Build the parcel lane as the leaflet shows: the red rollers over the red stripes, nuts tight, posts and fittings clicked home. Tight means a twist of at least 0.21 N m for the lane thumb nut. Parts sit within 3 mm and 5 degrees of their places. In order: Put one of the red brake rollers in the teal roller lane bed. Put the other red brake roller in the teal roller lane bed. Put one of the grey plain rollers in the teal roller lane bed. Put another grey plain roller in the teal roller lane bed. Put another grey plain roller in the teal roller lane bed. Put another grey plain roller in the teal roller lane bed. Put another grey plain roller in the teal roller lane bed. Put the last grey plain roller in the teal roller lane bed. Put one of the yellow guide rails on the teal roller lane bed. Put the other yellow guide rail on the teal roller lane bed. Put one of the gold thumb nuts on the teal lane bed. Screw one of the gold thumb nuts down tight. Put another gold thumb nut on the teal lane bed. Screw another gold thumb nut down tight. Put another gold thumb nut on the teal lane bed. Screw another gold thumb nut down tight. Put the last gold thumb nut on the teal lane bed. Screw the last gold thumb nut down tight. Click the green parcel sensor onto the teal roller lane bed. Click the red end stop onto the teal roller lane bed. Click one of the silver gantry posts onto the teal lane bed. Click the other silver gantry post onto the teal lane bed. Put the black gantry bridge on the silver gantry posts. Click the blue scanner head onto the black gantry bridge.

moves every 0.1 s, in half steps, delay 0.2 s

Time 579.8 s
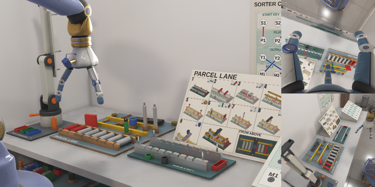C512 R457565556500600500438500579142t500418647i571541647m429541647e413481491

hold
R506500508t500506500i495497500m505497500
R517500521t500512500i490494500m510494500
R524500531t500511500i490494500m510494500
R524500531t500509499i491495499m509495499
R515500519t500506500i491495500m509495500
R506500508t500505500i490495500m510495500
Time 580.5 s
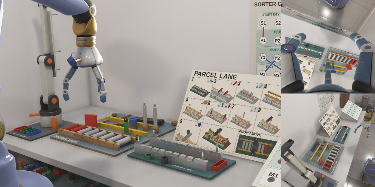C512 R460565561500600499438500579123t500430647i560535647m440535647e415482495

Rt500506500i490494500m510494500
Rt500507500i490494500m510494500
Rt500508500i490494500m510494500
Rt500508500i490494500m510494500
R500496500t500508500i490494500m510494500
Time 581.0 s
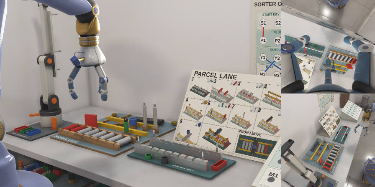C512 R462565562500600500438500579094t500440647i546526647m454526647e417482497

R500484500t500508500i490494500m510494500e500486500
R500468500t500508500i489494500m511494500e500468500
R500456500t500511500i489494500m511494500e500456500
R500448500t500512500i495497500m505497500e498456498
R500450500t500512500i496498500m504498500e498458498
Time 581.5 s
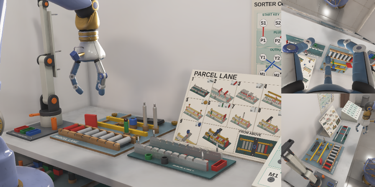C512 R462560562500600500438500579062t500453647i530518647m470518647e417479497

R500456500t500512500e500460498
R500460500t500505498i491495497m509495497e500460500
R502460500t500513495i481489491m519489491e500458500
R500464500t500502500i499499500m501499500e500458500
R500476500t500508499i495497498m505497498e502464502
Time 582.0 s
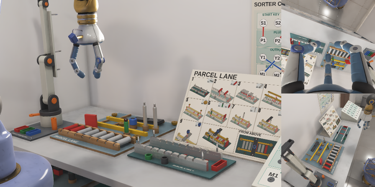C512 R462548562500600500438500579037t500470646i521512645m479512645e417468497

Rt500496502i511506504m489506504
Rt500497502
R500500500
hold
hold
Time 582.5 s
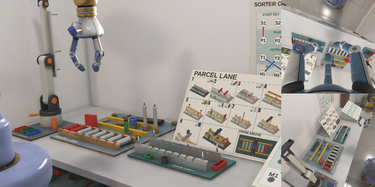C512 R462544562500600500438500579037t500472646i523513646m477513646e417461497

B501501500
B503507502
B507516505
B511526508
B514534511
B517542514
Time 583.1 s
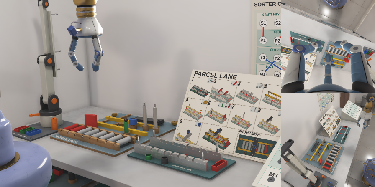C512 R460544566500600500438500578041t500472647i524514646m476514646e416461501

B520549516
B523555517
B525559518
B527563520
B526563520
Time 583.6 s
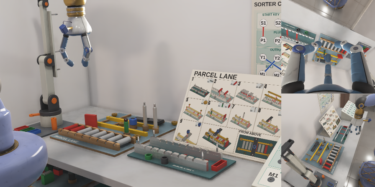C512 R448544594500600500434500575041t500472647i524514646m476514646e407461526

B526563520
B526562520
B525559518
B523555517
B520548515
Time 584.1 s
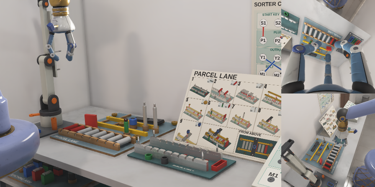C512 R428544633500600500428500570041t500472647i524514646m476514646e392461562

B517541513
B514533510
B510524508
B506514505
B504505502
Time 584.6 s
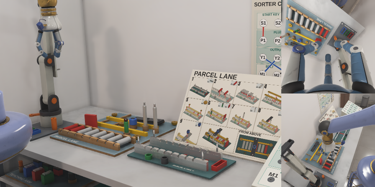C512 R412544660500600499425500566041t500472647i524514646m476514646e380461587

B509501500
B518500500
B525500500
B526499500
B521499500
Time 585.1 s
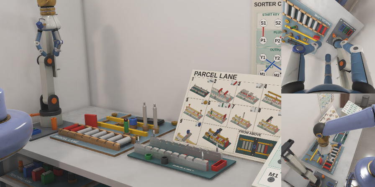C512 R412544666500600500424500565041t500472647i524514646m476514646e380461593

B512500500
hold
hold
hold
hold
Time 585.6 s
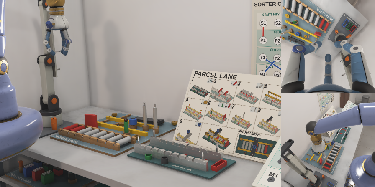C512 R417544673500600499424500565041t500472647i524514646m476514646e386461600

hold
hold
hold
R502498500
R502502500
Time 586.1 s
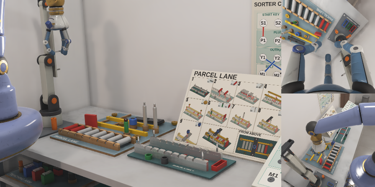C512 R418544673500600500424500565041t500472647i524514646m476514646e386461600

R504540502
R506582504
R508612504
R508626504
R508634504502502500500
R510634504
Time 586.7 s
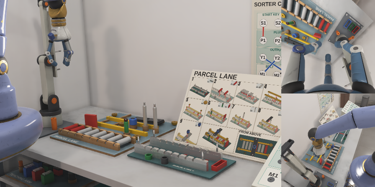C512 R419559673500600499424500565041t500472647i525514646m475514646e388463605

R510632504
R508630504
R506618504
R506602502
R504574500
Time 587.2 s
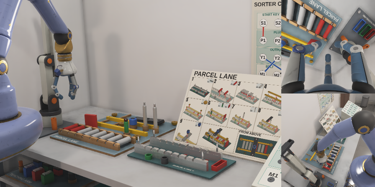C512 R421595674499600499425500566041t500472647i525514646m475514646e397473623

R502548500
R500522500
hold
hold
hold
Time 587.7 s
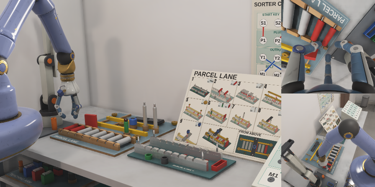C512 R422612675500600500425500566041t500472647i525514646m475514646e402482633

R500500500500502500500
R498502498
R494506492
R487514485
R489524487
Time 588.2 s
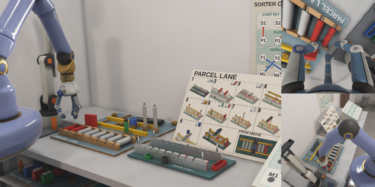C512 R422613674500600500425500567041t500472647i525514646m475514646e402482633

R494532492
R498536498
R500534500
R500532500
R500524500
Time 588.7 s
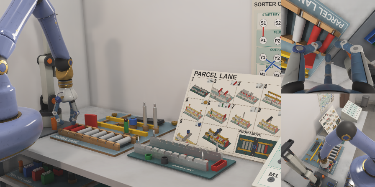C512 R420619672500600500425500567041t500472647i525514646m475514646e403485636

R500514498
hold
hold
hold
Rt500507500i496498501m504498501
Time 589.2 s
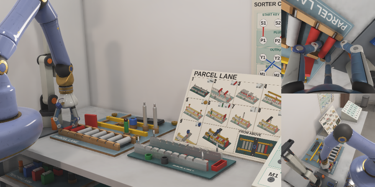C512 R420625672500600500425500567041t500472647i525514646m475514646e404489639

Rt500511500i491495501m509495501
Rt500503499i497498499m503498499
Rt500506497i492495496m508495496
Rt500512494i488492493m513492493
Rt500514494i485491492m514491492
R500490500m512491494
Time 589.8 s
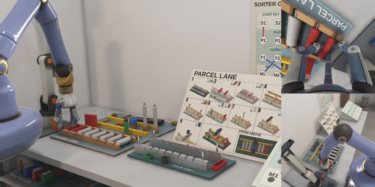C512 R420625672500600500425500567030t500477647i519512646m481512646e404489639

R500474500t500513494i491492495
R506462496e487474481
R517458487i495493497
R537462470
R562466451498500498500
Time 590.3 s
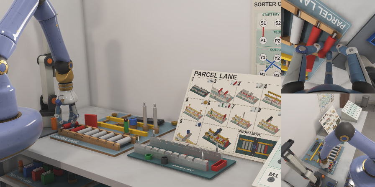C512 R420620672500600500425500567017t500478646i510510642m490510643e403486636

R581466436
R592462425498500498500
R600460419498500498500
R602460419498500496500
R602460419
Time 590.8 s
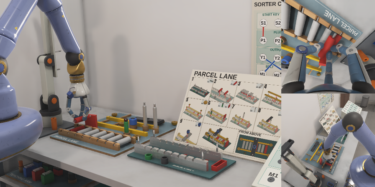C512 R437610658501600499425501567017t500478646i510510643m490510643e410478624

R602460419496500498500
R604466417496500498500
R604476417498500496500e532504464
R606488415498500496500
R604498417498500496500
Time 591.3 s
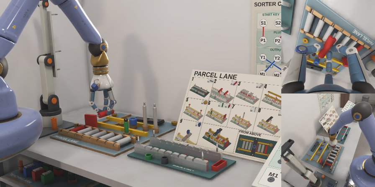C512 R465600636502600497425504566017t500478646i510510643m490510643e419475608

R606510417498500496500
R604518417498500496500
R604524419498500496500
R606526417498500496500
R604526417498502496500
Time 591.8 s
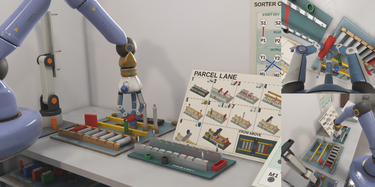C512 R493600613504600496425506566017t500478646i510510643m490510643e433481599

R602524419498500494500
R594524425498500494500
R581526438498500496500
R558532457
R529536481
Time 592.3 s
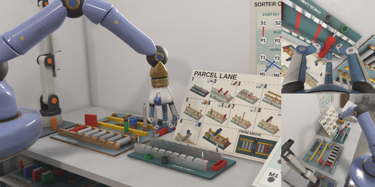C512 R520607591506600494425509566017t500478646i510510643m490510643e449498588

R508528496
R500514504t500513495i495492496m506491496
hold
R500500502
R500498500500500498500
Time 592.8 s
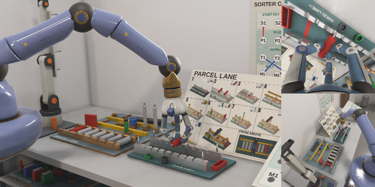C512 R528614585507600493425510566017t500478646i510510643m490510643e454507585

hold
hold
R500514502
R498528504502502498500
R498530504
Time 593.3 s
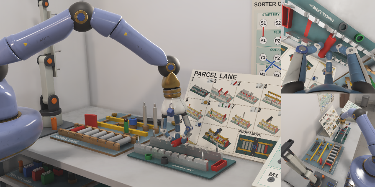C512 R528614585508599493426511566017t500478646i510510643m490510643e454507585

R498526500e506514508
R500522500
R500518500
R500510500
hold
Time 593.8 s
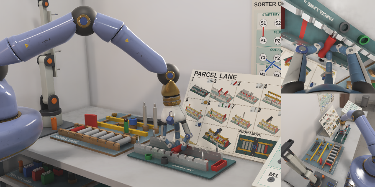C512 R527622585509599494426511567017t500478646i510510643m490510643e456511586

hold
hold
Rt500510496i496494497m505494496
R500498500t500503499i499498499m501498499
Rt500499500i501500500m499500500
Rt500499500i501501500m499501500
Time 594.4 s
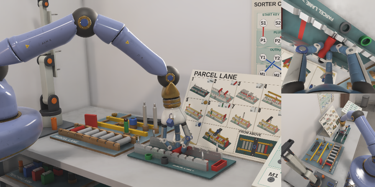C512 R527623585509599494426511567017t500478647i510510643m490510643e456512586

Rt500499499i502501500m498501500
R500496500t500498499i503501500m498501500
R498486500t500495500i506502501m493503501
R496476500t500496500i509503502m491503502
R492464504t500498500i509502503m491502502
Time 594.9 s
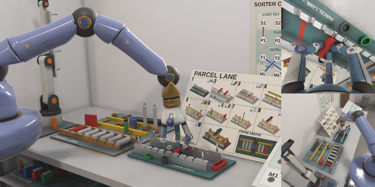C512 R528622585509599494426511567022t500476646i512511643m488511643e456511586

R487456511i507501503m493501502
R467456526502500502500
R446458543502500504500i503501501
R427454558502500506500
R415450566504500506500
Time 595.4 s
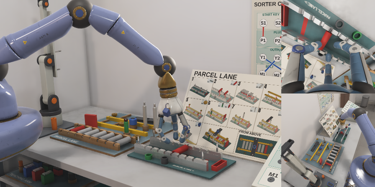C512 R524613588509599495426510567038t500472646i522513646m477514646e452503587

R408452575504498508500
R404460577504498508500
R400472581504500508500
R398486581504500508500
R398502581504500510500e458474534
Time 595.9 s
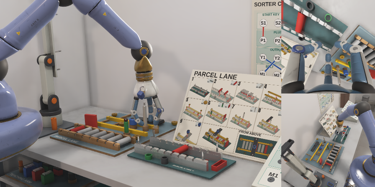C512 R502601606505600498426505567040t500472646i524514647m477514646e438485594

R398514581504500510500
R398518581504500508500
R400520579504500508500
R400522579504498508500
R402522579506498508500
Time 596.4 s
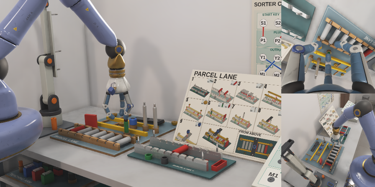C512 R475602628499600502426498567040t500472646i524514647m477514646e426477603

R398522579506500508500
R400522577504500508500
R402522579504500506500
R406522577504500506500e472510547
R419522564504500506500e478512543
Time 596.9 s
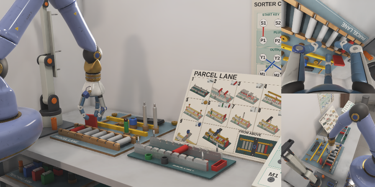C512 R448608649493600506426491566040t500472646i524514647m477514646e420477613

R436524549504500506500
R463530528
R487530511
R496520504
hold
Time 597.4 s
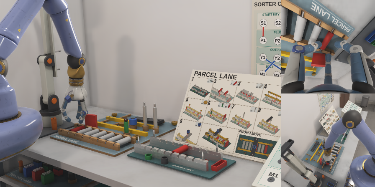C512 R429615664490599508426487566040t500472646i524514647m477514646e416481624

hold
hold
hold
R500514500
R500528500
R502534500
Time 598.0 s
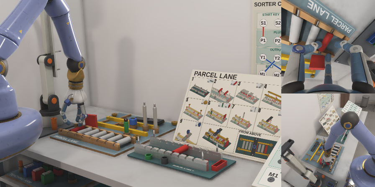C512 R428618665489599509426486566040t500472646i524514647m477514646e417483625

R500530498
R500518500
hold
hold
hold
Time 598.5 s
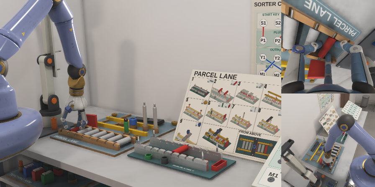C512 R428625665489599509426486566039t500472646i524514647m477514646e420488628

hold
Rt500504500i496497500m503498500
Rt500510500i491495500m508495500
Rt500502499i496498498m503498499
Rt500506498i491495496m509495497
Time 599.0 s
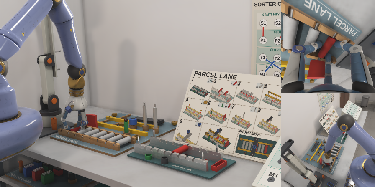C512 R428625665489599509426486566038t500473646i523514647m477514646e420488628

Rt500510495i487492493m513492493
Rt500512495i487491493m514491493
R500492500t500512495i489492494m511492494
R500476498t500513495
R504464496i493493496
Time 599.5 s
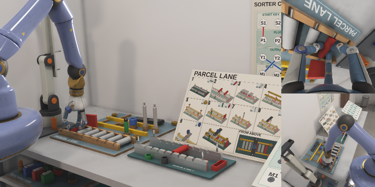C512 R428625665489599509426486566019t500478646i511509643m489509643e420488628

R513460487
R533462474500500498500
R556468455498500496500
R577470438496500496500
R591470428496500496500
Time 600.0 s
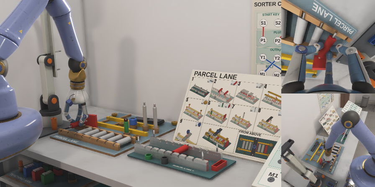C512 R432616662490599509426487566017t500478646i509509643m491510642e419482622

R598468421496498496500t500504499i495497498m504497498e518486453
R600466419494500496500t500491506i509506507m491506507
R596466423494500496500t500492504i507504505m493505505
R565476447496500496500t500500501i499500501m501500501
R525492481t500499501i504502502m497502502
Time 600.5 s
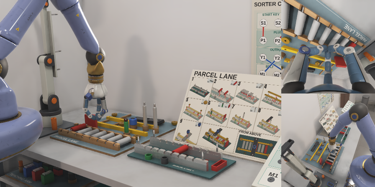C512 R455608643493600506426491566003t500488643i507504642m492504642e423478609

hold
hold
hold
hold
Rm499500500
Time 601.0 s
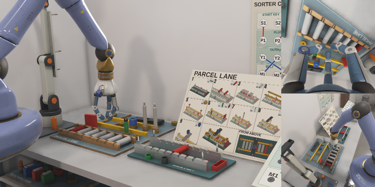C512 R464605636495600504425493566017t500483646i514508646m486508646e425478606

hold
hold
hold
R496484504t500496500i504502500m496502500
R487472511t500490500i508505500m492505500
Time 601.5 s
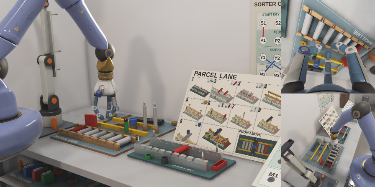C512 R464605636495600504425494566019t500483646i515508647m485509646e425478606

R463486528502500502500t500490500i509505500m491505500
R442510545502500504500
R425524562504500504500
R411530572504500504500i501501500
R404532575504500504500
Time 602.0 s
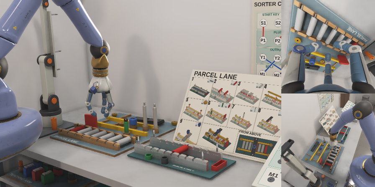C512 R457603642494600505426492566038t500472646i523513647m477513646e421476607

R407530573504500506500
R423532562
R440534549504500504500
R463534530
R487530511
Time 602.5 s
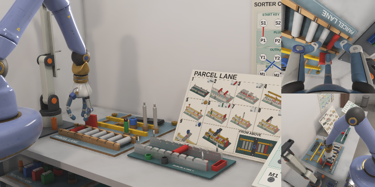C512 R433611660491599508426488566041t500472646i524514647m475514646e417479619

R498518502
R500506500
hold
hold
R500514500
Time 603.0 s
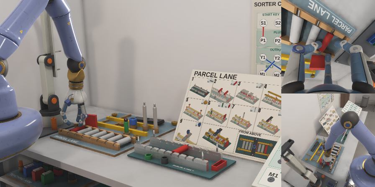C512 R428618664489599509426486566041t500472646i524514647m475514646e418483624

R500528500
R500532500
R500528498
R500516498
hold
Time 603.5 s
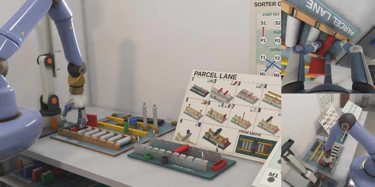C512 R428623664489599509426486566041t500472646i524514647m475514646e420486626

hold
R500500500t500502501i497498500m502499500
Rt500507500i492496500m507496500
Rt500501500i498499500m502499500
Rt500506498i492496497m508496497
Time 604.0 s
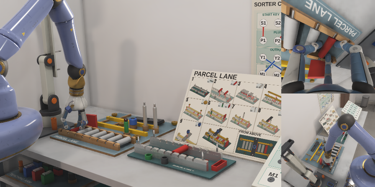C512 R428625664490599509426486566038t500474647i523513647m476513646e421488627

Rt500510496i488492494m513493494
Rt500514494i484490491m516490492
R500498500t500512495i487491493
R500484500t500512495
R502468498m507493496
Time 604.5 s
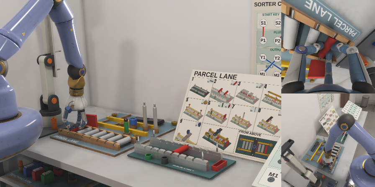C512 R428625664489599509426486566019t500478646i511510643m488510643e421488627

R510460490
R523462481500500498500
R546466464498500498500e497476470
R567470445496500496500e508480462
R585470432496500496500e518482453
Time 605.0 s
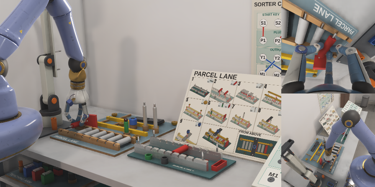C512 R432616661490599509426487566016t500478646i508509642m491510642e419483622

R594468423496500496500
R600464421496500496500
R600466421496500494500
R600466419494500494500
R600466419494500494500
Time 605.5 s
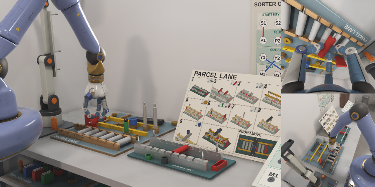C512 R456607642494600506426491566015t500478646i508509642m492509642e423478610

R602470419496500494500
R602476419496500494500
R602486419494500494500
R602494419e539528478
R602506417496502494500e545538478
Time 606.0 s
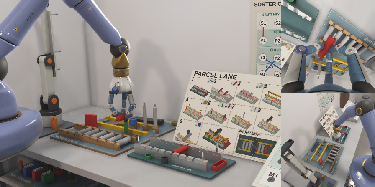C512 R483600620498600502425497566015t500478646i508509642m492509642e430478598

R602516417496502494500
R602522419496500494500
R602524421496500492500
R600526421496500492500
R600526419496500492500
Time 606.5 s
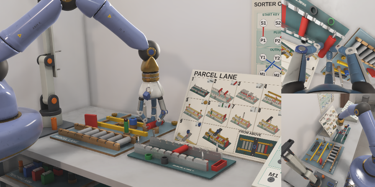C512 R510603598501600498425502567015t500478646i508509642m492509642e443490590

R602526419496500492500
R598526423496500494500
R587528434496500494500
R568530449496500494500
R541532470
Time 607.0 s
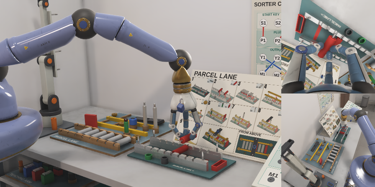C512 R536610576505600494425507566015t500478646i508509642m492509642e457512581

R517534489
R506522500
hold
R500500502500502498500
hold
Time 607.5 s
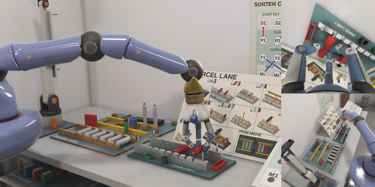C512 R544617570507600493425510566015t500478646i508510642m492510642e461530577

R500500500500500498500
hold
hold
R500508502502498500500
R498518504502496500500
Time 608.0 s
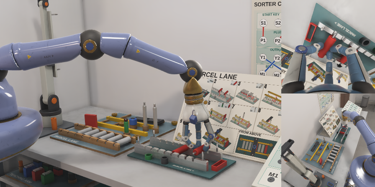C512 R544617570508599493426511566016t500478646i508510642m492510642e461529577

R498522504
R498520502
R500516500500500498500
R500512500
R500506500
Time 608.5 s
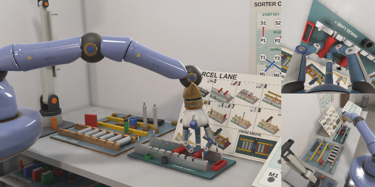C512 R543622571508599494425510565016t500478646i508510642m492510642e462531577

hold
hold
Ri495493497m504494497
R500498500t500508497i500496499m500496499
Rt500500499i509501502m491501502
Rt500494501i515505504m486505504
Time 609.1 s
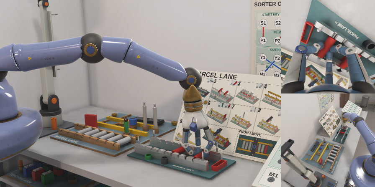C512 R543623571509599494425511565016t500478646i508510642m492510642e462531577

Rt500494501i516505504m485505504
R500498500t500494501i513504503m488503503
R498486502t500498500i505501501m495501501
R496474502i503500501
R490462506i501499500
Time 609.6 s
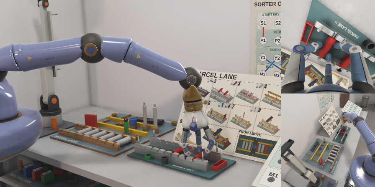C512 R544623571509599494425511565038t500472647i522515646m477514646e462531577

R483458515502500502500i500499500
R460462532
R436470551502500504500i499500500
R415468566502500506500e462404536
R402466577504500508500e454404540
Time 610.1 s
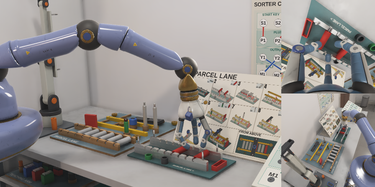C512 R539614575509599495425510565041t500472646i525514647m475514647e459518579

R396464581504500508500
R396464583504500508500
R396464583504500508500
R396466583504500508500
R394474583504500510500
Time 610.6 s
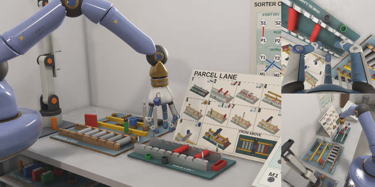C512 R514605595505600498425505566041t500472646i524514647m475514647e446493588

R394484585504502510500
R394496585504502508500
R392508587506500508500
R394518585506500508500
R396526583504500508500e474494541
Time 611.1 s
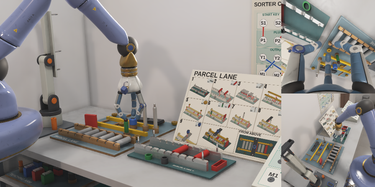C512 R486599617500600502425499566041t500472646i524514647m475514647e431479596

R394530583504500508500e476500547
R394532583504500508500
R398530581504500508500
R402530579504500508500
R411530570504502506500
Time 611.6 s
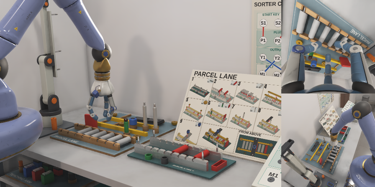C512 R457606640494600506425492566041t500472646i524514647m475514647e423477607

R431530555504502504500
R458534532
R483534513502500502500
R496522504
hold
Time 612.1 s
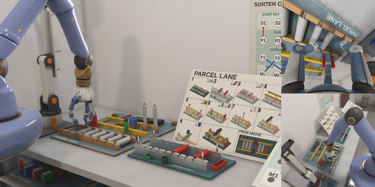C512 R437615656490599508426487567041t500472646i524514647m475514647e421481618

hold
hold
R500514498
R500528498
R500530500
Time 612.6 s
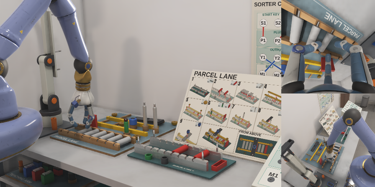C512 R437618657490599509427486566041t500472646i524514647m475514647e422483619

R500526500
R500516500
hold
hold
hold
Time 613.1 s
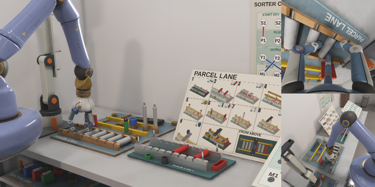C512 R436624657490599509427486566040t500473646i524514647m475514647e426488622

Ri499499500m501499500
Rt500505501i494497500m506497500
Rt500510501i494496500m509495500
Rt500504499i495497498m505497498
Rt500508496i489493495m511493495
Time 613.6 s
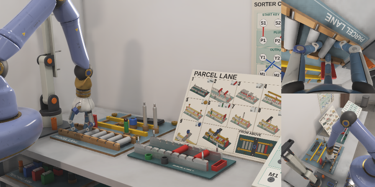C512 R437624657490599509426486566034t500475647i521513647m478513647e426487622

Rt500512494i484490492m515490492
Rt500513494
R502490500i489491494m510491494
R502476500t500513495m508491495
R506464494
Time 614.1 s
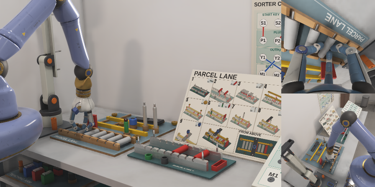C512 R436624657490599509426486566017t500479646i509510643m490510643e426487622

R513460487
R533462472496498498500
R556466457494498494500e491478476
R575466442494500492500e497480470
R587464430494500492500e502484464
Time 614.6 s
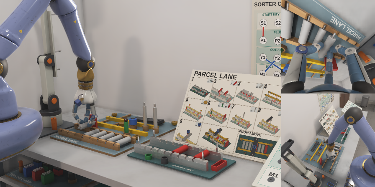C512 R442615653491599508426488566015t500478646i507509642m493510643e423482617

R596460423492500490500e506486464
R596460425492500490500e506488468
R596460425492500490500e509494470
R596462423490500490500
R598468423490500490500
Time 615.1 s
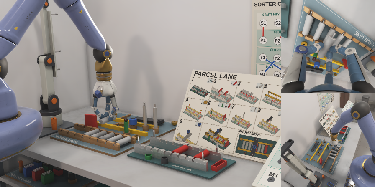C512 R466605633498600502425498566015t500478646i507509642m493510643e424477607

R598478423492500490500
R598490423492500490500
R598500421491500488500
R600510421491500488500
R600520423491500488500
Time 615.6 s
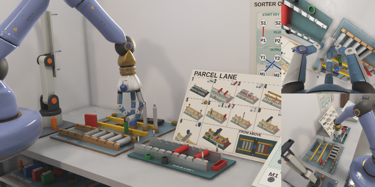C512 R492599612506600494426509566015t500478646i507509642m493510643e430479600

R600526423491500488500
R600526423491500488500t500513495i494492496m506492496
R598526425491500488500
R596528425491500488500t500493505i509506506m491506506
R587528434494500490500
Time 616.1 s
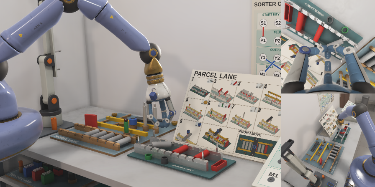C512 R519604591515598486427520565000t500490642i506502641m494502641e444492594

R552520459496500492500
R517508487
Rt500499500
hold
hold
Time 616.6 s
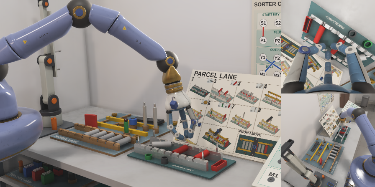C512 R534609579520596482428527564018t500483647i515508646m485508647e453504589

R498484502502502502500t500497500i503502500m497502500
R492470506504506506500t500491500i508505500m493505500
R483476515513516513500t500490500i509505500m492505500
R471492525521526521500
R462502532529536529500m496502500
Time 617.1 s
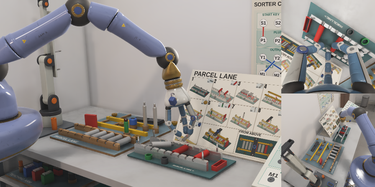C512 R532605580517597483429523567029t500477647i519511646m481511647e452503588

R456506540536542532500i501501500
R452508540538544536500
R452510540538542536500
R458516536534538530500
R467520528525530525500
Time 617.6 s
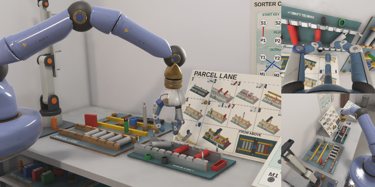C512 R521606590489599511456485589040t500472647i524514646m476514647e454507582

R479528515515518515500
R492530506
R496520502504502502500
hold
hold
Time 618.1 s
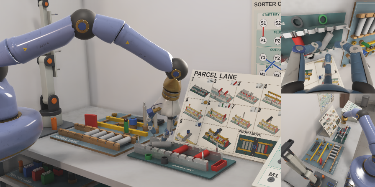C512 R514612596479593528476467591040t500472647i524514646m476514647e457512576

hold
R498512502500498500500
R494524502498498502500
R494528504
R494526506
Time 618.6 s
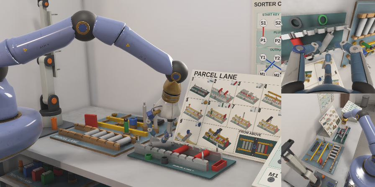C512 R514614596478593529476466591040t500472647i524514646m476514647e457514576

R494522508
R494520508
R496514504
hold
hold
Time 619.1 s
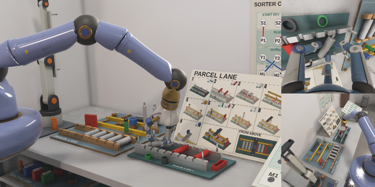C512 R512621598477593528476466591040t500472647i524514646m476514647e458517577

R500498500
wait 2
Rt500505500i496498500m505497500
Rt500510500i491495500m509495500
Rt500503499i496497499m505497498
Rt500507497i490494496m510494495
Rt500511494i486491492m514491492
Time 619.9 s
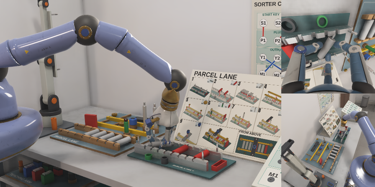C512 R512621598477593528476466591032t500477647i521512647m479512647e458517577

Rt500512495m513492493
R500492500t500513495i490493495m510492495
R500480500
R500470500
R500466500
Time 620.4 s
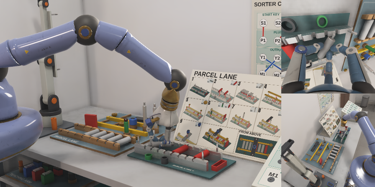C512 R512620598477593528476466591017t500478646i509509643m491510642e458517577

R500466500
R498470500
R500476500
hold
hold
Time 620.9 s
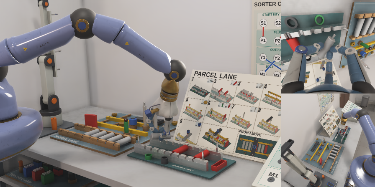C512 R512612598478593528476467591015t500478646i507510642m492510642e456511577

hold
R502500498496494494500
R506500496489486489500
R508500492479478481500
R511500487473472473500
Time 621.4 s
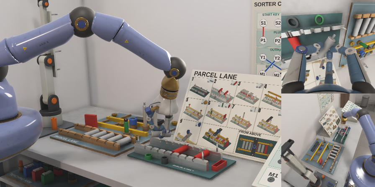C512 R513611598478594527474468591015t500478646i507510642m492510642e456510577

R515500487466466468500
R515502485462462464500
R515504483460460460500
R515504483460460462500
R513510487464466468500t500513495i496492496m505492496
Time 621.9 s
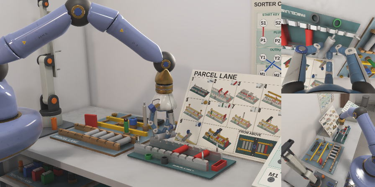C512 R517612593499600499446500584015t500478646i507510642m492509642e451501587

R511516489473472473500
R506524494483484483500
R502528496492494492500
R500518500
R500506500
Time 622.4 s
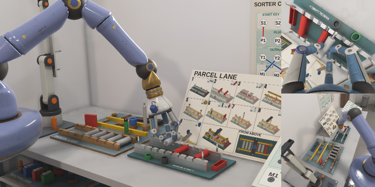C512 R521615589527593477430536562014t500479646i507509642m493510642e446498602

hold
hold
R500512502
R500522502498498500500
R500524502
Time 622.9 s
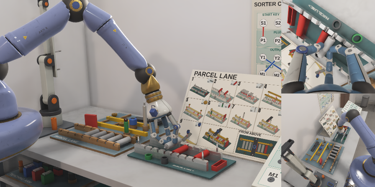C512 R521617589529593476430538561014t500479646i507509642m493510642e447500604

R500520500
R500512500
hold
hold
Rt500510496i497494498m504494497
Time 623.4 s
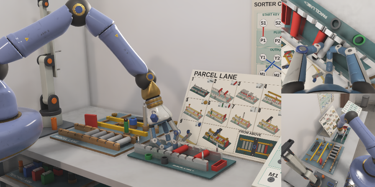C512 R521623590529593475430538560014t500479646i507510642m493509642e448504605

Rt500504499i499498499m501498499
R500498500t500499500i501500500m499500500
Rt500499500i501501500m499501500
Rt500498500i502501500m498501500
R500498500t500498500i503501500m497501500
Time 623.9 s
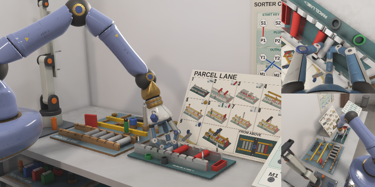C512 R521622590529592475430538560015t500478647i507510642m493510643e448504605

R496488502t500494500i508503501m492503501
R490476506t500496500i511503503m489503503e486482509
R485462513502506500500i511503503m489503503e477472513
R477456519504516498500i509502503m492502503e471466517
R463454530508536496500m495501502
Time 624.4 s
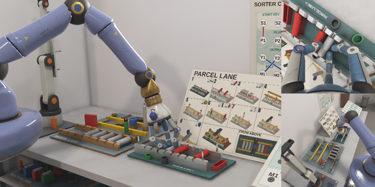C512 R520620590529592475430538560028t500472647i514512643m485512644e447501606

R452454538510556492500m497500501
R446452545513570489500i502500500m498500500
R442450547513576489500i501500500
R440448545515576489500
R438450547515576489500
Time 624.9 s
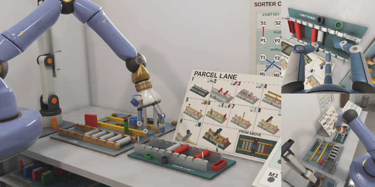C512 R510608599525593473460536584039t500472647i523514646m477514647e436492614

R438448547513578489500
R440450547513578489500
R440456547515576489500
R438466547515578489500e443484527
R438482547513578489500
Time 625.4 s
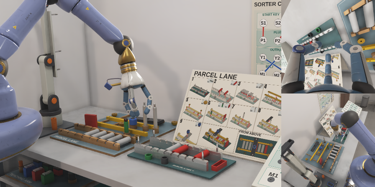C512 R494594611517594471529523593040t500472647i524514646m476514646e420484623

R440498549513576489500
R440516547513576489500
R438530547515576487500
R436540549515576487500
R436544547515576489500
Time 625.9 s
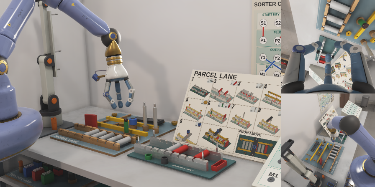C512 R477591624509597476585505553040t500472647i524514646m476514646e406482630

R438546547515576489500e462520536
R438546547515574487500
R436546547515574487500
R438546545515574487500
R444546541513566489500
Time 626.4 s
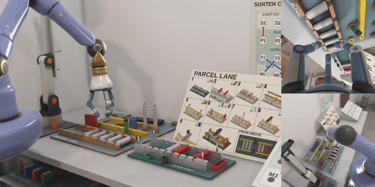C512 R460603638507598484598490485040t500472647i524514646m476514646e396486640

R454544534512556491500
R471542519508534494500
R488538509504514498500
R498522502
R500506500
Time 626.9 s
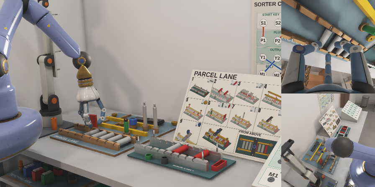C512 R448615647510599490575486435040t500472647i524514646m476514646e387492647

hold
R500498500500500500500
R500500500
hold
R500502500
R500512504
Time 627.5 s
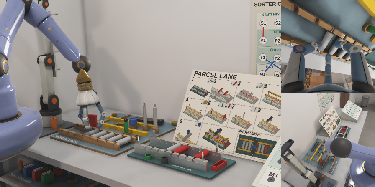C512 R447618648510599491574486434040t500472647i524514646m476514646e388494648

R500524508502498498500
R502528508
R502526502
R500516500
Re498506504
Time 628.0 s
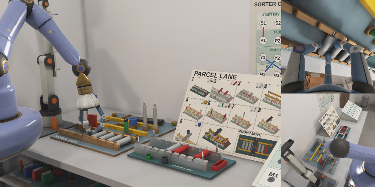C512 R447622649511599491574486435040t500472647i524514646m476514646e390496649

hold
hold
Rt500503500i499499500m502499500
Rt500509500i494496500m507496500
Rt500501500i499499500m501499500
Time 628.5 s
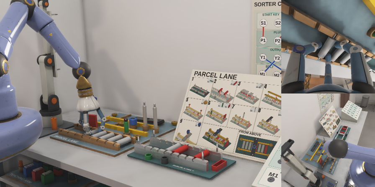C512 R447624649511599491574486435040t500472647i523514646m476514646e390498650

Rt500505498i493496498m507496498
Rt500509495i489493494m511493494
Rt500513494i485491492m515491492
R500496500i489492494
R500484500t500512495i492493496
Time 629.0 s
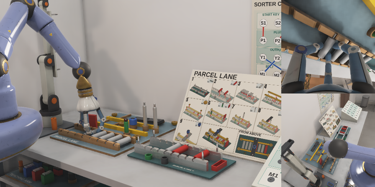C512 R447624649511599491574486435026t500477646i517511645m483511645e390498650

R502468498m506493497
R512460491m505493497
R523458483498500500500
R546460464496500498500
R567464447496500496500
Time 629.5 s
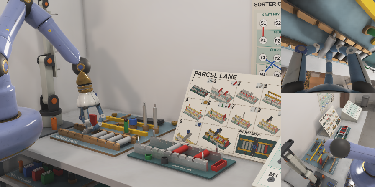C512 R448619648511599492574486435017t500478645i509510642m491510642e389494648

R587462432496500494500
R594458425494500492500
R596456421494500492500e549500484
R596458421494500494500
R598462421494502492500
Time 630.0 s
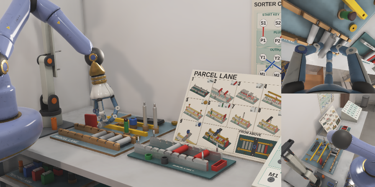C512 R467608633515598488574481435017t500478645i509510642m491510642e398490643

R602468419494502492500
R602478419494500492500
R602492419494500492500
R602506419494500492500
R602516417494500492500
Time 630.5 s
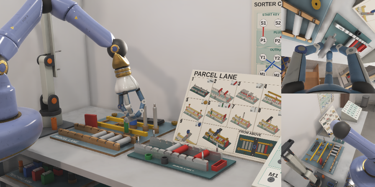C512 R493599612520596482572474436017t500478645i509510642m491510642e415493637

R602524419494500490500e580554466
R602528419494500490500e578560462
R600528421496500490500e574562454
R596528423496500490500e571562446
R585530434496500492500
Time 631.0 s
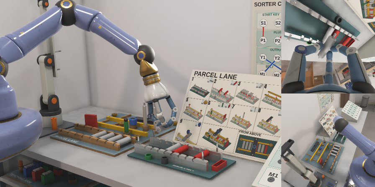C512 R521603590525594476570466438017t500478645i509510642m491510642e437506627

R568532449496498492500
R539534470
R515534489
R504522502
hold
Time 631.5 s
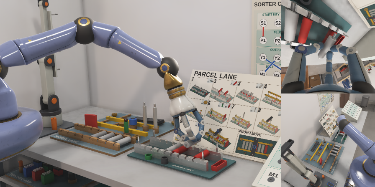C512 R540611573529592473569460440017t500478645i509510642m491510642e451521615

hold
hold
hold
hold
R500510504
R500522508500502500500
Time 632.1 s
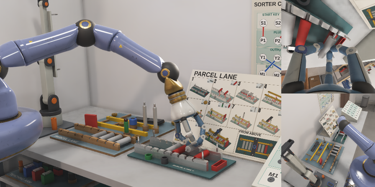C512 R541614573530591473569459440017t500478645i509510642m491510642e452522615

R502526506498502502500
R500524504
R500520502
R500516502
R500508500
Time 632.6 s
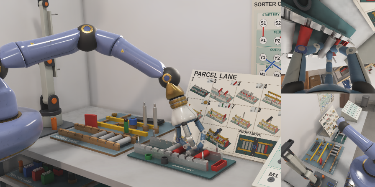C512 R541620575529591472569460440017t500478645i509510642m491510642e453526615

hold
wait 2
Rt500510496i497495498m503495498
Rt500504498i504499501m496499501
Rt500497501i512503504m488503504
Rt500494501i514505504m485505504
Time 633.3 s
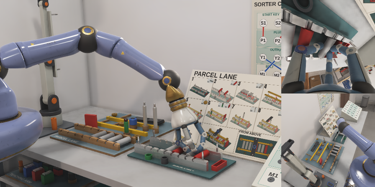C512 R541622575529591472569460440017t500478645i509510642m491510642e453528615

Rt500494501i514504504m486504504
R500498498i512504503m489504503
R498490502t500499500i511504503m491503502
R494478506i509505502m493504501
R490462508i503502501m498501500
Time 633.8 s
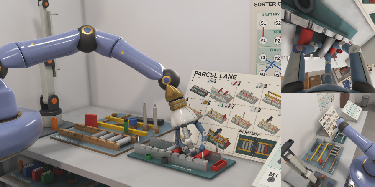C512 R541621575529591472569460440036t500472647i522512646m478512646e453527615

R485450513i497499499m502500499
R469452524504500504500i495498499m504499500
R448460539506500508500m503499500
R425472556511500511500e458446534
R405482569513500515500
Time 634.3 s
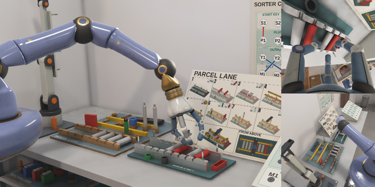C512 R537611578529592473569461439043t500472646i527515647m474515647e449518618

R396486575515500519500
R394486577515500519500
R392488579517500519500
R392496579517500519500e447456519
R394512577515500519500
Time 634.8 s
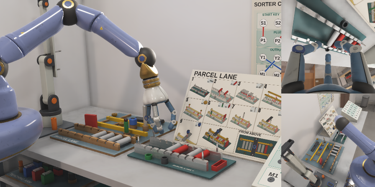C512 R513606596518597484573476436041t500472646i525514647m475514647e435502626

R399524573515500517500
R413534562513500515500
R432538549509500514500
R459540530506500508500
R483536513504500504500
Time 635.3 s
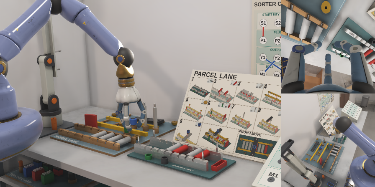C512 R486609616504600498575495434041t500472646i525514647m475514647e423493630

R496522502
hold
R500500500
hold
R500502500
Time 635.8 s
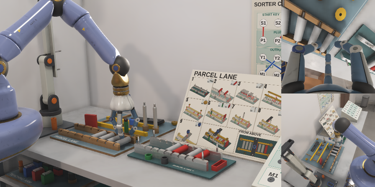C512 R480617620500600500575500434041t500472646i525514647m475514647e425495631

R500516500
R500530498
R500536498
R500530500498500500500
R500518500
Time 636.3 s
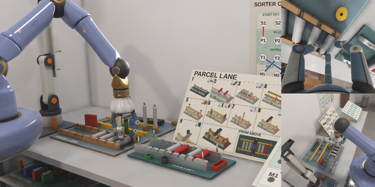C512 R480620620500600501575500434041t500472646i525514647m475514647e426497631

R500506500
hold
hold
Rt500503500i498499500m503498500
Rt500508500i493496500m508496500
Rt500502500i498499500m502499500
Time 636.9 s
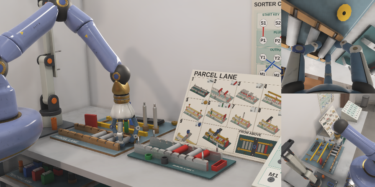C512 R480624620500600500575500434040t500472646i524514647m475514647e428500632

Rt500505498i492496497m508496497
R500500500t500509496i488493494m512492494
Rt500513495i484491492m516490492
R500496500i490492495m511492494
R500484500t500513495i492492496m509492495
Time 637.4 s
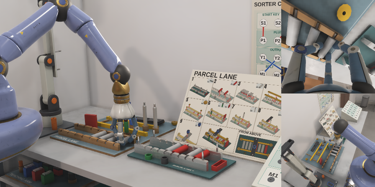C512 R480625619500600500575500434025t500477646i516511645m484511645e428500632

R500466500e484482501
R500442500e472470499
R506428496e468464496
R527432481494500494500
R554448463487500489500
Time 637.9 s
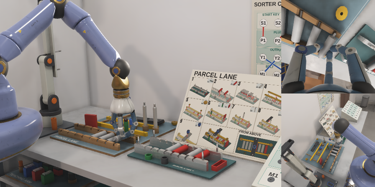C512 R480617620500600500575500434016t500478646i508509643m492509642e425496632

R582470450483500481500
R599488435479500477500
R607504431477500473500
R607516431477500473500
R591524439481500477500
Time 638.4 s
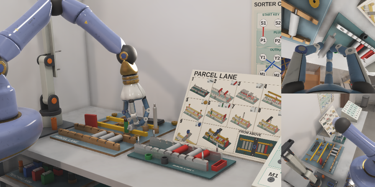C512 R497606609512599489574483435015t500478646i508509643m493509642e425496631

R572528452485500481500
R543534472491500486500
R517536489496500492500
R504524498
hold
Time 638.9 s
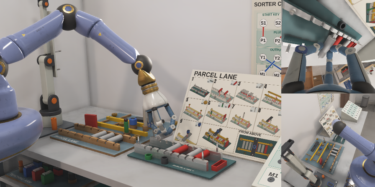C512 R518612594529592474569461439015t500478646i508509643m493509642e435509632

hold
hold
R500510498498502502500
R502520496496504502500e505532514
R502522496496502502500
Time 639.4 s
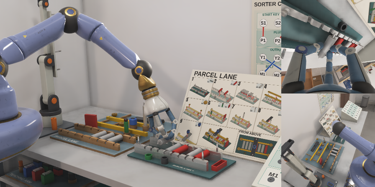C512 R519615594530591473569460439015t500478646i508509643m493509642e436511632

R500518498
R500514500
R500514500500502500500
hold
R500504500500500500500
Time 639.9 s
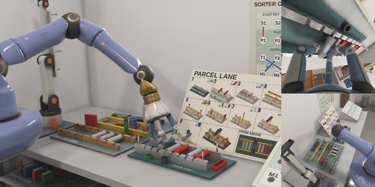C512 R519620593528591471568459439015t500478646i508509643m493509642e437517634

hold
hold
R502498498t500510496i497495497m503495497
Rt500503499i499498499m501498499
Rt500499500i501500500m499500500
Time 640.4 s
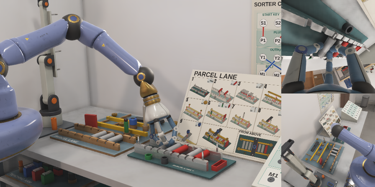C512 R519621594528591471568459439015t500477646i508509642m493509642e438517634

Ri502501500m498501500
R500498500t500499499m498502500
R500496500t500499499i503502500m497502500
R496488504t500496500i507504502m493504502
R490476508t500495500i510504503m489503503
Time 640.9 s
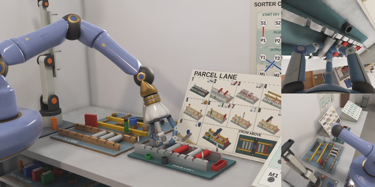C512 R519621593528591471568459439018t500475647i509510642m492510642e438517634

R483466515t500497500i511503503m489503503
R473462521502500502500t500501500i508501502m491501502
R452464536504500506500i505501502m495501502
R428468552506500510500i503500501m497500501
R409470564511500511500i502500501
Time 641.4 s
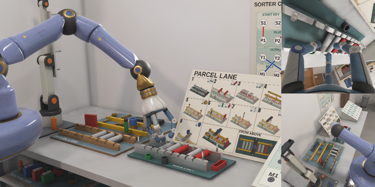C512 R516614597528592471568460439037t500470646i521514645m479514645e433512636

R397472573513500511500m499500500
R390484577513500513500e423452518
R390498577511498513500e427464518
R390512579511498513500e437472513
R394522575513500513500e446478511
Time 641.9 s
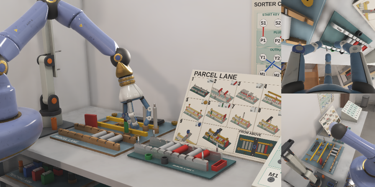C512 R492607614521596481571472436039t500472646i524514647m476514646e415497640

R407530567511500511500e460488508
R426534552508500510500e474498507
R456536532e494508508
R481534515e508514508
R496522502502500502500e512510503
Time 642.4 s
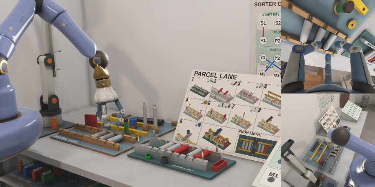C512 R466613632512599490574484434039t500472646i524514647m476514646e402492643

R500508500e506504500
Re502498498
hold
R500502500
R500512500
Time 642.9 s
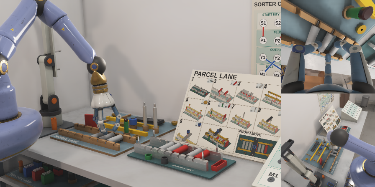C512 R464618634510599491574486434039t500472646i524514647m476514646e403494644

R500524500
R500528502
R498526502500498500500
R500516500
hold
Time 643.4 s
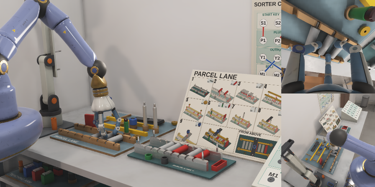C512 R464622634510599491574486434039t500472646i524514647m476514646e406497645

hold
Rt500499501
hold
Rt500501501i497499500m502499501
Rt500505500i496497500m507496500
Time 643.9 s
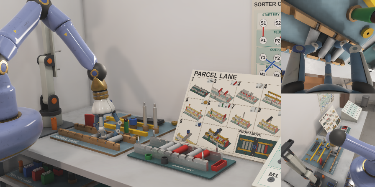C512 R464624634510599491575486435039t500473646i524514647m476514646e407498645

Rt500506500i495497500m508495500
Rt500506500i495497500m505497500
Rt500501500i495497500m504497500
Rt500504498i497498498m504497498
Rt500509496i491494495m510493495
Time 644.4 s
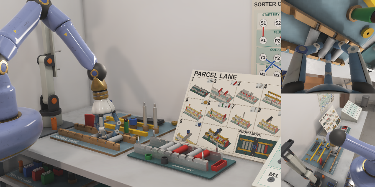C512 R464624634510599491575486435029t500477647i520512647m482511647e407498645

Rt500514494i486491492m515490491
R500496500t500515494i486490492m515489491
R500484500
R500468500i493492495m508491495
R504448498
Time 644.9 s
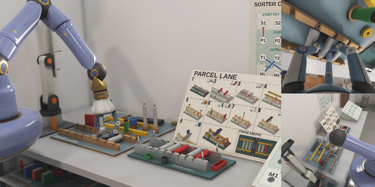C512 R464624634510599491575486435016t500478647i510510643m491509643e407498645

R514438491498500498500
R535448474496500496500
R562464457494500492500
R587474442492502490500
R599474431489502489500
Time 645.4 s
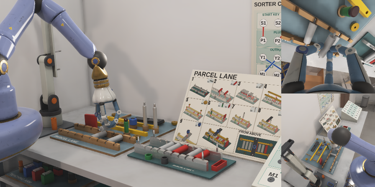C512 R467611632512599490575485435015t500478647i508509642m494509643e402491642

R602474425487500487500e548524496
R604480425487500485500e552530495
R604494425487500485500e562538489
R603510427489500487500e567544485
R589526438491500488500
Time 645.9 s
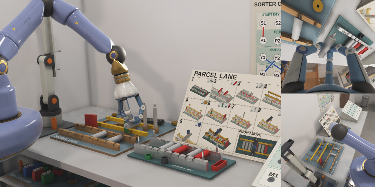C512 R493605614522596481572471437014t500478647i508509642m494509643e415496640

R568536453494500490500
R539538472496500492500
R514534491m504490495
R502522500
hold
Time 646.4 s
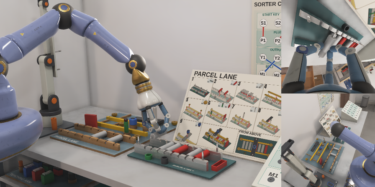C512 R513611599529592473569461439014t500478647i508510642m494510643e430508636

hold
hold
hold
hold
R500512500
R500524500498502500500
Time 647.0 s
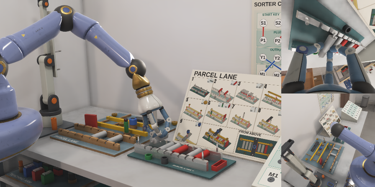C512 R514614599530592473569460439014t500478647i508510642m494509643e431509636

R500526500
R498522502
R500516500
R500514500
hold
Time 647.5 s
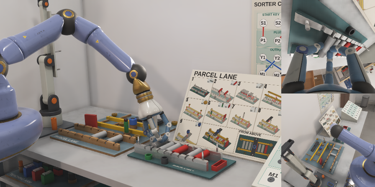C512 R514619599530591472568459439014t500478647i508510642m494509643e433513637

R500504500i496491496m504489495
hold
hold
R500498500t500511495i496494497m504494496
Rt500504499i499498499m501497499
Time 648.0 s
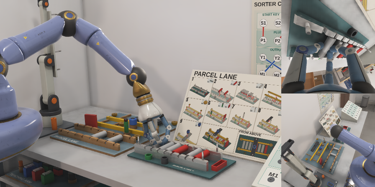C512 R514621599530591472568459439014t500478647i508509642m494509643e433514637

Rt500499500i501500500m499500500
Rt500499500i501501500m499501500
Rt500498499i502501500m498501500
R500496500t500498499i502501500m497501500
R496488502t500495500i507503501m492503501
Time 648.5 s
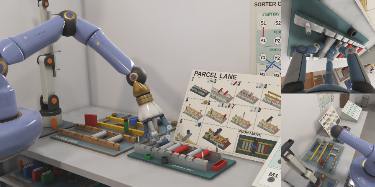C512 R514621599530591472568459439017t500476647i508510643m493510643e433514637

R490478506t500495500i511503502m488504502
R485464513500502502500t500498500i511503503m488503503
R475454519502502502500i508502503m491502503
R453448530506500506500i505501502
R434448543509498512500i503500501m497500501
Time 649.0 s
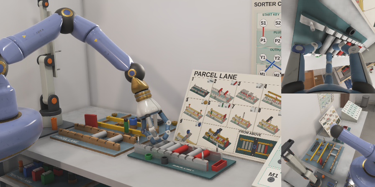C512 R512616600530591473568460439033t500471647i518513644m482514645e430511637

R415466556511498515500
R401492565513500517500e442458509
R397512569515500517500i501500500m499500500e448468509
R399522567515500517500e456474506
R411528558513500515500
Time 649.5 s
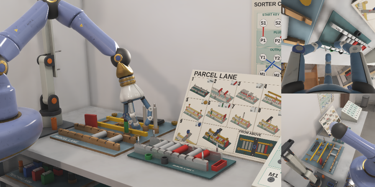C512 R493607613521596481571471436039t500472646i523514646m477514647e417497639

R430530545509498512500
R459532528506498508500
R485532511
R496520502
hold
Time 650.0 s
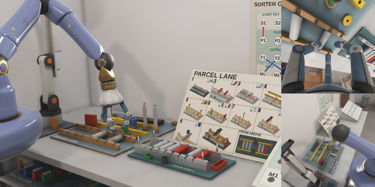C512 R472614627511599491574485435040t500472646i524514646m476514647e409493640

R500500500
hold
hold
hold
R500514500
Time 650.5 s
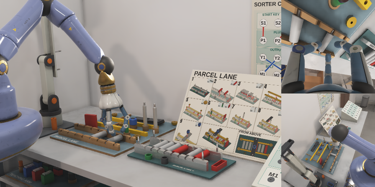C512 R472617627511599491574486435040t500472646i524514646m476514647e411494640

R500528500
R500534500
R500530500
R500516500
hold
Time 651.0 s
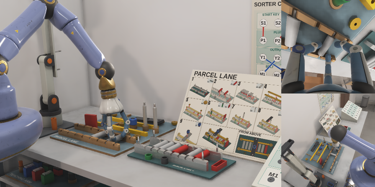C512 R472623627510599491574486435040t500472646i524514646m476514647e414497641

R498500500
hold
Rt500503500i498499500m502498500
R500500500t500508500i494496500m507496500
Rt500502500i499499500m502499500
Rt500505498i493496498m508496497
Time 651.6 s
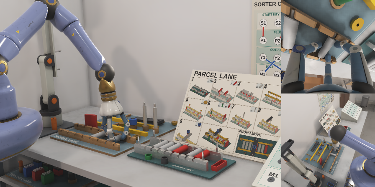C512 R472624627511599491574486435037t500473646i523513646m477513647e415498641

Rt500509496i488493495m512493494
Rt500513495i484491492m516490492
R500496500m512492494
R500484500t500512495i491492495m509492495
R502468498
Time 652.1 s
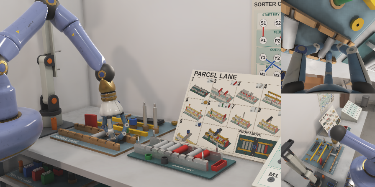C512 R472624627511599491574486435018t500478646i511510643m489510643e415498641

R510458492498500498500i495493497
R525456483496500496500
R550458468492500492500
R576458452489500489500
R593454441487500485500e518516503
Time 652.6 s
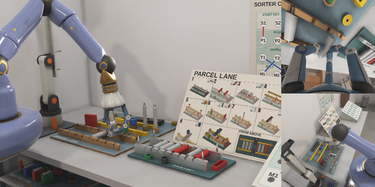C512 R476615625513599489574484435015t500478646i508509642m493509642e412494640

R601452437485500483500e524522503
R599458437483502481500
R593472439485502483500
R566512457489500487500
R537550476
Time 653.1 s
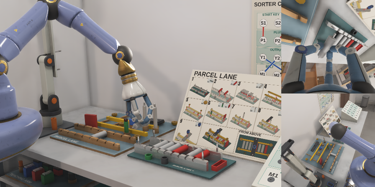C512 R501603608526594477570465438015t500478646i508509642m493509642e418498639

R515558489498500496500
R504546498
R498526502
hold
hold
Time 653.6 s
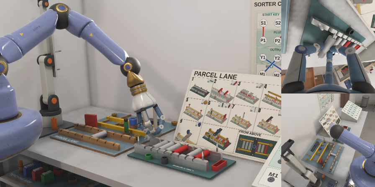C512 R508614603530592473569460439015t500478646i508509642m493509642e426507639

hold
R500512500
R500524498498500500500
R502526498
R500522500
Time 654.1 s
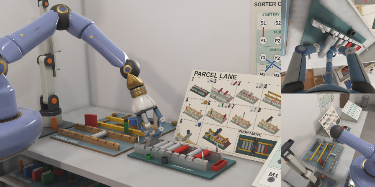C512 R508616604530592474569460439015t500478646i508509642m493509642e427508639

R500518500
R500516500
R500510500
R500504500
hold
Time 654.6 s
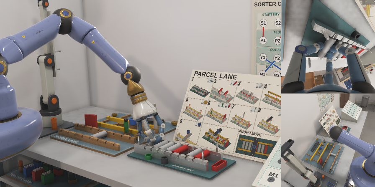C512 R508621603530591473569460440015t500478646i508509642m493509642e429512639

hold
R500498500t500511496i498495498m503495498
Rt500504498i505499501m495499501
R500498500t500497501i513504504m487504504
Rt500494501i515505504m484506504
Rt500494501i515505504m484505504
R500498500
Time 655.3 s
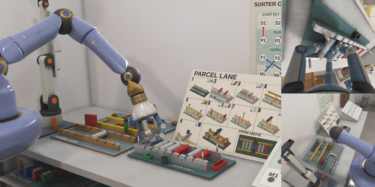C512 R508621604530591473569460440020t500477646i512510643m489510643e429512639

R498490502t500499500i509504502m492503502
R492478506m494503502
R485462511498494502500i502501501m499501501
R477450513498484502500i498499500m502499500
R465440514496462504500i497499499m503499499
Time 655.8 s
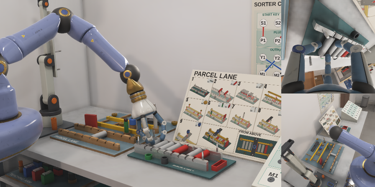C512 R508619604530591473569459440044t500472647i527515647m473515647e427510640

R455430514494442506500i497499499
R449424515492430506500
R447420515492424506500
R445420517492422508500
R445418517490422508500
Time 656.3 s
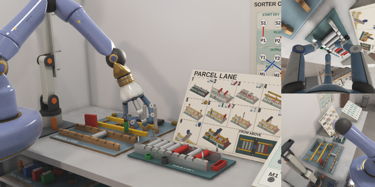C512 R498602608536592482588460473041t500472647i525514647m475514647e417488631

R447418515490422508500
R449420517490424508500e440442413
R449430517492424508500e446456419
R449448521492422508500
R453474526490422508500
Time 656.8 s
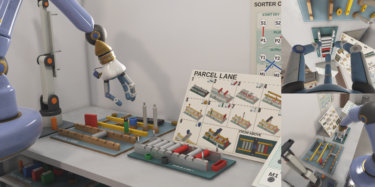C512 R483580613536593501585467541041t500472647i524514647m475514647e401466606

R458498532490422508500
R462528538490424508500
R464552542492422508500
R466568546492424508500
R466574546492424508500
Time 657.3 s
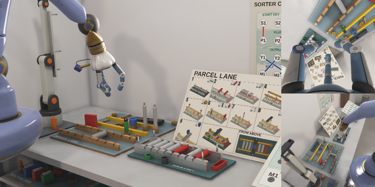C512 R471576621523596515539477589041t500472647i524514647m475514647e397462596

R464576548492422508500
R466574548492422508500
R466574548492424508500
R466576548494424506500
R470572542496432506500
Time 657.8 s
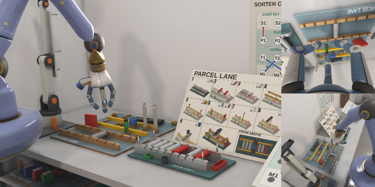C512 R461596634503599516472485595041t500472647i524514647m475514647e412470605

R474566533496446506500
R483554521498468502500e528538535
R492542510500486500500
R498522502
R500506498500500500500
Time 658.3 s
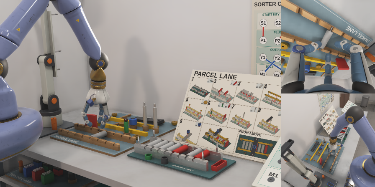C512 R453615643490599509427486567041t500472647i524514647m475514647e424482616

hold
hold
R500514496
R500528492
R500532494
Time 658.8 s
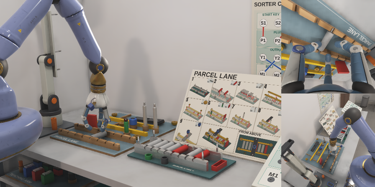C512 R453618644490599509426486566041t500472647i524514647m475514647e426484617

R500528498
R500518500
hold
hold
hold
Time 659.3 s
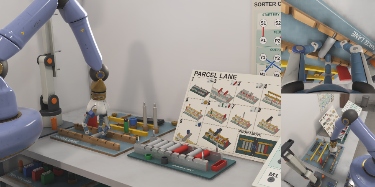C512 R453625643490599509426486566041t500472647i524514647m475514647e430488618

Rt500506500i495497500m505497500
Rt500511500i491495500m510494500
Rt500504499i496498499m505497499
Rt500507497i491494496m510494496
Rt500512494i487491492m513491492
Ri487491493m513492493
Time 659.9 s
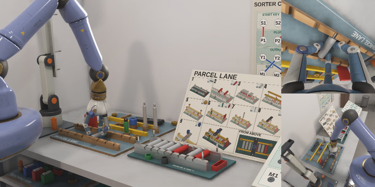C512 R453625643490599509426486566029t500477647i519512647m481512647e430488618

R500490500t500514494i489492494m511492494
R500476500
R504464496
R513458489498500500500
R533458476498500498500
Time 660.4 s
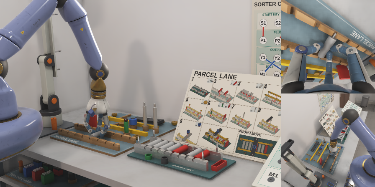C512 R453622643490599509426486566016t500478646i509510642m492510642e429487617

R554460459496500496500
R573460444496500496500
R587456434494500494500
R593454429494500494500e509496476
R595454429494500494500
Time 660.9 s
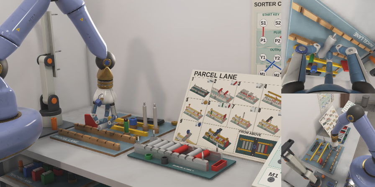C512 R464611634492599507426489566016t500478646i508510642m492510642e427481611

R597460429494500492500
R600470423494500492500
R602486423494500492500
R602500423494500492500
R600514425494500492500
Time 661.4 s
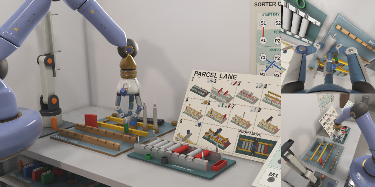C512 R489600615497600502425497566016t500478646i508510642m492510642e432482604

R600526425494500490500e555558481
R600534425496500490500e557566479
R599534427496500490500
R587534434496500492500
R573536446496500492500
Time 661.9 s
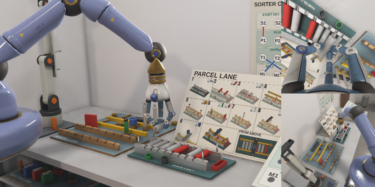C512 R517605594503600496425505566016t500478646i508510642m492510642e446497597

R550536464
R525536483498500496500
R508528496
R502514502
hold
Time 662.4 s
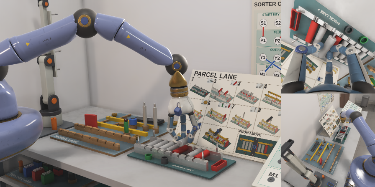C512 R533614581507600493425509566016t500478646i508510642m492510642e456513590

R500500502500500498500
hold
hold
R498506498502502498500
R498514496504502496500
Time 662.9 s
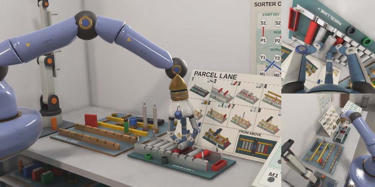C512 R533616581508599493425511565016t500478646i508510642m492510642e457514591

R500516496
R500516498
R500510498
hold
hold
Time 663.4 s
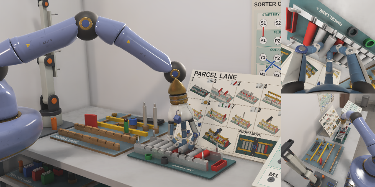C512 R533619581510599494426511566016t500478646i508510642m492510642e457515590

hold
Ri495493497m505494497
R500500500t500509496i499496499m500496499
Rt500500499i508501502m491501502
Rt500494501i514505504m485505504
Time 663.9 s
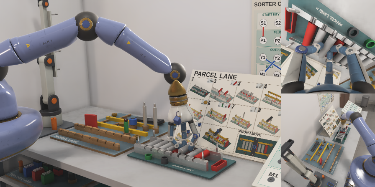C512 R533620581510599494426511566016t500478646i508510643m492510642e457515590

Rt500494501i515505504m484505504
Rt500495501i514504504m489503503
Ri512504503m491502502
Ri511504503m493502502
R498500502i509505502m495503501
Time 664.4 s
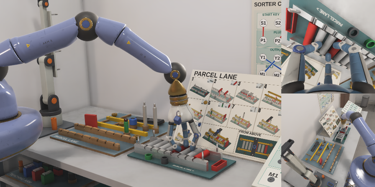C512 R533619581510599494426511566036t500472647i521512646m478513646e457515590

R496488502i508506502
R494474504500502502500
R492462508500504500500i503505501m501501500
R489458519500506500500i496500500m503499500
R478460545502518502500i494498499
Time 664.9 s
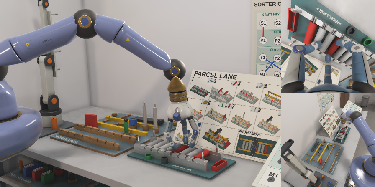C512 R532616581509599494427511567047t500472647i531516648m472515647e456513590

R470466574502530502500i494497499
R459464600504540502500
R452460614504548502500e460468576
R448456621504550504500e454472580
R448456623504550504500
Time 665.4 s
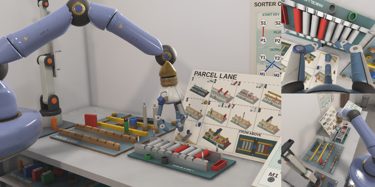C512 R525605599508600495445509583041t500472647i525515647m475514647e450503599

R450456619504550504500
R448458621504552504500
R450458621504550504500
R450460621504550504500
R448470623504552504500
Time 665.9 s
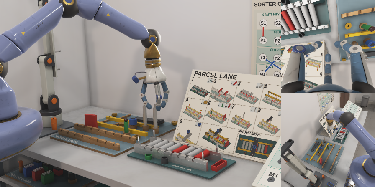C512 R511594631504600495489505599041t500472647i524514647m475514647e437496618

R446484625504552504500
R448502627504552502500e467530558
R448520623504552502500e471542559
R450538619504550502500
R453552610504546502500
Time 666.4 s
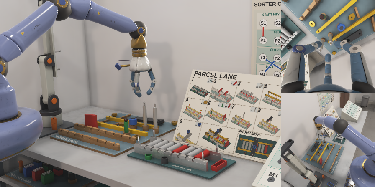C512 R497589665501600497536502593041t500472647i524514647m475514647e427499633

R466566584504536502500
R477576557504526502500
R489584531504514500500
R495586512502506500500
R500570502
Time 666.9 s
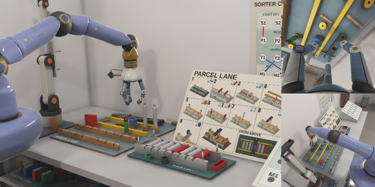C512 R487606688499600499565501576041t500472647i524514647m475514647e424514644

R502548500
R502524498
hold
hold
hold
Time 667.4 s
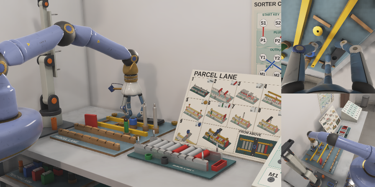C512 R487619688499600500566501575041t500472647i524514647m475514647e426524646

R494514504502500498500t500504500i497498500m503498500
R488528507500498496500t500504499i495497498m505497498
R490534506500498496500t500514495i483490492m517490492
R498530504500500498500t500502499i498499499m502499499
R500518500t500509496i489494495m511494495
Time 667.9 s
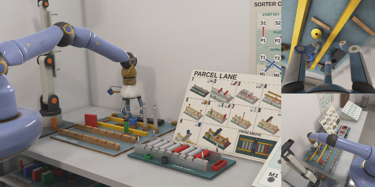C512 R486623689500600500565500576032t500476646i521512646m479512646e425525647

Rt500513494i485491492m515491492
Rt500511496i488493494m512493494
Rt500509497i494495497m506495497
Ri499495499m501496499
Rt500511495i496494497m504494497
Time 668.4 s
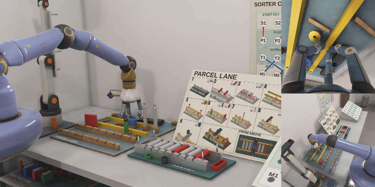C512 R486626690501600500565499576009t500482644i506507640m493507640e425527648

R500498500t500512494i495493496m505493496
R500484500t500514494i494492496m507492496
R500466500
R500440500t500512495i492492495m508492495
R500416500e486454497
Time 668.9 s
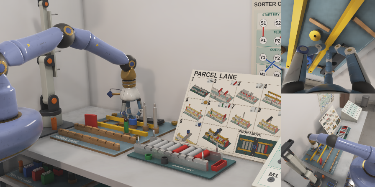C512 R486624690501600500565499576008t500484644i506507641m494508641e425526648

R500390498e480442493
R502372494
R513372473
R527388447498500502500
R546430414
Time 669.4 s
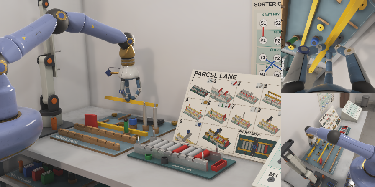C512 R486598689501600501565499576008t500485644i506508642m494508642e421512646

R561472389496500504500
R566502379
R566514379496500504500e544502462
R564522379e546512464
R564528379496502502500
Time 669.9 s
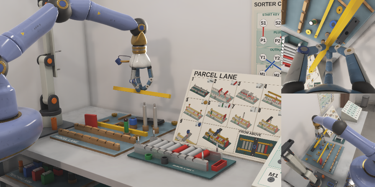C512 R500586663499600499565502576008t500485644i506508642m494508642e427501634

R564530377496502502500
R564530379496500502500
R564532379496500502500
R564532381
R564532381498502502500
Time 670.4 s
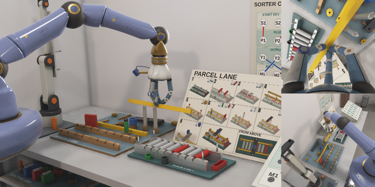C512 R517594630496600496566506575008t500485644i506508642m494508642e441506622

R562530383496502502500
R555532397
R544532418498500500500
R526534451
R511534477
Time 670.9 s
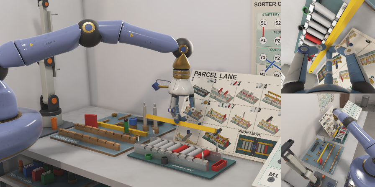C512 R532603600493600494566509574008t500485644i506508642m494508642e456522604

R504522496
hold
hold
hold
hold
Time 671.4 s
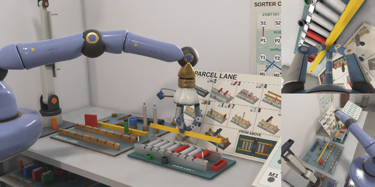C512 R535609596493600493566510574008t500485644i506508642m494508642e459530598

hold
R500498500504500496500
R498498500508500492500
R496498500511498489500
R496498502511498489500e487458511
R496496500511500489500
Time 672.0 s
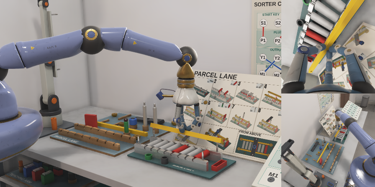C512 R535609596496600496566506575008t500485644i506508642m494508642e458526599

R498496500511500489500
R498498498511500489500
R496498498511500489500
R496498500511500489500
R496498500511500487500
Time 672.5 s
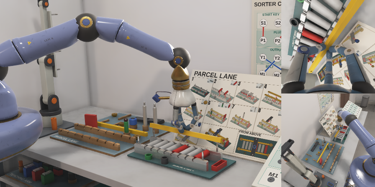C512 R534609596506600507566491575008t500485644i506508642m494508642e455516600

R498498500510500490500
R496496500510500490500
R496498500510500490500
R496498498510500492500
hold
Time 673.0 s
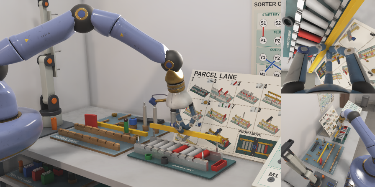C512 R534608596516597517564477573008t500485644i506508642m494508642e453508596

hold
hold
R502502500
R502504498
R500508498
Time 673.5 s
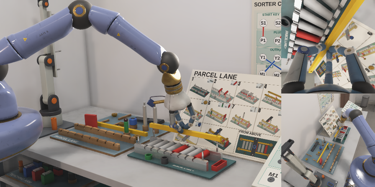C512 R534608596519596521563472572008t500485644i506508642m494508642e452505594

R498510498
R500510500
R500510500
R500508500
R500508500
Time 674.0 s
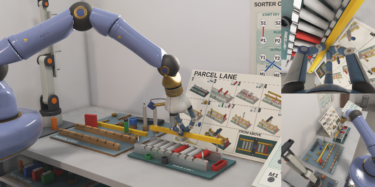C512 R534611596519596521563472572008t500485644i506508642m494508642e453507594

R500504500
hold
hold
R500492500
R500484500
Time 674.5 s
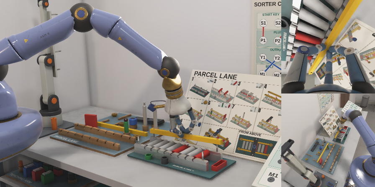C512 R534612596519596521563472572008t500485644i506508642m494508642e454508594

R498480500
R500482500
R500490500
hold
hold
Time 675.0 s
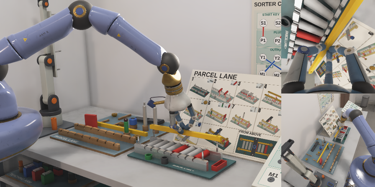C512 R534608596520596521563471572008t500485644i506508642m494508642e453506594

R500500500502498502500
R500502498504498504500
R498506498
R498510498
R500510500
R502508500
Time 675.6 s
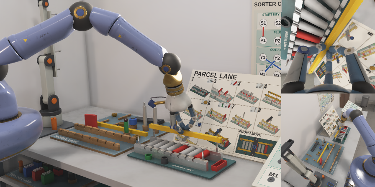C512 R534609596518596523563471572008t500485644i506508642m494508642e453507593

R500508500
R498508500
hold
R500502500
hold
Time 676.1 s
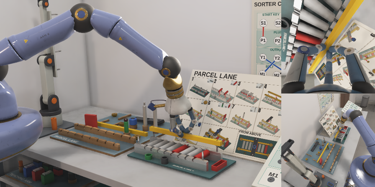C512 R534612596518596523563471572008t500485644i506508642m494508642e454508592

hold
R500508500
R500518500502502498500
R500524500
R500520500
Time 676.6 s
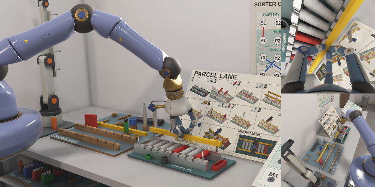C512 R534613596518596523563471572008t500485644i506508642m494508642e454509592

R500512500
hold
hold
hold
Rt500509496i494493495m506493495
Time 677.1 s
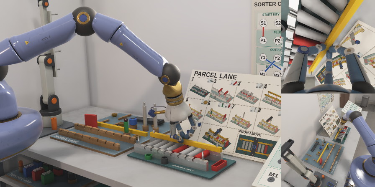C512 R534617596519595523563470571008t500485644i506508642m494508642e455511592

R500498500t500503499i502497499m499497499
Rt500495501i510502503m490502503
Rt500493502i513504504m487504504
Rt500493502i513504504m486504504
R500496500i507503502m493503502
R500486500t500499501
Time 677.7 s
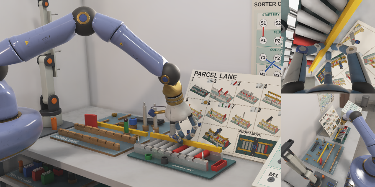C512 R534617596519595523563470571023t500479646i516510645m484510645e455511592

R498474500
R492466508
R483464523498500502500
R464468548496500504500e472464543
R445474569494500506500e463458560
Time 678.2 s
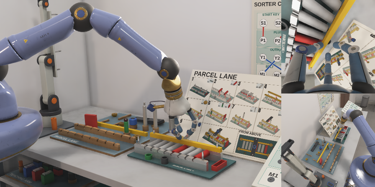C512 R533611597519595523563470571031t500477647i520512646m480512646e454507592

R432474587490498506500e451456570
R425472598490498508500e444458575
R419472604490500508500e439462573
R417470606488500509500e435466571
R419472606489498511500i499500500e435476569
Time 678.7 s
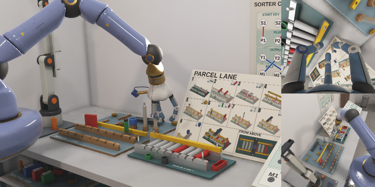C512 R517604618514598517564478573031t500477647i520512646m480512646e443496607

R421474602489500511500
R419480604488500509500
R419488606490498508500
R421502604490498510500
R425518598490500508500
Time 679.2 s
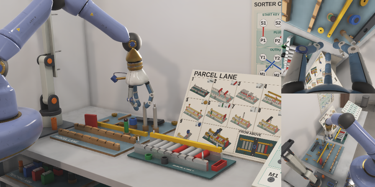C512 R495597646507599507565490575031t500477647i520512646m480512646e425489625

R440540577492500506500
R459560554496500504500e490544545
R479576529498500504500
R493578512
R498564502
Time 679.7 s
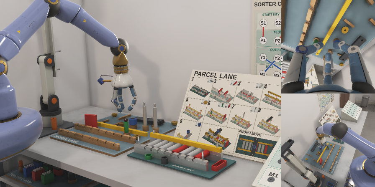C512 R479607666501600500565499576030t500477647i520512646m480512646e416496638

R500544500
R498522500
hold
hold
hold
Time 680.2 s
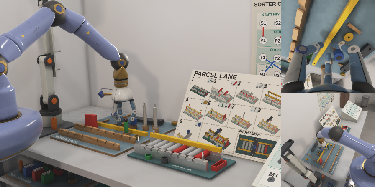C512 R478620667501600500565499576030t500477647i520512646m480512646e420505642

R502514500
R502530500
R500534500
R498530500
R498516500
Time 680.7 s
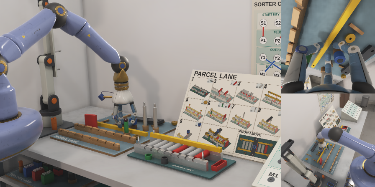C512 R479624667501600500565499576030t500477647i520512646m480512646e421506642

R500506500
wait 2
Rt500504499i498498500m502499500
Rt500506499i493496500m507496500
Rt500506500i491494500m510494500
Rt500505500i496497500m504497500
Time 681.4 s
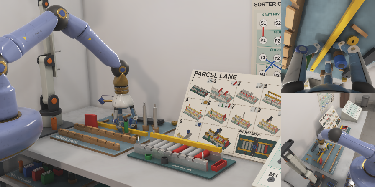C512 R478627667501600500565499576029t500478647i519512646m480512646e422509643

Rt500499500i501500500m505497500
Rt500506497i493495496m507495496
Rt500513494i485490491m514491491
Rt500518491i480487487m518488487
R500496498t500518491i486489490m513489490
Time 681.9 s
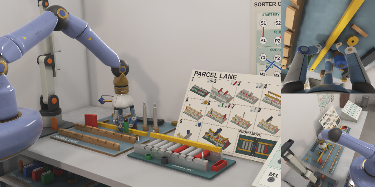C512 R478627667501600500565499576015t500482647i512508646m489508646e422509643

R500484498t500519490i490489493m509489493
R500466500t500518491i491488493m508488493
R500444500i492488493
R502426498500504500500
R507408482500520500500t500517492i487489491m513490491e473450483
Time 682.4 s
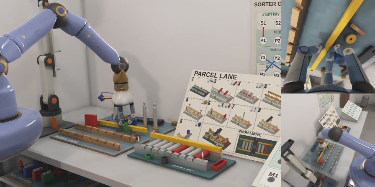C512 R478622667501600501565499576008t500482647i506507644m494507644e421507642

R514394461500538502500e473444477
R521390445500556504500
R529392433502570504500
R531396428502576504500
R529396429502576504500
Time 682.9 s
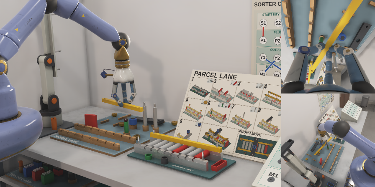C512 R482596658500600501586499551008t500483647i506507644m494507644e415492637

R531394428502576504500
R531396428502576506500
R530398426502576506500e499480474
R530402426502576504500
R529424429500576504500
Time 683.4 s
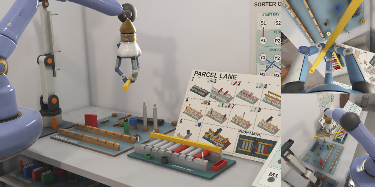C512 R490568639500600505599501484008t500483647i506507644m494507644e413481626

R529452429500574504500
R531488428502574504500
R531520428502576504500
R529554429502576504500
R529578431502574502500e543538510
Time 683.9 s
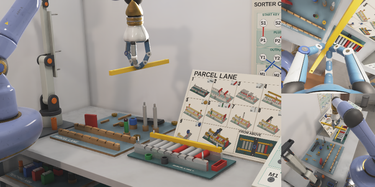C512 R497555620501600507565505424008t500483647i506507644m494507644e416480621

R529590429502574502500e547546512
R529596429502574502500
R529598429502574502500
R529598429502576502500i488489490
R527596429502576502500
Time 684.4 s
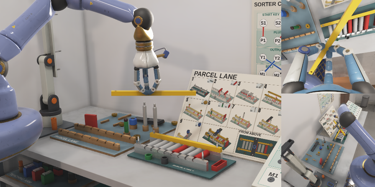C512 R505577601503600508501508400008t500482647i505507644m494507643e428490622

R527594431502572502500
R523588441502562500500e549564488
R520580453500550500500
R511560471500530498500
R504542490500512498500
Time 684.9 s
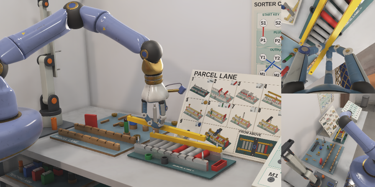C512 R512602583505600508441510420008t500482647i505507644m494507643e443506619

R500522500
hold
R500500500
hold
hold
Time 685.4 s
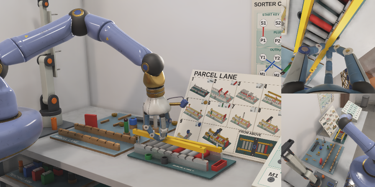C512 R513609581507600507434510425008t500482647i505507644m494507643e447513618

R504498500498500498500
R506498500496498494500
R504504500496498496500
R502508502
R502510500
R500508500
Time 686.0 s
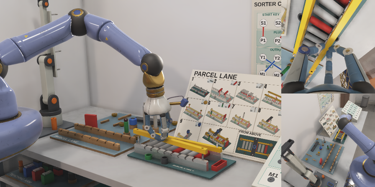C512 R514610581509599505435510425008t500482647i505507644m494507643e447513619

R498508500
R500508500
R500504500
hold
hold
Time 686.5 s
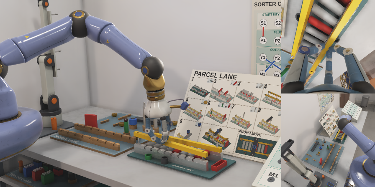C512 R514612581509599505435510425008t500482647i505507644m494507643e447514618

R500500500
hold
R500500500498500498500
R500502502496500498500
R500502502496500500500
R500502500496500500500
R500502500496500500500
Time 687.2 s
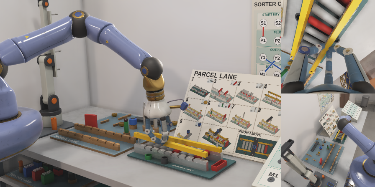C512 R514613581510599503435509424008t500482647i505507644m494507643e447514619

R500502500496502500500
hold
hold
hold
R498508500498500498500
R498516500
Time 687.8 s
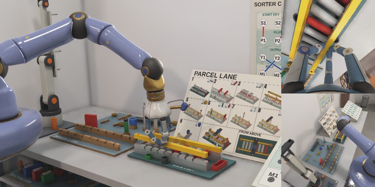C512 R514614581509600500434506425008t500482647i505507644m494507643e447516621

R500518502498498498500
R500516500498498496500
hold
hold
R500500500
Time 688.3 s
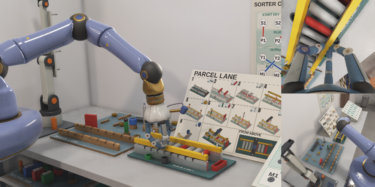C512 R514617581511599499435506424008t500482647i505507644m494507643e447517622

hold
Rt500513494i491492493m509492494
Rt500505498i497497498m503497498
R500498500t500499500i501500500m499500500
Rt500499500i501501500m499501500
Rt500499500i501501500m498501500
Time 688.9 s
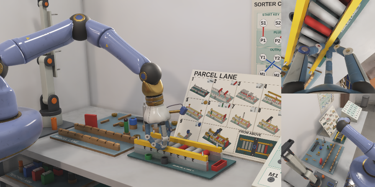C512 R514618581512599499435507424008t500482647i506507644m494507644e447517622

Rt500498500i502501500m498501500
R500496500t500495499i507503500m494503500
R500486500t500491499i514505501m488505501
R498474502t500495499i513504502m488504502
R495464512498492500500t500498500i509503502m490503502e485484513
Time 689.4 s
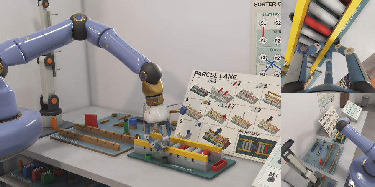C512 R514617581512599499435507424016t500478647i509509644m491509644e446517622

R491460524496480500500i505501501
R482462551494462500500
R474466573494446500500
R466464592492432500500
R465462598490424498500e438458539
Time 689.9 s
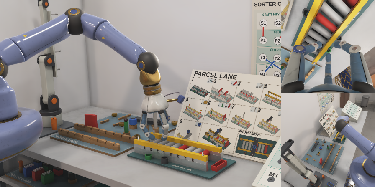C512 R512608587512599498447505415037t500473647i523513646m478514646e441511626

R463462602490422500500e434460537
R463460604492422500500e437462529
R465460602492424500500
R465462602492424500500
R465462604492424500500
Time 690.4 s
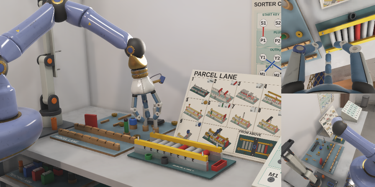C512 R503598613514599499513497401038t500473647i523513646m477514646e424499635

R465462602490422498500
R463466602490422498500
R465474602492424500500
R465488602492424500500e473498511
R465502604492422500500e477508517
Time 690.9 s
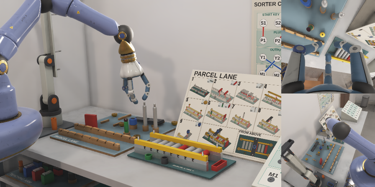C512 R493588641516599500575488435038t500473647i523513646m477514646e410491638

R463520604492422498500
R465530602492424498500
R465538602492424498500
R463542604492422500500
R465542604492422500500
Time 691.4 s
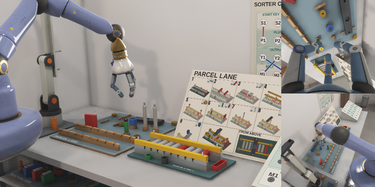C512 R484590668515599502599485501038t500473647i523513646m477514646e405494643

R465542602494424498500
R465542602494424498500
R465542604494422498500e507564530
R467542602494424498500
R467542600494424498500
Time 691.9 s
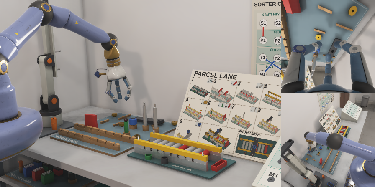C512 R474602696513599503573488567038t500473647i523513646m477514646e407506650

R470542590494432500500
R478540573496446500500
R488540545498468500500
R495538518500486500500
R500524504
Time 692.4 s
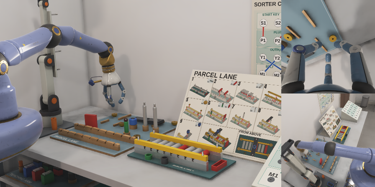C512 R465613721511599503518495598038t500473647i523513646m477514646e412529656

hold
hold
hold
R498516498
R494532498
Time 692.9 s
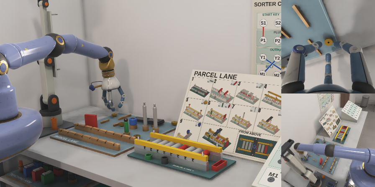C512 R465619723510599504512495599038t500473647i523513646m477514646e413535656

R496536500
R498532500
R500520498
hold
hold
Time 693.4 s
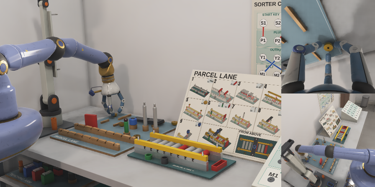C512 R464625723510599504512495599038t500473647i523513646m477514646e413539656

hold
Rt500503500i498499500m501499500
Rt500508500i493496500m506496500
Rt500511500i490495500m509494500
Rt500501500i499499500m501499500
Rt500505498i494496497m506496497
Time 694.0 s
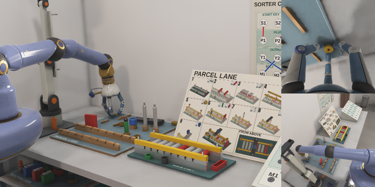C512 R464626723510599504512495599029t500478647i520511646m480512646e413539656

Rt500509495i489494494m511494494
R500496500t500511495i486493493m514492493
R500482500m513493494
R502468498
R503462486500498500500
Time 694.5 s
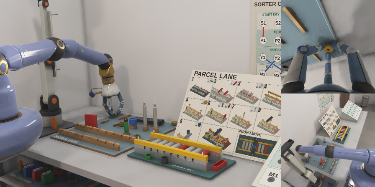C512 R464626723510599504512495599022t500482645i516509645m483510645e413539656

R508462468500496500500
R515466439500494500500t500507497i489495495m511494495
R522470411500492500500t500509496i488494494m513493494
R527468391498490500500t500510496i486493493m514492493e494400468
R528466380498488500500t500510495m515491492e502408460
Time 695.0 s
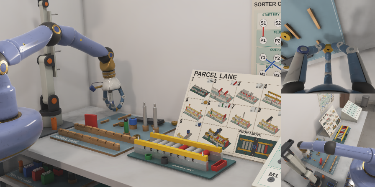C512 R467617713510599505508494599022t500482645i516509645m483510646e411524655

R530466376498486500500e512416451
R534466374498488500500
R534466374498488500500
R534466376496488502500
R538466376496488502500
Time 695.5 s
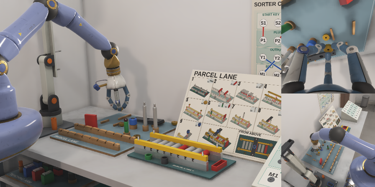C512 R475608681510599506498494600021t500483645i516509645m483510646e413499643

R542470378498486500500
R552476381498486500500
R563480387498488502500t500504499i494497497m505498498e539486446
R573488392498488502500m504498499
R583492398498488500500t500494505i507504506m493505506
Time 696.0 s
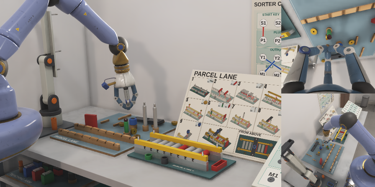C512 R486601649508599506485495599000t500491641i506503641m494503640e421486625

R589498402498488500500t500495503i503502503m497503503
R565500433500492500500t500495504i506504505m494504505
R527500473t500501500i499500500m501500500
Rt500506497i493496496m507496496
Rt500499501i502501501m498501501
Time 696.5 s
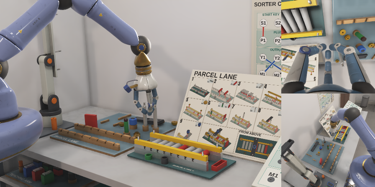C512 R505600626507600507476495597011t500486646i511506646m489507645e434489612

hold
R500498500t500493502i508505503m492505503
R500486500t500490500i510506501m490506501
R500474500t500488500i511506501m489506501
R500470500i508505500
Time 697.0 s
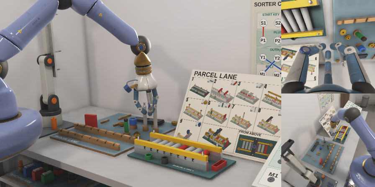C512 R505599626507600507476495597016t500484647i514508646m486508646e434489612

R498474500
R500484500
hold
hold
hold
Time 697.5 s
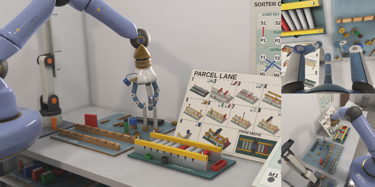C512 R505593626507600507476495597038t500473647i523514647m477513647e432486611

B500497500
B500488499
B500476498
B500465497
B499458496
R500500500 B499455496
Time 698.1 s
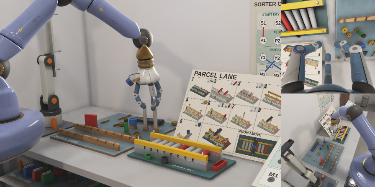C512 R508593623507600506477495597038t500473647i523514647m476513647e436486607

B500458496
B500466497
B500475498
B500488499
hold
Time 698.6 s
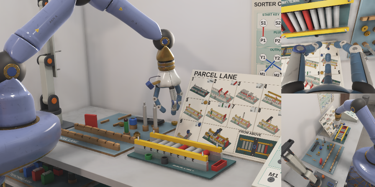C512 R526593607507600507478495597038t500473647i523514647m476513647e453486592

hold
hold
hold
hold
hold
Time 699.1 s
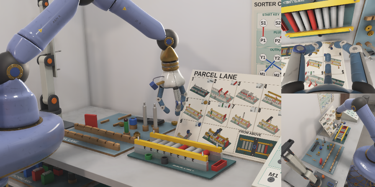C512 R528593604507600507478495597038t500473647i523514647m476513647e455486590

hold
R487506513500498500500
R469514528498496502500
R450522546496492502500
R435530559496490502500
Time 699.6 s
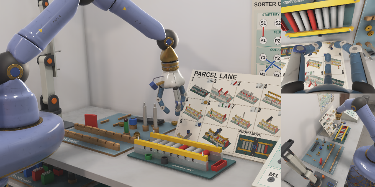C512 R527594605507600507478495597038t500473647i523514646m476513647e455486591

R420538574496488504500
R412542580496488506500
R410548582494488506500
R412552578494488504500e469520558
R425554568496488504500e475524553
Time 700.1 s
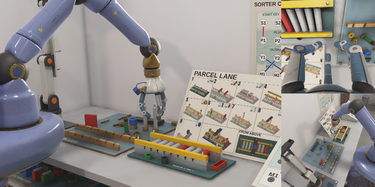C512 R509603622503600504469497595038t500473647i523514646m476513647e448486600

R443552553498492502500
R467546530498496502500
R485538511
R498522502
hold
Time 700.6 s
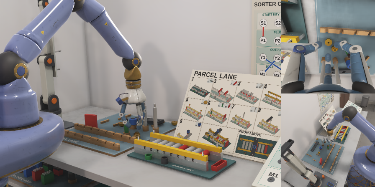C512 R491616638500600500461500592038t500473647i523514647m476513647e443492612

R500500500
hold
R500502500
R504512498
R508526498
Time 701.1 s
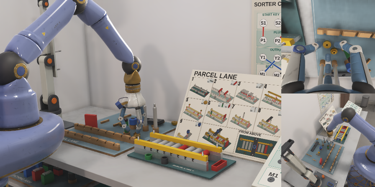C512 R491619638500600500461500592038t500473647i523514647m476513647e444494613

R506532500
R502530500
R500518500
hold
hold
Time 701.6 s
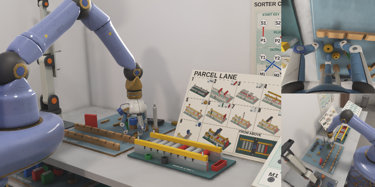C512 R492626638500600500461500592038t500473647i523514647m476513647e447498614

hold
Rt500506500i496497500m506497499
Rt500512500i491494500m511494499
Rt500503499i497498499m504498498
Rt500507497i491495496m509495496
Rt500511495i486492493m515492493
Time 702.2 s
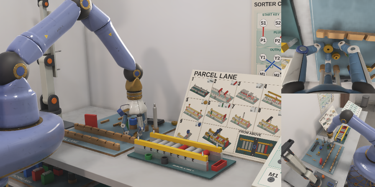C512 R492626638500600500461500592025t500480647i519510647m482510647e448499614

Rt500513495i483491492m517490492
hold
hold
R500490500i485492493m517491491
R500482498
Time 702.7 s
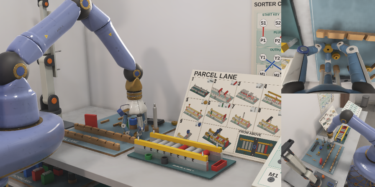C512 R492626638500600500461500592021t500482646i516509645m484509646e448499614

R500480498
R498484500
hold
hold
hold
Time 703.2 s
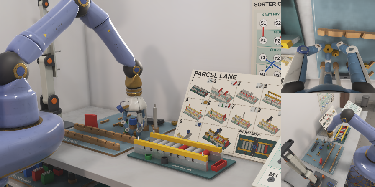C512 R492623638500600500461500592021t500482646i516509646m484509646e446496613

R502482496
R505464486500498500500
R512456457500496500500
R519454429500494500500
R525454407500492500500i484493492
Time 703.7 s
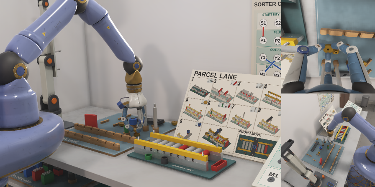C512 R493618636500600500460500592021t500482646i516509646m484509646e445494612

R533454392500492502500e511462439
R545460388498492502500e517472439
R555468391498492500500e525486443
R569476395498490500500
R577484398498490500500
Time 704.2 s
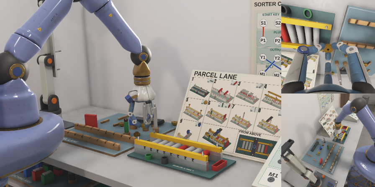C512 R501606609500600500454500589021t500482646i516509646m484509646e448483596

R583490402498490500500
R587492404500490500500
R588492406500492500500
R586492406498492498500e546538456
R586492406498490498500e546544456
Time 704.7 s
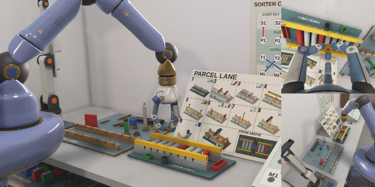C512 R523603582499600500446499584021t500482646i516509646m484509646e459486581

R582494410500490498500e546548454
R568500423500492498500
R553508441500494498500
R532520466
R513526487
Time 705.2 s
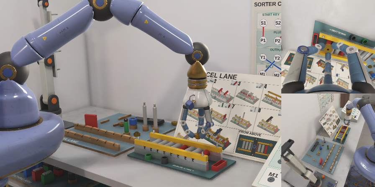C512 R543602559499600499439500579021t500482646i516509646m484509646e472498569

R504518498
R500506500
hold
hold
R492504500
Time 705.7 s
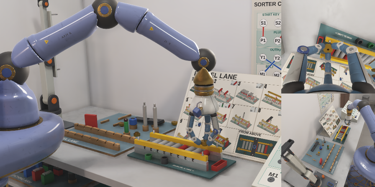C512 R546606556499600499438500579021t500482646i516509646m484509646e475504566

R488510499
R490516498
R496520500
R500518500t500510495i484494492m518490490
R500514500
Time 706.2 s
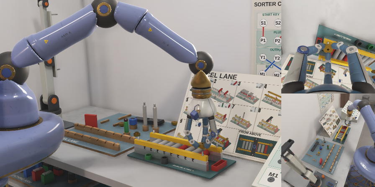C512 R544609556500600499438500579021t500482646i516509646m484509646e475503566

R500510500
R500508500
R500504500
hold
hold
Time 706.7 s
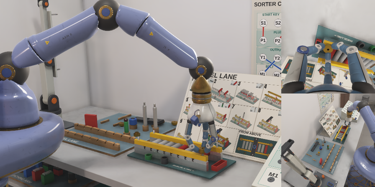C512 R544612556499600499438500579021t500482646i516510646m484509646e476506566

R500500500
R500502500
R500506500
R500508500
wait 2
Rt500508497i488495494m514494493
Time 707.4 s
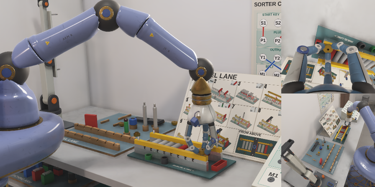C512 R544613556500600499438500579021t500482646i516510646m484509646e476506566

Rt500503499i496498498m505498498
Rt500499500i501500500m499500500
Rt500499500i501501500m499501500
Rt500498500i501501500m499501500
Rt500498500i501501500m498501500
Rt500494500i505503500m495503500
Rt500491500i508505500m492505500
hold
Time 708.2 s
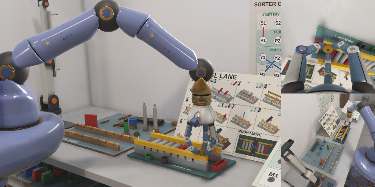C512 R544614556500600499438500579028t500478646i519511646m481510646e476506566

hold
hold
hold
R494500500
R472496499
R448492503t500499500
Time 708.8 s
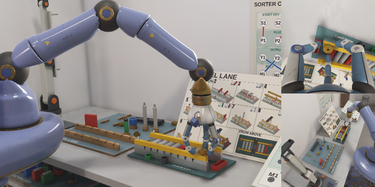C512 R544614556500600499438500579045t500470646i526515646m474515646e476506566

R445490519
R458496536
R488500543
R516500537
R527500525
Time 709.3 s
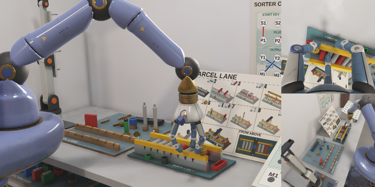C512 R534612560500600499439501579046t500469646i526515646m474515646e471498568

R531500515t500498501
R528500503t500496501
R528500497t500494502
R527500489t500492503
R523498479t500489503
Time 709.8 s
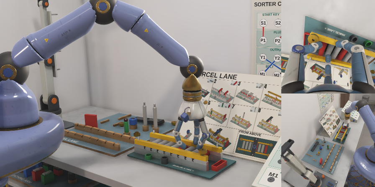C512 R539613566499600499439500579042t500475645i526515646m474515646e473502571

R515500469t500488503
R504502466t500488503
R494504462t500488503
R484504467e498494492
R473500475t500501500
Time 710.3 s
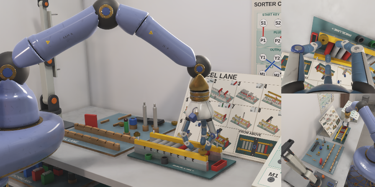C512 R544612562500600499438501578046t500468646i526515646m474515646e475505568

R459498488t500506499
R456498508
R464500532t500504499
R488500541t500502499
R514500537
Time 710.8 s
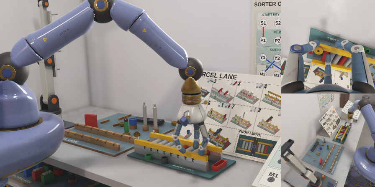C512 R536612558500600499439500579047t500467647i526515646m474515646e472499567

R527500525
R531498515
R528500503
R528500495t500495502
R525502489t500492502
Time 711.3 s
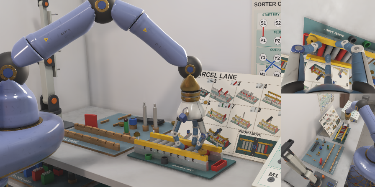C512 R538612566499600499439500579043t500473645i526515646m474515646e473501572

R523502481t500490503
R515502471t500488504
R504502466t500487504
R494504462t500487503
R484504467t500491502
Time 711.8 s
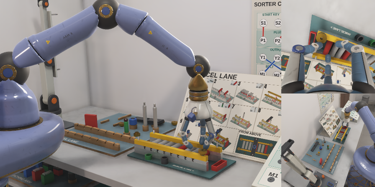C512 R544612564500600499438500578042t500474645i526515646m474515646e475505570

R473502477t500499500
R459500488t500505499
R456498510t500507498
R462498532
R488500541
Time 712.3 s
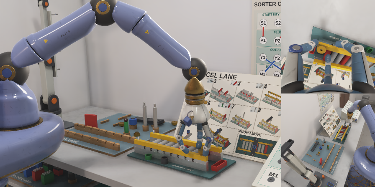C512 R538613557500600499438500579049t500463648i526515646m474515646e473501566

R514500535t500501500
R527502523e511522519
R531500515
R528498505
R528500495t500495501
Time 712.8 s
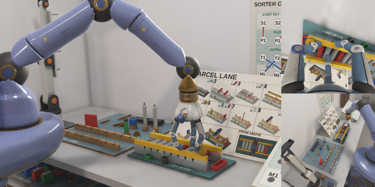C512 R536613565499600499439500579043t500472645i526515646m474515646e472500571

R525500487t500493502
R523500479t500490503
R515498469t500488503
R504500464t500487504
R496502460t500486504
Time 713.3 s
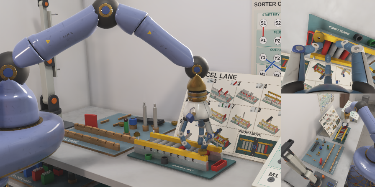C512 R543613565499600499438500579041t500475644i526515646m474515646e475505571

R484504465
R473502475t500499500
R459500486t500505498
R456498510t500507498
R462498532
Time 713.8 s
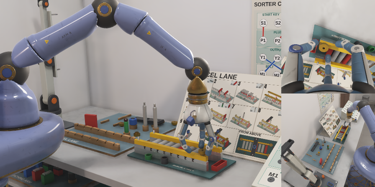C512 R541613557500600499438500579050t500462648i526515646m474515646e474503567

R488500541
R514500535t500501500
R527500525
R529498515
R528500505t500496501
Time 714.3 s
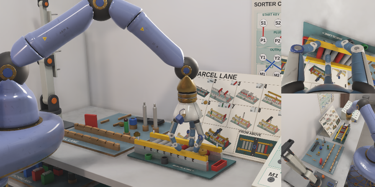C512 R535613564499600499439500579045t500470646i526515646m474515646e472499571

R528500497
R527502489t500492502
R523502481t500490503
R515502471t500488504
R504502466t500488503
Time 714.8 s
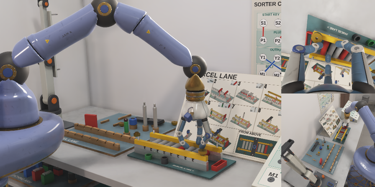C512 R542613566499600499438500579041t500476644i526515646m474515646e474504571

R494504462t500488503
R484504467t500492502
R473500475t500500501
R459500488t500505499
R456500510t500506498e481470517
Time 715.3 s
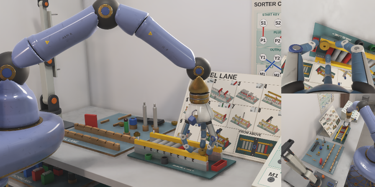C512 R542613558500600499438500579050t500462648i526515646m474515646e475504567

R462500532t500505498
R488500541
R516498535t500501500
R527500525
R529500515
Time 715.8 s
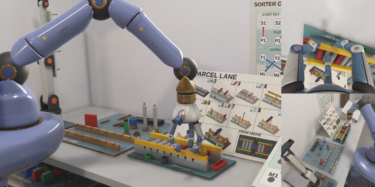C512 R534613562500600499439501579046t500469646i526515646m474515646e471498570

R528500503
R528500495t500495502
R527500487t500492502
R523500479t500489503
R515500471t500488503
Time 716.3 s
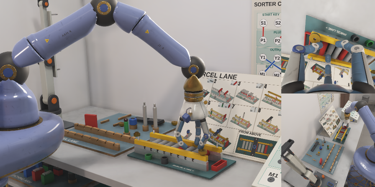C512 R540613566499600499439500579041t500476644i526515646m474515646e474503572

R504500468t500487503
R499502472t500486503
R497504486t500490502
Rt500498501
Rt500505499
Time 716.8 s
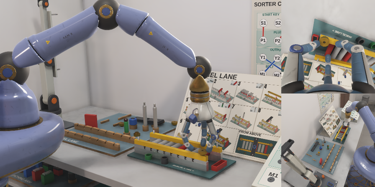C512 R544613561500600499438500579049t500464647i526515646m474515646e476505569

R500498496t500507499
R495500488t500506499
R487500479t500504499
R473500477t500504499
R459500486
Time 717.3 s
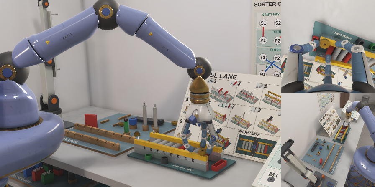C512 R543613560500600499438500579047t500466647i526515646m474515646e476505568

R456500510
R464500534t500499500
R490498541
R514498537
R525500525
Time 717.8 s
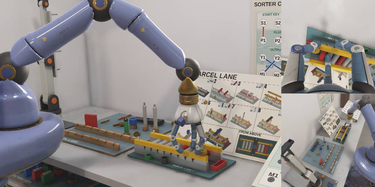C512 R534613560500600499439501579045t500470646i526515646m474515646e472498568

R531500517t500498501
R530500505
R528500497t500494502
R525500487t500491502
R523500479t500489503
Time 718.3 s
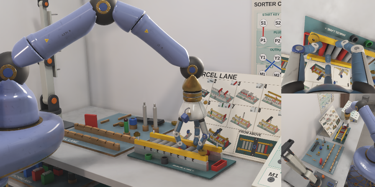C512 R539613566499600499439500579042t500475645i526515646m474515646e474502571

R515500469t500488503
R504502466t500488503
R494504464t500489503
R486504469t500494502e498494492
R473500477t500502500
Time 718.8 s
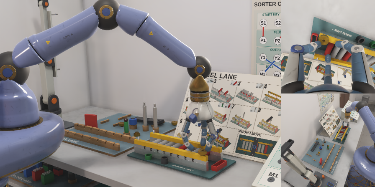C512 R544613562500600499438501579047t500467647i526515646m474515646e476505568

R459500488t500506498
R456498508
R462498532t500504499
R488500541
R516500537
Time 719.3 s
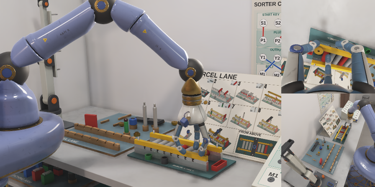C512 R536613558500600499439500579047t500467647i526515646m474515646e472500567

R527500523
R529500515
R528500505t500496501
R528500497t500494501
R527500487t500492502
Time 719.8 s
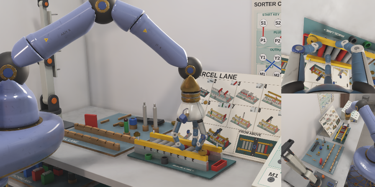C512 R538613566499600499439500579043t500473645i526515646m474515646e473501572

R523500479t500489503
R515500471t500488503
R504500466t500487503
R494502462t500488503
R486504467t500492502
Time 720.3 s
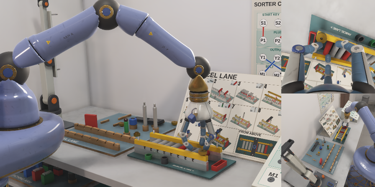C512 R544613564500600499438500578043t500474645i526515646m474515646e475505570

R473500475t500501500
R459500486t500506499
R456500510t500507499
R462500532
R488498541e493494530
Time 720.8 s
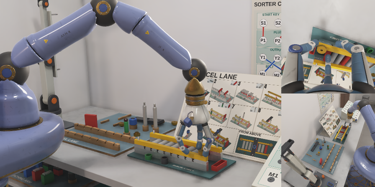C512 R538613557500600499438500579049t500464647i526515646m474515646e474501566

R516498535
R527500527
R531500517
R528500503t500496501
R528500495t500494501
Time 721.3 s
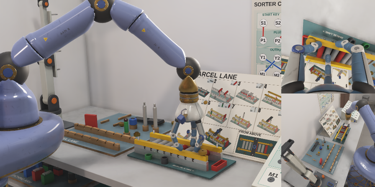C512 R536613565499600499439500579043t500472646i526515646m474515646e472500572

R525500487t500492502
R523500479t500490502
R515500469t500488503
R506500466t500488503
R502504464t500488503
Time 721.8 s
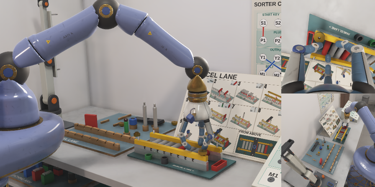C512 R543613565499600499438500579042t500475645i526515646m474515646e475505571

R501508470t500492502
R503506476t500501500
R503504478t500506499
R501502486
Rt500504499
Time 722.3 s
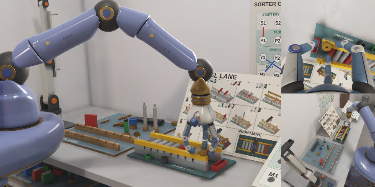C512 R544614557500600499438500579050t500462648i526515646m474515646e476507567

hold
hold
Rt500506500i496497500m504498500
Rt500511500i491495500m509495500
Rt500512500i490494500m510494500
Rt500512500i490494500m510494500
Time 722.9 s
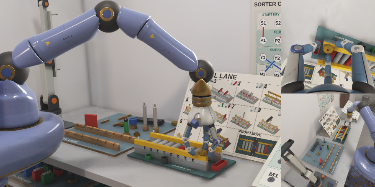C512 R544614556500600499438500579044t500470647i526515646m474515646e477507566

Rt500504498i495497498m505497498
Rt500512493i485491491m516491490
Rt500520488i476486483m526485482
hold
Rm524487485
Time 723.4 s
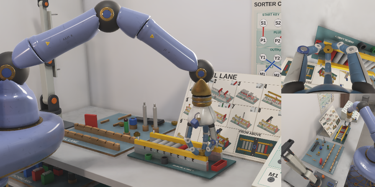C512 R544614556500600499438500579022t500481646i516509646m483510646e477507566

Rt500520489i475486483m525487483
Rt500522487i472485480m528485480
Rt500518490i477487485m524488485
Rt500521489i474485482m527486482
R500496498500522500500t500525485i470482476m531483476
R500496498500560500500t500526484i468482474m533482474
R498496500500588500500
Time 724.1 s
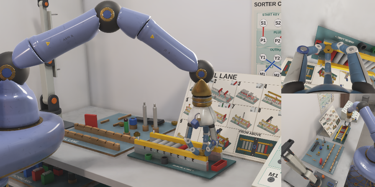C512 R544615556500600499438500579020t500482645i516509645m484509645e477507566

R498496500500600500500
R498498500500602500500e502510532
R500498500498600500500
R500498500498598500500t500520489i472487481m525483481
R500496500500598500500t500519490i471492483m523479482
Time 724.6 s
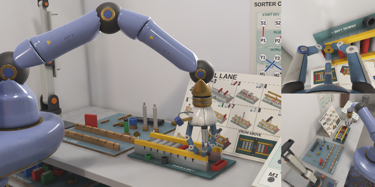C512 R544615556499600500509500600020t500483645i517507645m485511645e477509571

R500496500500578500500t500521488i467494479m523474479
R500496500500538500500t500520488i466497480m520472480
R502496500500510500500t500517491i470501484m515473484
Rt500520489i466499481m518470481
Rt501523486i463498477m521469476
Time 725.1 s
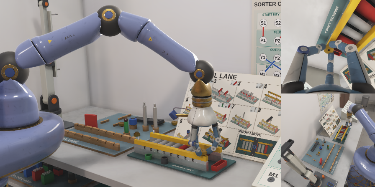C512 R544615556499600499571501570019t500484644i518501644m490516644e477511576

Rt500512494i479498490m513483490
Rt500501500i500499500m501501500
Rt500499500i501500500m500501500
Rt500499500i501501500m499501500
Rt500499499i500502499m498500499
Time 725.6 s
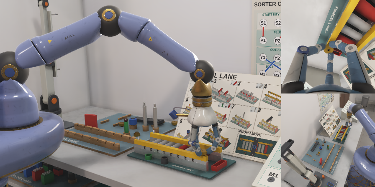C512 R544615556499600499572501570021t500483645i519501645m489516645e477511576

Rt500498499i500502499m497501499
Rt500490500i507508500m490502501
Rt500489501i507512501m488500502
Ri506512502m490499502
Rt500497501i501507501m493498501
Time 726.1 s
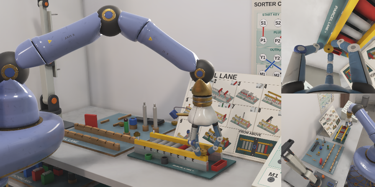C512 R545614556499600499572501570034t500475645i525506645m483518645e477511576

Rt500499501
hold
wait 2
R496500500
R494500502
hold
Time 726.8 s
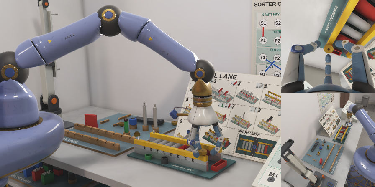C512 R544614556499600499572501570046t500469647i527515646m474516646e477511576

hold
hold
Rt500506500i496498500m504497500
Rt500511500i491495500m509495500
Rt500512500i491495500m510494500
Rt500511500i490495500m510494500
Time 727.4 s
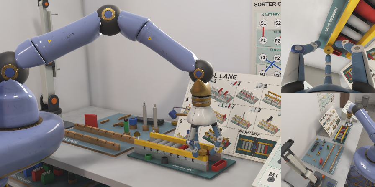C512 R544614556499600499572501570044t500471647i527515646m474515646e477510576

Rt500505500i494497500m499500500
Rt500500499i499499500
Rt500511494i487492493m516490491
Rt500520489i477486485m528484483
Ri479487486m526486485
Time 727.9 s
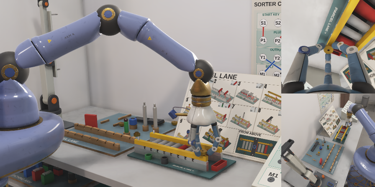C512 R544614556499600499572501570025t500482647i517510647m480512647e477510576

Rt500521489i476486484m528486483
hold
Ri476485484
Ri476485483
R500498502500518500500t500523487i473483480m531485480
R500498502500552500500t500525484i470481476m534483476
R500498502500558500500t500528482i467480473m536482473
R498498502500532500500i465482472m534480473
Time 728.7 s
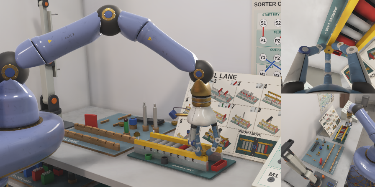C512 R544614556499600499575501566020t500485646i516509646m483509646e477511577

Ri463485472m531478474
R498498504500502500500
hold
Ri462486472m530476474
R500498504500520500500
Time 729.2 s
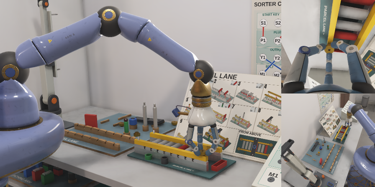C512 R544615556499600499590501544020t500485646i519506646m486512645e477511578

R500498502500558498500
R500498502500564498500i462488472m530475474e497508520
R500498500500538500500i463492474m530473473
Rt500525484i465496477m526471476
Ri464496476m526469475
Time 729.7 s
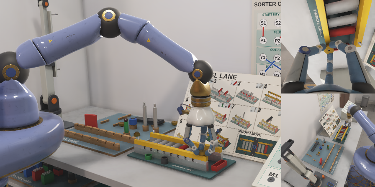C512 R544615556499600499599501512019t500486645i517501644m487515645e476512581

Rt501527483i462496475m527468473
R500496498500516500500t501527483i462497475m527467473
R500496498500546500500t501527483m526466473
R500498498500552500500t501527483i461498475
R502498498500530500500t501527482i461499474m525465472
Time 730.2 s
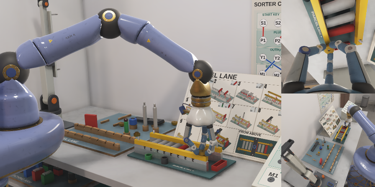C512 R544615556499600499600501502018t500486645i517502644m487515646e476513581

Rt501526483i461500475m525464472
Rt501527483i461501475m524463472
Rt501527483i461502475m524462472
R500496496500512500500t501527483i460503475
R500496498500528500500t502527483m524461471
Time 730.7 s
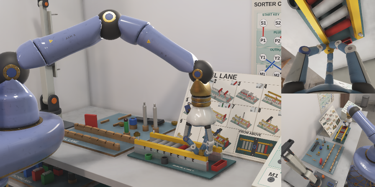C512 R544615557499600499599501484018t500486645i517502644m487515646e476514583

R500498498500530500500t502527483i460503475
R500498498500518500500t502527483i460504475m524460470
Rt502527483i460505475
Rt502527483i460506475m523459470
Rt502527482
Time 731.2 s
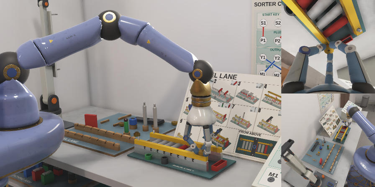C512 R544615557499600499595501469018t500486645i516502644m486515646e476515583

Rt501514492i476497487m517475485
R500496496t500500501i499500500m501500500
Rt500499500i501501500m500501500
Rt500499500m498500500
R500490498t500499499i500502500m497500500
R500476500t500498499i500503499m497500500
R496464506t500493500i503506500m494500500
R493462518i503508501m495498500
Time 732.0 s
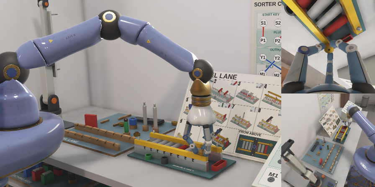C512 R544614556499600499595501468025t500482646i520502645m485516646e476514583

R488466543502500498500t500495501i502507502m496497500
R482472573504498496500
R473476597e461468556
R469474614504496498500t500499500i500501500e453470562
R468472624504496496500i500501500
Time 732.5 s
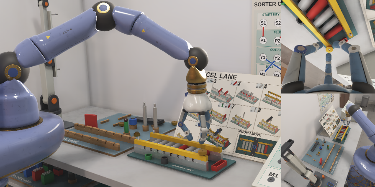C512 R541605565501600500595499468034t500475646i522511646m479514646e471506588

R466470626506496496500
R464470626506496498500
R466470624504496498500
R466470624504496496500
R466472622506496496500e452492542
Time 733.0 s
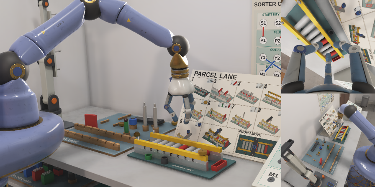C512 R533597597505600504596497471035t500474646i522512647m478513646e457498603

R466472624506496498500
R466476626506496498500
R466482628506496496500
R466492626506496496500
R466502626506496496500
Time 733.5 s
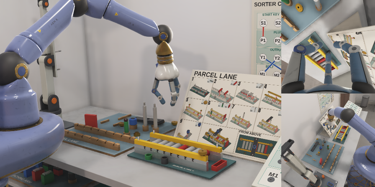C512 R524590631508599508597494475035t500474646i522512647m478513646e445496614

R466512626506496496500
R466522624506496496500
R468528622506496496500e482554543
R473540607506498496500
R480556583504498496500
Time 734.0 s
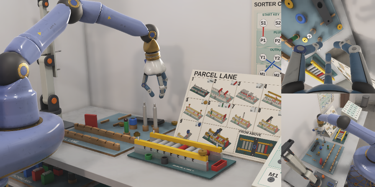C512 R515591665511599513597492478035t500474646i522512647m478513646e438503624

R488558551
R495550522504500498500
R500532504
R502514498
hold
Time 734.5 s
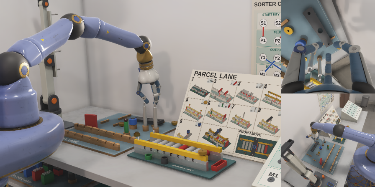C512 R510604684514598515597490479035t500474646i522512647m478513646e437517632

hold
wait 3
R502500498
hold
hold
hold
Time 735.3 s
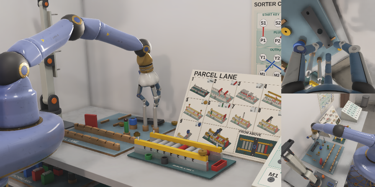C512 R510606684514598516597489479035t500474646i522512647m478513646e437518632

B500496500
B500485500
B500471500
B500461500
B499460500
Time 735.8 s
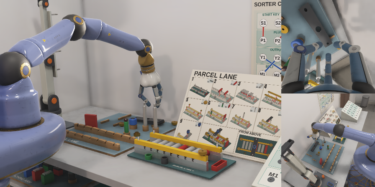C512 R513606682514598516597489479035t500474646i522512647m478513646e439518630

B499465501
B500477500
hold
hold
R496498502
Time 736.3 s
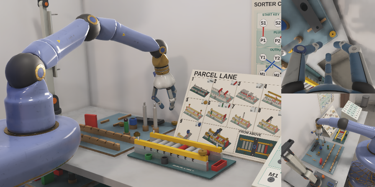C512 R526606670514598516597490479035t500474646i522512647m478513646e452518618

hold
hold
hold
hold
hold
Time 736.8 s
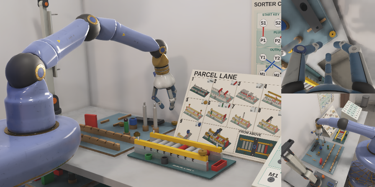C512 R526606670514598516597489479035t500474646i522512647m478513646e453518618

R510510510
R523522521
R534538530
R536548534
R525546523
R512538509
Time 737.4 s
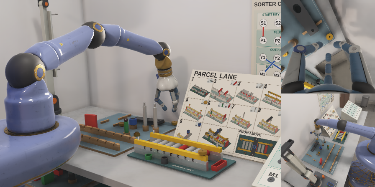C512 R530611674514598515597490479035t500474646i522512647m478513646e459527617

R502520502
hold
R500500500
hold
R500502502
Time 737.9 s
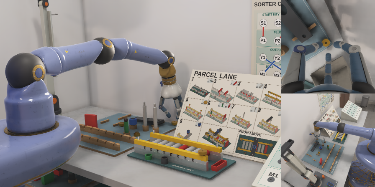C512 R533619677514598516597490479035t500474646i522512647m478513646e464538615

R496510504
R492520506500498500500
R492524506
R496526504
R500524502
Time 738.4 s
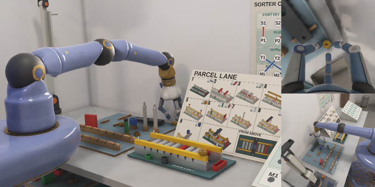C512 R532621678514598516597490479035t500474646i522512647m478513646e464540615

R500520500
R500512498
R500504500
hold
hold
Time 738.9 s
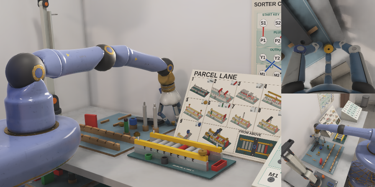C512 R531627678514598516597490480035t500474646i522512647m478513646e465545615

Rt500502500i497499500m502498500
Rt500504499i495498498m504497498
Rt500512495i484491493m515491493
Rt500502499i497498499m502498499
Rt500508497i490494495m510494495
R496502494498500502500t500508497i490495496m510493495
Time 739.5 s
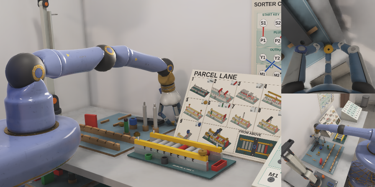C512 R531627678514598516597490480024t500479645i517510645m483510644e465545614

R494502492496500504500t500509497m511492495
R492502490494500504500t500507497i492496497m508493496
R489502489494500504500t500505498i493497497m506493497
R485502485492500506500t500503499i496499498m503495498
R483502481490500508500t500501500i498501500m501496500
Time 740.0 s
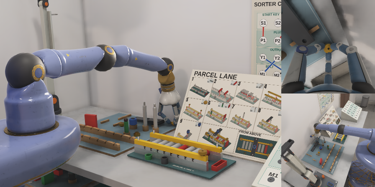C512 R531626677512598514598491480019t500481645i514507644m486510644e465545614

R483504479490500508500t500500501i500502501m499497500
R483504477490500508500t500499500i502503501m498498500
R481504477489500511500t500499500i502502501m498499500
R481504481489500511500t500500501i500499501m500501501
R485502485492500506500t500500501i501499501m500502501
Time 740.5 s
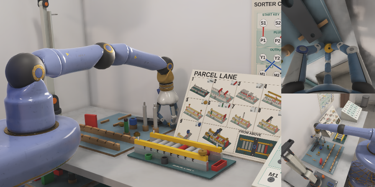C512 R527626673506600507598495481022t500480646i516510645m484508645e465543615

R489500489494500504500t500498501i503501501m498503502
R494498492i503502501
hold
Rm499501500
hold
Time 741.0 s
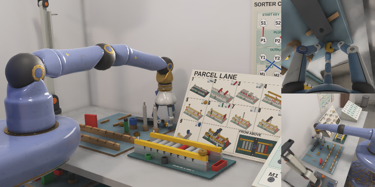C512 R523627669501600500598500481027t500478647i519511646m482510647e465544615

hold
R496490498
R492482496
R488482495
R488490493
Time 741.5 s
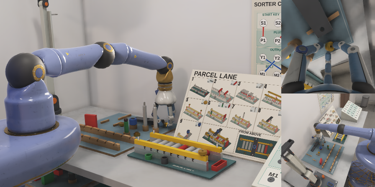C512 R523625668500600500598500481029t500478647i520512647m481511647e464542615

R490494492
R490498494
hold
hold
hold
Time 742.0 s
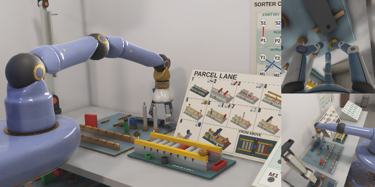C512 R520623667501600501598500481029t500478647i520512647m481511647e460535618

R496498496
R494498492
R494496492
R498496494
R500496496
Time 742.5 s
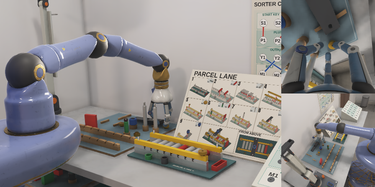C512 R519623666501600500598500481029t500478647i520512647m481511647e459533618

hold
hold
hold
R508498510t500495500i504502500m496502500
R517500517
R517508513
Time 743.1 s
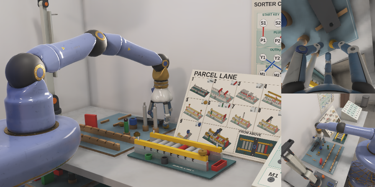C512 R519623665501600500598500481029t500478647i520512647m481511647e458532618

R510514510t500499500
R504516506
R502518502
hold
R500504498500500502500
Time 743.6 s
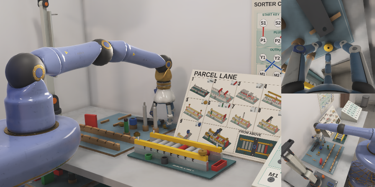C512 R522625668500600500598500481038t500473647i523514647m477513647e463540616

hold
R500500500500500500500
Rt500503500i497498500m503499500
Rt500509500i492496500m507496500
Rt500505500i496498500m503498500
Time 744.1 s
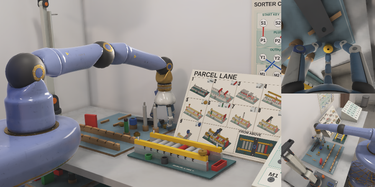C512 R522627668500600500598500481038t500473647i524514647m477513647e464542615

Rt500505498i493496497m507496497
Rt500510496i488493494m513493494
Ri488493494m513493494
Rm511494496
Rm511493495
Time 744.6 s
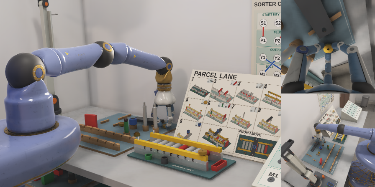C512 R522626668500600500598500481023t500480646i517509646m483510645e464542616

Ri489494495
Rt500509496i488494495
Rm512493494
R500496500
R500482500t500510496i488493494m513493494
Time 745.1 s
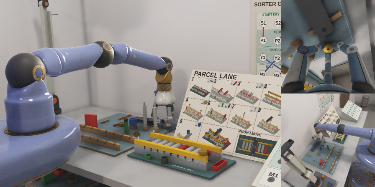C512 R522626668500600500598500481022t500481646i516509646m483509646e464542616

R500462500i487493493m513493493
R500436500m514492493
R500414496500498500500t500510495
R505394478500482500500i486492493e480422501
R510386457500464500500t500511495m515491492
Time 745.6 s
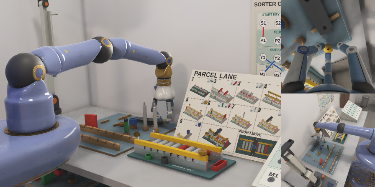C512 R522619669500600500598500481022t500481646i516509646m484510646e463536616

R517396433500444500500i485492492m516491492
R522410415498430500500
R526418409498422500500
R525422407498420500500
R525422407498422500500
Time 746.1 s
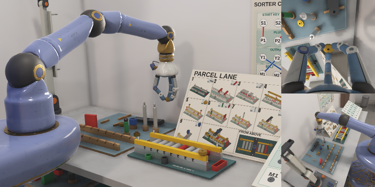C512 R526592655500600501598500519021t500481646i516509646m484509646e458512612

R521424407498420498500e500436452
R512440413498422498500
R498460420498422500500
R479486429498420500500
R461512436498422500500
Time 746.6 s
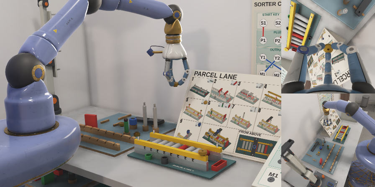C512 R531573632501600501561499579021t500481646i516509646m484509646e457492599

R439538447498422500500
R428556453498422500500
R418568456498420498500
R416572456498422498500e475472475
R416570458498424500500e483480481
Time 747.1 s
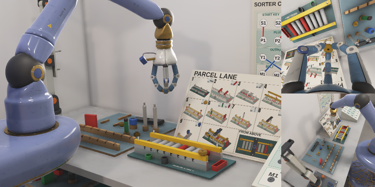C512 R519578616500600501493499600021t500481646i516509646m484509646e451479588

R418570460498424500500
R426568464500430500500
R436564469500444500500
R461552482498466502500
R484540491498486502500
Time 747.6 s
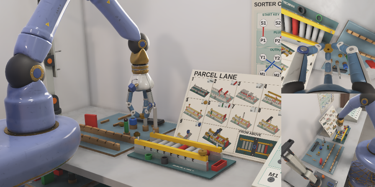C512 R497597605501600500431500572021t500482646i516509646m484509646e448473582

R498522498500496500500
hold
R500500500
hold
hold
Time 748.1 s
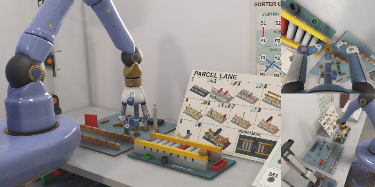C512 R492606602500600500420500560021t500482646i516509646m484509646e451475583

R508502496
R514506491
R510512494
R504514496
hold
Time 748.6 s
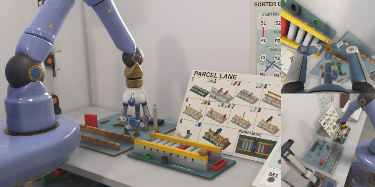C512 R494607601500600500420500560021t500482646i516509646m484509646e452476582

hold
R500500500
hold
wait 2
R500506500
R500512500m516492491
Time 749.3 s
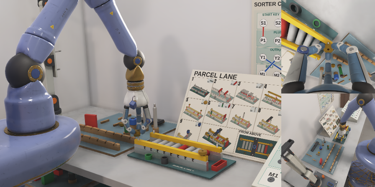C512 R494609601500600500420500560021t500482646i516509646m484509646e454477583

R500514500
R500512500
hold
hold
hold
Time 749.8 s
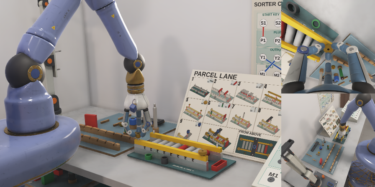C512 R494612601500600500420500560021t500482646i516509646m484510646e456479584

R500504500
R500508500
R500506500
R500502500
hold
hold
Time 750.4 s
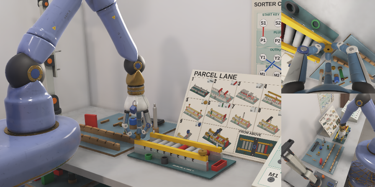C512 R494613601500600500420500560021t500481646i516509646m484510646e457479584

Rt500506498i492496497m508495496
Rt500499500i499500500m501500500
Ri501500500m499500500
Rt500499500i501501500m499501500
Rt500498500i501501500m498501500
Rt500497500i502501500m498501500
Rt500491500i508505500m493504500
Rm492504500
Rt500494500
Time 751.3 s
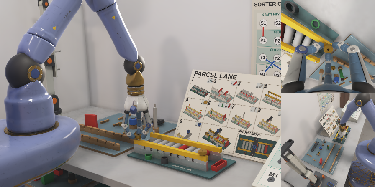C512 R494613601500600500420500560029t500477646i519511646m481511646e457480584

hold
hold
Rt500499500m499501500
R486498495
R459494488
R444494495
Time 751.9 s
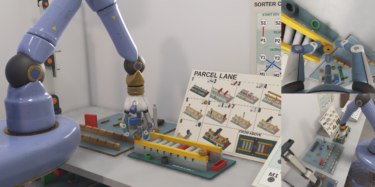C512 R494613601500600500420500560045t500469646i526515646m473515646e457480584

R443496515
R464498532
R492500540
R514500535e495514524
R523500525
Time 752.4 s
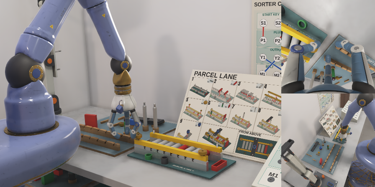C512 R483612603501600500420500560046t500469646i526515646m473516646e450476585

R527500517
R528500509t500495502
R530500501t500493502
R530500491t500490503
R525500481t500487503
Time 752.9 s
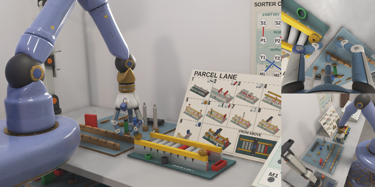C512 R487612609500600500420500560041t500476644i526515646m473516646e451479589

R517500471t500486504
R508502466t500485504
R498504464t500489503
R488502469t500497500
R473498471t500505499
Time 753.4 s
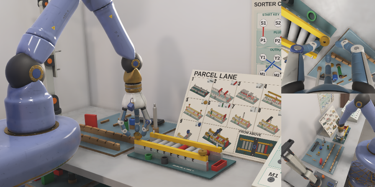C512 R492612605500600500420500560049t500464648i526515646m473516646e454479587

R459498486t500507498
R452500508t500506499
R465500530
R494500538t500502500
R514500535
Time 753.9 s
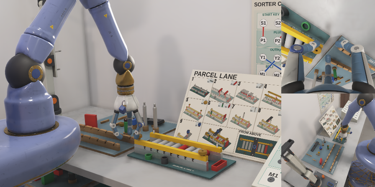C512 R484612601500600500420500560047t500467647i526515646m473516646e451476584

R523500527
R527500517
R528500509t500495501
R528500501t500492502
R530500491t500489502
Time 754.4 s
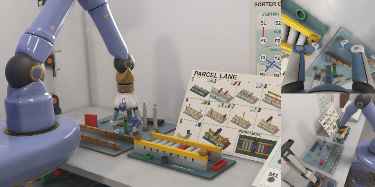C512 R486612609500600500420500560042t500475645i526515646m473516646e451479588

R525500481t500487503
R517500471t500486503
R506502466t500486503e506498492
R500502464t500491502
R489500471t500499501
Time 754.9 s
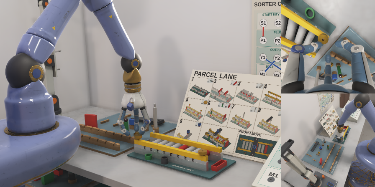C512 R492612607501600500420500560045t500470646i526515646m473516646e454479587

R473500471t500506499
R459500486t500507499
R452500510
R465500530
R494500538t500501500
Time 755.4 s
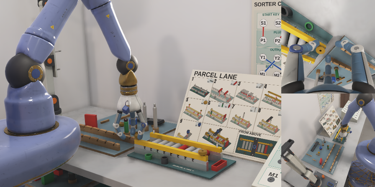C512 R487613600500600500420500560048t500466647i526515646m473516646e453477584

R514500535
R523498527
R527500517
R528500507t500495501
R530500501t500492502
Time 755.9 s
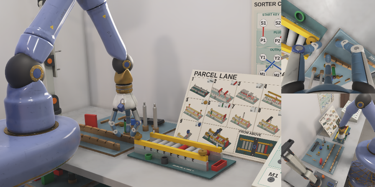C512 R485613608500600500420500560043t500473646i526515646m473516646e450478588

R530500493t500489503
R525498481t500487503
R517500471t500486503
R506502466t500486503
R498504466
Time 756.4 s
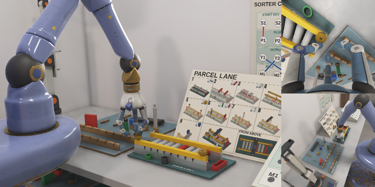C512 R491612609500600500420500560042t500475645i526515646m473516646e453480588

R489502471t500500501
R473500471t500506499
R461498484t500507499
R452498508e471492513
R465500530
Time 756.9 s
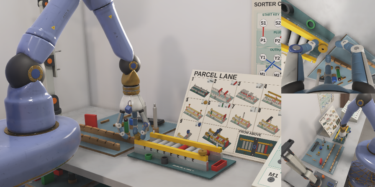C512 R489613600500600500420500560049t500464648i526515646m473516646e454478584

R492500540
R514500535
R523500527
R527500517
R528500507t500495501
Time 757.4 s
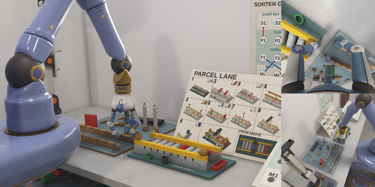C512 R483613606500600500420500560044t500472646i526515646m473516646e449478588

R530500499t500493502
R532500492t500490503
R527498483t500487503
R517500471t500486503
R506502466t500486503
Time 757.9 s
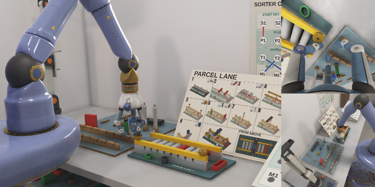C512 R490613609500600500420500560041t500477644i526515646m473516646e452480589

R498502464t500490503
R488500469t500497501
R473500471t500505499
R459500486t500508498
R452500510
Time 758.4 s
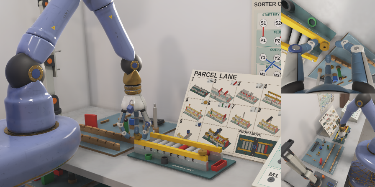C512 R491613602500600500420500560051t500461648i526515646m473516646e454479585

R465500530
R494500538t500501500
R514500535
R523500527
R527498517
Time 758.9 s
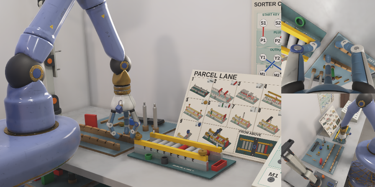C512 R483613605500600500420500560046t500469646i526515646m473516646e450477587

R528498507t500495502
R528500499t500492502
R530500493t500489503
R527500483t500486504
R519500471t500485504e508500494
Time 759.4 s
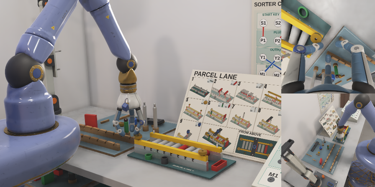C512 R488613609500600500420500560040t500478644i526515646m473516646e452480589

R507502472t500485504
hold
Rt500499500
Rt500506498
Rt500507498
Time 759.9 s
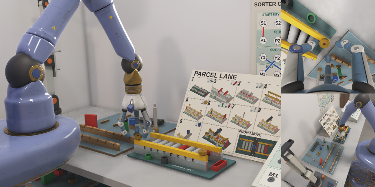C512 R492613605500600500420500560051t500461648i526515646m473516646e454480587

R502498494t500506499
R499500482
R487500473t500504499
R472500469
R459500486
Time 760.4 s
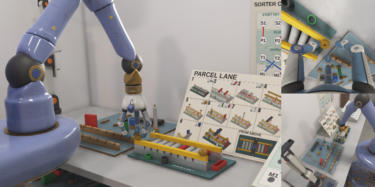C512 R492613603500600500420500560047t500468647i526515646m473516646e454479586

R454500510t500500501
R465500530t500499500
R492500538t500499500
R514500535
R523500527
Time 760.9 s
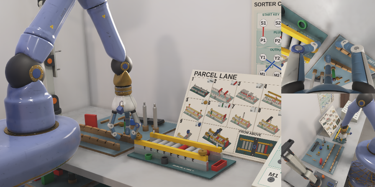C512 R483613603501600500420500560045t500470647i526515646m473516646e450477586

R527500517
R528500509t500494502
R530500501t500492503
R530500491t500489503
R525500481t500486504
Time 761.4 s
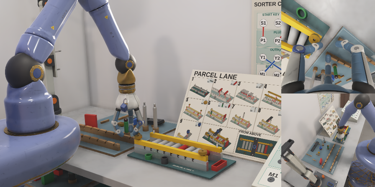C512 R487613609500600500420500560041t500476644i526515646m473516646e451479589

R517500471t500485504
R508502466t500485503
R500502466t500491501
R489500471t500501499
R473500471t500507499
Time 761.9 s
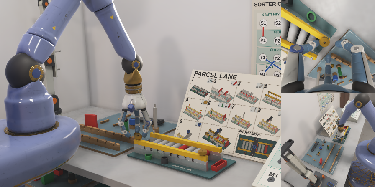C512 R492613605500600500420500560050t500463648i526515646m473516646e455480587

R459500484t500508499
R452498508
R465500530e473498523
R492500540
R514500537
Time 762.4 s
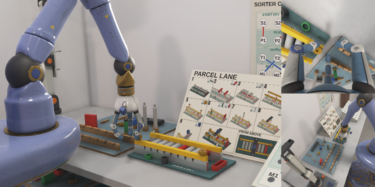C512 R485613601500600500420500560046t500468647i526515646m473516646e452477584

R523500527
R527500515t500496501
R528500507
R530500501t500492502
R532500492t500489503
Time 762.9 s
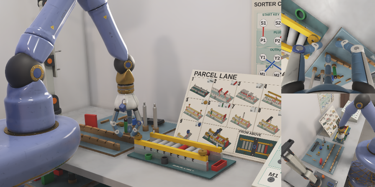C512 R486613609500600500420500560042t500475645i526515646m473516646e450479589

R527498481t500486503
R517500471t500486504
R508502466t500486503
R500502466t500492502
R488500469t500501500
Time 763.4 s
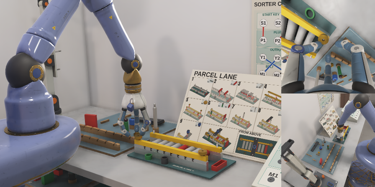C512 R492613607500600500420500560046t500468646i526515646m473516646e454480588

R473500471t500506499
R459500486t500507499
R452498510t500505499
R465500530
R492500538
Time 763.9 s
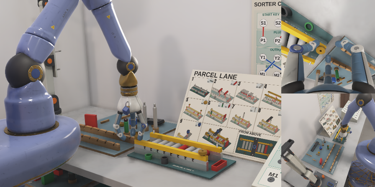C512 R487613600500600500420500560048t500466647i526515646m473516646e453477584

R514500535
R523500527
R529500519t500496501e505510512
R530500509t500494501
R530500501t500491502
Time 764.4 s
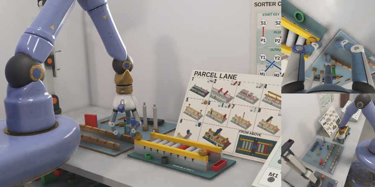C512 R485613608500600500420500560043t500474645i526515646m473516646e451479589

R530500491t500489503
R525498481t500487504
R517500471t500486504
R510502467t500486504
R509506472t500491502
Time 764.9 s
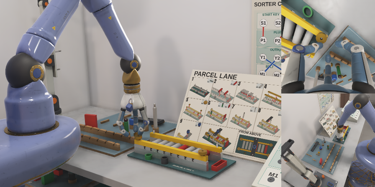C512 R491613609500600500420500560042t500475645i526515646m473516646e453480589

R509504478t500501500
R509504480t500506498
R507502484t500507498
R504500492
hold
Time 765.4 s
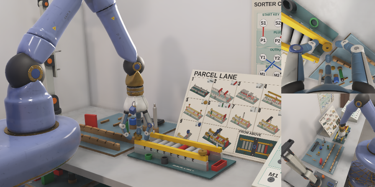C512 R494614601500600500420500560049t500464648i526515646m473516646e456480585

Rt500501500
hold
Rt500505500i496498500m504497500
Rt500510500i491495500m509495500
Rt500511500i490494500m510494500
Rt500512500i490494500m510494500
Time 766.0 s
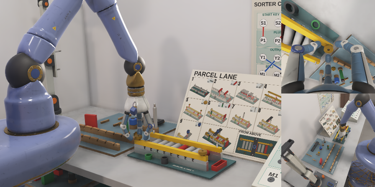C512 R494614600500600500420500560042t500471646i525514646m475514646e457480585

Rt500503499i495497498m505497498
Rt500511494i485492491m515491491
Rt500521487i473485480m528484480
Rt500527483i466481473m534481473
Rt500525484m533482474
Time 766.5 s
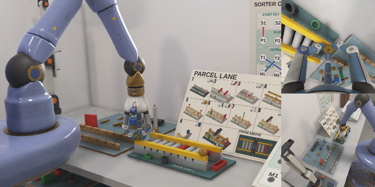C512 R494614601500600500420500560021t500482645i516509646m483509646e457480585

Rm533483475
Rt500524485
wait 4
R500496498
hold
Rm534484475
hold
hold
R498496498500538500500
R498496498500576500500
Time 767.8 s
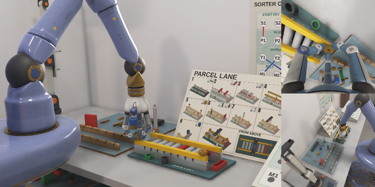C512 R494614601500600500420500560020t500484644i516509645m484508645e457480585

R498496498500590500500
R498496498500592502500e477506529
R500496498500590502500
R500496500498590500500
R498496500498592500500
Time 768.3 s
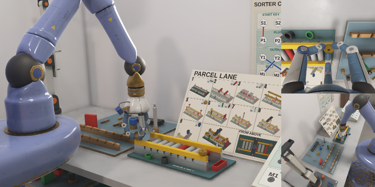C512 R494614600500600500476500597020t500484644i517509645m484509645e454481590

R498496500500586500500
R500496500500554500500t500523486i464488473m529477475
Ri463492474m526474475
Ri462494474m524472475
Rt500520489i464497478m521473479
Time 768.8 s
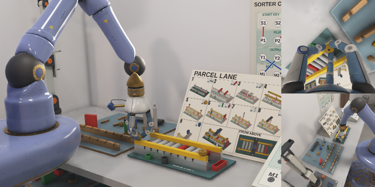C512 R494614600500600500541500591019t500484644i518500645m490516644e449483596

Rt500516492i470494482m521479483
Rt500506498i490498496m507492496
Rt500500499i501500500m500501500
Rt500499500i501501500m499501500
R500498500t500499499i500501499
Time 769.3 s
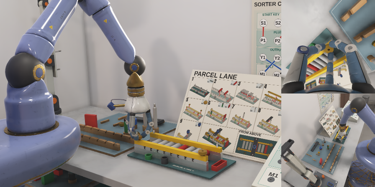C512 R494614600500600500540500592021t500483645i519501645m489516645e449483596

Rt500499499i500501499m498501499
Rt500494500i505505500m494502500
Rt500488501i509510501m488501501
Rt500489502i507513501m488499501
Rt500494501i503509501m492498501
Rt500498501i500505501m496499501
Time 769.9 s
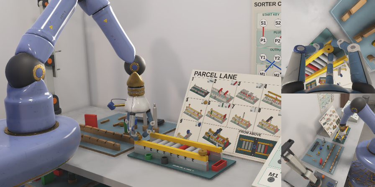C512 R494614601500600500540500592034t500475645i525506645m482518645e449483596

Ri499502501m498499501
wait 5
R500502500
hold
hold
hold
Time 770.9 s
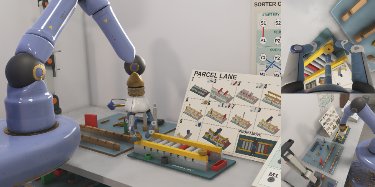C512 R494614600500600500540500592046t500469646i527515647m474516647e449483596

R498498500
R496498500
R496498500
hold
hold
Rt500502501i497499500m503498500
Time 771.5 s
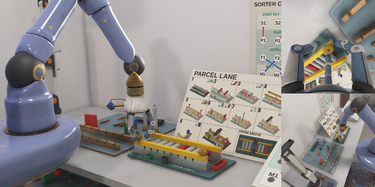C512 R494614601500600500540500592046t500469646i527515647m474516647e449483596

Rt500508501i492496500m507495500
Rt500512500i489494500m511493500
Rt500513500i489493500m511493500
Rt500505498i495497498m505497498
Rt500510494i486492491m516491490
Rt500519487i474485480m528484479
Rt500525484i468481474m535480472
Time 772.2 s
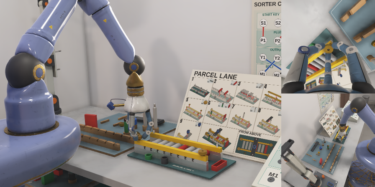C512 R494614601500600500540500592024t500482647i517510647m481511648e449483596

Ri469482475m534482473
Rt500523486m534483474
Ri469481475m534487476
Rm534488476
hold
R498496500500506500500
R498496500500536500500i470480475m535489476
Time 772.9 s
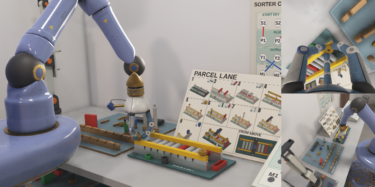C512 R494614601500600500540500592020t500484644i516510645m482506645e449483596

R498496500500560500500e481508521
R498496500500546500500
R498496502500520500500i466484474
Ri464485474m530484477
hold
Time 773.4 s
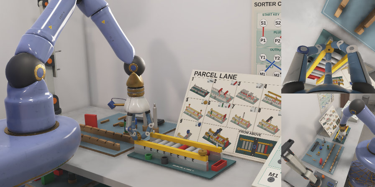C512 R494614600500600500565500576020t500484644i519506645m486510645e447484599

R496496502500504500500i464487474m529483477
R496496502500530500500
R498496502500554500500
R498496502500544500500
Ri463488474m528482478
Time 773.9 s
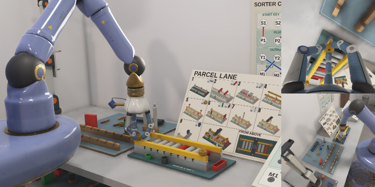C512 R494614600500600500573500569020t500484644i519506645m486510645e446485599

hold
hold
R500496502500532500500t501522487i462489474m527480478
R500496502500558500500
R500496502500546500500t501522487i462490474
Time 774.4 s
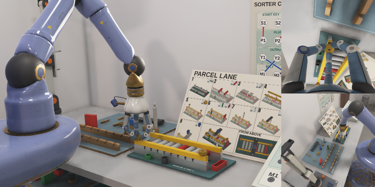C512 R494614600500600500584500554020t500484644i520506645m487511645e445486601

R500496502500520500500t501522487i461491473m527479478
Rt501521487m528477476
Rt501521487i462493474m528476476
Rt501516491i469492480m523481483
Rt500506498i489498496m508493496
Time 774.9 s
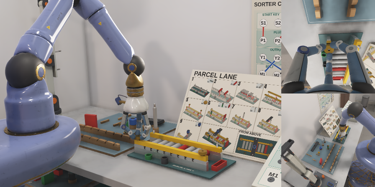C512 R494614601500600500596500528019t500485644i518504645m486513645e444487603

Rt500499500i500501500m500500501
R502498498t500499500i501501500m499501500
Rt500499499i501502499m499501499
Rt500499499m498501499
Rt500494500i503504500m494502500
Rt500488501i507509501m491502501
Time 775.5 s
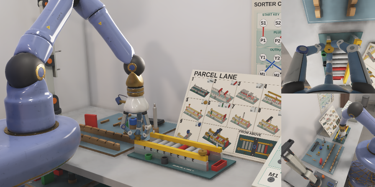C512 R494614601500600500596500528025t500482645i521505645m484514645e444487603

Rt500489502i507510501m491501501
Ri504506501
Rt500498501
Ri499501500
Rm499500500
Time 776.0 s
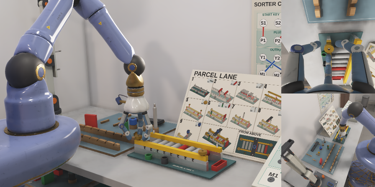C512 R494614600500600500596500528046t500469646i528515646m474516646e444487603

Ri499500500
hold
hold
R500500502
R498500504
R498500504
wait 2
Rt500502500i498499500m502498500
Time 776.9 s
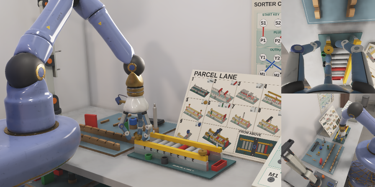C512 R494614601500600500596500528046t500469646i527515646m473516646e443487603

Rt500508500i493496500m507496500
Rt500511500i490494500m510494500
Rt500511500i490494500m510494500
Rt500503500i498499500m502498500
Rt500506497i491495495m510494495
Rt500515492i480489487m521488487
Rt500516491i478488486m523487485
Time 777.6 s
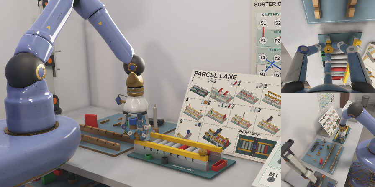C512 R494614601500600500596500528025t500481647i518510647m481511647e443487603

Rt500515492m523487485
Rt500516491i477488486m525486484
hold
Ri477489486m524485484
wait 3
R500496500
R498494500
hold
Rt500518490i474488483m528483481
Rt500521488i471486480m531482477
Rt500523485i468485476m533480473
R500496500500518500500e490504508
R500496498500552500500t500523486
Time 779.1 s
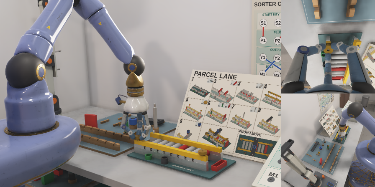C512 R494614601500600500596500528020t500484644i516508645m483510646e443487603

R500494500500558500500
R500496500500532500500i466488476m531477473
R500496500i465492476m529474473
R500496500500502500500
Ri464495476m528472473
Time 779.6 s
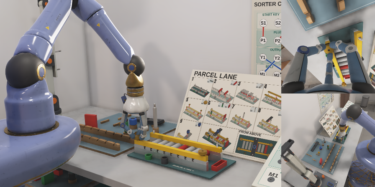C512 R494614601500600500600500498019t500485644i517503644m486514645e441489606

hold
R500496500500518500500i464496477m528471473
R500496500500548500500
R500496500500552500500i463497477m528470472e485510515
R500496500500530500500i463498477m528469472
R500496498i463499477m526468473
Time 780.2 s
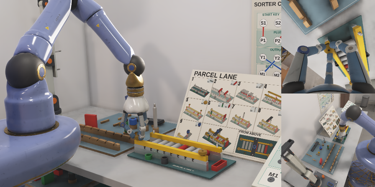C512 R494614601500600500597500477019t500485644i517503644m486514645e441490607

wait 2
Rt500512494i479496489m515481488
R500494498t500499500i499500500m501500500
Ri500501500m499500500
R498492500t500499500i500502500m499501500
R498482500t500499499i500502499m498500499
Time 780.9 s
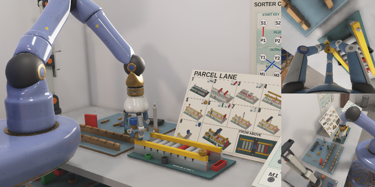C512 R494614601500600500595500470023t500483645i519502645m485515646e439491608

R498468500500498500500
R496454510500490500500t500498500i502502500m498499500
R495444524500478500500t500496502i502505502m497498501
R490432549500458500500t500495502i502506502m496498501
R485424569500440500500t500496502i501506502e453470482
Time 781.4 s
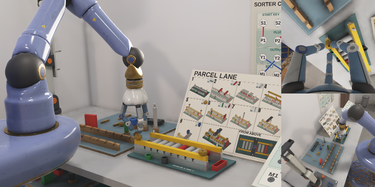C512 R493606603500600500597500474026t500481644i520505644m483515645e436487606

R482424579500430500500t500497501
R480432585500426500500m498499501
R480452587500424500500
R480474587500422500500
R480500587500422500500
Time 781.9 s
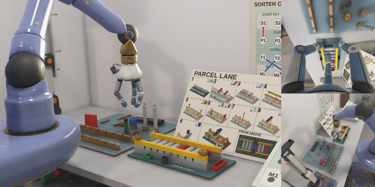C512 R489587622500600500595500532033t500475646i521512647m479513647e425479600

R480522587500424500500e507528530
R480538587502426500500e510538538
R480546587502424500500
R480550585502424500500i500501500
R480550585502424500500
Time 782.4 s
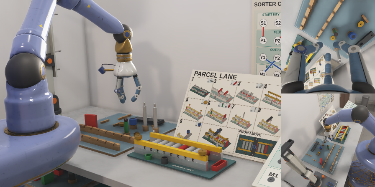C512 R483591645500600499550501586034t500475646i521512647m478512647e426484605

R480550587502424500500
R480550587502424500500
R480552587504424500500e518564537
R480552585504426500500
R482550575502434500500
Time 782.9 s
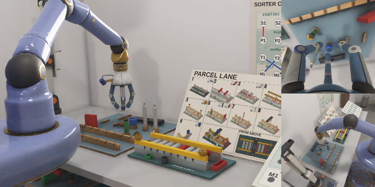C512 R478604668500600499482501598034t500475646i521513647m478512647e431497616

R487548563502444500500
R494544538502468500500
R497538514504488500500
R500524502
hold
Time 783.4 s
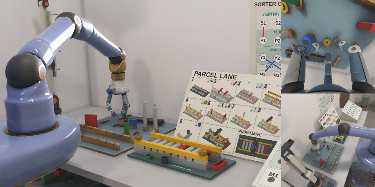C512 R474617684500600499439501579034t500475646i521513647m478512647e436515623

hold
R500500500500500500500
hold
hold
hold
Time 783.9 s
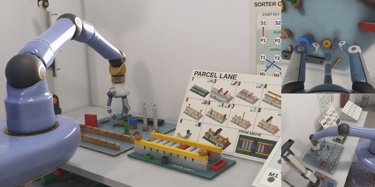C512 R474619684500600500438500579034t500475646i521513647m478512647e436516624

hold
hold
R500500500
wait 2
R504514496
R506528492
R506534494
R502530498
R500518500
hold
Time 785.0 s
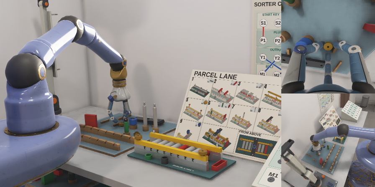C512 R475624683500600500439500579034t500475646i521513647m478512647e437519624

R500500500
hold
Rt500502500i497498500m503498500
Rt500508500i496497500m505497500
Rt500505500i496497500m505497500
Rt500505500i495497500m505497500
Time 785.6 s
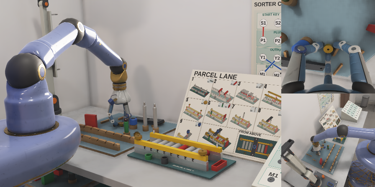C512 R475626683500600500438500579033t500476646i521512647m479512647e438521625

Rt500501500i498499499m502499499
Rt500506498i493496496m508496496
Rt500510495i487493493m514492492
Rt500513493i483491491m517490490
Ri484491492
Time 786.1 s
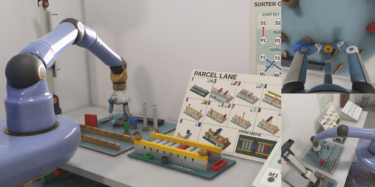C512 R475626683500600500438500579024t500481647i517510647m482510647e438521625

hold
Rt500512495
hold
hold
R500482500
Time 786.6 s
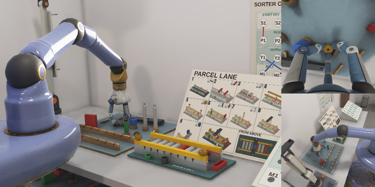C512 R475626683500600500438500579021t500482646i516510646m483510646e438521625

R500464498
R502444494
R507432484500498500500e491450484
R522430459500494500500e497436476
R535438430498492500500
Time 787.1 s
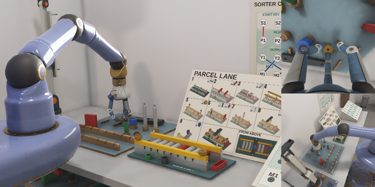C512 R476620683500600500439500579022t500482646i516509646m483509646e437516623

R546438410498490500500
R551436399498488500500
R555442393498488500500
R557456391498488500500
R558476385498486500500e525454447
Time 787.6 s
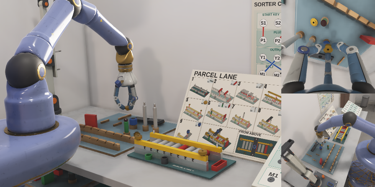C512 R485602664501600501433500574021t500482646i516509646m483509646e439495612

R558492385498486500500e530468454
R558508385498486500500i486490492m515490492e538480458
R559520389498488500500
R549528403498490500500
R538530426498492500500
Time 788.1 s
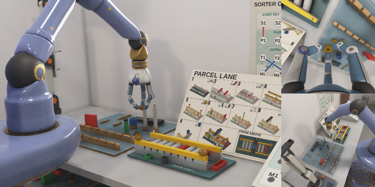C512 R500597634500600501424500565021t500482646i516509646m483509646e447484598

R522532457
R509530484
R502520496
hold
hold
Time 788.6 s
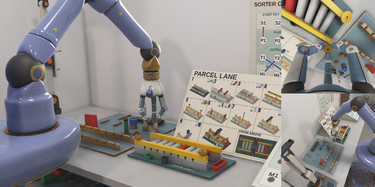C512 R509605618500600500420500561022t500482646i517509646m483509646e456485593

R498498500500498500500
hold
R500500500
hold
R500504498
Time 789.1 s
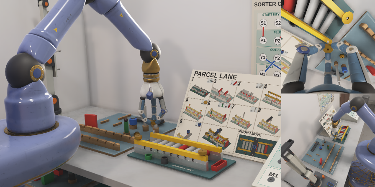C512 R509606618500600499420500560022t500482646i517509646m483509646e456485593

R500508496
R500516498
R500520500
R500518500
R500514500
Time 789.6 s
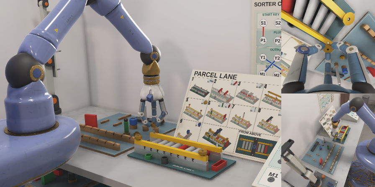C512 R509609617500600499420500560022t500482646i517509646m483509646e457486593

R500510500
R500508500t500513493i485492492
hold
R500502500
hold
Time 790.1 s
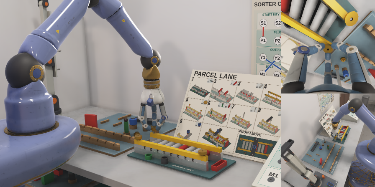C512 R509612617500600499420500560021t500482646i516509646m483509646e459488594

hold
R500504500
R500508500
hold
R500502500
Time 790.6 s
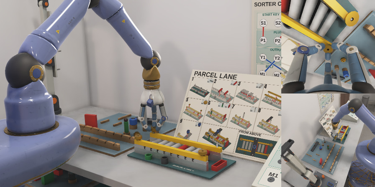C512 R509613617500600499420500560021t500482646i516509646m483509646e459489595

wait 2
Rt500509496i489493494m511493494
Rt500503499i496497499m504497499
Rt500499500i501500500m499500500
Rt500499500i501501500m499501500
Rt500499500i501501500m499501500
Rt500498500i502501500m498501500
Rt500494500i505503500m495503500
Rt500490500i508505500m492505500
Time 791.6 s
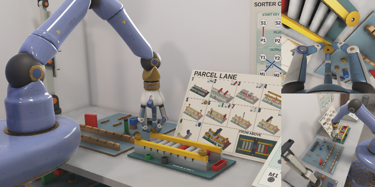C512 R509613617500600499420500560026t500480646i518511646m481510647e459489595

hold
hold
hold
hold
R494498498
R474496493
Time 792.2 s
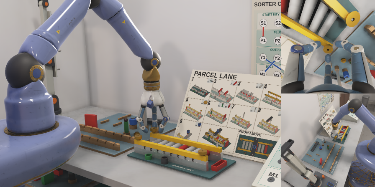C512 R509613617500600499420500560045t500470646i526515647m473515647e459489595

R451492490
R444494505
R449498523e465490518
R478500535e477506523
R504500540
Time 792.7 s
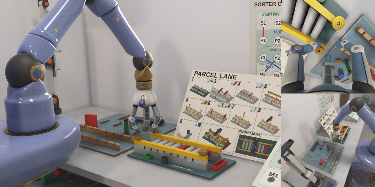C512 R500612617500600500420500560046t500469646i527516647m473515647e455485594

R520500531
R525500521t500498501
R527500511t500496502
R528500503t500494502
R530500497t500491503
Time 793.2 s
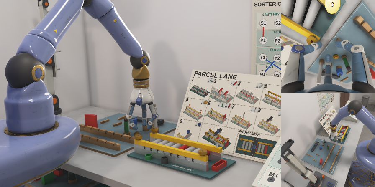C512 R500612625500600499420500560043t500474645i527516647m473515647e453488599

R529500487t500488503
R523500475t500487503
R512500467t500486503
R504502462t500486503
R494504464
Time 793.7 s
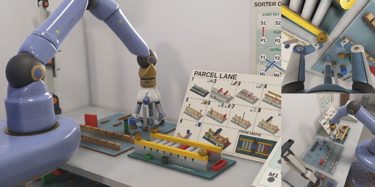C512 R506612625500600500420500560043t500474645i527516647m473515647e456490598

R481502471t500502500
R465500478t500507499
R456498498t500507499
R455500520
R478500535
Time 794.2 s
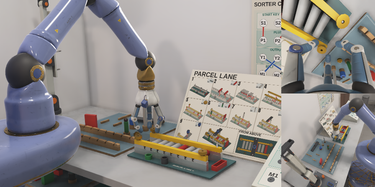C512 R503613616500600500420500560049t500465648i527516647m473515647e456486594

R506500538
R520500531
R525498523
R527500511e506512510
R528500503t500495501
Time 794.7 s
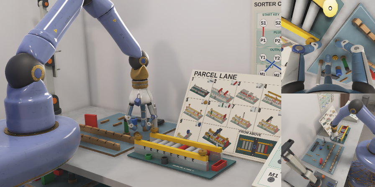C512 R498613624500600499420500560044t500472646i527516647m473515647e453487598

R530500495t500492502
R529500487t500489503
R523500477t500487503
R514500467t500485503
R504502462t500485504
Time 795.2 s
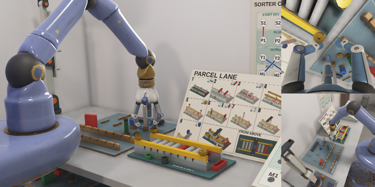C512 R505613626500600500420500560041t500477644i527516647m473515647e455490599

R494504462t500489503
R481500471t500500501
R465500476t500506499
R456500498t500508498
R457500520
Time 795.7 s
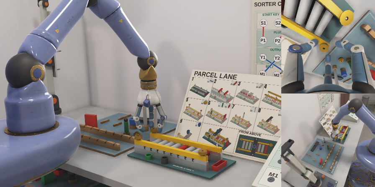C512 R505613617500600500420500560051t500461648i527516647m473515647e457487595

R478500537
R504500538
R519500529
R525498521
R527498511t500496501
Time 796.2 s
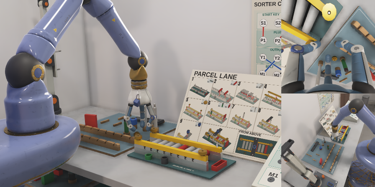C512 R497613622500600499420500560045t500471646i527516647m473515647e453487597

R528500503t500494502
R530502495t500492503e510512504
R529500487t500489503
R523500477t500486504
R516502467t500485504
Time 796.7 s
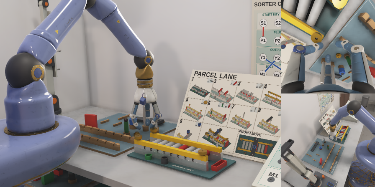C512 R503613626500600500420500560040t500478644i527516647m473515647e455490599

R504504462t500484504
R494504462t500489502
R480500469t500500499
R465500476t500507499
R456500498t500508499
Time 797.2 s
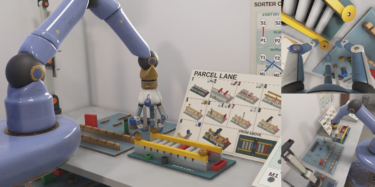C512 R506613619500600500420500560051t500461648i527516647m473515647e457489596

R455500522
R478500537
R506500538
R519500529
R525498521t500498500
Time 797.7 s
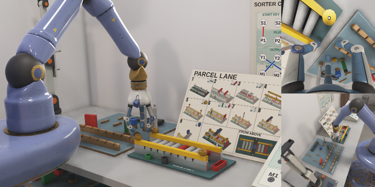C512 R497613621500600500420501560046t500469647i527516647m473515647e452486596

R527498511t500495501
R528500505t500494501
R530500497t500491502
R529500487t500489503
R523500475t500487503
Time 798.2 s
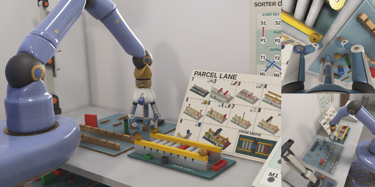C512 R502613626500600499420500560042t500476645i527516647m473515647e454489599

R514502467t500486504
R504504462t500486504
R494504464t500491502e498492492
R480500469t500501500
R465500476t500506499
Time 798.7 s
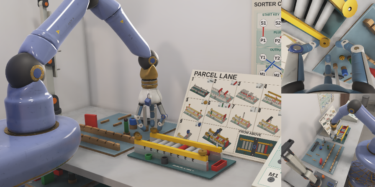C512 R507613621500600499420500560050t500463648i527516647m473515647e458489596

R456498496t500507499
R457500522t500505499
R478500537
R504500538
R519500529
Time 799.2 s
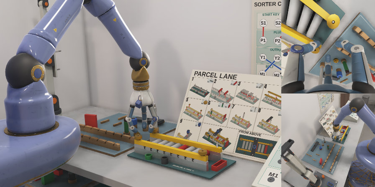C512 R498613618500600500420500560047t500468647i527516647m473515647e453485596

R525500523
R529500513t500496501
R528500503t500494501
R530500495t500491502
R529500487t500489503
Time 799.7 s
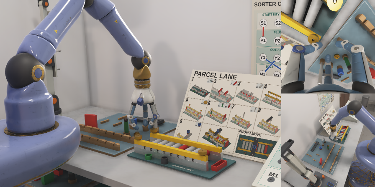C512 R501613626500600499420500560042t500475645i527516647m473515647e454489599

R523498475t500487504
R515500469t500486504
Rt500485504
R499504488t500490502
Rt500500499
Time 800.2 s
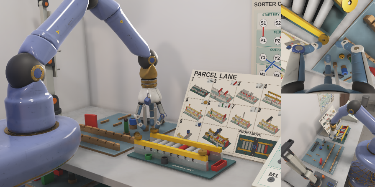C512 R507612623500600500420500560046t500470646i527516647m473515647e457490597

Rt500506499
R502500498t500507499
R499500488t500505499
R493500476t500504499
R479500471
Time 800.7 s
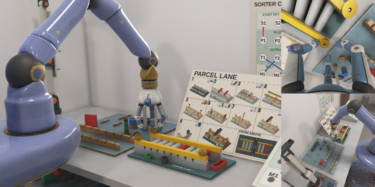C512 R507613621500600499420500560048t500466647i527516647m473515647e457490597

R465500476t500503499
R456500496e472486507
R457500520t500500501e469494518
R478500537t500499501e481504521
R504500540t500499500e497514518
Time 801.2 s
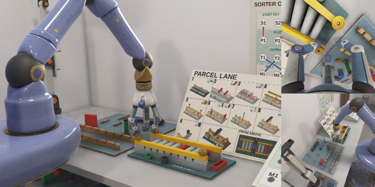C512 R500613617500600500420500560045t500470646i527516647m473515647e455486595

R520500531
R525500521
R528500509t500496501
R528502503t500494502
R530500497t500491503
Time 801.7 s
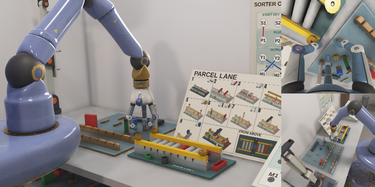C512 R500613625500600499420500560043t500474645i527516647m473515647e453489599

R529500487t500488504
R523500475t500486504
R514502467t500485504
R504502462t500486503
R494502466500502500500t500493501
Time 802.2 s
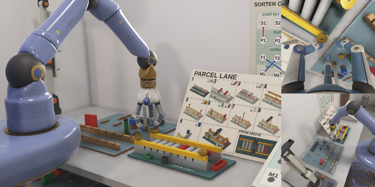C512 R506613625500600500420500559043t500474645i527516647m473515647e456490598

R479500471t500504499
R465500476t500507499
R456500498t500507499
R457500522t500504499
R478500535
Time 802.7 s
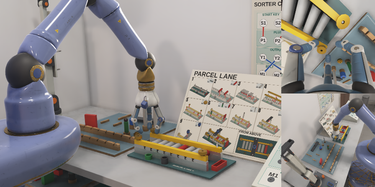C512 R503613616500600500420500560049t500465648i527516647m473515647e456487594

R504498538
R520500531e501518520
R527500523
R527500511t500495501
R528500503t500494502
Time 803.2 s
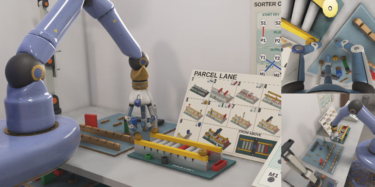C512 R499613624500600499420501561043t500473645i527516647m473515647e453488599

R530500495t500491503
R529500487t500488503
R523500475t500486504
R514500467t500485504
R504502462t500486503
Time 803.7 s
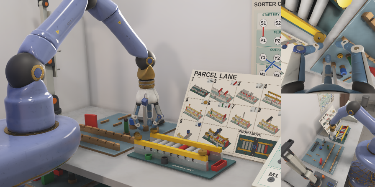C512 R505613626500600500420500560041t500476644i527516647m473515647e456490599

R494502466
R479500471t500504499
R465500476t500507499
R456500496t500507499
R457500522
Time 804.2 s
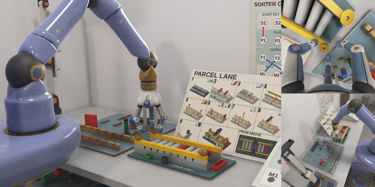C512 R505613617500600500420500560051t500462648i527516647m473515647e457488595

R478500537
R504500538
R519500529e501518518
R527500521
R529500513t500495501
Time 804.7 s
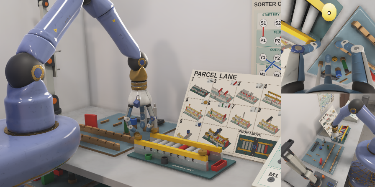C512 R497614622500600499420501560045t500471646i527516647m473515647e453487598

R530500503t500493501
R530500495t500491502
R527500487t500488503
R523500475t500486504
R514500467t500485504
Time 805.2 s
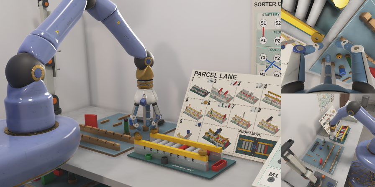C512 R503614626500600500420500560041t500477644i527516647m473515647e455490599

R510504465t500485504
R507506474
R509504480t500503499
R509502480t500507498
R505502486t500507499
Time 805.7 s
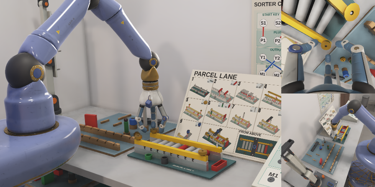C512 R508614620500600500420500560052t500461648i527516647m473515647e458490597

Rt500504499
Rt500502500
hold
Rt500503500i498498500m503499500
Rt500508500i493496500m508496500
Rt500512500i490494500m511494500
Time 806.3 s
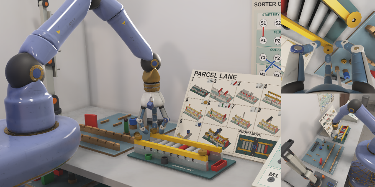C512 R509614617500600500420500560046t500469647i527516647m473515647e459490595

Rt500512500i489494500m511494500
Rt500504499i496498498m505497498
Rt500510494i486492492m515491491
Rt500518489i476486484m525485483
Rt500519490i476486485m526485483
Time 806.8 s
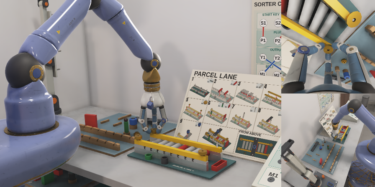C512 R509614617500600500420500560024t500481647i517510647m482511648e459490595

Rt500517491i477487485m525487484
Rt500519490i476486484m527486483
Rt500521488i473484480m530485479
Rt500524486i470483477m532483476
Rt500525485i469482475m534483474
R500496498500506500500
R500496498500540500500
R500498498500578500500e479508525
R500498498500596500500
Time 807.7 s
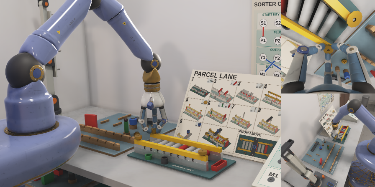C512 R509615617500600500421500561020t500483645i516509645m484509646e460490596

R498496498500598500500
R500498498500598500500
R500498498500592500500
R500498500500558500500i467482474m532481474
R500498500500522500500
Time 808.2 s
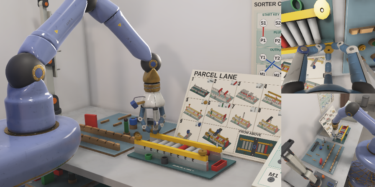C512 R509615617500600500490500600020t500483645i517509645m485510645e455492602

Rt500519489i471487481m525483481
Ri471488481m524484482
R498498500500506500500t500523486i466485476m529481477
R498498498500538500500t500524485i465484474m530480475e487510517
R498498498498568500500
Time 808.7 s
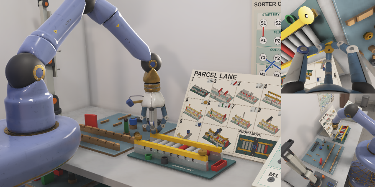C512 R509615617500600500516500599020t500483645i518508645m486510645e453493603

R500498500498552500500
R500498500500522500500
hold
Ri464486474
R500498500500504500500
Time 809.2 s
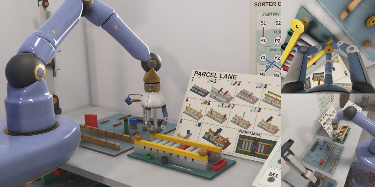C512 R509615617500600499549501587020t500483645i518507645m486510645e450496607

R500498500500530500500
R500498500500554500500
R500498500500544500500
Rt501524485i463487474m528479476
hold
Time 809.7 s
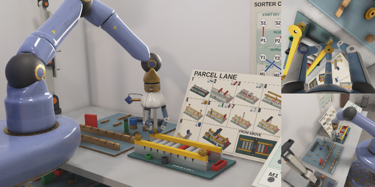C512 R509615617500600500566500576020t500483645i518507645m486510645e450496608

hold
R500498500500532500500t501524485i462489473m527477475
R500498500500558500500
R502498500498544500500
R504498498500518500500t501523486i463493474m527473474
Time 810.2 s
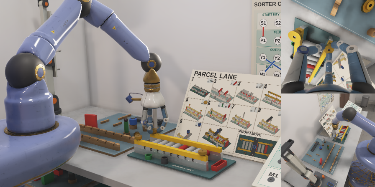C512 R509615617500600500577500564020t500483644i518506645m487512645e449497609

Rt501523486i462495475m526471474
hold
R502498498500506498500t501523486i462497474m525470474
R502498498500532500500e489510513
R502498498500554500500t501523486i461498474m525469474
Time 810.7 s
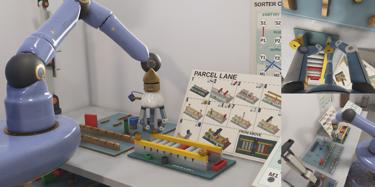C512 R508615617500600500588500548019t500484644i517503644m487514645e448498610

R502498498498542500500t501523486i461499474m524468473
R502498496500518500500t501523486i461500475m524467474
Rt502523486
Rt502523486i460501475m523466473
R502498496500504500500t502523486m523465473
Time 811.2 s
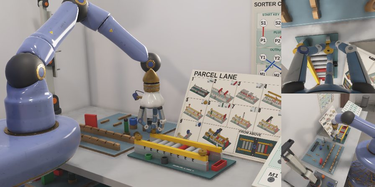C512 R508615618500600499597500523019t500484644i517503644m487514645e445500613

R502498498500522500500t502523486i460502474
R500498498500536500500t502523486
R500498498500528500500t502523486i460503474m523464472
Rt502523486i460504475
Rt502523486i460505475m523463472
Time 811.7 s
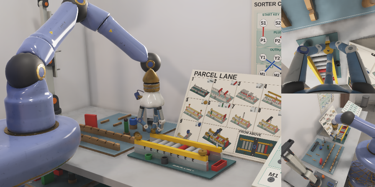C512 R508615618500600500599500510019t500484644i516503644m486514645e445501613

Rt502523486m522462471
Rt502518490i466498479m520469478
Rt501506497i488501495m509491495
R502496496t500499500i501500500m501500500
Rt500499500i501501500m499500500
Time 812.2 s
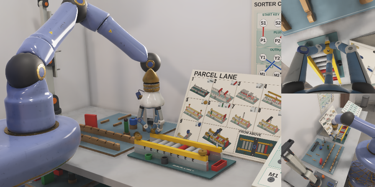C512 R508615618500600500600500506019t500484644i516503644m485513645e444501614

R500494498t500499500i500502500m498500500
R500482498t500499500i500502500m497500500
R500470500t500498500i500502500m497501500
R494464510500494500500
R485462527500484500500t500497500i502505500m497499500
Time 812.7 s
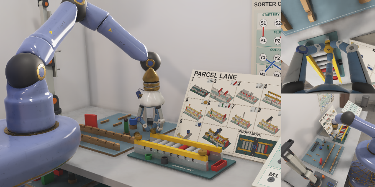C512 R508613618500600500600500505025t500481645i520504645m484515646e444500613

R471468553500470500500t500496501i503506501m496498500
R458480576500456500500i503506502m497498501e460496510
R449506597500446500500t500497502i502504502m497499501e463514520
R445532601500442500500t500498501i501503501e475528527
R452550588500450502500m499499500
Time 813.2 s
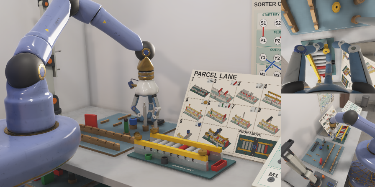C512 R503604628500600500597500525032t500476646i522510646m479514646e437495613

R463556568500462502500
R478552539502478500500
R491540514502492500500
R498524502502498500500
hold
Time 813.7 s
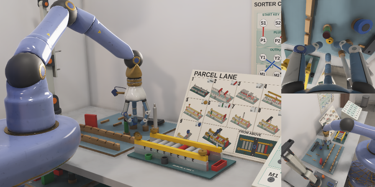C512 R492616648500600499579501561036t500474647i522513647m478513647e433505619

hold
hold
R500514502
R500526504
R500526504
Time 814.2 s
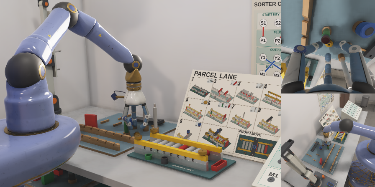C512 R491619649500600500579500561036t500474647i522513647m478513647e434506620

R500520500
R500518498
R500516500
R500510500
hold
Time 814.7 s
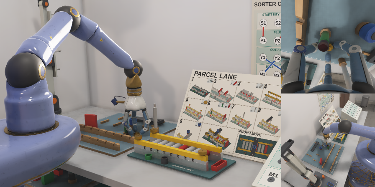C512 R491626649500600500579500561036t500474647i522513647m478513647e436510621

hold
hold
Rt500505500i496498500m504498500
hold
Rt500505500i496498500m504498500
Rt500504500i495497500m504497500
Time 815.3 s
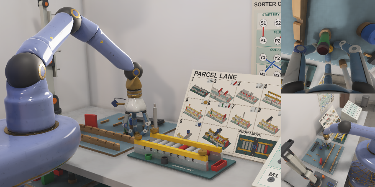C512 R491627649500600500579500561034t500476647i522512647m478513647e436511622

Rt500503499i496497498m504497498
Rt500506497i492495496m508495496
Ri493496496
hold
hold
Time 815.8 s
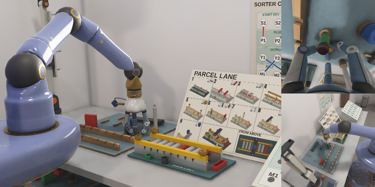C512 R491627649500600500579500561023t500481646i517509646m483510646e436511622

hold
Rt500505498i493497497m507496497
Rm508496497
Rt500506498i493496497
hold
Rm508496496
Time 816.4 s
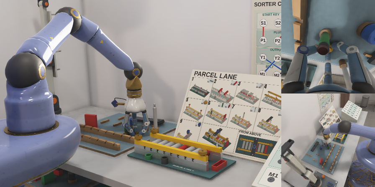C512 R491627649500600500579500561022t500482646i516509646m483509646e436511622

Ri492496496
Rt500506497m509495496
R500496500i491495496
R500488500
R500484500
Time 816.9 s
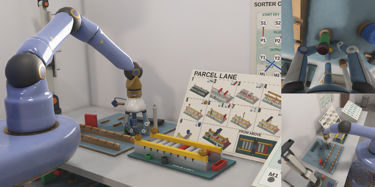C512 R491627649500600500579500561022t500482646i517509646m483509646e436511622

R500484500t500501500i496499498m504498498
R500482500t500500501i499500500m501500500
R500474498t500501500i499500500m501500500e488488497
R500470498t500495503i506503504m494504504
R500470500
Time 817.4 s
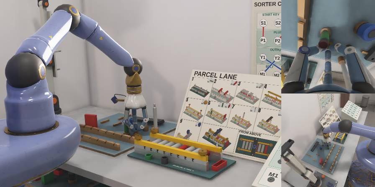C512 R491622649500600500579500561008t500487644i509506643m490506643e435508621

R500476500t500496502
R500488500m498501501
Ri501501500
hold
Rt500497500i503502500m498501500
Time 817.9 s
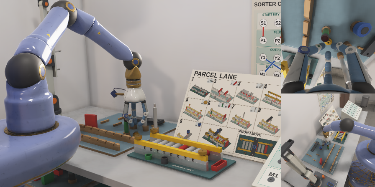C512 R491617649500600500579500561019t500482647i515508647m485509647e433505619

R498506500t500493500i506504500m493504500
R496514502m494503500
R496520500i504502500
R498522500m498501500
R500524500t500499500
R500524500
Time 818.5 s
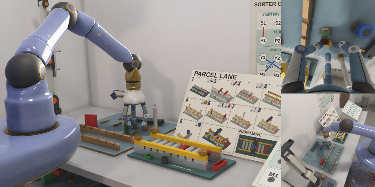C512 R491620649500600500579500561032t500476647i521512646m479512647e434506620

R500522500
R500518500
R500514500
R500512498
R500508500
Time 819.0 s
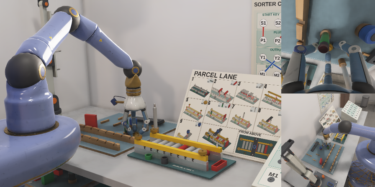C512 R491626650500600500579500561034t500475647i521512646m478513647e435510621

R500502500
hold
hold
R500502500
R500504500
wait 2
Rt500505500i496498500m504498500
hold
Rt500505500i496498500
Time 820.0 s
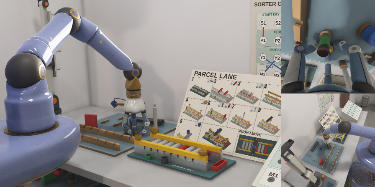C512 R491627649500600500579500561034t500475647i521512646m478512646e436511622

Rt500505500i496498500m504498500
Rt500505500i496498500m504498500
Rt500501500i499499500m501500500
Rt500504498i494496497m506497497
Rt500508496i489493494m511494494
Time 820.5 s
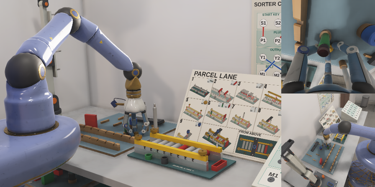C512 R491627649500600500579500561024t500481647i517510647m482510647e436511622

Rt500511495i486492493m514492493
Rt500510495m513493494
hold
Ri487493493m512494494
hold
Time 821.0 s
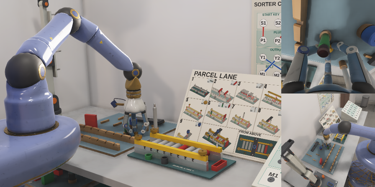C512 R491627650500600500579500561022t500482646i516509646m483509646e436511622

hold
R500496500
R500488500
R500482500
R500480498
R502472498
R502464500
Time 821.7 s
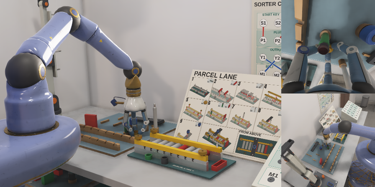C512 R491625650500600500579500561022t500482646i516510646m483509646e435510621

R500464500
R500470500
R500482500
hold
hold
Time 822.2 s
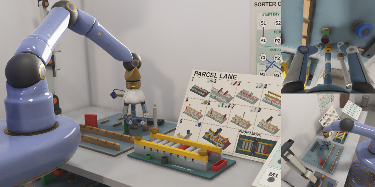C512 R491617649500600500579500561022t500482646i516510646m483509646e434505619

R503492488500498500500e498496498
R509484474500494500500e502484492
R512476455500490500500e507470482
R511474441500488502500t500509496i488492493m513495494e509460474
R487476443500486502500e497456472
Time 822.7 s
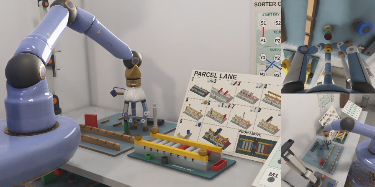C512 R492615647500600500578500563022t500482646i516510646m483509646e433503618

R462482452500484502500e483454473
R446496467500486502500e477466481
R449510478500490502500
R468522492498494500500
R486526497
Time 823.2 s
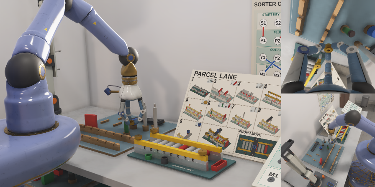C512 R486610634499600501569500572022t500482646i517509646m484510646e432492611

R498516500
R500504500500500502500
hold
hold
R502512498
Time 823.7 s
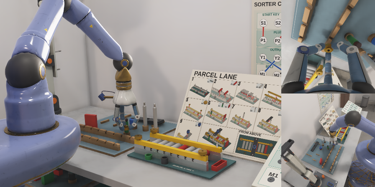C512 R482615633498600500567501574022t500482646i517509646m484510646e431492612

R502522496
R502522498i486493493m512494494
R502516500500500498500
R500514500
R500512500
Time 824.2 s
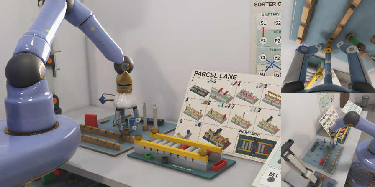C512 R482618632498600500567501574022t500482646i517509646m484510646e433494613

hold
hold
R500500500
hold
hold
hold
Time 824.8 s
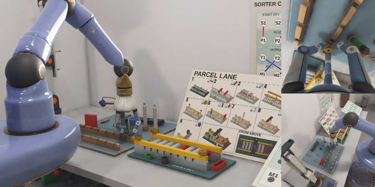C512 R482621632499600500567501574022t500482646i517510646m483510646e434496614

Rt500504498i493496497m506497497
Rt500499500i499500500m501500500
Ri501500500m499500500
Rt500499500i501501500m499501500
Rt500498500i502501500m498501500
Rt500497500i502501500m498502500
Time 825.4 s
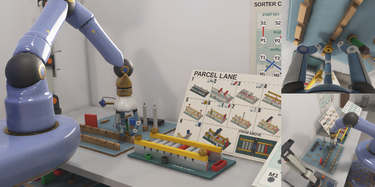C512 R482621632499600500567501574025t500480646i518510646m482510646e434496614

Rt500493500i505503500m495503500
hold
hold
Ri502501500
Rt500499500
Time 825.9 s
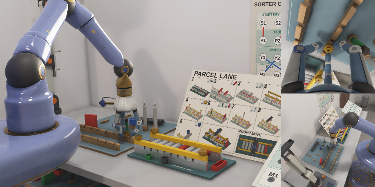C512 R482621632499600500567501574037t500473646i523513646m477513646e434496614

hold
R500494500
R500484498
R500474498
R500466500
R500462500
R500454500
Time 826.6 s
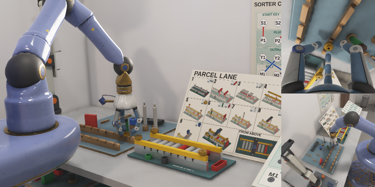C512 R482618632499600500567500574039t500472646i524514646m477514646e433494613

R500456500e481478485
R500464500e483484489
R500478500e490490494
R500490500e496496498
hold
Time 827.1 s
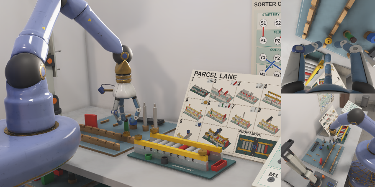C512 R482607632499600500567500574039t500472646i524514646m477514646e429488609

hold
hold
Rt500511502i504502500m496502500
Rt500521494
Rt500528485m496502501
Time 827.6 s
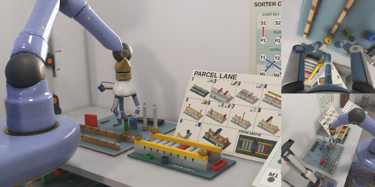C512 R482606632499600500567501574039t500473646i524514646m476514646e428487609

Rt500529479
Rt500524480
Rt500518483
Rt500515484
Rt500512481
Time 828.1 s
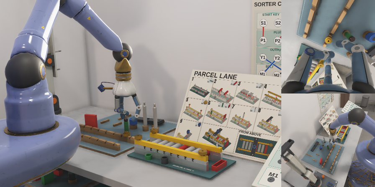C512 R482606632499600500567501574036t500513624i528516646m472516647e428487609

Rt500508487
Rt500503492
Rt500500495
Rt500499496
R500496500t500498501
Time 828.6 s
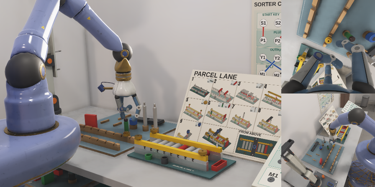C512 R482606632499600500567501574046t500528603i528516646m472516647e428487609

R500484500502502498500t500499500
R498474500502508494500
R494482500503518486500
R488500503507530476500t500500498
R484512505508542466500
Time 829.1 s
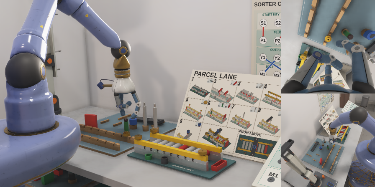C512 R482602632502600501570497571045t500527601i528516646m472516647e426485607

R480518505508550460500t500500498
R478522503508552456500e373552532
R478524505510554453500e352586537
R480524505510556453500t500501501e335626534
R482524507510556453500
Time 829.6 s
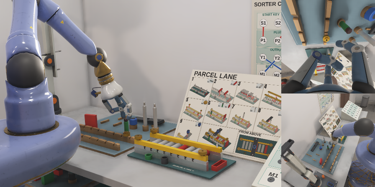C512 R478606633536593501587466536045t500527598i528516646m472516647e405489610

R482522509512554453500t500501502
R482522509512552453500t500501502
R486526507508546458500t500501503
R490530504506538466500
R494532502505524480500t500500501
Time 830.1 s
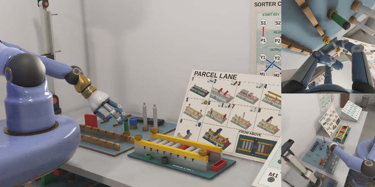C512 R474611635567572484572431490046t500528601i528516646m472516647e366531613

R498532500
R500522498t500500499
R500508500500500500500
hold
R500498500t500500501
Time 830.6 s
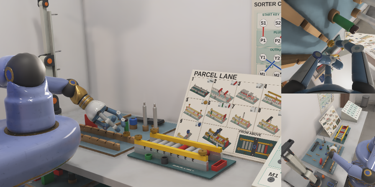C512 R473618636573564475560423479046t500529602i528516646m472516647e362553610

R502500500
R506508502
R512518501500498498500
R516520499t500500499
R518518497
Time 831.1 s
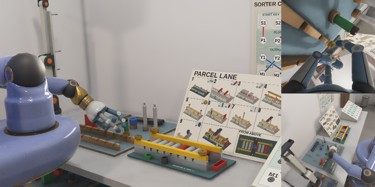C512 R474619636573564475560423479046t500529603i528516646m472516647e362553611

R518516495
R516514495
R510506496t500500501
R504502498
hold
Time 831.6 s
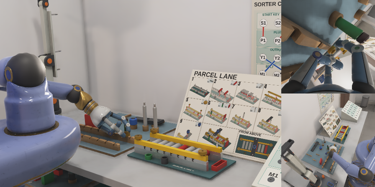C512 R478624635574563476560422479046t500529602i528516646m472516647e365556612

Rt500500499
Ri497499501m503498501
Rm503499501
Rt500500501
Ri497499501m504498500
Ri497498501
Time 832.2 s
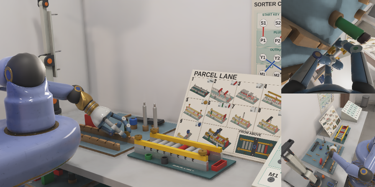C512 R478624635574563476560423479043t500529602i526515647m474515648e365556613

Ri497498500m504497500
Rt500500499i496497499m504497499
Ri495497499m504497499
Rm504498499
Ri496498499m504498499
Rt500500501i495497499
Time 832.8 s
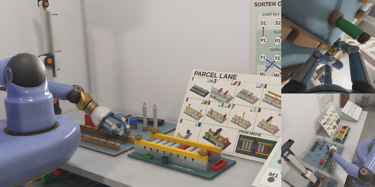C512 R478624635574563476560423479035t500529602i521512647m479512647e365556613

Ri495497498m505498499
Ri494497498m505499499
R500498500t500500499
R500488500i493498498m506499498
R500478500m507499498e496494498
R500474500
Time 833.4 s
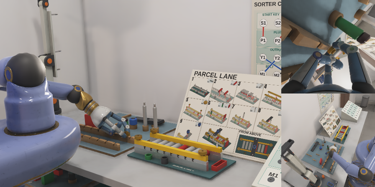C512 R478624635574563476560423479033t500529602i519510647m481511648e365556613

R500476500
hold
R502494500
hold
hold
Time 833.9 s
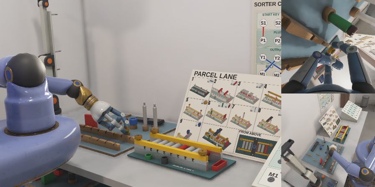C512 R478619635573563476560423479032t500529602i519509647m481511648e364554612

R498480500500502502500
R492456504504502508500
R481436517515506525500
R467422528524510543500
R460412536531512557500e556322507
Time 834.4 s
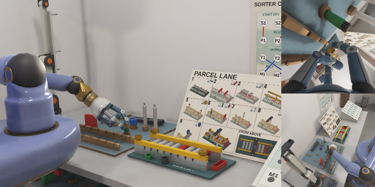C512 R478614636572565476561424478032t500529602i519509647m481511648e364549613

R458412540537512564500e580324496
R464432544539514568500e598352493
R472458547537514568500e614388496
R485492555537514568500e633424508
R495524558539514568500e645466521
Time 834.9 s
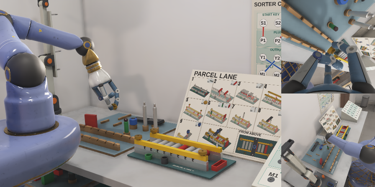C512 R467595645529596495585472455032t500529602i519509647m481511648e380507614

R503554564541514568500e656510534
R511574566541514566500e660548538
R513582557537512560500e650572533
R512578545530510551500e625580522
R505564526520508531500
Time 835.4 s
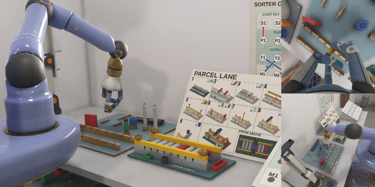C512 R464603662471592528574540446032t500529602i519509647m481511648e417502620

R502546510511504513500
R498526502
R500510500
hold
hold
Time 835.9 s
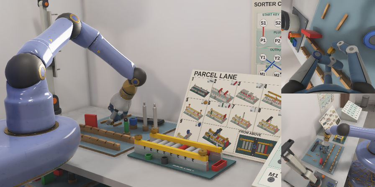C512 R465617669452577542559564451032t500529602i519509647m481511648e436516624

R504508494498500498500
R507514488
R508516490
R504516496
R500516498500500498500
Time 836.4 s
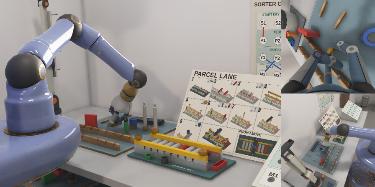C512 R466620667452577542559563450032t500529602i519509647m481511648e436517624

R500514500
R500514500
R500514500
hold
hold
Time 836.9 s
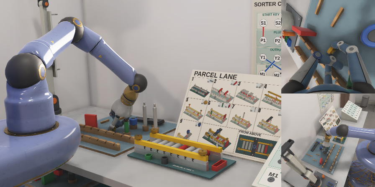C512 R466624667453578542560563450032t500529602i519509647m481511648e437520624

hold
R500502500
Rt500500501i502501500m497502500
Rt500499500
hold
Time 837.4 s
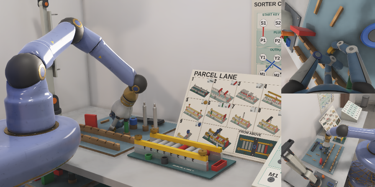C512 R466624667453578542560563450032t500529602i519509647m481511648e437520624

Ri502502499m498502499
Rt500500501i502502499m498502499
Ri502503499m497501499
Ri503503500m497502500
Ri503503500m496502500
Rt500500499i504503500
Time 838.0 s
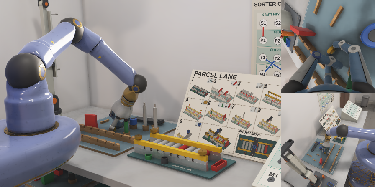C512 R466625667453578541560562450037t500528603i522511646m476514647e437520625

Ri504503501
hold
Rt500500501i502501500
hold
R500498498
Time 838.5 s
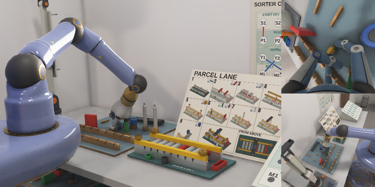C512 R466625667453578541560562450045t500528602i527516647m473516647e437520625

R508488494
R513476487t500500499e504488496
R515462485e500480494
R513448489e498468490
R510424492e491452484
R506404490500496502500e487440479
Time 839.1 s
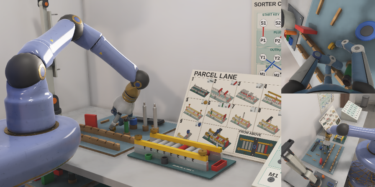C512 R469618664453578542560563450045t500528602i528516646m472516647e437517624

R491400476498480502500e485442477
R474414463498462502500e485454481
R454456452496442502500
R439496443496428502500t500500499
R431516439496422504500t500501500
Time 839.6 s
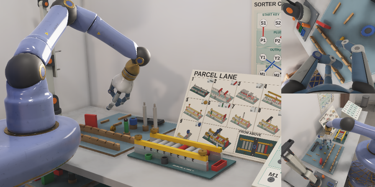C512 R466596658446578532568563461045t500528602i528516646m472516647e434503618

R429520439496420504500t500500501e467518516
R429522439496420502500t500500501e453516516
R427522439494420502500e445512515
R427522439494420502500e436506509
R431522443494420502500t500500499e430506505
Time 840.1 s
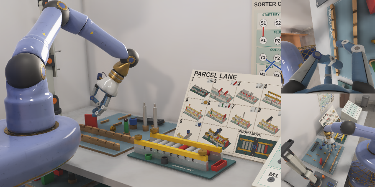C512 R447600641438577488577563512046t500528602i528516646m472516647e426505621

R444522457496420502500e430512505
R461520476496420502500e436520507
R482518501496422502500t500500501e448528509
R501516524496424502500e463538512
R522514547496424502500
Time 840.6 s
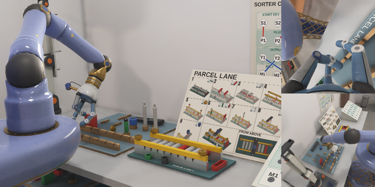C512 R434605629461575447549566557046t500528602i528516646m472516647e409507622

R539514564496422500500
R548514574496422500500t500500499
R550514576498424502500
R554512575498422502500e491552512
R554512573498422500500t500500501
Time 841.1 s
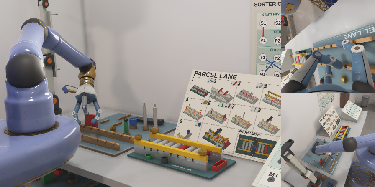C512 R443609643504572431500569572046t500528602i528516646m472516647e405519626

R552512574498424500500t500500501
R552514574498424502500
R547516564500432502500
R536520550500444500500t500500499
R524528531500464500500
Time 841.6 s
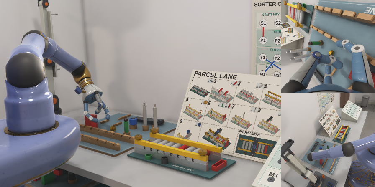C512 R458612663546571447453571553046t500528603i528516646m472516647e403530629

R511532513502484500500
R504522502t500500501
Rt500500501
R500500500
hold
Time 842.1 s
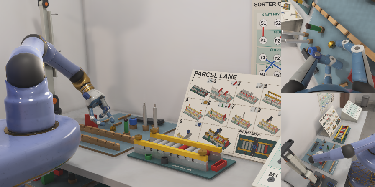C512 R463618669556571458443570542046t500528602i528516646m472516647e402533629

R502502500t500500499
R504508494
R508516490502500500500
R511520489t500500501
R513518489t500500501
R515516489
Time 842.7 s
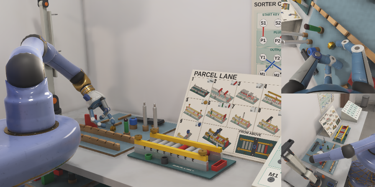C512 R464620668556571458443570543046t500528602i528516646m472516647e402534629

R513514489
R508510494t500500499
Ri501501501
R498502498500500500500i503502501
Rt500500501i505504502
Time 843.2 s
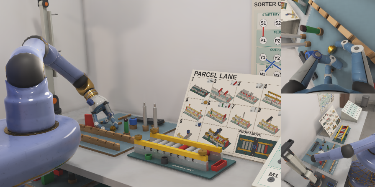C512 R467624666556572458443570543045t500528602i526515646m472516647e403535629

Rt500500501i504503501m502499501
Ri498499500
Rm502499501
Rt500500499m503498500
Rm504498500
Rm504498500
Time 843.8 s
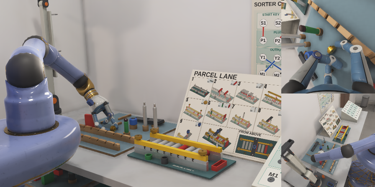C512 R467624666556572458443570543042t500528603i525514647m474515648e403535629

Rt500500501i499500501m504498500
Ri499500500m504497499
Rm504497499
Rm504497499
Rt500500499
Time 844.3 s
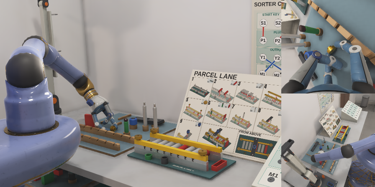C512 R467624666556572458443570543037t500528603i524514647m480512647e403535629

hold
Rm501500500
Rm502500499
R502496500m503500499
R502488500m503500499e494496498
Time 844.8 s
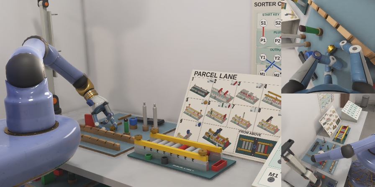C512 R467624666556571458443570543035t500529602i524514647m482509647e403535629

R500478500
R498474500i499499500m503500500
R500474500m501500500
Rm499500500
Ri499500500m498500500
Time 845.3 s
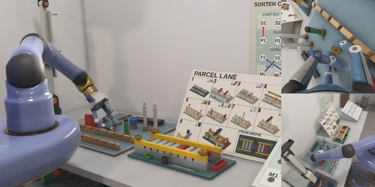C512 R467619666556572459443570543033t500529602i523514647m486510646e402533629

R500498500
hold
R500500502
R497500516
R493500530
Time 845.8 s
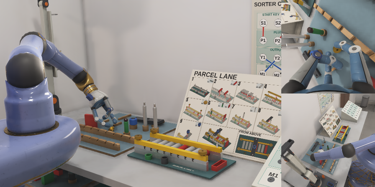C512 R467618666556571458443570543033t500528602i522514647m484510646e402531629

R497508528
R503514518
R508512504
R510506498
R508502496
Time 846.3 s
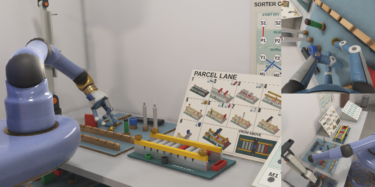C512 R467620671556571458443570543033t500529602i522514647m484510646e405537630

R508500494
R508498494
R506498496
R506496496
R506496496
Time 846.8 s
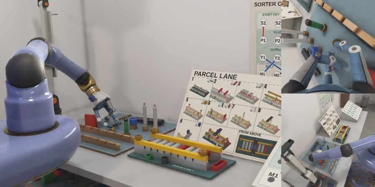C512 R469621670556571458443570543033t500529602i522514647m484510646e406537630

R504496496
hold
hold
hold
R500486500
R500472500502500502500
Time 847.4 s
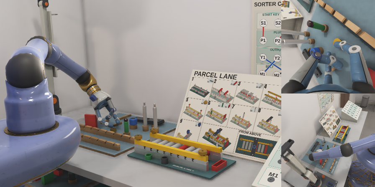C512 R470620669556572458443570543033t500528602i522514647m484510646e406535630

R498464496506500508500
R498466494513500517500
R498476490522500531500
R497482486530500541500e533398474
R495484484534500548500e552392463
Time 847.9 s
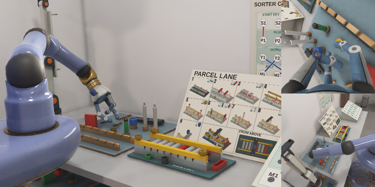C512 R469614669552577462439564546033t500528602i522514647m484510646e406526628

R495484482537500552500e576396456
R497484484534500546500
R497486488528500539500
R498490492519500529500
R500494496515500521500
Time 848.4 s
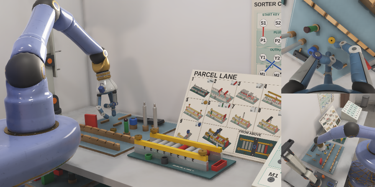C512 R468611665515598489421519559033t500529602i522514647m484510646e420500619

hold
hold
hold
Rt500470536i496497499m498501500
Rt500447544i501500499m493503500
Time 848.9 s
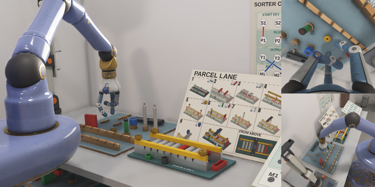C512 R467609665500600500420500560033t500529602i522514647m484510646e430494614

Rt500453534i502500500
Rt500471512m495503500
Rt500489503
Rt500495501
hold
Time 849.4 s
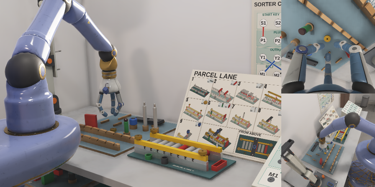C512 R467610665500600500420500560033t500478645i523513647m478513646e430494614

hold
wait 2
R500486498500504500500
R500478498500508500500
R500494500500518500500
R500520500500528500500
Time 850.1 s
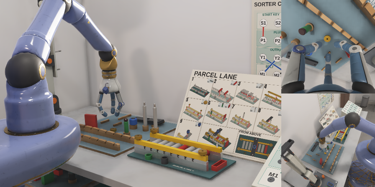C512 R467609665500600500420500561038t500473646i523513647m477514646e430494613

R500542500500532500500
R500550500500528500500
R500542500500516500500
R500530500
R500516498500502500500
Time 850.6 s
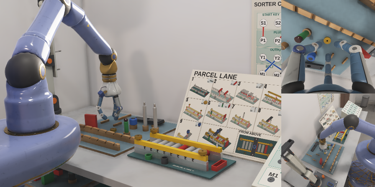C512 R467614665500600500436500577038t500473646i523513647m477514646e429497616

hold
hold
hold
R504514498
R506530496
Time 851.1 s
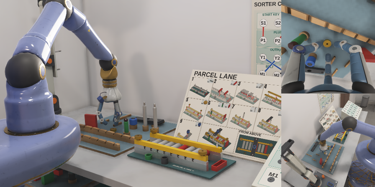C512 R467619664500600500438500579038t500473646i523513647m477514646e430500618

R504536498
R502532498
R500520500502500500500
hold
hold
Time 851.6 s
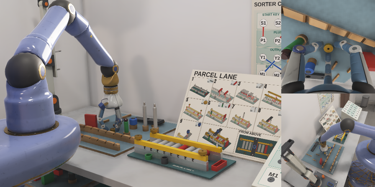C512 R467626664500600500438500579038t500473646i523513647m477514646e432504619

hold
Rt500505500i495497500m504497500
Rt500511500i490495500m509495500
Rt500509500i493496499m507496500
Rt500504498i494497497m505497498
Rt500507496i489494494m510494494
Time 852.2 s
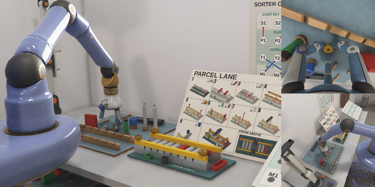C512 R467626664500600500438500579025t500480647i518510647m482511647e432504620

Rt500512494i484491491m516491491
hold
Rt500511495
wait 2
R500482498e492492496
R500462498e488478491
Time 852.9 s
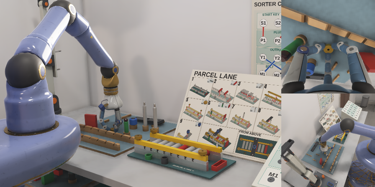C512 R467627664500600500438500579021t500482646i516509646m483509645e432504620

R500438500e485464483
R504418498e487452475
R517410481e494446464
R536412462e506446458
R563436439e524456459
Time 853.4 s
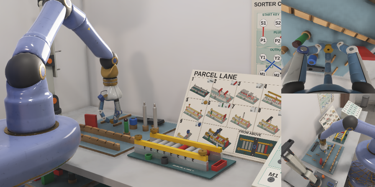C512 R468614664500600501438499579021t500482646i516509646m483509645e429497616

R584460418
R594478409
R594484407
R594488407
R596492405e553496469
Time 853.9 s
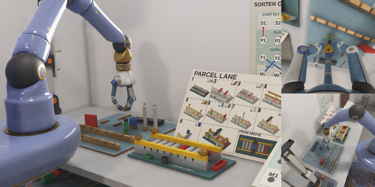C512 R485599646500600501439499579021t500482646i516509646m483509645e437485604

R596498405e553502473
R596502405i485491492m515494493
R598504405
R596506407
R594506407
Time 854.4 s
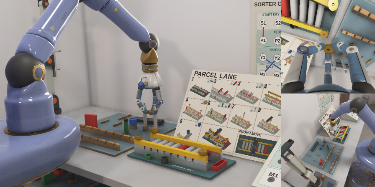C512 R510598621499600501439499579021t500482645i516509646m484509645e452484595

R594506405e560528467
R596506407
R596506407
R596506405
R592508407
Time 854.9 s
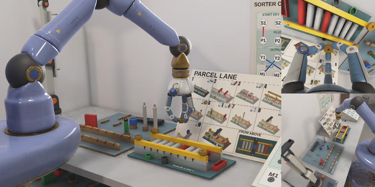C512 R535600596499600500438499579021t500482645i517509646m484510645e469491585

R576510422
R561514439e541544472
R536524464e527536487
R515532485
R504520498m514492493
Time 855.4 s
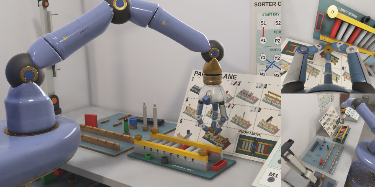C512 R557602574498600500438499579021t500482645i517509646m484510645e485503574

hold
hold
hold
hold
R500504502
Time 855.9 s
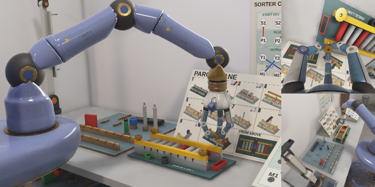C512 R559607572499600500438499579021t500482646i517509646m484509645e487506573

R500510504
R500516504
R500518502
R500516500
R500512500
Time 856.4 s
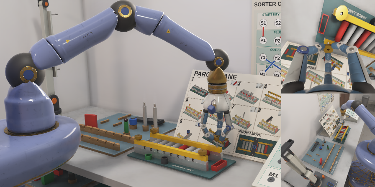C512 R559609573499600500438499579021t500482646i517509646m484509645e488508573

R500510500
R498510500
hold
hold
hold
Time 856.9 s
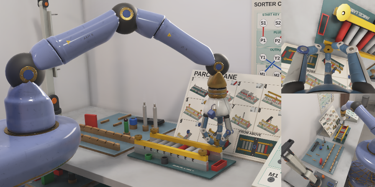C512 R559613573499600500438499579021t500482646i517509646m484509645e488510573

R500504500
R500508500
R500506500
hold
hold
Rt500505498i492496497m507497497
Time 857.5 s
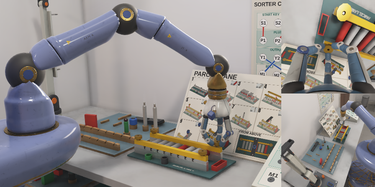C512 R559613573499600500438499579023t500481646i517509646m483510646e489510573

Rt500499500i499500500m501500500
Ri501500500m499500500
Rt500499500i501501500m499501500
Rt500498500i502501500m498501500
Rt500497500i502501500
R500500500t500491500i508505500m492505500
Rt500491500
hold
Rt500497501m497502501
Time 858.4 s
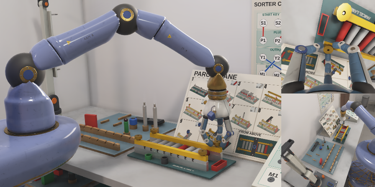C512 R559614573499600500438499579032t500476646i521511646m479511646e489510573

R484498501
R458492500
R444490511
R447494527
R472498539
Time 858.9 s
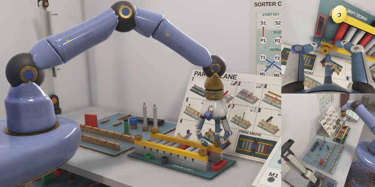C512 R555613573500600500438499579046t500469647i526515646m473515647e487506574

R502498540
R522500531
R529500519
R530500509
R528500501t500494501
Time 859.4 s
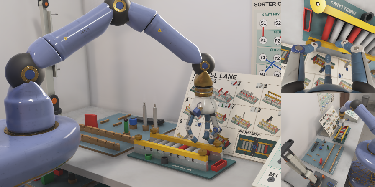C512 R550613581499600500439499579044t500472646i527515646m473515647e483504578

R528502491t500492502
R527500483t500490502
R521500473t500488503
R510500465t500487503
R500502462t500486503e502498492
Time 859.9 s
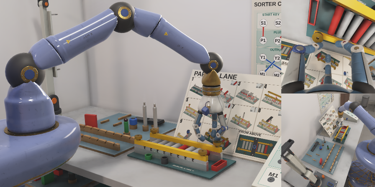C512 R557613582499600500438499579041t500476644i527515646m473515647e487509577

R490504462
R479502473t500497501
R465498478t500505500
R456498496t500507499
R455500522t500506499
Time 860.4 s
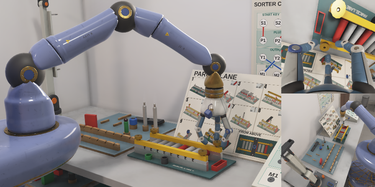C512 R556613574499600500438499579051t500461648i527515646m473515647e487507575

R474500539
R504500540
R523500529
R529500519
R531500511t500496501
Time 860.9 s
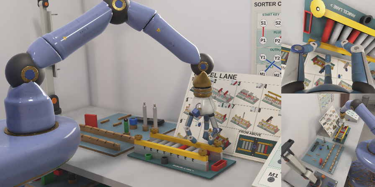C512 R549613579499600500438500579046t500469647i527515646m473515647e483503578

R528500501t500494501
R528502491t500492502
R525500483t500490503
R521500473t500488503
R510500465t500486504
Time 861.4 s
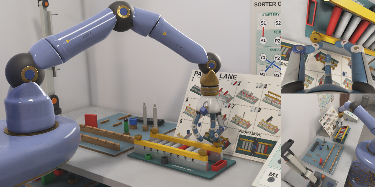C512 R555613583499600500438499579041t500476644i527515646m473515647e486508578

R500502462t500485504
R490504460t500487503
R479502471t500496501
R465498480t500505499e484470505
R458498498t500508498
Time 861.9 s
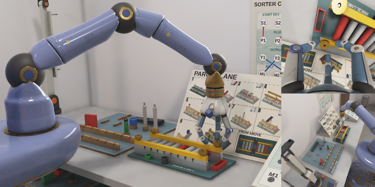C512 R558613575499600500438499579051t500462648i527515646m473515647e488509574

R457500524
R474500537
R504500538
R521500529
R529500519
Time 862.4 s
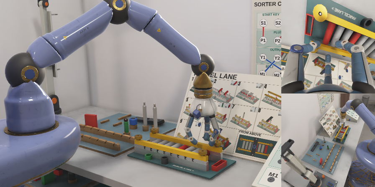C512 R548613578500600500438500579046t500468646i527515646m473515647e483502578

R530498509
R530500501t500495502
R528502491t500493503
R525500483t500490503
R519500473t500488504
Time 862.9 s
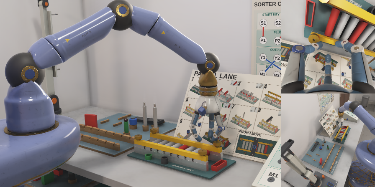C512 R554613583499600500438499579041t500476644i527515646m473515647e485508579

R512500465t500486504
R500502462t500485504
R490504460t500486503
R479502471t500494501
R465500482t500504499
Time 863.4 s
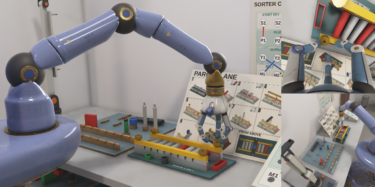C512 R558613577499600500438500578048t500466648i527515646m473515647e488509576

R456500498t500507498
R455500522t500507498e475474523
R474500537t500504499
R504498540
R524500531
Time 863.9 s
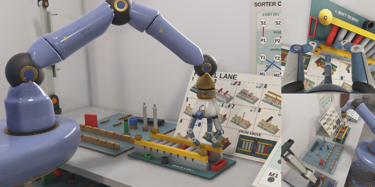C512 R549613575500600501439499579047t500467647i527515646m473515647e483502576

R529500519
R528500507
R528500499t500495501
R528500491t500493502
R527500483t500490503
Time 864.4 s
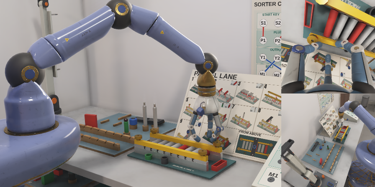C512 R553613583499600500439499579042t500474645i527515646m473515647e484506579

R521500473t500488503
R510500465t500487504
R500502462t500486504
R490504460t500487503
R479502471
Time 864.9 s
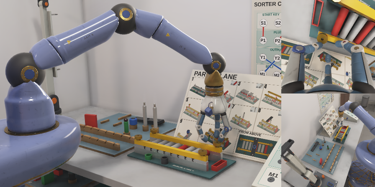C512 R559613580500600500438499578043t500473645i527515646m473515647e487510577

R465500482t500504499
R456500498t500507499
R457500522t500507499
R474498537t500504499e481492529
R502498540
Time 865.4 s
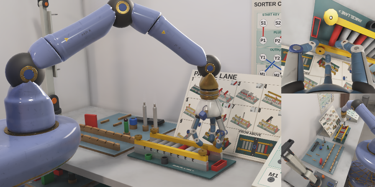C512 R552613574500600501438499579049t500465648i527515646m473515647e485503575

R522500531
R529500517
R530500507t500497501
R530500499
R528502491t500493502
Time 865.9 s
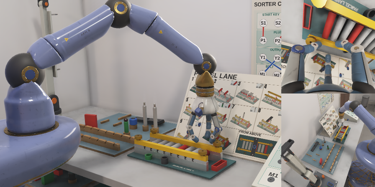C512 R552613582499600500439499579043t500473645i527515646m473515647e484506580

R525500483t500490503
R519500473t500488503
R510500465t500487503
R502502468t500486503
Rt500488503
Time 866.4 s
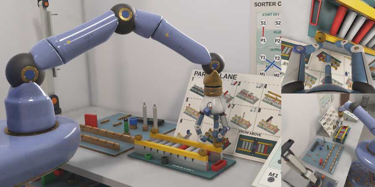C512 R558613582499600501438499578042t500475645i527515646m473515647e487510577

hold
Rt500504499
Rt500507498
R498500492t500507499
R493500482t500504499
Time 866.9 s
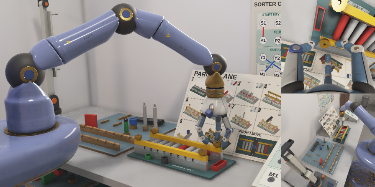C512 R558613577499600500438499579051t500462648i527515646m473515647e488510576

R481498477t500503499
R465498480
R456500498t500501500
R457500524
R474500539
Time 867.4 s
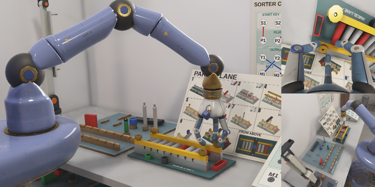C512 R554613573500600500438499579046t500469646i527515646m473515647e486506574

R504500540
R522500531
R529500519t500499500
R528500509t500496501
R530500499t500494502
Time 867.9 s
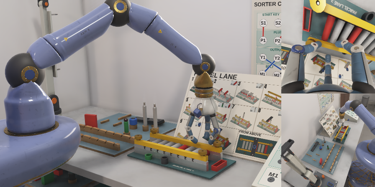C512 R550613581499600500439499579044t500472646i527515646m473515647e483504578

R528500491t500493502e512520497
R525500483t500490503
R519500473t500488503
R510500465t500487503
R500502462t500486503
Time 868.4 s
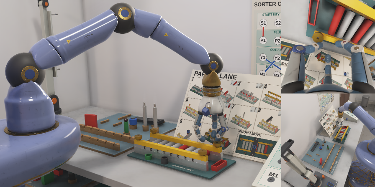C512 R557613582499600500438499579041t500476645i527515646m473515647e487510578

R490504462t500489503
R481500473t500497501
R465498482t500505499
R456500498t500507498
R455500522t500506499
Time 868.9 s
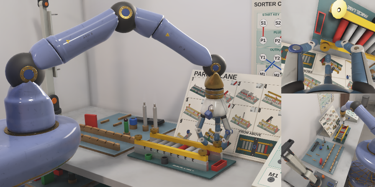C512 R557613574499600500438499579051t500461648i527515646m473515647e487508575

R476500537
R504498540t500502500
R523500529
R529500519
R528500509t500496501
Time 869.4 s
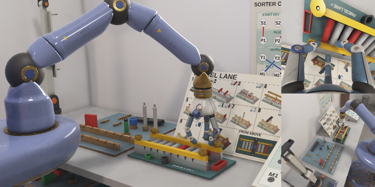C512 R549613580499600500439499579046t500469647i527515646m473515647e483503578

R528500501t500494501
R528500491t500492502
R527500483t500490502
R519500473t500488503
R510500467t500487503e506506492
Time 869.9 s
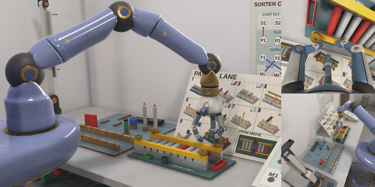C512 R556613583499600500438499579041t500476645i527515646m473515647e486509578

R500502462t500487503
R490504464t500489503
R479500471t500497501
R465498480t500505499
R458500498t500507499
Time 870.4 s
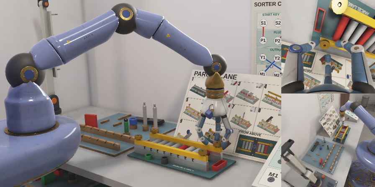C512 R558614576499600500438499579050t500462648i527515646m473515647e488509575

R457500522t500506499
R474500537
R502500540
R524500531
R529500521
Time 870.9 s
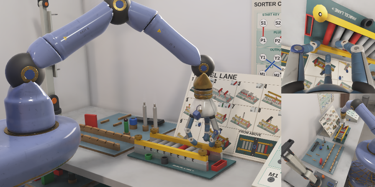C512 R549613578500600500438500579047t500468647i527515646m473515647e483502577

R530500509
R530500499t500495501
R528500491t500493502
R525500483t500490502
R519500473t500488503
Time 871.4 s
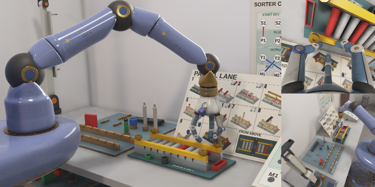C512 R554613583499600500438499579041t500476645i527515646m473515647e485508579

R510500467t500487503
R504502464t500486503
R500506466
R503506474t500498501
R503504476t500505499
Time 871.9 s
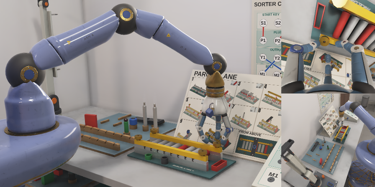C512 R559613577499600500438500578049t500465647i527515646m473515647e488510575

R503502482t500507499
R502500492
R500500498
hold
hold
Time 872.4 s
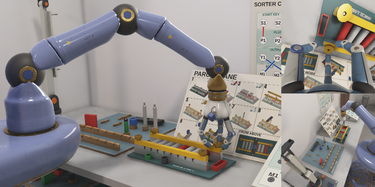C512 R559614572499600500438499579046t500468647i527515646m473515647e489510573

Rt500506500i495498500m505497500
Rt500512500i491495500m510494500
Rt500512500i490494500m511494500
Rt500511500i490494500m510494500
Rt500507497i491495496m510495495
Rt500515492i481489488m521488487
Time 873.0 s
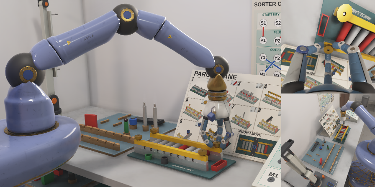C512 R559614572499600500438499579026t500480647i518510647m481511647e489510573

Rt500518489i477487483m525486482
Ri477487484
Rt500518490m525487484
Rt500520488i474485481m528486480
Rt500517490i477487484m525488484
Rt500520488i474485481m528486480
Rt500523486i471483478m531484477
Rt500525484i468481474m534483473
R500496498500520500500e497502512
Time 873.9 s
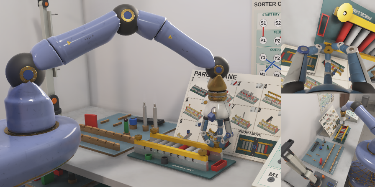C512 R559615573499600500438499579020t500483645i516509645m483509646e489510573

R500496498500554500500m534483474
R498496500500578500500t500524485
R498496498500586500500
R498496500500586500500
R500496500500586500500
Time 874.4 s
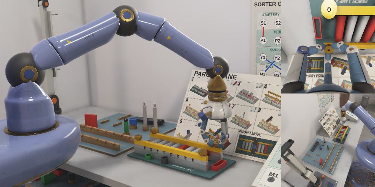C512 R559615572500600501475499597020t500484645i517509645m484509645e489511575

R500496500500568500500
R498496500500534500500t500520489i471487481m525484482
R498496500t500516491i473491484m520485486
Rt500519489i469489480m523483482
Rt500522487i466487476m526481479
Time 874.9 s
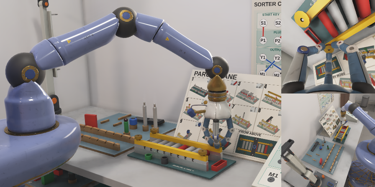C512 R559615572500600501530499595020t500483645i519507645m487511645e488513579

R498498500500520500500t500525484i463485472m529480475e499508512
R498498500500558502500t500525485
R498496500498564502500
R500496500500536500500m529480476
Ri463487473m528479476
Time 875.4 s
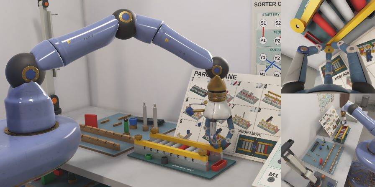C512 R559615572500600501553500585020t500484645i518507645m486510645e487514581

hold
hold
R498496502498532500500
R498496502498558500500
R500498500500544500500t501524485i461488472m527478476
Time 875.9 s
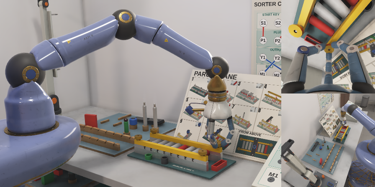C512 R559615572500600501562500578020t500484645i519507645m487510645e487515581

Rt501524485i461491473m527475476
R502496498t501524485i462493474
Rt501524485i462494474m526474475
R502496498500506500500
R502496498500532500500t501524485i461495474m526472475
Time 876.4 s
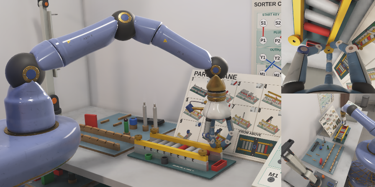C512 R559615573500600500580500560019t500484645i518504644m487512645e487515583

R502496498500554500500t501524486i461496474
R502496498500544500500t501524486m525471475
Rt501524485i461498474m525470474
Rt501524485i461499474m525469474
Rt502524485
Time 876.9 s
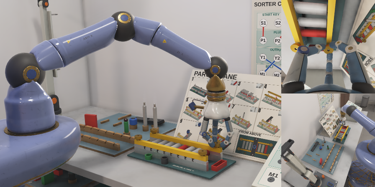C512 R559615573500600500593500537019t500484645i517503644m487513645e486516584

R504496496500506500500t502524486i460500474m524468474
R502498496500520500500t502524486
R502498498500534500500t502524485i460501473m524467473
R502498498500528500500t502524485e498508508
Rt502524486i460502474m524466473
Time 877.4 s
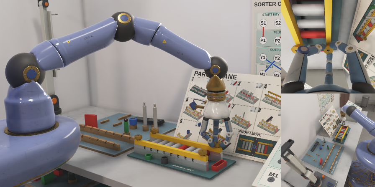C512 R559615573500600500596500529019t500484645i517503644m486513645e486516585

Rt502524485i460503474m523465473
Rt502524485
R502496496t502518490i467502481m521471480
Rt500507497i488499495m508491495
Rt500499500i501500500m501500500
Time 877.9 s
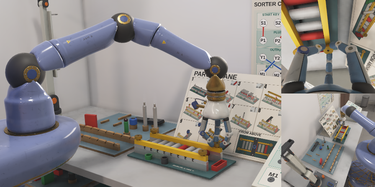C512 R559615573500600500598500521019t500484645i516503644m486513645e486517586

Rt500499500m499501500
R502494496t500499500i500502500m498500500
R500482498t500499500i500502500m497500500
R498470500t500499499i500502499m498501500
R490466508500498500500t500499499
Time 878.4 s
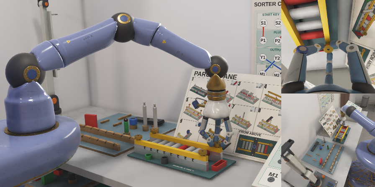C512 R559614573500600500598500520025t500480646i521503645m485514646e486517586

R479468521500496500500t500497500i501504500m497499500
R456478542500492500500t500497502i501506502m496498501
R435488565500490500500t500497501i501506502
R418492582500486502500t500498501i501504502e435460555
R408492593500484502500m498500500e427462556
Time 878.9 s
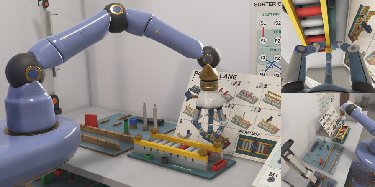C512 R552606579501600500597499524030t500477646i520509645m480513646e480509589

R404492595500484502500m499500500e422462550
R404492593500484502500t500499500i501501500
R406492595500484502500
R406492595498484502500
R405492597498482502500e421480532
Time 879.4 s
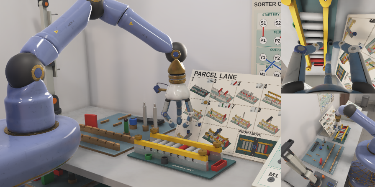C512 R528604604501600501593499537034t500475646i521512647m479513647e461498602

R405492597500482500500e423484528
R404492595502484502500e425488524
R404492593500484502500e429492519
R406492595500484502500e433496517
R410492592500484500500
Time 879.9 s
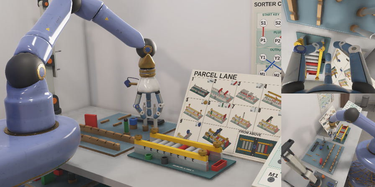C512 R503602629501600501586499551034t500475646i522512647m479513647e440493610

R424498576500486500500
R437506561500490502500
R462518538502494502500
R485528517
R496522504
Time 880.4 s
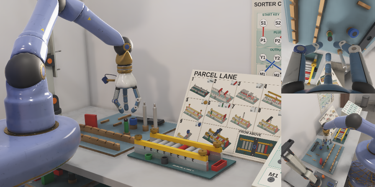C512 R483602650500600500579500561034t500475646i522512647m479513647e425493614

R500508500500500500500
hold
hold
R502514502
R500528504
R498534502
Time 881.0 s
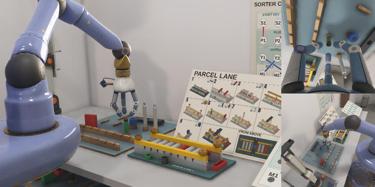C512 R482606651500600501579499562034t500475646i522512647m479513647e425495615

R498528500
R500516500
R500506500
hold
hold
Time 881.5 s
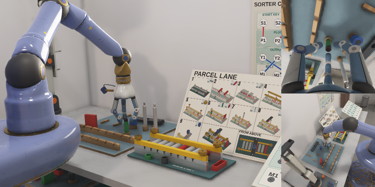C512 R482613652500600501579499562034t500475646i522512647m479513647e427499617

Rt500502500i498499500m502498500
Rt500508500i493496500m507495500
Rt500511500i490494500m510493500
Rt500511500i489494500m510494500
Rt500502499i496498498m505498498
Rt500506497i490495494m510494494
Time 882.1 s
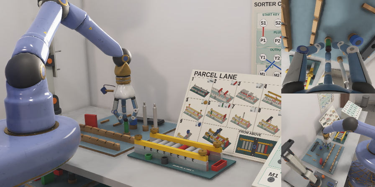C512 R481613651500600501579499562021t500482646i517509647m484509647e427499617

Rt500512493i483491489m517490488
Rt500515492i481490488m519489487
Rm519490488
hold
Rt500513493
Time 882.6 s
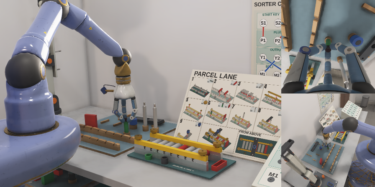C512 R481613651500600501579499562011t500486645i512506646m488506646e427499617

hold
hold
R500484500
R500466498e488484493
R500456492e485476487
R499456482500498500500e489470481
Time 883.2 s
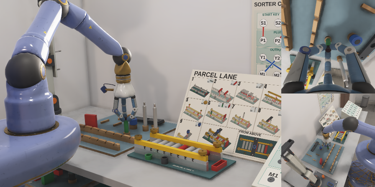C512 R482611652500600501579499562011t500487645i512506645m488506646e427498617

R498460454500494500500e491458470
R494464426500492500500
R489462400498490500500
R490458384498488500500
R490454374498488500500
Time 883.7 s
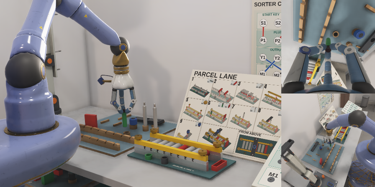C512 R480600640501600502576499565011t500487645i512506645m488506646e424488610

R492456372498488500500
R504462376496486502500
R522472379496486502500e515464437
R555490391496488500500e536488468
R582508408498488500500e562510499
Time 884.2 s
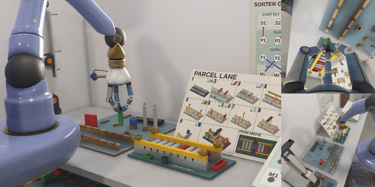C512 R480589607500600502568499573011t500487645i512506645m488506646e424470588

R595528431498490500500e579530520
R590544448498492500500
R560562467
R531572482498498498500
R512562493
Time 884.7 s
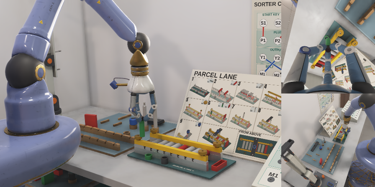C512 R500595587499600501561500579011t500487645i512506645m488506646e441473587

R502544500
R500522500
hold
hold
hold
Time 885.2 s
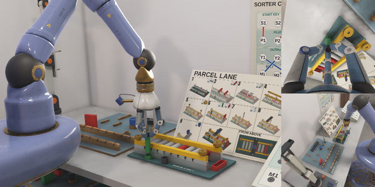C512 R502608585499600500560501580011t500487645i512506645m488506646e452481591

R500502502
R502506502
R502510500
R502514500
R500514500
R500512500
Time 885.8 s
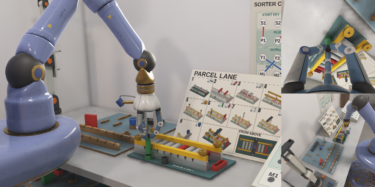C512 R503609586500600500560500580011t500487645i512506645m488506646e452482591

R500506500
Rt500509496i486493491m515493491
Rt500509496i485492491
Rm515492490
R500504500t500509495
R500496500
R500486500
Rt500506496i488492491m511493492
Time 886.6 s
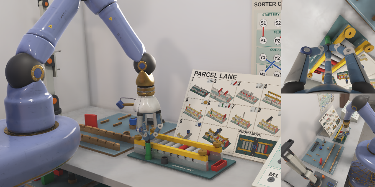C512 R503611586500600500560500580004t500491644i509506644m492505644e454483592

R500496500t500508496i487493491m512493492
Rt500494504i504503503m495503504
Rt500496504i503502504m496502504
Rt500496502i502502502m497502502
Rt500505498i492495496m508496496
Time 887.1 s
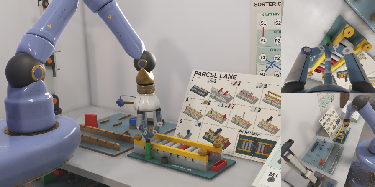C512 R503609586500600500560500580002t500490644i508504644m493504644e453482591

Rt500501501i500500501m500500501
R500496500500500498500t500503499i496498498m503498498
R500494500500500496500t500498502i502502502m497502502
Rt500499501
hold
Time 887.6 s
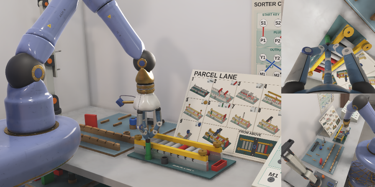C512 R503608586501600500560500580001t500491645i507504645m493504645e452481591

Rt500499500i502501500m498501501
Rt500493500i507504500m494504500
Rt500488500i511506500m489506500
Rt500489500i510506500m490506500
Ri507504500
hold
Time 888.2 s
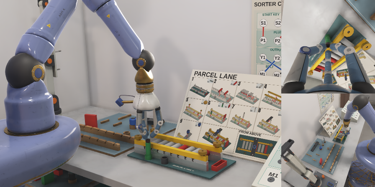C512 R503608586501600500560499580017t500483647i514508646m486508646e452481591

hold
hold
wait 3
R500506498
R498516498500500502500
R498522498
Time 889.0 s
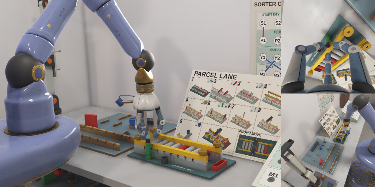C512 R503608586501600500560499580032t500476647i521512646m479512647e452481591

R500522498500500502500
R498514500
hold
hold
hold
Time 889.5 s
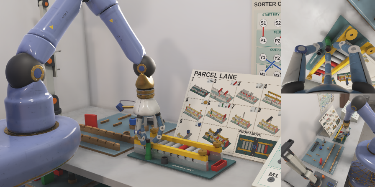C512 R502613586500600500560500580032t500476647i521512646m479512647e455484592

Rt500504500i497498500m503498500
Rt500510500i492495500m508495500
Rt500512500i490494500m510494500
Rt500502499i498499499m503499499
Rt500508496i490494494m511494494
Rt500514492i482490489m519489488
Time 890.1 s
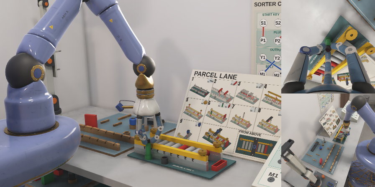C512 R502613586500600500560500580015t500486647i514508647m486508647e455484592

Rt500516492i480489488m521488487
Ri482490489
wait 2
R500508500i482490489
R500516500
R500520500t500515492i481489488m520489487
R500526500t500517491i478488486m523487485
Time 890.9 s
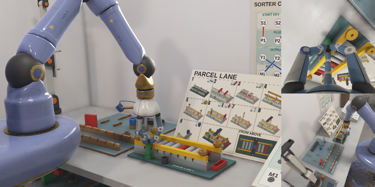C512 R502613585500600500560500580011t500488645i512507645m488507645e455484592

R500526500t500519489i476486483m525486482
Rt500520488i475486482m526485481
Rm526486482
Ri475486483
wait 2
R500508500
R500494500
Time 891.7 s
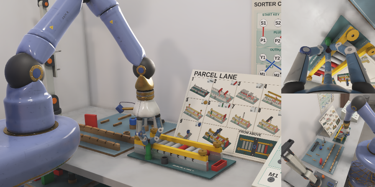C512 R502614585500600500560500580010t500488644i512506644m488507644e456484591

R500494500
hold
Rt500515492i480489488m520489487
Rt500514493i482490489m519489489
hold
hold
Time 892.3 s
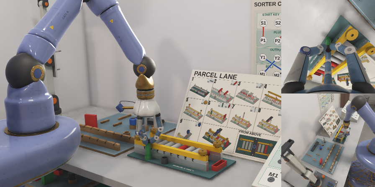C512 R502613585500600500560500580011t500487645i512506645m488507645e456484591

R500494500
R500492500
Rt500516491i480489487m521489486
Rt500518489i477488484m523487483
Rt500520488i475487482m525486481
Rt500521487i474486481m527485480
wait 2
Rt500511494i486493492m514492491
R500492500t500501500i499500500m500500501
Rt500499500i501500500m499500500
R500490500t500499499i501501499m499501499
R500478498t500499499i501501499m499501499
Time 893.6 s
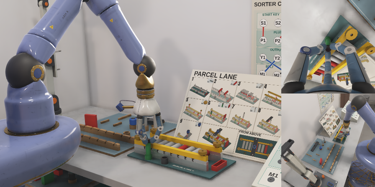C512 R502613586500600500560500580014t500486647i513507646m487507647e455483591

R498466502t500498499i502501499m498501499
R487464517t500492501i506504501m494504501
R476470537500498500500
R459476564500496500500t500494501i504503501m495503501e447488521
R446478587500496500500e435492529
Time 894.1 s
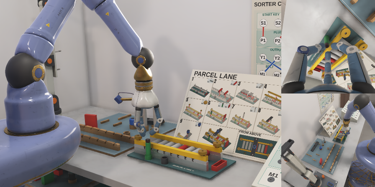C512 R501605588500600500560500580024t500480646i517509646m483509646e450480590

R435480605500496500500m499501500e429494529
R431480611500494500500i501501501e429498525
R429478614500494500500e431502523
R431480613500494500500i501501500e437506523
R429486614e443512525
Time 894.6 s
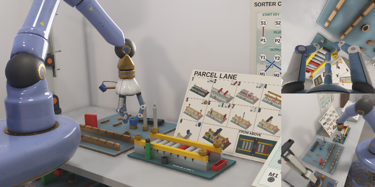C512 R485600614501600500556500583031t500476647i520511647m480512647e433477597

R429492614502494502500e447520529
R430498616502494502500
R430506616502494500500
R430512616502494500500
R430514616502494500500
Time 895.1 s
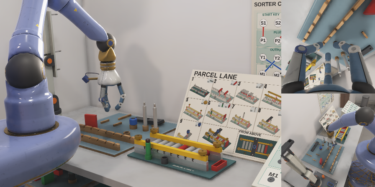C512 R466597645501600500552500585032t500476647i521512646m480512647e417482604

R432516615502496500500e466556544
R433518611502496500500e470560544
R443520597502496500500e480558537
R454522578504496500500e489552531
R474528545e497538522
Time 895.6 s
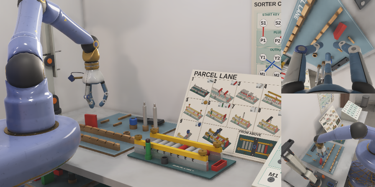C512 R448601675502600499548500587032t500476647i521512646m480512647e408496616

R491532520e501526514
R502522506
R502508500
hold
hold
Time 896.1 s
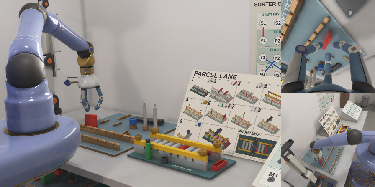C512 R443608684502600500547499588032t500476647i521512646m480512647e406505621

R502510500500498500500
R502520500
R500528500500498500500
R500528500
R500526498500498500500
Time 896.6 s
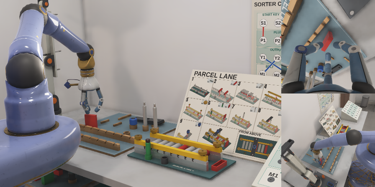C512 R443611684502600501546499589032t500476647i521512646m480512647e406506622

R500520498
R500512500
R500504500
hold
hold
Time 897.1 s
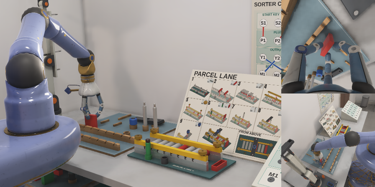C512 R443616684502600501545499589032t500476647i521512646m480512647e407510623

Rt500506500i496498500m505497500
Rt500512500i491495500m510494500
Rt500512500i490494500m510494500
Rt500501499i496498500m501499499
Rt500508495i493494495m509494494
Rt500516490i485489488m517488487
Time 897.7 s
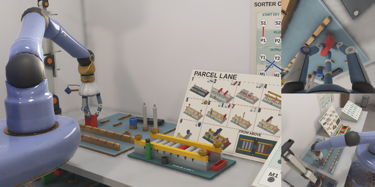C512 R443616684502600501545499589018t500483648i515510648m486509648e407509623

Rt500522488i480486485m522485484
Rt500521488i484487488m516486487
Rt500520489i487488490m514487489
hold
Rm513486489
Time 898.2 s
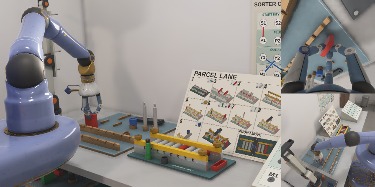C512 R443616684502600501545499589009t500484646i507508642m494508643e407510623

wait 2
R500486500
R500470500
R500456498
R500450498
R500456500
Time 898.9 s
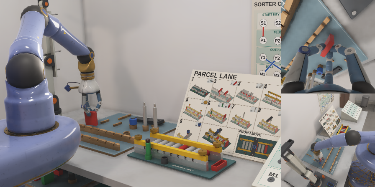C512 R443612684502600501545499589009t500484646i507508642m495508643e407508622

R500468500
R500482500i488487490m512485489
R500492500
hold
hold
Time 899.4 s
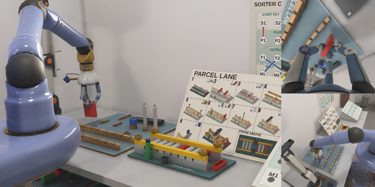C512 R442603683502600501545499589009t500484646i507508642m495508643e407502620

B500499500
B500491501
B500478501
B499467502
B499465502
Ri488486490m512484489 B500474501
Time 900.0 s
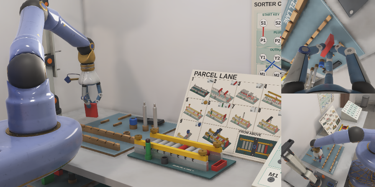C512 R445604681502600500545499589009t500484646i507508642m495508643e410503617

B500488500
hold
hold
hold
hold
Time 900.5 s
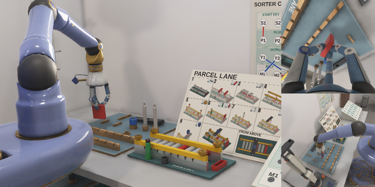C512 R453603674502600501545499589009t500484646i507508643m495508643e417502610

R500500500
Ri489485490m511484489
hold
hold
R513496485500506500500
R529492469500514500500
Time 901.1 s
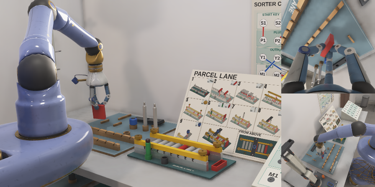C512 R453603674502600501545499589009t500484646i507508643m495508643e417503610

R549488446500524502500
R565484429500532502500
R578480414498538504500
R586478406498542504500e531464476
R589478404498544502500
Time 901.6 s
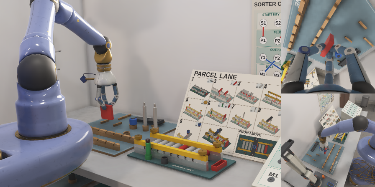C512 R464601661501600501562499579009t500484646i507508643m495508643e421496606

R591478401498544502500
R591478401498544502500i490485491m510483490
R591478403498544502500
R589478404498544502500e543488484
R589478404498544504500e545494486
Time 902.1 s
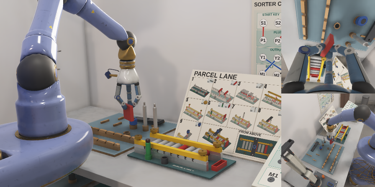C512 R488595635498600501588501548008t500483646i507507642m495507642e431487599

R587480404498544504500e551496485
R589480404498544502500e555498485
R591478403500544502500e559504485
R589480404500544502500t500522488i491486492m508484491
R591480401498544502500
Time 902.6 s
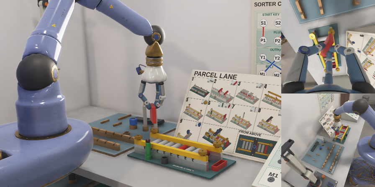C512 R512589609496600502600504508008t500483647i507507642m495507642e445484594

R591480401498544502500
R589484404500544502500
R589486404500544502500e577530476
R591486401498544502500e579538474
R589492404498544502500e580540464
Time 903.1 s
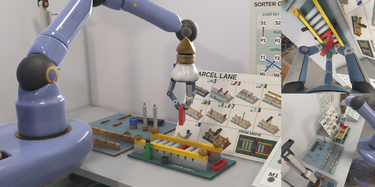C512 R536584583494600504594507468008t500483647i506507642m495507642e464488588

R580512414500540500500t500522487i492486491e578544462
R567536427500532500500
R544560452500522500500
R525576473500514498500
R511584489500506498500i493486492m507484492
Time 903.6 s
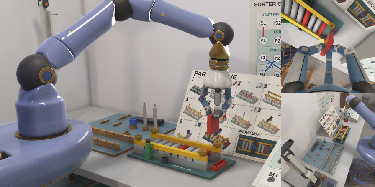C512 R557588560493600506577509437008t500483646i506507642m495507642e485500579

R502582500
R500564502
R498544502e508526508
R498524500
hold
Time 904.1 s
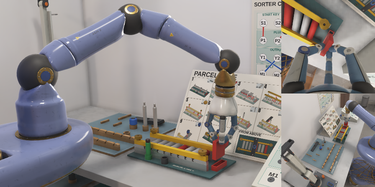C512 R559608557493600506574509434008t500482646i506507642m495507642e493511577

hold
hold
R500498502498500498500t500523487i494486493m506484492
R502500504496502496500
R502500504496502494500
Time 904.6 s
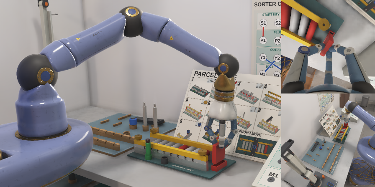C512 R559610557494600506575508434008t500482646i506507642m495507642e493513578

R500500502496500496500
hold
R500500500498500498500
R500500500
hold
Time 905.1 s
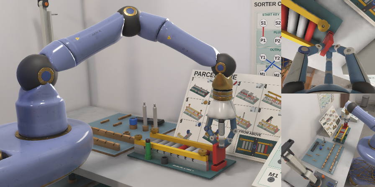C512 R559610558497600503574504433008t500482646i506507642m495507642e492512580

Ri495485493m505484493
R500502500502500502500
R500506500
R500508500500500502500
R500508500
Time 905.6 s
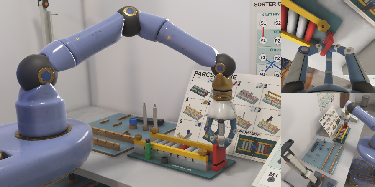C512 R559610558497600503574504433008t500482646i507506642m495507642e492512581

R500510500
R500510500
hold
hold
Rt500524486i496485493m504484493
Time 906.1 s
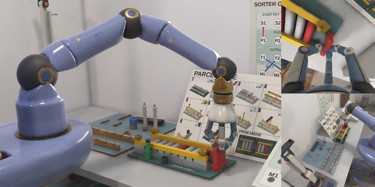C512 R559613558496600503574505433008t500482646i507506642m495507643e493514580

hold
R500500500
R500508500
R500518500
R500520500
R500518500
R500522500i497485494m503484494
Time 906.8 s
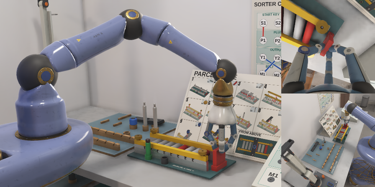C512 R559615558496600503574505433008t500482646i507506642m495507642e493515580

R500526500
Rt500521489i487490490m513489489
R500524502
hold
Ri488489491m513488490
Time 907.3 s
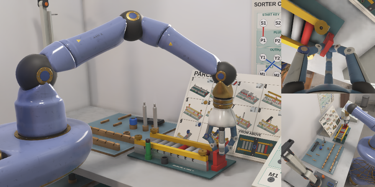C512 R559616558497600503574505433008t500482646i507506641m495507642e494516580

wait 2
R500504500
R500490500
R502490500
hold
R502492498
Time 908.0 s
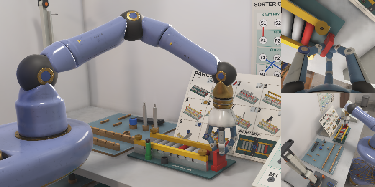C512 R559616558496600503574505433008t500483646i506508642m495508642e493515580

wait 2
Rt500511495i493494495m507493495
R502490500t500501500i499500500m501500500
Rt500499500i501501500m499501500
Rt500499499m499501499
Rt500499499i502501499m499501499
R500498498t500498499i502501500m498501500
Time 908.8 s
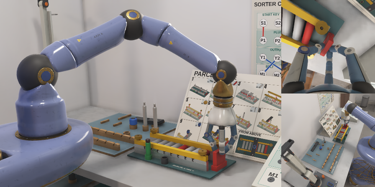C512 R559615558496600503574505433011t500481647i507508643m494509643e493515580

R500484498t500496500i507502502m492503502
R498468502t500495500i509502503m490503503
R491464516500498500500t500498500i509502503m490502503e483480513
R480468535500494500500m493501502e473480523
R467474564500488500500i504501501e460476536
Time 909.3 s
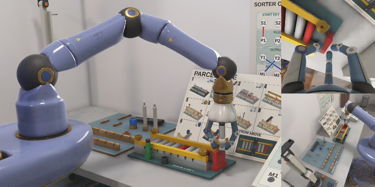C512 R559611558497600503574505433023t500476646i514510644m487511644e492513580

R456476586500484500500i502501501m497500501e446472545
R447476605500482498500e436470549
R443476613500480498500i501500501e430472547
R442474615498478500500e430478543
R442474615498478500500e432482539
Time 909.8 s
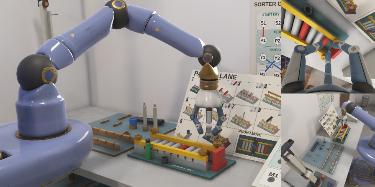C512 R550604577498600503581504442031t500476646i520512646m480512646e480505590

R442474617500480500500e434484535
R442476615500480498500e437488531
R441478613500480498500e441494527
R442476615500478498500e445500525
R444476615500478500500e451504522
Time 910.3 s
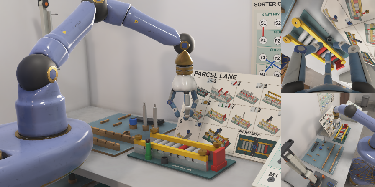C512 R535597608499600501591501459032t500476646i521512647m479512647e462500600

R442478617500478500500e457508522
R442480615502480498500e461514522
R445482609502482498500
R453486594500484498500
R464496574500486500500
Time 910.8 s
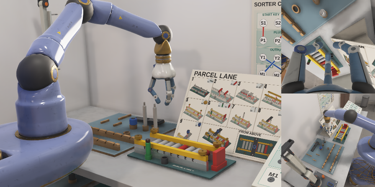C512 R519591639501600501597499478032t500476646i521512647m479512647e448502607

R478514545502490500500
R491526518
R498520504
hold
R500500500
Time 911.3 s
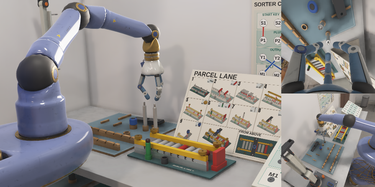C512 R511593655502600500599498488032t500476646i521512647m479512647e445507610

hold
R500502500
R502512498
R502522498
R500530500
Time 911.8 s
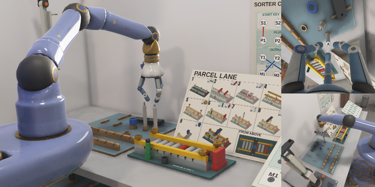C512 R511594656502600501599499488032t500476646i521512647m479512647e446508610

R500534500
R500536498
R500534498
R502530498
R500526500
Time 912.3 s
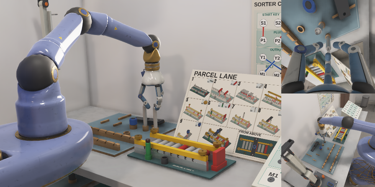C512 R511603655501600501599499488032t500476646i521512647m479512647e447511612

R500514500
R500504500
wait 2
Rt500504500i495498500m504498500
hold
Rt500504501i495497500m505498500
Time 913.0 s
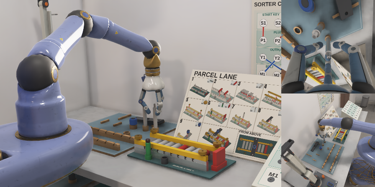C512 R511607655502600501599499488032t500476646i521512647m479512647e447514612

Rt500504501i495497500m505498500
Rt500505500i495497500m504497500
Rt500506500i495497500m504497500
Rt500506500i495497500m505497500
Rt500505500i499499500m503499500
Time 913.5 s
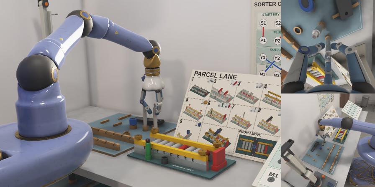C512 R511607655502600501599499488018t500482647i514508647m486509647e447514612

Rt500507496i490494494m510494494
Rt500514491i480488486m520488487
Rt500519487i473485479m525485480
Rt500520488m525486481
Ri474486481
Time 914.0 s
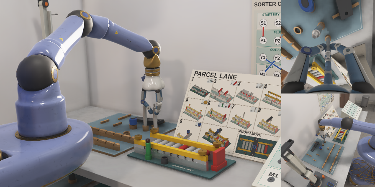C512 R511607655502600501599499488011t500487647i511506647m488507647e447514612

Ri475486481
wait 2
R500482500e494496500
R500466500e492488498
R500454498
R504452494
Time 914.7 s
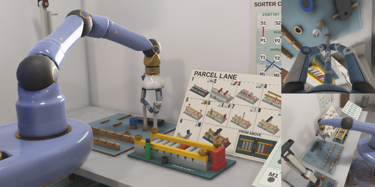C512 R511605655502600501599499488010t500487646i511506646m488506646e447513612

R513466473
R525482447
R540492416
R551494395498500502500e525472477
R558494383e533474474
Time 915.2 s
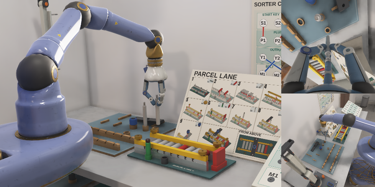C512 R515596647502600501599498488010t500487646i511506646m488506646e447507610

R560494379e539474470
R560494377498500500500e544476468
R558494379e546484468
R551500395
R542506416498500500500
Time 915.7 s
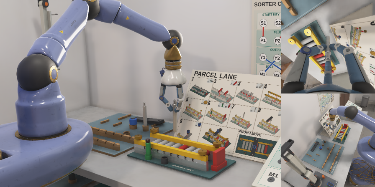C512 R530595616501600501599499488010t500487646i510506646m488506646e456499602

R526518449
R511528479
R502522496
hold
hold
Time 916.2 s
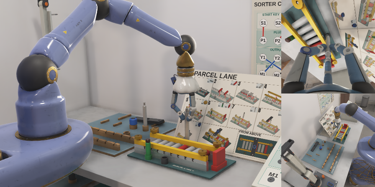C512 R538599600500600500599500488010t500487646i510506646m488506646e465499597

hold
R500504498
R502508496498500498500
R502510496
R500512498500500500500
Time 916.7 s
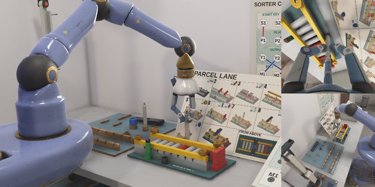C512 R538600600501600500599499488010t500487646i510506646m488506646e465499597

R500514500
R500512500t500519489i474487481m525486481
hold
hold
hold
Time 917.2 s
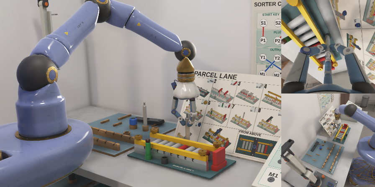C512 R538604600501600499599499488010t500487646i510506646m488506646e466501598

R500510500
R500522500
R500526500
R500524500
R498524500
R500530500
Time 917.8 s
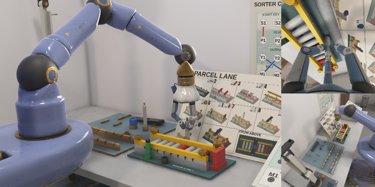C512 R538607600501600499599499488009t500487646i510506646m488506646e467503598

R500528498i475485482m525486483
hold
hold
R500508500
R500492500
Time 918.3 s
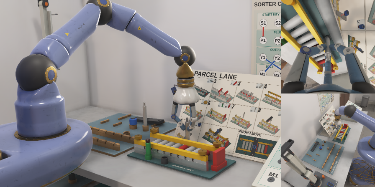C512 R538608600502600500599498488009t500487645i510506645m489506645e468503598

R500490498
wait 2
R500492498t500516492i480489487m519489488
Rt500505497i493496496m507496496
Rt500499500i501500500m500501500
R500490498i501501500m499501500
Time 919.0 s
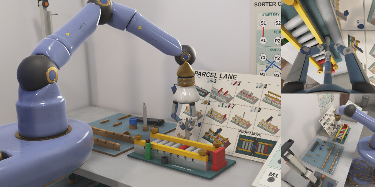C512 R538607600501600499599499488010t500486646i511505646m488506646e467503598

R500476500t500499499i501501499m499501499e490494502
R498462500t500498499i501501499m498501499
R496440502t500495500i505503500m495503500
R488424507500498500500t500493500i507504500m494504500
R463436526500492500500t500495501m495503501
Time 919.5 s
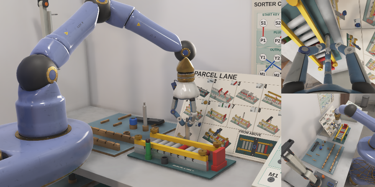C512 R538602600501600499599499488016t500483646i513507646m486507646e466501598

R436460547500486502500
R417480570498478502500e431476513
R412490586498476502500e429488519
R423498602500474500500e443502523
R438500615500474500500e459516526
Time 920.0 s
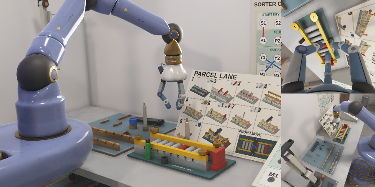C512 R526589609501600500600499498030t500477647i520511646m481511646e453491597

R448504621500474502500e475528529
R454504626502474502500e483536531
R458504622502474502500
R460504618502474500500
R465508604502478500500
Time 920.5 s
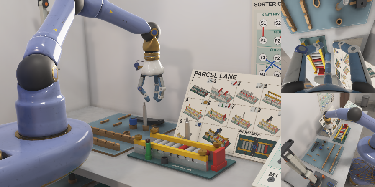C512 R509589640501600499598499522030t500477647i520511646m481511646e442496604

R474514581502484500500
R486524549502490500500
R495530520
R498520504
hold
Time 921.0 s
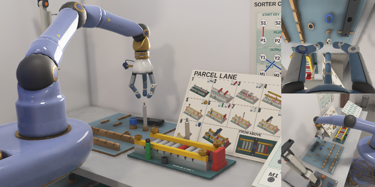C512 R501592664501600499592499539030t500477647i520511646m481511646e443507611

hold
R502500500
R502502500
R500514500
R500530500
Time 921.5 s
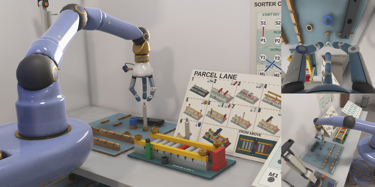C512 R501595665501600500592499539030t500477647i520511646m481511646e443508611

R500540500
R500542498
R498538498
R500532500e498520508
R500520500
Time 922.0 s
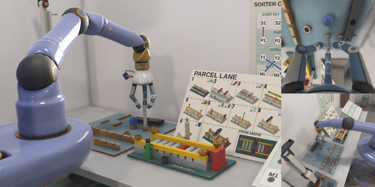C512 R501604664501600500592499539030t500477647i520511646m481511646e444512613

hold
hold
hold
Rt500504499i498500500m502499500
Rt500506499i496499500m504498500
Rt500505500
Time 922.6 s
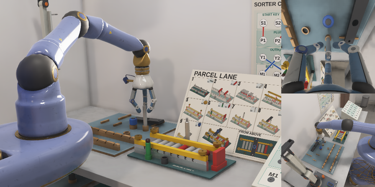C512 R501607664501600500592499539030t500477647i520511646m481511646e444514614

Rt500504500i497498500m504498500
Rt500504500i497498500m504498500
Rt500505500i497498500m504498500
Rt500504500i497498500m504497500
Rt500504500i497498500m504497500
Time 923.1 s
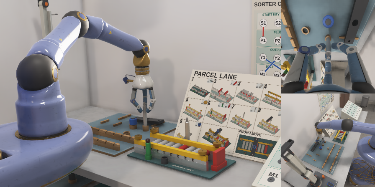C512 R501607664501600500592499539018t500484646i516509646m485508647e444514614

Rt500501500i500499500m501499499
Rt500508496i490494495m511494494
Rt500516491i480489487m520489486
Rt500521487i474486481m526485480
Rt500519488i475486482m524486482
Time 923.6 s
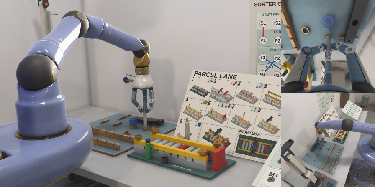C512 R501607664501600500592499539012t500487647i514508646m488507647e444514614

Rt500516490i478488485m521488485
Rt500512493i483490489m517490489
hold
hold
R500482500t500513493m517491489
R500466500
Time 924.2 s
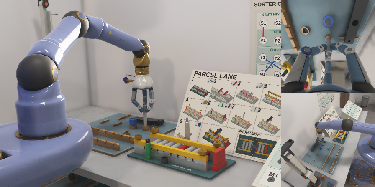C512 R501607664501600500592499539010t500488646i513507646m489506646e444514614

R500456498
R500454494
R495460476
R492468454t500514492i481490488m518490488
R488470424t500516491i479489486m520489486
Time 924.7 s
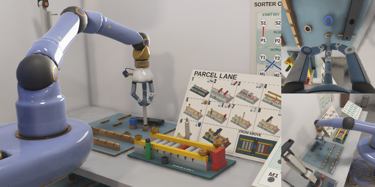C512 R501599664501600500592499539010t500488646i513507646m489506646e443510612

R485468399t500518490i476488484m523487484e464428462
R482466383t500519489i475487483m524487483e464424452
R482466377e471422443
R482466375e477426437
R482464375496498502500e481430431
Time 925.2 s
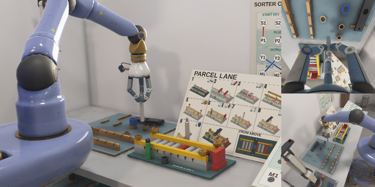C512 R497590643501600501592498539010t500489645i513507646m489506646e435492603

R486466375e487438429
R494468372e492442426
R512478375
R532490378
R559504387
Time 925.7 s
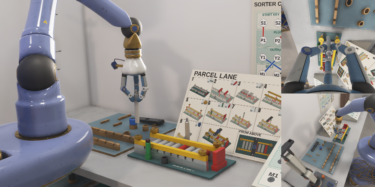C512 R494581609501600501592499539010t500489645i513507646m489506646e430473583

R577516400
R580530416
R569544431498500498500e569532523
R546558456
R525568477
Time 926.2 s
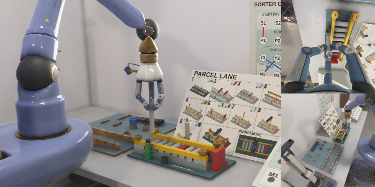C512 R508584581500600500592500539010t500489645i513507646m489506646e444471577

R510560492
R502542498
R498520500
R500506500
Rt500516491i478488485m521489486
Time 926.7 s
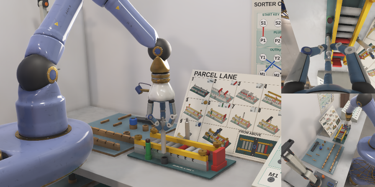C512 R515599575500600499592500539010t500489645i513507646m489506646e457479582

Rt500512494i482490489m517492490
hold
R502500496502500500500
R504504492504500500500t500513493
R504508494504500500500
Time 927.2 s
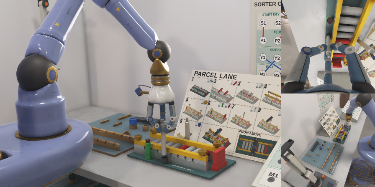C512 R515600575501600500592499540010t500489646i513507646m489506646e457479582

R502512498
R500514500
R500512500
R498508500t500514493i481490488m518491489
R500508500t500516491i478488486m520489487
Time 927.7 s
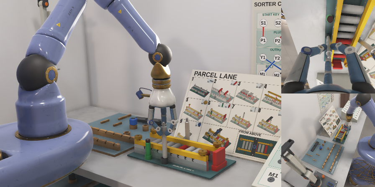C512 R516602574501600502592498539010t500489646i513507646m489506646e460480581

R500508500t500518489i476487483m523488484
Ri475487483m524487484
R500506500i475487482
R500498500i475487483
R500488500
Rt501516491i478488485m521489486
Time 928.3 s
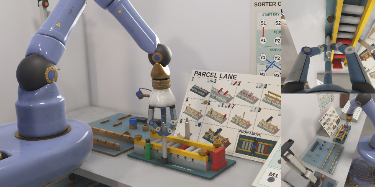C512 R516602574501600502592498539009t500489645i513507645m489506646e460480581

Rt501512494i482490489m517492490
R500498500
hold
hold
R500504500498500502500
R500508500
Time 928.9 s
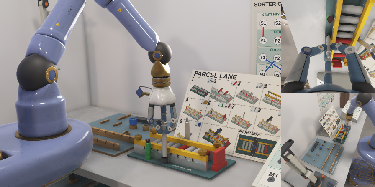C512 R516601574501600502592499539010t500489646i513507646m489506646e459479581

R500512500
R500512500
hold
hold
hold
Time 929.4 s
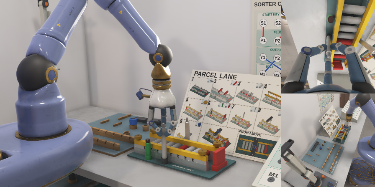C512 R516603574500600501592500539010t500489646i513507646m489506646e460481582

hold
R500510500
R500522500
R500526500
R500524500
R500522500
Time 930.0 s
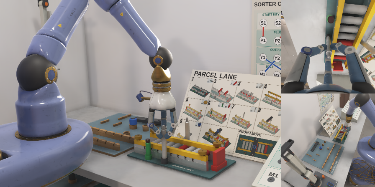C512 R516606574500600501592500539010t500489646i513507646m489506646e462482582

R500528500t500515492i480489488m520489487
R500526500t500517490i478488486m521488485
Rt500519488i475487483m523487483
Rt500519489i475487484
Rm523488484
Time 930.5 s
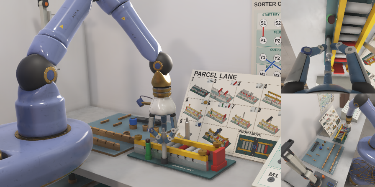C512 R516609573500600501592499539009t500489645i514507645m490505644e464484583

hold
hold
R500502502
R500490502e490500508
R500490502e490500508
Re494498502
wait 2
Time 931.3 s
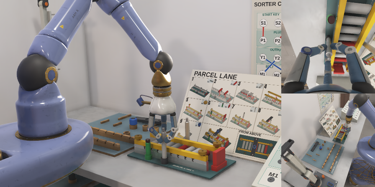C512 R516609573500600501592500539009t500489646i514507646m490505645e463484584

Rt500515492i481489488m518490488
R500490502t500505498i493496497m507497497
Rt500499500i501500500m500501500
R500490500i501501500m499501500
R500476500t500499499i501501499m499501499
R500460502500502500500t500498499i502501499m499501499
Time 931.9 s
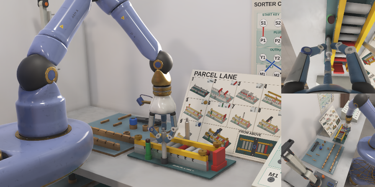C512 R516608574500600501592500539012t500487647i515507646m489505646e463483583

R496438510500510500500t500493500i505503500m495503500
R493422520500524500500t500486500i510506501m488507500
R486416541502546502500t500483501i513509501m485510501
R481420561502564502500t500483500i515510500m484510501e429484513
R477424571502574502500t500488500i512507500m488508501e427492522
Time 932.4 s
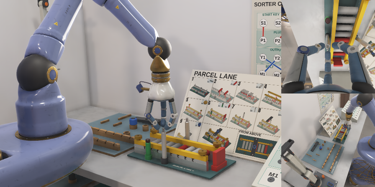C512 R515595576501600501595499532026t500479646i520511646m483509646e454477581

R478422575502578500500t500493500i506503500e429496521
R480422573502580500500i502501500m496502500e433502519
R478424575502580502500e437508521
R480436575504580502500e447518529
R486452575504578500500
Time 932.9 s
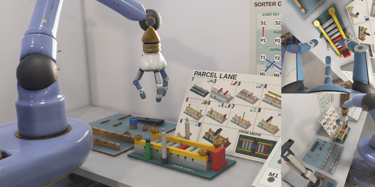C512 R510573594503600503594499467063t500461647i535520646m466520647e435474585

R492478576504580500500
R498510576502580500500
R506546576504578500500
R512572578504580500500
R516590575504580500500e511592570
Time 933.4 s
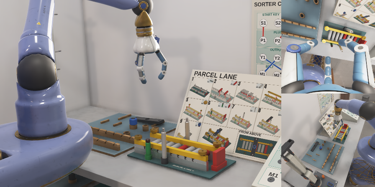C512 R506564614506600503548500412064t500460647i535520646m465520647e425483595

R518598575504578498500e513598563
R518604575506578498500e519598553
R518604573506578498500e522594543
R517594567506570498500e524586533
R515580559506560498500e525576525
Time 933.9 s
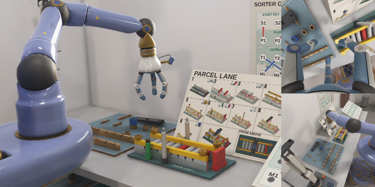C512 R510587634508600501478503403064t500460647i535520646m465520647e429507612

R510558542504544500500
R507540528504530500500
R505520514504516498500
hold
hold
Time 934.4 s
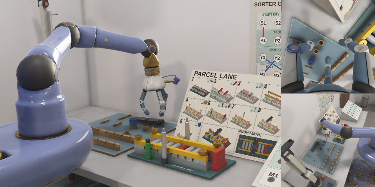C512 R513606648509600499435505424064t500460647i535520646m465520647e435524618

hold
B500502500
B500510500
B501521499
B501531499
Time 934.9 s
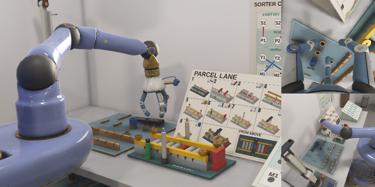C512 R514607648510600500433506426064t500460647i535520646m465520647e434525618

B501538499
B501543499
B502546498
B502544498
B501539499
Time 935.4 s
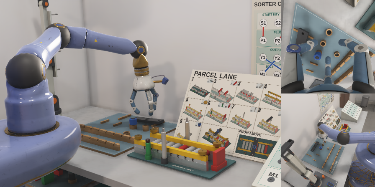C512 R502606660510600500433506426064t500460647i535520646m465520647e422525630

B501532499
B501522499
B500511500
hold
hold
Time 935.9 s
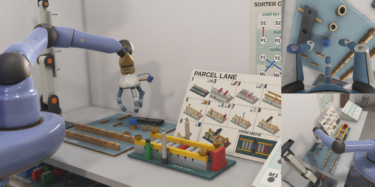C512 R489607672510600500432506427064t500460647i535520646m465520647e409525643

hold
hold
hold
R511504513
R524512531
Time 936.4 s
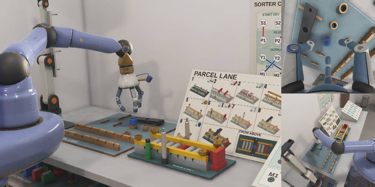C512 R488607673510600500432506427064t500460647i535520646m465520647e409525643

R540520550
R553526563
R553530567502498500500
R547534558
R528536535
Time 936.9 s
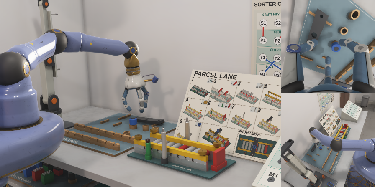C512 R496610682509600499432505427064t500460647i535520646m465520647e421532642

R513534513
R502520506
hold
hold
hold
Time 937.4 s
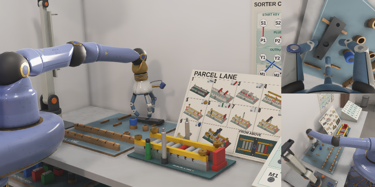C512 R502619690509600499433506426064t500460647i535520646m465520647e436543637

hold
hold
R500516498498500500500
R498532498
R500536498
R498530498498498500500
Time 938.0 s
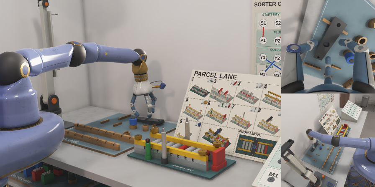C512 R502620690509600499433506426064t500460647i535520646m465520647e436544637

R500518498
hold
R500500500
hold
hold
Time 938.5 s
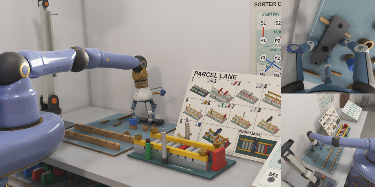C512 R502627690509600498434505425064t500460647i535520646m465520647e438548636

hold
Rt500506500i495497500m505497500
Rt500511500i490495500m510495500
Rt500512500i490494500m511494500
Rt500502499i497499499m503498499
Rt500508496i492494496m508494496
Rt500515494i486489493m514489493
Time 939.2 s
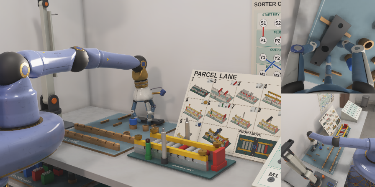C512 R502626690509600498434505425049t500467648i528517647m473517647e438548636

Rt500516494i483489492m517489492
Rt500518494i485488493m516488493
Rt500519494i490489496m510489496
Rm507490496
Ri495490497
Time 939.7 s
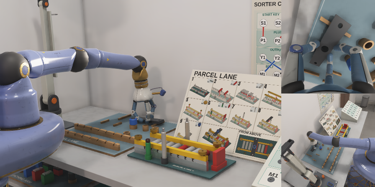C512 R502627690509600498434505425034t500467646i515515642m486515642e438548636

hold
Rm504489497
hold
hold
R498482500
R498462500
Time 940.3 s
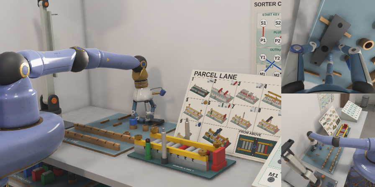C512 R502627690509600498434505425033t500467647i514515643m487515642e438548636

R500442496500498500500i495489496m503488496e480468509
R501434484500494500500
R504438450500480502500
R502450414498466502500
R505456388498454502500i495490496m505490496
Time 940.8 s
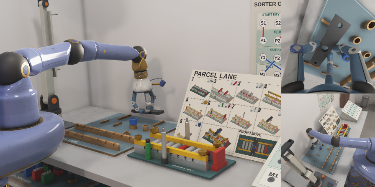C512 R502614688509600499436505423033t500467647i514515643m486515642e434541638

R506458374498448502500e464426498
R506458368498446502500e479428489
R508456367496444502500e497434482
R514458367496444504500
R524462367496444504500
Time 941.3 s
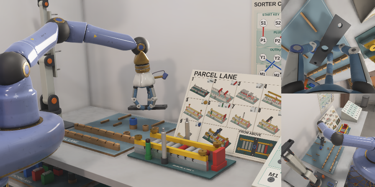C512 R504602656507600503476505403033t500467647i513515643m487515642e422520639

R533468364496442502500
R542472368498442502500e560462457
R550476369498442504500e572474452
R556478371498444504500e579480444
R560480373498444502500e581486438
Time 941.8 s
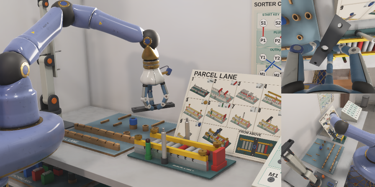C512 R511593622503600505527504404033t500467647i513515643m487515642e431505630

R558482379498444502500e577492436
R549490395498452502500e565498443
R540496414500462500500e554504451
R523514447500476500500
R511526477500490500500
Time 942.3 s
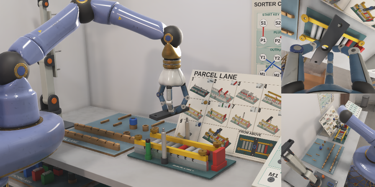C512 R525590590497600503569504428031t500467647i512515642m488515642e452502614

R504522494
hold
hold
hold
R500496502494498494500
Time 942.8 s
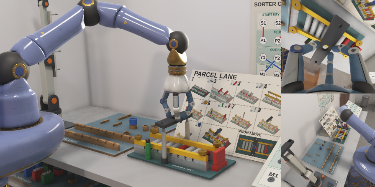C512 R528594585497600504574505433031t500467647i512515642m488515642e457504609

R502494504492498492500
R502494506490498490500
R504498504492498492500
R502498502
R500498500498500498500
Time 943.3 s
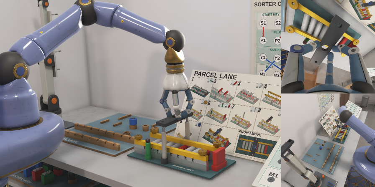C512 R528593586503600498575496434031t500467647i512515642m488515642e454503612

R500498500
hold
R500500500
R500506500
R500512500
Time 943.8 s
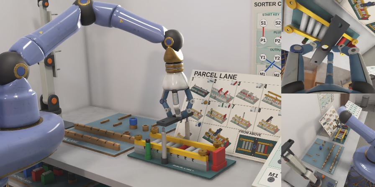C512 R529593586504600496575494434031t500467647i512515642m488515642e453504614

R500512500
R500510500
R500510500
R500508500
R500506498
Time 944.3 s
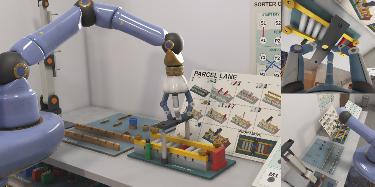C512 R529595586504600496575495434031t500467647i512515642m488515642e454505614

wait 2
R500498500
R500500500
R500506500
R500512500500502500500
hold
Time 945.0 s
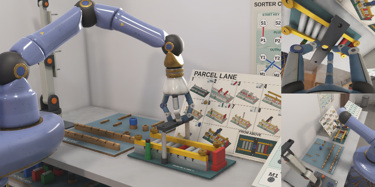C512 R529597586504600496575495434031t500467647i512515642m488515642e454505614

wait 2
Rt500509497i498495498m502495498
Rt500499500i499500500m499500500
Ri501500500
Rt500499500i502501500m498501500
Rt500498500i503501500m498501500
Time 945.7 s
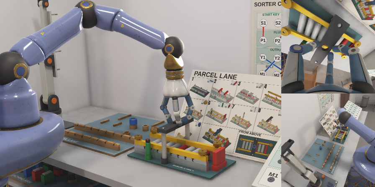C512 R529598586504600496575495434032t500466647i511515642m488515642e455506614

R500496500t500498500i503502501m497502501
R500484500t500493500i514505503m487505503
R498474502i516504504m484504504
R493470512502496502500t500497500i515502503m485502503
R485472529502494502500t500501500i509501502m490501502
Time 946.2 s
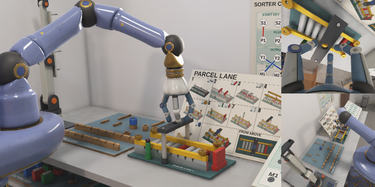C512 R529596586504600496575494434047t500461647i520518644m480518644e454505614

R473482557500488502500t500502500i505500501e463490526
R460492586498484502500e450494538
R451496608500480502500i502500500m498500500e440492541
R444498619500476502500e436492541
R442502623500476502500e438498537
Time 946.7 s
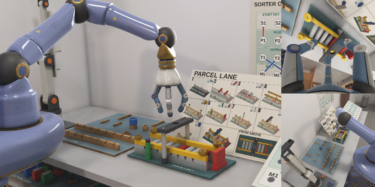C512 R522591601503600497581496442061t500460647i532519647m467520646e446502618

R442508625502476502500e444504533
R442516623502476504500e450512532
R442524623500476504500
R444532623500476502500
R444538621502476502500
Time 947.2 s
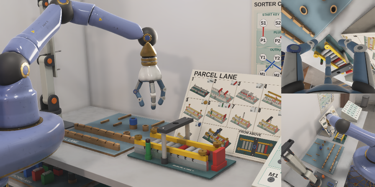C512 R506593634502600498592498461063t500460647i534520646m466520646e430502628

R446540617502476502500e473538527
R447542613502478502500e477544527
R453542600502482502500e485544523
R462540580502484502500e493540518
R478540547e499536514
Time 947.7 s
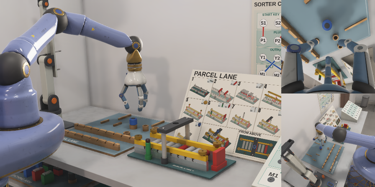C512 R492604665500600498598499482063t500460647i534520646m466520646e422511636

R493536520504496500500
R500522504
R500508500
hold
hold
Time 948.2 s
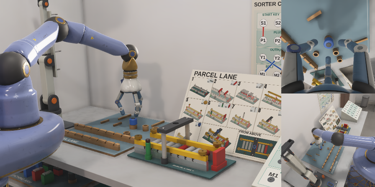C512 R488612674500600499599500488063t500460647i534520646m466520646e421519639

R502514500t500503500i498499500m502499500
R502530500t500506500i496498500m504497500
R502538500
R502534500t500505500i496497500m504497500
R500520500500500500500t500504499i496497499m504498499
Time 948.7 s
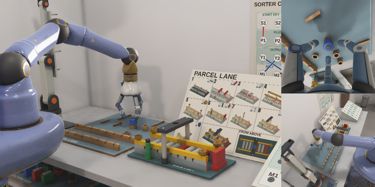C512 R488617675500600499599500488056t500465647i531518646m469518646e422521639

Rt500512496i486492495m514492495
Rt500503500i498499500m502499500
Rt500497501i503502502m498501502
hold
Rt500502501i499500501m501500501
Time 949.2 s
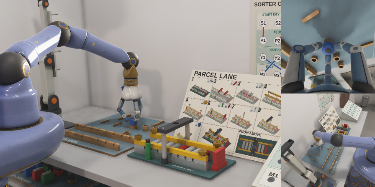C512 R488620675500600499599500488038t500473645i523513645m477513645e423523640

Rt500509500i492496500m507496500
Rt500512500i489494500m510494500
Rt500504498i494496498m506496498
Rt500508496i489493494m512493494
Rt500514493i482490490m519489489
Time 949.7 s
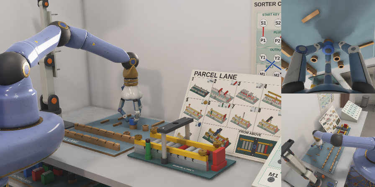C512 R488620675500600499599500488031t500478647i520512647m479512647e423523640

Rt500515493i481490490m520489489
Rm519490490
Rt500509496i488494494m513493494
hold
Rt500509497
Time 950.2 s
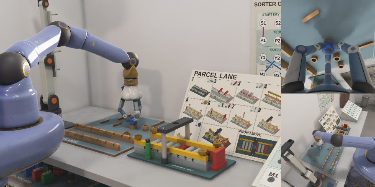C512 R488620675500600499599500488028t500479645i519511646m480511646e423523640

R500498500
R500484500
R500470498
R502458496
R506454490
R514462467
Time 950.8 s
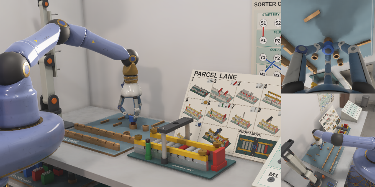C512 R488616674500600499599500488029t500478646i519511646m480511646e422521640

R525470443e505470488
R538470416e511466483
R545466400
R547464390t500511495i486493493m515491493
R549464388t500513494i484492492m517490491
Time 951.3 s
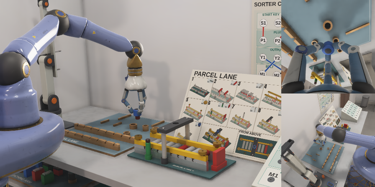C512 R494607660500600499599500488028t500478646i519511646m480511646e423513636

R551464387t500514493i482490491m519489490e534466468
R551464389e536472468
R551462387t500511495i485492493m516491492e538474464
R551462387t500509496i487493494m514492493e542476462
R551464387e544480460
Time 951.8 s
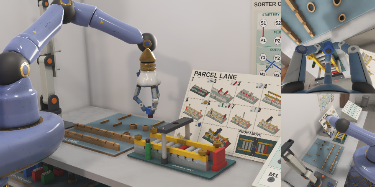C512 R507597630500600500599500488028t500479645i519511646m480511646e432502628

R551464389500500498500i488494495m513492494e546482458
R549464392
R547464396
R540474410
R533488428
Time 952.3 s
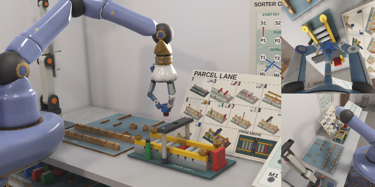C512 R521587601501600500599499488028t500479645i519511646m480511646e444496616

R520508457
R509524482
R502520498
hold
hold
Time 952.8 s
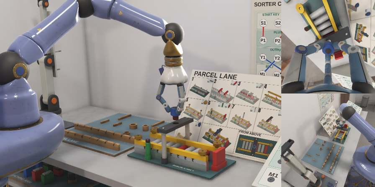C512 R527588587500600499599500488028t500479645i519511646m480511646e453497608

hold
R500500498
R500502496498500502500
R500508496
R500512500
R500512500e502510506
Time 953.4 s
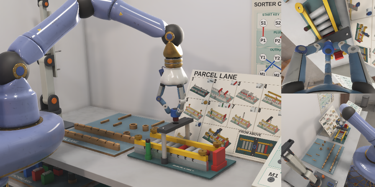C512 R527588587500600499599500488028t500479645i519511646m480511646e453497609

R500512500
hold
hold
hold
R500510500
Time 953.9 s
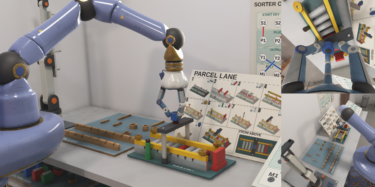C512 R527591587499600498599500488028t500479645i519511646m480511646e454499609

R500520500
R500524500i486493494m515492493
R500524500t500509497i487494494m514492494
R498528500t500510496i485492493m515491492
R500526500t500512495i484491492m517490491
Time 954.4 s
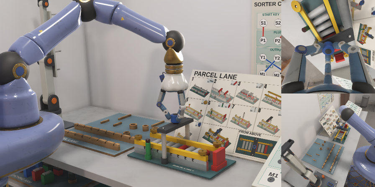C512 R527594587500600499599500488028t500479645i519511646m480511646e455500610

R498524500t500514494i482490491m519490490
Rm519490491
hold
R500522500
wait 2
R500504500
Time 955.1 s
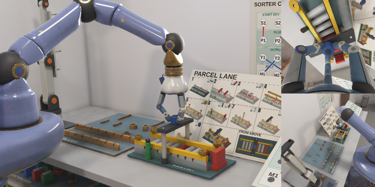C512 R527595587500600499599500488027t500479645i519510644m481510644e455501610

R498488500
R500486500
Rt500512496i484492493m516491493
R500496500t500509496i487493494m513493494
Rt500509496
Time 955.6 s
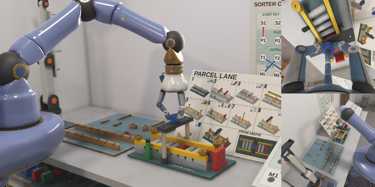C512 R527594587500600498599500488028t500479645i519511645m481511645e454500609

Ri487493494m514493494
hold
R500500500
R500506500
R500512500
R500510500
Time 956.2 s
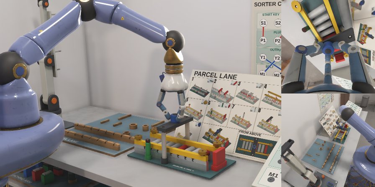C512 R527594587500600498599500488028t500478646i519511645m480511646e454500609

hold
Rt500511495i485492493m516491492
Rt500513495i483491492m518490491
Rt500510496i486493494m514492493
Rt500503498i495498498m505497498
R500502500t500499500i501500500m500501500
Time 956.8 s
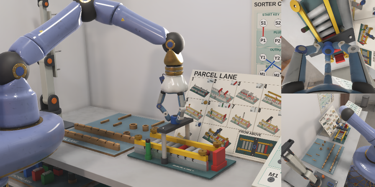C512 R527595587500600498599500488028t500478646i519510645m480510645e455500609

Rt500499500i501501500m499501500
R500498500t500499500i501501500m498501500
R500486500t500498500i502501500m498501500
R498468498t500495500i505503500m495503500e490490500
R492450490t500494500e484478497
R485436483i504503501m497503501e478464491
R475420471e469452485
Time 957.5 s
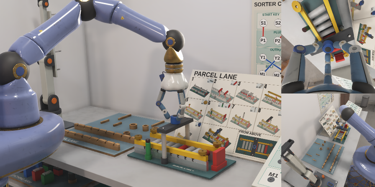C512 R527592587500600498599500488036t500474646i523512646m477512646e454499609

R466410464t500499501e463446480
R466416462e465450478
R472428467m499500500e471460479
R481448477e479474485
R487464485e488484491
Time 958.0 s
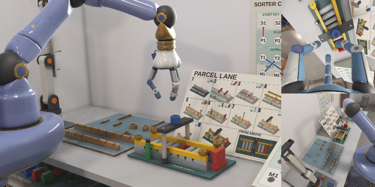C512 R520571579500600499599500488045t500469647i527515646m474515647e445487605

R494482492e494494496
hold
hold
hold
hold
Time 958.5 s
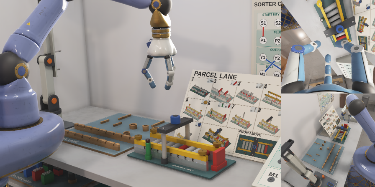C512 R517563576500600499599500488046t500469647i527515646m473515647e442482603

hold
hold
hold
hold
hold
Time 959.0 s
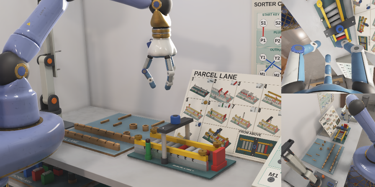C512 R517563576500600498599500488046t500469647i527515646m473515647e442482603

hold
hold
hold
hold
hold
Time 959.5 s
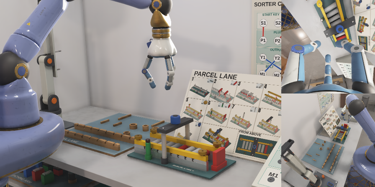C512 R517563576500600498599500488046t500469647i527515646m473515647e442482603

done
